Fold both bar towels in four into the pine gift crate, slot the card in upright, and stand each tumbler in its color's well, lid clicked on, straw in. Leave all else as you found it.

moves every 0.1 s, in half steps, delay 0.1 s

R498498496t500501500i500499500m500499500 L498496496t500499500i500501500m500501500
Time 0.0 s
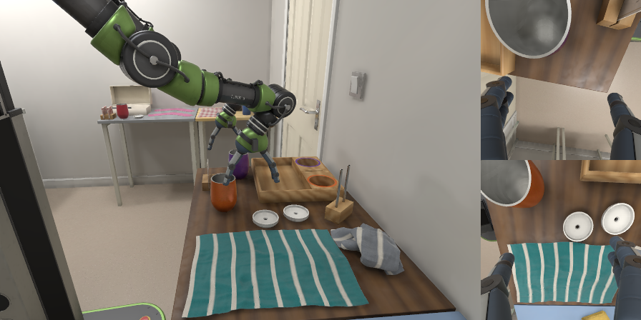C522 R508589429500600500598500518126t500425646i512574647m488574647e454505392 L485599535500600500402500481126t500575645i512426647m488426647e434505500

R508500482498510496500t500509500i500491500m500491500 L498490496503500495500t500491500i500509500m500509500
R525504457494526487500t500512500i500488500m500488500 L497478498506500485500t500488500i500512500m500512500
R539506430489542480500t500511500i500489500m500489500 L493464496511500474500t500489500i500511500m500511500
R543506414486552476500t500510499i500490499m500490499 L491448495513500461500t500489500i500511500m500511500
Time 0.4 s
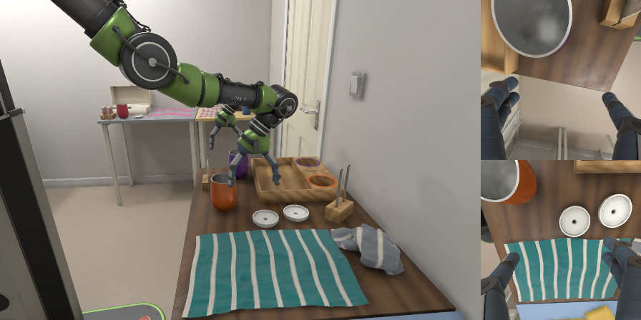C522 R511589425504600497599497510111t500435646i512563647m488563647e453506391 L485597535505600502402505482112t500565646i512436647m488436647e430508498

R543504402486560476500t500511500i500489500m500489500 L499438481515506455500t500489500i500511500m500511500
R542502388485570475500t500511500i500489500m500489500 L521440457514524457500t500489500i500511500m500511500
R539500374484580472500t500512500i500488500m500488500 L545448427511542462500t500489500i500511500m500511500
R531496360484588472500t500511500i500489500m500489500 L566462400505560475500t500489500i500511500m500511500
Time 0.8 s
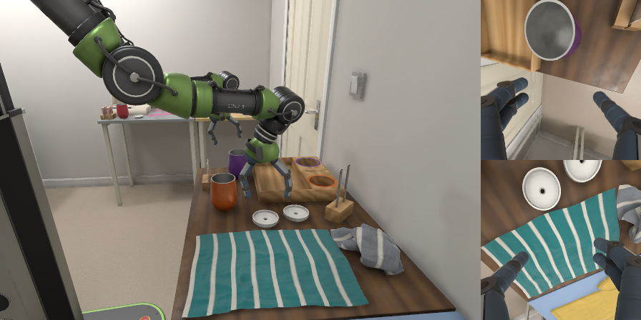C522 R520590405516597483593479469083t500449646i512549647m488549647e448513380 L489586529532594507406532494084t500551646i512450647m488450647e411523486

R519492353486594473500t500511500i500489500m500489500 L573470380502570485500t500489500i500511500m500511500
R502484350487600474500t500511500i500488500m500488500 L573474360502578492500t500489500i500511500m500511500
R486478350490606473500t500512500i500488500m500488500 L566476344502586492500t500489500i500512500m500512500
R469472355494610475500t500503500i500498500m500498500 L558474330504592493500t500498500i500502500m500502500
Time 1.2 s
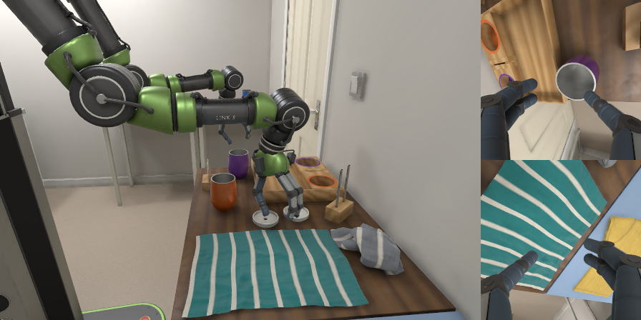C522 R522588379515593465556463426056t500463646i512536647m488536647e439521369 L502582506539592493415539535058t500538646i512463647m488463647e411523479

R455468360498612476500t500514497i500490498m500490498 L546472318503598495500t500487497i500510498m500510498
R443464372501612478500t500502500i500498500m500498500 L535470310505602496500t500495500i500505500m500505500
R433462384505612480500t500515497i500488498m500488498 L522468304507606495500t500486497i500511498m500511498
R427458399509610480500t500498501i500500501m500500501 L504470303509610496500t500501501i500500501m500500501
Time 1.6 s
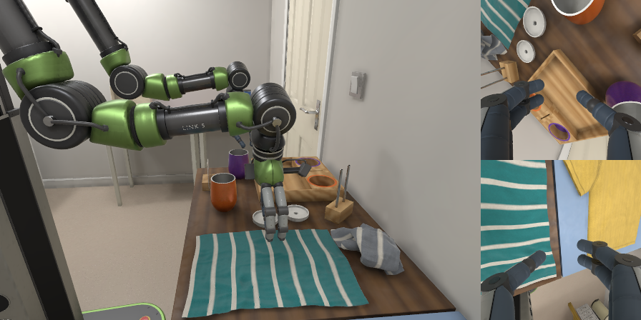C522 R514583359504591460501460409043t500470645i512530646m488530646e428525362 L508577478533591476445539574043t500530645i512470646m488470646e413523473

R423454413514608480500 L490470304512610495500i500499501m500499501
R421452428518604481500 L473470308514610496500i500497501m500497501
R425448442521598480500 L461468317516610496500
R429446456524592479500 L451468327519608495500
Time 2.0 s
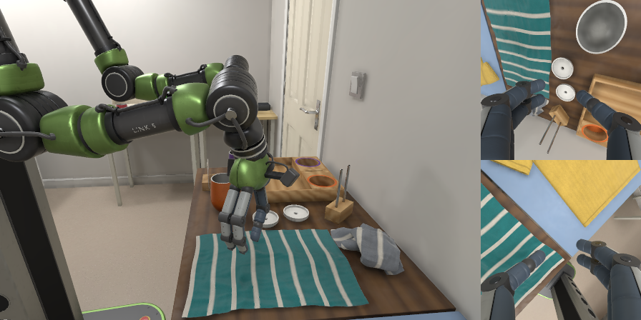C522 R501575344491595470441471424043t500469645i512530647m488530647e413529359 L506572444515593467503533594043t500531646i512470647m488470647e412523463

R434444466524584479500 L444470339519606495500
R440446476523578481500 L436470351522602494500
R447446483523570481500 L434470364523596493500
R456448488522560483500 L433470377524590491500
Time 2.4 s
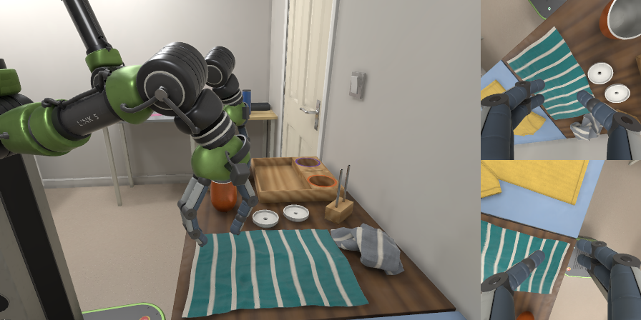C522 R490566338493599489409489460044t500469645i512530647m488530647e399530360 L496567416499597476560520577044t500531646i512470647m488470647e409524455

R466456491518546485500 L435472390522584490500
R479472497512528491500 L437472403521578492500
L441474414519570491500
L447474427519560491500
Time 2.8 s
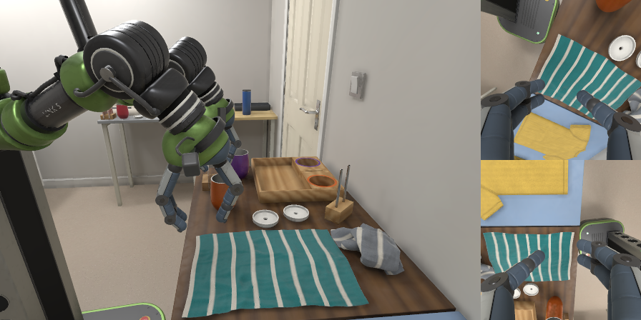C522 R485560337500600500401500485044t500469645i512530647m488530647e391530363 L484563397496600491591507540044t500531646i512470647m488470647e405524448

L457480442515548490500
L473486468509530493500
L486494487
hold
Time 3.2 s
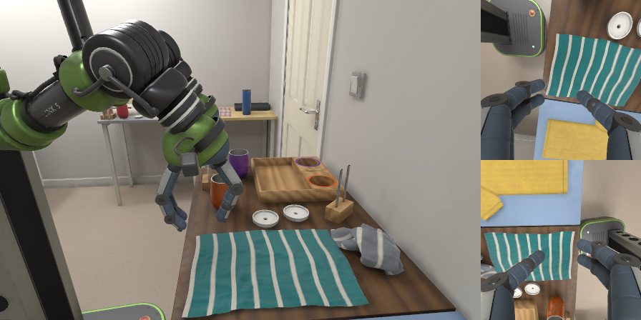C522 R485560337500600501401500485044t500469645i512530647m488530647e391530363 L478559388500600500599499515044t500531646i512470647m488470647e401524445

hold
hold
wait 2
R495498501 L496496502
hold
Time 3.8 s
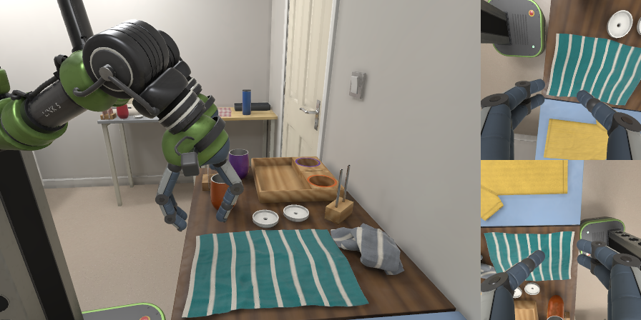C522 R485560337500600500401500485044t500469645i512530647m488530647e391530363 L478560388500600500599500515044t500531646i512470647m488470647e401524445

hold
hold
hold
B505503498
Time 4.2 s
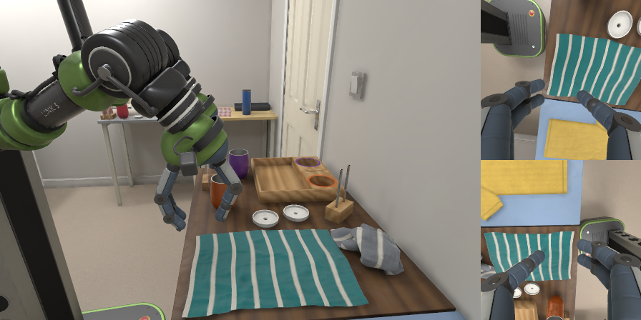C522 R485560337500600500401500485044t500469645i512530647m488530647e390530363 L478559388500600500599500515044t500531646i512470647m488470647e401524445

B514508495
B527515491
B538522488
B548527484
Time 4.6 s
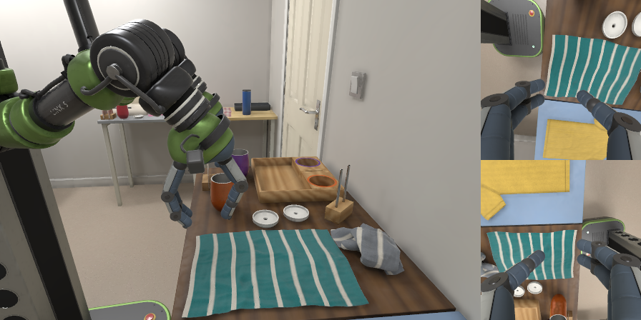C522 R489559339501600501401501487044t500469645i512530647m488530647e394530367 L482559390501600500599499513044t500531646i512470647m488470647e406524449

L508504510 B554530482
B556531481
B554530482
B550528483
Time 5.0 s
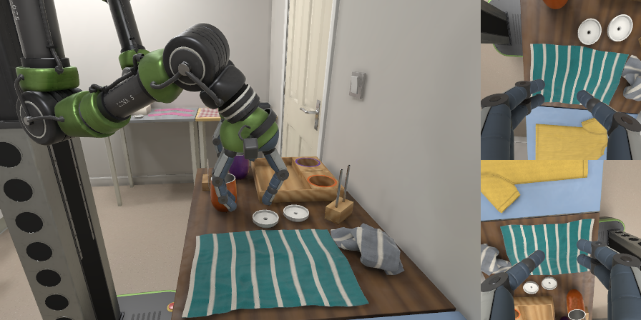C522 R508560352500600500400500492044t500469645i512530647m488530647e415530384 L505560403500600500600500507044t500531646i512470647m488470647e432524465

B544524485
B534519488
B523513492
hold
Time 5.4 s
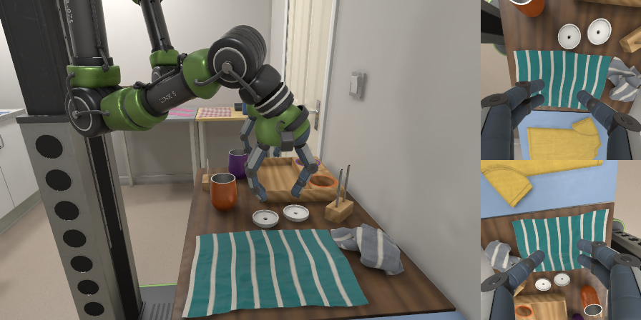C522 R519560358500600500400500496044t500469645i512530647m488530647e425530393 L517560409500600500600500504044t500531646i512470647m488470647e445524473

hold
hold
hold
hold
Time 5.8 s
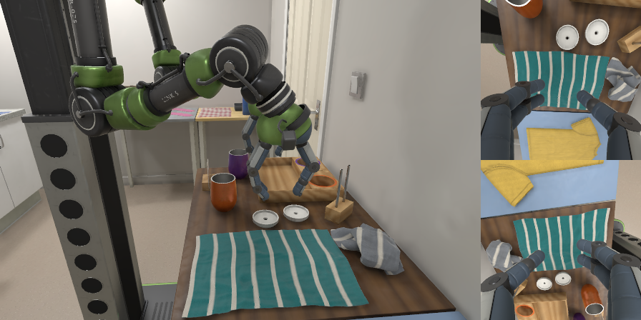C522 R518559357500600500400500496044t500469645i512530647m488530647e427530394 L516559409501600500600499504044t500531646i512470647m488470647e447524474

hold
hold
hold
hold
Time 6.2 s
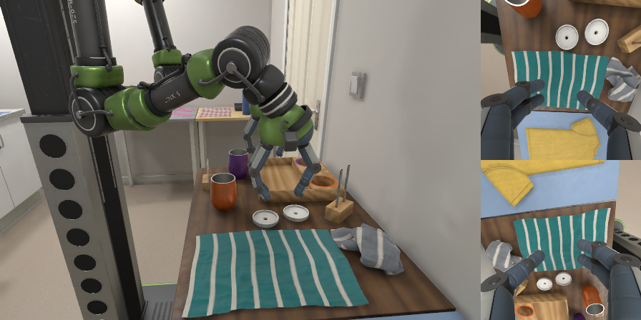C522 R520560358500600500400500496044t500469645i512530647m488530647e428530394 L518560409500600500600500504044t500531646i512470647m488470647e447524474

hold
hold
hold
hold
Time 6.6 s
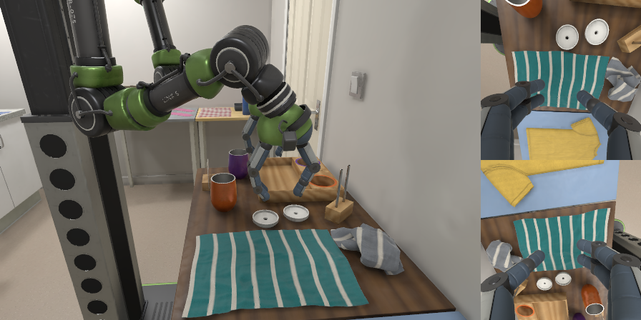C522 R519559357500600500400500496044t500469645i512530647m488530647e428530394 L517559409500600500600500504044t500531646i512470647m488470647e447524474

R501500503 L501502503
R498508503e500510500 L498508503e500510500
R496522502e500524500 L496522502e500524500
R495538501e500540500 L495536501e500540500
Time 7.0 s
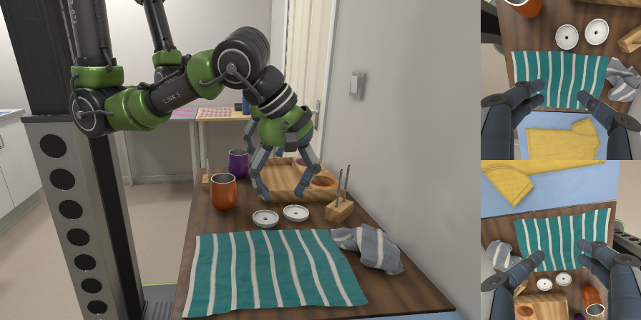C522 R519560358500600500400500496044t500469645i512530647m488530647e428530394 L517560409500600500600500504044t500531646i512470647m488470647e447524474

R497550501e500548500 L497550501e500548500
R499562502e497552501 L499562502e499552502
R499560502e499552502 L499560502e499552502
R499554502e500552500 L498556503e500552500
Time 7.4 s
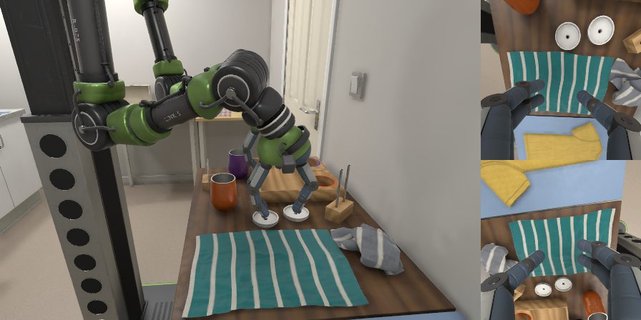C522 R519571358500600500400500496044t500469645i512530647m488530647e427540394 L517571409500600500600500504044t500531646i512470647m488470647e447534474

R496548502e500552500 L496550502e500552500
R496548502e500552500 L496550502e500552500
R496550502e500552500 L497550501e500552500
R499552502e500552500 L497550501e501552498
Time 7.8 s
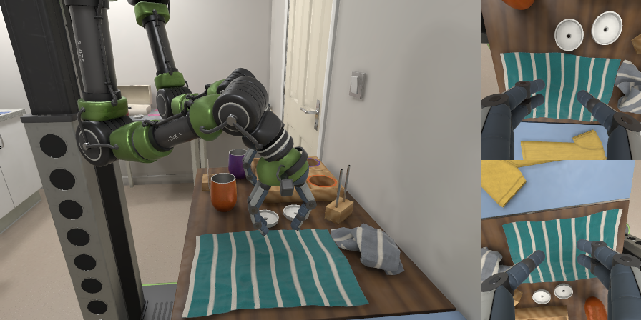C522 R519580358500600500400500496044t500469645i512530647m488530647e427549394 L517580409500600500600500504044t500531646i512470647m488470647e447543474

R499552502e501552498 L499550502e501552498
R499550502e501552498 L499550502e500552500
R497546501e501552498 L499548502e500552500
R497546501e501552498 L497548501e500552500
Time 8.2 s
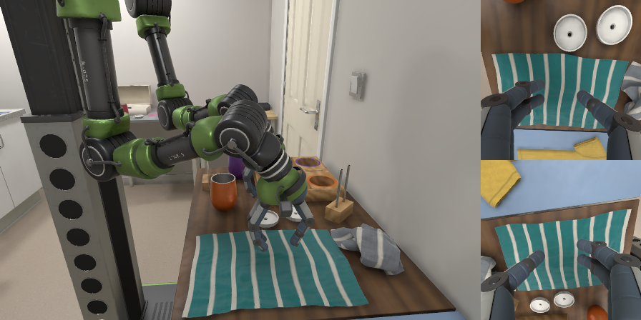C522 R519588358500600500400500496044t500469645i512530647m488530647e427556394 L517588409500600500600500504044t500531646i512470647m488470647e447550474

R497548501e501552498 L496548502e500552500
R498550503e500552500 L496550502e500552500
R498548503e501552498 L498548503e501552498
R498538503e504552498 L499538502e502550497
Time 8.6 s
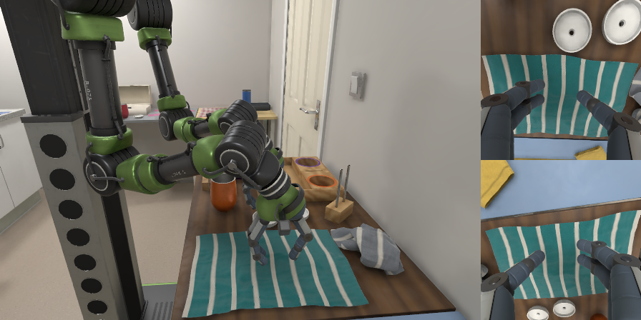C522 R519597358500600500400500496044t500469645i512530647m488530647e427565394 L517597409500600500600500504044t500531646i512470647m488470647e447559474

R497522501e504538498 L499522502e502536497
hold
hold
hold
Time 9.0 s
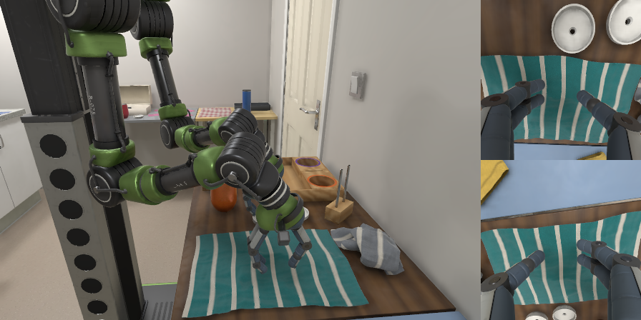C522 R519601358500600500400500496044t500469645i512530647m488530647e428572394 L517601409500600500600500504044t500531646i512470647m488470647e447566474

R498518503 L498520503
R499538506 L499540506
R499568509 L498568508
R498584511 L497584510
R498590511 L496592511
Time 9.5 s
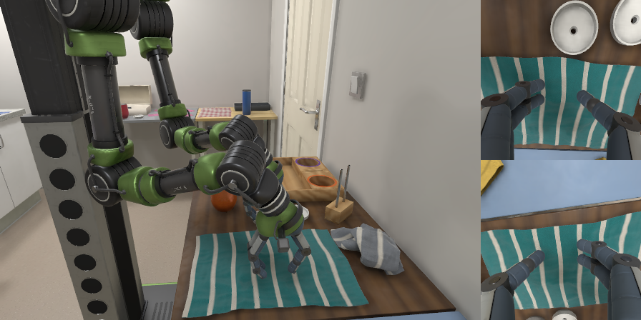C522 R519606358500600500400500496044t500469645i512530647m488530647e426571395 L517606409500600500600500504044t500531646i512470647m488470647e446566475

R497582510 L496584511
R496566507 L498566508
R497548505 L497548505
R499526502 L498526503
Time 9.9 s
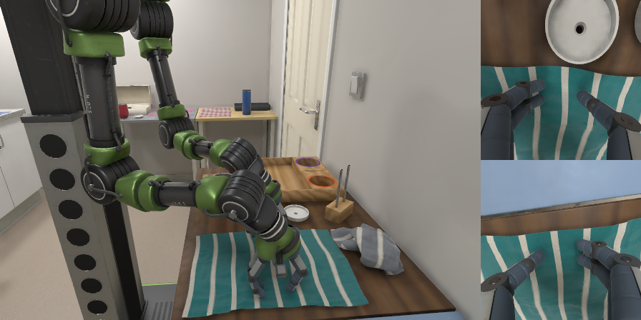C522 R519622360500600500400500496044t500469645i512530647m488530647e423571396 L517622411500600500600500504044t500531646i512470647m488470647e445567478

hold
L499508502
hold
hold
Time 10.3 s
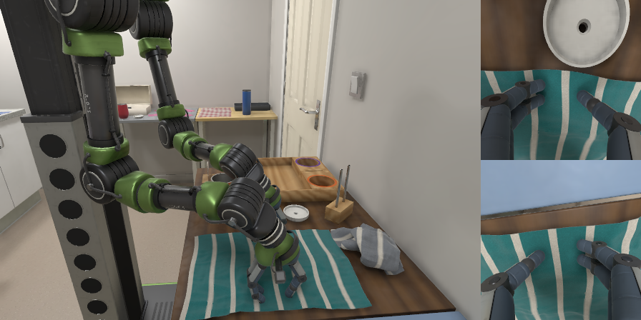C522 R519623360500600500400500496044t500469645i512530646m488530647e423571396 L517623411500600500600500504043t500531646i512470646m488470646e445567477

Rt500504500i500496500m500496500 Lt500496500i500504501m500504501
Rt500505500i500495500m500495500 Lt500495500m500505500
Rt500505500 Lt500495500
Rt500505500i500495500m500495500 Lt500495500i500505500m500505500
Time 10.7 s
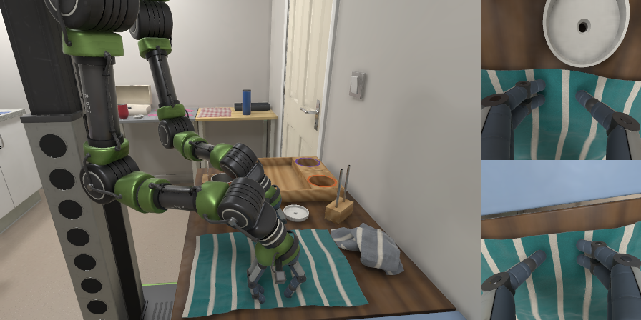C522 R519624360500600500400500496039t500472645i512528646m488528647e424571396 L517623411500600500600500504040t500528646i512471647m488472647e445567477

Rt500505500i500496500m500495500 Lt500495500i500505500m500505500
Rt500505500i500496500m500495500 Lt500495500m500505500
Rt500505500i500496500m500495500 Lt500495500i500505500m500505500
Rt500505500i500496500m500496500 Lt500495500m500504500
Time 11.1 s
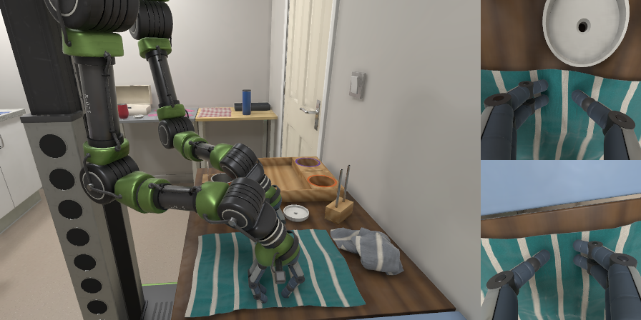C522 R519624360500600500400500496030t500477646i512524646m488524646e424571396 L517623411500600500600500504030t500523646i512475646m488477646e445567477

Rt500505500i500496500m500496500 Lt500495500i500504500m500504500
Rt500505500i500496501m500496501 Lt500495500i500504501m500504501
Rt500505500i500496501m500496501 Lt500494500i500504501m500504501
Rt500505500i500496501m500496501 Lt500494500i500504501m500504501
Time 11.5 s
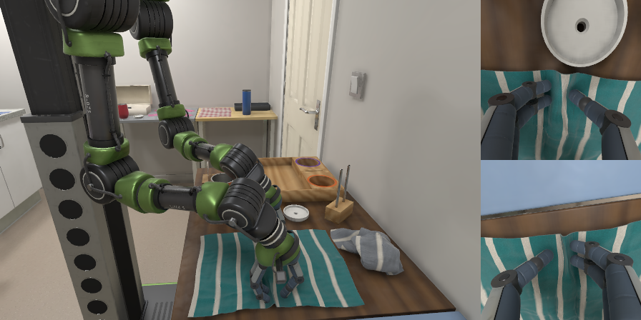C522 R519624360500600500400500496021t500482646i512520646m488519646e423571396 L517623411501600500600499504022t500519646i512479646m488481646e445567477

Rt500505500i500495500m500495500 Lt500494500i500505500m500505500
Rt500505500i500495500m500495500 Lt500494500i500505500m500505500
Rt500505500i500495500m500495500 Lt500494500i500505500m500505500
Rt500506500i500496500m500495500 Lt500494500i500504500m500505500
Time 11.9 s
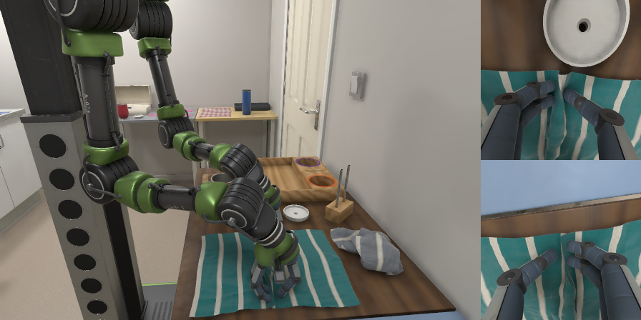C522 R519624360500600500400500496009t500488646i512515646m488514646e423571396 L517623411500600500600500504008t500511646i512485646m488487647e445567477

Rt500506500i500496500m500495500 Lt500494499i500504500m500505500
Rt500506500i500495500m500495500 Lt500494499i500504500m500505500
Rt500506500i500495500m500495500 Lt500494500i500504500m500505500
Rt500501499i500494500m500494500 Li500504500m500499500
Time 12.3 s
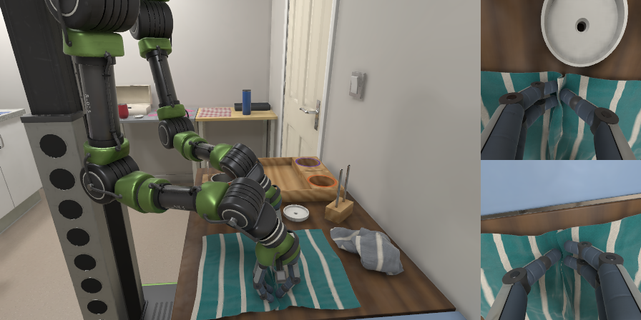C522 R519623360501600500400501496003t500492646i512512647m488510647e423571396 L517623411501600500600499504000t500507646i512489646m488490646e445567477

Ri500494499m500493499 Lt500500499i500504500
Ri500493499m500498499 Li500505500m500500499
Rt500511496i500494497m500493497 Li500505500
Rt500524488i500484492m500484492 Lt500493498i500503499m500504499
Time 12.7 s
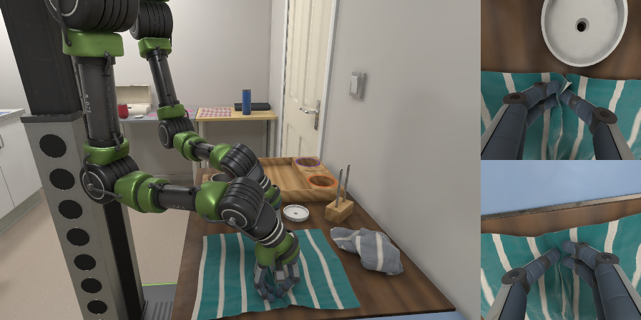C522 R519623360500600500400500496001t500490646i512509647m488508648e423571396 L517623411501600500600499504000t500507646i512492646m488490646e445567477

Rt500534479i500476487m500475486 Lt500480490i500512494m500514494
Rt500534476i500473485m500472484 Lt500470480i500521488m500522488
Lt500468476i500525485m500525486
Lt500469477
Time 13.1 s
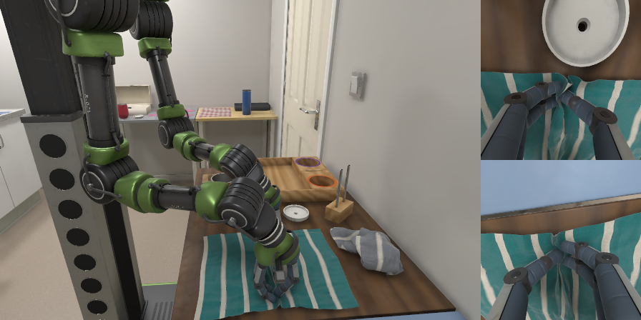C522 R519623360500600500400500496000t500494645i512508646m488509647e423571396 L517624411501600500600499504000t500505645i512493646m488492646e445567477

Lt500470478i500524486
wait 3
R506490501 L503488502
R515468502 L513468501
R536436502 L533434499
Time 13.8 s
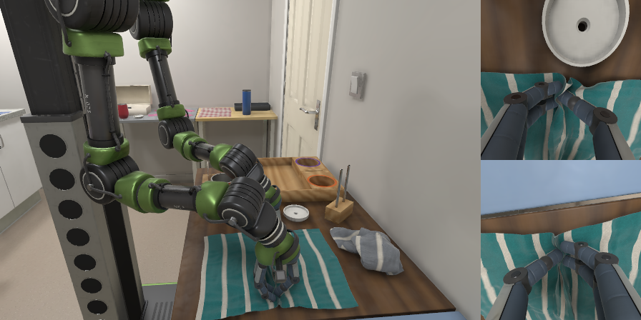C522 R519623360500600501400500496000t500494645i512508646m488508647e423571396 L517623411500600500600500504000t500504644i512494645m488492645e445567477

R556410503498498499500 L553410496500498500500
R579400504 L575400498
R595402505 L594404502
R607406503 L607410503
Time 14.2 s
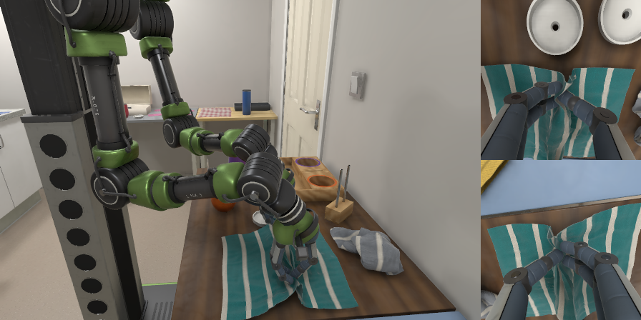C522 R530609360501600500400501495000t500495645i512508646m488508647e431572392 L527609410500600500600500505000t500504644i512494645m488492645e450565474

R607408503 L607412503
R591402503 L591402503
R568392503500500500500 L567392504500500500500
R537382503 L537382503
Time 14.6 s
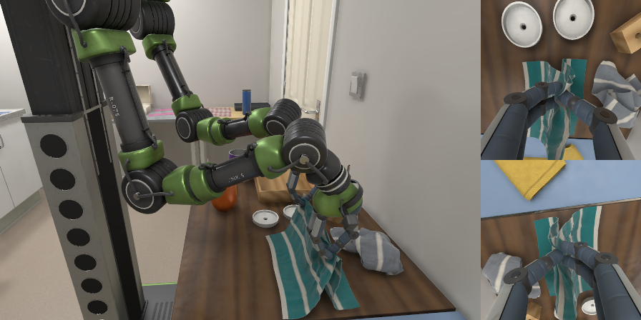C522 R547593360500600500400500495000t500495645i512508646m488508647e451570385 L545593410500600500600500505000t500504644i512494645m488492645e463557466

R512380503 L512380503
R492398502 L492400502
R477430500 L478430501
R463482499 L463484499
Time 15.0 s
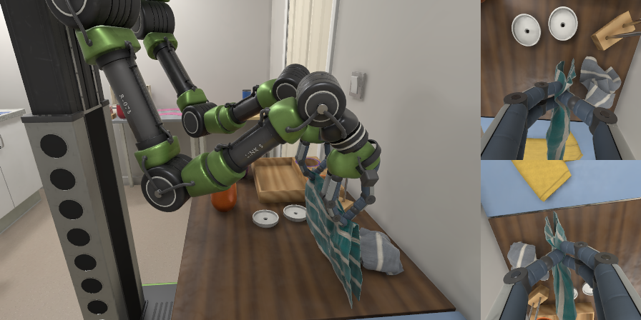C522 R549573360500600500400500495000t500495645i512508646m488508647e464567381 L547573410500600500600500505000t500504644i512494645m488492645e470552462

R450528498501500503500 L450530498
R432564497503500506500 L429566498
R417580495505500507500 L415580499
R405588495508500510500 L404586497
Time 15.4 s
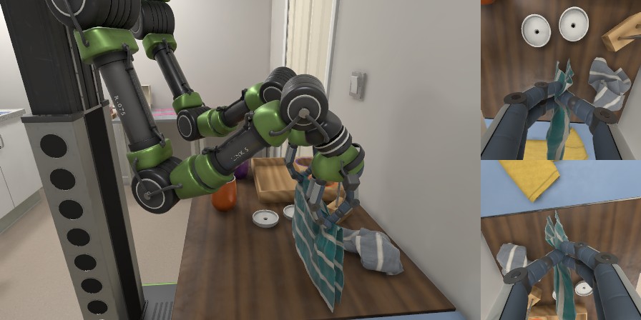C522 R541579360498600501400498495000t500495645i512508646m488508647e458569382 L539579409500600500600500505000t500504644i512494645m488492645e465555464

R401590495507500511500 L400590497
R401592495507500511500 L398592496
R401592495507500511500 L400592497
R401592495507500511500 L400592497
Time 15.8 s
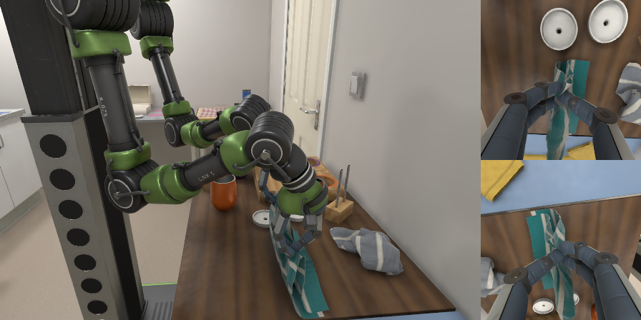C522 R522597359491599506400492495000t500495645i512508646m488508647e437572389 L520597409500600500600500505000t500504644i512494645m488492645e449564472

R399590494507500511500 L400590497
R401590495507500511500 L400590497
R403586496506500513500 L402586498
R414574496506500513500 L413574498
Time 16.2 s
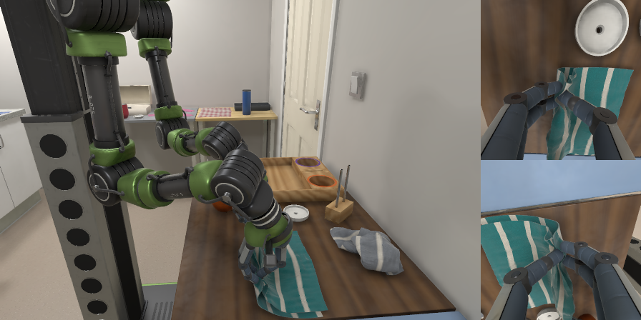C522 R507610358486598510401486494000t500495645i512508646m488508647e428572395 L505610408500600500600500505000t500504644i512494645m488492645e442568478

R426558496506500513500 L425560498
R442542496507500511500 L441544498
R453532498507500511500t500531478i500475486 L452532499t500471479i500524487m500523488
R470518499t500521486i500484491m500482490 L469518501t500481487i500515492m500514493
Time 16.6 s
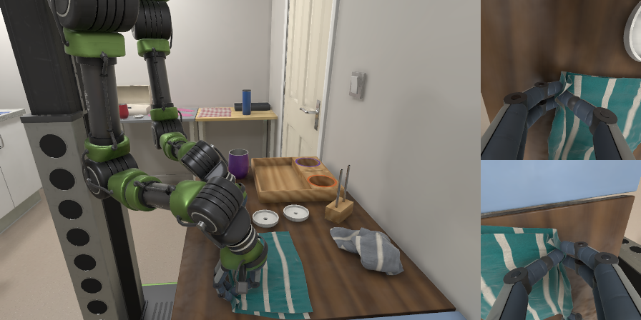C522 R495621357479597515402479494000t500495645i512508646m488508647e422570400 L492621407500600500600500505000t500504644i512494645m488492645e436570483

R484508500t500499497i500501498m500500497 Lt500502498i500497499m500498499
Rt500483501i500514501m500513500 Lt500518501i500485501m500486501
Rt500480502i500517501m500516500 Lt500521502i500482502m500483502
Rt500481502i500516501m500516501 L497498501t500519502i500484502m500485502
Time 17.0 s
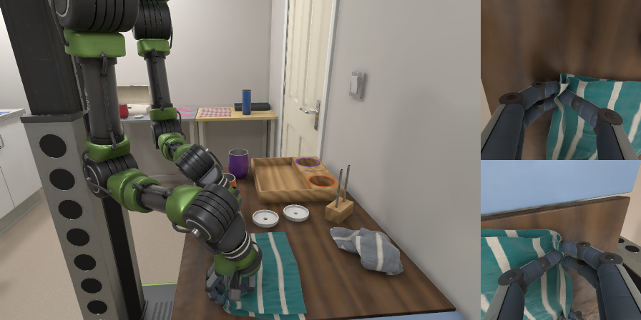C522 R492622357476596516403477493009t500487644i512513646m488513646e421570401 L490622407500600500600500505009t500512644i512487645m488486645e434570484

Rt500492501i500507501m500507501 L497498501t500508501i500493501m500494501
Ri500501500m500502500 Li500498500
Rt500498501m500499500 Lt500499500
Li500501500
Rt500497501
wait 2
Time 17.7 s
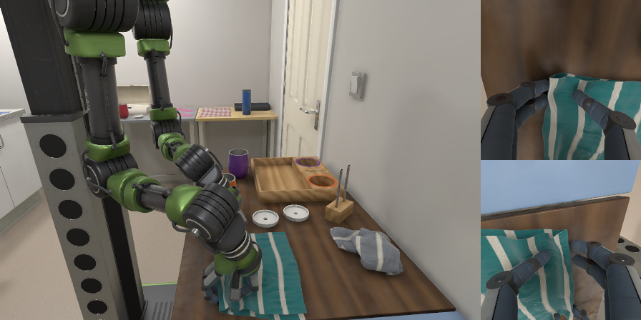C522 R492622357476596516403477493030t500476645i512523646m488523647e421570401 L490622407500600500600500505030t500524645i512477647m488477647e434570484

R502490501t500488500i500508500m500508500
R505476499t500486500 L499498502t500504500i500496500m500496500
R510456494t500487500 L499488502t500508500i500492500m500492500
R513442489499498502500t500497500 L499474502
R509444480491486499500t500503500 L499454502
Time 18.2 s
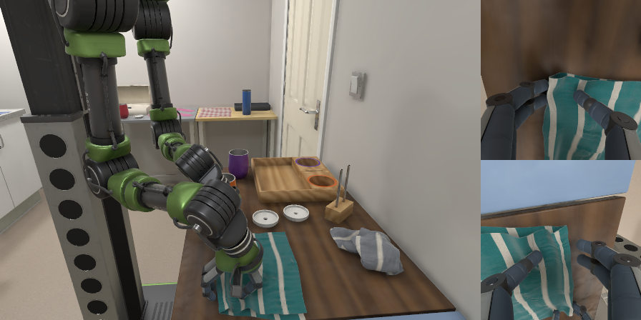C522 R493619357476596516403477493049t500464645i512530647m488530647e422571400 L490622407500600500600500505037t500527645i512474647m488474647e434570484

R504458470481472501500 L500440500497498501500
R496478463474460501500 L513444494489484503500
R494492459469452501500t500502500 L528458484477468507500
R493498457467446501500 L545476478466452510500
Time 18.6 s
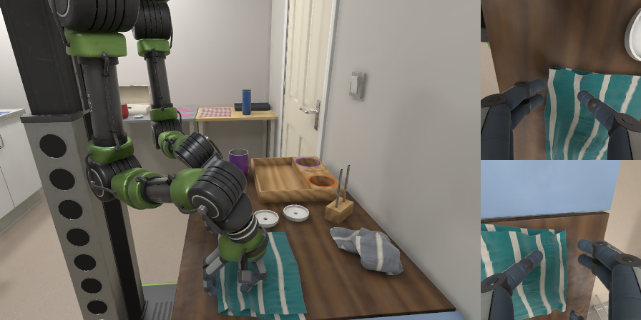C522 R494611352475597505405476483047t500467645i512531646m488531647e425571398 L490613407499600498600501507046t500532645i512469647m488469647e435570483

R497498454464442502500 L559490474459444511500
R502494453461436503500 L570496476456436511500
R507490453459432504500 L579496477452430511500
R512486456458426505500 L591488479448422514500
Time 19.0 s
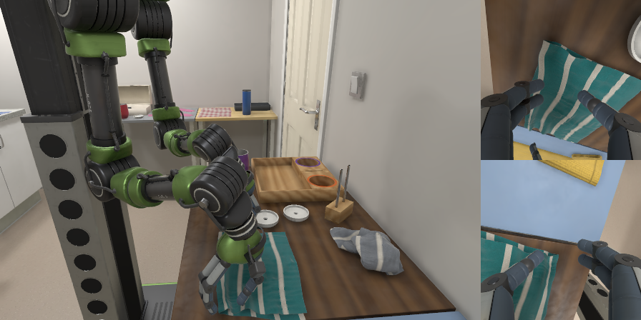C522 R494611343476594476415468458046t500468645i512531646m488531647e424571398 L500611402497597476593512536046t500532645i512469647m488469647e439569481

R517482459459422506500 L600486487445418514500
R523478465458418508500 L612480494445412514500
R531474472459414511500 L619478503445408514500
R539472481457410514500 L624474510444404516500
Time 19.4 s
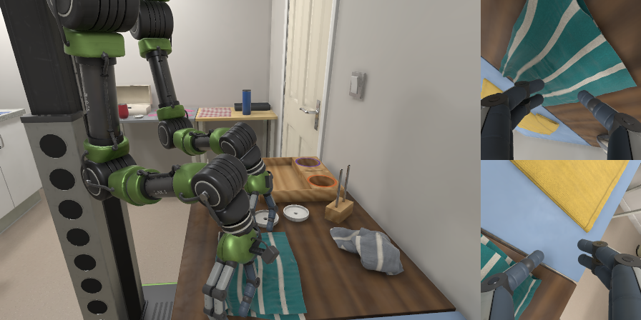C522 R497608335491584447442452434046t500468645i512531646m488531647e421571399 L517608398507585447565536567046t500532645i512469647m488469647e445568480

R543472490457408514500 L626472518443402518500
R548472505458404517500 L625472527442400519500
R551472516458402520500 L623472535444398520500
R552474530461400523500 L615476542445396523500
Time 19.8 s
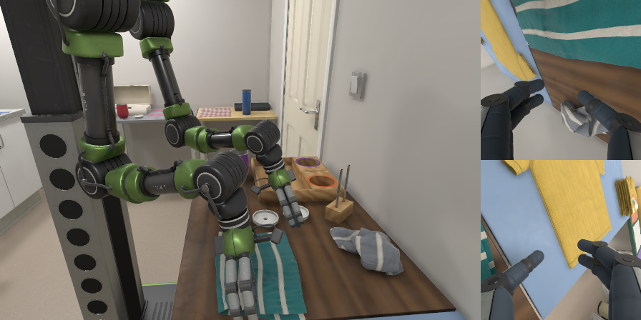C522 R505603332519568430485431429046t500468645i512531646m488531647e418570400 L539604400535566434517565574046t500532645i512469647m488469647e452566479

R550478541462398526500 L605478546445396526500
R547482555462396529500 L590486544447398527500
R544488567463394532500 L576490540450400531500
R535494579465394535500 L555498532452404534500
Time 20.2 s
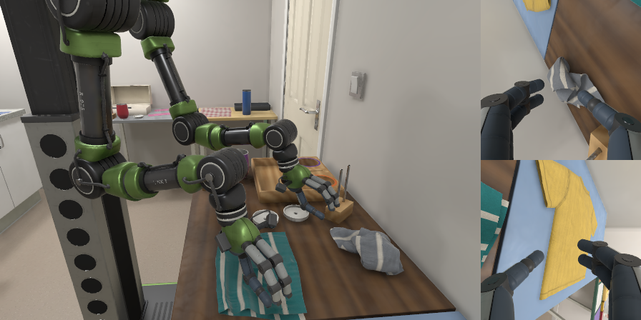C522 R515599338551558437534419453046t500468645i512531646m488531647e415569399 L559600407564554445467584543046t500532645i512469647m488469647e458563478

R527500585468392539500 L540502526453406537500
R515504590469392545500 L518510513455410541500
R506508592471392546500 L502514501458414545500
R494512594472394548500 L480520486463420548500
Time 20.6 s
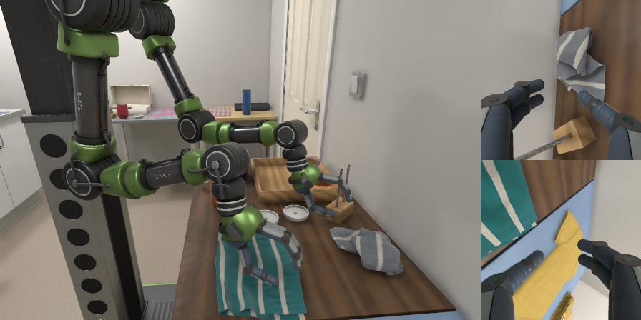C522 R521599352570562465567426503046t500468645i512531646m488531647e413569397 L568600412576557470438578492046t500532645i512469647m488469647e464561476

R484516590475394550500 L466520475466424550500
R471518585476394553500 L451522462470428552500
R462520577478396554500 L437520454471432553500
R453520568479400552500 L426518445475438555500
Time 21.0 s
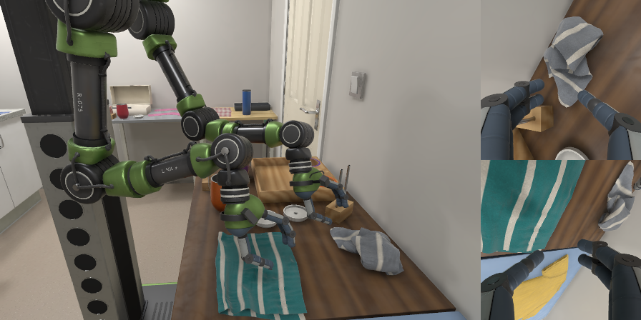C522 R519602368561579497566452558046t500468645i512531646m488531647e414570394 L564605408566575490433552447046t500532645i512469647m488469647e467558472

R448518557481404549500 L416514442479442555500
R444516548481410544500 L411508438482448554500
R441514537482414538500 L406504438486452552500
R440510527480420530500 L406500438489458551500
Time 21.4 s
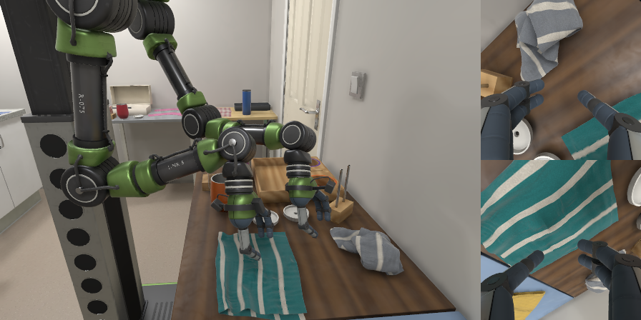C522 R511606379531594513532477592046t500468645i512531646m488531647e415570391 L550608399540592499445523420046t500532645i512469647m488469647e469555467

R441506518481426521500 L407496441492462549500
R444502513479434516500 L414492445494466545500
R448500506479440513500 L422492452496470539500
R453496500479446513500 L448492467496480526500
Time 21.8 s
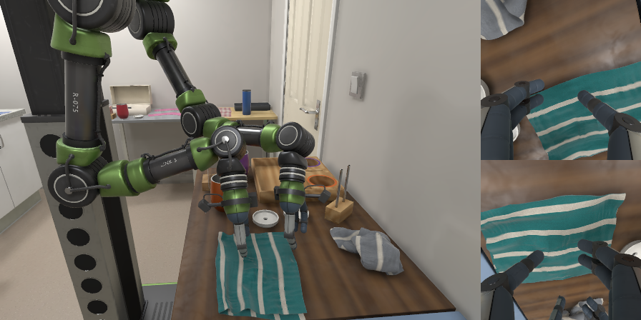C522 R500608383510599511491490599046t500468645i512531646m488531647e409568389 L533608388512599501462505408046t500532645i512469647m488469647e469552462

R462496498481454512500
R473496498488470509500 L491498499500498504500
hold
hold
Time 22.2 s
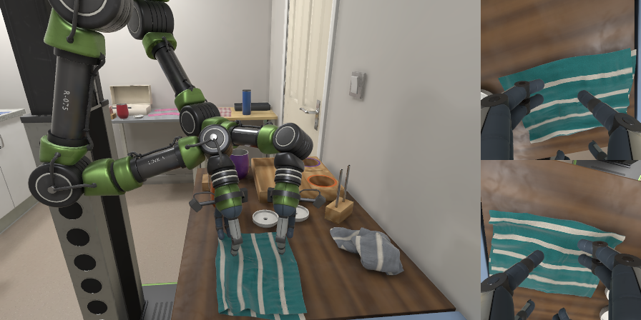C522 R493607382501600501463499593046t500468645i512531646m488531647e402566385 L526607384500600500470500404046t500532645i512469647m488469647e469552460

hold
R497510501 L500510500
R496526500 L499526497500502500500
R494548499500502500500 L499548495500504500500
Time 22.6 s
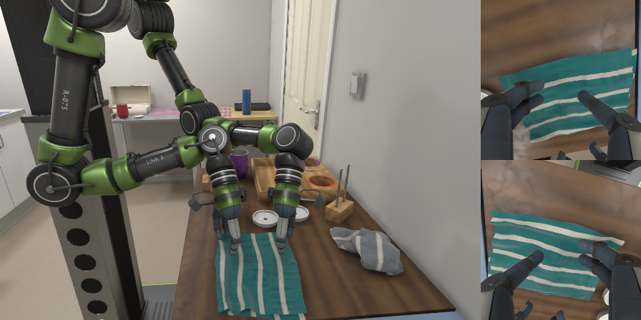C522 R493608382500600500462500592046t500468645i512531646m488531647e402566385 L526608384500600500470500405046t500532645i512469647m488469647e469551460

R494564499500504500500 L499562495
R493566500500506500500 L499564495498504499500
R493556500 L500556496498504499500
R495542501 L499542497
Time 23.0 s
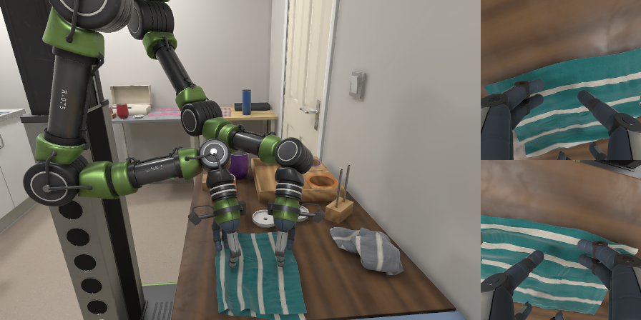C522 R492617382500600500463500593046t500468645i512531646m488531647e401565385 L527617383500600500468500405046t500532645i512469647m488469647e470550458

R497530501 L498530499
R497518501 L497518501
hold
hold
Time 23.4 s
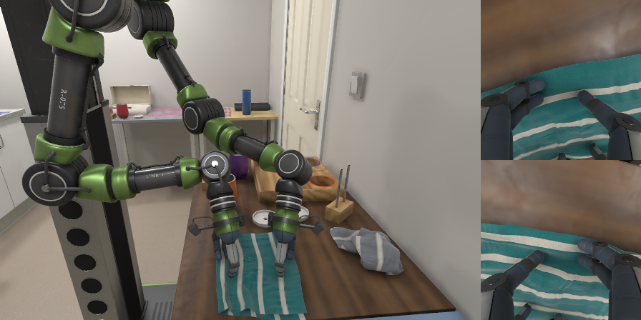C522 R492623382500600500464500593046t500468645i512531646m488531646e400565385 L527623382500600500467500406046t500532645i512469647m488469646e472548457

hold
Rt500505500i500495500m500495500 Lt500495500i500505500m500504500
hold
Li500505500
Rt500505500i500496500m500495500 Lt500495500i500505500m500504500
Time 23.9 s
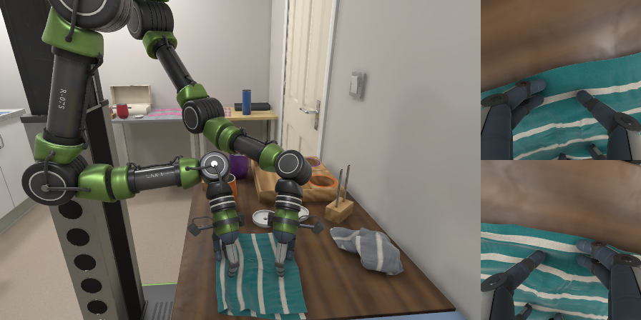C522 R492623382500600500464500593040t500470645i512528646m488528646e400565385 L527623382500600500467500406040t500529645i512472647m488470646e472547457

Ri500496500 Li500505500m500504500
Rt500505500i500496500m500496500 Lt500495500i500505500
Rt500505500i500496500m500496500 Lt500495500i500505500m500504501
Ri500496500m500496500 L497506505i500505500m500504501
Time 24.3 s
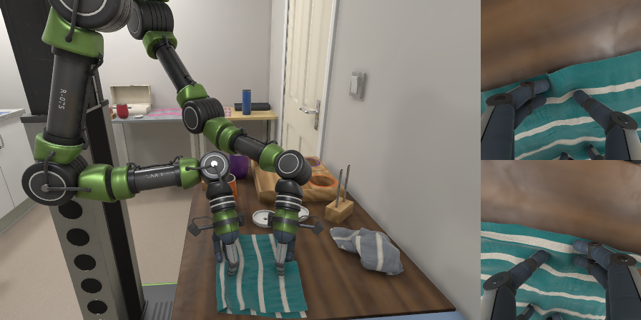C522 R492623382500600500464500593034t500474645i512524646m488525646e400565385 L527623382500600499467500406034t500525645i512476647m488473646e472548457

Rt500505500i500496500m500496500 Lt500495500i500505500
Ri500496500m500496500 Lt500495500i500505500m500504500
R497504501t500505500i500496500m500496500 Lt500495500i500505500m500505500
Rt500505500i500496500m500496500 Lt500495500i500505500
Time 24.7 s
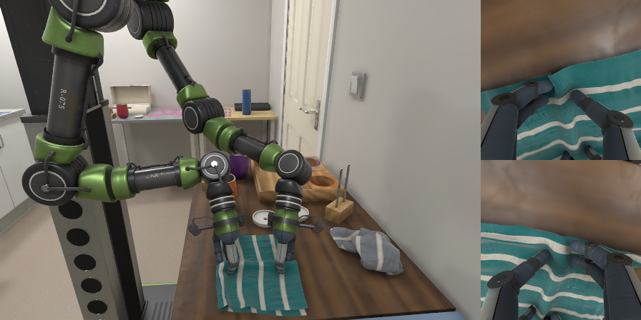C522 R492623382500600500464500593025t500478645i512520646m488521646e400565385 L527623382500600500467500406025t500521645i512481647m488477646e472548457

Rt500505500i500496500m500496500 Lt500495500i500505500m500504500
Rt500505500i500496501m500496501 Lt500495500i500505500m500504501
Rt500501500i500496501m500496501 Lt500500499i500505500m500504501
Ri500496500m500496500 Lt500501500i500505500m500504500
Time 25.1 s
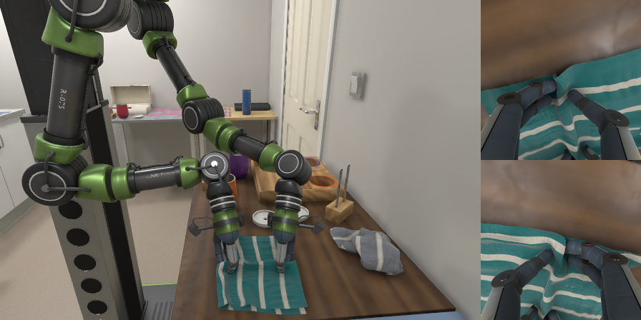C522 R492623382501600500464500593017t500482646i512516646m488517646e400565385 L527623382500600499467499406016t500517646i512486647m488481646e472548457

Rt500499500i500495500m500495500 Li500506500m500505500
Ri500495500m500495500 Li500506500m500505500
Ri500495500m500495500 Li500506499
Ri500495500m500495500 Li500506499m500504500
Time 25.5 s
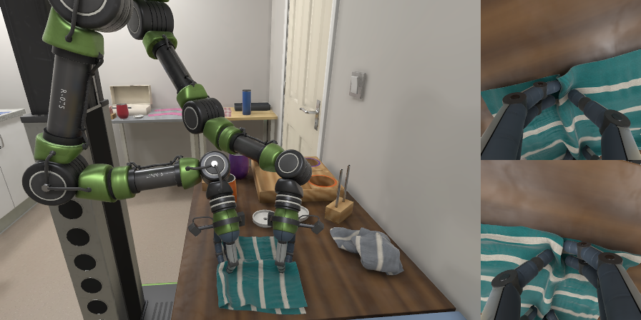C522 R492623382500600500464500593013t500482646i512511646m488512646e400565385 L527623382500600499467499406013t500519646i512492647m488486646e472548457

Ri500495500m500495500 Li500506500m500504500
Ri500495500m500495500 Lm500504500
Ri500495500m500495500 Li500505499m500504500
Ri500495500m500495500 Li500504499m500505500
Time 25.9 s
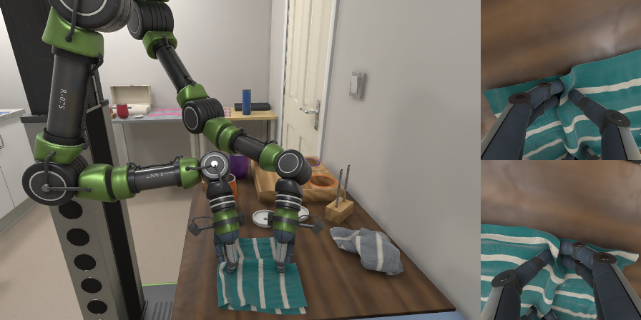C522 R492623382500600500464500593008t500481646i512505646m488507647e400565385 L527623382500600499467499406009t500519646i512496647m488490646e472548457

Rm500495500
Rm500495500 Lm500505500
Rt500514495i500491496m500491496 Lm500505500
Rt500526487i500482489m500482489 Lm500505500
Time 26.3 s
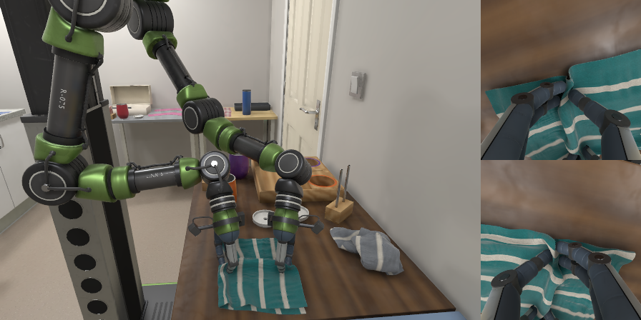C522 R492623382500600500464500593004t500481646i512501646m488503647e400565385 L527623382500600499467499406006t500519646i512499647m488493647e472548457

Rt500534480i500476484m500476484 Lm500503500
Lt500487495i500510495m500509496
Lt500474488i500520489m500518490
Rm500478486 Lt500465480i500526483m500525484
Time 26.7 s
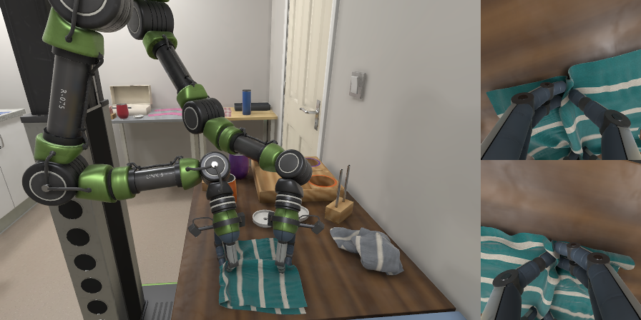C522 R492624382500600500464500593000t500486643i512499645m488500645e400565385 L527623382500600499467499406004t500519645i512499646m488496647e472548457

Lt500467481
hold
hold
R497484498499496502500 L499488506501496498500
R498464496499492502500 L497466510501490498500
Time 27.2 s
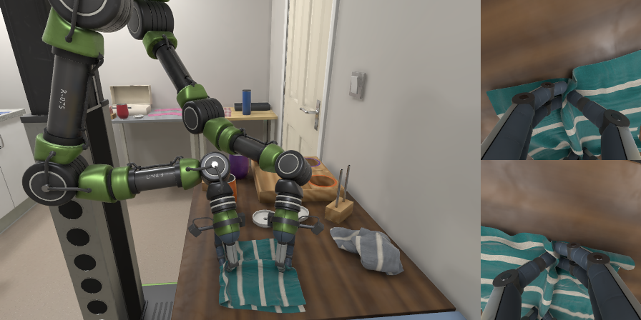C522 R492623382500600500464500593000t500487643i512499645m488500644e400565385 L527623382500600499467499406000t500516644i512500646m488498645e472548457

R499428490498484503500t500529483 L496430514500482500500m500522486
R500398488500476504500 L494398518500474500500
R504376489499468506500 L496376526500468500500
R510370494499464506500 L498370536500464500500
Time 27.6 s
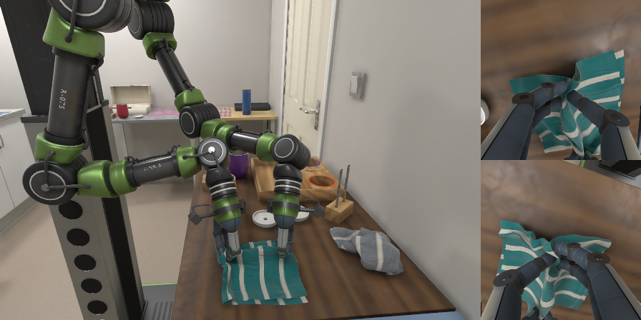C522 R492608380498600500452499588000t500487643i512499645m488499644e400565387 L526609385500600500480500402000t500516644i512500646m488498645e467553462

R525380517500460504500 L510380562500460500500
R540398542501458503500 L522398589502458501500
R554424571503458499500 L532424619502458501500
R562444592502460497500 L539442634502460501500
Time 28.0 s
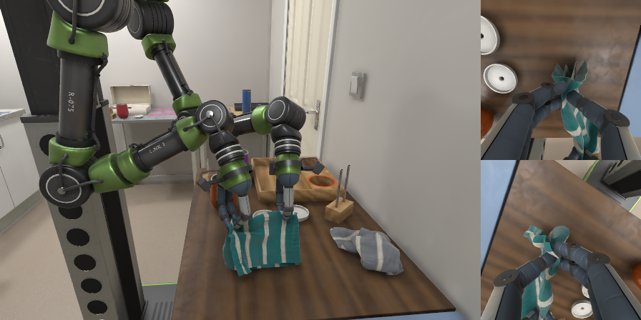C522 R497592383496600499435498576000t500487643i512499645m488499644e407568387 L529592395500600499501499400000t500515644i512500646m488498645e465557467

R566456601502460497500 L543456641500460500500
R567460607502460497500 L543460644500460500500
R567464607502462497500 L543466644502460501500
R571470609502462497500 L545470645502462501500
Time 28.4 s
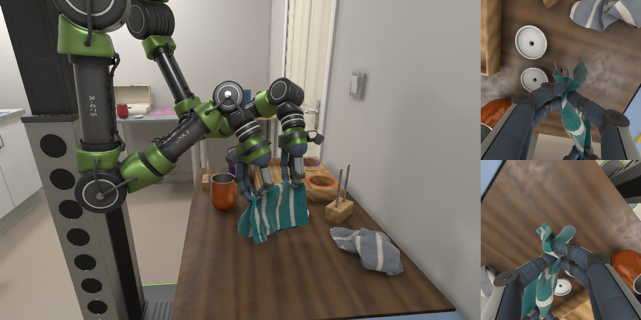C522 R509584400498600499419499558000t500487643i512499645m488499644e423571387 L536584419500600499525499403000t500515644i512500646m488498645e464561477

R573478612502464497500 L544478646502462501500
R577484617502464497500 L544484646501462498500
R580490621501466498500 L543492648501462498500
R580494624501466498500 L543496648503462499500
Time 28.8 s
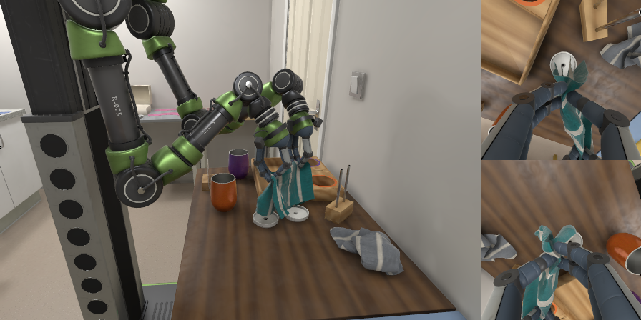C522 R522580419500600499408500539000t500487643i512498645m488499644e440572393 L545580444500600499546499411000t500515644i512500646m488498645e464563486

R582498625501466498500 L543498648502464501500
R582498625503466499500 L544498646502464501500
R583500623503466499500 L542500645500464500500
R583498623503466499500 L542498645501462498500
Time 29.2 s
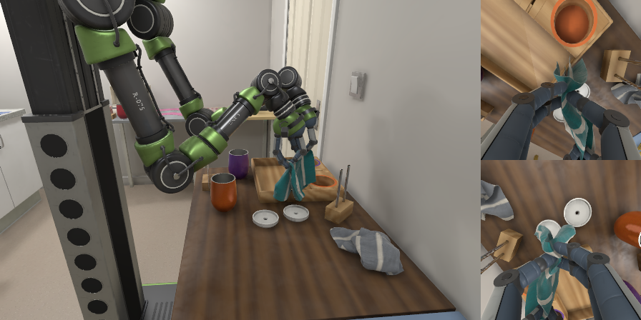C522 R539580443499600499401499517000t500487643i512498645m488499644e459567406 L554580473500600499567500425000t500515644i512500646m488498645e466563496

R582500625501466498500 L542500645501464498500
R580500624501468498500 L543500644503464499500
R578504620501470498500 L540504637502468501500
R576506616503474499500 L538504629502470501500
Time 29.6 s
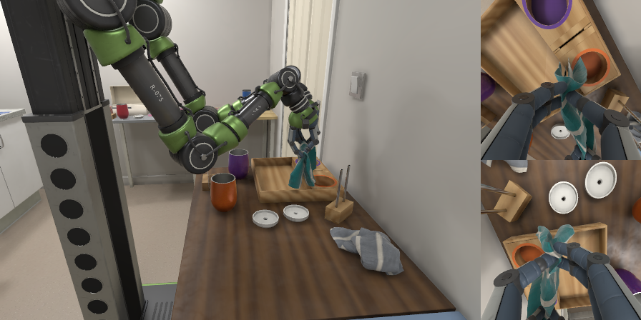C522 R552580462499600499400499500000t500488643i512498645m488499644e469562415 L561580495500600499580500439000t500515644i512500646m488498645e468562501

R573508612503474499500 L538506622501474498500
R571508611503476499500 L538508617501476498500
R569510608502478497500 L535508614501478498500
R563508602502480497500 L532506604501480498500
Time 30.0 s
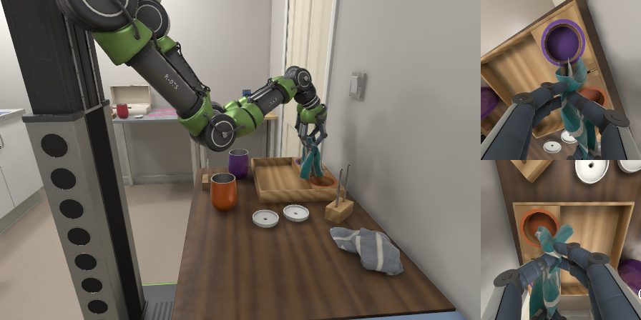C522 R565581483499600499401499484000t500488643i512498645m488499644e481551427 L568582516500600499588500453000t500515644i512500646m488498645e473559509

R552508581501484498500 L525504584503484499500
R538504557503488499500 L518502559503488499500
R521504528 L509502533
L503498511501496498500
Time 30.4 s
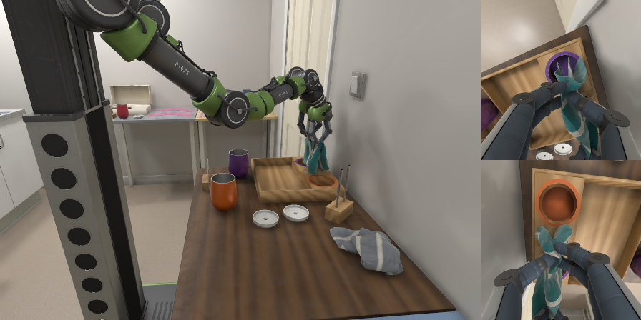C522 R574583497499600499403499475000t500488643i512498645m488499644e490538437 L573583531500600500592500461000t500515644i512500646m488498645e477556515

hold
R499498495501500498500
hold
hold
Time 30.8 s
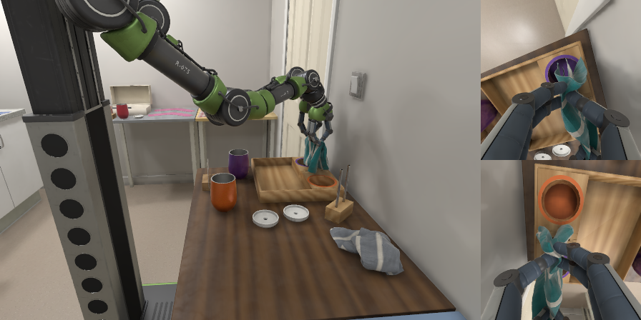C522 R574583497500600500403500475000t500488643i512498645m488499644e491537438 L573583531500600500593500462000t500515644i512500646m488498645e477555515

hold
R499498495 L498498499
R500498493
hold
hold
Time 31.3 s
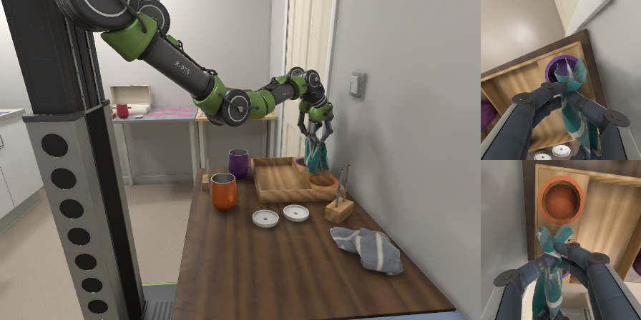C522 R574583497500600500403500475000t500487643i512498645m488499644e491537438 L573583531500600500593500462000t500515644i512500646m488498645e477555515

hold
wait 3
R484510495 L483510497500502500500
R466524494 L465524496
R444544493 L442542496500504500500
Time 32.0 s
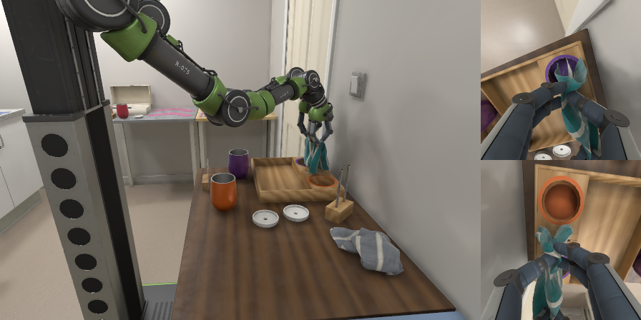C522 R574584497500600500403500475000t500487643i512498645m488499644e491537437 L572584531500600500592500461000t500515644i512500646m488498645e477556515

R428554492499500502500 L428554497501504503500
R417564491500500504500 L417564495500504504500
R412570492500500507500 L412568495500504507500
R410572491499500509500 L411572494499502509500
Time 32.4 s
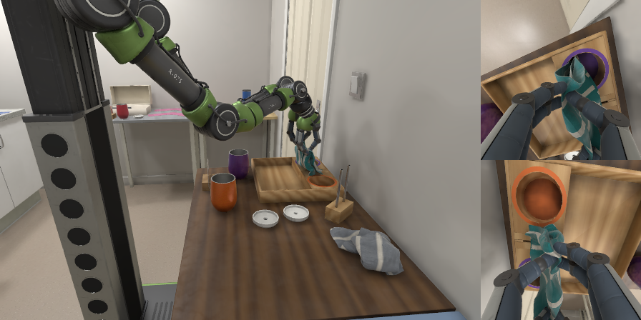C522 R562593496499600500403499475000t500487643i512498645m488499644e483546434 L560594531499600500591501459000t500515644i512500646m488498645e467562513

R410572491498500511500 L411572494500500512500
R410572491497500512500 L409572493500500512500
R410572491499500513500 L411570494499500513500
R415568492499500513500 L413568493499500513500
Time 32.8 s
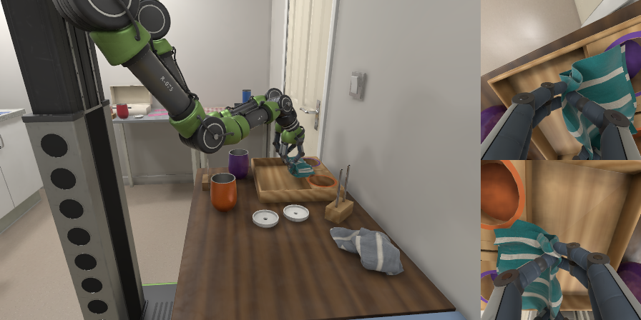C522 R544608495492600499404492474000t500487643i512498645m488499644e472555429 L543608530492600500591507459000t500515644i512500646m488498645e451568509

R421562493499500513500 L420562495499500513500
R435552492500500512500 L433552496501500510500
R450542494i500478486m500479487 L448542497500500507500t500470483i500525484
R471526494500500504500t500520490i500488492m500489493 L470526499500500504500t500478489i500515490m500513492
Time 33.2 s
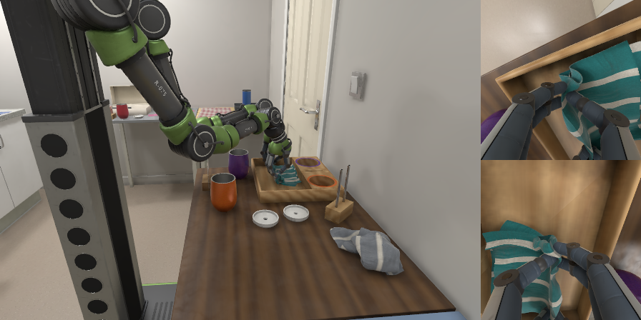C522 R533616495486599499404486474000t500487643i512498645m488499644e467558427 L532616529486599499590512459000t500515644i512500646m488498645e444570507

Rt500504498i500508499m500507499 Lt500494498i500494498m500494499
Rt500491502i500522502m500521502 L496502500t500506501i500480500m500481501
R498500499t500488503i500523502m500522502 Lt500509502i500478501m500479502
R498498499t500487503i500520501m500519502 Lt500512503i500481501m500482502
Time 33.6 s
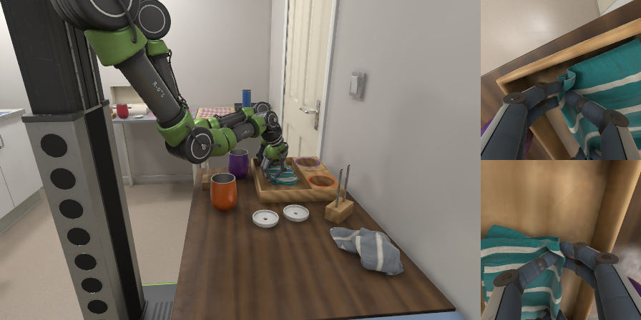C522 R531619494484599499405485474008t500485643i512510645m488511645e465559426 L529619529485599499590513459010t500516644i512490645m488489645e441571506

Rt500494501i500508500m500508501 Lt500506502i500492501m500492501
Rt500499500i500502500 Lt500501500m500498500
Rm500499500 Li500501500m500501500
Li500501500
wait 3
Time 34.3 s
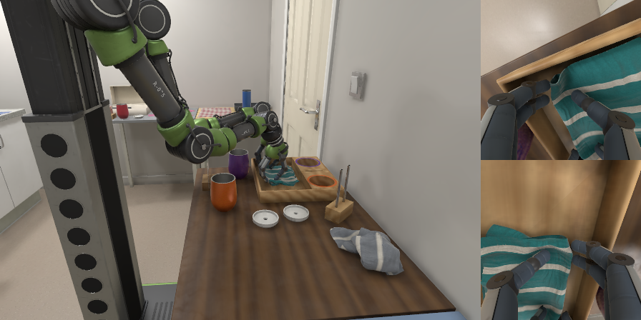C522 R531619495484599499405484474029t500477645i512522646m488522646e466559426 L529619529485599499590514459028t500523645i512478647m488478646e441571506

hold
R498498499 L499498495
hold
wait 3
R498480499 L498480499
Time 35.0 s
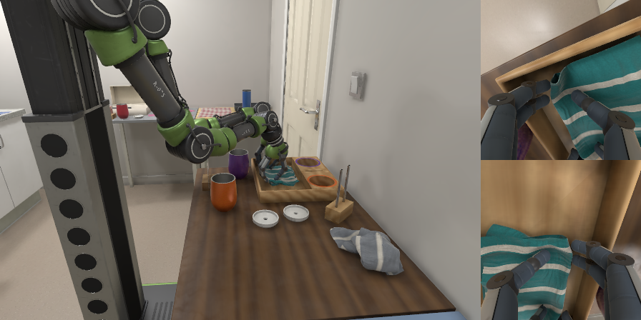C522 R531619495484599499405484474029t500477645i512522646m488522646e466559426 L529619529485599499590514459028t500523645i512478647m488478646e441571506

R501462498 L501462498
R514448499502500497500 L514448499501500498500
R528452500500500496500 L529452498500500496500
R532486500501500494500 L532486500501500494500
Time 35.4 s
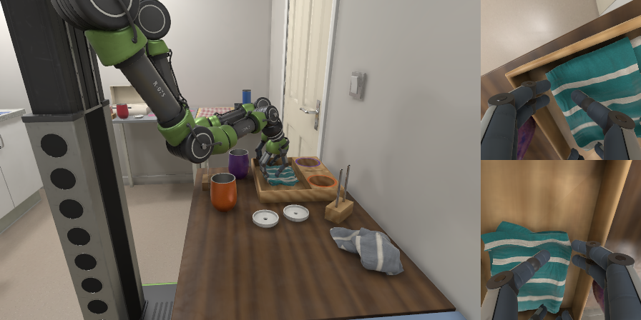C522 R533612495486599499404486474029t500477645i512522646m488522646e466559426 L531612529485599499590513459028t500523645i512478647m488478646e444570507

R526524499 L528522500
R514550496499500497500 L516550500
R505550499 L505550499
R501534498 L499534497
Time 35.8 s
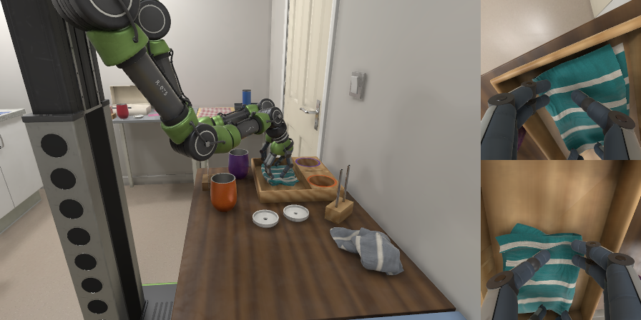C522 R537617495487599499404487474029t500477645i512522646m488522646e468558427 L535617529487599499590512459028t500523645i512478647m488478646e445570507

hold
hold
hold
R501482498t500499500i500501500m500501500 L501488498t500505500i500495500m500496500
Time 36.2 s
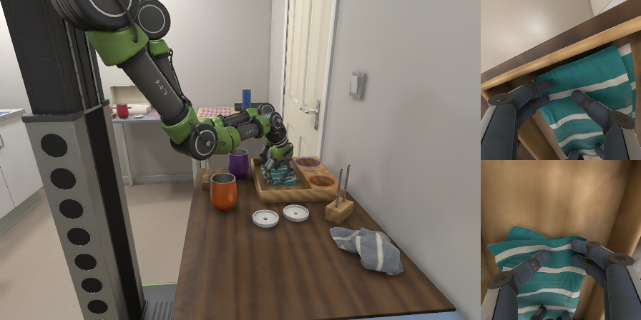C522 R537620495488599499404488474028t500477645i512522646m488522646e468558427 L535620529487599499590511459028t500523645i512478647m488478646e445570507

R505460496 L501474498t500511500i500492500m500492500
R512428484501504498500 L504452500t500511500
R519408464499510497500 L507438500501502498500t500505500i500495500
R531404428498518496500 L516436505510514492500
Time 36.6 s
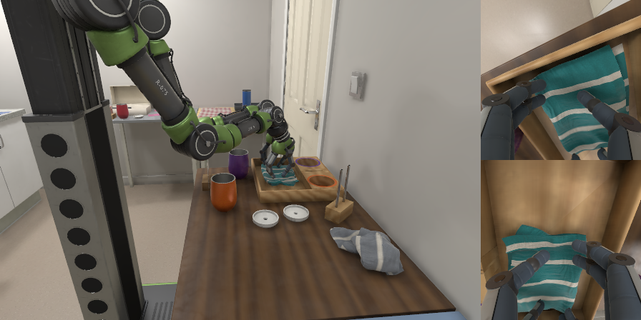C522 R538613494488599499404488475030t500476645i512523646m488523646e468558427 L536615529488599499590511459045t500533645i512471647m488471647e446570507

R542414393498526496500 L524442507518530485500
R549426369498532496500 L533456510528544479500t500499500
R550430363498534496500 L540464512532552477500
R551432361496534495500 L547466511537556473500
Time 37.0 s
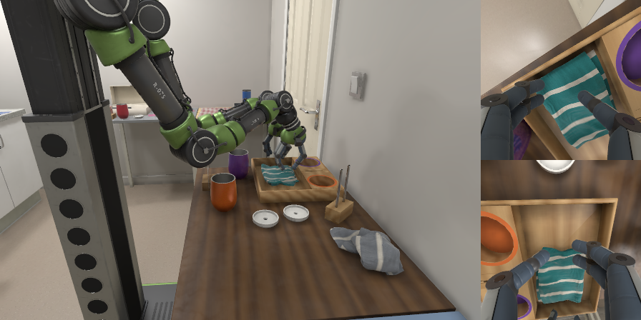C522 R545598476491600500401491491030t500476645i512523646m488523647e469560421 L541606531497599512582509444045t500532645i512470647m488470647e447569508

R552438359496534495500 L549464510541560470500
R552448356496536495500 L556456503544564468500
R554462353496538495500 L561448499548568466500
R554478349496538495500 L566438490552572463500
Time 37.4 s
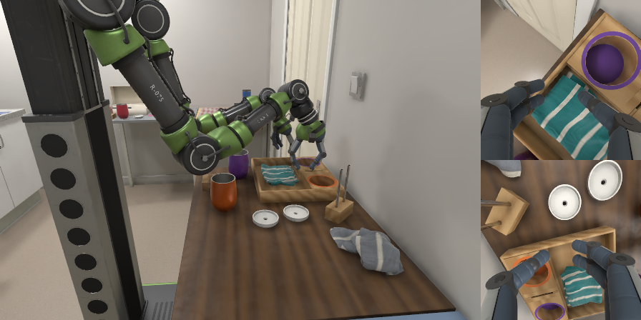C522 R555588452493600500401493512030t500476645i512523646m488523647e471561413 L550600533523592532559513421045t500532645i512470647m488470647e447569507

R557490348497538494500 L569430480555574462500
R557500348497538494500 L569422469558576460500
R556506350497538494500 L568414459561578459500
R552512356499536495500 L563406444565580457500
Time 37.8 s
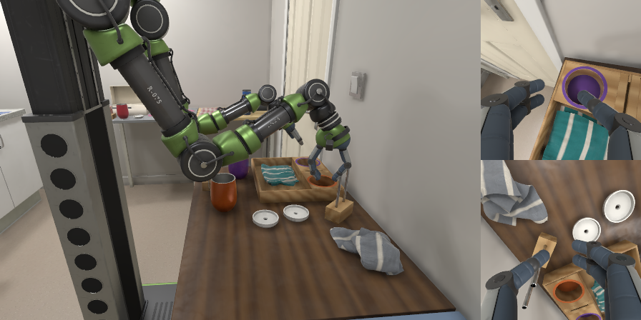C522 R564586426496600500406497534030t500476645i512523646m488523646e474562406 L563587530558570541526531409045t500532645i512470647m488470647e446570505

R547516368499532495500 L557400434567580456500
R537514397499526495500 L548398419569580453500
R525512426498518496500 L539396409572580452500
R512506460499510497500 L526398397573578450500
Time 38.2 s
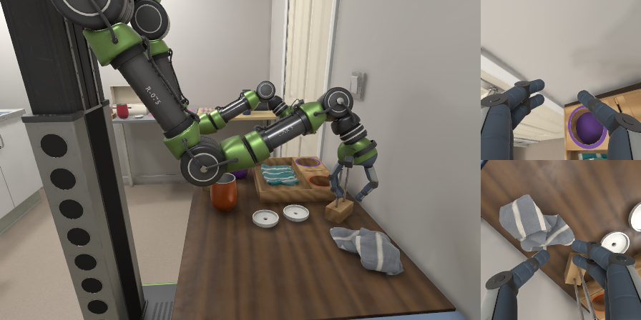C522 R572589405499600500414499551030t500476645i512523646m488523646e477561399 L574570518589536527497564423045t500532645i512470647m488470647e445570504

R504502481 L514400390576578449500
L497408382578576451500
L485414380579574449500
L472424377579572449500
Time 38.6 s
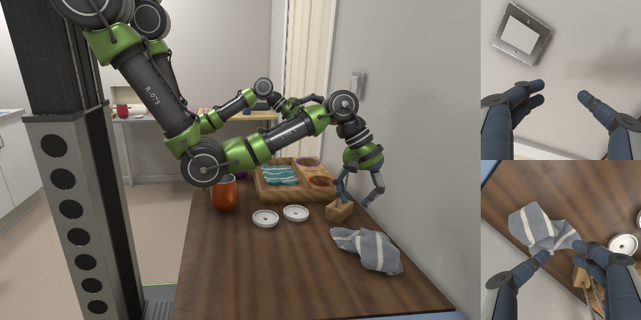C522 R574590401500600500415500553030t500476645i512523646m488523646e478561397 L577552498600503491494592462045t500532645i512470647m488470647e444570502

L461434380580570447500
L450446383580568447500
L442458389578564446500
L438470396577562448500
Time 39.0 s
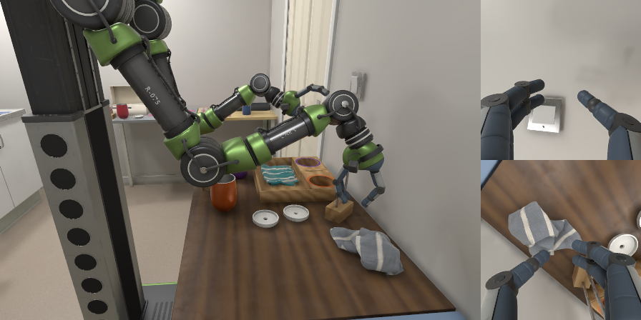C522 R574590401500600500415500553030t500476645i512523646m488523646e478561397 L570541476585488449518598506045t500532645i512470647m488470647e443570501

L435480406577558448500
L435490418574554448500
L436498428573552450500
L439504439571548451500
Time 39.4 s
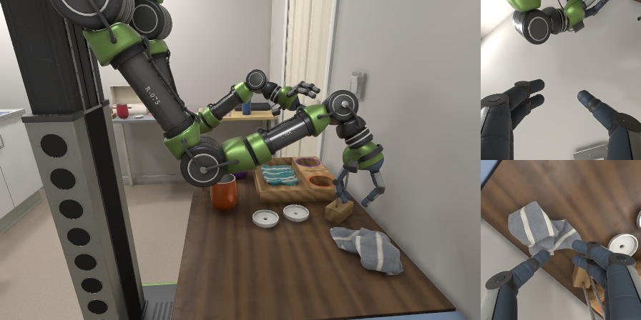C522 R574590401500600500415500553030t500476645i512523646m488523646e478561397 L558538460559495420553577535045t500532645i512470647m488470647e441571500

L442508449568544452500
L447512460564540454500
L454514468560536457500
L460514477555532458500
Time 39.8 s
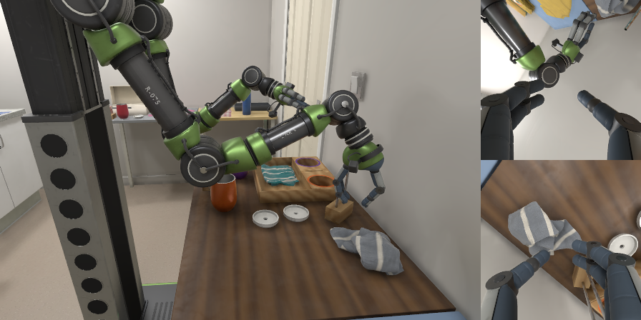C522 R574590401500600500415500553030t500476645i512523646m488523646e478561397 L548540451538517409581542542045t500532645i512470647m488470647e440571500

L464514481551530460500
L470514487547526463500
L477512491542522469500
L484508495528514479500
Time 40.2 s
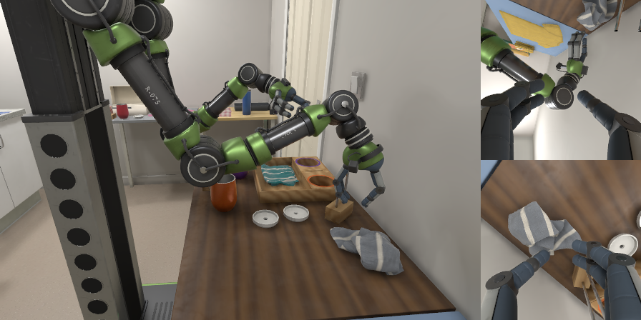C522 R574590401500600500415500553030t500476645i512523646m488523646e478561397 L542543448529536411593509534045t500532645i512470647m488470647e440571499

hold
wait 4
R497498501
R498498503
hold
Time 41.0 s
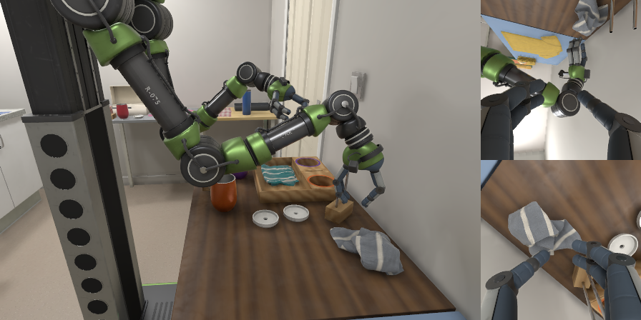C522 R574590401500600500415500553030t500476645i512523646m488523646e478561397 L541544448528542414595500531045t500532645i512470647m488470647e439571499

hold
hold
R497512505500504500500t500503500i500497500m500497500
R496526514500508500500t500508498i500494499m500494499 L497500501
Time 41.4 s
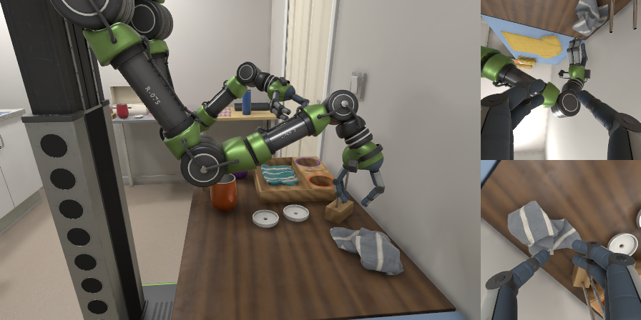C522 R574590401500600500415500553030t500476645i512523646m488523646e478561398 L541544448528542414595500531045t500532645i512470647m488470647e439571499

R494552526500516500500t500503500i500497500m500497500
R494570538498522499500t500509497i500493498m500493498
R493584544500528500500t500498501i500501501m500501501
R493590547500530500500i500501501
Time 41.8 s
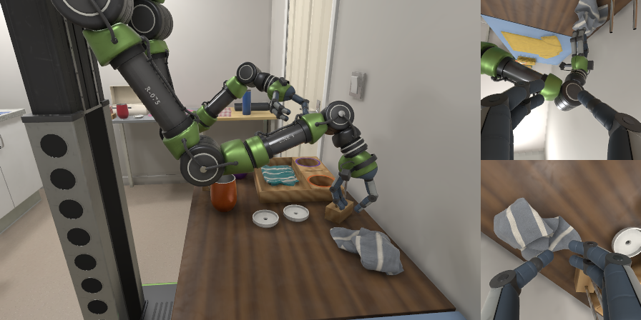C522 R573599406500600500421500561017t500483644i512518645m488517646e477561399 L541544448528542414595500531045t500532645i512470647m488470647e439571499

R495592541500526500500m500503501
R495590532500520500500
R496580519501512498500
R497564510
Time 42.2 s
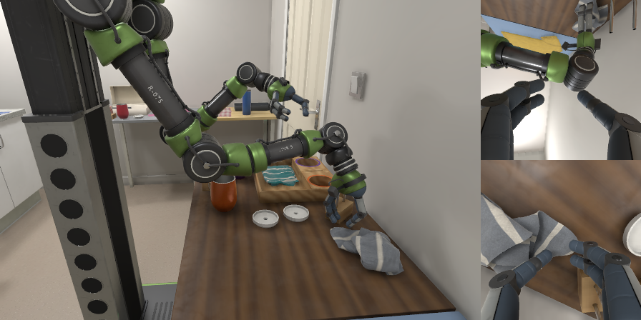C522 R573617413499600500432500573023t500479645i512519647m488520647e477561403 L541544448528542414595500531045t500532645i512470647m488470647e439571499

R496548502
R497536501
R498520499
R498508499
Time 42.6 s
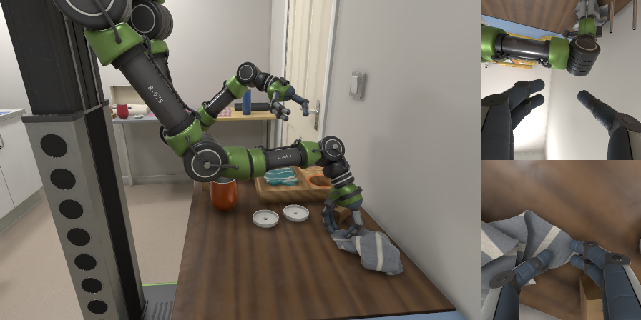C522 R573624414500600500432500573023t500479645i512519646m488520646e478561403 L541544448528542414595500531045t500532645i512470647m488470647e439571499

hold
Ri500501500
L500498500
Rt500504500i500497500m500497500
Rm500496500
Rt500505500
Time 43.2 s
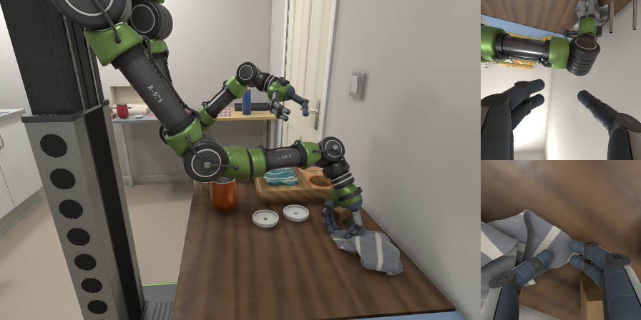C522 R573624414500600500432500573021t500480645i512518646m488519646e478561403 L541544448528542414595500531045t500532645i512470647m488470647e439571499

Rt500505500i500497501m500496501
Rt500505500i500497501m500496501
Rt500505500i500496500
Rt500505500i500496500m500495500
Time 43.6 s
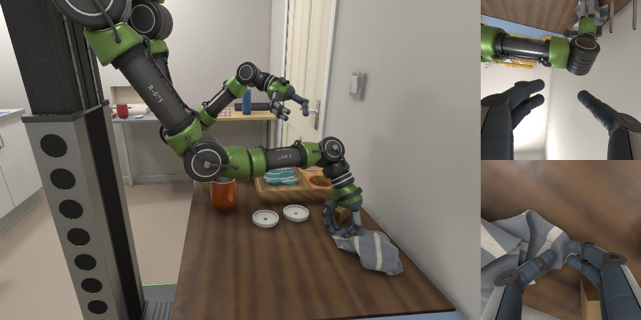C522 R573624414500600500432500573012t500485645i512515646m488514646e478561403 L541544448528542414595500531045t500532645i512470647m488470647e439571499

Rt500505500i500496500m500495500
Rt500505500i500496500
Rt500505500i500496500m500496500
Rt500505500i500496500m500496500
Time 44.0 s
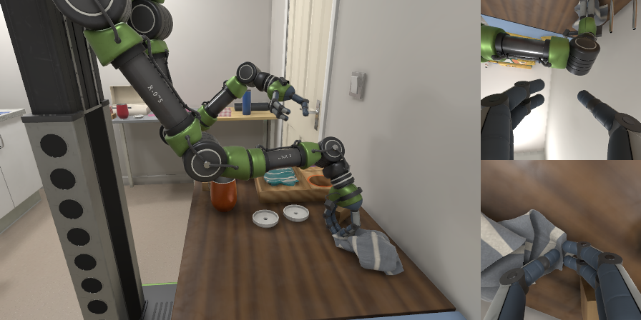C522 R573624414500600500432500573002t500491645i512510646m488509646e478561403 L541544448528542414595500531045t500532645i512470647m488470647e439571499

Rt500505500i500496500m500495500
R496506500499500502500t500501499i500495500
Rt500501499i500494500m500499500
Ri500494499
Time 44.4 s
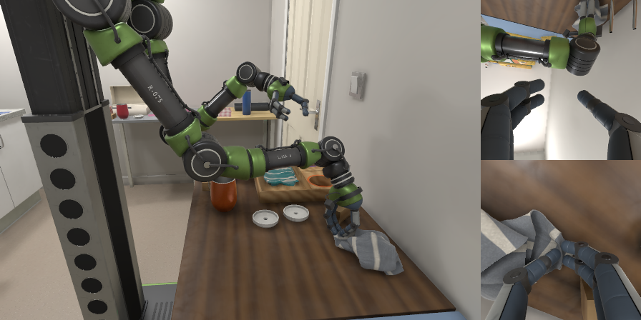C522 R573623414500600500432500573000t500491647i512508647m488508647e478561403 L541544448528542414595500531045t500532645i512470647m488470647e439571499

Ri500499499m500498499
Rt500515493i500490495m500489495
Rt500527484i500480489m500479489
Rt500535476i500473484m500472484
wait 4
R495492497
R496474495498502499500
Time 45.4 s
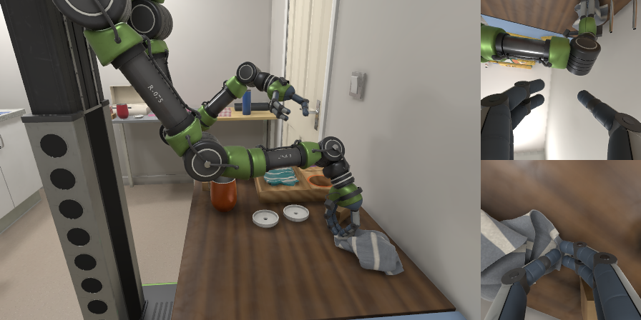C522 R572623414500600500432500573000t500491646i512507646m488508647e478561403 L541544448528542414595500531045t500532645i512470647m488470647e439571499

R494444494497504498500
R492414493495506497500
R489388491495508497500
R488374488493508496500
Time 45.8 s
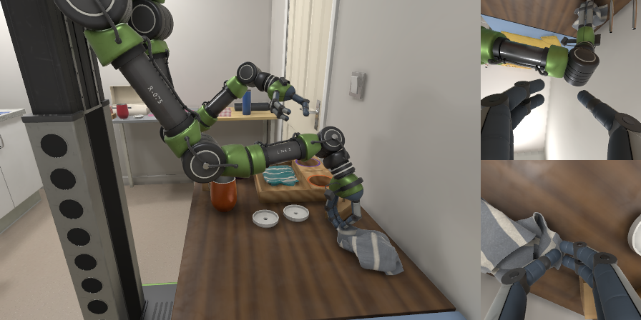C522 R572614413501600498434502575000t500491646i512507646m488508647e477561403 L541544448528542414595500531045t500532645i512470647m488470647e439571499

R488366488491510495500
R488362488490510494500
R486354485488514493500
R484346484487516490500
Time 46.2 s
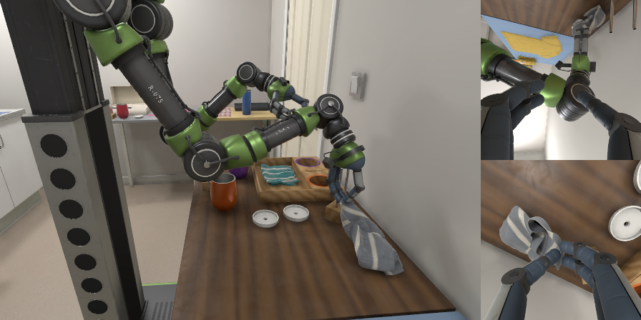C522 R570591411505600493439508578000t500491646i512507646m488508647e477561404 L541544448528542414595500531045t500532645i512470647m488470647e439571499

R482340480485516489500
R480340479484518488500
R480338479485518486500
R480338479485518486500
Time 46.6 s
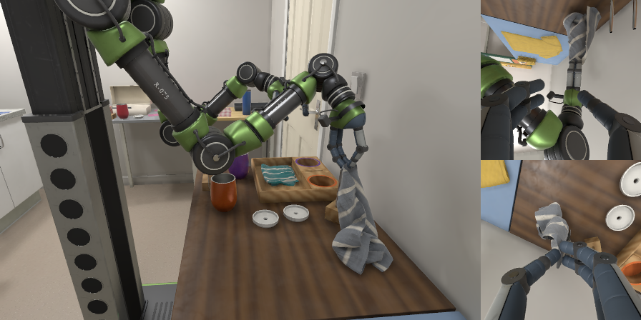C522 R567564407510598484448519583000t500491646i512507646m488508647e482558406 L541544448528542414595500531045t500532645i512470647m488470647e439571499

R480338479484518484500
R477342475484520484500
R472350469481526482500
R466362459480532479500
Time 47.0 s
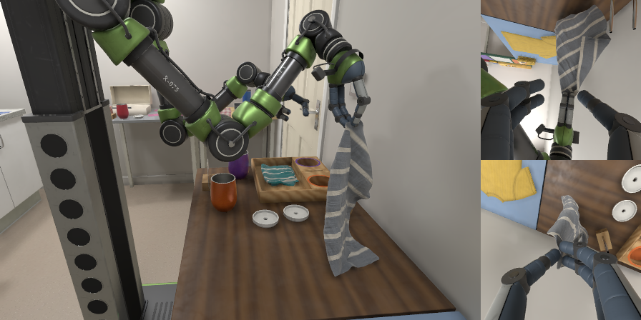C522 R564536403518595474460531586000t500491646i512507646m488508647e490551411 L541544448528542414595500531045t500532645i512470647m488470647e439571499

R462384454479538476500
R461406452482538475500
R466434459484532479500
R474456469488522486500
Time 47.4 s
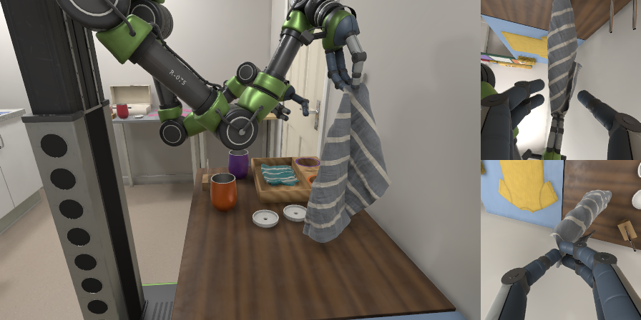C522 R558516395523588459484545588000t500491646i512507646m488508647e496545415 L541544448528542414595500531045t500532645i512470647m488470647e439571499

R484478484493514491500
R492490493
hold
hold
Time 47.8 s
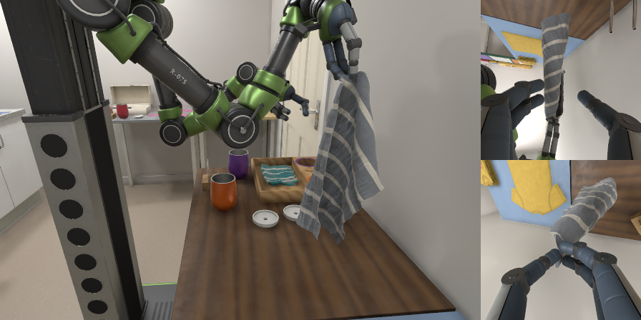C522 R556512392524585454493549587000t500491646i512507646m488508647e496544415 L541544448528542414595500531045t500532645i512470647m488470647e439571499

hold
hold
hold
hold
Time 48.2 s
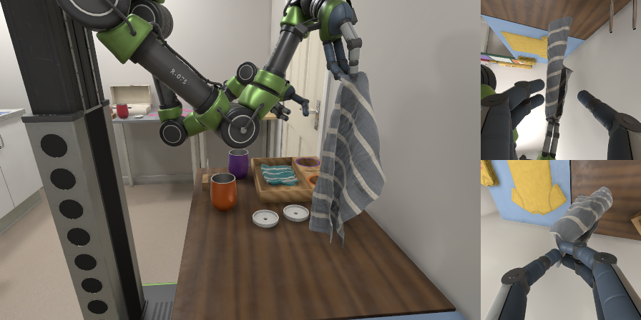C522 R556512392524585454493549587000t500491646i512507646m488508647e496544415 L541544448528542414595500531045t500532645i512470647m488470647e439571499

hold
hold
hold
hold
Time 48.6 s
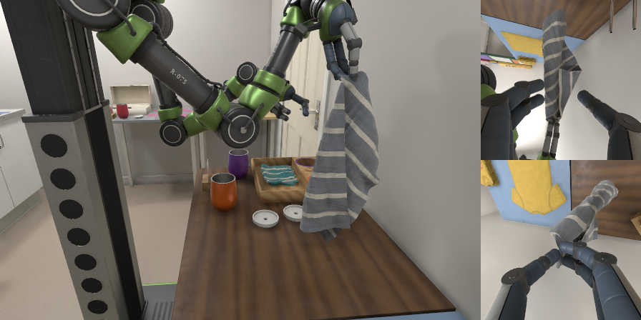C522 R556512392524585454493549587000t500491646i512507646m488508647e496544415 L541544448528542414595500531045t500532645i512470647m488470647e439571499

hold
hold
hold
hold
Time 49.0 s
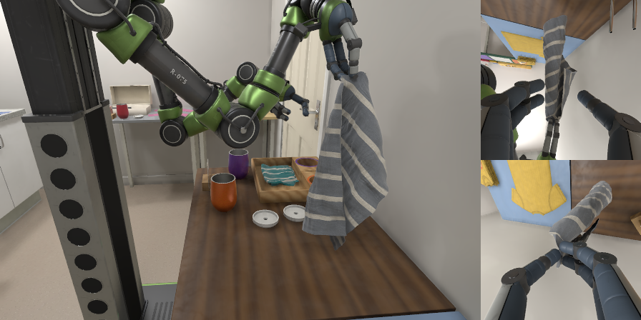C522 R556512392524585454493549587000t500491646i512507646m488508647e496544415 L541544448528542414595500531045t500532645i512470647m488470647e439571499

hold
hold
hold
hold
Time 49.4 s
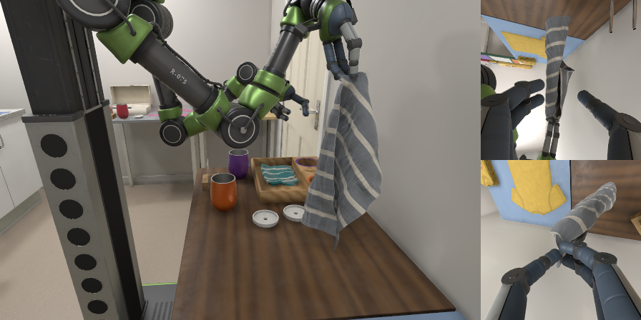C522 R556512392524585454493549587000t500491646i512507646m488508647e496544415 L541544448528542414595500531045t500532645i512470647m488470647e439571499

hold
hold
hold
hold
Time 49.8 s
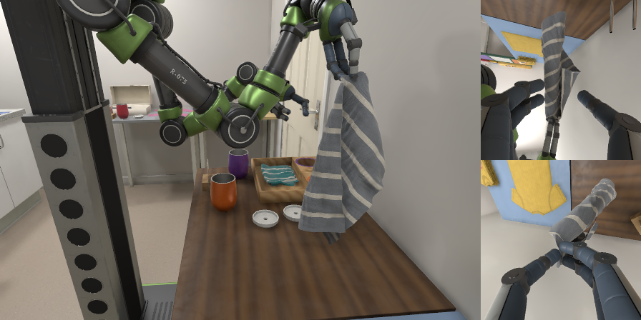C522 R556512392524585454493549587000t500491646i512507646m488508647e496544415 L541544448528542414595500531045t500532645i512470647m488470647e439571499

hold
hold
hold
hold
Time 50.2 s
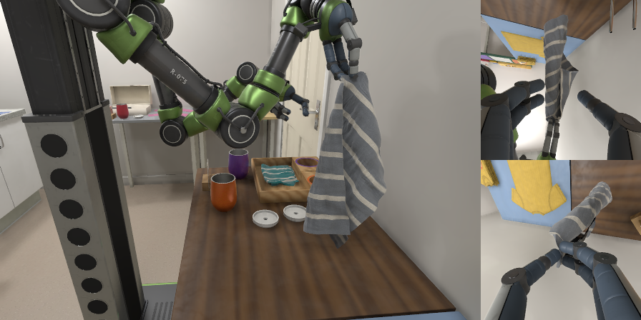C522 R556512392524585454493549587000t500491646i512507646m488508647e496544415 L541544448528542414595500531045t500532645i512470647m488470647e439571499

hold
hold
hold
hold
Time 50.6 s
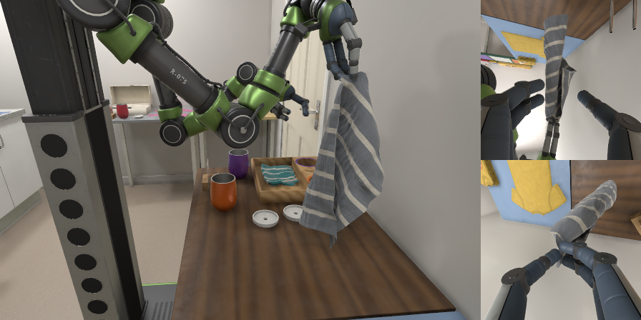C522 R556512392524585454493549587000t500491646i512507646m488508647e496544415 L541544448528542414595500531045t500532645i512470647m488470647e439571499

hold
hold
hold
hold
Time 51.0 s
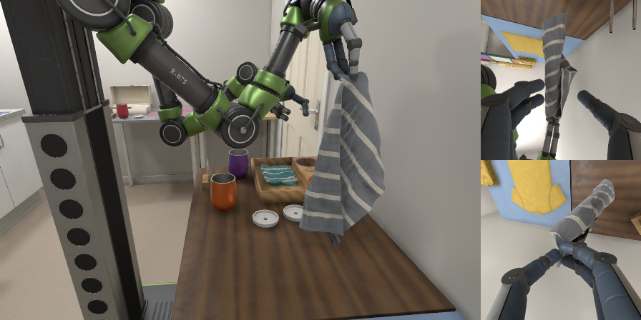C522 R556512392524585454493549587000t500491646i512507646m488508647e496544415 L541544448528542414595500531045t500532645i512470647m488470647e439571499

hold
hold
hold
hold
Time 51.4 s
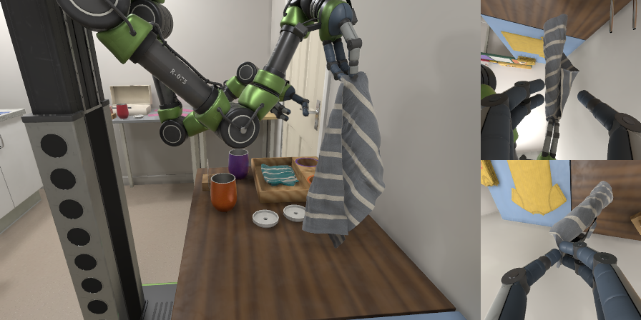C522 R556512392524585454493549587000t500491646i512507646m488508647e496544415 L541544448528542414595500531045t500532645i512470647m488470647e439571499

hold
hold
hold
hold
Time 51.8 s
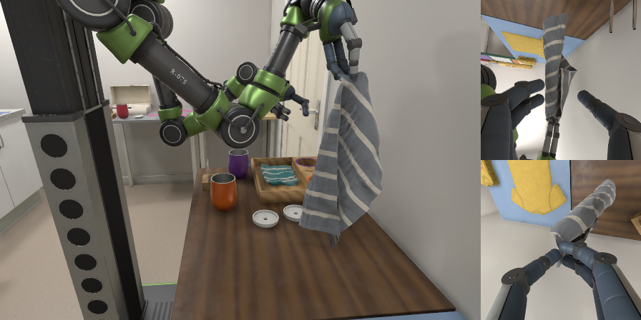C522 R556512392524585454493549587000t500491646i512507646m488508647e496544415 L541544448528542414595500531045t500532645i512470647m488470647e439571499

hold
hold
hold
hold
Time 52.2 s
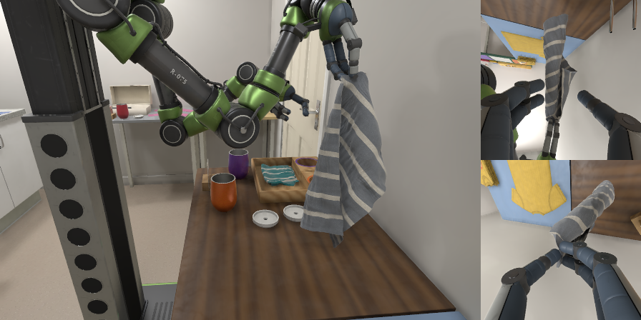C522 R556512392524585454493549587000t500491646i512507646m488508647e496544415 L541544448528542414595500531045t500532645i512470647m488470647e439571499

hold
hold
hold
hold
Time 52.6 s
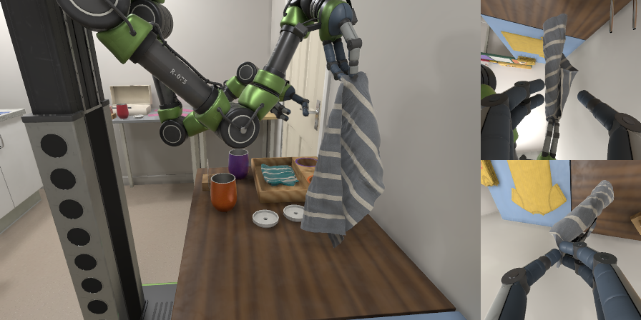C522 R556512392524585454493549587000t500491646i512507646m488508647e496544415 L541544448528542414595500531045t500532645i512470647m488470647e439571499

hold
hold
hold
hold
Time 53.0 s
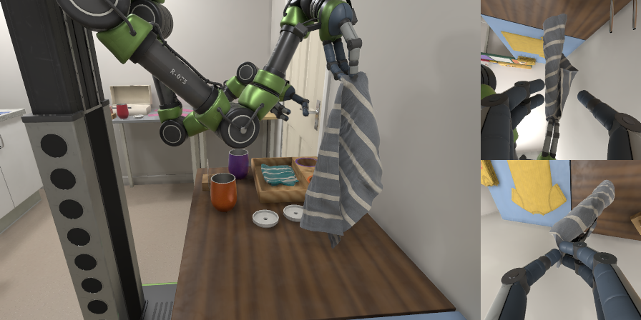C522 R556512392524585454493549587000t500491646i512507646m488508647e496544415 L541544448528542414595500531045t500532645i512470647m488470647e439571499

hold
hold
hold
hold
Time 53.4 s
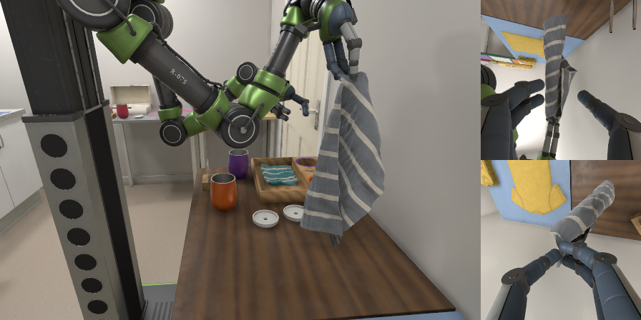C522 R556512392524585454493549587000t500491646i512507646m488508647e496544415 L541544448528542414595500531045t500532645i512470647m488470647e439571499

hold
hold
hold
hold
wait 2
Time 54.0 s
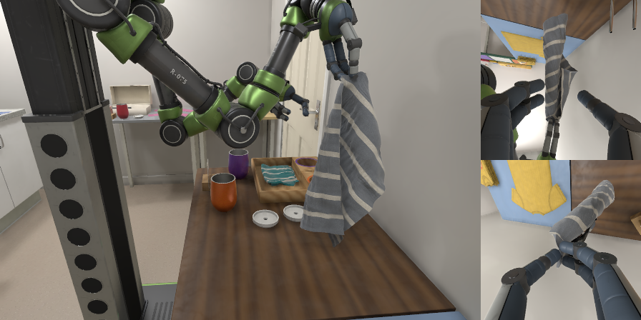C522 R556512392524585454493549587000t500491646i512507646m488508647e496544415 L541544448528542414595500531045t500532645i512470647m488470647e439571499

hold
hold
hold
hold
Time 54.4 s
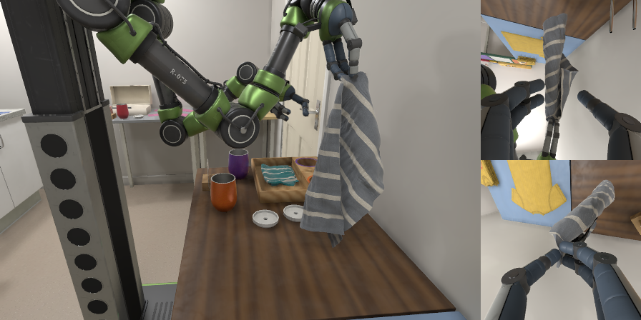C522 R556512392524585454493549587000t500491646i512507646m488508647e496544415 L541544448528542414595500531045t500532645i512470647m488470647e439571499

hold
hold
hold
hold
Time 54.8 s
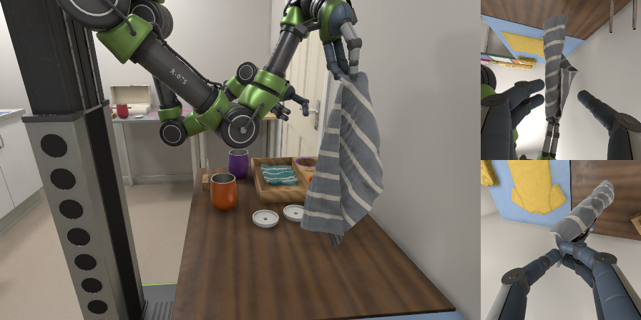C522 R556512392524585454493549587000t500491646i512507646m488508647e496544415 L541544448528542414595500531045t500532645i512470647m488470647e439571499

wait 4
R498498499496500507500
R498498499494502515500
R500498500491504523500
R500500500490504524500
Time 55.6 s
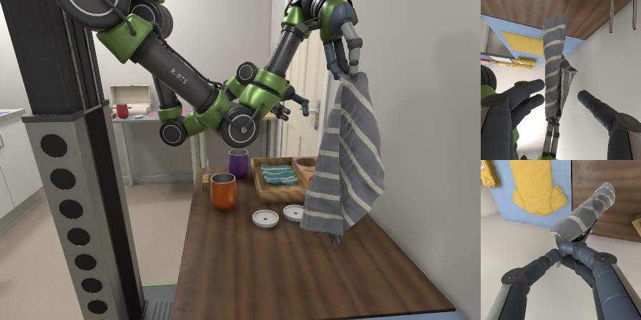C522 R556512392521585452492550586000t500491646i512507646m488508647e497544416 L541544448528542414595500531045t500532645i512470647m488470647e439571499

R500500500489504526500
R500498500489504526500
R500498500489504526500
R500498500489504526500
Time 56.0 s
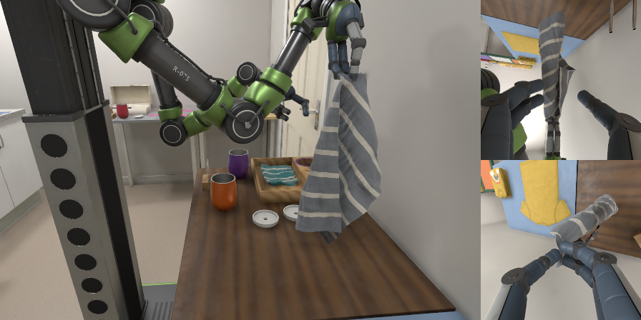C522 R556512392506585447486553583000t500491646i512507646m488508647e499541416 L541544448528542414595500531045t500532645i512470647m488470647e439571499

R500500500489504523500
R500500500490504522500
hold
R497498501
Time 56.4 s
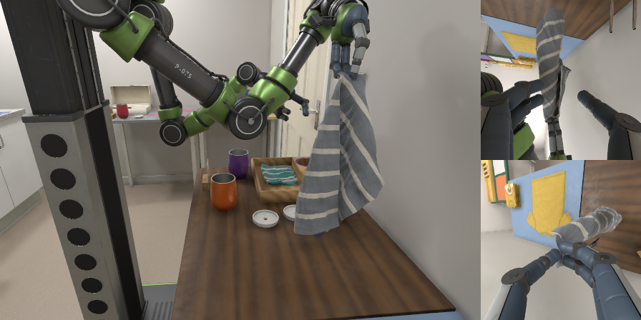C522 R556512392491580441479556580000t500491646i512507646m488508647e501539417 L541544448528542414595500531045t500532645i512470647m488470647e439571499

hold
hold
hold
hold
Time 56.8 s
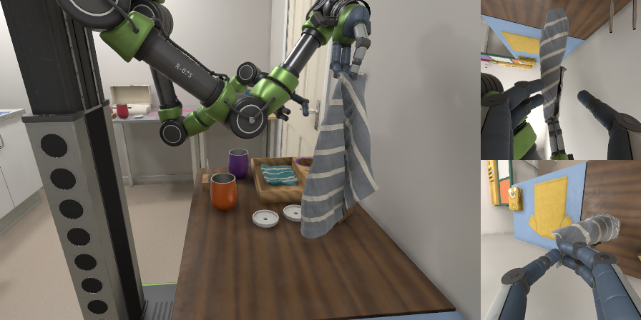C522 R556512392490580441479557580000t500491646i512507646m488508647e501539417 L541544448528542414595500531045t500532645i512470647m488470647e439571499

hold
hold
hold
hold
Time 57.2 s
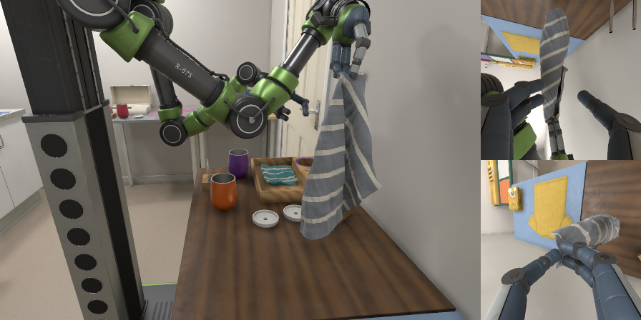C522 R556512392490580441479556580000t500491646i512507646m488508647e501539417 L541544448528542414595500531045t500532645i512470647m488470647e439571499

hold
hold
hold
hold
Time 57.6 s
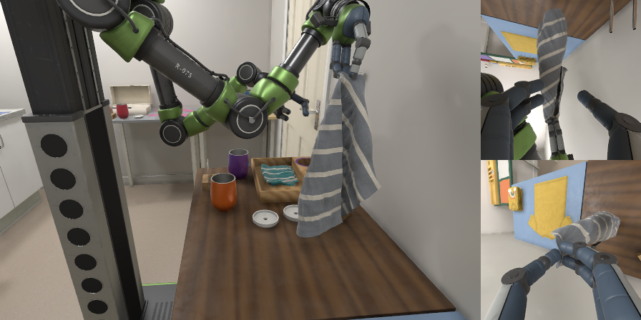C522 R556512392490580441479556580000t500491646i512507646m488508647e501539417 L541544448528542414595500531045t500532645i512470647m488470647e439571499

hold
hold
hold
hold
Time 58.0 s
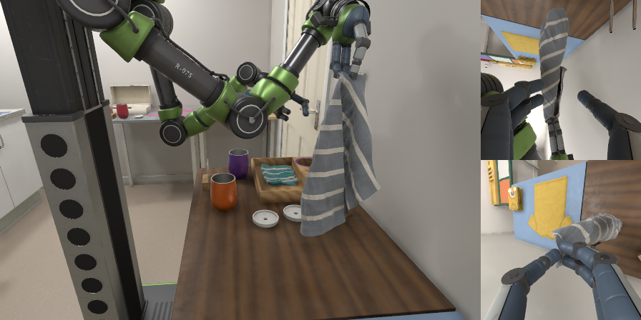C522 R556512392490580441479556580000t500491646i512507646m488508647e501539417 L541544448528542414595500531045t500532645i512470647m488470647e439571499

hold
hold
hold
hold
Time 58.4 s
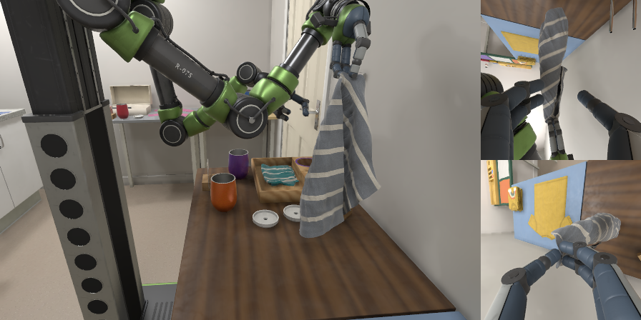C522 R556512392490580441479556580000t500491646i512507646m488508647e501539417 L541544448528542414595500531045t500532645i512470647m488470647e439571499

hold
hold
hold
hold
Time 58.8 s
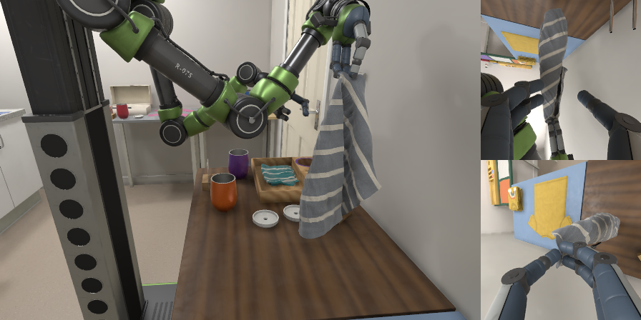C522 R556512392490580441479556580000t500491646i512507646m488508647e501539417 L541544448528542414595500531045t500532645i512470647m488470647e439571499

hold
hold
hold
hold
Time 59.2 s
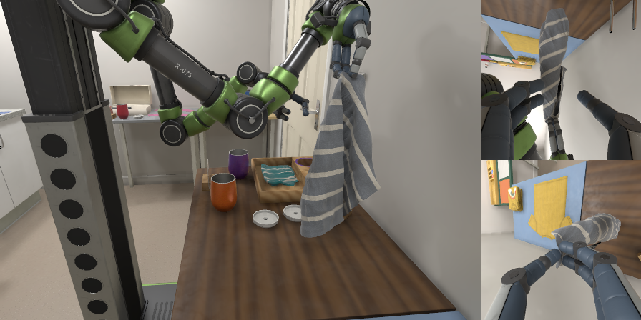C522 R556512392490580441479556580000t500491646i512507646m488508647e501539417 L541544448528542414595500531045t500532645i512470647m488470647e439571499

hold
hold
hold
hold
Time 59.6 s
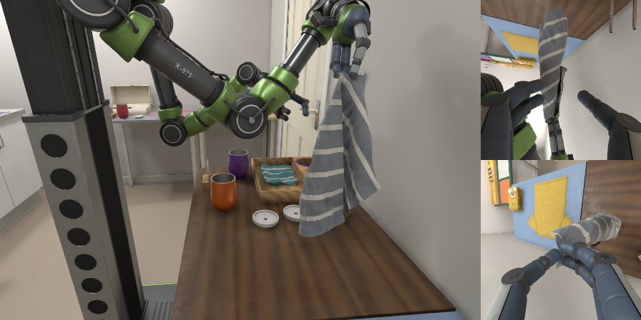C522 R556512392490580441479556580000t500491646i512507646m488508647e501539417 L541544448528542414595500531045t500532645i512470647m488470647e439571499

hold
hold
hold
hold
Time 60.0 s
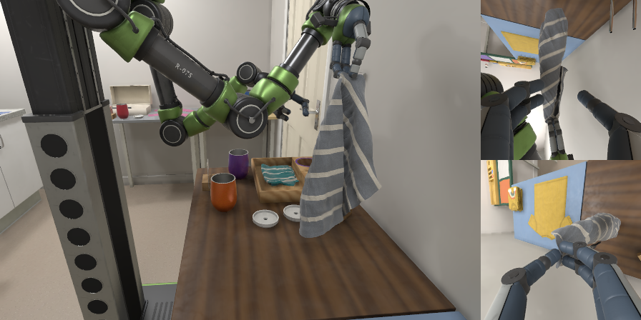C522 R556512392490580441479556580000t500491646i512507646m488508647e501539417 L541544448528542414595500531045t500532645i512470647m488470647e439571499

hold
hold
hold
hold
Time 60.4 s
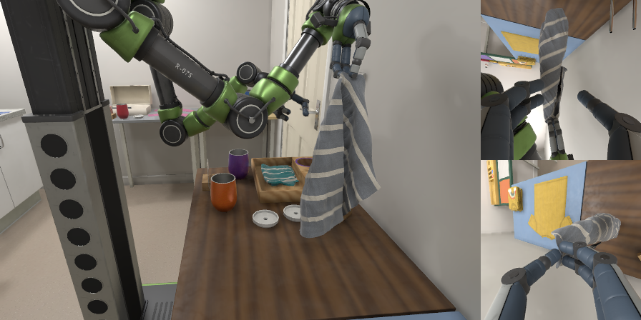C522 R556512392490580441479556580000t500491646i512507646m488508647e501539417 L541544448528542414595500531045t500532645i512470647m488470647e439571499

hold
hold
L506504482500504500500t500497500i500502500m500502500
L517508463498510499500t500493499i500506499m500505499
L533516431498518499500t500498500i500502500m500502500
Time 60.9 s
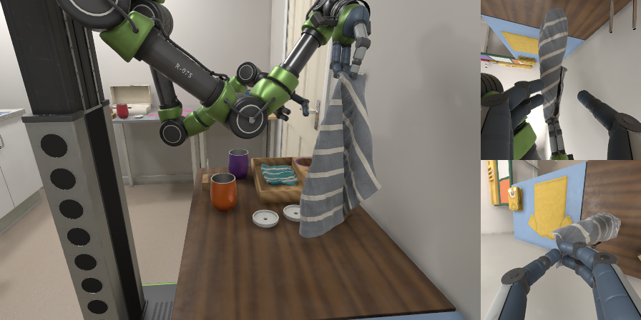C522 R556512392490580441479556580000t500491646i512507646m488508647e501539417 L541544447527542414595500530045t500531645i512470647m488470647e439571499

L547522407497522498500t500491498i500507499m500507499
L559528388496526500500t500502501i500499501m500499501
L561530380494528499500
L561530380491528499500i500497500
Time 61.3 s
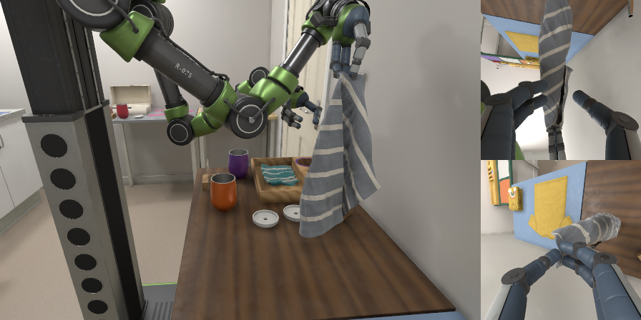C522 R556512392490580441479556580000t500491646i512507646m488508647e501539417 L550548431515540410599501516035t500526645i512474647m488474646e452568494

L555530386489526498500
L546524406492520498500
L533518431494514499500
L518508462
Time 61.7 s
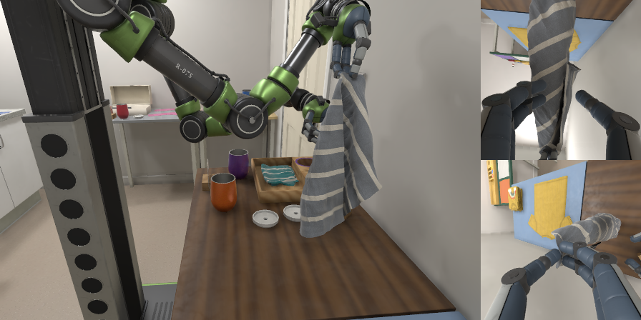C522 R556512392490580441479556580000t500491646i512507646m488508647e501539417 L558553414502536407600501503040t500529646i512472646m488472647e462564489

L506502485498502499500
L499498497
hold
hold
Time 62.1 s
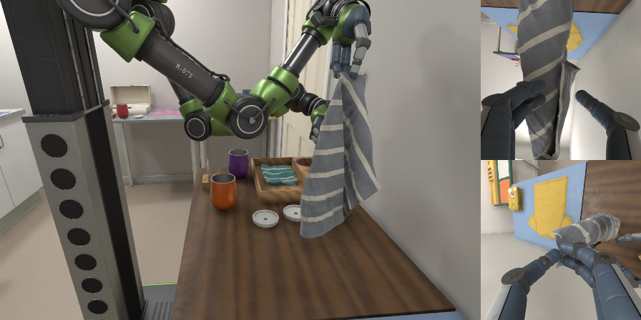C522 R556512392490580441479556580000t500491646i512507646m488508647e501539417 L561554409499534406600500499040t500529646i512472646m488472647e465562487

L503506483
L509512466
L514518445
L516520437
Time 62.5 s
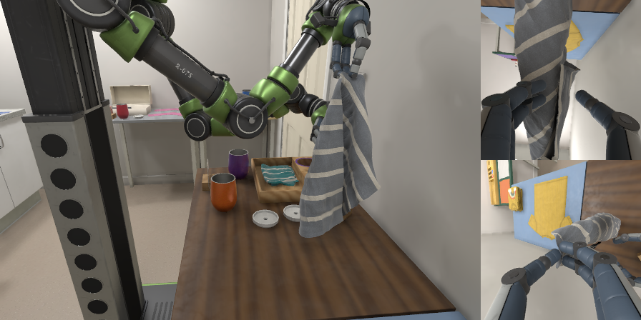C522 R556512392490580441479556580000t500491646i512507646m488508647e501539417 L561555407499534406600500499040t500529646i512472646m488472647e466562486

L512518440
L510516448
L506512457
L506512462
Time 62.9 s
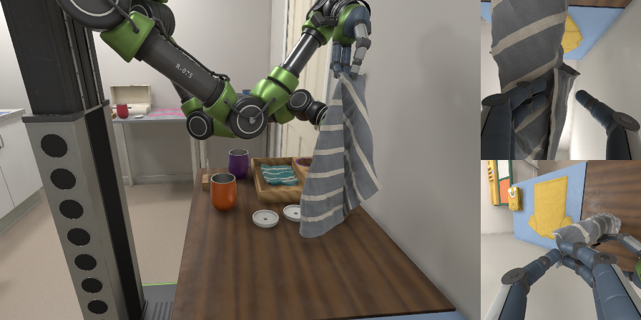C522 R556512392490580441479556580000t500491646i512507646m488508647e501539417 L564558396499534406600500499040t500529646i512472646m488472647e469560482

R497498501 L504512465
L505510468
L500508479
hold
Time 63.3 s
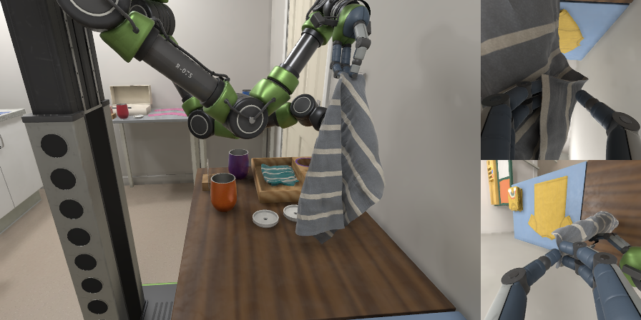C522 R556512392490580441479556580000t500491646i512507646m488508647e501539417 L565561390500534406600500500040t500529646i512472646m488472647e471558479

hold
L497498501t500495500i500503501m500505500
Li500504501m500506500
Lt500494499i500505500
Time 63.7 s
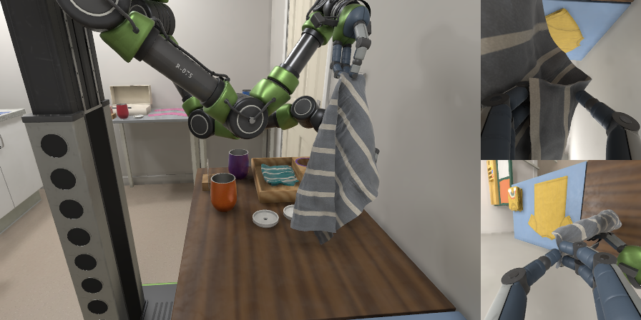C522 R556512392490580441479556580000t500491646i512507646m488508647e501539417 L565561389500534406600500500039t500528646i512472646m488473647e471558478

Lt500494500i500506500m500506500
Lt500495500i500506500m500506500
Lt500495500i500505500m500506500
Lt500495500i500506500m500506500
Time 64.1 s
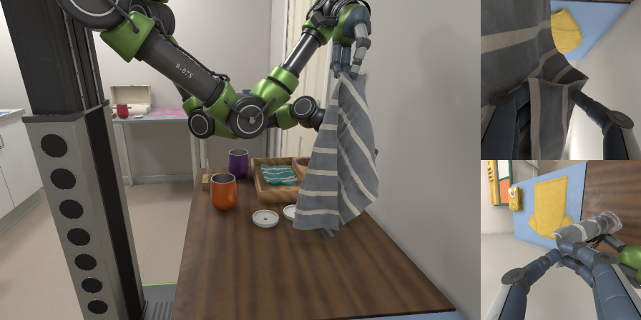C522 R556512392490580441479556580000t500491646i512507646m488508647e501539417 L566561388500534406600500500025t500521646i512479647m488480647e471557478

Lt500495500i500506500m500506500
Lt500495500i500506500m500506500
Lt500495500i500506500m500506500
Lt500495500i500506500m500506500
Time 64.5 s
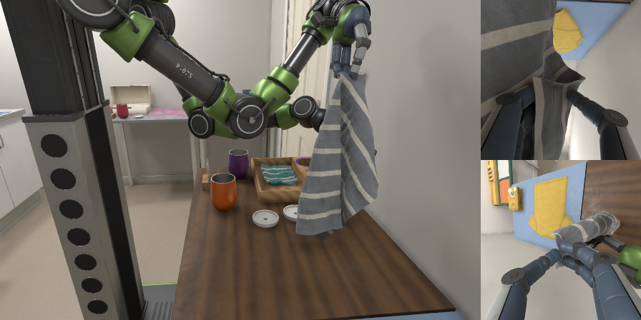C522 R556512392490580441479556580000t500491646i512507646m488508647e501539417 L566561388500534406600500500011t500515645i512486647m488488647e471557478

Lt500495500i500506500m500506500
Lt500495500i500506499m500506499
Lt500495500i500506499m500507499
Lt500495500i500506500m500506500
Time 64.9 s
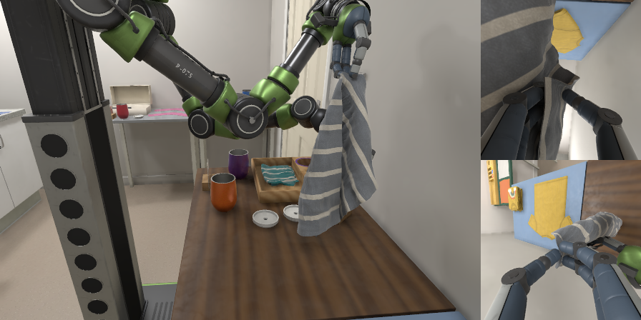C522 R556512392490580441479556580000t500491646i512507646m488508647e501539417 L566561388500534406600500500000t500509646i512492647m488494647e471557478

Lt500494500i500505500m500505500
Lt500495499i500506500
Lt500485492i500512494m500513493
Lt500472483i500522488m500523487
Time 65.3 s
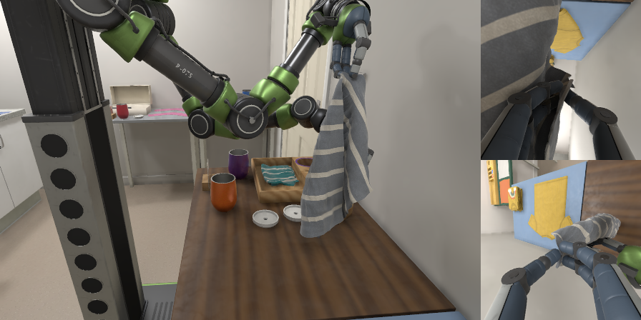C522 R556512392490580441479556580000t500491646i512506646m488508647e501539417 L566561388500534406600500500000t500508647i512495648m488496648e471557478

Lt500464474i500529481m500531481
Lm500529482
hold
Li500528483
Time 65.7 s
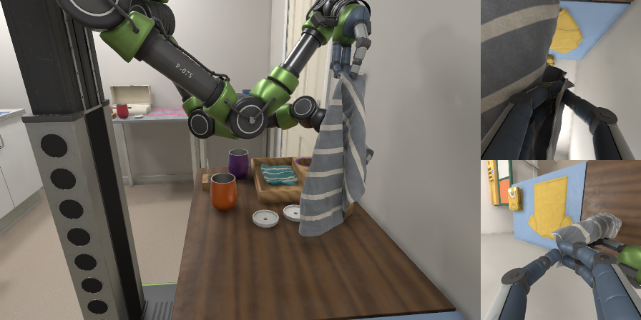C522 R556512392490580441479556580000t500491646i512506646m488508647e501539417 L566561388500534406600500500000t500505645i512496647m488499647e471557478

hold
hold
hold
hold
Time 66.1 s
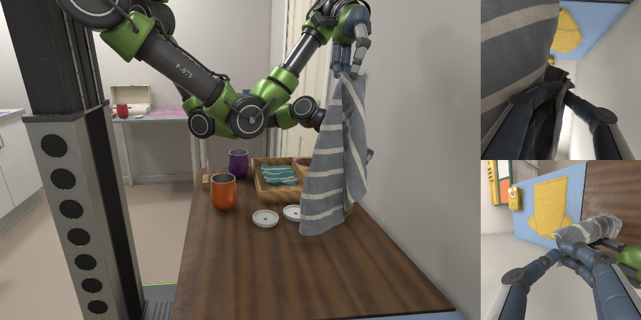C522 R556512392490580441479556580000t500491646i512506646m488508647e501539417 L566561388500534406600500500000t500505645i512497647m488499647e471557478

hold
hold
hold
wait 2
R496498495504494500500 L494492506505500499500
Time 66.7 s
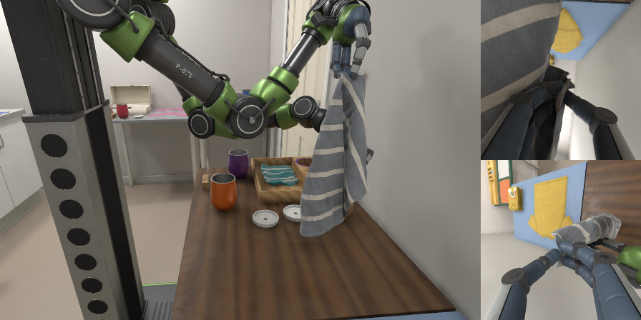C522 R556512392490580441479556580000t500491646i512506646m488508647e501539417 L566561388500534406600500500000t500505645i512497647m488499647e471558478

R493500489508490498500 L492486514513500498500
R491500476516480496500 L485474526524500495500
R487502467523472493500 L479464536532498493500
R484502456528462488500 L472454544543498490500t500467476
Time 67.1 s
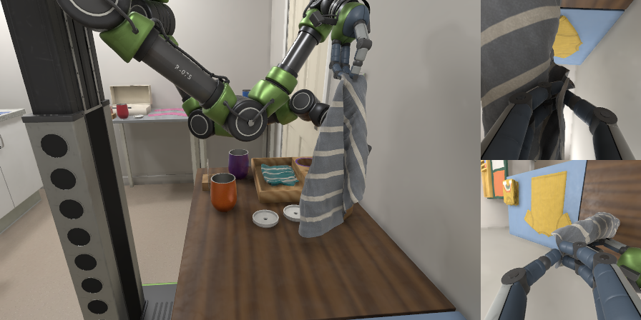C522 R556513390495584445473552581000t500492646i512506646m488508647e501540416 L564559391500542409600498500000t500505645i512497647m488499647e471558479

R483504450530456485500 L468448551550498490500
R481506445529454482500 L467442552554498490500
R482506443529452482500 L469438553554496490500t500467477
R483508446529452482500 L468434546554498490500
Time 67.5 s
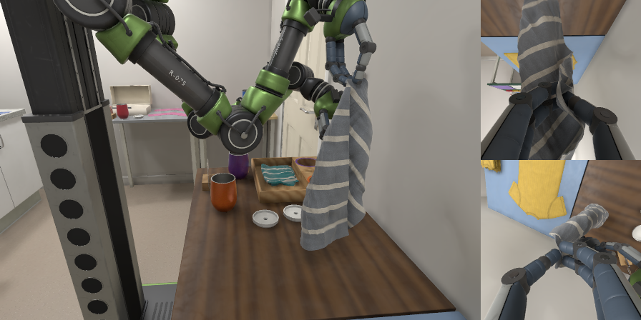C522 R553514380518592465454539580000t500492646i512506646m488508647e497546405 L559550401506569428600491500000t500504645i512497647m488499647e472557476

R483508446529450482500 L465430540556498491500
R485510447531450483500 L463424532556498491500
R485510447530452485500 L464420525553498492500
R485512450532454489500 L465418516551500493500
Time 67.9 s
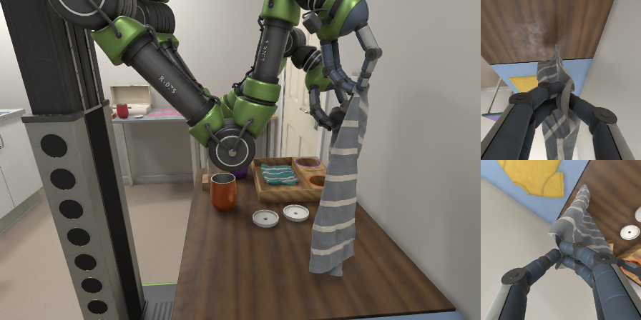C522 R552516372532594486438532571000t500492646i512506646m488508647e495550394 L554540408511586450599486498000t500504645i512497647m488499647e475553471

R486514452535454492500 L466418510551500493500
R487514455534456494500 L468420507546500492500
R488512461533460496500 L471430506542500495500
R489508471525470496500 L478442506533500496500
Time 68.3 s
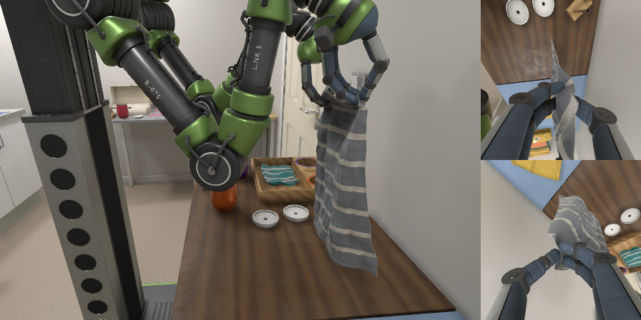C522 R550519364537592513422523558000t500492645i512506646m488508647e490553377 L549526410516596477598482494000t500504645i512497647m488499647e479544459

R492504482520478498500 L483458506524500498500
R495502493 L490476506
L494488503505500499500
hold
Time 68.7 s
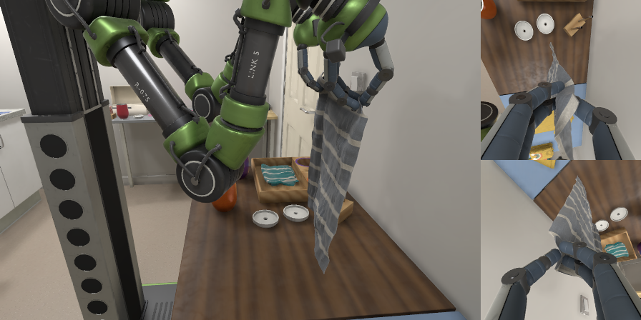C522 R549520361536589528416518550000t500492645i512506646m488508647e486553367 L546520411517598490598482492000t500504645i512497647m488499647e481537452

hold
hold
hold
hold
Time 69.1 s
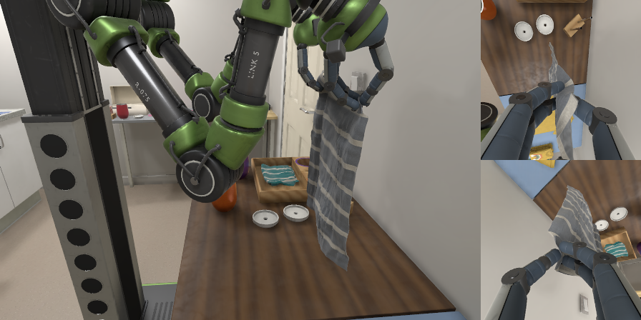C522 R549520361536589528416518550000t500492645i512506646m488508647e486553367 L546520411518598490598482492000t500504645i512497647m488499647e481537452

hold
R497498505
hold
hold
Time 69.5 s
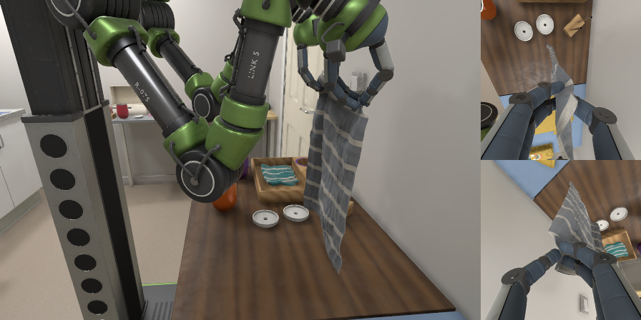C522 R549520361536589528416518550000t500492645i512506646m488508647e486553367 L546520411518598490598481492000t500504645i512497647m488499647e481537452

hold
hold
hold
hold
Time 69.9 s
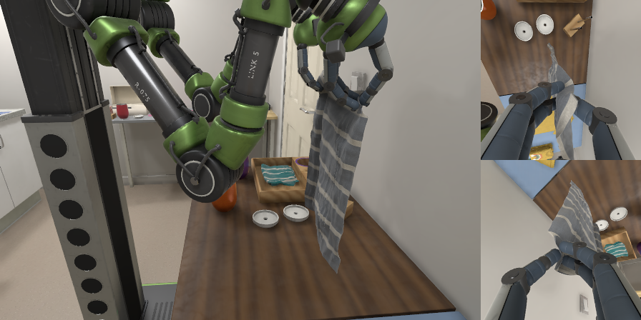C522 R549520361536589528416518550000t500492645i512506646m488508647e486553368 L546520411518598490598481492000t500504645i512497647m488499647e481537452

hold
hold
hold
hold
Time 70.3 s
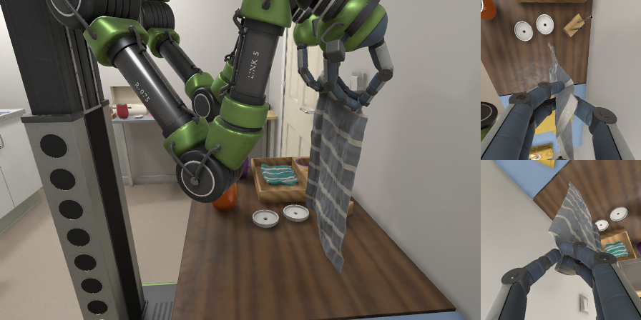C522 R549520361536589528416518550000t500492645i512506646m488508647e486553368 L546520411518598490598481492000t500504645i512497647m488499647e481537452

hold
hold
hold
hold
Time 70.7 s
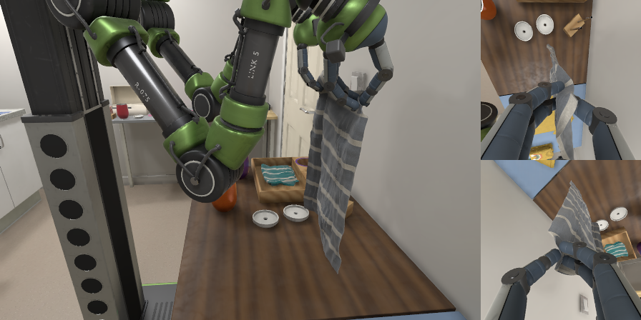C522 R549520361536589528416518550000t500492645i512506646m488508647e486553368 L546520411518598490598481492000t500504645i512497647m488499647e481537452

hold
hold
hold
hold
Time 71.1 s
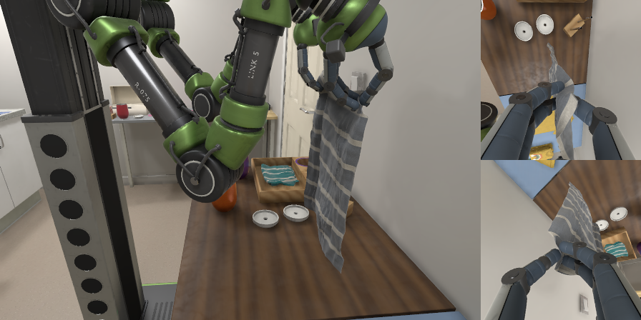C522 R549520361536589528416518550000t500492645i512506646m488508647e486553368 L546520411518598490598481492000t500504645i512497647m488499647e481537452

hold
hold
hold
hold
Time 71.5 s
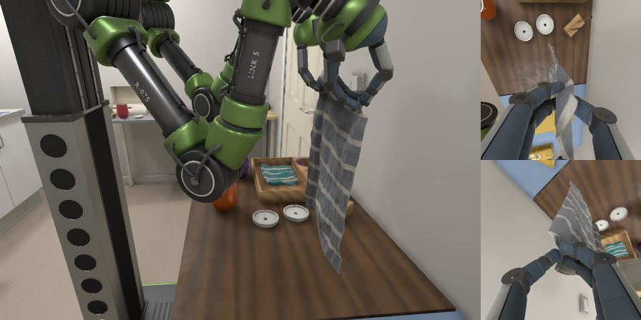C522 R549520361536589528416518550000t500492645i512506646m488508647e486553368 L546520411518598490598481492000t500504645i512497647m488499647e481537452

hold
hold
R490512501498500503500 L491514504
R483530502495500509500 L483532502
R473550503490502513500 L471552502500502500500
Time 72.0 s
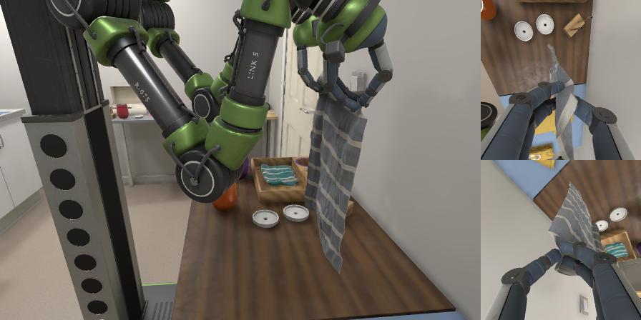C522 R549521361535590527415517550000t500492645i512506646m488508647e486553368 L546521411518598490598481492000t500504645i512497647m488499647e480538452

R464560502488502516500 L462560501501502503500
R451566501488504516500 L451568501500504504500
R440570500490506517500 L440572500500506507500
R431572499491510516500 L429574498500508507500
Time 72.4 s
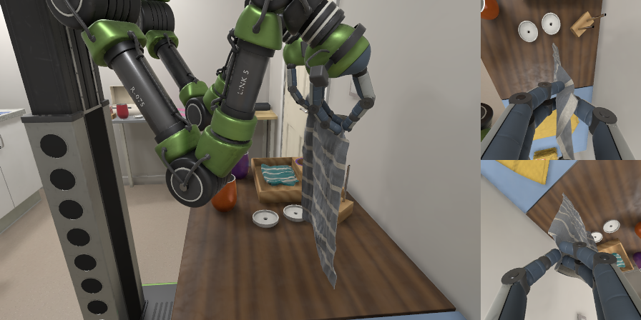C522 R542532361527594521415513551000t500492645i512506646m488508647e480558372 L540532410516598490598483490000t500504645i512497647m488499647e474545455

R425574498493512517500 L423574497501508510500
R419578499493512519500 L419578496501508510500
R416584497493512524500 L416584497500510512500
R413592498493512528500 L413592498500510512500
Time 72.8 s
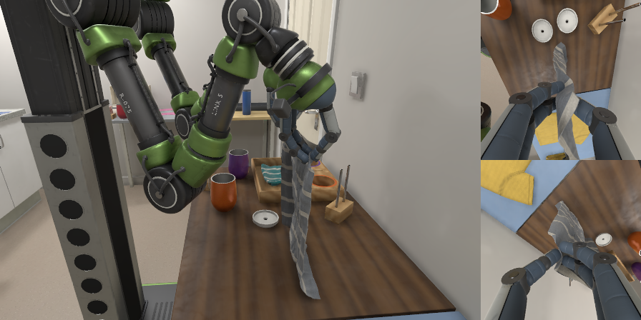C522 R529545360518597516417506556000t500492645i512506646m488508647e466565377 L527545410510599490598488485000t500504645i512496647m488499647e465554460

R411596497493514531500 L410596498500512512500
R410598498493514531500 L409598497501512510500
R409598497496514530500 L409600497499512509500
R409596497500514528500 L409598497499512506500
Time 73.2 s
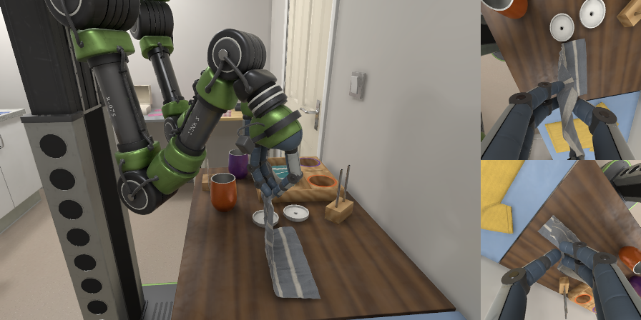C522 R514562359502599511422494562000t500492645i512506646m488508647e450570384 L511562409503599490598495479000t500504645i512497647m488499647e453562468

R408596495505516524500 L406598498498512503500
R408596495508516521500 L404598497500512500500
R410598496510516518500 L407598496500512500500
R423600497510514515500 L423600497500510500500
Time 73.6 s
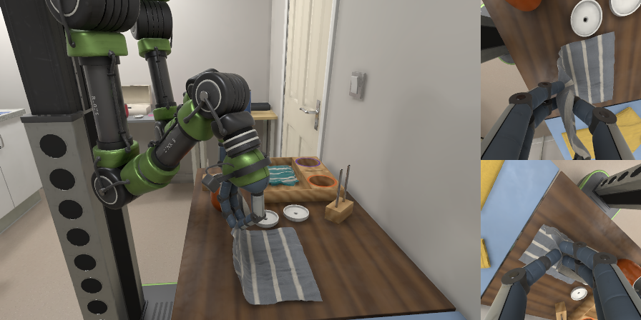C522 R498579359488598515430481569000t500492645i512506646m488508647e432572392 L495579408501599490596496472000t500504645i512497647m488499647e440569480

R448598497507510509500 L447598499
R503582502499500497500 L503582502500500500500
R557562506495490485500 L559562507500492500500
R594544509490484478500 L598544507499488502500
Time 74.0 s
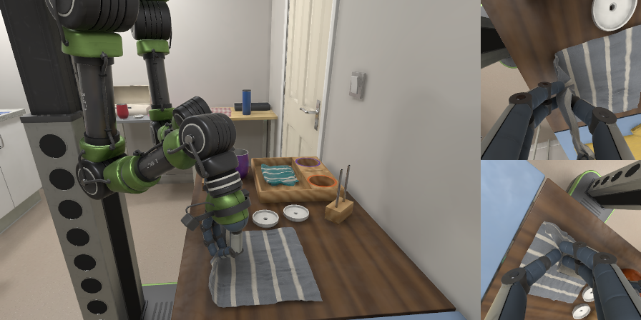C522 R493596359487597518432478570000t500492645i512506646m488508647e419570399 L491596408501599490595496470000t500504645i512496647m488498647e433571489

R603536507488482477500 L607536507499486502500
R588526508489486480500 L590526504499490502500
R566518506491488483500 L566518506500492500500
R536508505 L535510504
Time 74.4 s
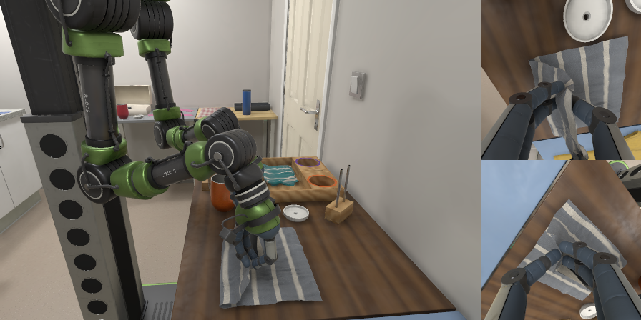C522 R508601359496599512425489565000t500492645i512506646m488508647e421571396 L506602409499599490597498476000t500503644i512496647m488498647e438570485

hold
hold
R499498502499500497500
hold
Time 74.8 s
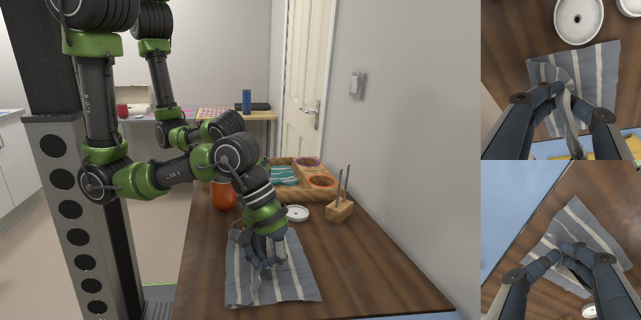C522 R511602359499599510423493564000t500492645i512506646m488508647e422571395 L509602409500599490597497477000t500503644i512496647m488498647e440569484

hold
R497498501
hold
hold
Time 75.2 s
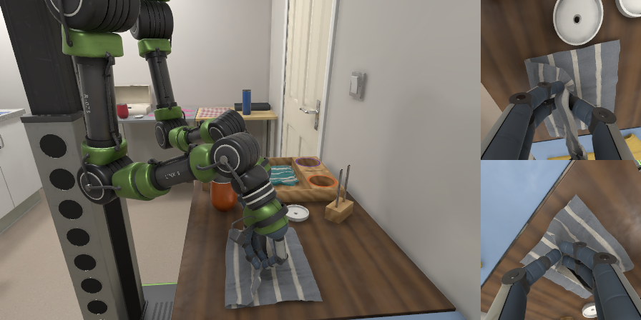C522 R512602359499599510423493564000t500492645i512506646m488508647e422571396 L509602409500599490597497477000t500503644i512496647m488498647e440569484

hold
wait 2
R514508504500498500500 L514508504498498499500
R532520505 L532520505498496499500
R556534507500494500500 L556534507
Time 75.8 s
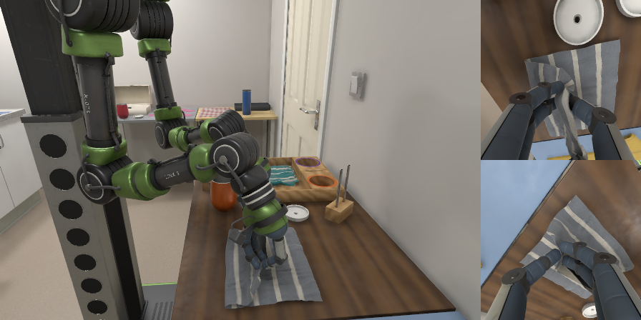C522 R513603360499599510423493563000t500492645i512506646m488508647e423571395 L510603409501599490597497478000t500503644i512496647m488498647e440569484

R574544509501492498500 L574544509500494500500
R583550509499492497500 L583550509500494500500
R584552510499492497500 L584552510500494500500
R583550509499492497500 L584550510500494500500
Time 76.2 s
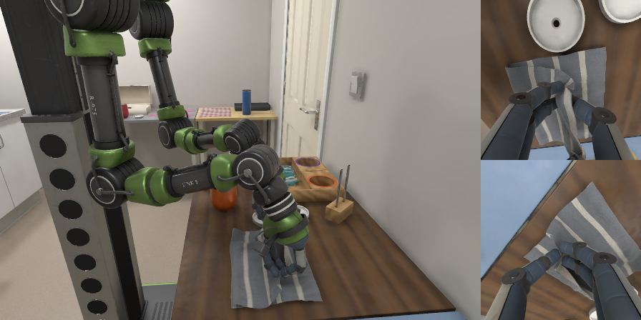C522 R523610360499599511421493560000t500492645i512506646m488508647e430572392 L521610410500599490598498480000t500503644i512496647m488498647e445568481

R580548510499490497500 L582548511500494500500
R571542509 L570542511500494500500
R556534507501494498500t500533477i500474485 L555534509t500470478i500528483m500527482
R534520506t500523485i500483490m500482490 L532520505t500480486i500518489m500517489
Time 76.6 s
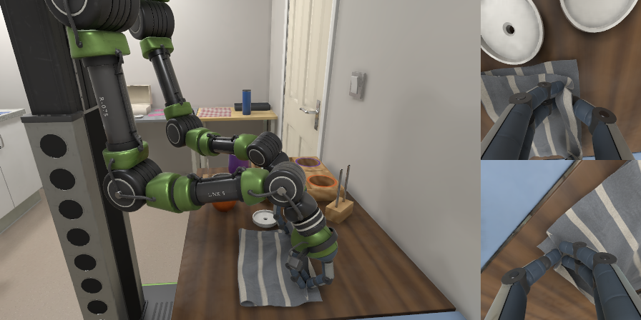C522 R538618362499599510417494556000t500492645i512506646m488508647e441572389 L535619411500599490599499484000t500503644i512496647m488498647e453565477

Rt500503496i500501498m500500497 L514508504499498497500t500502497i500498497m500496497
R501500503498500499500t500487500i500514500m500513500 L501500503t500518501i500484499m500483499
Rt500484501i500517501m500515501 Lt500521502i500481500m500480500
Rt500484502m500514502 Lt500520503i500483501m500480501
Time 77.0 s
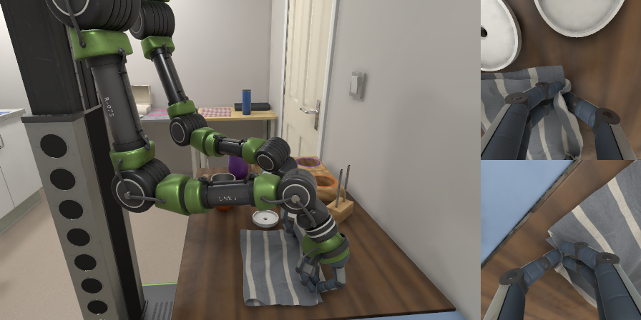C522 R542621362499599511417493555002t500490644i512509645m488510645e444571388 L540621412500599490599498485000t500507643i512492645m488494645e456564476

Rt500493501i500507501m500506501 Lt500508501i500492501m500490501
Rt500499500m500502500 Lt500501500i500498500m500497500
Lm500501500
Ri500499500 Li500501500
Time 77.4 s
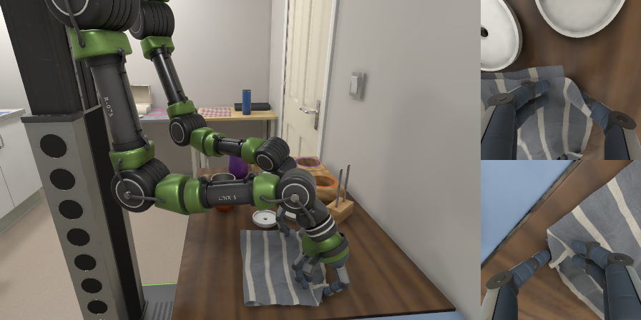C522 R542621362499599510417494555029t500476646i512523647m488522647e444571388 L540621412501599490599498485030t500525645i512477647m488477646e456564476

hold
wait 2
R498480499t500496500i500504500m500504500 L499488502t500505500i500495500m500495500
R496462500t500491500i500509500m500509500 L498474503t500509500i500491500m500491500
R485434503500506500500 L499452506
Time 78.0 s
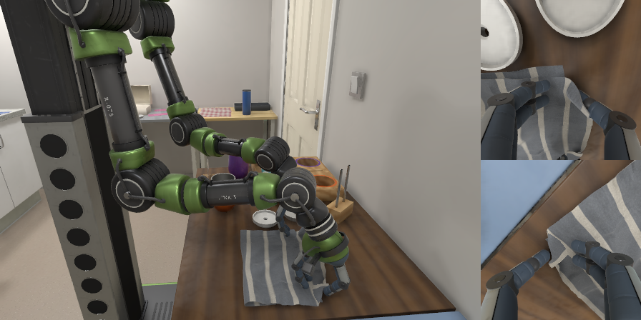C522 R542620362499599510417494555032t500475645i512523647m488524647e444571388 L540620412501599490599498485033t500526645i512476647m488476646e456564476

R464424514497514501500 L498440508497498501500
R429438537495528501500 L501440498487486506500
R396464562493542505500 L504450489474470513500
R373486578491552504500 L510466478463456520500
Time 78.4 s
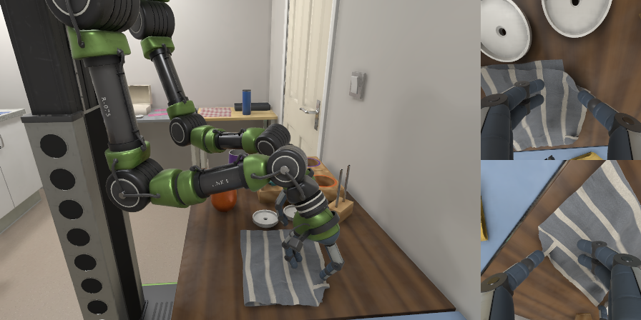C522 R535609365500600508423495563046t500468645i512530647m488531647e441572389 L540611412499599486599499489046t500532645i512469647m488469646e456564476

R366492582491556504500 L515478474456448523500
R371494577492554502500 L521484468453442526500
R382496570492550502500 L529480466449436528500
R408496555492538502500 L538476467446430529500
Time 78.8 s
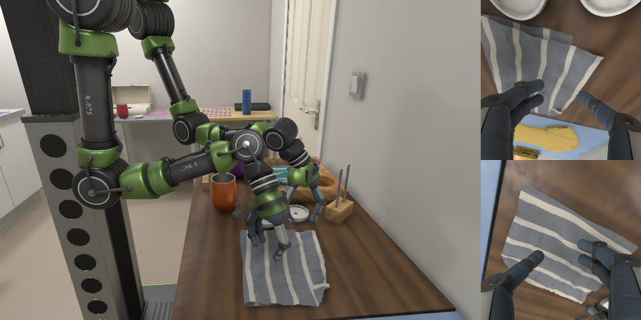C522 R513607379501600503447498585046t500468645i512531647m488531647e421571391 L543607406495591460597514519046t500532645i512469647m488469646e459563476

R433498539495528501500 L546470469442426531500
R464498523 L555464474441420533500
L563460479439416536500
L570460488440412539500
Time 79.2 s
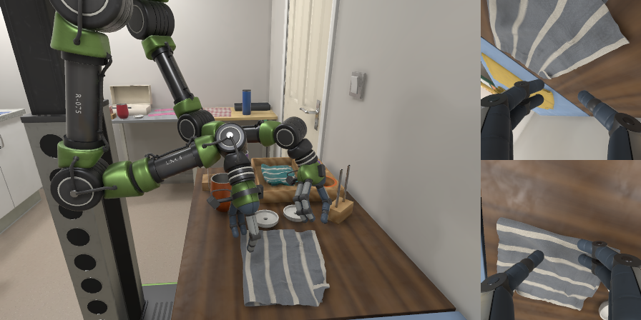C522 R503607385501600499461501592046t500468645i512531647m488531647e412569386 L551602400504572431576543549046t500532645i512469647m488469646e463561477

L574460492439410541500
L577460499440408543500
L578464506440408546500
L575468514442406547500
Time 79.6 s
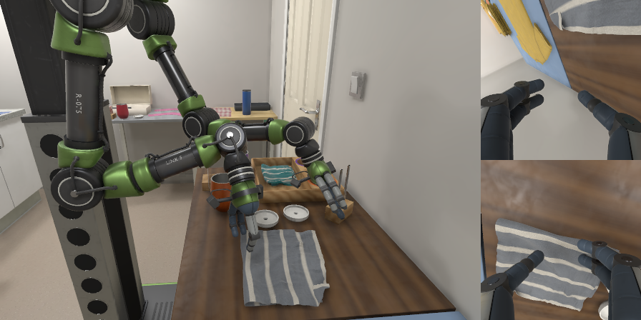C522 R502607385500600500461500592046t500468645i512531647m488531647e412569386 L565595398530548418531577556046t500532645i512469647m488469646e467559477

L571476518445406551500
L561486519445406554500
L551494520449406556500
L536506519452408558500
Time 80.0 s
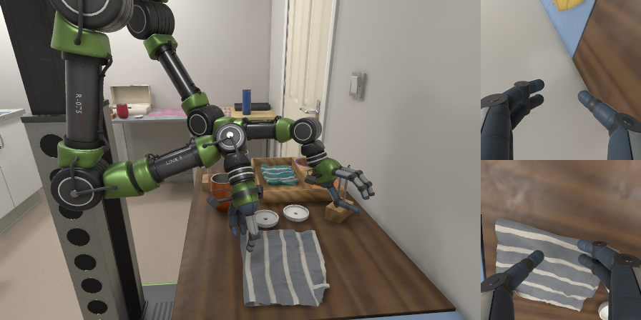C522 R502607385500600500461500592046t500468645i512531647m488531647e412569386 L578591401561537430478593529046t500532645i512469647m488469646e471557476

L521514515456410560500
L504524509458414564500
L487530502462416566500
L469534493468420567500
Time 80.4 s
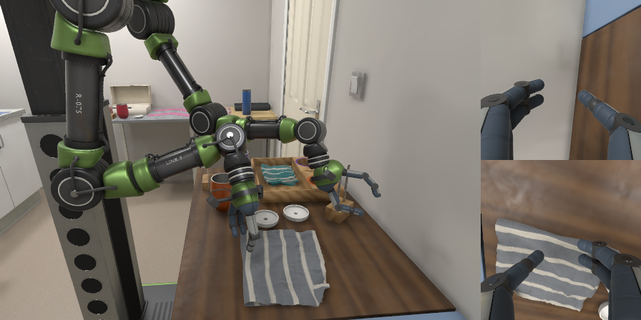C522 R502607385500600500461500592046t500468645i512531647m488531647e412569386 L582594404577547456442579484046t500532645i512469647m488469646e474554474

L454536487472424567500
L438536480477428567500
L427534474479432567500
L415530467482436566500
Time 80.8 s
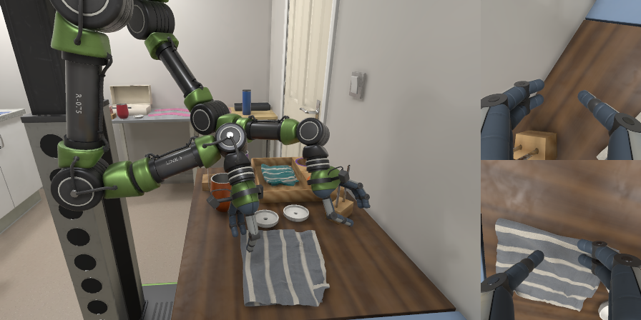C522 R502607385500600500461500592046t500468645i512531647m488531647e412569386 L572602401564575482433543439046t500532645i512469647m488469646e476551468

L408528463487440566500
L403522459490444564500
L400516460494448561500
L401510463497454556500
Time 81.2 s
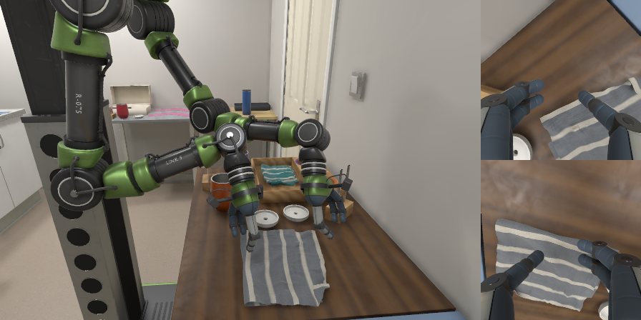C522 R502607385500600500461500592046t500468645i512531647m488531647e412569386 L558606395539592493445518418046t500532645i512469647m488469646e476549465

L404502462499458553500
L412498465499462548500
L421496468501468542500
L445496479501478531500
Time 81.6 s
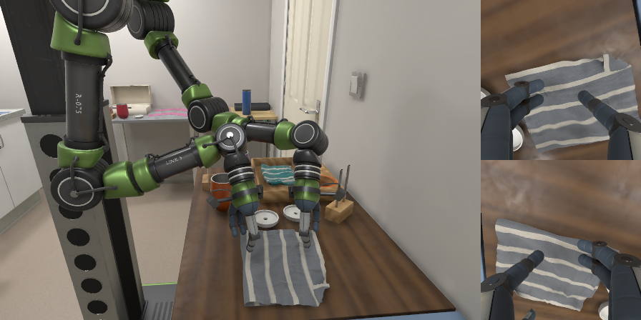C522 R502607385500600500461500592046t500468645i512531647m488531647e412569386 L540607388507600499466502406046t500532645i512469647m488469646e475547460

hold
hold
hold
hold
hold
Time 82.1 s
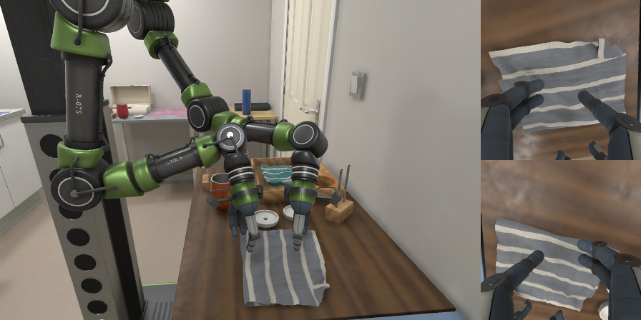C522 R502607385500600500461500592046t500468645i512531647m488531647e412569386 L536607387500600500470500404046t500532645i512469647m488469646e475547459

hold
L498498503
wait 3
R514504496500494500500t500504500i500495500m500496500 L505500512500494500500t500496500i500504500m500504500
R532512489500488500500t500510500m500495500 L512504523500486500500t500495500i500505500m500505500
R557522478500476500500t500505500i500495500m500495500 L522508541500472500500i500505500
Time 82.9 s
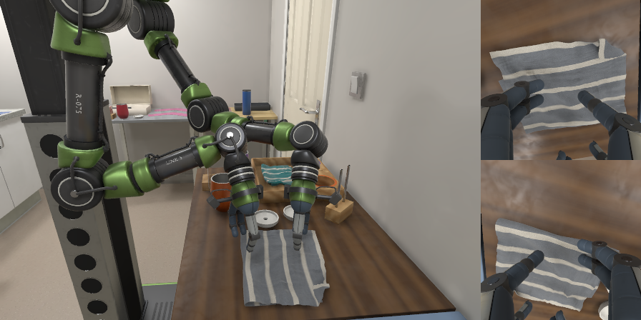C522 R503607385500600500460500592045t500468645i512530647m488531647e413569386 L536607387500600500471500404045t500532645i512470647m488470646e475547459

R576528470500468500500t500505500i500495500m500495500 L529512557500462500500t500495500i500504500m500504500
R587532466500462500500t500503500i500495500m500495500 L537514568500454500500t500492498i500506499m500506499
R592534466498460499500t500501500i500499500m500499500 L539514572499450497500t500498500i500502500m500502500
R586534467498464499500t500509497i500493498m500493498 L541514573501450498500t500491497i500508498m500507498
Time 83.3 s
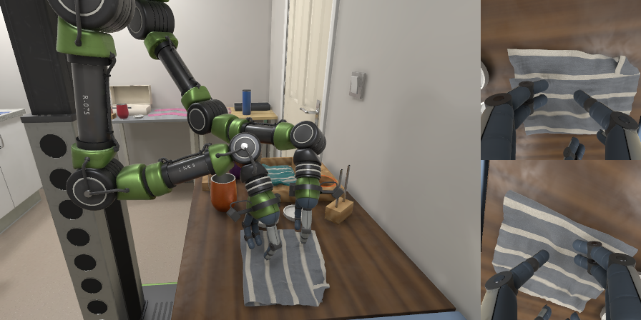C522 R515612380499600500446499584031t500476645i512524647m488524647e420571390 L541609395499600500490500400033t500525645i512476646m488475646e474551465

R576532473499470497500t500501500i500498500m500497500 L536514570501452498500t500502501i500499501m500499501
R559532479499480497500t500508497i500493498m500493498 L529510557500462500500
R546534485t500497501i500501500m500501500 L520508542500472500500m500497501
R536528486i500502501m500501501 L512502523i500498500
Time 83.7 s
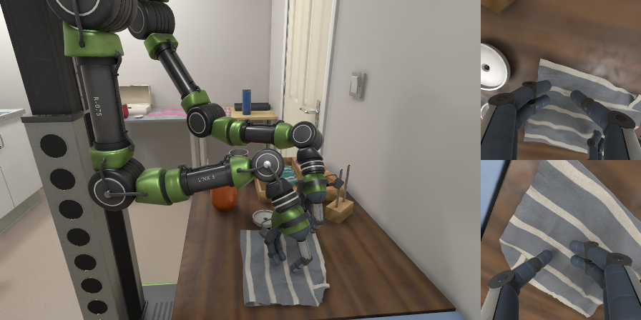C522 R530619374499600500430500572019t500482644i512518646m488519646e432572391 L549612408500600500521500402030t500524645i512477647m488477647e472555472

R531518483t500496502i500503501
R528508479
R527502478
R528498477
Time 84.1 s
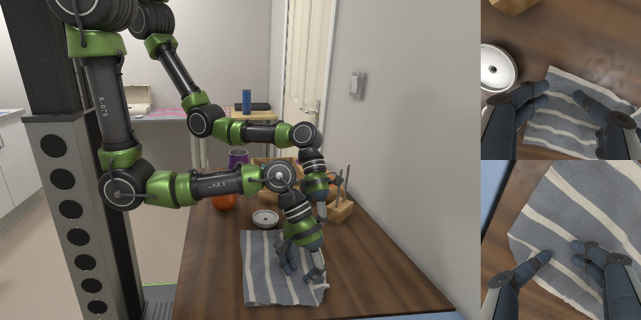C522 R535622372500600500430500571026t500478645i512521646m488521647e436572390 L550612410500600500525500403032t500525645i512476647m488476647e472555472

R526496476
R526498476
R526498476
R526498476
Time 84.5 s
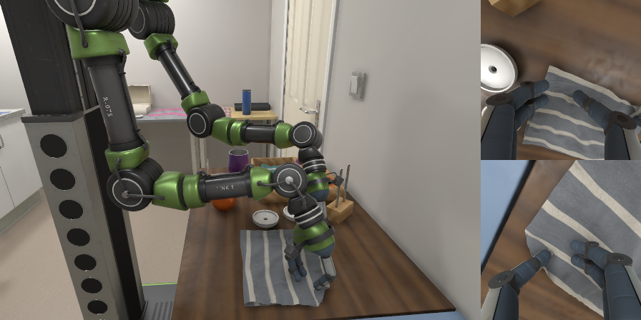C522 R540622367500600500430500571026t500478645i512521646m488521647e441572390 L550612410500600500525500403032t500525645i512476647m488476647e472555472

R528496477
R528498477
R528498477
R526498476
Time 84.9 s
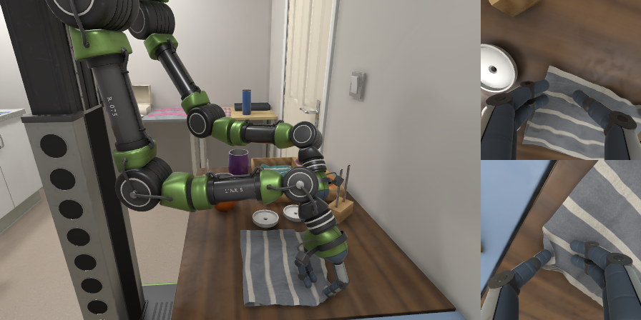C522 R545622363500600500430500571026t500478645i512521646m488521647e447571389 L550612410500600500525500403032t500525645i512476647m488476647e472555472

R526498476
R526496476
R528494477
R527486478
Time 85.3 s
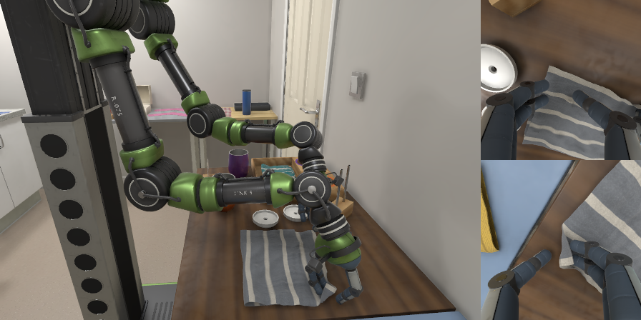C522 R549622358500600500430500571026t500478645i512521646m488521647e452570387 L550612410500600500525500403032t500525645i512476647m488476647e472555472

R526478480
R517466487
R505462499
R485462514
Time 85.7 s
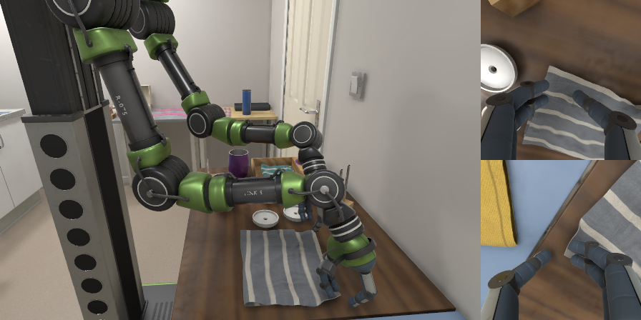C522 R554620355500600500430500571026t500478645i512521646m488521647e457569386 L550612410500600500525500403032t500525645i512476647m488476647e472555472

R468468527
R459472534
R463478532
R475484523
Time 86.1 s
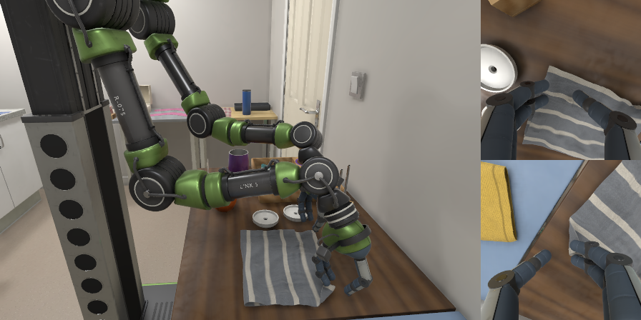C522 R550614358500600500430500571026t500478645i512521646m488521647e454570387 L550612410500600500525500403032t500525645i512476647m488476647e472555472

hold
hold
hold
hold
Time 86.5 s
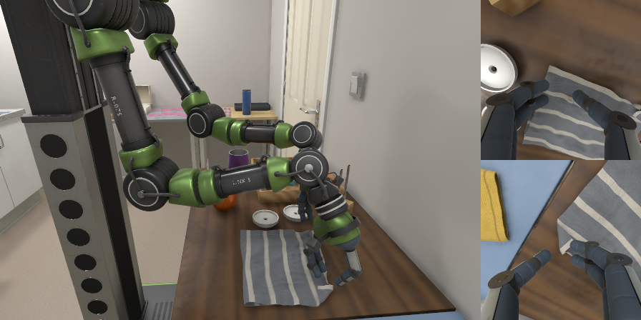C522 R547612361500600500430500571026t500478645i512521646m488521647e451570388 L550612410500600500525500403032t500525645i512476647m488476647e472555472

R497498501
R496500502
R491504516503508502500
R484512532507516504500
R474520552510524506500
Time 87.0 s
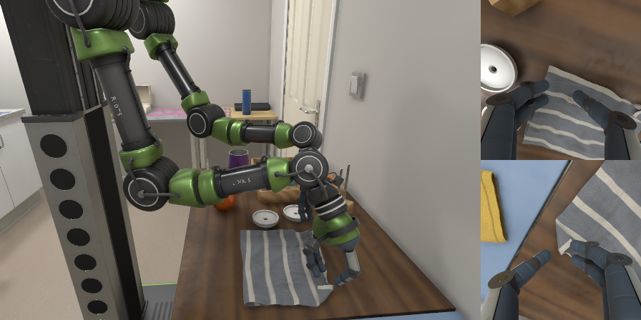C522 R547613362499600501431499573026t500478645i512521646m488521647e451570388 L550612410500600500525500403032t500525645i512476647m488476647e472555472

R469526565509530508500
R470530563509530508500
R474532552508526507500
R485534526506516506500
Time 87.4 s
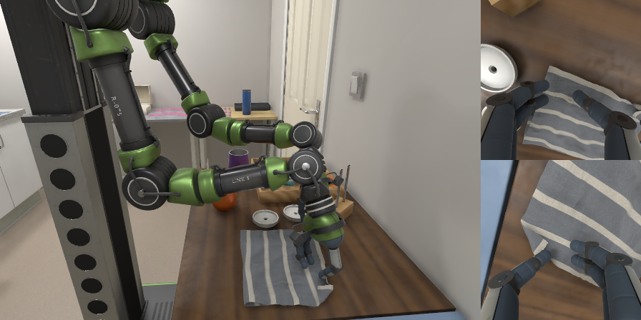C522 R542618373496600507446491584026t500478645i512521646m488521647e449571390 L550612410500600500525500403032t500525645i512476647m488476647e472555472

R496532502
R507520483
R513510473
R515500467
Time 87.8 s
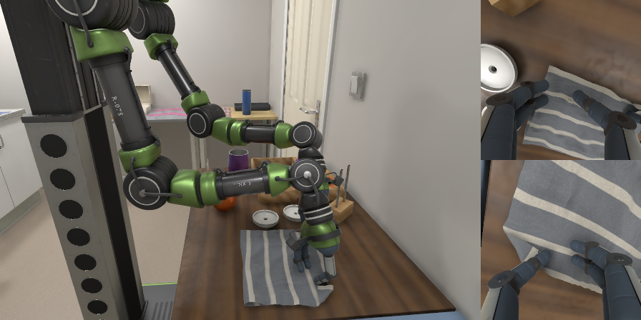C522 R542623372494599509449489585026t500478645i512521646m488521647e450571389 L550612410500600500525500403032t500525645i512476647m488476647e472555472

R516498465
R516496465
R516498465
R515498467
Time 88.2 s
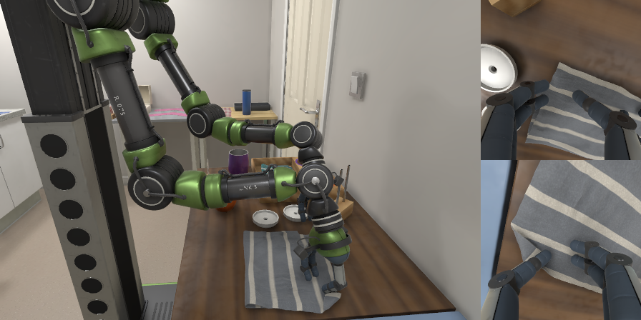C522 R545623366494599509449489585025t500478645i512521646m488521647e453570388 L550612410500600500525500403032t500525645i512476647m488476647e472555472

R516498465
R515498467
R515498467
R516498468
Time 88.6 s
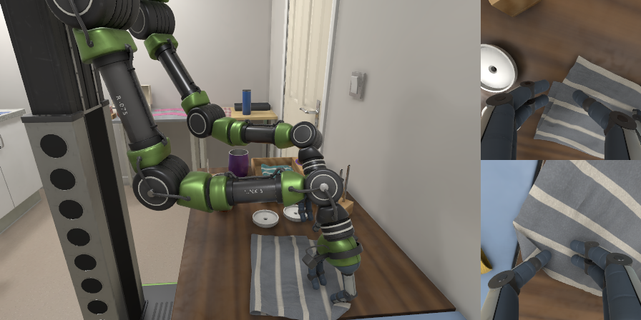C522 R548623360494599509449489585025t500478645i512521646m488521647e457569386 L550612410500600500525500403032t500525645i512476647m488476647e472555472

R516494468
R512482475
R505466487498500499500
R494454506493500496500
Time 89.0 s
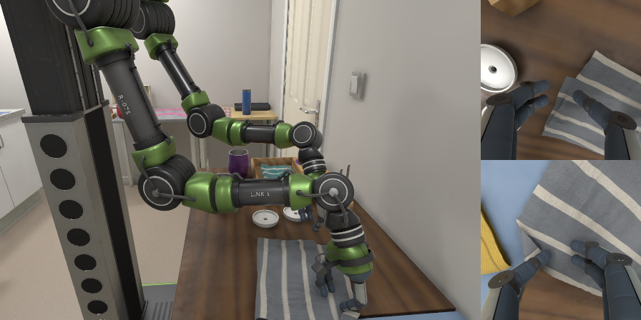C522 R551622355494599509449489585025t500478645i512521646m488521647e460568385 L550612410500600500525500403032t500525645i512476647m488476647e472555472

R484452523490500494500
R479458536486500492500
R479466539486500492500
R484478528490500494500
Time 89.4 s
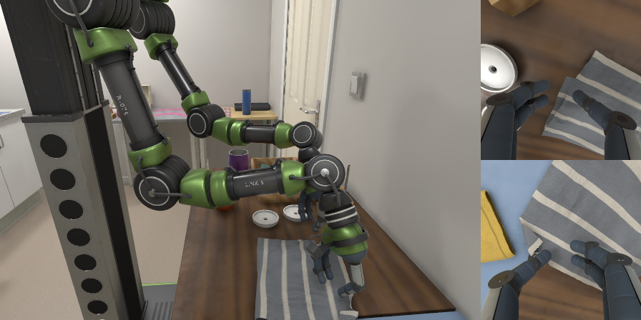C522 R549614358498600503449496586025t500478645i512521646m488521647e457569386 L550612410500600500525500403032t500525645i512476647m488476647e472555472

hold
hold
hold
hold
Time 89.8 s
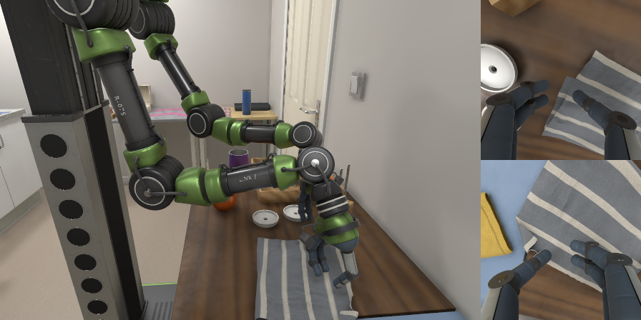C522 R547612360500600500449500586025t500478645i512521646m488521647e454570388 L550612410500600500525500403032t500525645i512476647m488476647e472555472

hold
L505502487499492497500
L517506471500486496500
L533514443501476494500
L544518429501470494500
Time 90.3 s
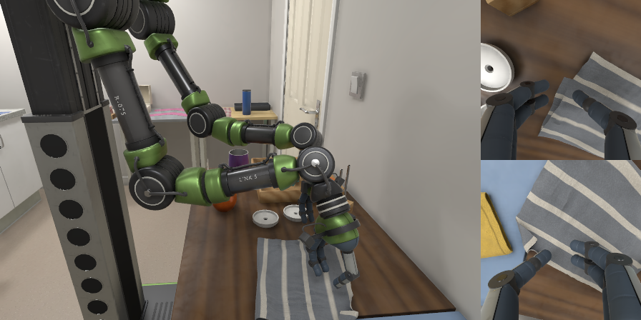C522 R547612361500600500449500586025t500478645i512521646m488521647e454570388 L551613408501600500528500404032t500525645i512476647m488476647e473554471

L542522428501472494500
L534524441500476493500
L520528463
L507530483500492496500
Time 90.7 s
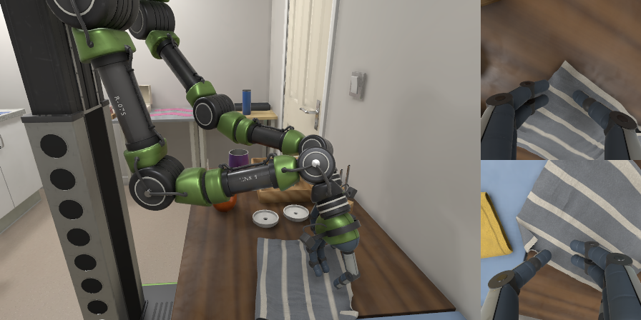C522 R548612360500600500449500586025t500478645i512521646m488521647e454570388 L558617396503600502543500410032t500525645i512476647m488476647e480544461

L502532497
L499530502
L499520502
hold
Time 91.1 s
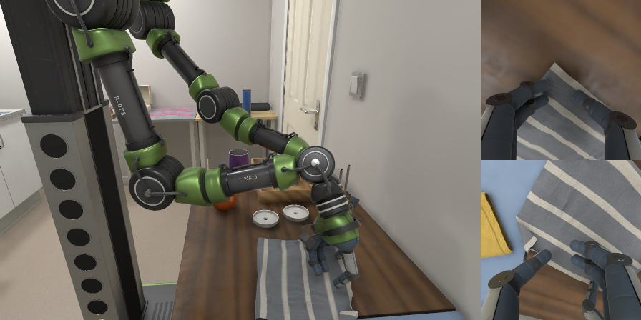C522 R547612361500600500449500586025t500478645i512521646m488521647e454570388 L560623393505600502546500411032t500525645i512476647m488476646e484538457

hold
L496504502m500500501
hold
Lt500496500i500504500m500503501
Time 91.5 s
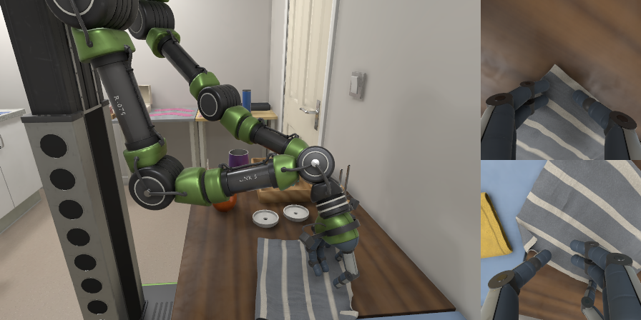C522 R547612361500600500449500586025t500478645i512521646m488521647e454570388 L560623393505600502546500411032t500525645i512476647m488476646e484537457

Lt500495500i500505500
Lm500504501
Lt500495500i500505500m500504500
Lt500495500i500505500m500504500
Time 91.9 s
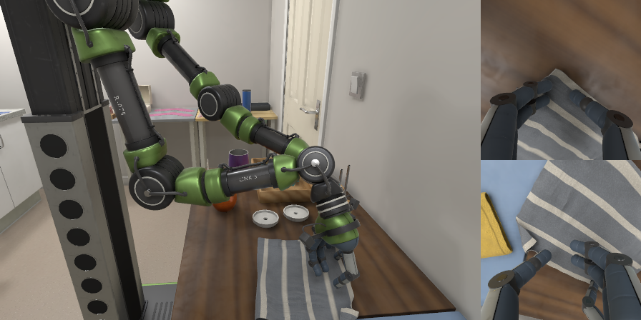C522 R547612360500600500449500586025t500478645i512521646m488521647e454570388 L560623393505600502546500411024t500520645i512480647m488478646e484537456

Lt500495500i500505500m500504500
Lt500495500i500505500
Lt500495500i500505500m500503501
Lt500495500i500505500m500503501
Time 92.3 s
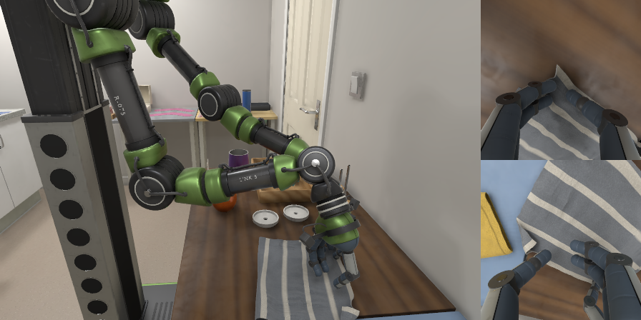C522 R547612360500600500449500586025t500478645i512521646m488521647e454570388 L560623393505600502546499411014t500515645i512486647m488482646e484537456

Lt500495500i500505500m500503501
Lt500495500i500505500m500504501
Lt500495500i500506500m500504501
Lt500495500i500506500m500504501
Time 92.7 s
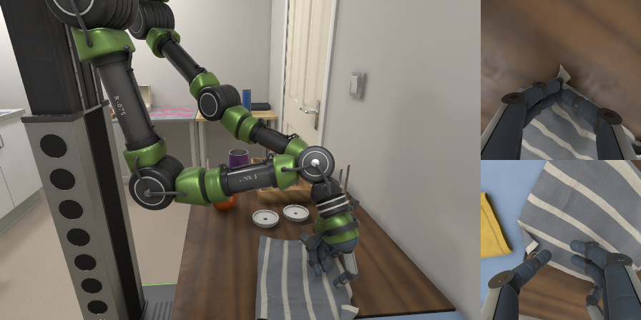C522 R547612361500600500449500586025t500478645i512521646m488521647e454570388 L560623393505600502546499411004t500510646i512491647m488486646e484537457

Lt500495500i500506500m500504501
Lt500494500i500507499m500504500
Lt500494500i500507499m500505500
Lt500498499i500503499m500505500
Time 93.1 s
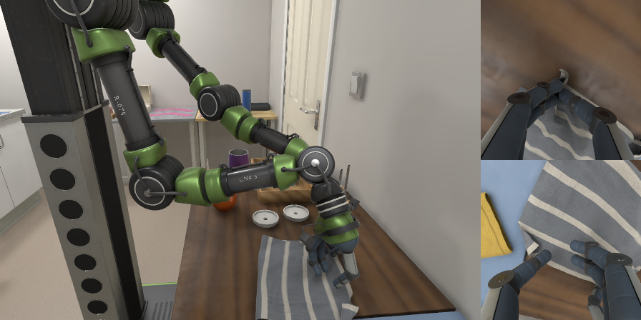C522 R547612360500600500449500586025t500478645i512521646m488521647e454570388 L560623393505600502546499411000t500505647i512494648m488490647e484537457

Lm500506500
Lm500506499
Lt500492497i500508497m500505498
Lt500479489i500518491m500514493
Lt500468479i500526485m500523487
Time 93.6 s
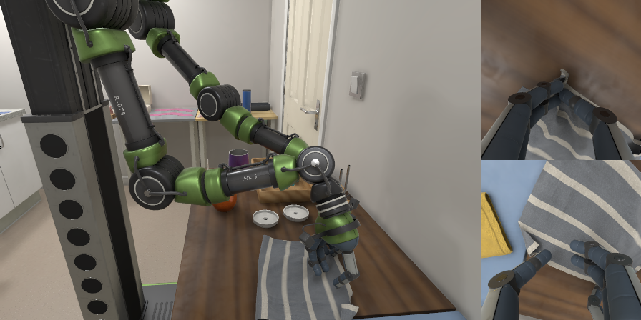C522 R547612360500600500449500586025t500478645i512521646m488521647e454570388 L560623393505600502546499411000t500504646i512496648m488495646e484538457

Lt500467476i500529482m500524485
Lt500470477
Li500527483
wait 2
R503500511500508500500 L492504518499498502500
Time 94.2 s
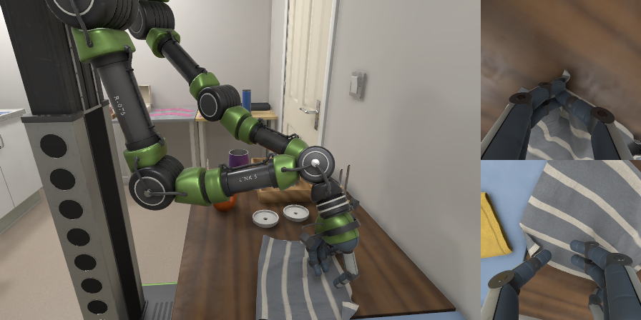C522 R547612360500600500449500586025t500478645i512521646m488521647e454570388 L560623393506600502546499411000t500501644i512497647m488497645e484538457

R504502521500514500500 L487502534498496503500
R510502531500522500500 L484502551497494505500
R509502536500524500500 L481502561499494506500
R510502538500526500500 L480502565499494506500
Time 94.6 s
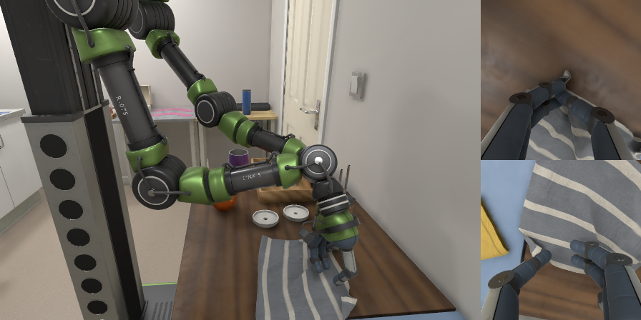C522 R549613364500600500456500590025t500478645i512521646m488521647e455570388 L559623398504600501548499412000t500501644i512497647m488497645e481543461

R508502537500526500500 L480502565500494504500
R508502535500524500500 L482504559500494504500
R508502530500520500500 L486504552500494504500
R505500519500514500500 L489504535
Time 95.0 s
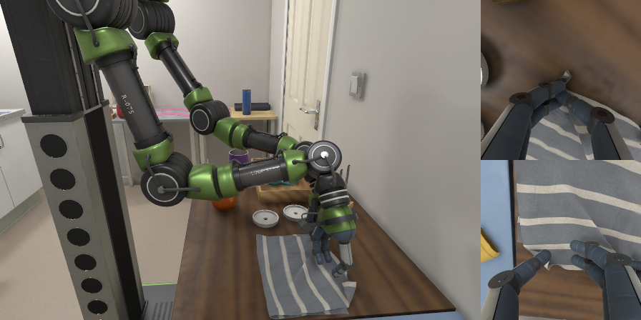C522 R550613370500600500470500595025t500478645i512521646m488521647e459569390 L556623408502600500551499414000t500501644i512497646m488497645e475551468

L492502521
R500498504
hold
hold
R509506512504498500500
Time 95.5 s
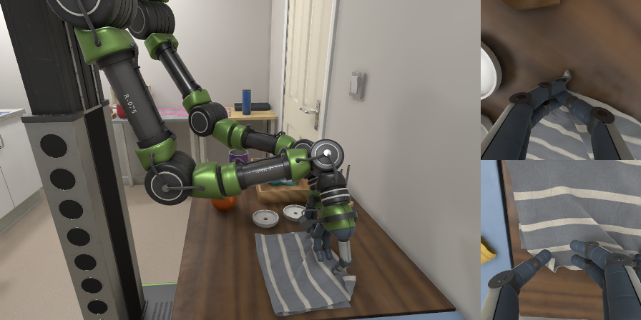C522 R551613371500600500475500597025t500478645i512521646m488521647e461568390 L556623411500600500552500415000t500501644i512497646m488497645e474554471

R523514525508496502500
R535524539514496504500
R542528543516494505500
R534534534512496503500
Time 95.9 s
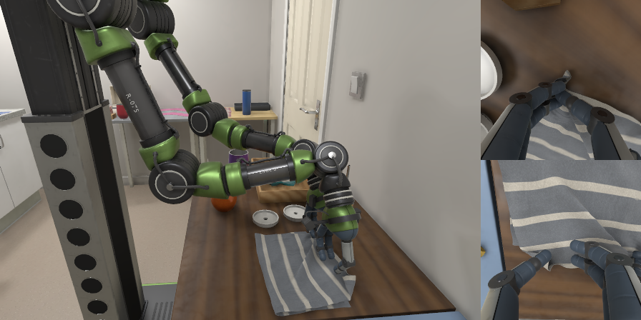C522 R554616375499600504473496596025t500478645i512521646m488521647e464567390 L556623411500600500552500415000t500501644i512497646m488497645e474554471

R522534518
R511528497503500499500
R508516482
R508506470
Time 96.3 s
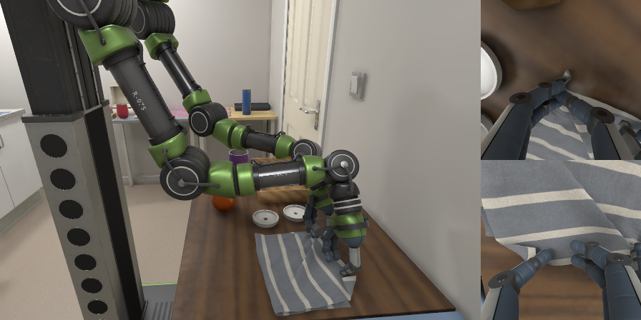C522 R559622379497600509472490595025t500478645i512521646m488521647e469565390 L556623411500600500552500415000t500501644i512497646m488497645e474554471

R509502466
R511500465
R511498465
R511498465t500499500
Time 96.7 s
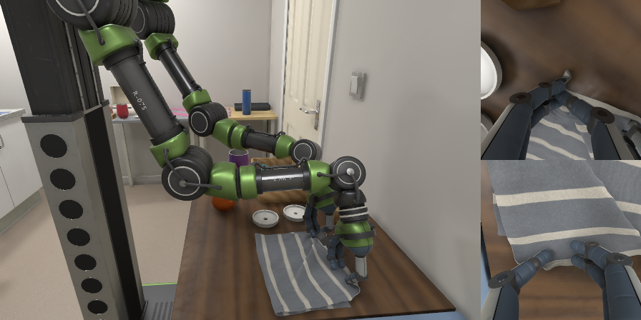C522 R562623372497599510472490595025t500479645i512521646m488521647e472564388 L556623411500600500552500415000t500501644i512497646m488497645e474554471

R510498464
R510498464
R510498464
R511498465
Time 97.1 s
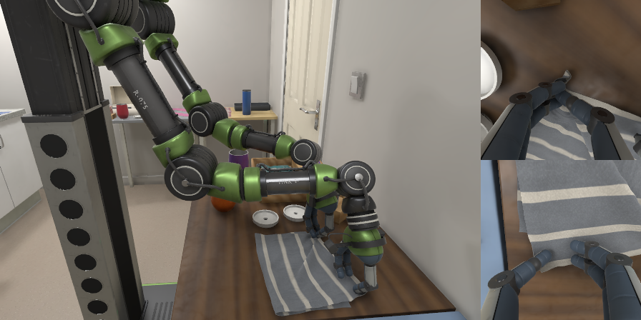C522 R563623367497599510472490595025t500478645i512521646m488521647e474563387 L556623411500600500552500415000t500501644i512497646m488497645e474554471

R511496465
R510494467
R508488470
R503472483
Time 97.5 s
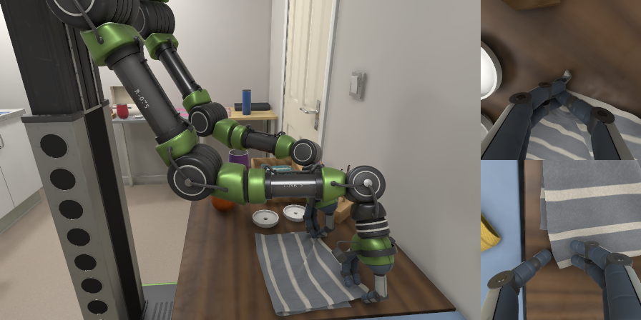C522 R565623360497599510472490595026t500478645i512521646m488521647e476562384 L556623411500600500552500415000t500501644i512497646m488497645e474554471

R497460498498500499500t500496500i500504500m500504500
R484454516492500498500
R473456530488500497500
R466464538484500495500
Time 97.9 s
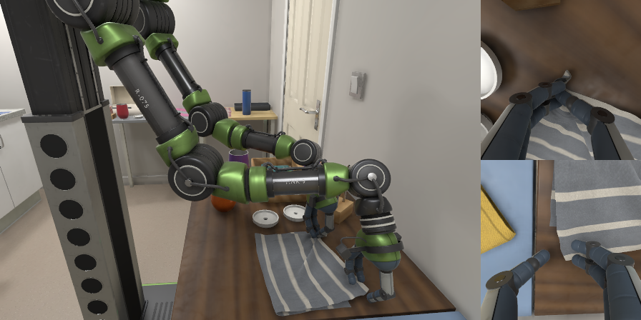C522 R565616359498600508472492596032t500475645i512524646m488524647e474563385 L556623411500600500552500415000t500501644i512497646m488497645e473554471

R469470537486500496500
R479482525
R490490513496500500500
hold
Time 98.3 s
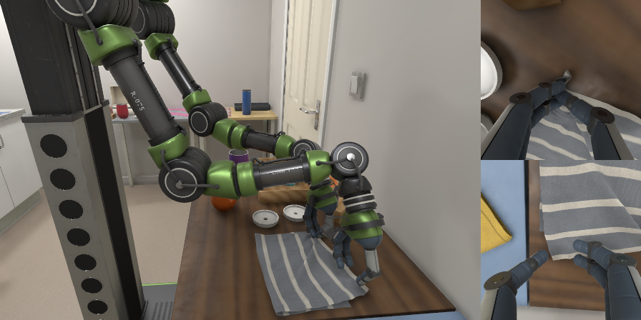C522 R561612364500600501471499596034t500474645i512525647m488525647e470565388 L556623411500600500552500415000t500501644i512497646m488497645e474554471

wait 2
R497498501
R499500502500498500500
R502510504500494500500 L496496500
R505522507500490500500 L495486497
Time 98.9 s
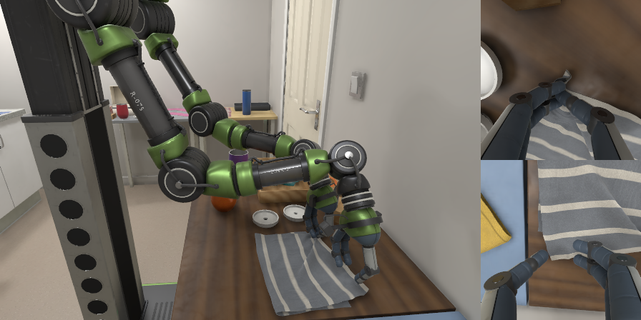C522 R560612364500600500471500596034t500474645i512525647m488525647e470565388 L556623411500600500552500415000t500501644i512497646m488497645e474554471

R507536511500486500500 L495478493
R507542511500484500500 L494470490
R506540510 L494470490m500522487
R503536506498492499500 L494472490
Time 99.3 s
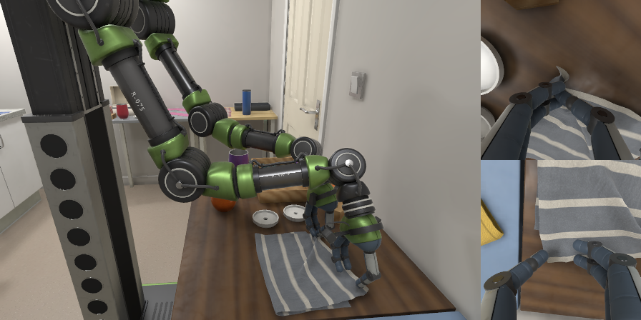C522 R562617366499600500464500593034t500474645i512525647m488525647e469565388 L555621410500600500552500415000t500501644i512497646m488497645e473554471

R500530504 L497482494
R499526502
R497516501501500498500 L497496501
hold
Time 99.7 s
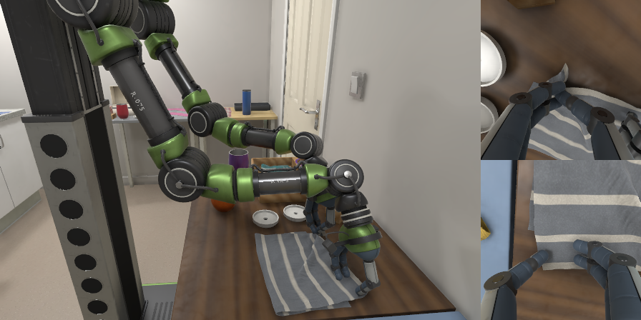C522 R563623366500600499461500592033t500474645i512525646m488525647e469565388 L555617408500600500552500415000t500501644i512497646m488497645e473553470

R497506501
Rm500501500
hold
Rt500504500i500497500m500496500
hold
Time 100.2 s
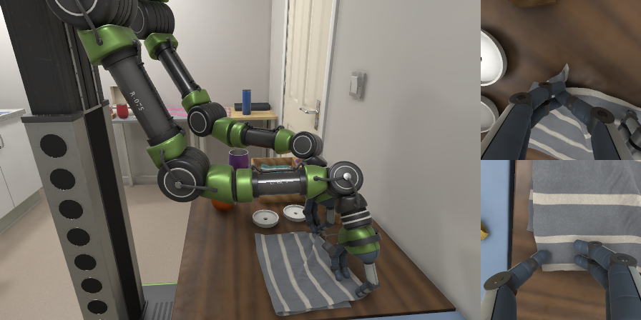C522 R563624366500600500461500592033t500474645i512525646m488525646e469565388 L555617408500600500552500415000t500501644i512497646m488497645e473553470

Rt500504500
Rt500504500i500496500m500496500
Rt500504500m500496500
Rt500504501i500497501
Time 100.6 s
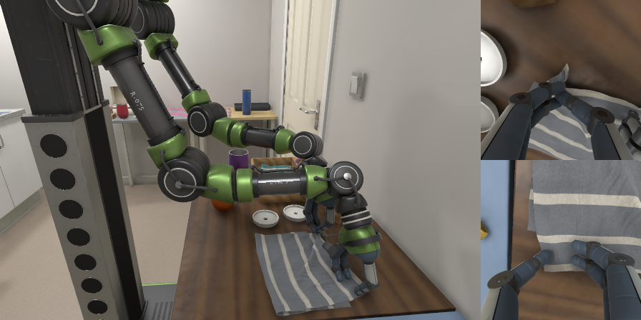C522 R563624366500600500461500592025t500479645i512521646m488520646e469565388 L555617408500600500552500415000t500501644i512497646m488497645e473553470

Rt500504501i500497501m500496501
Rt500504500i500497500m500496500
Rt500506500i500496500m500495500
Rt500506500i500496500m500495500
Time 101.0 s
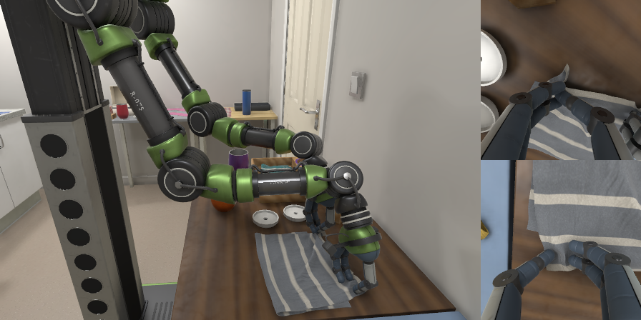C522 R563623366501600500461500592017t500483646i512519646m488517647e469565388 L555617408500600500552500415000t500501644i512497646m488497645e473553470

Rt500505500i500496500m500495500
Rt500505500i500496500m500495500
Rt500505500i500496500m500495500
Rt500505500i500496500m500499500
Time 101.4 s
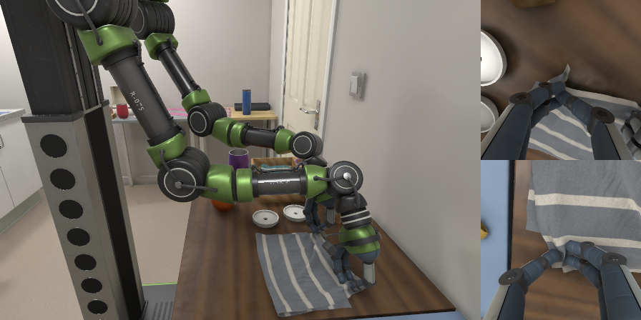C522 R563623366501600500461500592007t500490645i512515646m488514647e469565388 L555617408500600500552500415000t500501644i512497646m488497645e473553470

Rt500505500i500495500
Rt500501500
Rt500507497i500494498m500493498
Rt500520489i500484493m500482493
Rt500531479i500475487m500474487
Rt500530479i500475487m500473486
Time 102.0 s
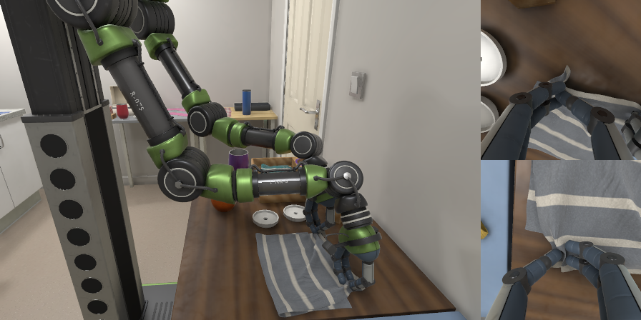C522 R563624366500600500461500592000t500495644i512512646m488512646e469565388 L555617408500600500552500415000t500501644i512498646m488497645e473553470

Rt500528479
Rt500528480
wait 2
R489486498 L492488502500502500500
R479464500 L484474500500506500500
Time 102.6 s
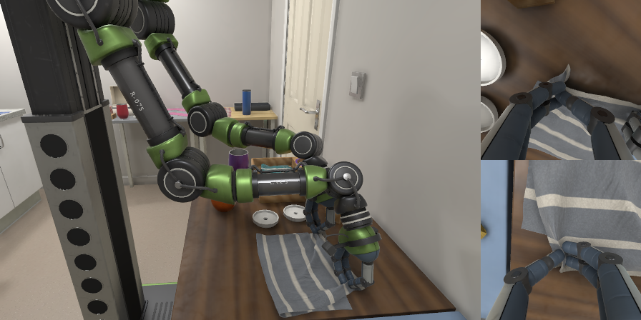C522 R563624367501600501461500592000t500497643i512510645m488512646e469565388 L555617408500600500552500415000t500501644i512498646m488497645e473553470

R469434498 L470456499500508500500
R459408499 L460440497500512500500
R445396498 L449430496500512500500
R435394497 L439424494500514500500
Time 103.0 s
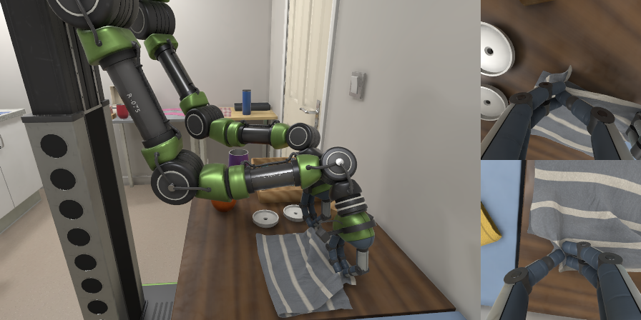C522 R558613366501600500461500592000t500497643i512510645m488512646e465567388 L550610407500600500548500412000t500501644i512498646m488497645e470556471

R418398494 L423416492500514500500
R404400490 L408412490502514501500
R390402489 L397410490502514501500
R382410488 L389414491501514503500
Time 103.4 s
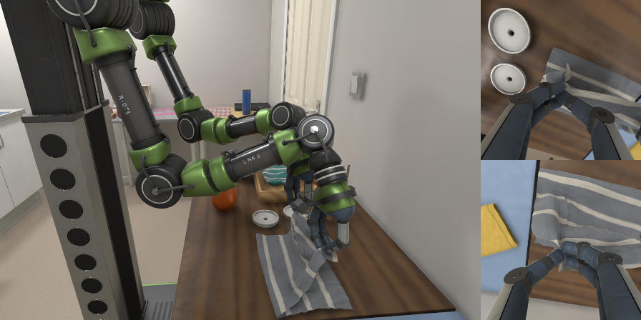C522 R542594365501600500461500592000t500497643i512510645m488512646e454570389 L535593405501600500540500408000t500501644i512498646m488497645e461561473

R376434490 L384436492499514502500
R373462488 L382464491499512502500
R372490490 L381492490502512501500
R376508490 L385510491502510501500
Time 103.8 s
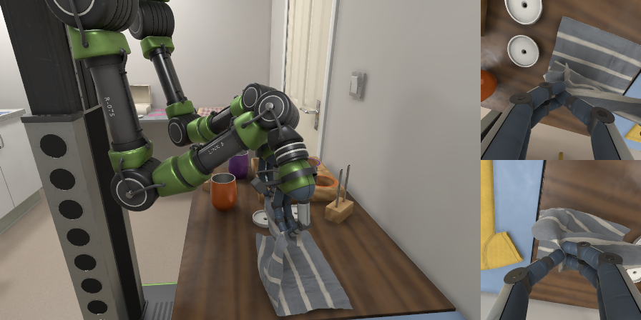C522 R521586363501600500461500592000t500497643i512510645m488512646e438572390 L515585404501600500533499405000t500501644i512498646m488497645e452565476

R407526492 L413528493502508501500
R449538496499500502500 L455542497
R512546500 L516548500499500502500
R562550504 L562552504499496502500
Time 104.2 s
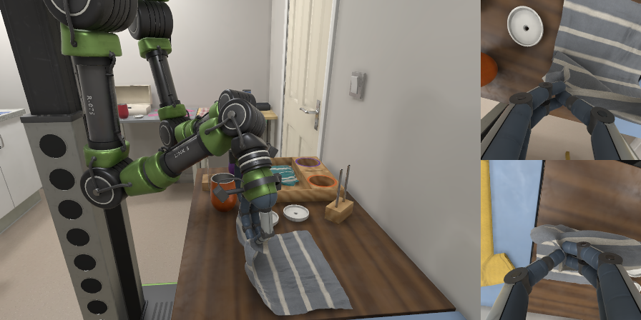C522 R509590362500600500461500592000t500497643i512510645m488512646e426571392 L504590403501600500529500404000t500501644i512498646m488497645e446567479

R596550506 L592550505499492502500
R601548506 L598548507500492500500
R585538506 L584538507498492499500
R563528507 L561528506499494497500
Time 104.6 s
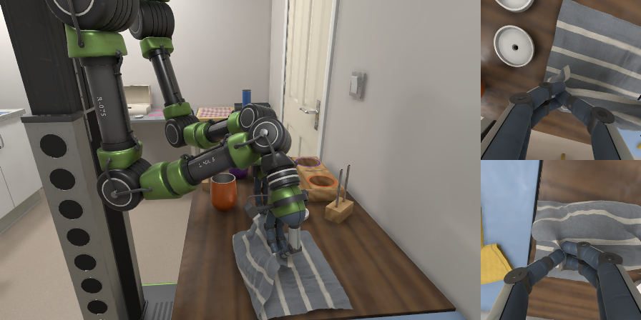C522 R526600362499600500461500592000t500497643i512510645m488511646e438572390 L521600403499600500534500406000t500501644i512498646m488497645e453565476

R535514504 L534516506
hold
hold
R499498502 L499498502500500500500
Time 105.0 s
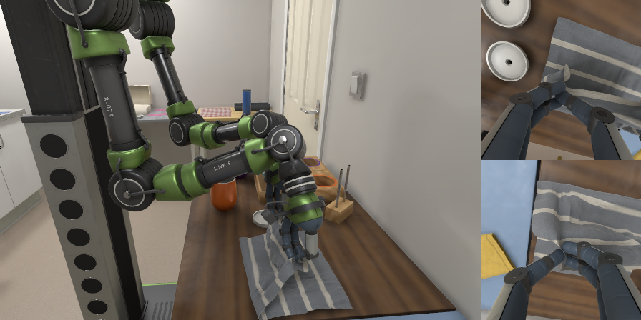C522 R531602363500600500461500592000t500497643i512510645m488511646e442572390 L526602404500600500535500406000t500501644i512498646m488497645e455564476

hold
hold
hold
hold
R499498502
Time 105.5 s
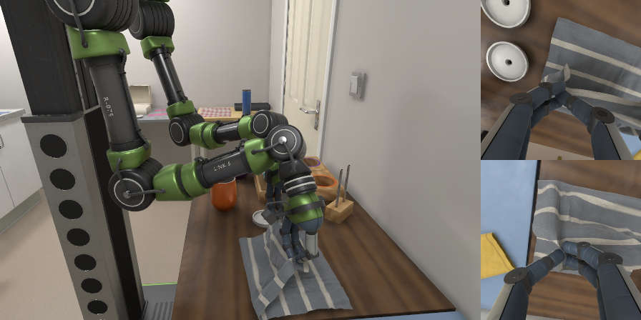C522 R531602363500600500461500592000t500497643i512510645m488511646e442572390 L526602404500600500535500406000t500501644i512498646m488497645e455564475

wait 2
R513510501 L512510503500498500500
R530522501 L528522503500496500500
R549536503 L549538503500494500500
R561546503 L561546503500494500500
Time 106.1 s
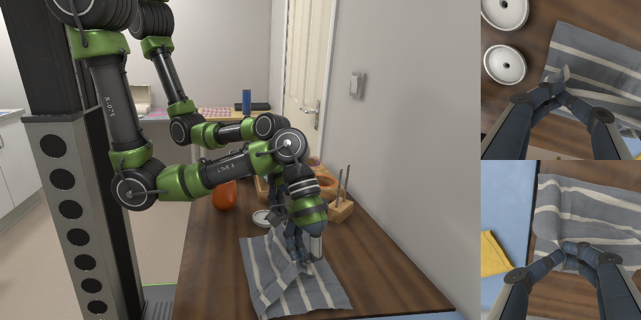C522 R535606363500600500461500592000t500497643i512510645m488511646e445571389 L530605404500600500537500407000t500501644i512498646m488497645e458563474

R562550504 L562552504500494500500
R558552504 L558550504498494499500
R548550505 L546550504
R539548504 L539548504499496497500
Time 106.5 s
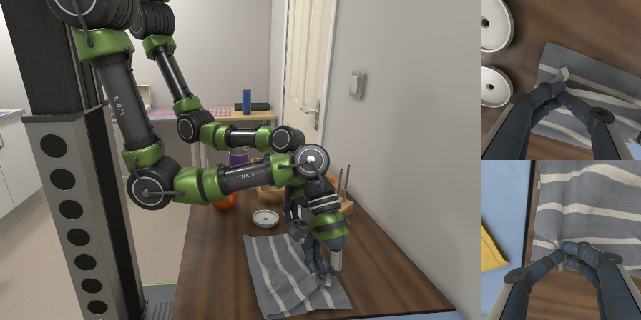C522 R545614363499600500461500592000t500497643i512510645m488511646e452570389 L539613404499600500540500408000t500501644i512498646m488497645e463560472

R533544503 L530544504
R527538502t500527481i500478489m500474487 L524538503t500471478i500526484
R518524501t500517488i500485493m500483492 L515526502498498499500t500482486i500515490m500512492
Rt500496498i500501499m500499498 L508512502t500505497i500495498m500494499
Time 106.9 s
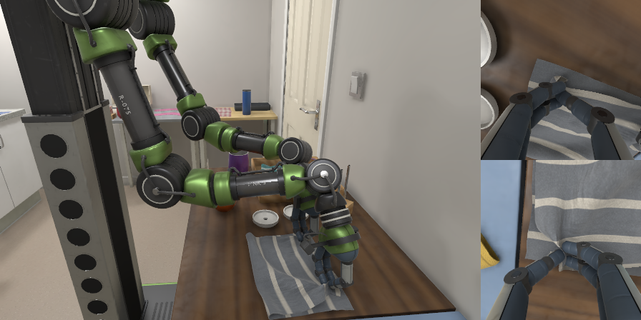C522 R551622363500600500461500592000t500497643i512510645m488511646e458569388 L545622404500600500541500409000t500502644i512498646m488497645e468557470

Rt500480502i500513502m500511501 Lt500521501i500481500m500481501
Rt500478503i500515502m500514502 Lt500524503i500477502m500478503
R496498502t500481503i500514502m500514502 Lt500520503m500483503
Rt500492501i500506501m500506501 Lt500509501i500491501m500492501
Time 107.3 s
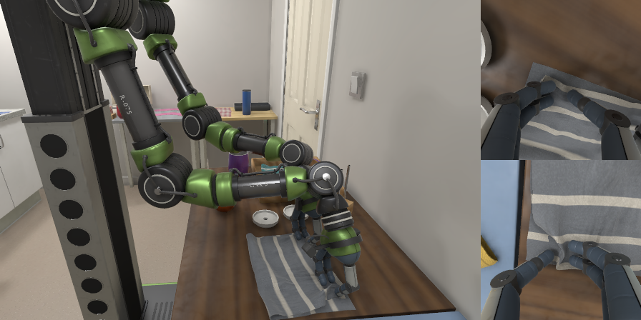C522 R551622363500600500461500592025t500479645i512521646m488520647e458569388 L546622404500600500542500409023t500521645i512481646m488480646e468557471

Rt500498500i500502500m500502500 Lt500502500m500498500
Rt500501500
hold
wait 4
R499480502t500493500i500507500m500507500
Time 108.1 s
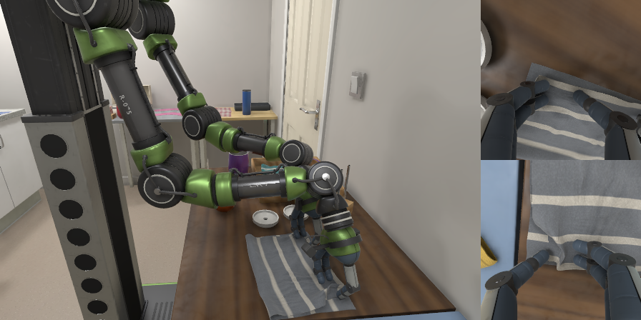C522 R551622364500600500461500592032t500475645i512524647m488524647e458569388 L546622404500600500542500409032t500525645i512476647m488476646e468557471

R496458502
R484426507
R466404515 L499496502t500504500i500495500m500495500
R432398532 L496482502t500507500i500493500m500493500
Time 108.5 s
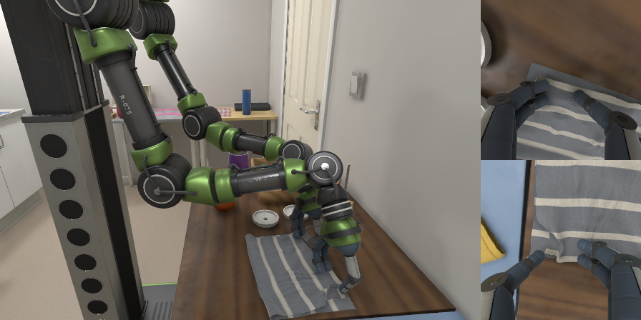C522 R550615364500600500461500592045t500469645i512531647m488530647e458569388 L546622404500600500542500409032t500526645i512476647m488476646e468557471

R403404547 L497460501t500506500i500492500
R378414558 L498430496500506500500i500496500
R372416560 L499406486500516500500
R376420557 L500398468500534500500
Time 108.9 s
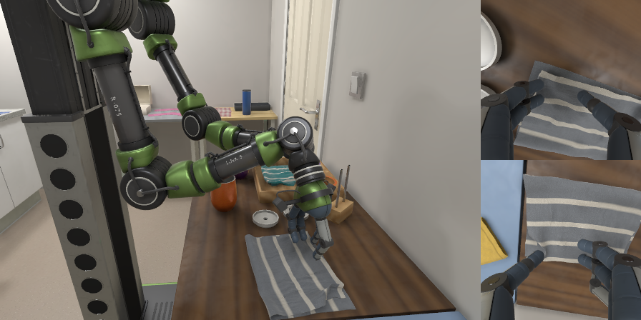C522 R534598372501600500461501592046t500468645i512531647m488531647e447571390 L546615404500600500540500408046t500532645i512469647m488469646e468557471

R388428553 L503404448500552500500
R410444542 L503412435500564500500
R435460532 L503416432500568500500
R462478517 L502418434500568500500
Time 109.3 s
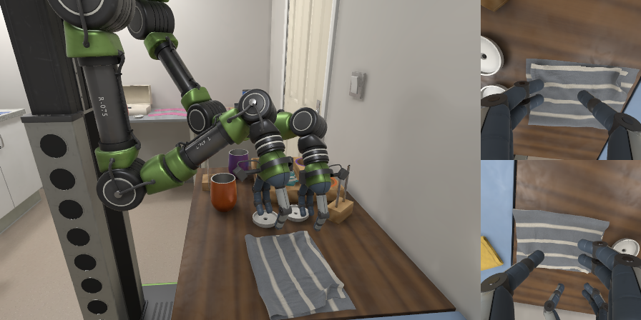C522 R515586381501600500461501592046t500468645i512531647m488531647e433572390 L546597393500600500506500400046t500532645i512469647m488469646e476548463

L503424439500562500500
R494496503 L501438452500550500500
L500454465500536500500
L498474483499520502500
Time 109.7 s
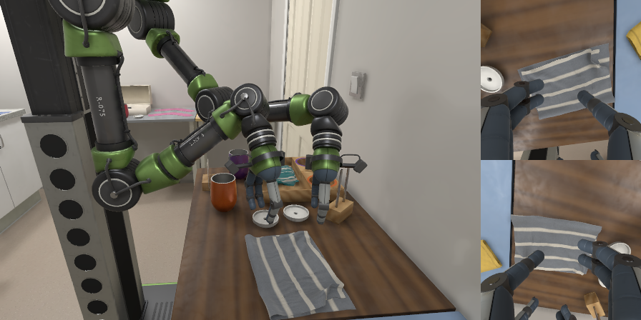C522 R513585381500600500461500592046t500468645i512531647m488531647e432572390 L547587385501600500476500403046t500532645i512469647m488469646e482539456

hold
L497496501500502500500
hold
hold
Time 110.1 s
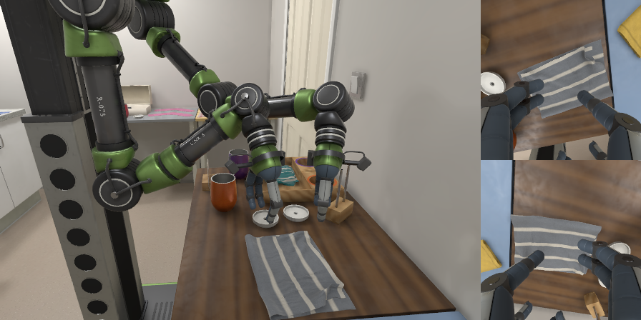C522 R513585381500600500461500592046t500468645i512531647m488531647e432572390 L547585383500600500470500405046t500532645i512469647m488469646e485535454

hold
R497508501e502508501 L499508502e503506499
R499522502e502524501 L499522502e503520499
R496542502e500540500 L498542503e503538499
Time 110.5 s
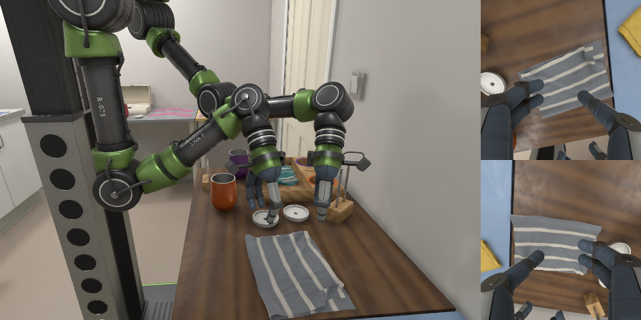C522 R513586381500600500461500592046t500468645i512531647m488531647e432572390 L547585383500600500470500405046t500532645i512469647m488469646e484535454

R498556503e498550499 L498556503e502548501
R499562502e496552500 L496562502e502552501
R499556502e500552500 L497556501e503550499
R497552501e500552500 L497552501e503550499
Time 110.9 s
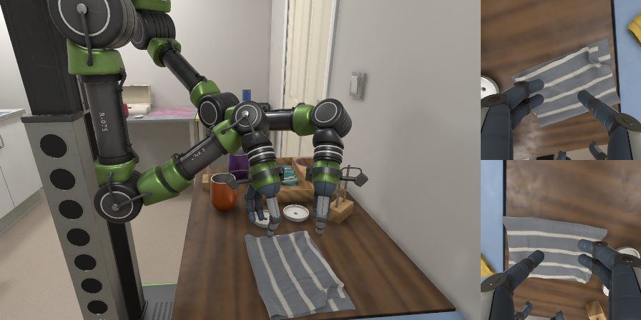C522 R513595381500600500461500592046t500468645i512531647m488531647e431579390 L547595383500600500470500405046t500532645i512469647m488469646e484543454

R497550501e502552501 L497550501e503550499
R497550501e503552499 L498548503e503550499
R499544502e506552501 L498542503e503548499
R499530502e511546502 L499530502e503542499
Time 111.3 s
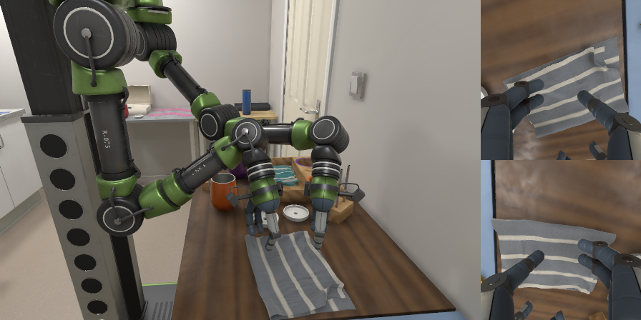C522 R513605381500600500461500592046t500468645i512531647m488531647e431591390 L547605383500600500470500405046t500532645i512469647m488469646e484554454

hold
L497502501
hold
hold
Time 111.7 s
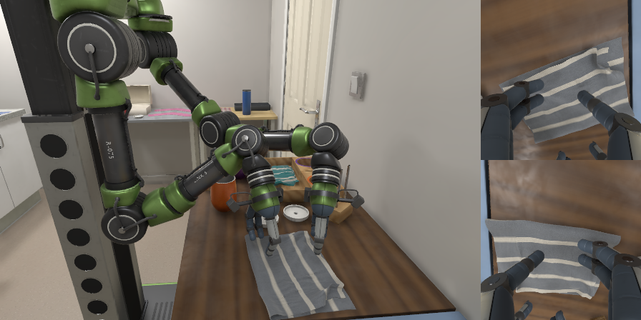C522 R513607381500600500461500592046t500468645i512531647m488531647e432594390 L547607383500600500470500405046t500532645i512469647m488469646e485558454

hold
hold
R502510497500494500500 L498510503499494502500
R508524491500488500500 L498524503499488502500
R510546487500484500500 L497548505499484502500
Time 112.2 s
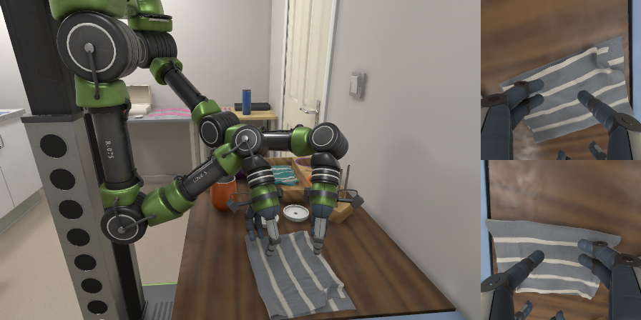C522 R513607381500600500461500592046t500468645i512531647m488531647e432594390 L547607383500600500471500404046t500532645i512469647m488469646e484558454

R510562487500484500500 L497562505500484500500
R505566491500488500500 L495566504500488500500
R502558497 L496558502
R500544500 L497546501
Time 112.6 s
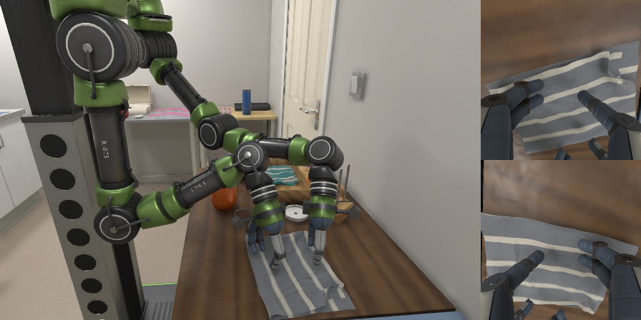C522 R515617379499600500452500588046t500468645i512531647m488531647e428594390 L547617383499600500480500402046t500532645i512469647m488469646e483560455

R499532502 L499532502
R497520501 L499518502
hold
hold
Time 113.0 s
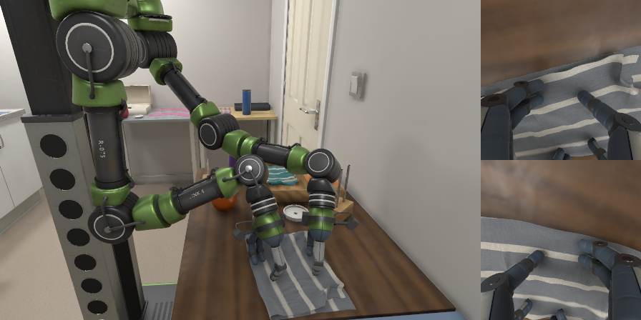C522 R515623379499600500452500587046t500468645i512531646m488531647e425594390 L547623383499600500481500402046t500532645i512469646m488469646e483559455

hold
Rt500505500i500496500m500495500 Lt500495500i500504500m500505500
hold
Rt500505500 Lt500495500
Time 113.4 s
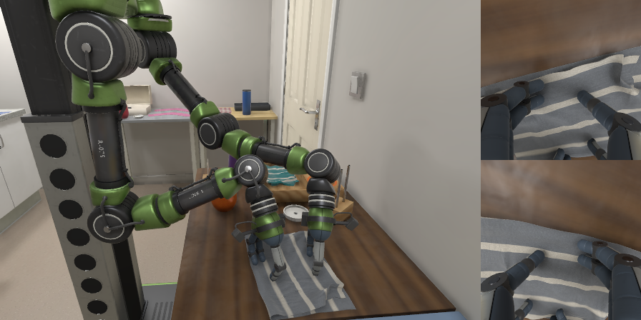C522 R515623379500600500452499587043t500470645i512530646m488530646e425594390 L547623383500600500481500402043t500530645i512470646m488471646e483559455

Rt500505500i500496500m500495500 Lt500495500i500504500m500505500
Rt500505500i500496500 Lt500495500
Rt500505500i500496500m500496500 Lt500495500i500504501m500504500
Rt500505500i500496500m500496500 Lt500495500i500504501m500504500
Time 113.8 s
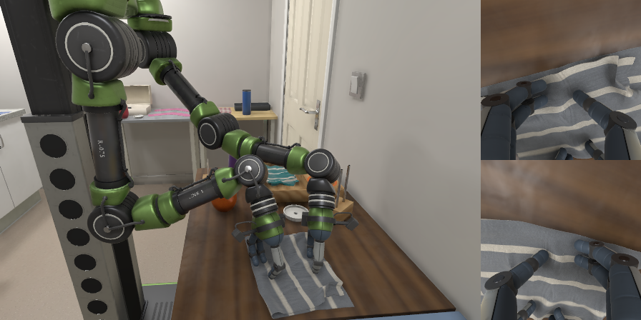C522 R515623379500600500452500587033t500475645i512526646m488525646e425594390 L547623383500600500481500402033t500525646i512473646m488476646e483559455

Rt500505500i500496500m500496500 Lt500495500i500504501m500504500
Rt500505500i500496500m500496500 Lt500495500i500504500m500504500
Rt500505500i500496500m500496500 Lt500495500i500505500m500504500
Rt500505500i500496501m500496501 Lt500494499m500504500
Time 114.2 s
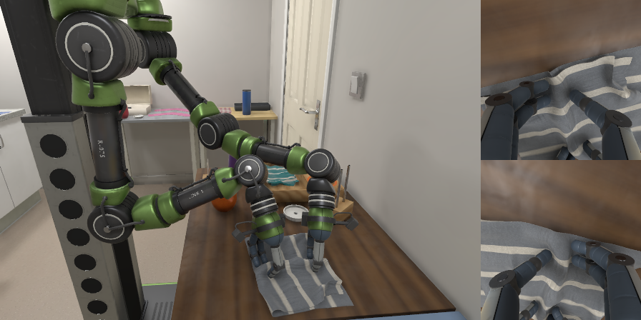C522 R516623379500600500451500587025t500480646i512522646m488522646e425594390 L547623383500600500481500402025t500520646i512476646m488479646e483559455

Rt500505500i500496501m500496501 Lt500494499i500504500m500504500
Rt500506499i500496500m500496500 Lt500494500i500504501m500504501
Rt500506500i500495500m500495500 Lt500495500m500504500
Rt500506500i500495500m500495500 Lt500495500i500504501m500505500
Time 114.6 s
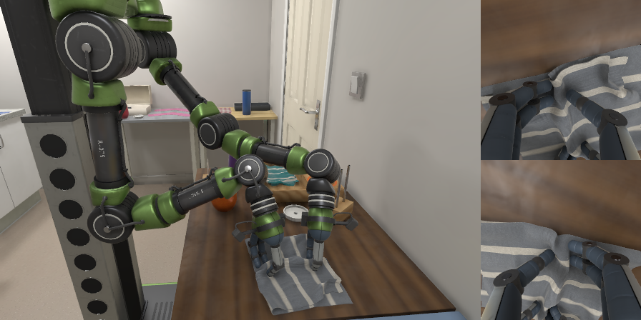C522 R516623379500600500451500587017t500484646i512518647m488518647e425594390 L547623383500600500480500402016t500515646i512480646m488483647e483559455

Rt500506500i500495500m500495500 Lt500493499i500504500m500505500
Rt500500499i500495500m500495500 Lt500493499i500505500m500505500
Ri500495500m500495500 Lt500495499i500504500m500505500
Ri500495500m500495500 Lt500499499i500504500m500505500
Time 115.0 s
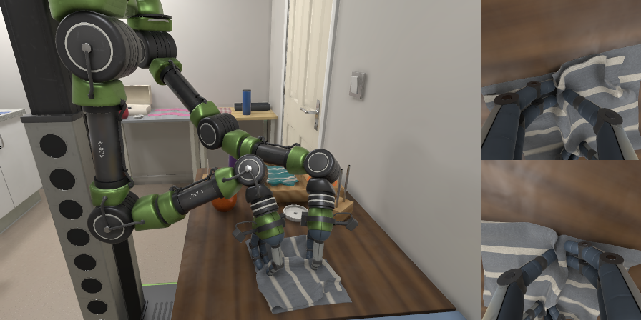C522 R516623379500600500451500587009t500486646i512512647m488512647e425594390 L546623383499600500480500402008t500511646i512485646m488488647e483559454

Ri500495500m500495500 Li500504500m500506500
Ri500495500m500495500 Li500504501m500506500
Ri500495500m500495500 Li500504501m500506500
Ri500495500m500495500 Li500504501m500506500
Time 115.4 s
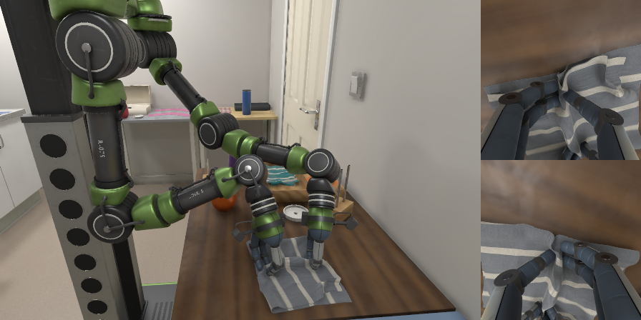C522 R516623379500600500451500587006t500484645i512507647m488507647e425594390 L547623383499600500480500402005t500512646i512489646m488493647e483559455

Rt500500501i500495500m500495500 Li500505500m500506499
Ri500494500m500494500 Li500505500
Rt500507498i500495498m500495498 Li500506499
Rt500521490i500485492m500484492 Li500505500
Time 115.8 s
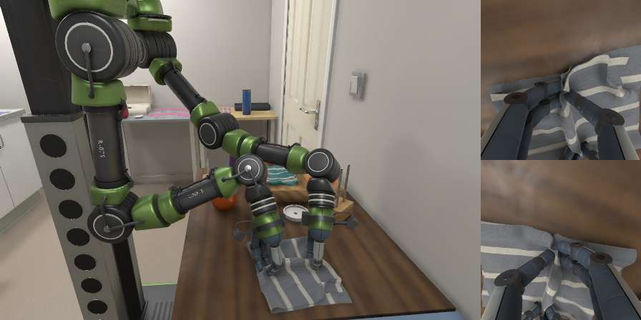C522 R515623379500600500451500587003t500484646i512503647m488504647e425594390 L547623383499600500481500402002t500513646i512493647m488496647e483559455

Rt500533481i500476485m500475485 Lt500492497i500505498m500506497
Rt500533479i500474484m500474484 Lt500479490i500514493m500516492
Ri500475484 Lt500468480i500523486m500525485
Lt500466478i500525485m500527483
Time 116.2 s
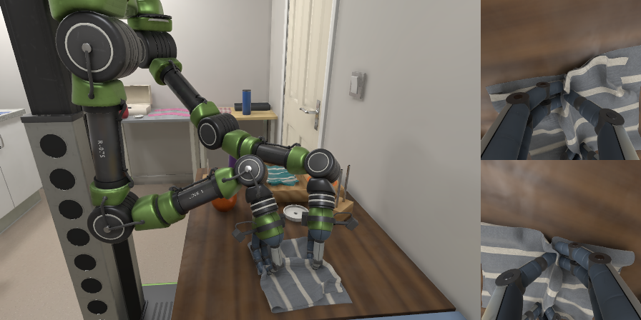C522 R516623379500600500451500587000t500488644i512500646m488502646e425594390 L547623383499600500481500402000t500512645i512495646m488497647e483559455

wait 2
Rt500531481 Li500524486
R497500501 L498502503
R497490501e500488500 L498492503e499490502
R497476501e500474500 L498478503e499474502
R497458501e500458500 L499458502e500458500
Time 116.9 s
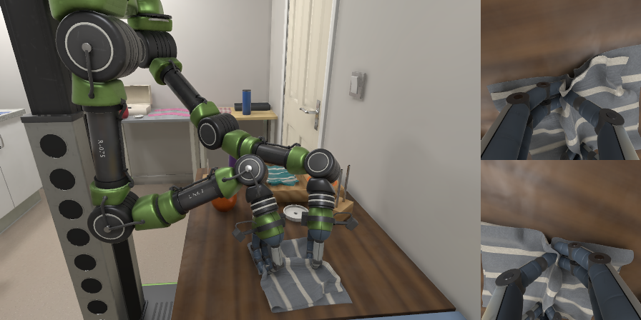C522 R516622379500600500451500587000t500489643i512500645m488501646e425592390 L547622383499600500480500402000t500511645i512496646m488498646e483558455

R496444502e502450501 L499442502e500450500
R495436501e503448499 L499434502e500448500
R496440502e503448499 L498438503e502448501
R497444501e502448501 L501444503e502446501
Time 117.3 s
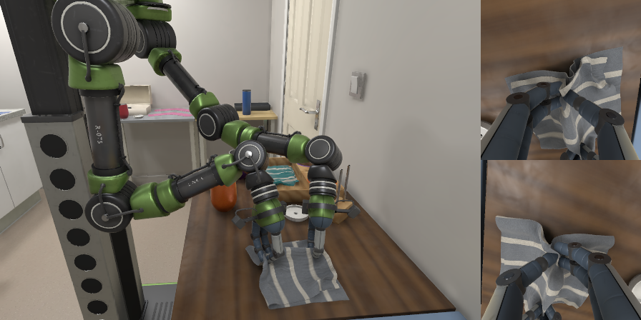C522 R516613379500600500452500587000t500489643i512500645m488501646e425586390 L546613383499600500481500402000t500511645i512496646m488498646e483552455

R497448501e502448501 L501448503e503446499
R497446501e500448500 L501446503e503446499
R497446501e500448500 L499444502e502446501
R496446502e500448500 L499444502e502446501
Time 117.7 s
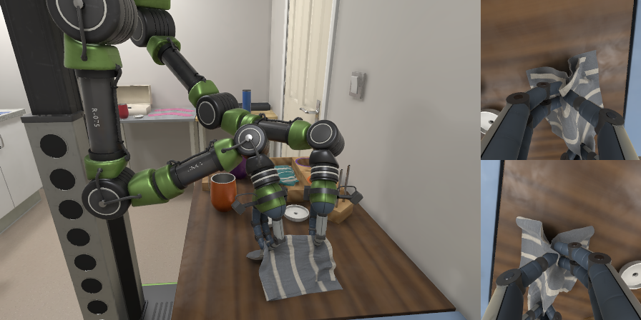C522 R516604379500600500452500587000t500489643i512500645m488501646e425577390 L546605383499600500481500402000t500511645i512496646m488498646e483543455

R496448502e500448500 L499448502e503446499
R496448502e500448500 L501448503e503446499
R497446501e502448501 L501446503e503446499
R497448501e500448500 L501446503e503446499
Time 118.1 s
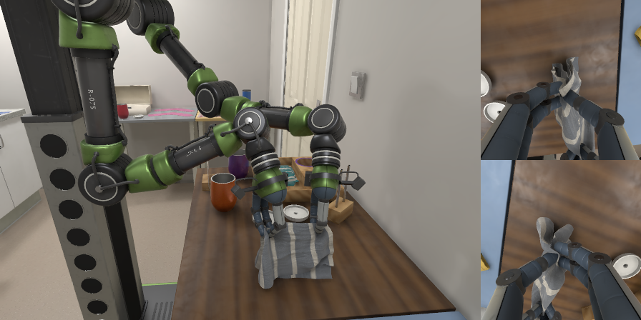C522 R516596379500600500452500587000t500489643i512500645m488501646e425568390 L546596383499600500481500402000t500511645i512496646m488498646e483534455

R497450501e500448500 L499448502e503446499
R497458501e497448501 L499456502e503446499
R497470501e496458500 L499468502e503456499
hold
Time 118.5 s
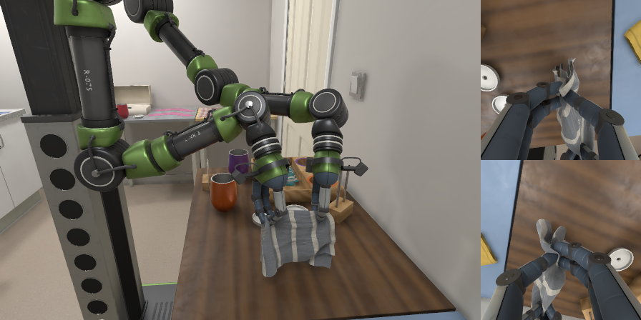C522 R516588379500600500451500587000t500489643i512500645m488501646e425559390 L546588383499600500480500402000t500511645i512496646m488498646e483525455

hold
hold
hold
R496496502
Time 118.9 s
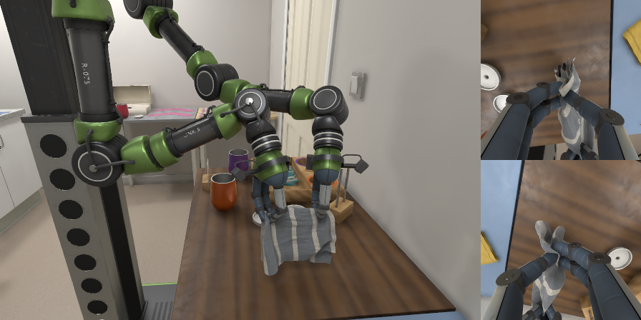C522 R516587378500600500451500587000t500489643i512500645m488501646e425556390 L547587383499600500481500402000t500511645i512496646m488498646e483522455

hold
hold
hold
hold
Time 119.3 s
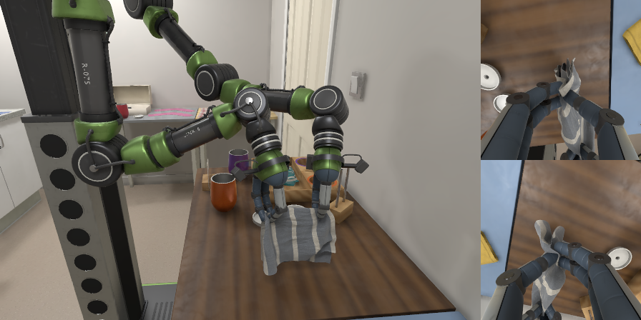C522 R516587379500600500452500587000t500489643i512500645m488501646e425556390 L546587383499600500481500402000t500511645i512496646m488498646e483522455

hold
hold
R497496510500494500500 L498494520498492499500
R499492522500484500500 L496490539499484497500
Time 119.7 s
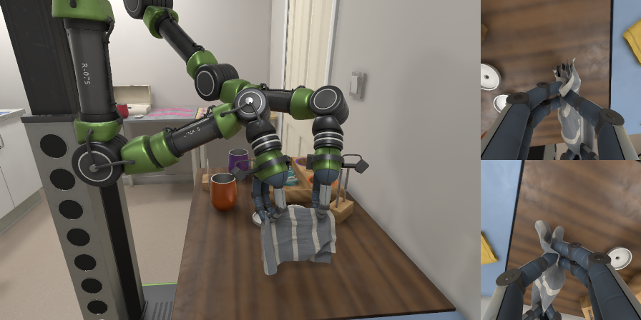C522 R516587379500600500451500587000t500489643i512500645m488501646e425556390 L547587383499600500481500402000t500511645i512496646m488498646e483522455

R502486543500470500500 L491486574501470498500
R508480561500458500500 L492480600501458498500
R524476574501448498500 L501478626500448500500
R543476581501442498500 L512476637500442500500
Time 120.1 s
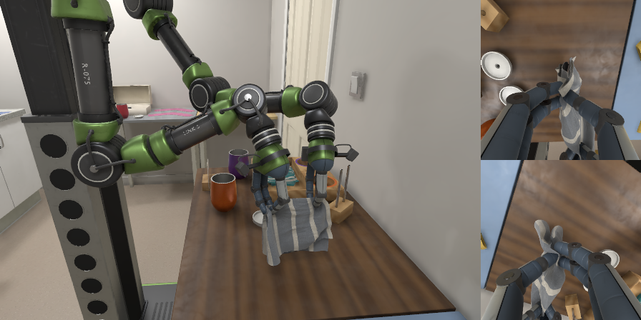C522 R517585386500600500437500577000t500489643i512500645m488501646e424556389 L546585395500600500499500400000t500511645i512496646m488498646e477532462

R565476587501440498500 L528476642500438500500
R579478590500440500500 L541476640500438500500
R587478597500444500500 L547480641500442500500
R584484605500448500500 L545484645502446501500
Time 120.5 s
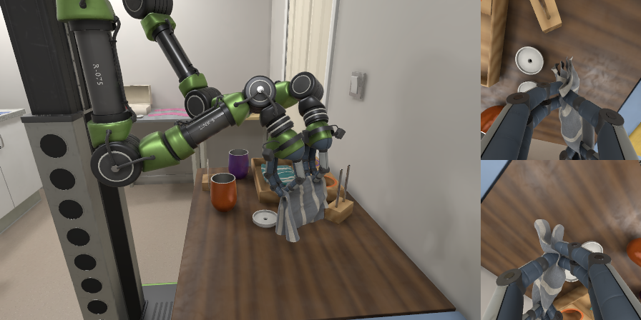C522 R528581400500600500414500550000t500489643i512500645m488501646e433557390 L551581419500600499534499406000t500510644i512496645m488498646e471542475

R578488615501454498500 L539490648503452499500
R572492623501460498500 L532496651503456499500
R569496628501462498500 L528498651501458498500
R569496628501464498500 L528498651500460500500
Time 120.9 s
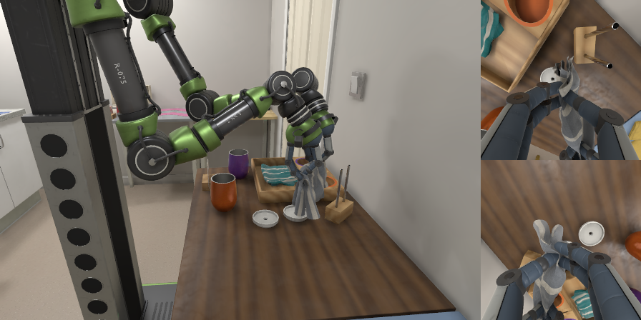C522 R542579420499600499403500525000t500490643i512500645m488501646e449556395 L559579445500600500560499420000t500510644i512496645m488498646e469545485

R570498629501464498500 L529498649500460500500
R570498629501464498500 L530500647502460501500
R569502628503466499500 L529502644502462501500
R565504626503468499500 L529504640503464499500
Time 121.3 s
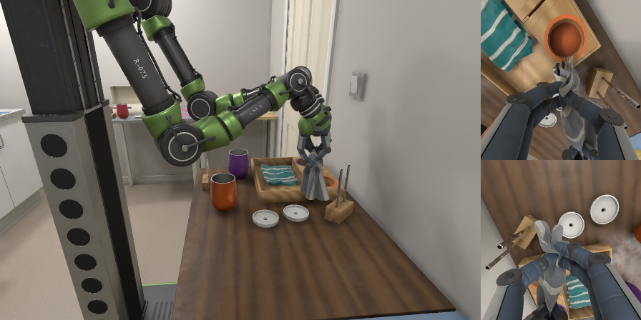C522 R555579442500600499400500504000t500490643i512499645m488501646e463551405 L564580470500600499577499436000t500510644i512496645m488498646e468547493

R563506623503470499500 L528506635501468498500
R562506620501472498500 L526506629501472498500
R559508613501474498500 L524508621501474498500
R554508606501478498500 L523508611503478499500
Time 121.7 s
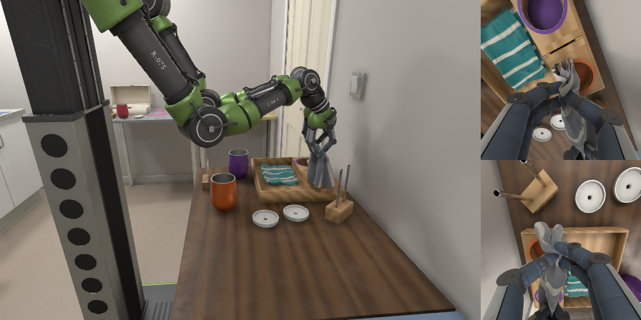C522 R568581466500600499401500484000t500490643i512499645m488501646e479541418 L570581496501600499589499454000t500510644i512496645m488498646e470546502

R542508583501482498500 L518508587502482501500
R530504559501488498500i500477486 L512504563502486501500
R515502530 L506500534
R506500510
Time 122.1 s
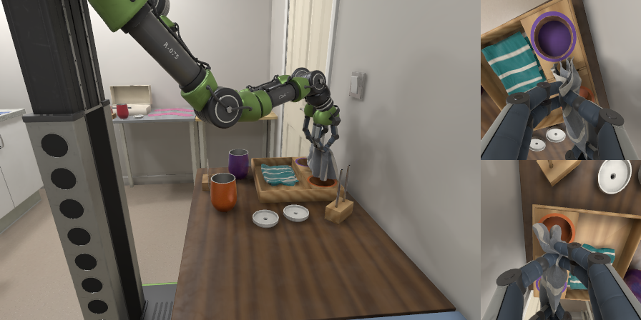C522 R574582478500600499403500475000t500490643i512499645m488501646e485534425 L573582509500600499592500462000t500510644i512496645m488498646e472545505

hold
L497498498501500498500
hold
hold
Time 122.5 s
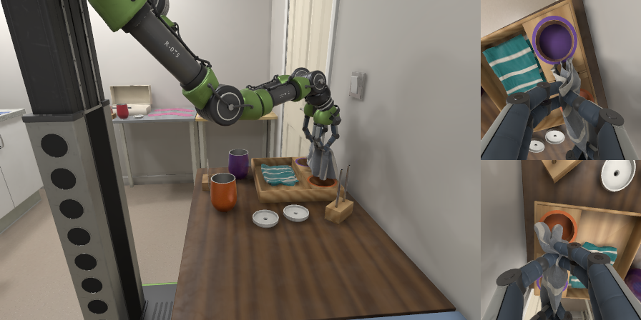C522 R575582479500600500403500475000t500490643i512499645m488501646e486533426 L573582509500600500593500462000t500510644i512496645m488498646e472545506

hold
L498498499
hold
R496500495 L497500498
R485510494 L484510495500502500500
R470524492502498501500 L468524495500504500500
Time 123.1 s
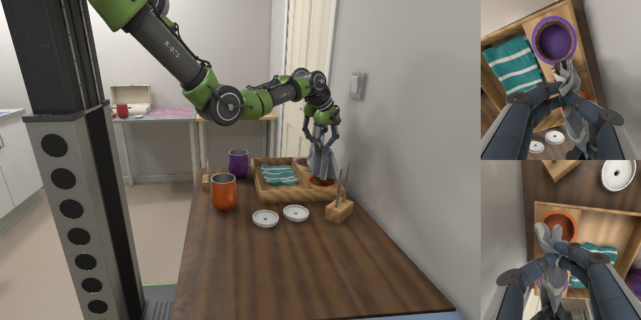C522 R574583479500600500403500475000t500490643i512499645m488501646e486534426 L573583509501600500593499462000t500510644i512496645m488498646e472545506

R451540490 L448540493501504503500
R434552489501498503500 L432552493501506503500
R421560488500500504500 L421560493500504504500
R414564489499500506500 L412564492499504506500
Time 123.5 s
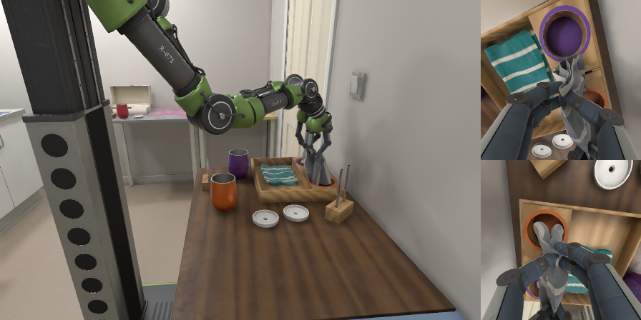C522 R566589478499600500403499474000t500490643i512499645m488501646e480538423 L565590509499600500591501460000t500510644i512496645m488498646e466548505

R408564490499500509500 L409562493499500509500
R408564490498500511500 L408562495501500510500
R407562489499500513500 L406560494500500512500
R407560492499500513500 L406560494499500513500
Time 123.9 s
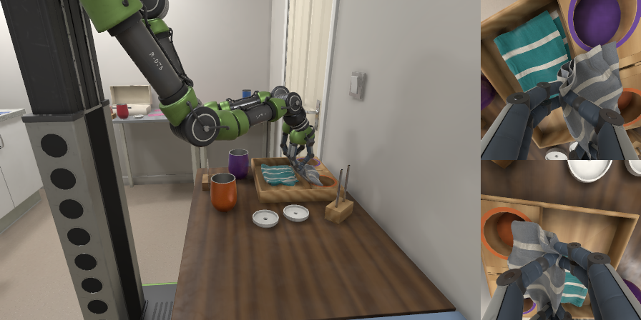C522 R551600477494600500404495474000t500490643i512499645m488501646e471545419 L550601508495600500591505459000t500510644i512496645m488498646e453553504

R410556491499500513500 L411556494499500513500
R419552492499500513500 L420552495499500513500
R433546491 L433544496500500512500
R450538494499502509500i500478486m500476485 L449536496499500509500t500469480i500523486m500526484
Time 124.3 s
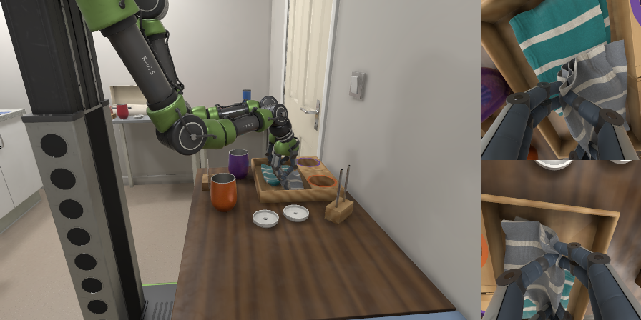C522 R537610477487599499404487474000t500490643i512499645m488501646e463549415 L535610507487599499590511459000t500510644i512496645m488498646e441556503

R470522496t500520489i500488492m500486491 L470522499t500478487i500514491m500516490
R484510495t500502498i500507499m500505498 Lt500497497i500496498m500496498
Rt500489502i500519501m500519500 L496502500t500511501i500484501m500482501
R498500496500500500500t500486503i500523502m500521501 Lt500514502i500482502m500480501
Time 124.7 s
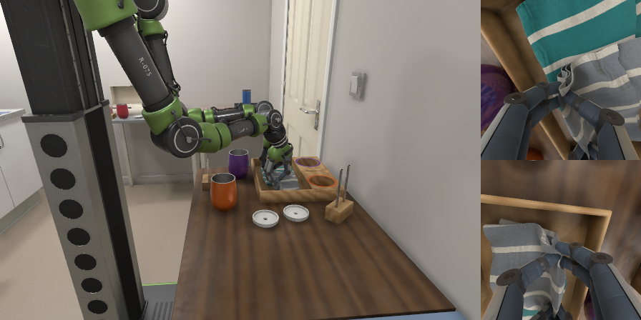C522 R531614476484599499405485474000t500490642i512503644m488505645e460550414 L530614507484599499590514459000t500510643i512494644m488495645e437556502

Rt500485503i500519502m500518501 Lt500515502i500484502m500482501
Rt500494501i500509501m500508501 Lt500507501i500493501m500492500
Rm500502500 Lt500501500i500498500m500498500
Rm500499500 L499498497
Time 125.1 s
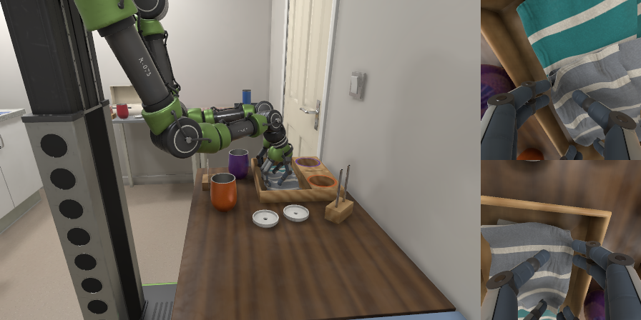C522 R531614476484599499405485474029t500476645i512523647m488523646e460550414 L530614507484599499590514459029t500524645i512477647m488478646e437556502

Ri500499500m500499500
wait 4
R498498496 L498498496
R499498495
hold
hold
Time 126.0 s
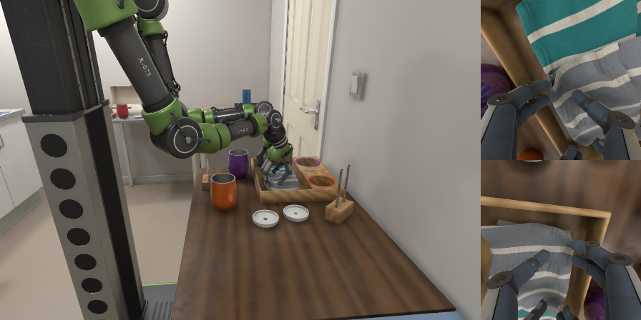C522 R531614476484599499405485474029t500476645i512522646m488522646e460551413 L530614507484599499590514459029t500523645i512478646m488478646e437556502

hold
R498484503 L498484499
R500468504 L500466500
R509452505499500497500 L509450501499500497500
R517450503500500496500 L520450502500500496500
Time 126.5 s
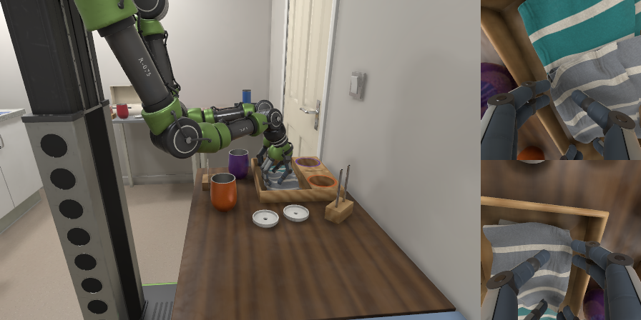C522 R532611476484599499405485474029t500476645i512522646m488522646e460550414 L530611507484599499590514459029t500523645i512478646m488478646e437556502

R528476503501500494500 L530476501500500496500
R531510499500500496500 L532510500500500496500
R523542500 L522542499
R512556500499500497500 L512556500
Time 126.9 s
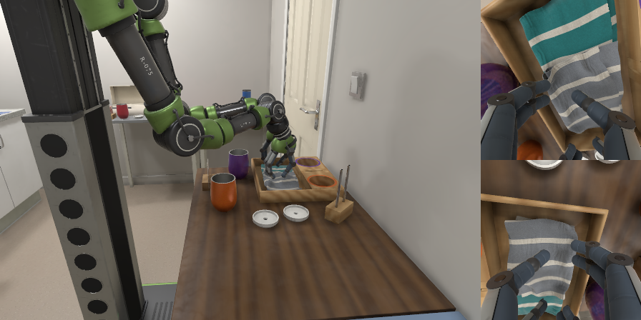C522 R536607477487599500404487474029t500476645i512522646m488522646e462550415 L534607507486599499590512459029t500523645i512478646m488478646e440556503

R503556499 L501556498
R497548498 L497548498
R497530498 L497530498501500498500
hold
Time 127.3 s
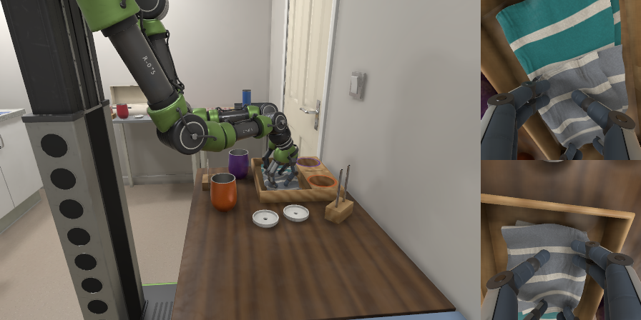C522 R537618477488599499404488474029t500476645i512522646m488522646e463549416 L536618507487599499590511459029t500523645i512478646m488478646e441556503

hold
hold
hold
R501482498t500492500i500509500m500509500 L498486499
R501460498t500483500i500518500m500517500 L501474498
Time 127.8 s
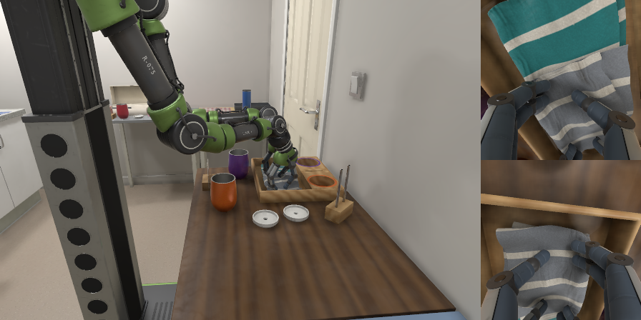C522 R537619477488599499404488474029t500476645i512522646m488522646e463549416 L536619507488599499590511459029t500523645i512478646m488478646e441556503

R492426493t500476500i500525500m500524500 L504452498
R477404484501498498500t500473500i500527500m500527500 L506440501501502498500
R444394469500494496500t500479500i500522500m500522500 L504442514510512494500
R410400456501492494500 L499456530519524491500
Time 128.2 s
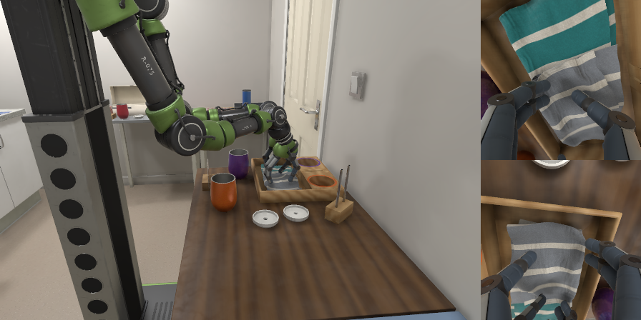C522 R537609476488599499404489474074t500453646i512545647m488545647e461550414 L537612507488599499590511459029t500523645i512478646m488478646e442556503

R382412445501490494500 L492476542529534489500
R367426438501490494500 L491488548533540487500
R360446434500490493500 L491494551539546486500
R358464433501490491500 L495494553541552485500
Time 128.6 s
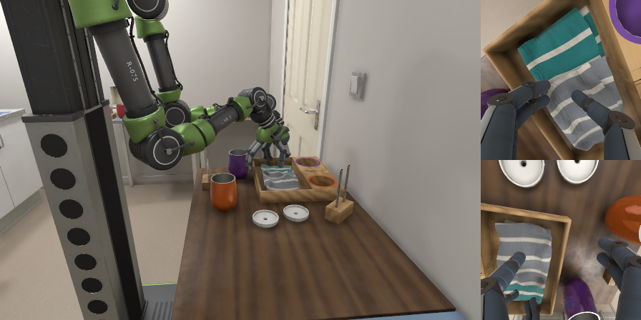C522 R517591467494600500405494469100t500441646i512558647m488558647e443556399 L536607515497598518581513443029t500523645i512478646m488478646e438556502

R362482435501490491500 L497490552544556484500
R371492439500490493500 L498486550548558486500
R397498451500492496500 L500480547550562485500
R425500465499494497500 L504474541552564486500
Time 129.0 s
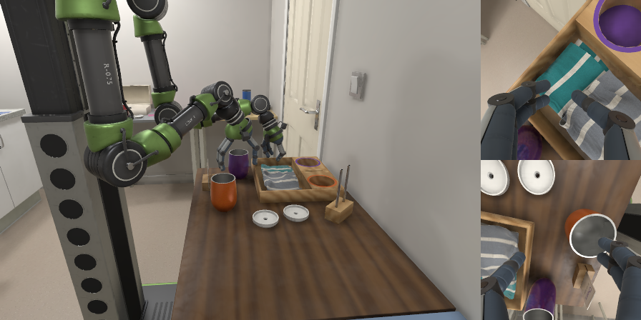C522 R496588457499600500407499464100t500441646i512558647m488558647e430557385 L536606523513592538563522426029t500523645i512478646m488478646e433557502

R460500481 L505468535554568487500
R482502492 L505464526555572488500
L505460515560576489500
L505458503560578489500
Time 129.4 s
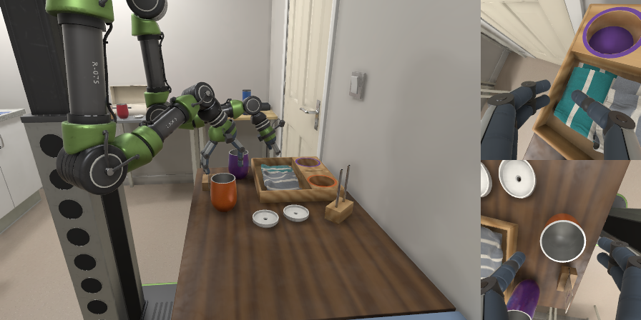C522 R487588453500600500408500461100t500441646i512558647m488558647e425555376 L538599531542572555530547417029t500523645i512478646m488478646e423557500

L503454488563580491500
L504452474563584491500
L498454460566586495500
L494458448566588495500
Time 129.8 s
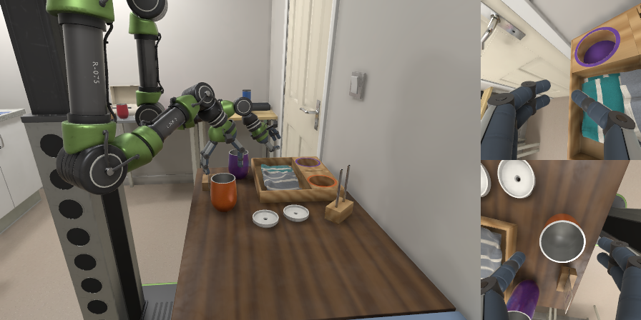C522 R487588453500600500408500461100t500441646i512558647m488558647e425555376 L540591529572548549496575433029t500523645i512478646m488478646e414556499

L486462434567590497500
R497498501 L480464423568592498500
L470472413568594498500
L460478407569596501500
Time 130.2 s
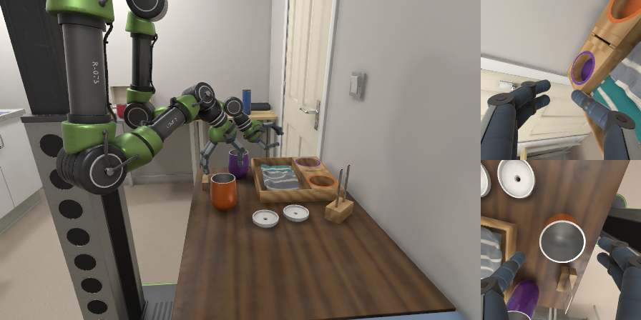C522 R487588453500600500408500461100t500441646i512558647m488558647e426555376 L538584517592532520473593477029t500523645i512478646m488478646e405554498

L448488402569596501500
L438492401569596501500
L427500404568598503500
L418506410568598503500
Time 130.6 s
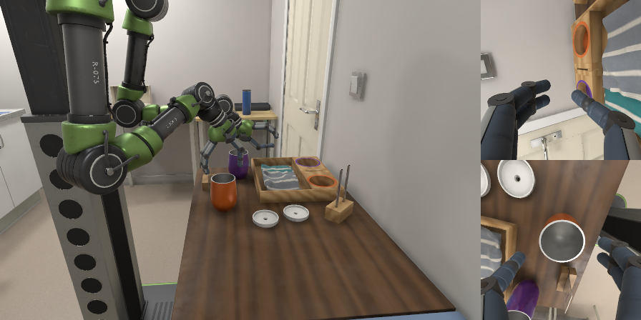C522 R487588453500600500408500461100t500441646i512558647m488558647e426555376 L531582501594532484473593526029t500523645i512478646m488478646e397552498

L409512419569598505500
L404516427567596504500
L398518440567596504500
L396520453565594503500
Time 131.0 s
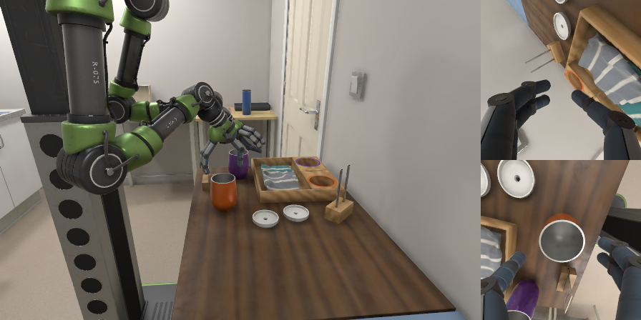C522 R486588453500600500408500461100t500441646i512558647m488558647e426555376 L515584486573547451500572569029t500523645i512478646m488478646e389549500

L395520469565592503500
L397520481565590503500
L403516496562588504500
L408514506561586503500
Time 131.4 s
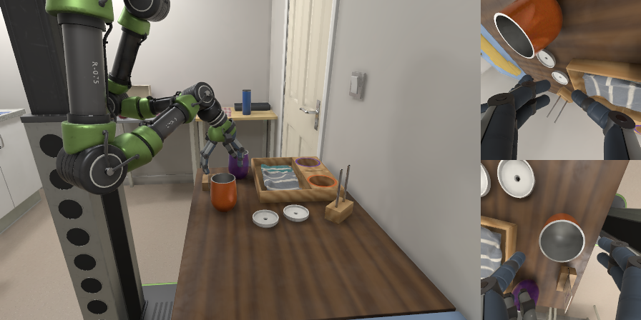C522 R486588453500600500408500461100t500441646i512558647m488558647e426555376 L494589479537573443547538580029t500523645i512478646m488478646e379544506

L415508518558582504500
L425504525556578503500
L433500531555574502500
L442498536553570501500
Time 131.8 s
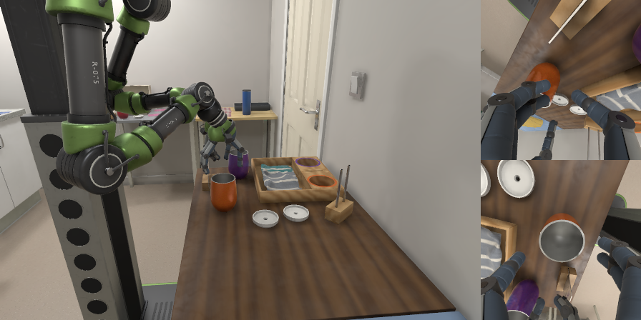C522 R486588453500600500408500461100t500441646i512558647m488558647e426555376 L481590482514589458577517561029t500523645i512478646m488478646e375541509

L452492539548564501500
L459490538546560501500
L469486537541554501500
L474486533537548501500
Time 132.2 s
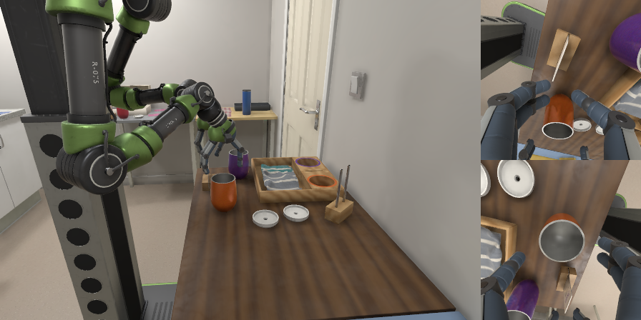C522 R486588453500600500408500461100t500441646i512558647m488558647e426555376 L472590489502599483596503529029t500523645i512478646m488478646e370537515

L484490523523532500500
hold
hold
hold
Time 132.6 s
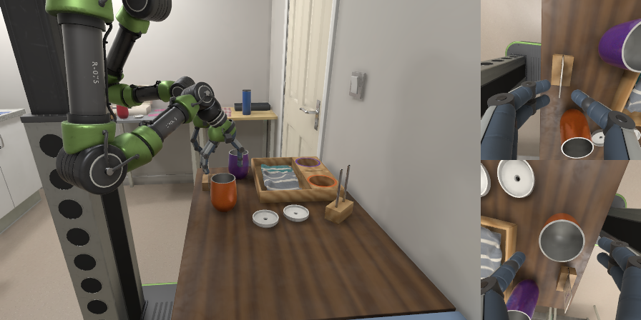C522 R486588453500600500408500461100t500441646i512558647m488558647e426555376 L468588494500600499600500507029t500523645i512478646m488478646e368535518

hold
hold
hold
R500502500 L500500500
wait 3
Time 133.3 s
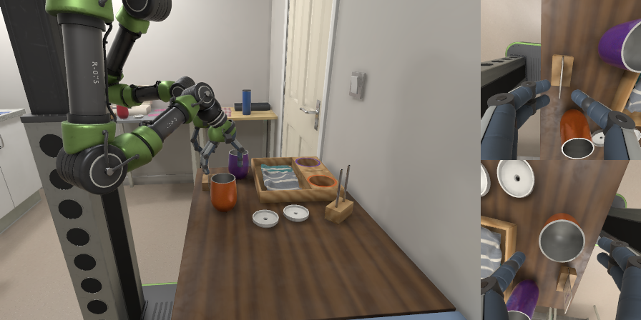C522 R486588453500600500408500461100t500441646i512558647m488558647e426555376 L469588495500600499600500507029t500523645i512478646m488478646e368535518

L501516498
L501534498
L501558498
L502570497500498500500
L500570496
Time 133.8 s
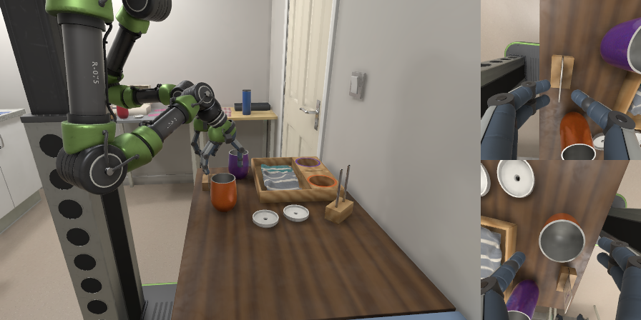C522 R486588453500600500408500461100t500441646i512558647m488558647e426555376 L469595494500600499600500507029t500523645i512478646m488478646e369535518

L499558497
L498536499
hold
L501504498501500498500
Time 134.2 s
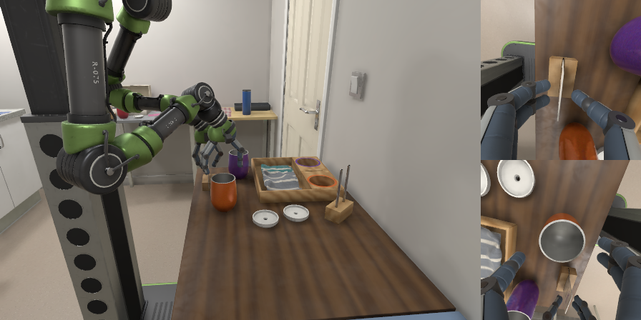C522 R487588453500600500408500461100t500441646i512558647m488558647e426555376 L469604494500600499600500508029t500523645i512478646m488478646e370536518

Lt500496500i500504500m500503500
Li500505500m500504500
Lt500496500m500504500
L498498499t500496500i500505500m500504500
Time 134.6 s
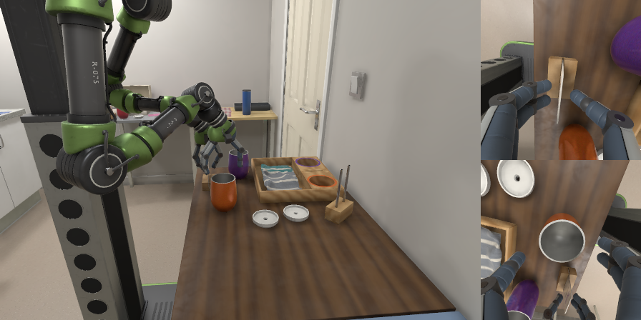C522 R486588453500600500408500461100t500441646i512558647m488558647e426555376 L469604494500600500600500508024t500521645i512480647m488480646e370536519

Lt500496500i500505500m500504500
Lt500496500i500505500m500504500
Lt500496500i500505500m500504500
L500500500t500496500i500505500m500504500
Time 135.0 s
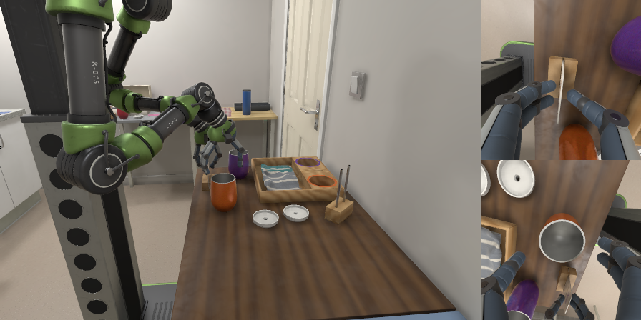C522 R486588453500600500408500461100t500441646i512558647m488558647e426555376 L469604494500600500600500508013t500516645i512486647m488485646e370536519

Lt500496500i500505500m500504500
Lt500496500i500505500m500504500
Lt500496500i500505500m500504500
Lt500495500i500505500m500504500
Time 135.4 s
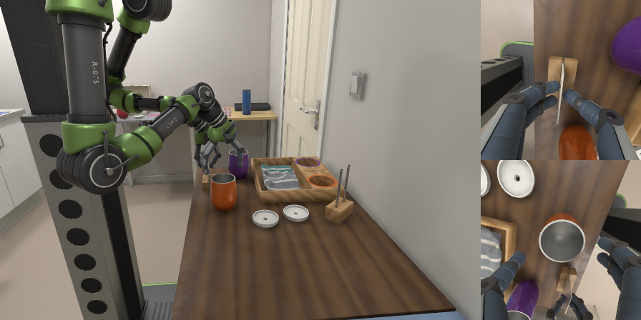C522 R486588453500600500408500461100t500441646i512558647m488558647e426555376 L469604494500600500600500508003t500511645i512492647m488489646e370536519

Lt500495500m500504500
Lt500501500i500500499m500505500
Lt500498499i500503499m500501500
Lt500493497i500506497m500504498
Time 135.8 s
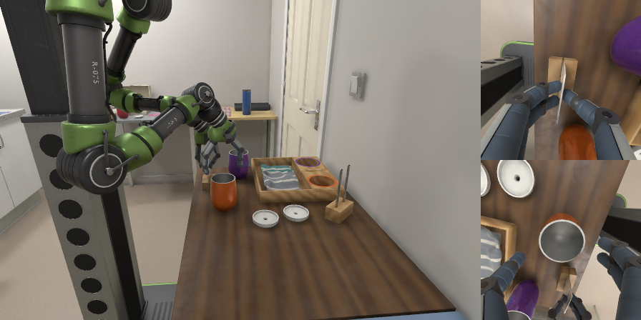C522 R486588453500600500408500461100t500441646i512558647m488558647e426555376 L469604494500600500600500508000t500509646i512493647m488492647e370536519

Lt500489495i500509496m500505497
Lt500488495i500510496m500507497
Lm500507497
Lt500490495
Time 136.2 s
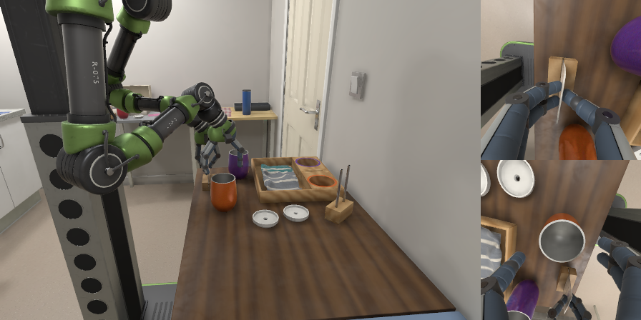C522 R486588453500600500408500461100t500441646i512558647m488558647e426555376 L469604494500600500600500508000t500508645i512494647m488493646e370536519

hold
hold
L500482500
L503462499500498500500
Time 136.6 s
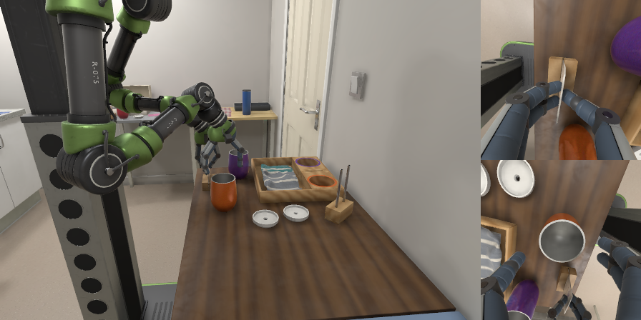C522 R486588453500600500408500461100t500441646i512558647m488558647e426555376 L469604494500600500600500508000t500508645i512494647m488493646e370536519

L519434495500492500500
L545422491499482502500
L588434484497466501500
L624458478497450501500
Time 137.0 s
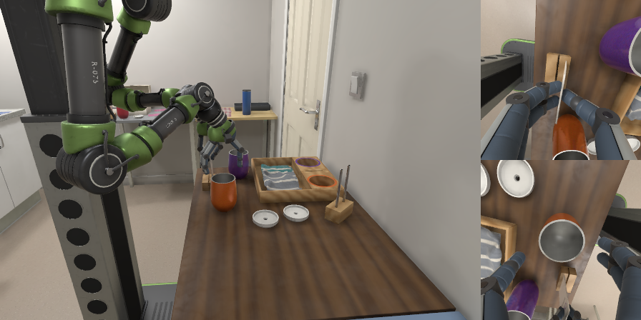C522 R486588453500600500408500461100t500441646i512558647m488558647e426555376 L475592493500600499598500518000t500508645i512494647m488492646e376541517

L651478472497442501500
R503500499 L659484470497438501500
L658486472497438501500
L656486475497436501500
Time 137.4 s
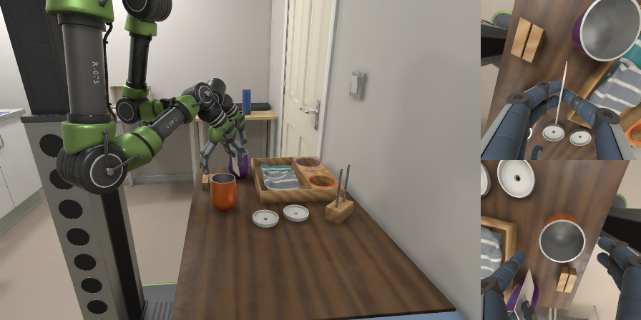C522 R487588453500600500408500461100t500441646i512558647m488558647e426555376 L498589489500600497588501547000t500508645i512494647m488492646e399552510

L654486486499436502500
L656488499499436502500
L656490519499436502500t500490496m500508496
L653494536497436501500
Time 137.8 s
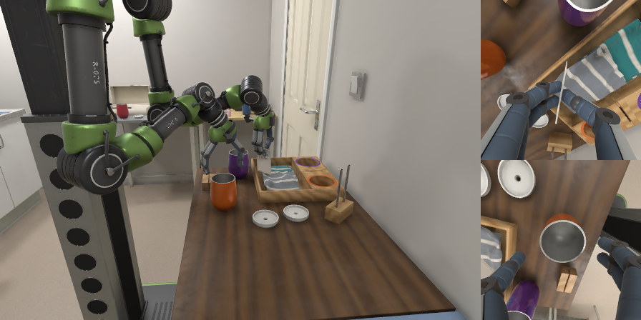C522 R487588453500600500408500461100t500441646i512558647m488558647e426555376 L525588486500600496564503576000t500508645i512494647m488493646e431557499

L650496549496436502500
L646496555496436502500
L645496557496438502500
L642498558499438502500
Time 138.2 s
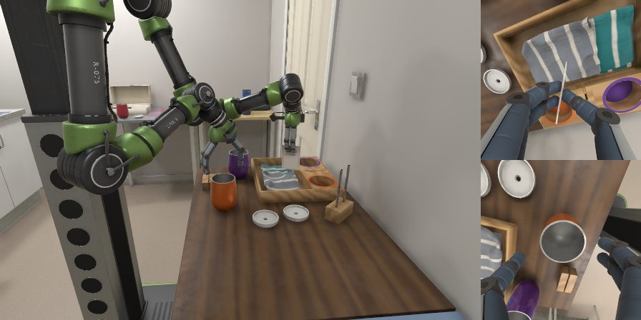C522 R487588453500600500408500461100t500441646i512558647m488558647e426555376 L555587495500600493526507596000t500508645i512494647m488493646e467548495

L627502552499446502500
L605508543499454502500
L565520527499470502500
L533528515500484500500
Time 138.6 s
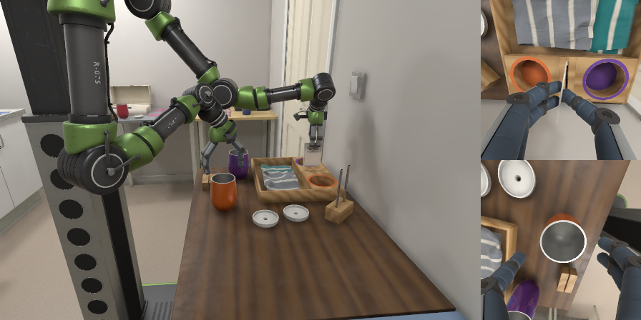C522 R487589453500600500408500461100t500441646i512558647m488558647e426555376 L575589503500600492497508600000t500508645i512494647m488493646e489533496

L507526504
hold
hold
L498500499
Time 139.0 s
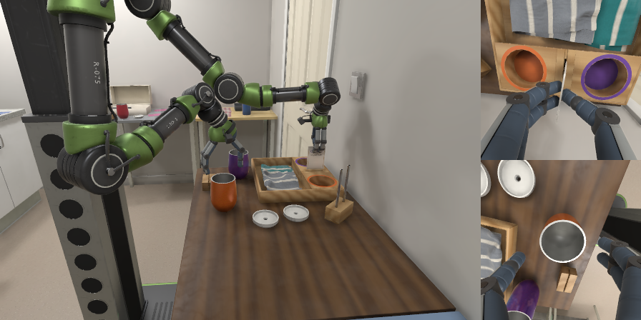C522 R487588453500600500408500461100t500441646i512558647m488558647e426555376 L576592504500600492495508600000t500508645i512494647m488493646e491531496

hold
hold
hold
hold
L496496500
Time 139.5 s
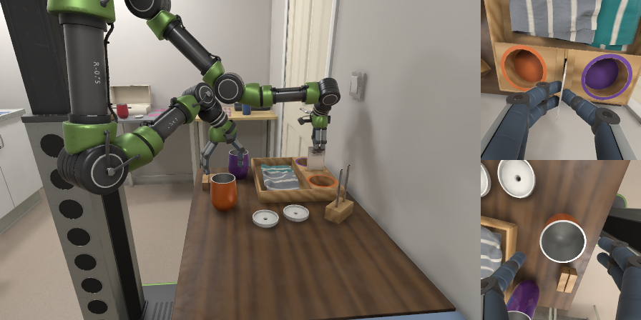C522 R487588453500600500408500461100t500441646i512558647m488558647e426555376 L576592504500600492495508600000t500508645i512494647m488493646e491531496

hold
hold
hold
L496500500500494500500
L496504500500488500500
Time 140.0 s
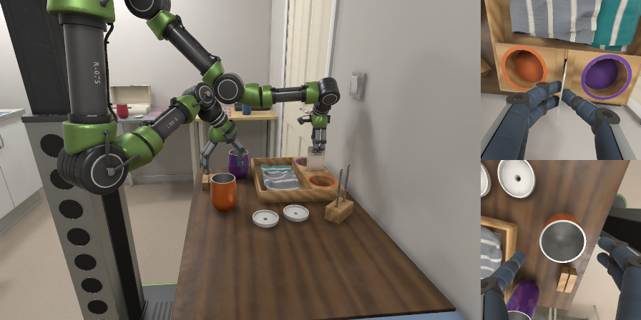C522 R487588453500600500408500461100t500441646i512558647m488558647e426555376 L576592504500600492495508600000t500508645i512494647m488493646e490532496

L496508500
L496514500
L497518501500498500500
L497522501
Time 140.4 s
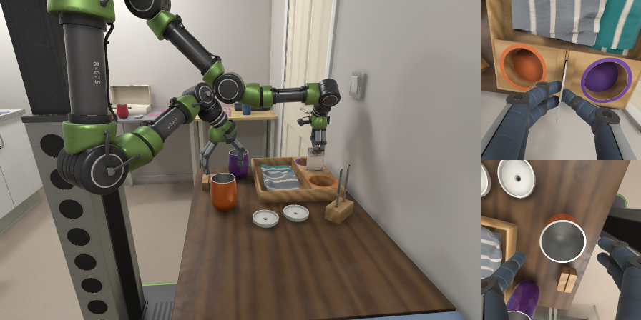C522 R487588453500600500408500461100t500441646i512558647m488558647e426555376 L576593504501600492490508599000t500508645i512494647m488493646e491531496

L497528501
L498536499
L496538500
L498536499t500493497i500507497m500506498
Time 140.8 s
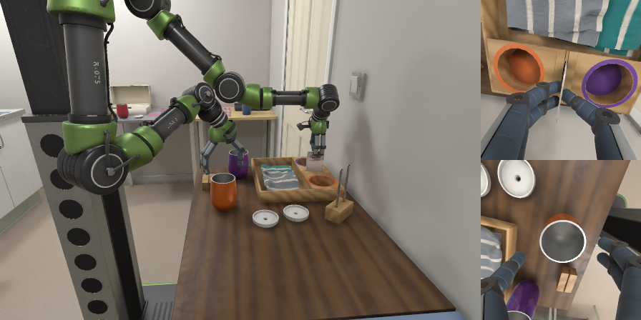C522 R487588453500600500408500461100t500441646i512558647m488558647e426555376 L576598504500600492490508599000t500508645i512494647m488493646e491531496

L497522501t500498499i500502499m500502499
L498510499t500501500i500499500m500499500
Lt500502500i500498500m500498500
Lt500503500i500497500m500497500
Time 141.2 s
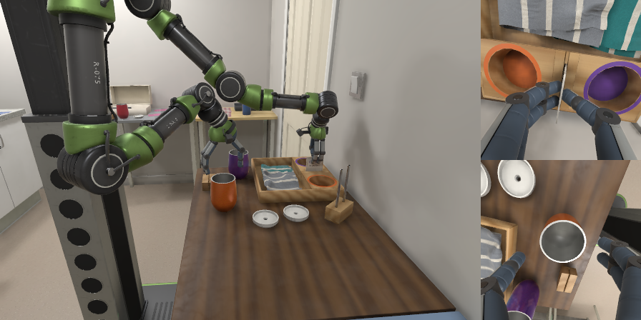C522 R487588453500600500408500461100t500441646i512558647m488558647e426555376 L576603504500600492490508599000t500509645i512493647m488492646e492530496

Lt500504500i500496500m500496500
Lt500507500i500492500m500493500
Lm500495500
hold
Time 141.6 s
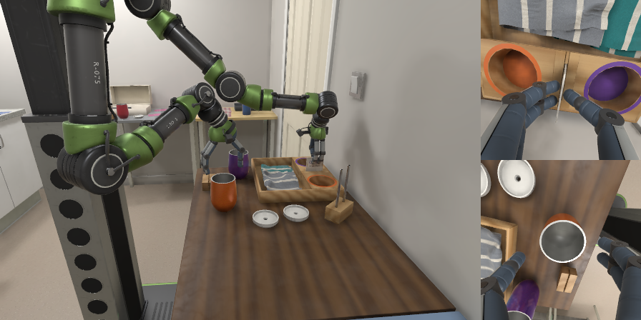C522 R487588453500600500408500461100t500441646i512558647m488558647e426555376 L576603504501600492490508599011t500515645i512488647m488486646e492530496

hold
hold
hold
L499480502t500508500i500492499m500491500
L494462503t500516500i500483499m500483500
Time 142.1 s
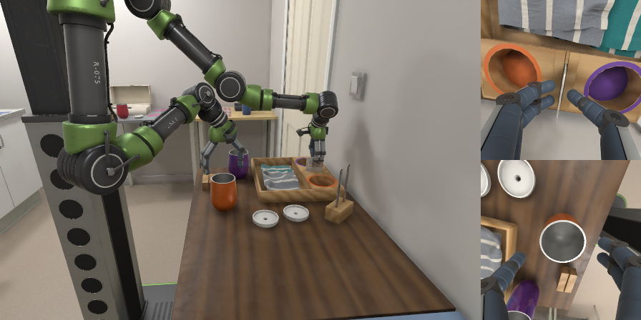C522 R487588453500600500408500461100t500441646i512558647m488558647e426555376 L576603504501600492490508599016t500517645i512484647m488485646e492530496

L470438508t500523500i500476500m500476500
L437430512502500501500t500527500i500473500m500473500
L398434516502502501500t500528500i500472500m500472500
L367448517503502502500i500480500
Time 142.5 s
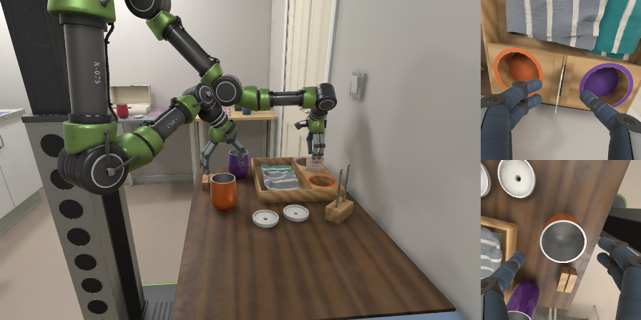C522 R487589453500600500408500461100t500441646i512558647m488558647e426555376 L572595505501600493490507599060t500539646i512462647m488462647e487535497

L347470519504504500500
L340484520
L339496522504504500500m500498500
L339500522505502503500
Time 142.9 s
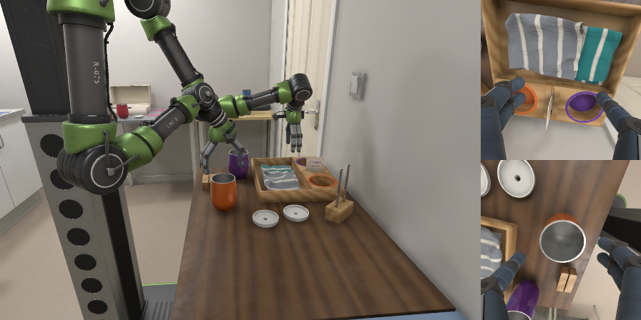C522 R487588453500600500408500461100t500441646i512558647m488558647e426555376 L549588508501600495492505600099t500558646i512443647m488443647e465549498

L340502520505502503500
L340500520505502503500
L348500518503504502500
L360500518503504502500
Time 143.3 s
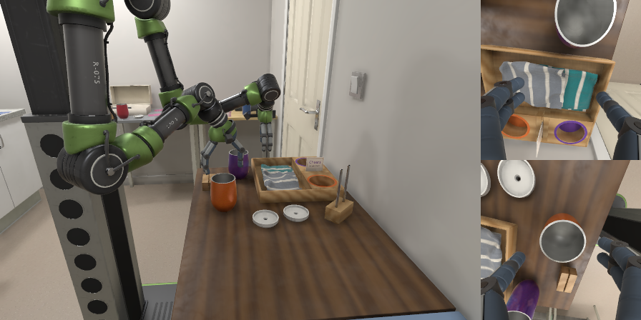C522 R487588453500600500408500461100t500441646i512558647m488558647e426555376 L521588512501600497493503600099t500559646i512443647m488442647e439556500

L390500514503502502500
L422500510
L459498504502500501500
hold
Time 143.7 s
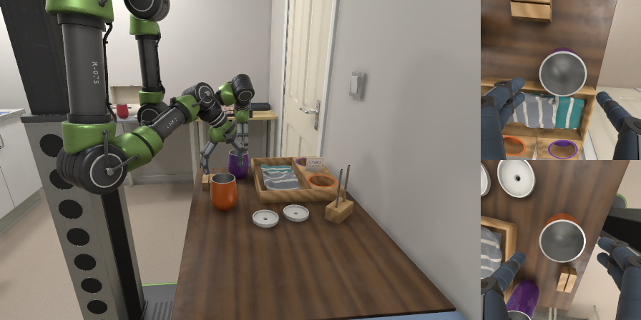C522 R487588453500600500408500461100t500441646i512558647m488558647e426555376 L500588515500600499494501600100t500559646i512443647m488442647e418556501

L496500500
hold
hold
hold
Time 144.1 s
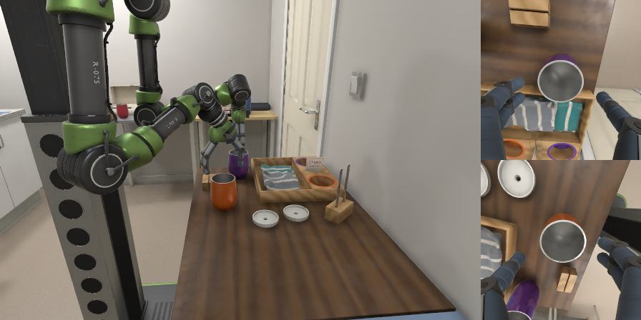C522 R487588453500600500408500461100t500441646i512558647m488558647e426555376 L499588515500600500495500600100t500559646i512443647m488442647e417556501

hold
L498514499
L497532498
L497558498
L497572498
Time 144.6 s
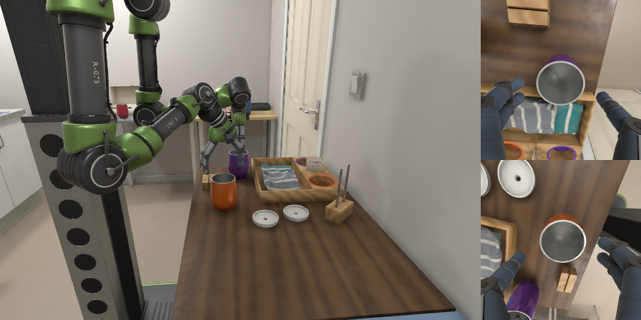C522 R487588453500600500408500461100t500441646i512558647m488558647e426555376 L499591515500600500495500600100t500559646i512443647m488442647e417556501

L497570501
L497556501
L498534499
hold
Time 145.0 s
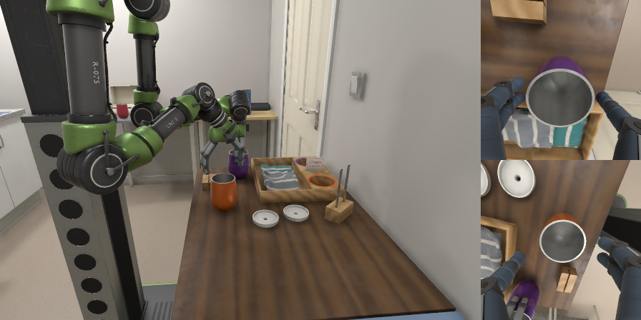C522 R487588453500600500408500461100t500441646i512558647m488558647e426555376 L499603515500600500495500600100t500559646i512443647m488442647e414556501

hold
Lt500497500i500503500m500503500
Lt500496500i500504500m500504500
Lt500496500m500504500
Lt500496500i500504500m500504500
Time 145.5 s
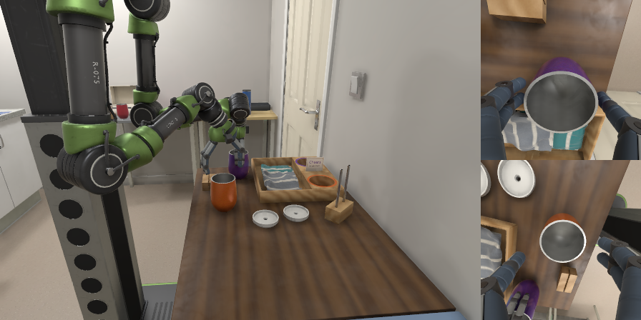C522 R487588453500600500408500461100t500441646i512558647m488558647e426555376 L499604515500600500495500600091t500555646i512446647m488446647e414556501

Lt500496500i500504500m500504500
Lt500496500i500504500m500504500
Lt500496500i500504500m500504500
Lt500496500i500504500m500504500
Lt500496500i500504500m500505500
Lt500501500i500504500m500505500
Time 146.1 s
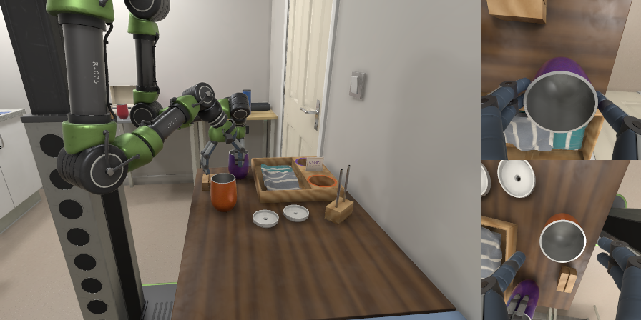C522 R487588453500600500408500461100t500441646i512558647m488558647e426555376 L499604515500600500495500600081t500550646i512452647m488451647e414556501

Lt500501500i500504500m500505500
Lt500495500i500503500m500503500
Lt500481499i500510500m500510500
Lt500471496i500518498m500518498
Lt500470495i500521498m500521498
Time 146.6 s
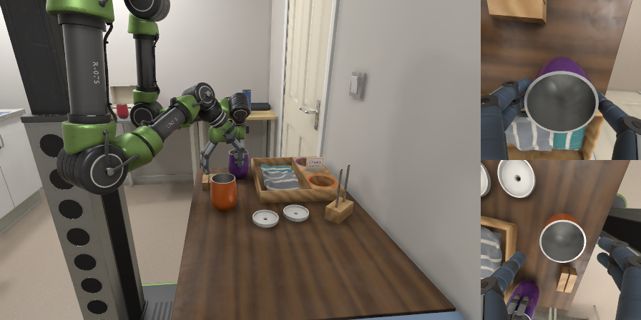C522 R487588453500600500408500461100t500441646i512558647m488558647e426555376 L499604515500600500495500600078t500548646i512453647m488454647e414556501

Lt500470495i500524497m500524497
Li500525497
Lt500471495
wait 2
L498478499
L500456500
L512420503
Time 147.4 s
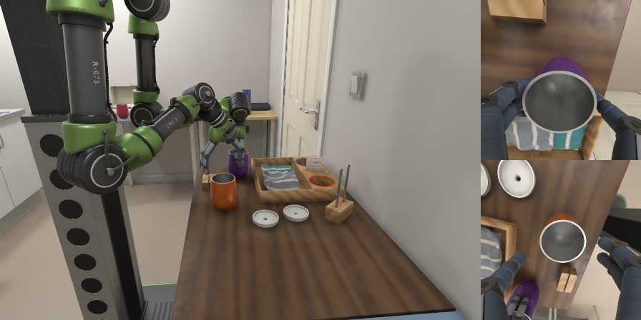C522 R487588453500600500408500461100t500441646i512558647m488558647e426555376 L499601515500600500495500600076t500546645i512453647m488454647e414556501

L532400505
L576416512500502500500
L621452520500504500500
L653484525500506500500
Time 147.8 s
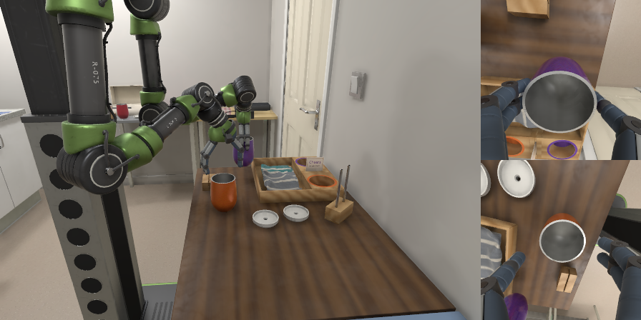C522 R487588453500600500408500461100t500441646i512558647m488558647e426555376 L506588516500600500495501600076t500546645i512453647m488454647e422557501

L665496527500506500500
L665498527500506500500
L664498529501506498500
L662496528501506498500
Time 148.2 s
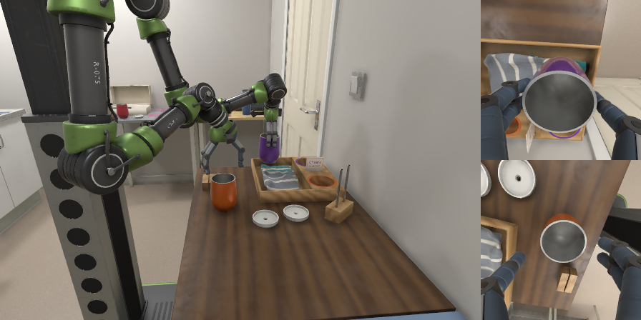C522 R487589453500600500408500461100t500441646i512558647m488558647e426555376 L535588521499600499499501600076t500546645i512453647m488454647e448554501

L660496527501506498500
L656496527
L644500524501504498500
L608508517
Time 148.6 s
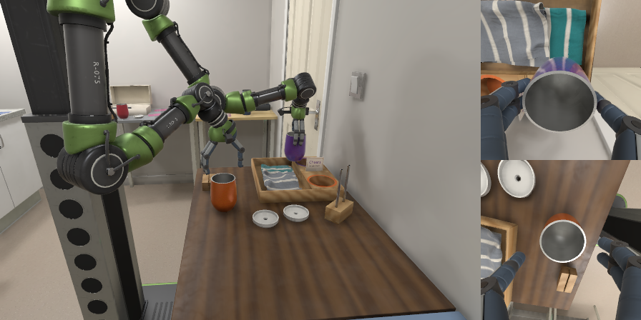C522 R487588453500600500408500461100t500441646i512558647m488558647e426555376 L563588526499600500502500600076t500546645i512453647m488454647e474544503

L568518510
L528518503499502497500
L509510501
hold
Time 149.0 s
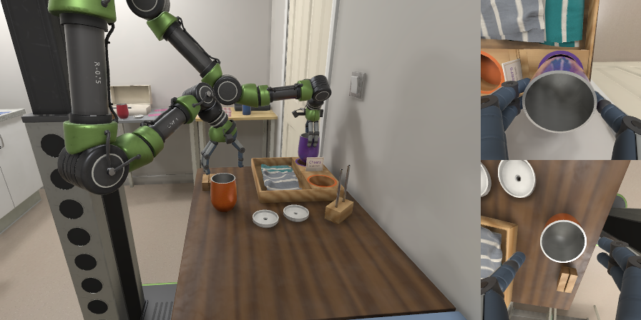C522 R487588453500600500408500461100t500441646i512558647m488558647e426555376 L575591527499600500503500600076t500546645i512453647m488454647e488534504

L498498499501500498500
hold
hold
L497512501
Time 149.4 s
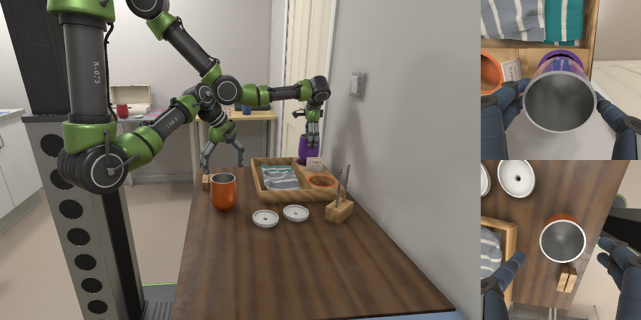C522 R487588453500600500408500461100t500441646i512558647m488558647e426555376 L575591527500600500503500600076t500546645i512453647m488454647e488534504

L497528501
L497544501
L498550499
L498544499
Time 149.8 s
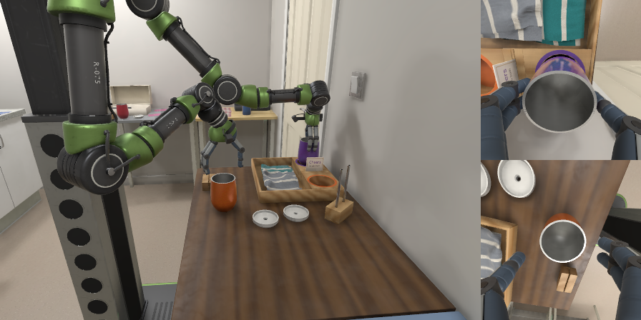C522 R487588453500600500408500461100t500441646i512558647m488558647e426555376 L575596528500600500503500600076t500546645i512453647m488454647e488534504

L498532499t500478497i500519498m500519498
L498516499t500492500i500506500m500506500
Lt500501500i500499500m500499500
Lt500502500i500498500m500498500
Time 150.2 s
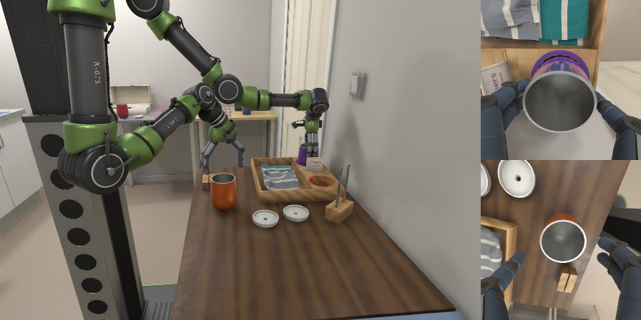C522 R487588453500600500408500461100t500441646i512558647m488558647e426555376 L575602528500600500503500600077t500547645i512453647m488453647e489533504

Lt500503500i500497500m500497500
Lt500503500i500496500m500496500
Lt500509500i500493500m500493500
Lt500507500i500495500
hold
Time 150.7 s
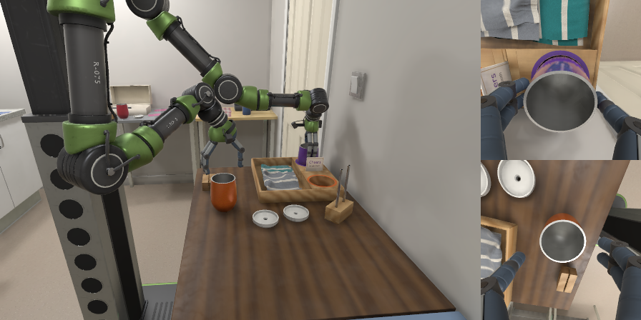C522 R487588453500600500408500461100t500441646i512558647m488558647e426555376 L575602528500600500503500600087t500552645i512448647m488448647e489533504

Lt500501500
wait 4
R498514499 L497484501t500502500i500497500m500498500
R497532498 L496468500
R497558498 L484444495501506494500i500498500
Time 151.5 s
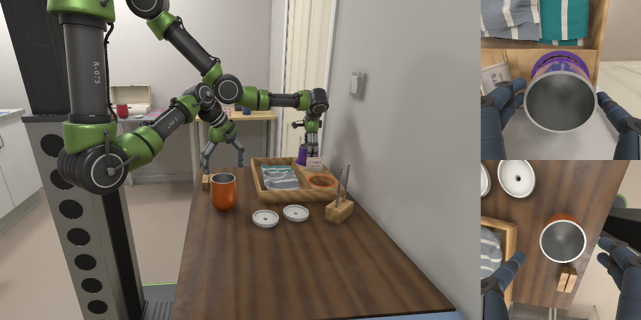C522 R487589453500600500408500461100t500441646i512558647m488558647e426555376 L575602528500600500503500600095t500557645i512445647m488445647e489533504

R495572497 L466432487501512487500
R497568498 L438440475504520474500
R497554498t500501500i500499500m500499500 L413456467506528466500
R497534498t500504500i500496500m500496500 L392480460510534459500
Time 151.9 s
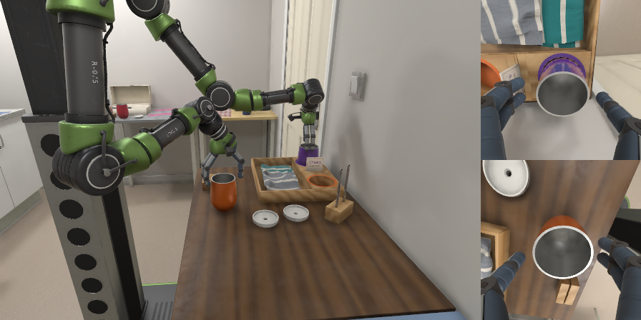C522 R487600453500600500408500461100t500441646i512558647m488558647e424555374 L571592526507600500509499600098t500558645i512443647m488443647e479541503

L384496457513538454500
Rt500504500i500496500m500495500 L385514456515538455500
Rt500504500i500496500m500495500 L389526456516536456500
R500500500t500504500i500496500m500495500 L407528464514530464500
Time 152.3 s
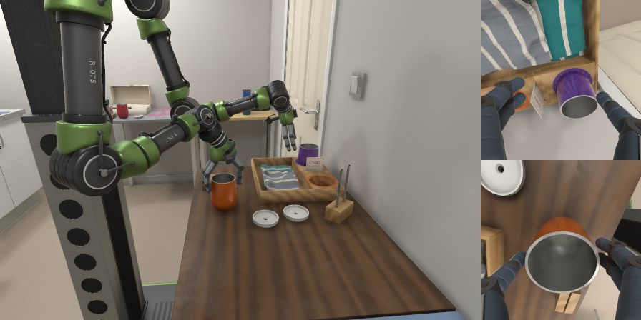C522 R486604453500600500408500461093t500445646i512555647m488554647e424555374 L553590519532595503528488595098t500558645i512443647m488443647e445555501

Rt500504500i500496500m500495500 L430524473512522472500
Rt500504500i500496500m500495500 L461514484507512483500
Rt500504500i500496500m500495500 L482508492502506492500
Rt500504500i500495500m500499500
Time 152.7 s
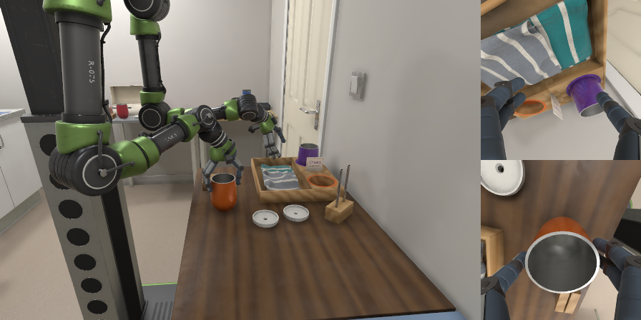C522 R486604453500600500408500461083t500449646i512550647m488549647e424555374 L540594514549587504538475589098t500558645i512443647m488443647e420557501

Rt500504500i500495500m500501500
Rt500501500i500499500m500499500 L498500499
Rt500512499i500491500m500489500
Rt500523497i500483499m500480499
Rt500529495i500477498m500476498
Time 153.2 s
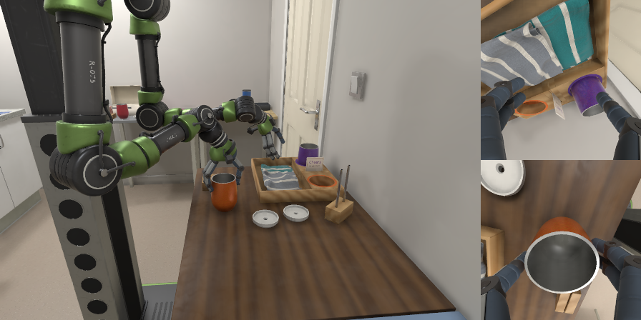C522 R487604453500600500408500461078t500453645i512547647m488547647e424555374 L540594514550587503538474589098t500558645i512443647m488443647e419557501

R496498500
Rt500529495i500475497m500474497
hold
hold
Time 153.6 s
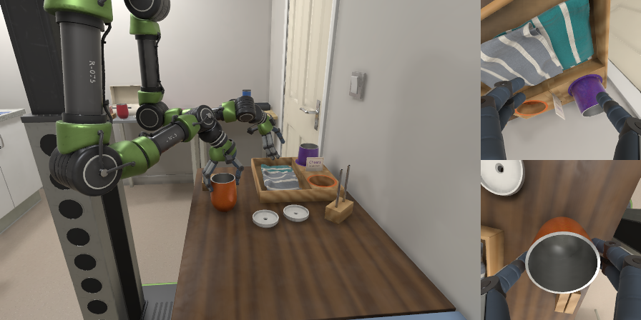C522 R486604453500600500408500461076t500454645i512547647m488547647e424555374 L540594514550587503538474589098t500558645i512443647m488443647e419557501

R500480500
R510462503
R545448515500502500500
R584444526500506500500
R619442538500510500500
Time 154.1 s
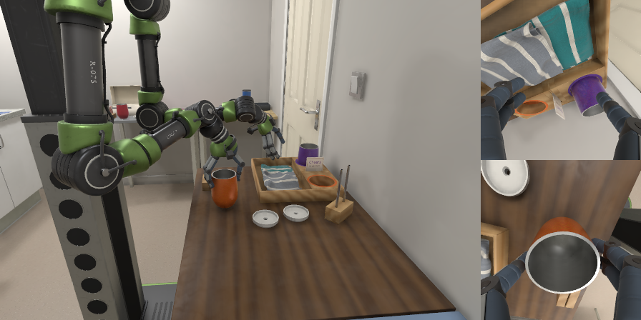C522 R488600453500600500408500461076t500454645i512547647m488547647e425555376 L540594514550587503538474589098t500558645i512443647m488443647e419557501

R637442543500512500500
R644442547501512498500
R647444547499512497500
R647454547499512497500
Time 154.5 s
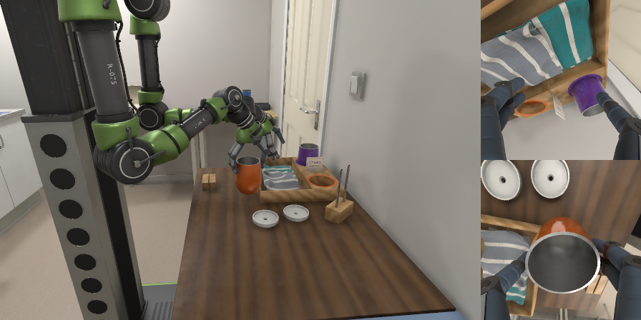C522 R511590460499600500405499467076t500454645i512547647m488547647e437557394 L540594514550587503538474589098t500558645i512443647m488443647e419557501

R648468545499512497500
R649486546501514498500
R654500546501514498500
R653508548501514498500
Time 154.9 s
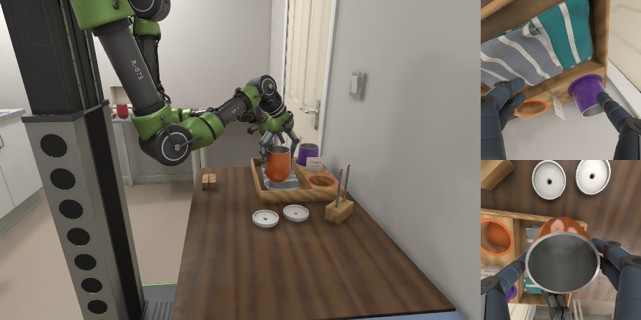C522 R537585468500600500403500474076t500454645i512547647m488547647e457552410 L540594514550587503538474589098t500558645i512443647m488443647e419557501

R651510547501512498500
R645510546501512498500
R632512540501510498500
R597518529501508498500
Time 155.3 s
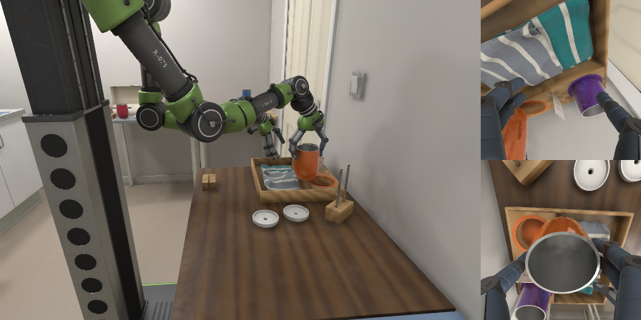C522 R563587476499600500402499482076t500454645i512547647m488547647e477540422 L540594514550587503538474589098t500558645i512443647m488443647e419557501

R559524518 L497498498
R524520507
hold
R497502501
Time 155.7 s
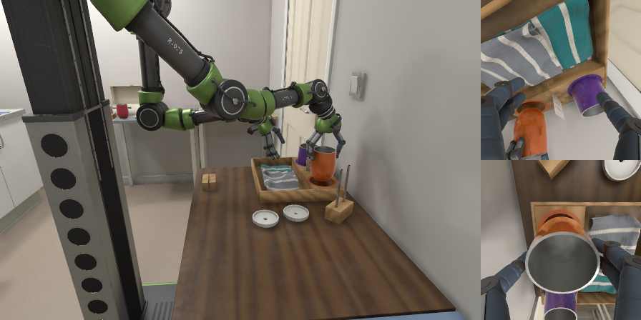C522 R577590480499600500401499486076t500454645i512547647m488547647e489530428 L540594514550587503538474589098t500558645i512443647m488443647e419557501

R497500501501502498500
hold
R498498499
hold
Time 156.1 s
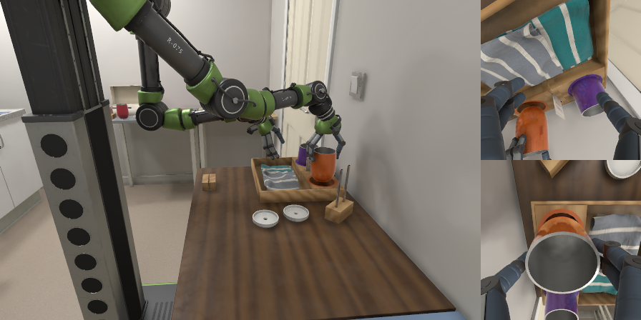C522 R577591481500600500401500486076t500454645i512547647m488547647e489530429 L540594514550587503538474589098t500558645i512443647m488443647e419557501

R498498496
R499510495
R500526496
R500544496
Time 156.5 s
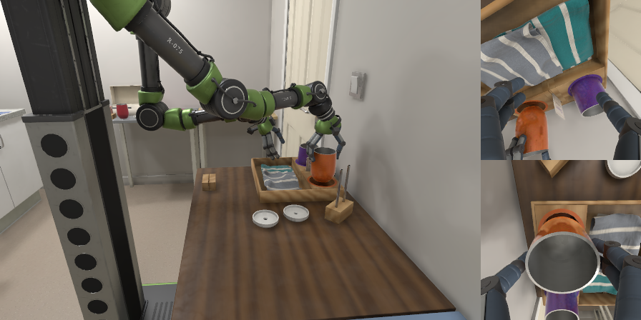C522 R577591481500600500401500486076t500454645i512547647m488547647e489530429 L540594514550587503538474589098t500558645i512443647m488443647e419557501

R499550497
R498544496
R497532498t500522497i500481498m500480498
R497516498t500507500i500494500m500493500
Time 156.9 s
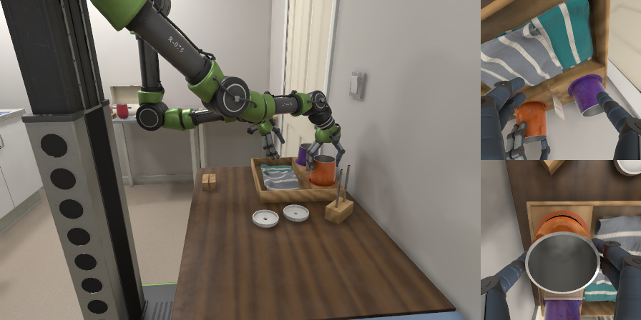C522 R578600480500600500401500486076t500454645i512547647m488547647e490528429 L540594514550587503538474589098t500558645i512443647m488443647e419557501

Rt500499500i500501500m500501500
Rt500498500i500502500m500502500
Rt500497500i500503500m500503500
Rt500497500i500504500m500504500
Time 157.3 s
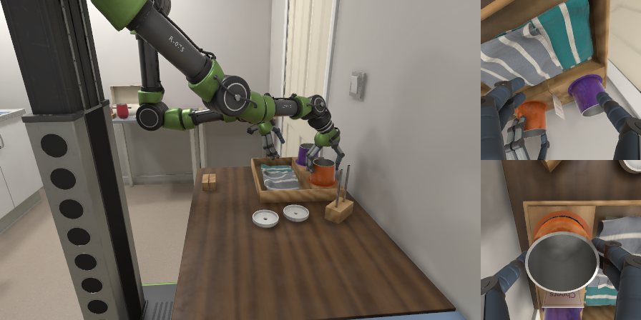C522 R577602480500600500401500486080t500452645i512549647m488549647e490528429 L540594514550587503538474589098t500558645i512443647m488443647e419557501

Rt500491500i500507500m500508500
Rt500493500i500505500m500505500
hold
hold
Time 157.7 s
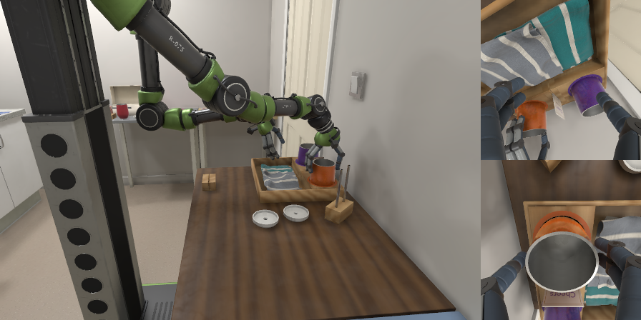C522 R577602480500600500401500486093t500445645i512554647m488555647e490528429 L540594514550587503538474589098t500558645i512443647m488443647e419557501

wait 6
R498498496
hold
hold
hold
R499480497t500498501i500502500m500502500
R497462494
R486440476500502500500t500499500
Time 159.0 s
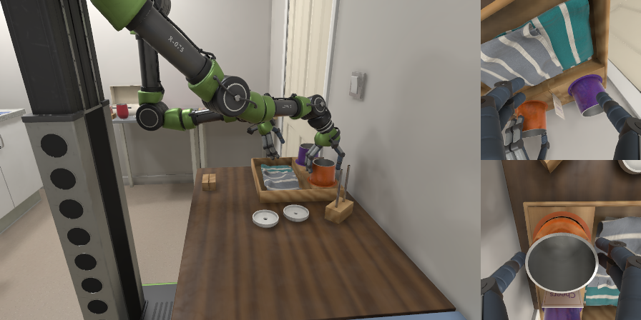C522 R577602480500600500401500486095t500443645i512555647m488556647e490528429 L540594514550587503538474589098t500558645i512443647m488443647e419557501

R471432451500506500500
R451438413500510500500
R438452385500514500500
R428464365500516500500
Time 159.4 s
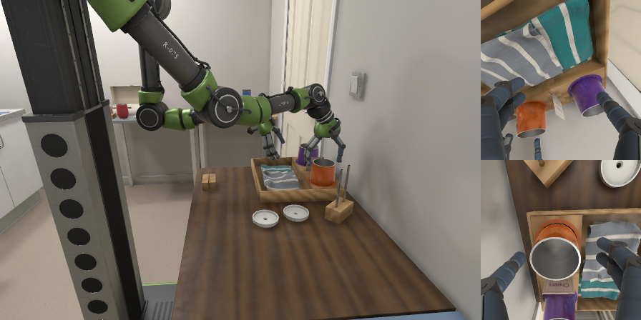C522 R574591474500600500401500489098t500442645i512557647m488557647e484536423 L540594514550587503538475589098t500558645i512443647m488443647e419557501

R424468360499518502500 L499498495
R425468359499518502500 L500502479501500503500
R424472360499518502500 L503506460500500507500
R424480360499518502500 L508512423500500516500
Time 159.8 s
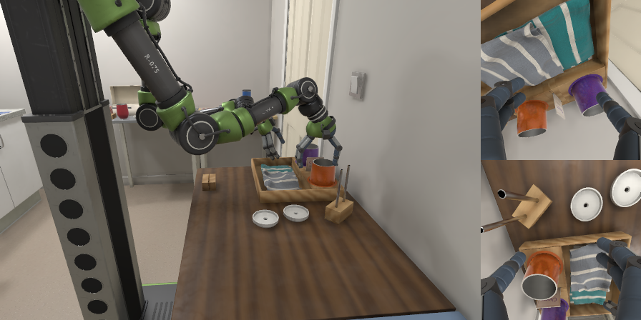C522 R561585451501600501400501499098t500442645i512557647m488557647e469548410 L540594513550587503539475589098t500558645i512443647m488443647e419557501

R424492360499518502500 L511514390499500522500
R426516361499518502500 L515518360497500528500
R429540364499516502500 L516522347496500530500
R431558369497516501500 L515524340497500533500
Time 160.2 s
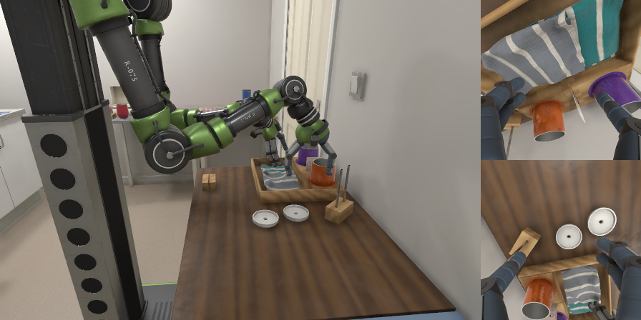C522 R549583427500600501400500510098t500442645i512557647m488557647e454554398 L541597497539592503541479589098t500558645i512443647m488443647e428557500

R430566373497516501500 L515524340497500533500
R431568376498516499500 L515522340497500533500
R431570376500516500500 L514522341495500532500
R434566383500516500500 L516522347496500530500
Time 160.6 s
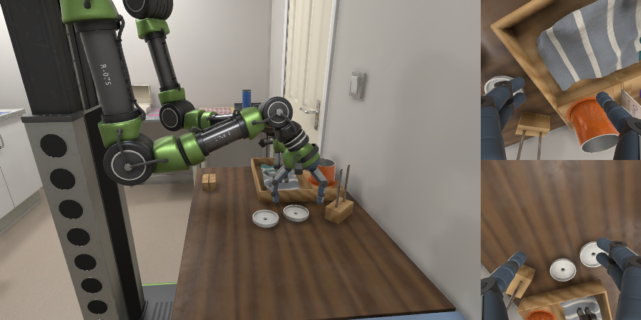C522 R537594405500600500402500519098t500442645i512557647m488557647e437557391 L543602470521598502544488589098t500558645i512443647m488443647e446554491

R440560393500514500500 L513520359497502528500
R454546417498512499500 L511516390496502523500
R465532440 L506510422497500517500
R480516470 L503504460
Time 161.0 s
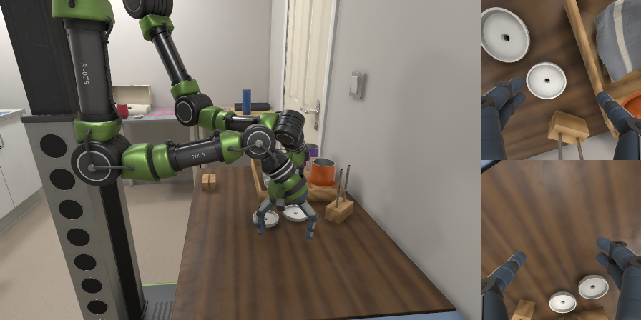C522 R526605386500600501404500527098t500442645i512557647m488557647e423556390 L545606444504600501545497589098t500558645i512443647m488443647e463546476

R490506489 L500500484498500503500
hold
hold
hold
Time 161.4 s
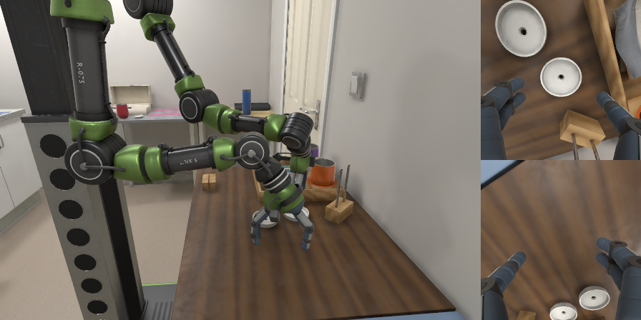C522 R524607382500600500404500529098t500442645i512557647m488557647e421556391 L546607439500600500545500589098t500558645i512443647m488443647e467543472

hold
L499500502
R498498503
L498500503
hold
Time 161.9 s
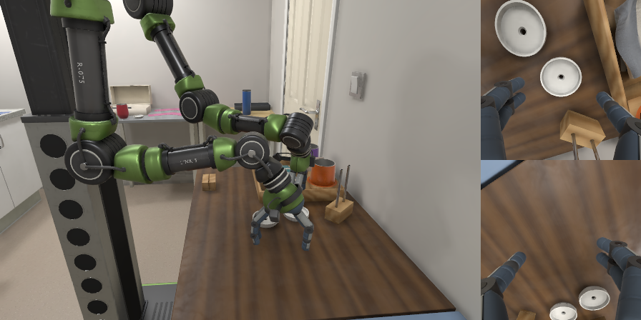C522 R524607382500600500404500529098t500442645i512557647m488557647e421556391 L546607439500600500545500589098t500558645i512443647m488443647e467543472

R499500502
hold
hold
R499498502500502500500 L499514502
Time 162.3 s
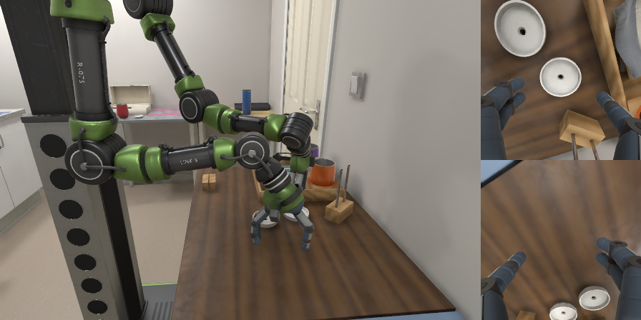C522 R524607382500600500404500529098t500442645i512557647m488557647e421556391 L546607439500600500545500589098t500558645i512443647m488443647e467543473

L499532502
L499558502
L497572501
L497570501
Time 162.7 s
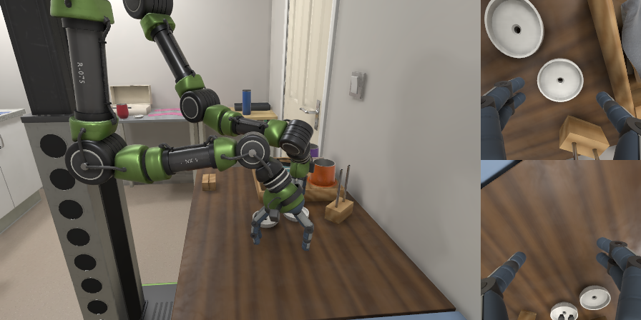C522 R524607382500600500404500530098t500442645i512557647m488557647e421556391 L546613439500600500545500589098t500558645i512443647m488443647e468543472

R497498501 L497556501
L496532502
hold
hold
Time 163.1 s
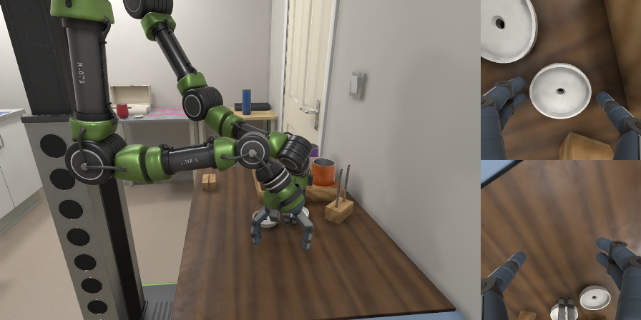C522 R524607382500600500404500530098t500442645i512557647m488557647e421556391 L546623439500600500545500589098t500558645i512443647m488443647e470541471

Lt500495500i500503500m500504500
Lt500494500i500504500
Lm500504500
Lt500494500i500504500m500505500
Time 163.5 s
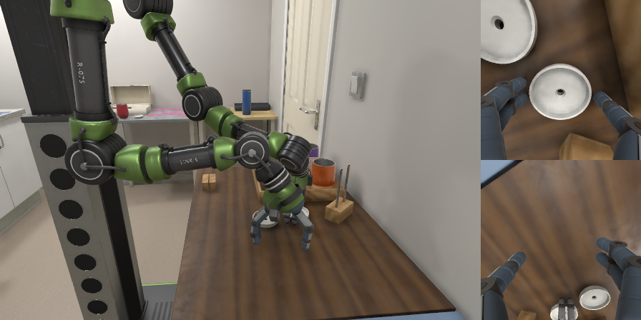C522 R524607382500600500404500530098t500442645i512557647m488557647e421556391 L546623439500600500545500589091t500554645i512446647m488446647e470541471

Lt500494500i500504500
Lt500494500i500504500m500505500
Lt500494500i500504500m500505500
Lt500495500i500504500m500505500
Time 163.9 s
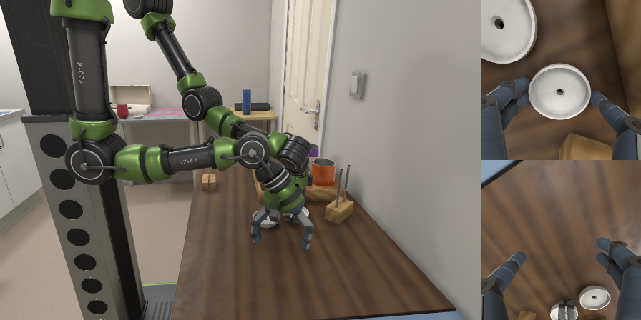C522 R524607382500600500404500530098t500442645i512557647m488557647e421556391 L546623439500600500545500589080t500548645i512450647m488451647e470541471

Lt500495500i500504500m500505500
Lt500500501i500504500m500499500
Lt500494500m500504500
Lt500483498i500511499m500512499
Lt500473495i500519499m500520498
Lt500472494i500522498m500522498
Lt500472494i500524497m500524497
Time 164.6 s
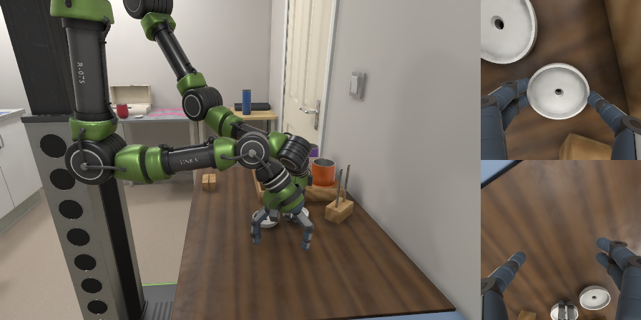C522 R524607382500600500404500530098t500442645i512557647m488557647e421556391 L546623439500600500545500589073t500543645i512452647m488453646e470541471

hold
Lm500525497
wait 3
L499480502
L500458507500498500500
L508422526500494500500
L513396549500490500500
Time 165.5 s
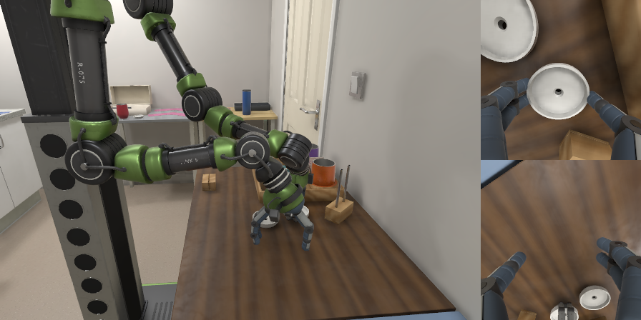C522 R524607382500600500404500530098t500442645i512557647m488557647e421556391 L546618440500600500545500589073t500542645i512453647m488453646e468542472

L520374569500486500500
L523368583500484500500
L528378602500480500500
L536398621502478501500
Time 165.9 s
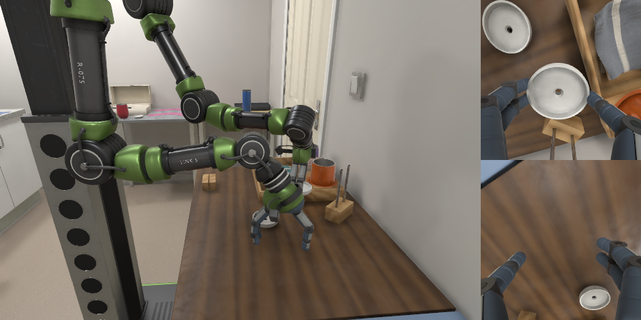C522 R524607382500600500404500530098t500442645i512557647m488557647e421556391 L550598451501600499538500593073t500542645i512453647m488453646e468544478

L542432638502474501500
L546462650502470501500
L547486657500468500500
L548496660500468500500
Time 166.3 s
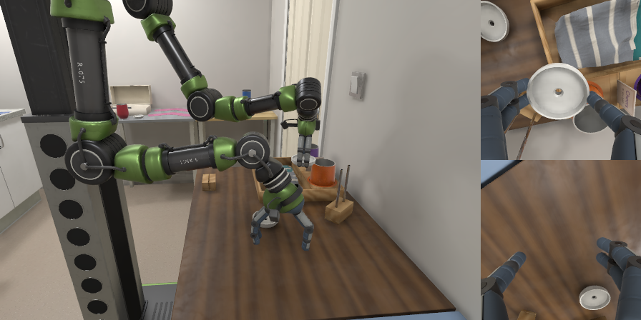C522 R524607382500600500404500530098t500442645i512557647m488557647e421556391 L557587471500600500525500597072t500542645i512453647m488453646e472544484

L548500660500470500500
L549498658500470500500
L549498658503470499500
L546498655503470499500
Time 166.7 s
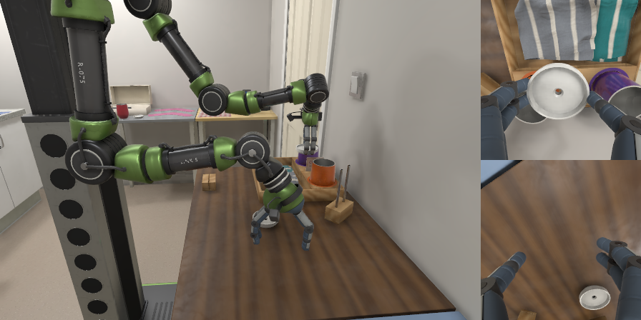C522 R524607382500600500404500530098t500442645i512557647m488557647e421556391 L567586502500600499504501600072t500542645i512453647m488453646e482539496

L542502638503472499500
L533506614501476498500
L521518575
L511526541501492498500
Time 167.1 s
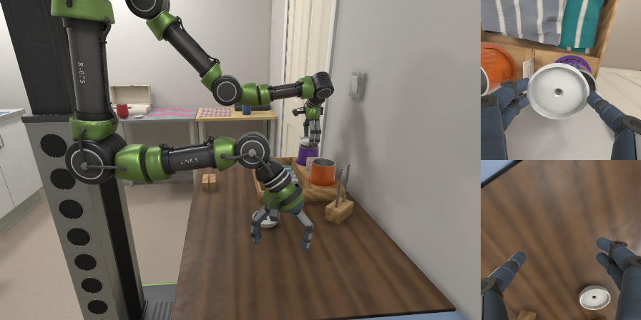C522 R524607382500600500404500530098t500442645i512557647m488557647e421556391 L574587523499600500490500599072t500542645i512453647m488453646e489533503

L501522514
hold
hold
L498500499
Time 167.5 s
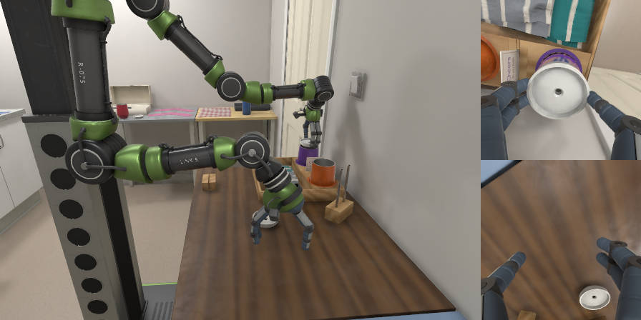C522 R524607382500600500404500530098t500442645i512557647m488557647e421556391 L575591529500600500486500599072t500542645i512453647m488453646e491531505

hold
hold
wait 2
L497502498
L497510498
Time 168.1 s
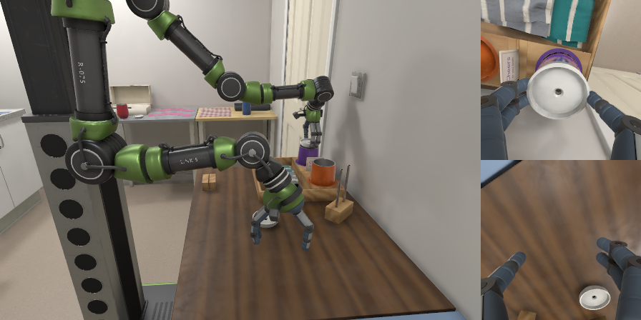C522 R524607382500600500404500529098t500442645i512557647m488557647e421556391 L575591529500600500486500599072t500542645i512453647m488453646e491531505

L496520500
L497522501
L497520501
L498516499
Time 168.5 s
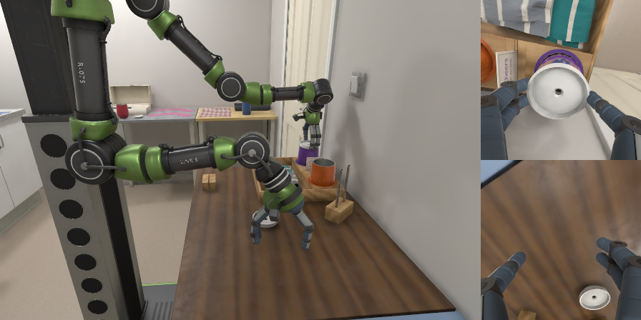C522 R524607382500600500404500530098t500442645i512557647m488557647e421556391 L575594528500600500486500599072t500542645i512453646m488453646e491531505

L497522501
L497526501
L497532501i500522498m500523498
L496534500
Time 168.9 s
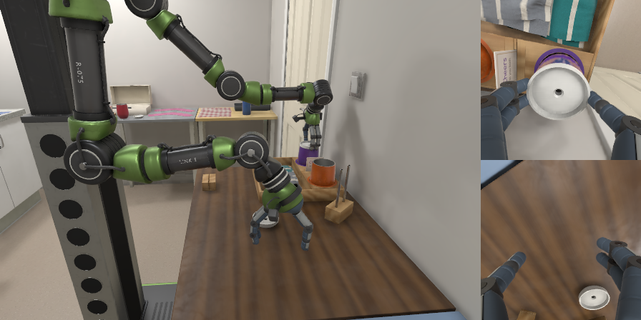C522 R524607382500600500404500530098t500442645i512557647m488557647e421556391 L575595528501600500486500599072t500543644i512453646m488454646e492530505

L495534501
L493530500
L493528500
hold
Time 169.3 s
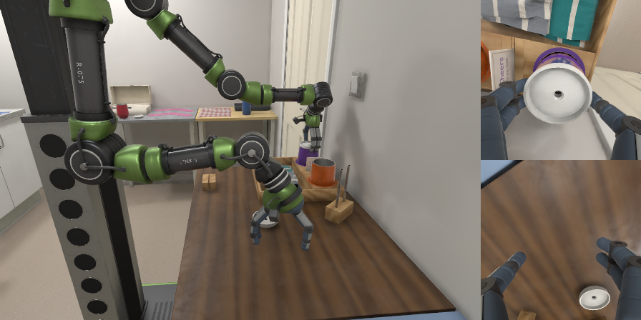C522 R524607382500600500404500529098t500442645i512557647m488557647e421556391 L576596528501600500486500599072t500542644i512452646m488454646e492530505

hold
hold
L497506501t500479497i500518500m500517499
L496508500t500493499i500506500m500506500
L494504499t500501500i500499500m500499500
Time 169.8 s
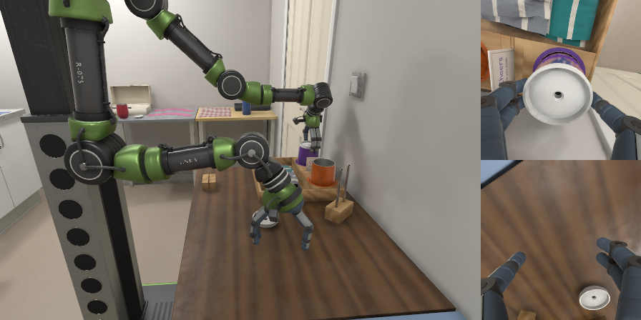C522 R524607382500600500404500530098t500442645i512557647m488557647e421556391 L576597528501600500486500599073t500542644i512452646m488454646e493530505

L494502499t500502500i500498500m500498500
L493496500t500503500i500497500m500497500
Lt500503500i500496500m500497500
L496494500t500512500i500493500m500492500
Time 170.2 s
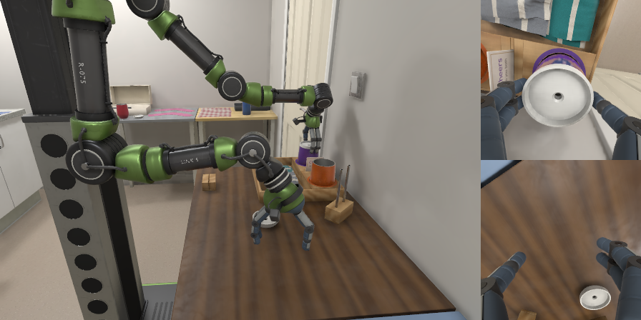C522 R525607382500600500404500530098t500442645i512557647m488557647e421556391 L575597528500600500486500599079t500545644i512449646m488451646e492530505

L498494499t500509501i500496500
L497484498i500500501m500497500
L498470496t500491501i500506501m500507501
L496460495t500486501i500514501m500513501
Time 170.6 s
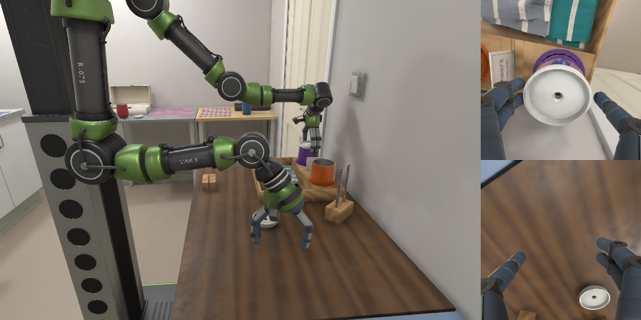C522 R524607382500600500404500530098t500442645i512557647m488557647e421556391 L575596528500600500486500599094t500555645i512444646m488444646e492531505

L494458494t500487500i500512500m500513500
L495468497t500488500i500511500m500512500
Lt500495500i500502500m500502500
L497494501t500484499i500510500m500509500
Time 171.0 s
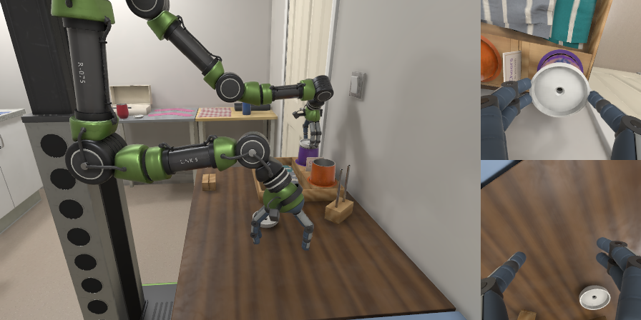C522 R524607382500600500404500529098t500442645i512557647m488557647e421556391 L575590528500600500486500599075t500545646i512453647m488454647e490532505

Lt500474495i500518498m500518498
Lt500472494i500522498m500521498
L498500499t500472494i500524497m500523497
Li500525497m500524497
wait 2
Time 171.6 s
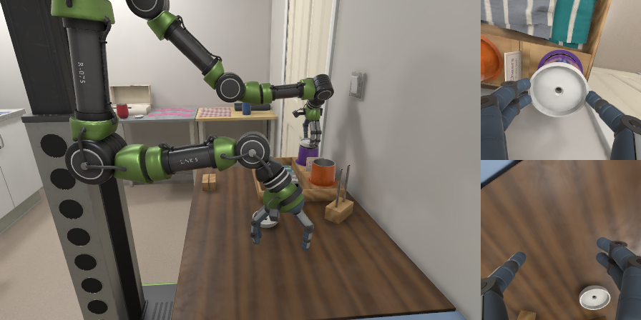C522 R524607382500600500404500530098t500442645i512557647m488557647e421556391 L575589528500600500486500599072t500542645i512453647m488453647e490532505

hold
L497500501
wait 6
L498500499
L498506499
L498510499
L497514501
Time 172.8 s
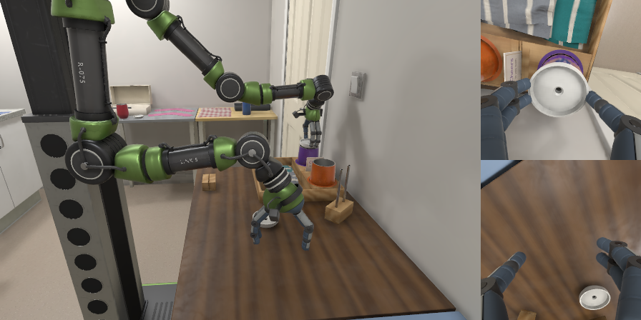C522 R524607382500600500404500530098t500442645i512557647m488557647e421556391 L575590528500600500486500599072t500542645i512453647m488453647e491532505

L497514501
hold
hold
hold
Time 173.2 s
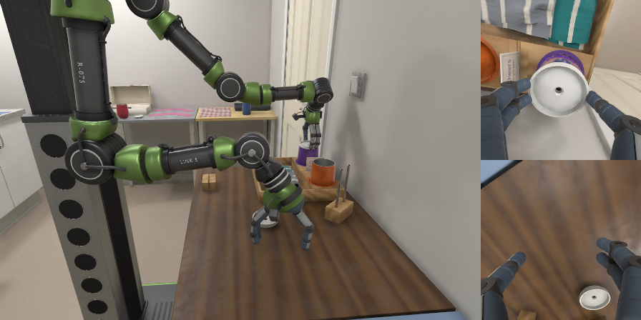C522 R524607382500600500404500530098t500442645i512557647m488557647e421556391 L575593528500600500486500599072t500542645i512453646m488454647e491531505

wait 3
L497500498
hold
hold
Lt500486499i500512500m500512500
Lt500499500i500500501m500500501
Lt500501500i500498500m500498500
L496500500t500502500i500497500m500497500
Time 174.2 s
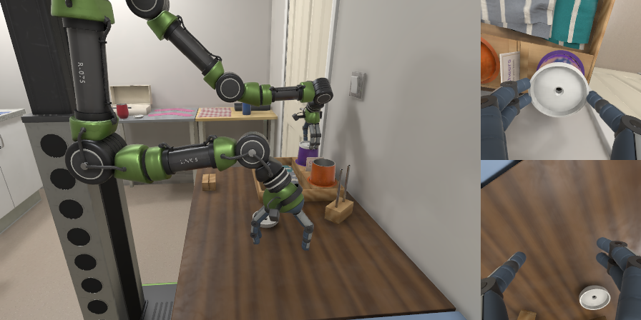C522 R524607382500600500404500529098t500442645i512557647m488557647e421556391 L575593527500600500486500599075t500544645i512451647m488452647e490532505

Lt500503500i500497500m500497500
Lt500508500i500495500m500495500
Lt500508500i500498500m500496500
Lt500505500i500501500m500500499
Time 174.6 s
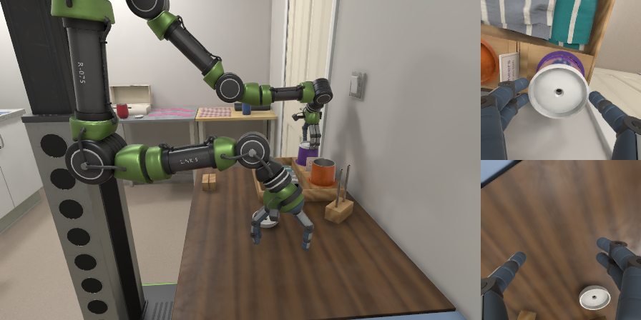C522 R524607382500600500404500530098t500442645i512557647m488557647e421556391 L574593527500600500486500599085t500550645i512447647m488448647e490532505

Lm500502500
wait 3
L498494499
L498486499
L498480499
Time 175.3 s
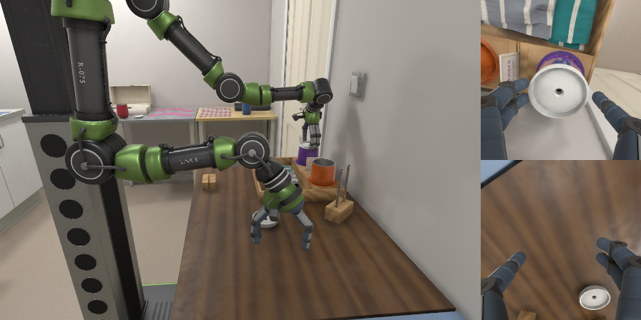C522 R524607382500600500404500530098t500442645i512557647m488557647e421556391 L574593527500600500486500599086t500553645i512449647m488449647e490532505

L497476501
L497480501
hold
hold
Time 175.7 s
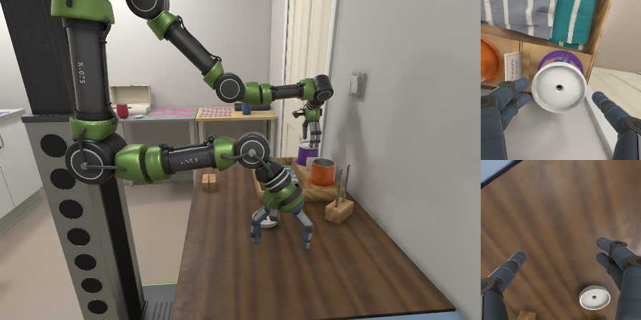C522 R524607382500600500404500530098t500442645i512557647m488557647e421556391 L574589527500600500486500599086t500553645i512449647m488449647e490532504

hold
hold
Lt500491500i500508500m500508500
Lt500487500i500511500m500511500
Lt500488500i500511500m500511500
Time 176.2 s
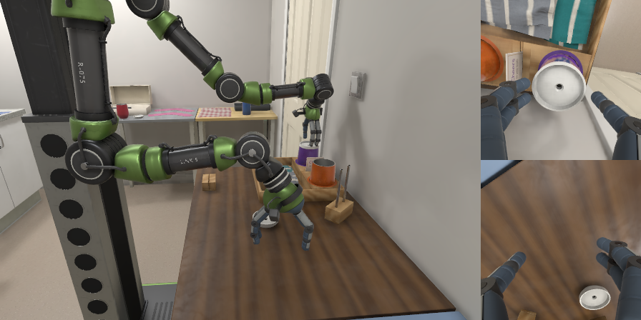C522 R524607382500600500404500530098t500442645i512557647m488557647e421556391 L574589527500600500486500599074t500546645i512455647m488455647e490532505

Lt500488500i500512500m500512500
L498500499t500488500i500512500m500512500
Lt500488500i500512500m500512500
Lt500488500i500512500m500512500
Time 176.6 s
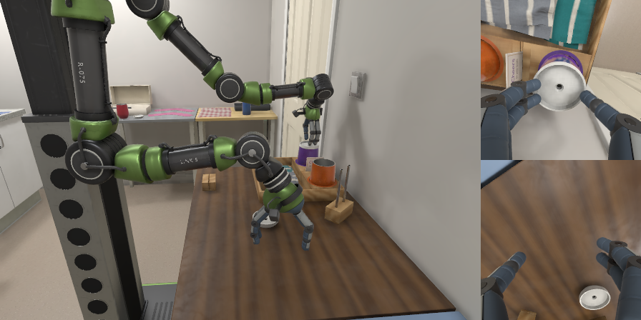C522 R524607382500600500404500530098t500442645i512557647m488557647e421556391 L574589527500600500486500599050t500533645i512467647m488467647e490532505

Lt500497499i500503499m500503499
Lt500489497i500510498m500510498
Lt500498500i500502500m500502500
Lt500490497i500509498m500509498
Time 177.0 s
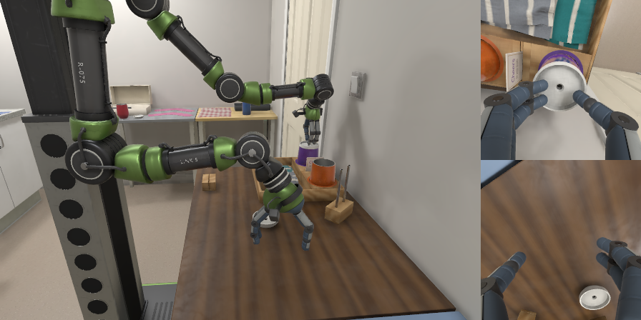C522 R524607382500600500404500530098t500442645i512557647m488557647e421556391 L574589527500600500486500599029t500523644i512476646m488477646e490532504

Lt500501502i500501501m500500501
Lt500495499i500505499m500505499
Lt500504502i500498501m500498501
hold
hold
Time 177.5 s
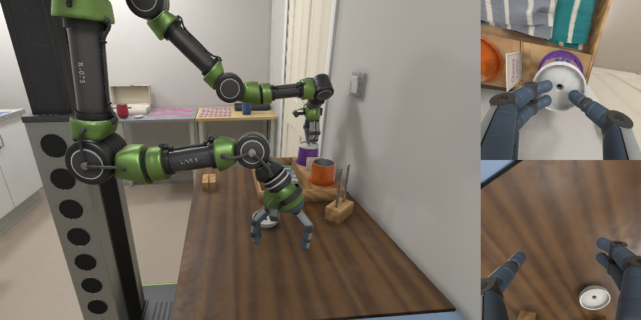C522 R524607382500600500404500530098t500442645i512557647m488557647e421556391 L574589527500600500486500599023t500520645i512480646m488480646e490532504

hold
L498498499
hold
hold
L498500499
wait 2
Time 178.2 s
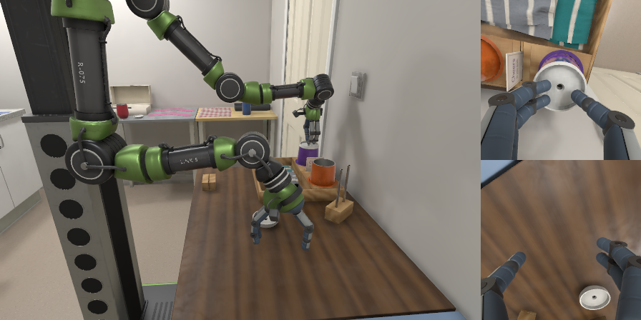C522 R524607382500600500404500530098t500442645i512557647m488557647e421556391 L575589527500600500486500599027t500523645i512478646m488478646e490532504

L498498499
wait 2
L498500499
hold
L498502499
L498506499
L498512499
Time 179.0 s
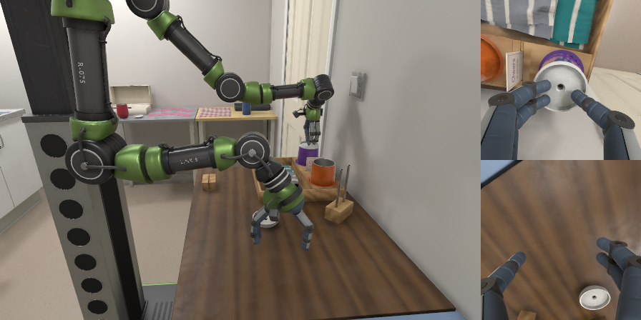C522 R524607382500600500404500530098t500442645i512557647m488557647e421556391 L575590527500600500486500599027t500523645i512478646m488478646e491532504

L498516499
L496512500
L497506501
hold
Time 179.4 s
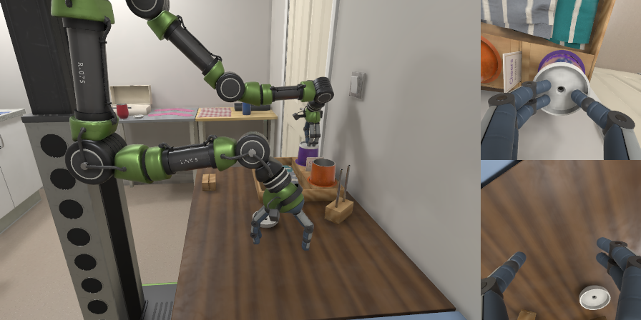C522 R524607382500600500404500530098t500442645i512557647m488557647e421556391 L575592527500600500486500599027t500523645i512478646m488478646e491531504

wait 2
L497508501
L497514501
L496520500
L496526500m500499501
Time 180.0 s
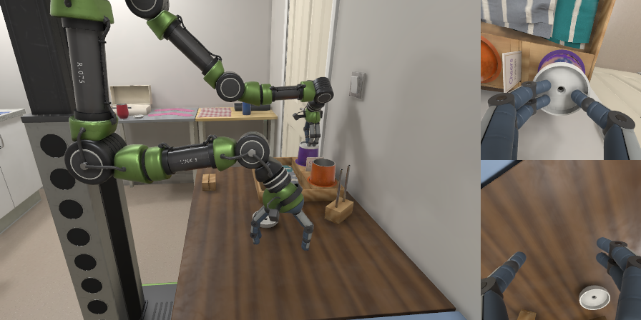C522 R524607382500600500404500529098t500442645i512557647m488557647e421556391 L575592527500600500486500599027t500523645i512478646m488478646e491531504

L496532500t500501501i500499501
L496536500
L496536500m500498501
L496538500
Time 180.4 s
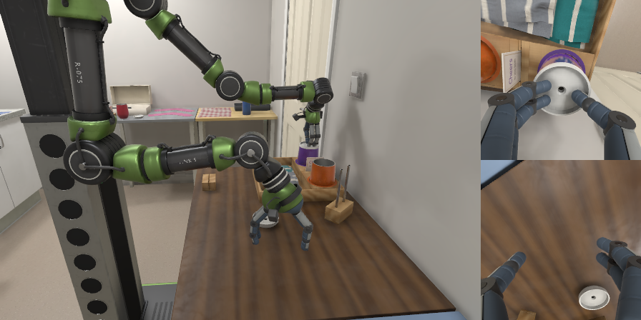C522 R524607382500600500404500529098t500442645i512557647m488557647e421556391 L575592527501600501486499599027t500523645i512479646m488479646e492530504

Li500498502
Lm500499501
L496540502t500495499i500502500m500503500
Lt500491498i500506499m500506499
Lt500488496i500508498m500508498
L495540501t500486496i500510498m500510498
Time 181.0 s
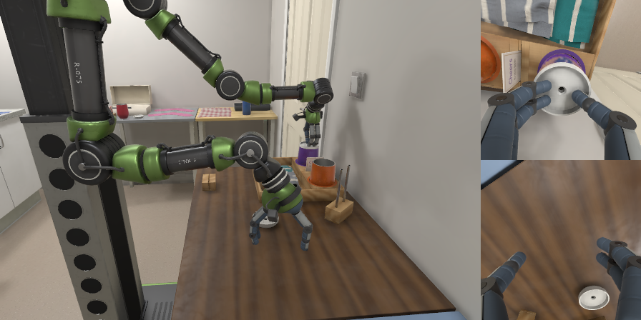C522 R524607382501600500404500529098t500442645i512557647m488557647e421556391 L575592527501600501486499599026t500523644i512480645m488480645e492530504

Li500507499
L494536503t500495499i500504500m500504500
Lt500501502i500500502m500499502
Lt500505503i500497503m500497503
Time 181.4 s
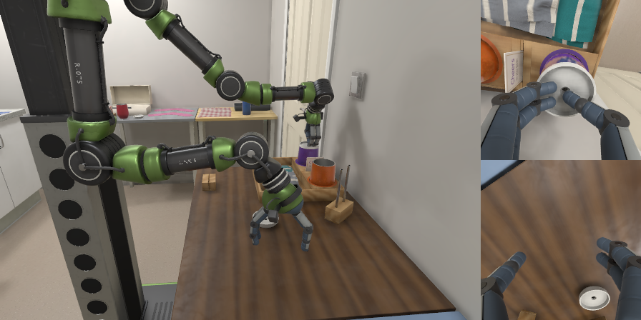C522 R524607382500600500404500530098t500442645i512557647m488557647e421556391 L575593526501600500486500599007t500511641i512487642m488487643e492530504

Lt500507503i500496503m500495503
Lt500508503i500495503m500495503
R503500511499498502500 L493524508t500510504i500494504m500494504
R501500526 L493508508m500493504
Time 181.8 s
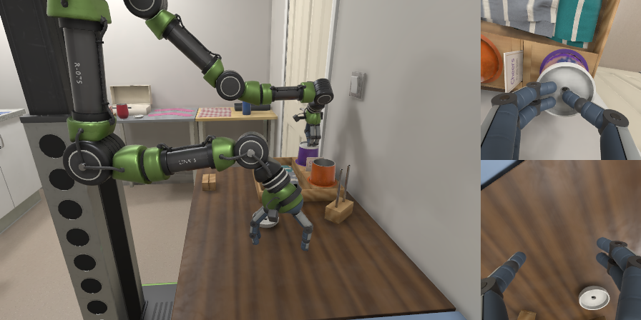C522 R524607382500600500404500530098t500442645i512557647m488557647e421556391 L575593526501600500486501599007t500511641i512486642m488486643e492530504

R498500550500494500500 L493490508t500510504i500494504
R495498576500492500500 L494476506
R490498601500490500500 L493464496492494498500i500496501
R485498621500488500500 L490456482479486492500t500504501i500497501m500497501
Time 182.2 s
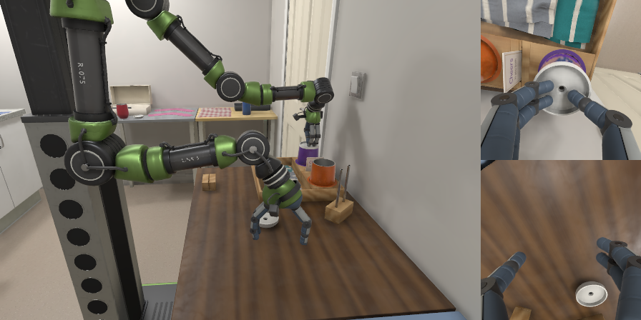C522 R524607391500600500403500526098t500442645i512557647m488557647e421556389 L575591527500600500486500599022t500520645i512481646m488480646e491532505

R480500632501486498500 L485466466462474489500i500498500m500498500
R485500616501488498500 L486482464459472487500
R491500574 L492496474470480492500i500499500
R498500531502498501500
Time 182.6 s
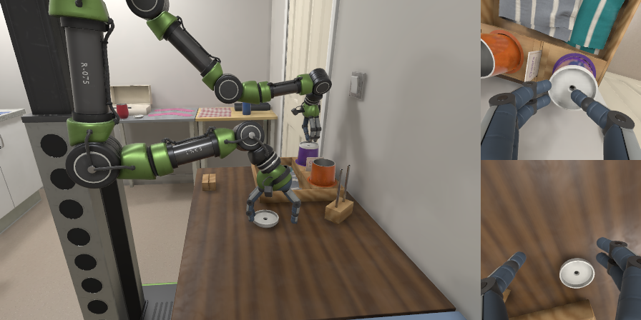C522 R522607410500600499402501520098t500442645i512557647m488557647e422556386 L574586522506598483475518595027t500523645i512479646m488479647e488533507

hold
hold
hold
R495498516500498500500 L513488489486490492500t500499500
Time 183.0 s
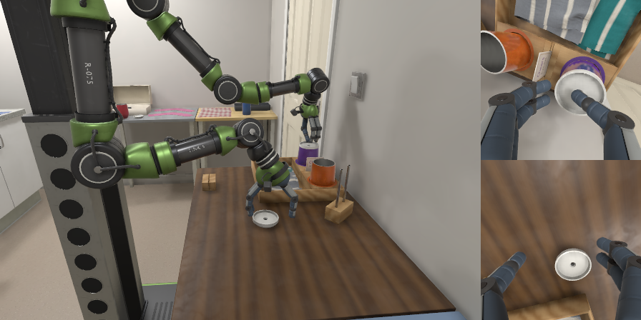C522 R522607414500600500402500519098t500442645i512557647m488557647e424556386 L574586521509597477472524593028t500523645i512478646m488478647e488534507

R495498536500496500500 L528482477470478485500t500493498i500505499m500505499
R493498568500494500500 L536482466454466480500t500497500i500503500m500503500
R489500586500492500500 L532488461444460481500t500492497i500506498m500506498
R490498584500492500500 L523492458436454483500t500501500i500499500m500499500
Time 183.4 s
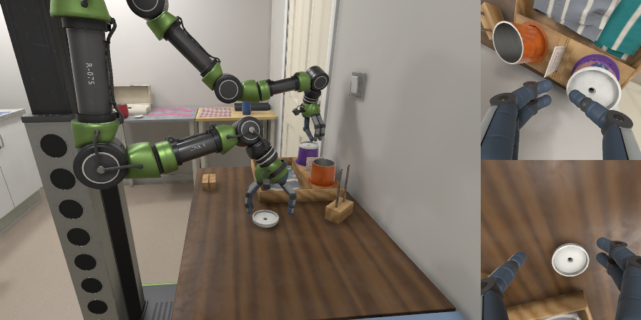C522 R521607421500600500401500516098t500442645i512557647m488557647e427556386 L579584516520590462463543582021t500519645i512481646m488481646e488533510

R491498567500492500500 L514492457426448487500t500502501i500499501m500499501
R494498538 L504490458420442495500m500498501
L494488462414438501500
R496500502 L485486470410436507500
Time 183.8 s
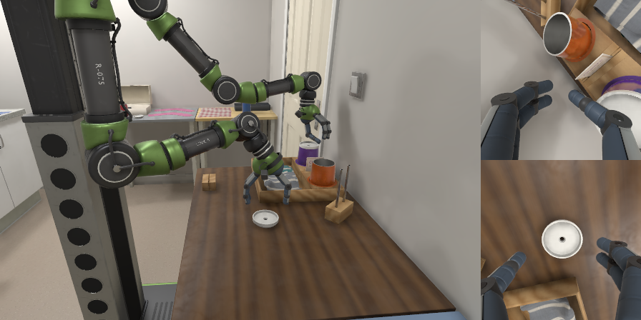C522 R520607432500600499401500512098t500442645i512557647m488557647e430557388 L582582508542567438446573542022t500520645i512481647m488481647e483537515

L478486478406436514500
L471482490405438521500
L465482500404442525500
L459480511405448528500
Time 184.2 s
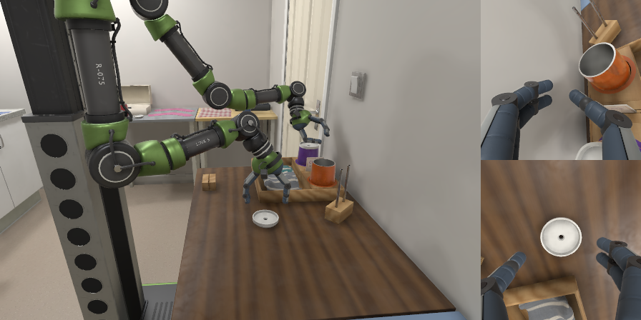C522 R520607432500600500401500512098t500442645i512557647m488557647e430557387 L579579505563534430435573477022t500520645i512481647m488481646e472543518

L457478519407452529500
L455478525411458529500
L456478528417464528500
L458480529426472524500
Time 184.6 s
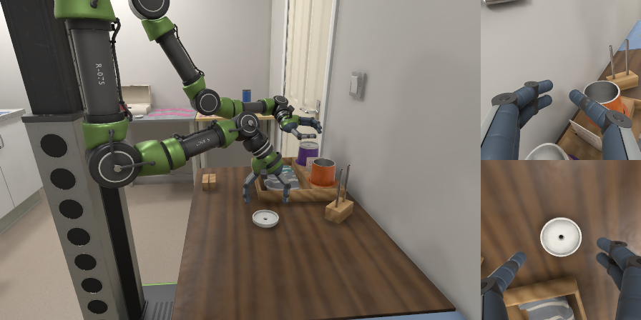C522 R520607432500600500401500512098t500442645i512557647m488557647e430557387 L573575508577513437438540432022t500520645i512481647m488481646e464547518

L463482527438480519500
L474488520459488511500
hold
hold
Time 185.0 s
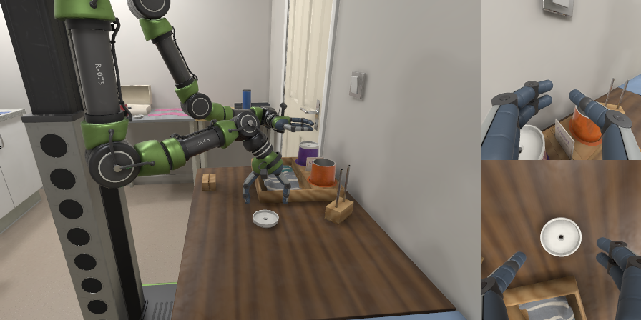C522 R520607432500600500401500512098t500442645i512557647m488557647e430557388 L567572513584501446446502416022t500520645i512481647m488481646e456550517

hold
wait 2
L498498496
R498500496
hold
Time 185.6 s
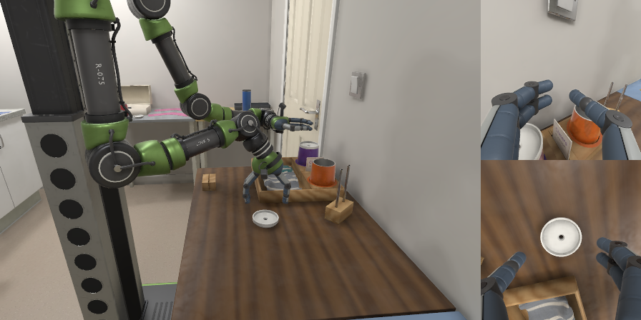C522 R520607432500600500401500512098t500442645i512557647m488557647e430557388 L567572513584500446446500416022t500520645i512481647m488481646e456551517

hold
hold
R498514499
R498532499
R498558499
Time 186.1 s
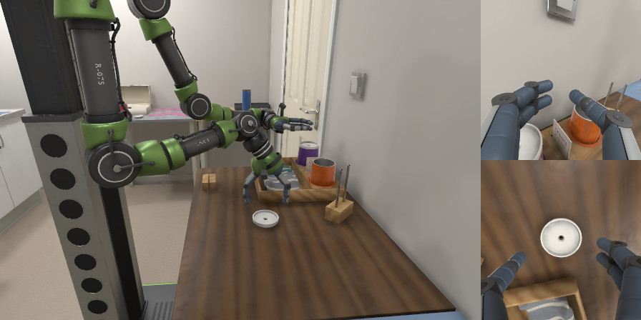C522 R520608432500600500401500512098t500442645i512557647m488557647e430557387 L567572513584500446446500416022t500520645i512481647m488481646e456551517

R499572497
R498570496
R499556497
R498534499
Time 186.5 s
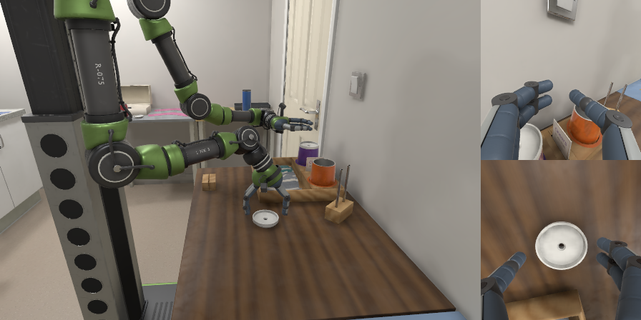C522 R520618431500600500401500512098t500442645i512557647m488557647e430557387 L567572513584500446446500416022t500520645i512481647m488481646e456551517

hold
hold
Rt500505500i500497500m500497500
Ri500496500m500496500
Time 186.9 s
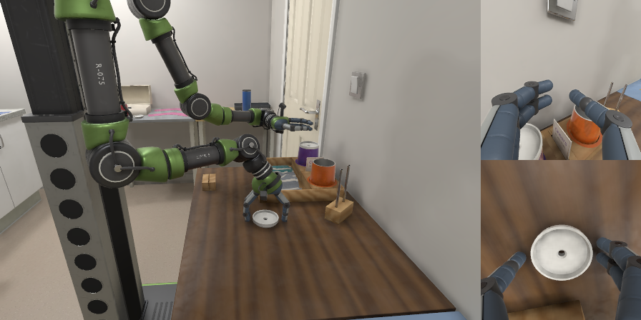C522 R520623431500600500401500512097t500442645i512557647m488557647e430557388 L567572513584500446446500416022t500520645i512481647m488481646e456551517

Rt500505500i500496500m500496500
Rt500505500i500496500m500496500
Rt500505500i500496500m500496500
Rt500506500i500495500m500495500
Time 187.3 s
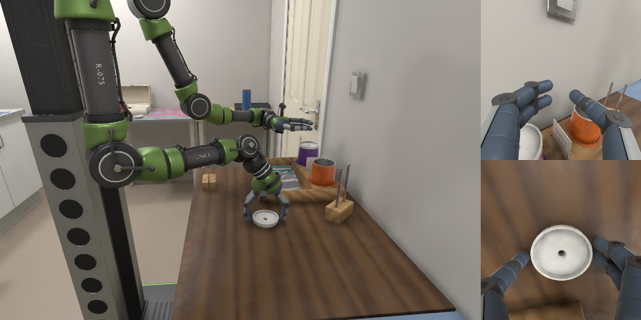C522 R520623431500600500401500512088t500448645i512553647m488553647e430557388 L567572513584500446446500416022t500520645i512481647m488481646e456551517

Rt500505500i500495500m500495500
Rt500505500i500495500m500495500
Rt500505500i500495500m500495500
Rt500501500i500500499m500500499
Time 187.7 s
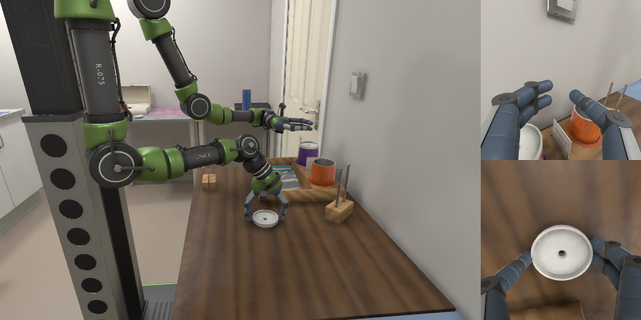C522 R520623431500600500401500512077t500454645i512547647m488548647e430557388 L567572513584500446446500416022t500520645i512481647m488481646e456551517

Rt500510500i500493500m500493500
Rt500521497i500485499m500485499
Rt500529494i500478498m500478498
Rt500527495i500478498m500478498
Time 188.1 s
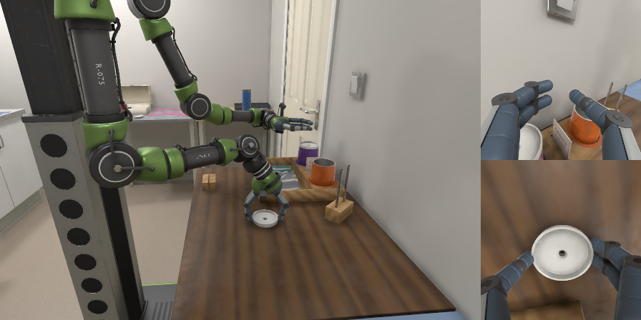C522 R520623431500600500401500512073t500457645i512547646m488547646e430557388 L567572513584500446446500416022t500520645i512481647m488481646e456551517

Rt500528494i500475497m500475497
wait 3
R498482499
R503462502
R523436520
R545420538500498500500
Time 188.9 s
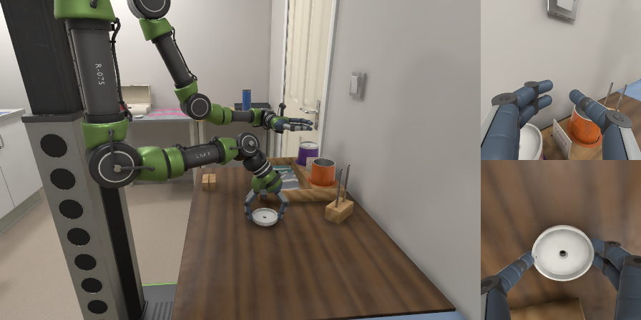C522 R520620432500600500401500512072t500457645i512547646m488547646e430557388 L567572513584500446446500416022t500520645i512481647m488481646e456551517

R568404558500496500500
R579398567
R585394573500496500500
R586396574500496500500
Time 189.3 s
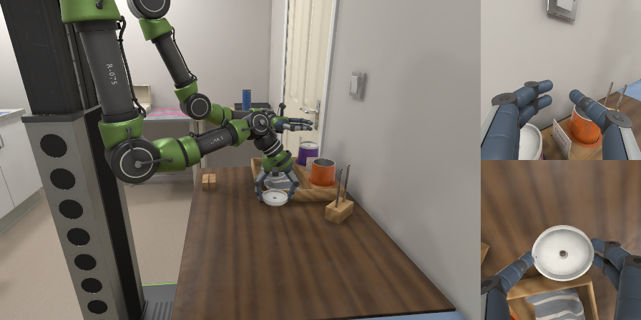C522 R530605440500600500401500511072t500457645i512547646m488547646e441557394 L567572513584500446446500416022t500520645i512481647m488481646e456551517

R592408580
R600424586503496499500
R608452593501494498500
R613472596500494500500
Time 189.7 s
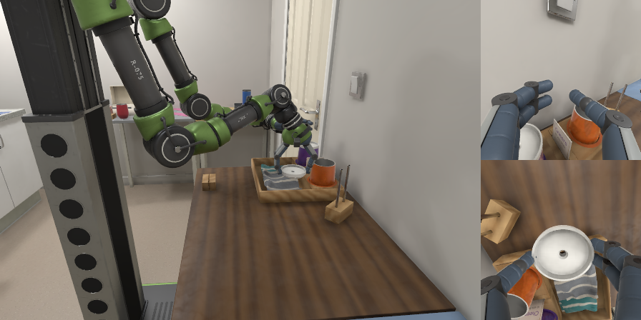C522 R546590453500600500400500509072t500457645i512547646m488547646e459552407 L567572513584500446446500416022t500520645i512481647m488481646e456551517

R615488597500494500500
R612494594
R596502582501496498500
R576508563
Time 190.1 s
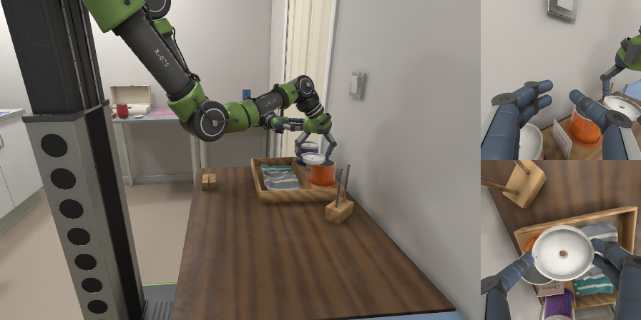C522 R566586470499600499400499505072t500457645i512547646m488547646e479540422 L567572513584500447447500416022t500520645i512481647m488481646e456551517

R548518540
R526526520
R509524505
hold
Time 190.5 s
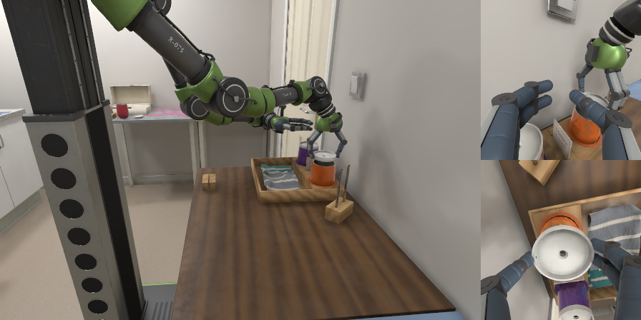C522 R577589479499600499400499504072t500457645i512546646m488547646e489528430 L567572513584500446446500416022t500520645i512481647m488481646e456551517

hold
R497498498501498498500
R497498498
hold
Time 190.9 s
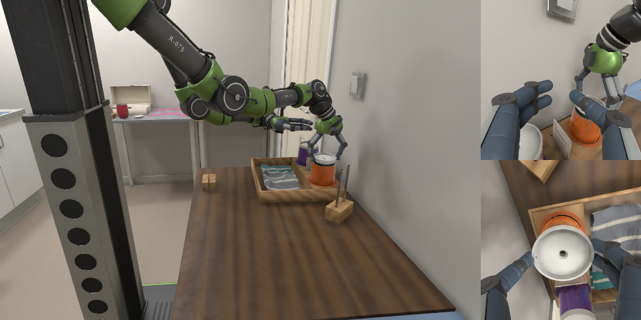C522 R578591480500600500400500504072t500457645i512547646m488547646e490528430 L567572513584500446446500416022t500520645i512481647m488481646e456551517

hold
R498502499
R498506499
R498510499
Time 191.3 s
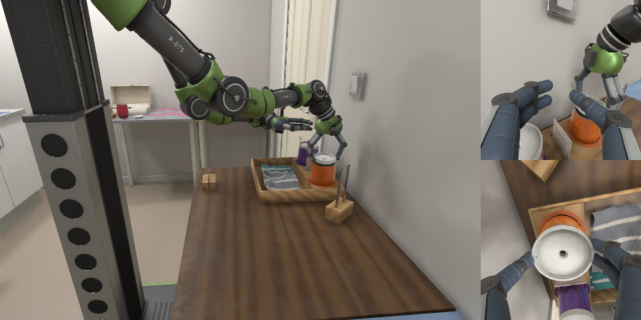C522 R578591480500600500400500503072t500457645i512547646m488547646e489528430 L567572513584500446446500416022t500520645i512481647m488481646e456551517

R498510499
R499510497
R499510497
hold
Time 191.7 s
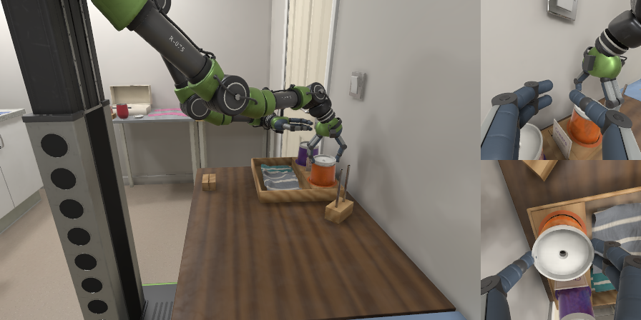C522 R578593480500600500400500503072t500457645i512547646m488547646e490528430 L567572513584500446446500416022t500520645i512481647m488481646e456551517

Rt500521497i500481499m500481499
Rt500507499i500494500m500494500
Rt500499500i500501500m500501500
Rt500498500i500502500m500502500
Rt500497500i500503500m500503500
Rt500497500i500504500m500504500
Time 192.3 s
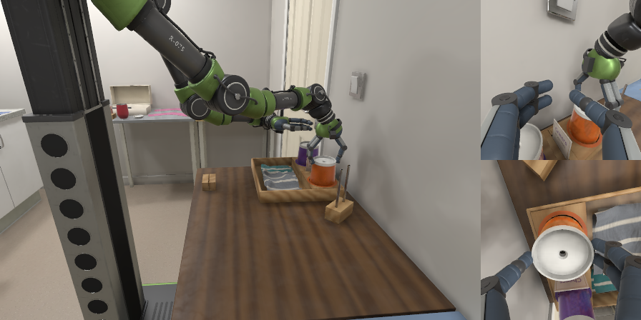C522 R578594480500600500400500503078t500454645i512549646m488550646e490528430 L567572513584500446446500416022t500520645i512481647m488481646e456551517

Rt500491500i500506500m500506500
Rt500493500i500503500m500503500
Ri500501500m500500501
Ri500499500m500498500
Rt500500501
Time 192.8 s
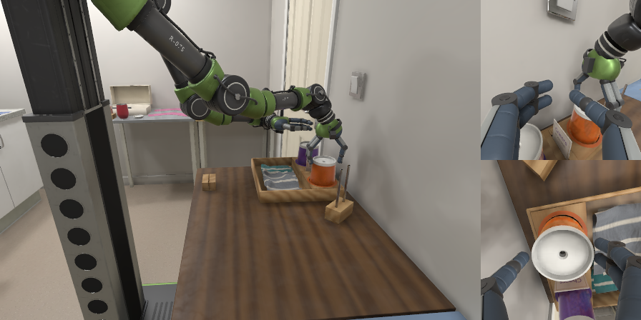C522 R578594480500600500400500503089t500447645i512553646m488553647e490528430 L567572513584500446446500416022t500520645i512481647m488481646e456551517

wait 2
R497496498
R497494498
R497486498
R497476498
R499470497
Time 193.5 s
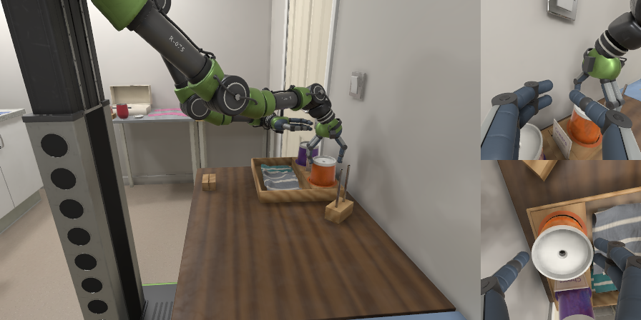C522 R578593480500600500400500503088t500447646i512553646m488552646e490528430 L567572513584500446446500416022t500520645i512481647m488481646e456551517

R499468497
R498478496
R497486498
hold
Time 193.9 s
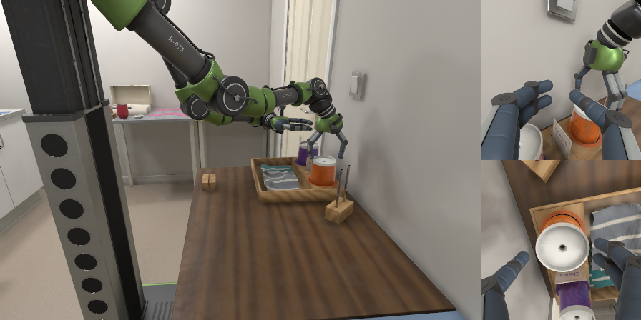C522 R578589480500600500400500503088t500447646i512553646m488552646e490528430 L567572513584500446446500416022t500520645i512481647m488481646e456551517

hold
hold
Rt500508500i500491500m500491500
Rt500511500i500487500m500488500
R499500497t500511500i500488500m500488500
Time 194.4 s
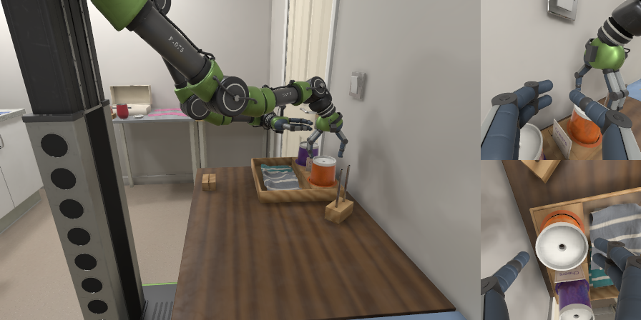C522 R578588480500600500400500503085t500448646i512551646m488550646e489528430 L567572513584500446446500416022t500520645i512481647m488481646e456551517

Rt500511500i500488500m500488500
Rt500512500i500488500m500488500
Rt500512500i500488500m500488500
Rt500512500i500488500m500488500
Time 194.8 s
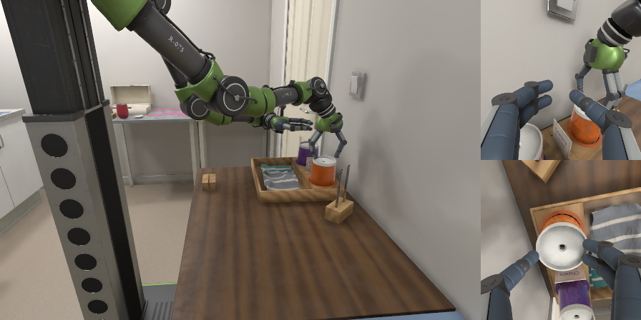C522 R578589480500600500400500503056t500463646i512536646m488535647e490528430 L567572513584500446446500416022t500520645i512481647m488481646e456551517

Rt500503499i500498500m500498500
Rt500511497i500492498m500492498
Rt500505500i500495500m500496500
Rt500509498i500493499m500493499
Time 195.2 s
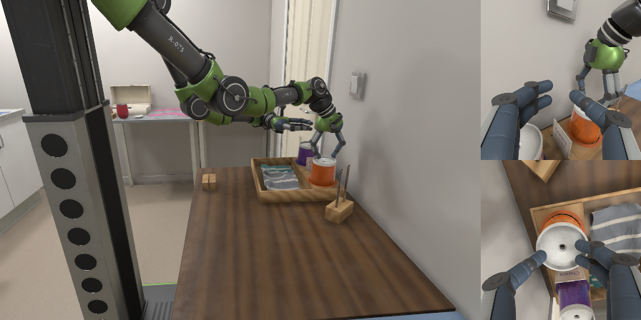C522 R578589480500600500400500503037t500473645i512527646m488526646e490528430 L567572513584500446446500416022t500520645i512481647m488481646e456551517

Rt500500501i500499501m500499501
Rt500505499i500497499m500496499
Rt500512496i500491497m500490497
Rt500498501i500500501m500501501
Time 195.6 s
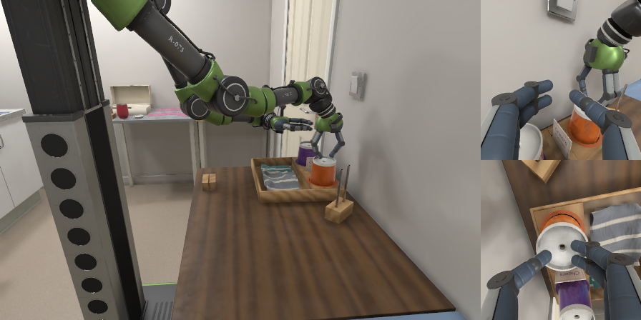C522 R578589480500600500400500503025t500479644i512522646m488521646e490528430 L567572513584500446446500416022t500520645i512481647m488481646e456551517

R497498498
Ri500505502m500506502
R497500498
hold
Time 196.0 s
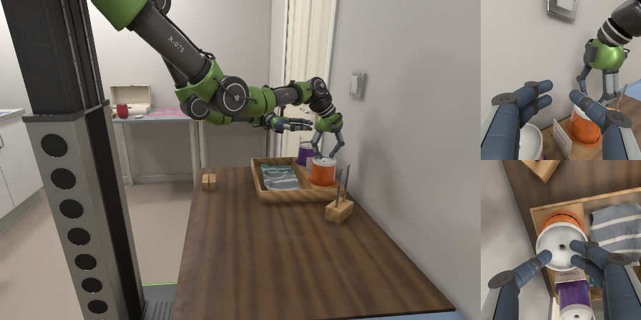C522 R578589480500600500400500503025t500478645i512521647m488521647e489528430 L567572513584500446446500416022t500520645i512481647m488481646e456551517

hold
R497500498
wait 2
R498500499
hold
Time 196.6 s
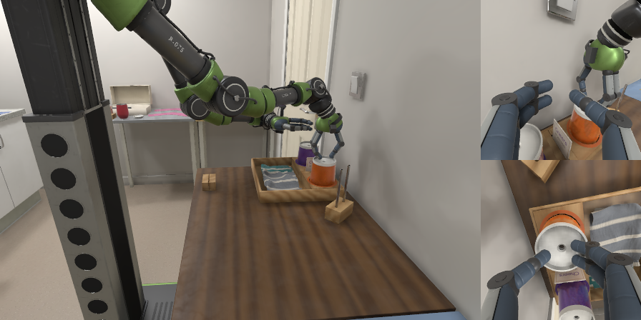C522 R578589480500600500400500503027t500477645i512522647m488522647e489528430 L567572513584500446446500416022t500520645i512481647m488481646e456551517

R498500499
hold
R497498498
R497502498
R497508498
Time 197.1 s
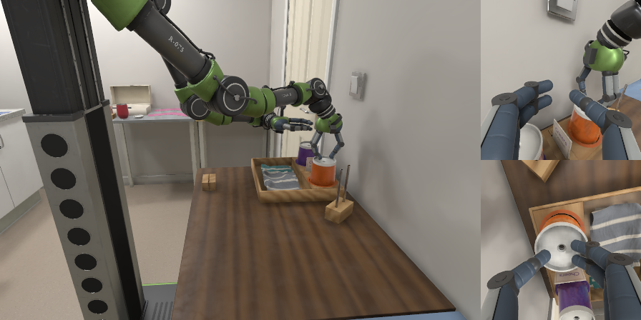C522 R578589480500600500400500503027t500477645i512522647m488522647e489528430 L567572513584500446446500416022t500520645i512481647m488481646e456551517

R497512498
R498514499
R498510499
R497506498
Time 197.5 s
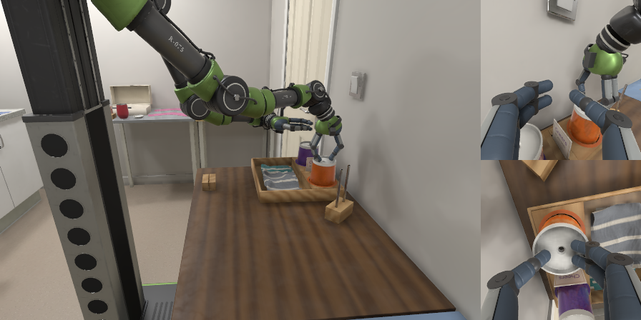C522 R577592480500600500400500503027t500477645i512522647m488522647e489528430 L567572513584500446446500416022t500520645i512481647m488481646e456551517

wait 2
R498506496
R498512496
R498518496
R498524496 L499498497
R498530496
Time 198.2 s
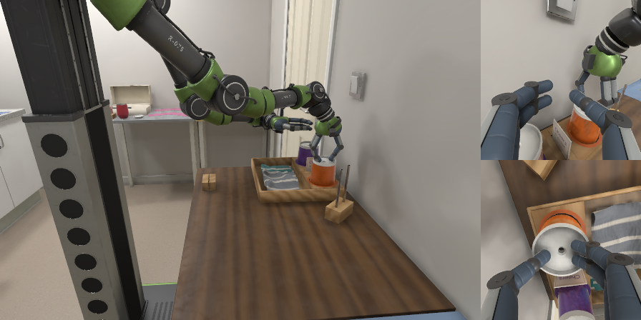C522 R578592480501600500400501503027t500477645i512522646m488522646e490527431 L567572513584500446446500416022t500520645i512481647m488481646e456551517

R498534496t500499501
R498536496
R496538495t500502500i500498500m500498500
R495540497t500507498i500494499m500494499
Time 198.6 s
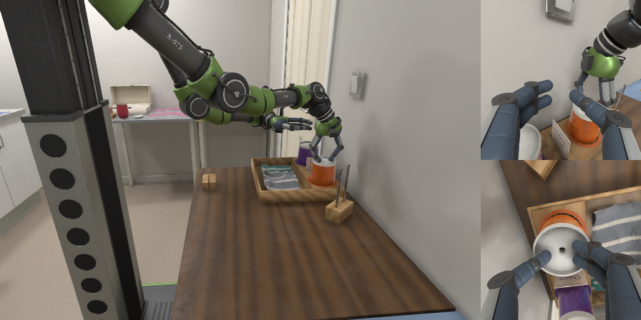C522 R578592480501600500400501503028t500478645i512523646m488523646e491526431 L566571513584500446446500416022t500520645i512481647m488481646e456550517

Rt500512496i500490498m500490498
R495542497t500516494i500486497m500486497
Rt500515494i500485497m500485497
R499536495500502500500t500507497i500490499m500490499
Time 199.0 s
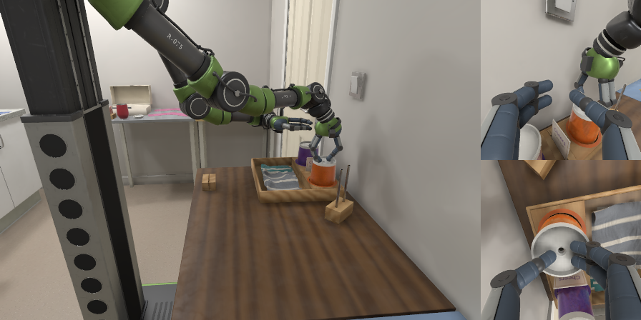C522 R577593481500600500400500503014t500488641i512519643m488519643e491526431 L566572513584500446446500416022t500520645i512481647m488481646e456550517

R502534492t500484506i500507505m500507505
Ri500511506m500511506
R502534492t500483506i500514507m500513507
Rt500483506i500514507m500513507
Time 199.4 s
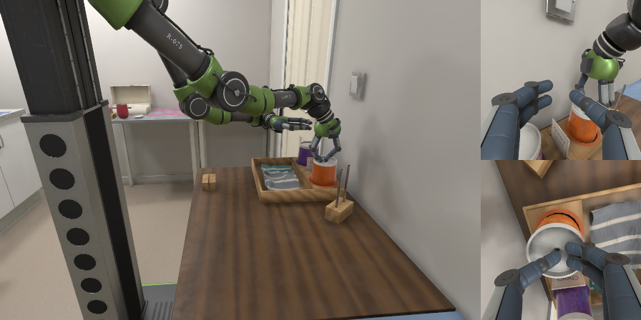C522 R578593481500600501400500504010t500489641i512515643m488516643e491526431 L566571513584500446446500416022t500520645i512481647m488481646e456550517

Rt500483505i500514506m500513506
Rt500484505i500514506m500513506
Rt500484504i500514505m500513505
R491532492t500480503i500519504m500519504
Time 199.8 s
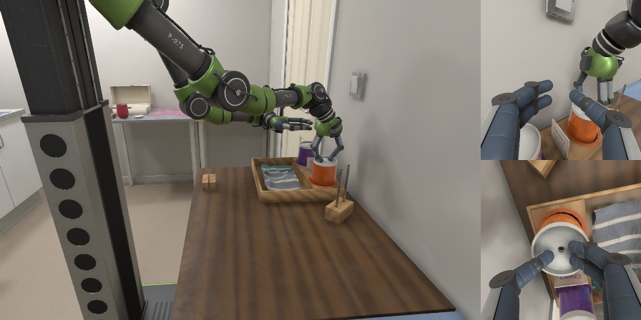C522 R578593481501600501400501504020t500481644i512518645m488519646e492526431 L566572513584500446446500416022t500520645i512481647m488481646e456550517

R491514492t500479503i500521504m500520504
R491496492t500480502i500522504m500521504
R488480493i500520503m500520503
R487468495507504504500i500516502m500517502
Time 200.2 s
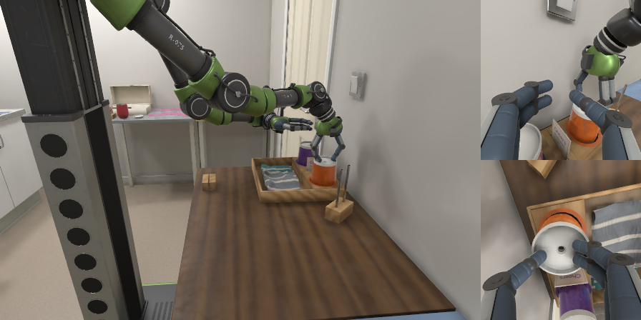C522 R578592481500600500400500504038t500471646i512527648m488526648e490527431 L567572513584500446446500416022t500520645i512481647m488481646e456551517

R480460498520514509500
R472470500533524515500t500494501i500506500m500507500
R467488501543532521500t500509499i500490498m500491498
R465502505549536524500t500513499i500486498m500487498
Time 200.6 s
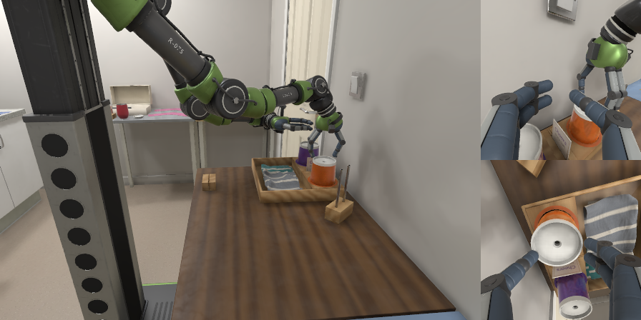C522 R575587481496599509401495510064t500459647i512541649m488540649e489530428 L567572513584500446446500416022t500520645i512481647m488481646e456551517

R465506505554542530500i500488498m500488498
R466500506558546532500t500505499
R465492505561550534500t500506499i500493499m500493499
R467482501564554537500t500506500m500494500
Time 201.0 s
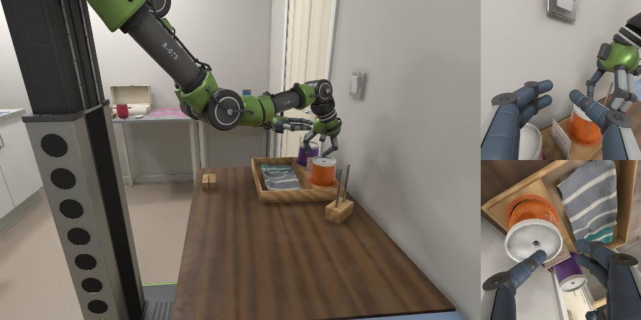C522 R569587483487588546410470531038t500472646i512527647m488527647e484537419 L567572513584500446446500416022t500520645i512481647m488481646e456551517

R469474498566558541500t500505500i500494500m500494500
R477466491567562544500t500505500i500495500m500495500
R483462485569564548500t500506498i500495499m500495498
R489458475570566550500t500502500i500498500m500498500
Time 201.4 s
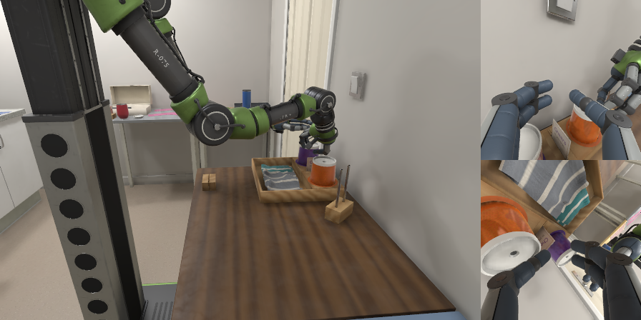C522 R564582484492560580434437541025t500479645i512520647m488520647e478544410 L567572513584500446446500416022t500520645i512481647m488481646e456551517

R495456465571568553500
R501456452572568556500
R505460440572568559500
R508466428573566561500 L498500487
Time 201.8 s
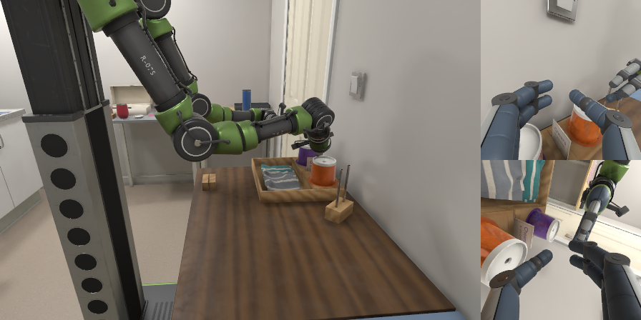C522 R564575480512527596468410530022t500480645i512519647m488519647e470549403 L567572513584500446446500416022t500520645i512481647m488481646e456551517

R511474418573566561500 L501504470
R510484408573562561500 L504510438
R508494400573560561500 L507518402
R504504394573556561500 L507526370
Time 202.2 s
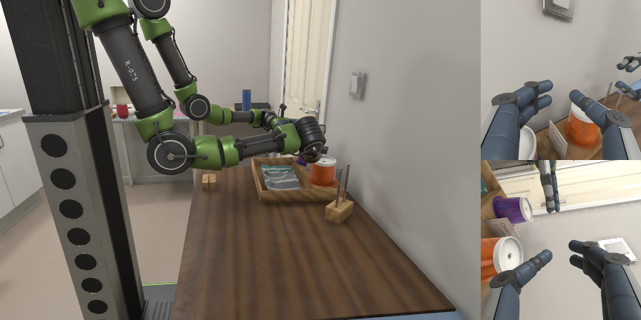C522 R567569467546496589508401492022t500480645i512519647m488519647e458554396 L568573509584500446446500416022t500520645i512481647m488481646e455551515

R501514392573554561500 L509528350
R497522391572550559500 L509530338
R490530394569546557500 L510532337
R485536399566542553500 L511532339
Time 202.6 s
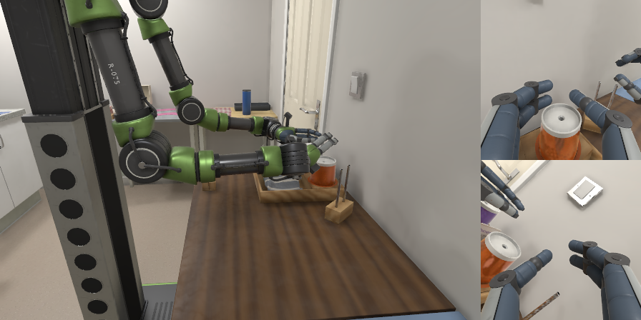C522 R568571445578485561532427440022t500480645i512519647m488519647e443556391 L570578481585500447447500415022t500520645i512481647m488481646e451553506

R481540406566538550500 L510530348
R478542411564534545500 L507526370
R475542420560530540500 L505520401
R474540429554526534500 L502512437
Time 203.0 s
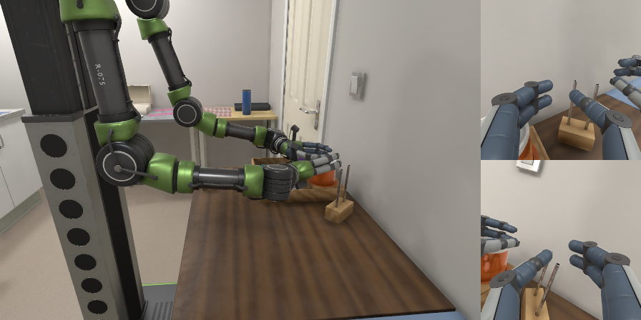C522 R566577430592491539533462414022t500480645i512519647m488519647e436557391 L571583459585500447447500415022t500520645i512481647m488481646e452553501

R474536438549522531500 L502504469
R478528455538516522500 L499500490500500500500
R486516476522510513500
hold
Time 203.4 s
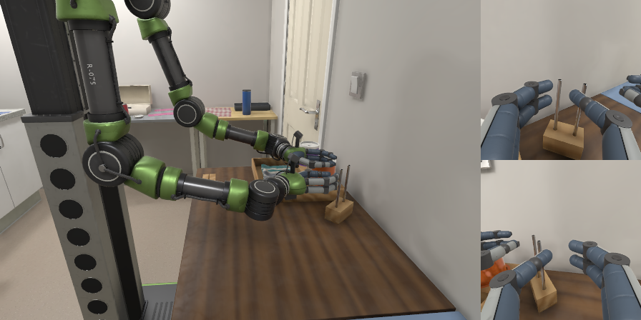C522 R562584419597500524524495403022t500480645i512519647m488519647e430557391 L572584450585500447447500415022t500520645i512481647m488481646e453553499

R498500499
hold
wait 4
R499498502 L498500503
hold
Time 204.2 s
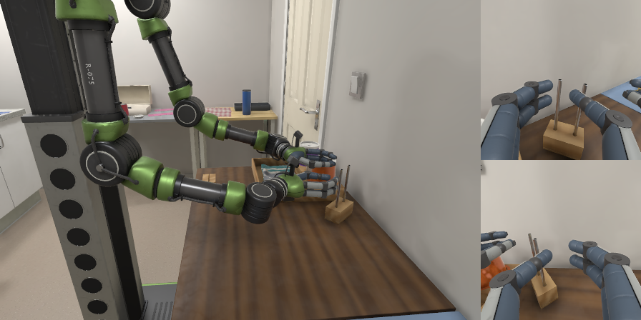C522 R561585418598501522522500402022t500480645i512519647m488519647e429557391 L572584450585500447447500415022t500520645i512481647m488481646e453553499

hold
R497498501 L498498499
hold
L499498497
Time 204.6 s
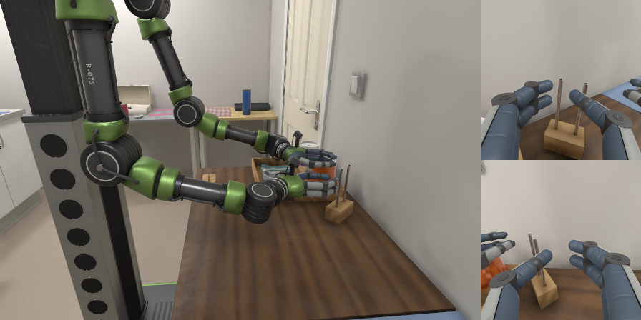C522 R561585418598501522522500402022t500480645i512519647m488519647e429557391 L572585451585500447447500415022t500520645i512481647m488481646e453553499

L510504492
L522510485
L539518477
L548522473
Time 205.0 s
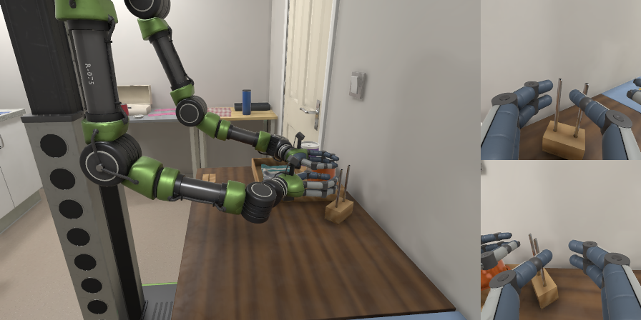C522 R561585418598501522522500402022t500480645i512519647m488519647e429557391 L574586449585500447447500415022t500520645i512481647m488481646e456552499

L547522472
L537518476
L522512485
hold
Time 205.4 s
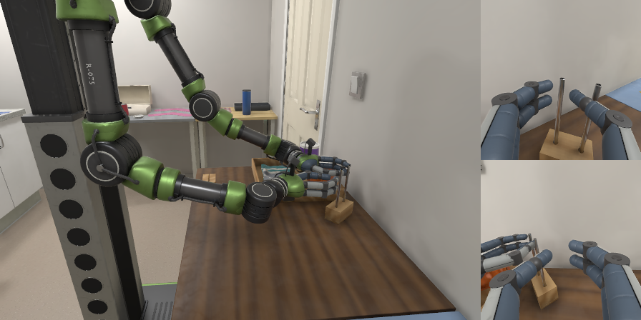C522 R561585418598501522522500402022t500480645i512519647m488519647e429557391 L582590444585500447447500415022t500520645i512481647m488481646e468547497

hold
hold
Lt500496500i500505500m500504500
Lt500495500i500506500m500505500
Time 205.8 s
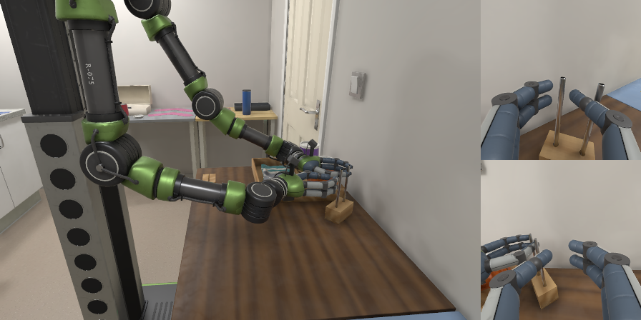C522 R561585418598501522522500402022t500480645i512519647m488519647e429557391 L583590444585500447447500415022t500520645i512481647m488481646e471545496

Lt500495500i500506500
Lt500495500i500506500m500505500
Lt500495500i500506500m500505500
Lt500495500i500506500m500505500
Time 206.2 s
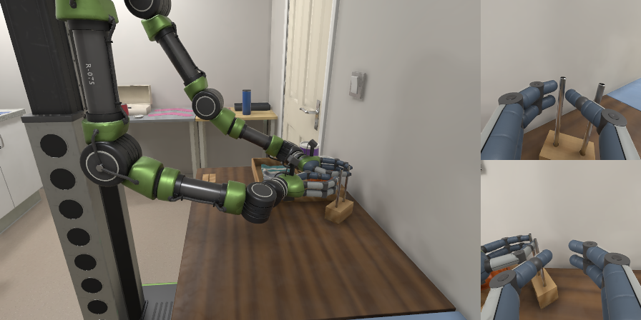C522 R561585418598501522522500402022t500480645i512519647m488519647e429557391 L583590444585500447447500415008t500513646i512489647m488487647e471545496

L498498499t500495500i500506499m500505500
Lt500500499i500501499m500505500
Lt500498499i500503499m500501500
Lt500494497i500506498m500503498
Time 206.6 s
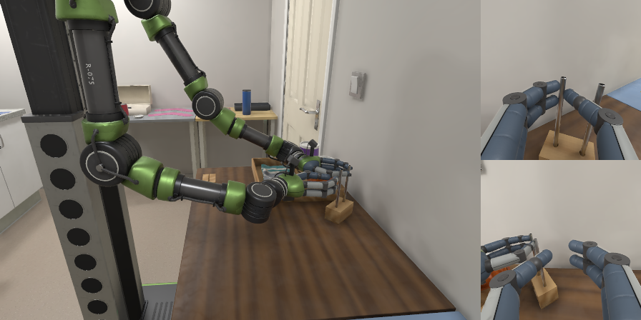C522 R561585418598501522522500402022t500480645i512519647m488519647e429557391 L583590444585500447447500415005t500513646i512490647m488490647e471545496

Lt500490496i500507497m500504497
Li500507497m500505497
hold
Lt500492497
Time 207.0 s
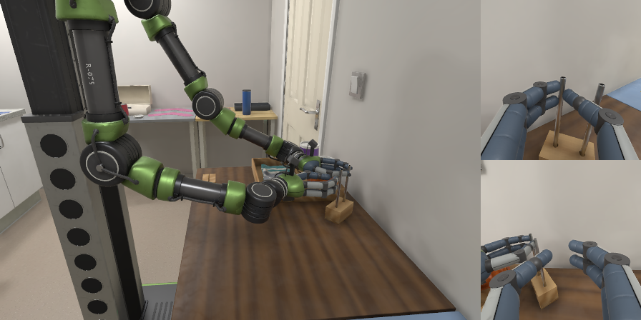C522 R561585418598501522522500402022t500480645i512519647m488519647e429557391 L583590444585500447447500415003t500511645i512491647m488491646e471545496

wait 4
L497484501
L497468501
L497444501
L499424506500498500500
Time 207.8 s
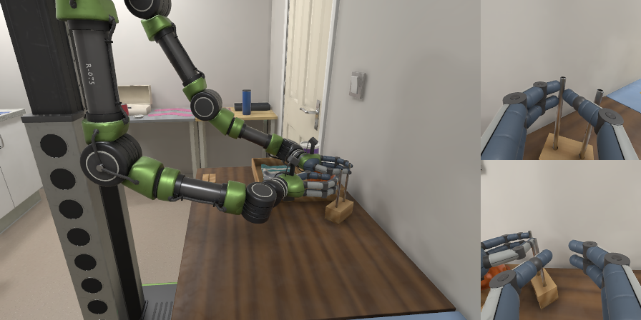C522 R561585418597501522522500402022t500480645i512519647m488519647e429557391 L583587444585500447447500415003t500511645i512491647m488491646e470546496

L503394530502490501500
L510372562505480503500
L513356596508468502500
L515352620508460502500
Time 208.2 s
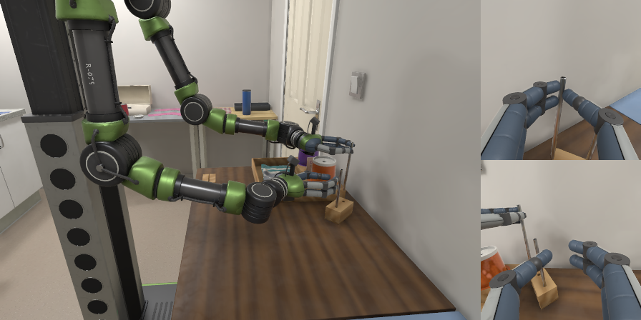C522 R561585418597501522522500403022t500480645i512519647m488519647e429557391 L585566452589503455455502411003t500511645i512491647m488490646e458552499

L510356641508454502500
L504368655505450503500
L492394667503446502500
L480426672501442498500
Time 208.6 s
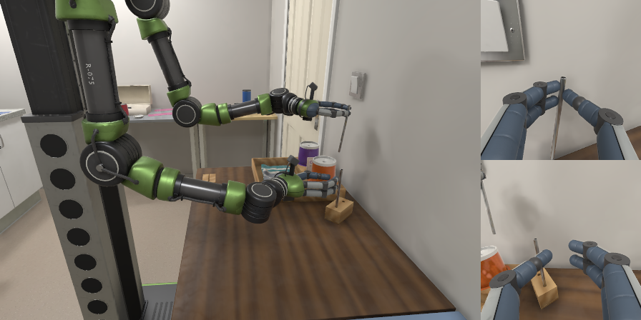C522 R561585418597501522522500403022t500480645i512519647m488519647e429557391 L587546475597506478478505403003t500511645i512491647m488490646e451553501

L467468671499440497500
L458504666497442494500
L448536655497446494500
L444554643496450491500
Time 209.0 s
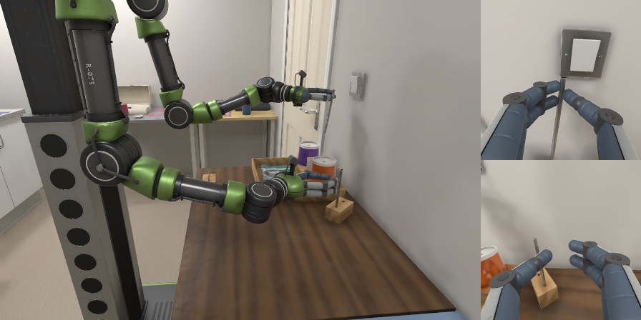C522 R561585418597501522522500403022t500480645i512519647m488519647e429557391 L581541508599504515515504401003t500511645i512491647m488490646e440556503

L443562622496454491500
L446560600496462491500
L463552564497474494500
L480540530
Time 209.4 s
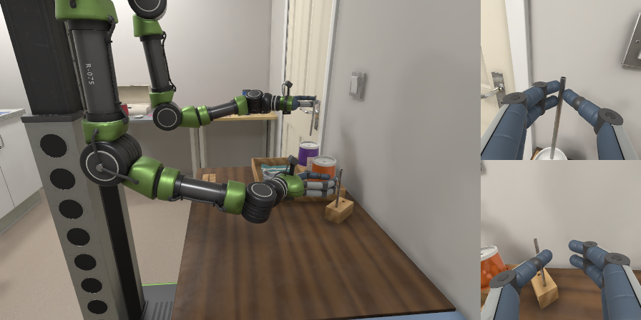C522 R561585418597501522522500403022t500480645i512519647m488519647e429557391 L572551528593500537537500407003t500511645i512491647m488490646e430557502

L493524508
hold
hold
L498498499
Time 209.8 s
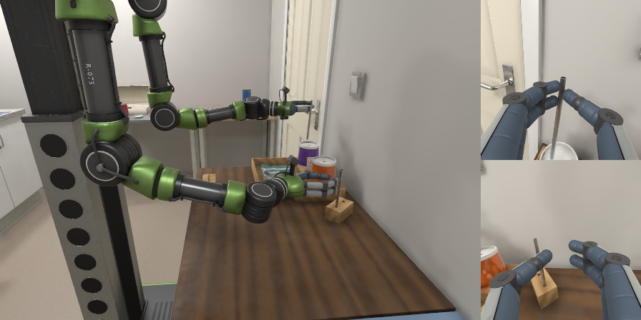C522 R561585418598501522522500402022t500480645i512519647m488519647e429557391 L571555529592500539539500408003t500511645i512491647m488490646e429557501

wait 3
L503508490
L507516483499500497500
L508526482498500496500
L505530487
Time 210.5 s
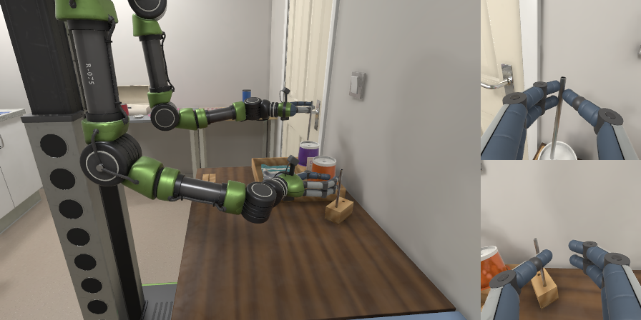C522 R561585418598501522522500402022t500480645i512519647m488519647e429557391 L572556528592500539539499408003t500511645i512491647m488490646e430557501

L501532494
L499534497
L498538499
L498548499
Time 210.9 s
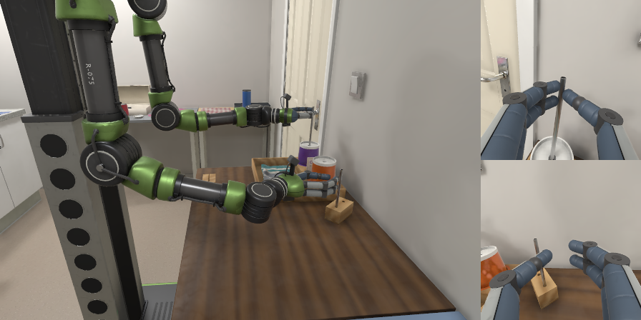C522 R561585418598501522522500402022t500480645i512519647m488519647e429557391 L573562526592499539539498408003t500511645i512491647m488490646e431557502

L498566499
L498582499
L498590499
L498586499
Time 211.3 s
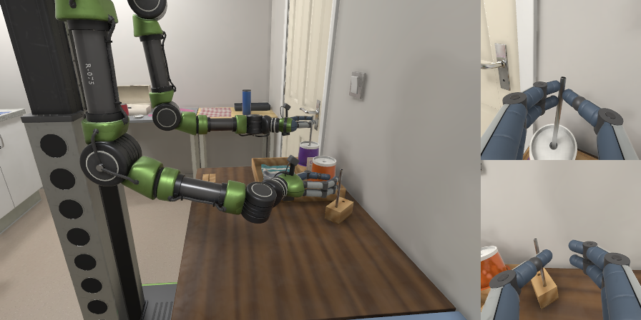C522 R561585418598501522522500402022t500480645i512519647m488519647e429557391 L573574526592499539539498408003t500511645i512491647m488490646e433557502

L496568500
L496548500t500495499i500506498m500504499
L498524499t500498499i500502499m500502499
Lt500501500i500499500m500499500
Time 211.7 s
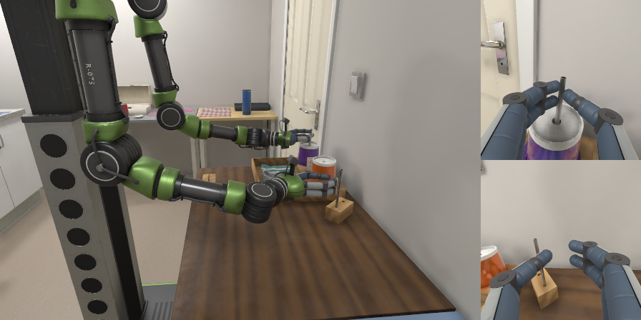C522 R561585418598501522522500402022t500480645i512519647m488519647e429557391 L573585526592499539539498408003t500511645i512491647m488490646e435556503

L498502499t500502500i500498500m500498500
Lt500503500i500496500m500497500
Lt500504500i500495500m500496500
Lt500505500i500493500m500496500
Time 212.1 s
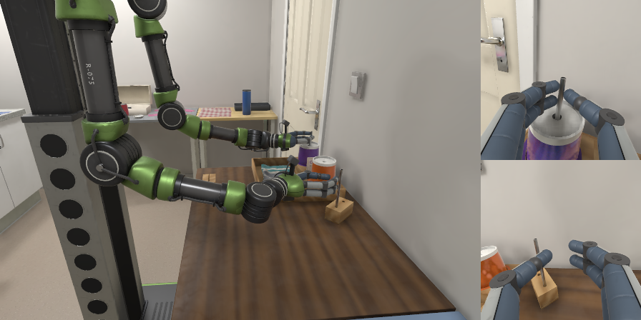C522 R561585418598501522522500402022t500480645i512519647m488519647e429557391 L573586526592499540539498408009t500514646i512488647m488488646e436556503

Li500495500m500496500
hold
hold
Li500500499
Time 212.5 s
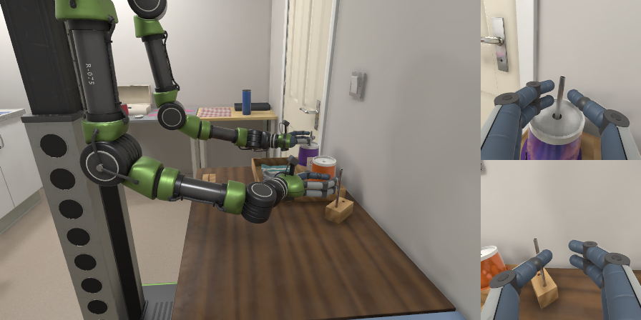C522 R561585418598501522522500402022t500480645i512519647m488519647e429557391 L573586526592499539539498408018t500518646i512483646m488483646e436556503

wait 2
R497498512 L487498495
R495498527 L472496488
R494496550 L448490479
R493496563 L433478472
R493496563 L429456470
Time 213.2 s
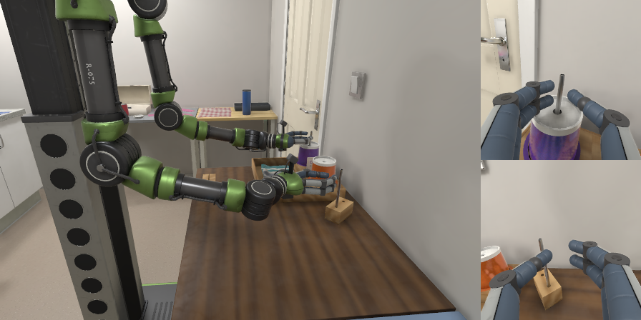C522 R561585422598501522522500402022t500480645i512519647m488519647e429557390 L569586524592499539539498408018t500518646i512483646m488483646e432557502

R494498550 L441436475
R496498530501498498500 L457434482
L470450487
L483472493
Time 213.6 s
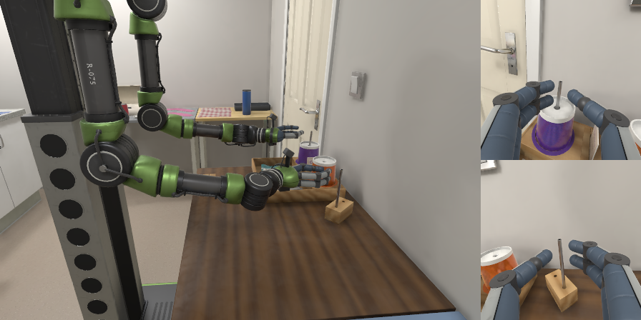C522 R560584431597500522522500403022t500480645i512519647m488519647e429557390 L558576520592499540539498408018t500518646i512483646m488483646e417556499

R498500499500500500500 L493486496
hold
hold
hold
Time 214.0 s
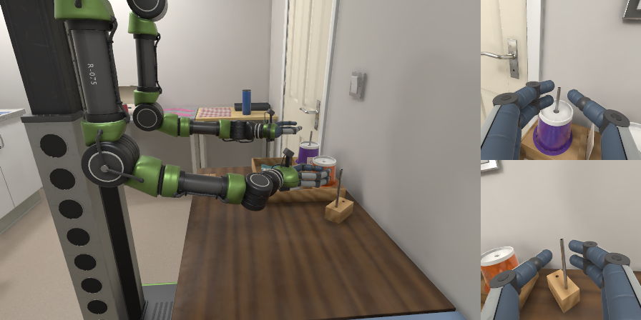C522 R560585431597500523523500403022t500480645i512519647m488519647e429557390 L557574519592499539539498408018t500518646i512483646m488483646e415556499

R514504504
R530510508
R548518512
R556522515
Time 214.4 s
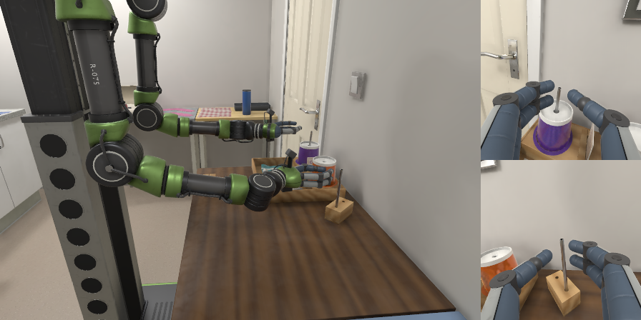C522 R563586432597500523523500403022t500480645i512519647m488519647e432557390 L557574519592499539539498408018t500518646i512483646m488483646e415556499

R555522514
R547518511
R528510507
R514504504
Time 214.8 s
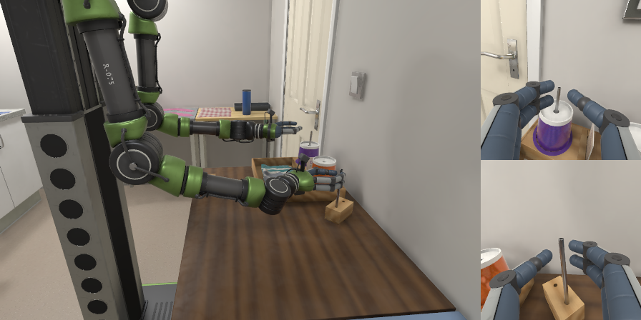C522 R573590434597500523523500403022t500480645i512519647m488519647e443557392 L557574519592499539539498408018t500518646i512483646m488483646e415556499

R502500501
hold
hold
Rt500505500i500495500m500494500
hold
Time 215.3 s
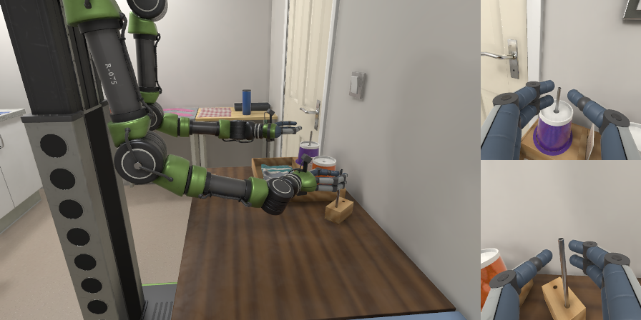C522 R574590435597500523523500403022t500480645i512519647m488519647e445556392 L557574519592499539539498408018t500518646i512483646m488483646e415556499

Rt500505500i500495500m500494500
Rt500505500i500494500m500494500
Rt500505500i500495500m500494500
Rt500505500i500494500m500494500
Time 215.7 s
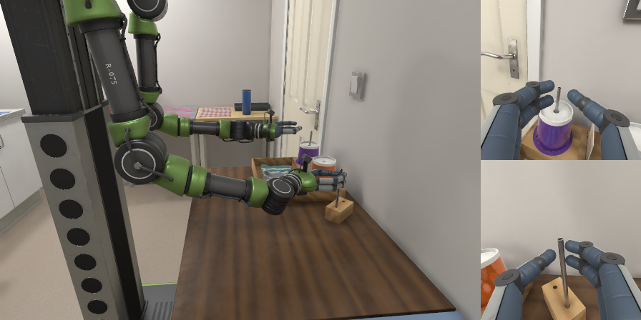C522 R574590435597500523523500403010t500485646i512513647m488513647e445556392 L557574519592499539539498408018t500518646i512483646m488483646e415556499

Rt500505500i500494500
Rt500500499i500497500m500499499
Rt500504498i500497498m500495498
Rt500508496i500495497m500493497
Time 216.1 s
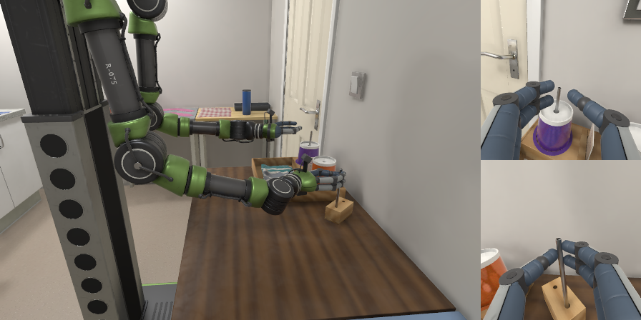C522 R574590435597500523523500403005t500488646i512509648m488510648e445556392 L557574519592499539539498408018t500518646i512483646m488483646e415556499

Rt500509496i500495497m500492497
hold
Rt500508497
hold
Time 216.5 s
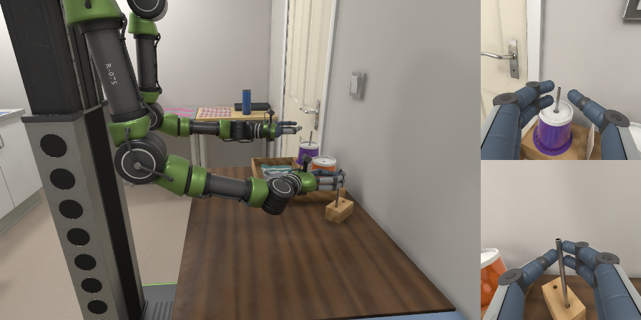C522 R574590435597500523523500403003t500489645i512509647m488509647e445556392 L557574519592499539539498408018t500518646i512483646m488483646e415556499

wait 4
R498486499
R498470499
R498442499
R498420503
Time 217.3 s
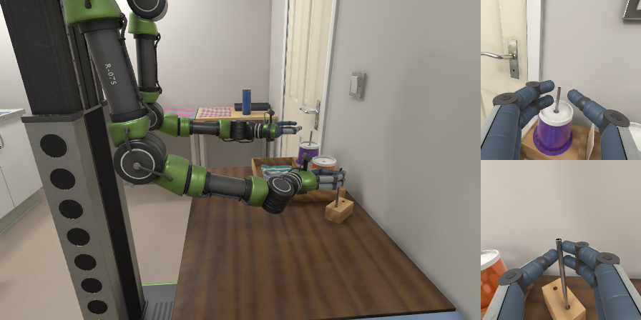C522 R574588435597500523523500403003t500489645i512509647m488509647e444556392 L557574519592499539539498408018t500518646i512483646m488483646e415556499

R499400522500496500500
R501390545499490502500
R503388567499484502500
R506392577499480502500
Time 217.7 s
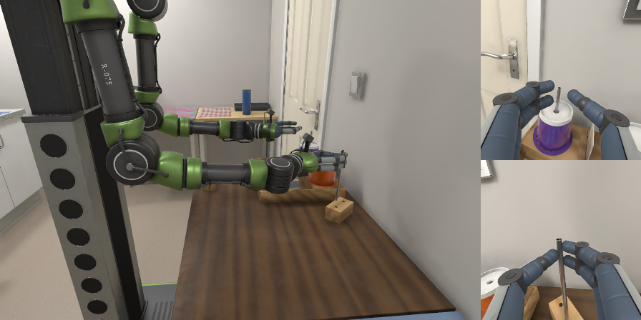C522 R574571439597501526526500403003t500489645i512509647m488509647e442557392 L557574519592499539539498408018t500518646i512483646m488483646e415556499

R506404592501476503500
R508418602501474503500
R508442613500472500500
R507464618501472498500
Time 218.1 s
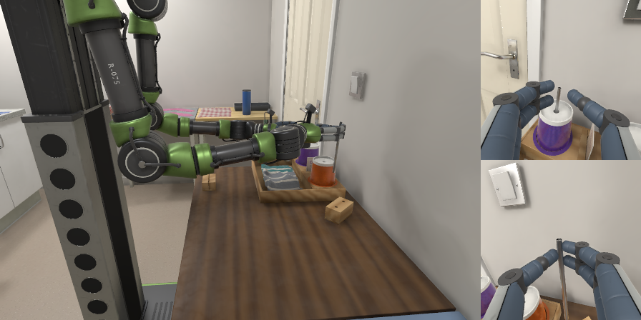C522 R576555456592503539539500408003t500489645i512509647m488509647e449556395 L557574519592499540539498408018t500518646i512483646m488483646e415556499

R508484609502474497500
R506496592502478497500
R503508562502484497500
R500516535501490498500
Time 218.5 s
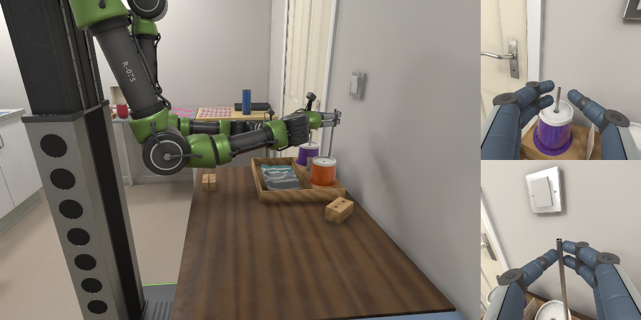C522 R577552472586501550550500414003t500489645i512509647m488509647e457554399 L557574519592499540539498408018t500518646i512483646m488483646e415556499

R499514513
hold
hold
hold
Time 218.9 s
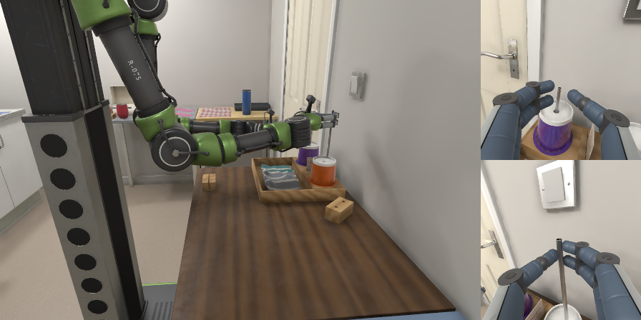C522 R578554477584500554554500416003t500489645i512509647m488509647e460553401 L557574519592499539539498408018t500518646i512483646m488483646e415556499

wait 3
R498500496
hold
hold
R498498499
hold
R497498501
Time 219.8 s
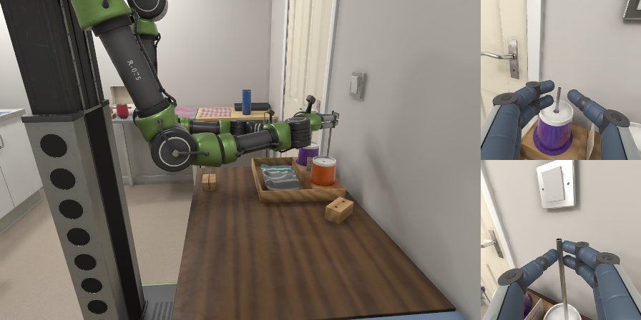C522 R578555477584500554554500416003t500489645i512509647m488509647e460553400 L557574519592499539539498408018t500518646i512483646m488483646e415556499

R493506508498498499500
R489514515497498498500
R488524516
R490528513
R493532508
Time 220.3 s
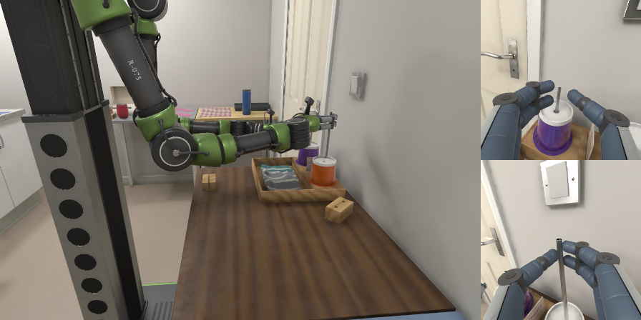C522 R577557479584501555555498416003t500489645i512509647m488509647e460553401 L557574519592499539539498408018t500518646i512483646m488483646e415556499

R496532502
R498538499
R498548499
R498566499
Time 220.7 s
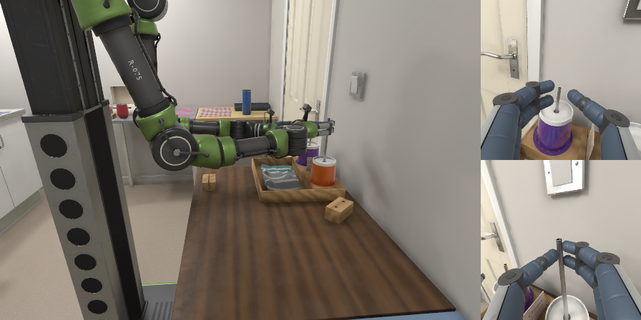C522 R576563480584501555555498416003t500489645i512509647m488509647e460553401 L557574519592499539539498408018t500518646i512483646m488483646e415556499

R498582499
R498590499499502502500
R497586498
R497570498
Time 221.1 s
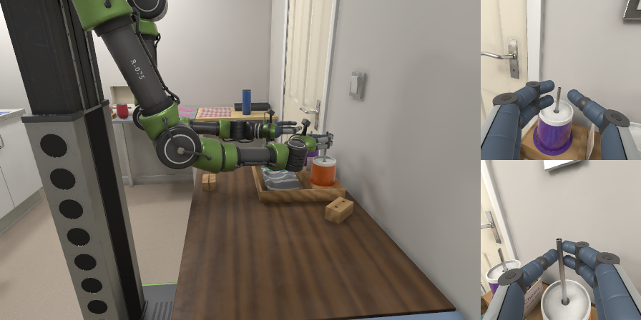C522 R576576480584500555555498416003t500489645i512509647m488509647e463552402 L557574519592499539539498408018t500518646i512483646m488483646e415556499

R498548499498500499500t500505498i500495498m500494497
R498526499t500502499i500498499m500498499
Rt500499500i500501500m500501500
Rt500498500i500502500m500502500
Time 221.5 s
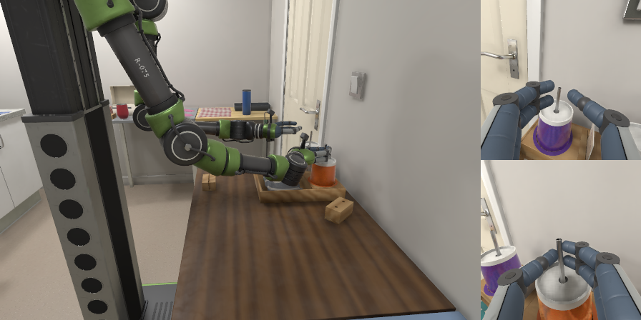C522 R576586480584501554554498416004t500488645i512509647m488509647e466551404 L557574519592499539539498408018t500518646i512483646m488483646e415556499

Rt500497500i500504500m500504500
Rt500496500i500505500m500504500
Rt500495500i500506500m500507500
Rt500497500i500504500m500505500
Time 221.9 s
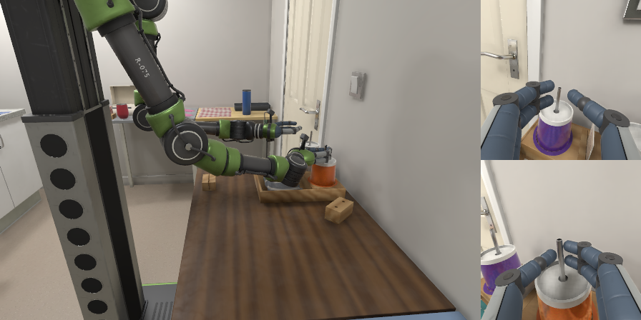C522 R576586480584501554554498416010t500485645i512513647m488512647e466550404 L557574519592499539539498408018t500518646i512483646m488483646e415556499

hold
hold
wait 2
R487498490t500492500i500508500m500508499 Lt500509500i500491500m500491500
R473496482t500484500i500516500m500516499 Lt500516500i500484500m500484500
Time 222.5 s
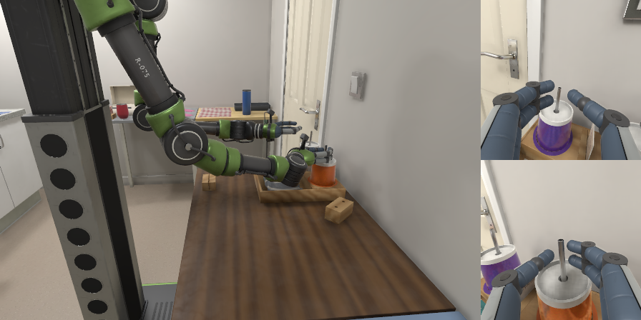C522 R576586480584501554554498416018t500482645i512517647m488517647e466551404 L557574519592499539539498408018t500518646i512483646m488483646e415556499

R452488467
R438478459
R436454458m500504500 Li500496500
R446436466
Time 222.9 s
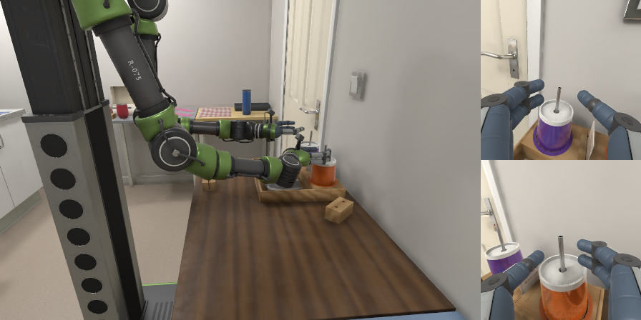C522 R570585476584502554554498416047t500467645i512531647m488532646e457554400 L557574519592499539539498408047t500533646i512468646m488469646e415556499

R461434475
R472450484
R484472491
hold
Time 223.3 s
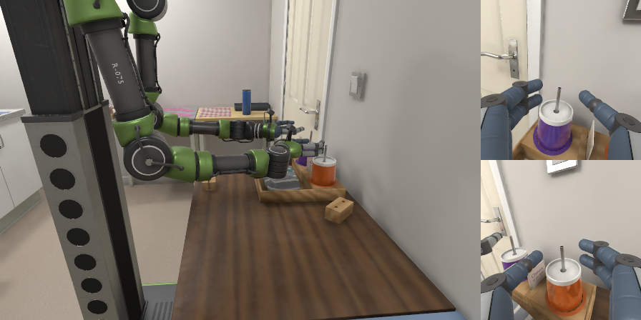C522 R562575471584502554554498416049t500466645i512533647m488533646e446556395 L557574519592499539539498408050t500534646i512467646m488467646e415556499

hold
hold
hold
hold
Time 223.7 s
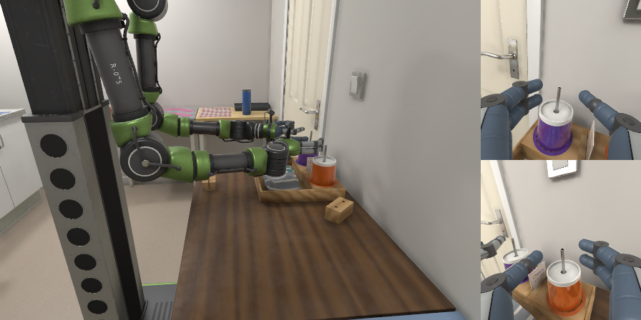C522 R561574470584501554554498416049t500466645i512533647m488533646e445556395 L557574519592499539539498408050t500534646i512467646m488467646e415556499

hold
hold
hold
R498498499
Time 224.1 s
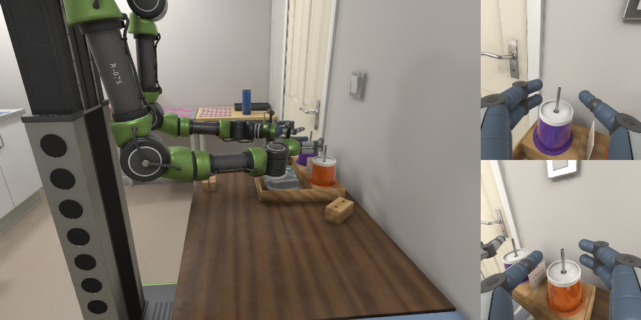C522 R561574471584501554554498416049t500466645i512533647m488533646e445556395 L557574519592499539539498408050t500534646i512467646m488467646e415556499

hold
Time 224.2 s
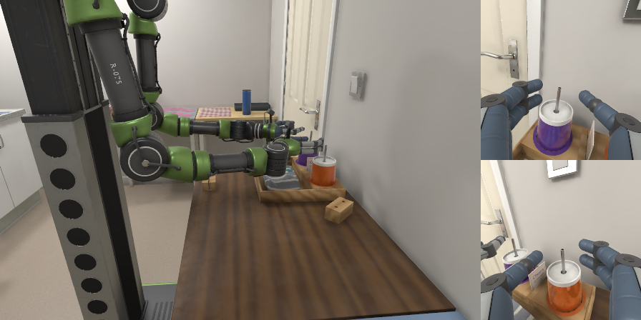C522 R561574471584501554554498416049t500466645i512533647m488533646e445556395 L557574519592499539539498408050t500534646i512467646m488467646e415556499

hold
hold
R498498499
done
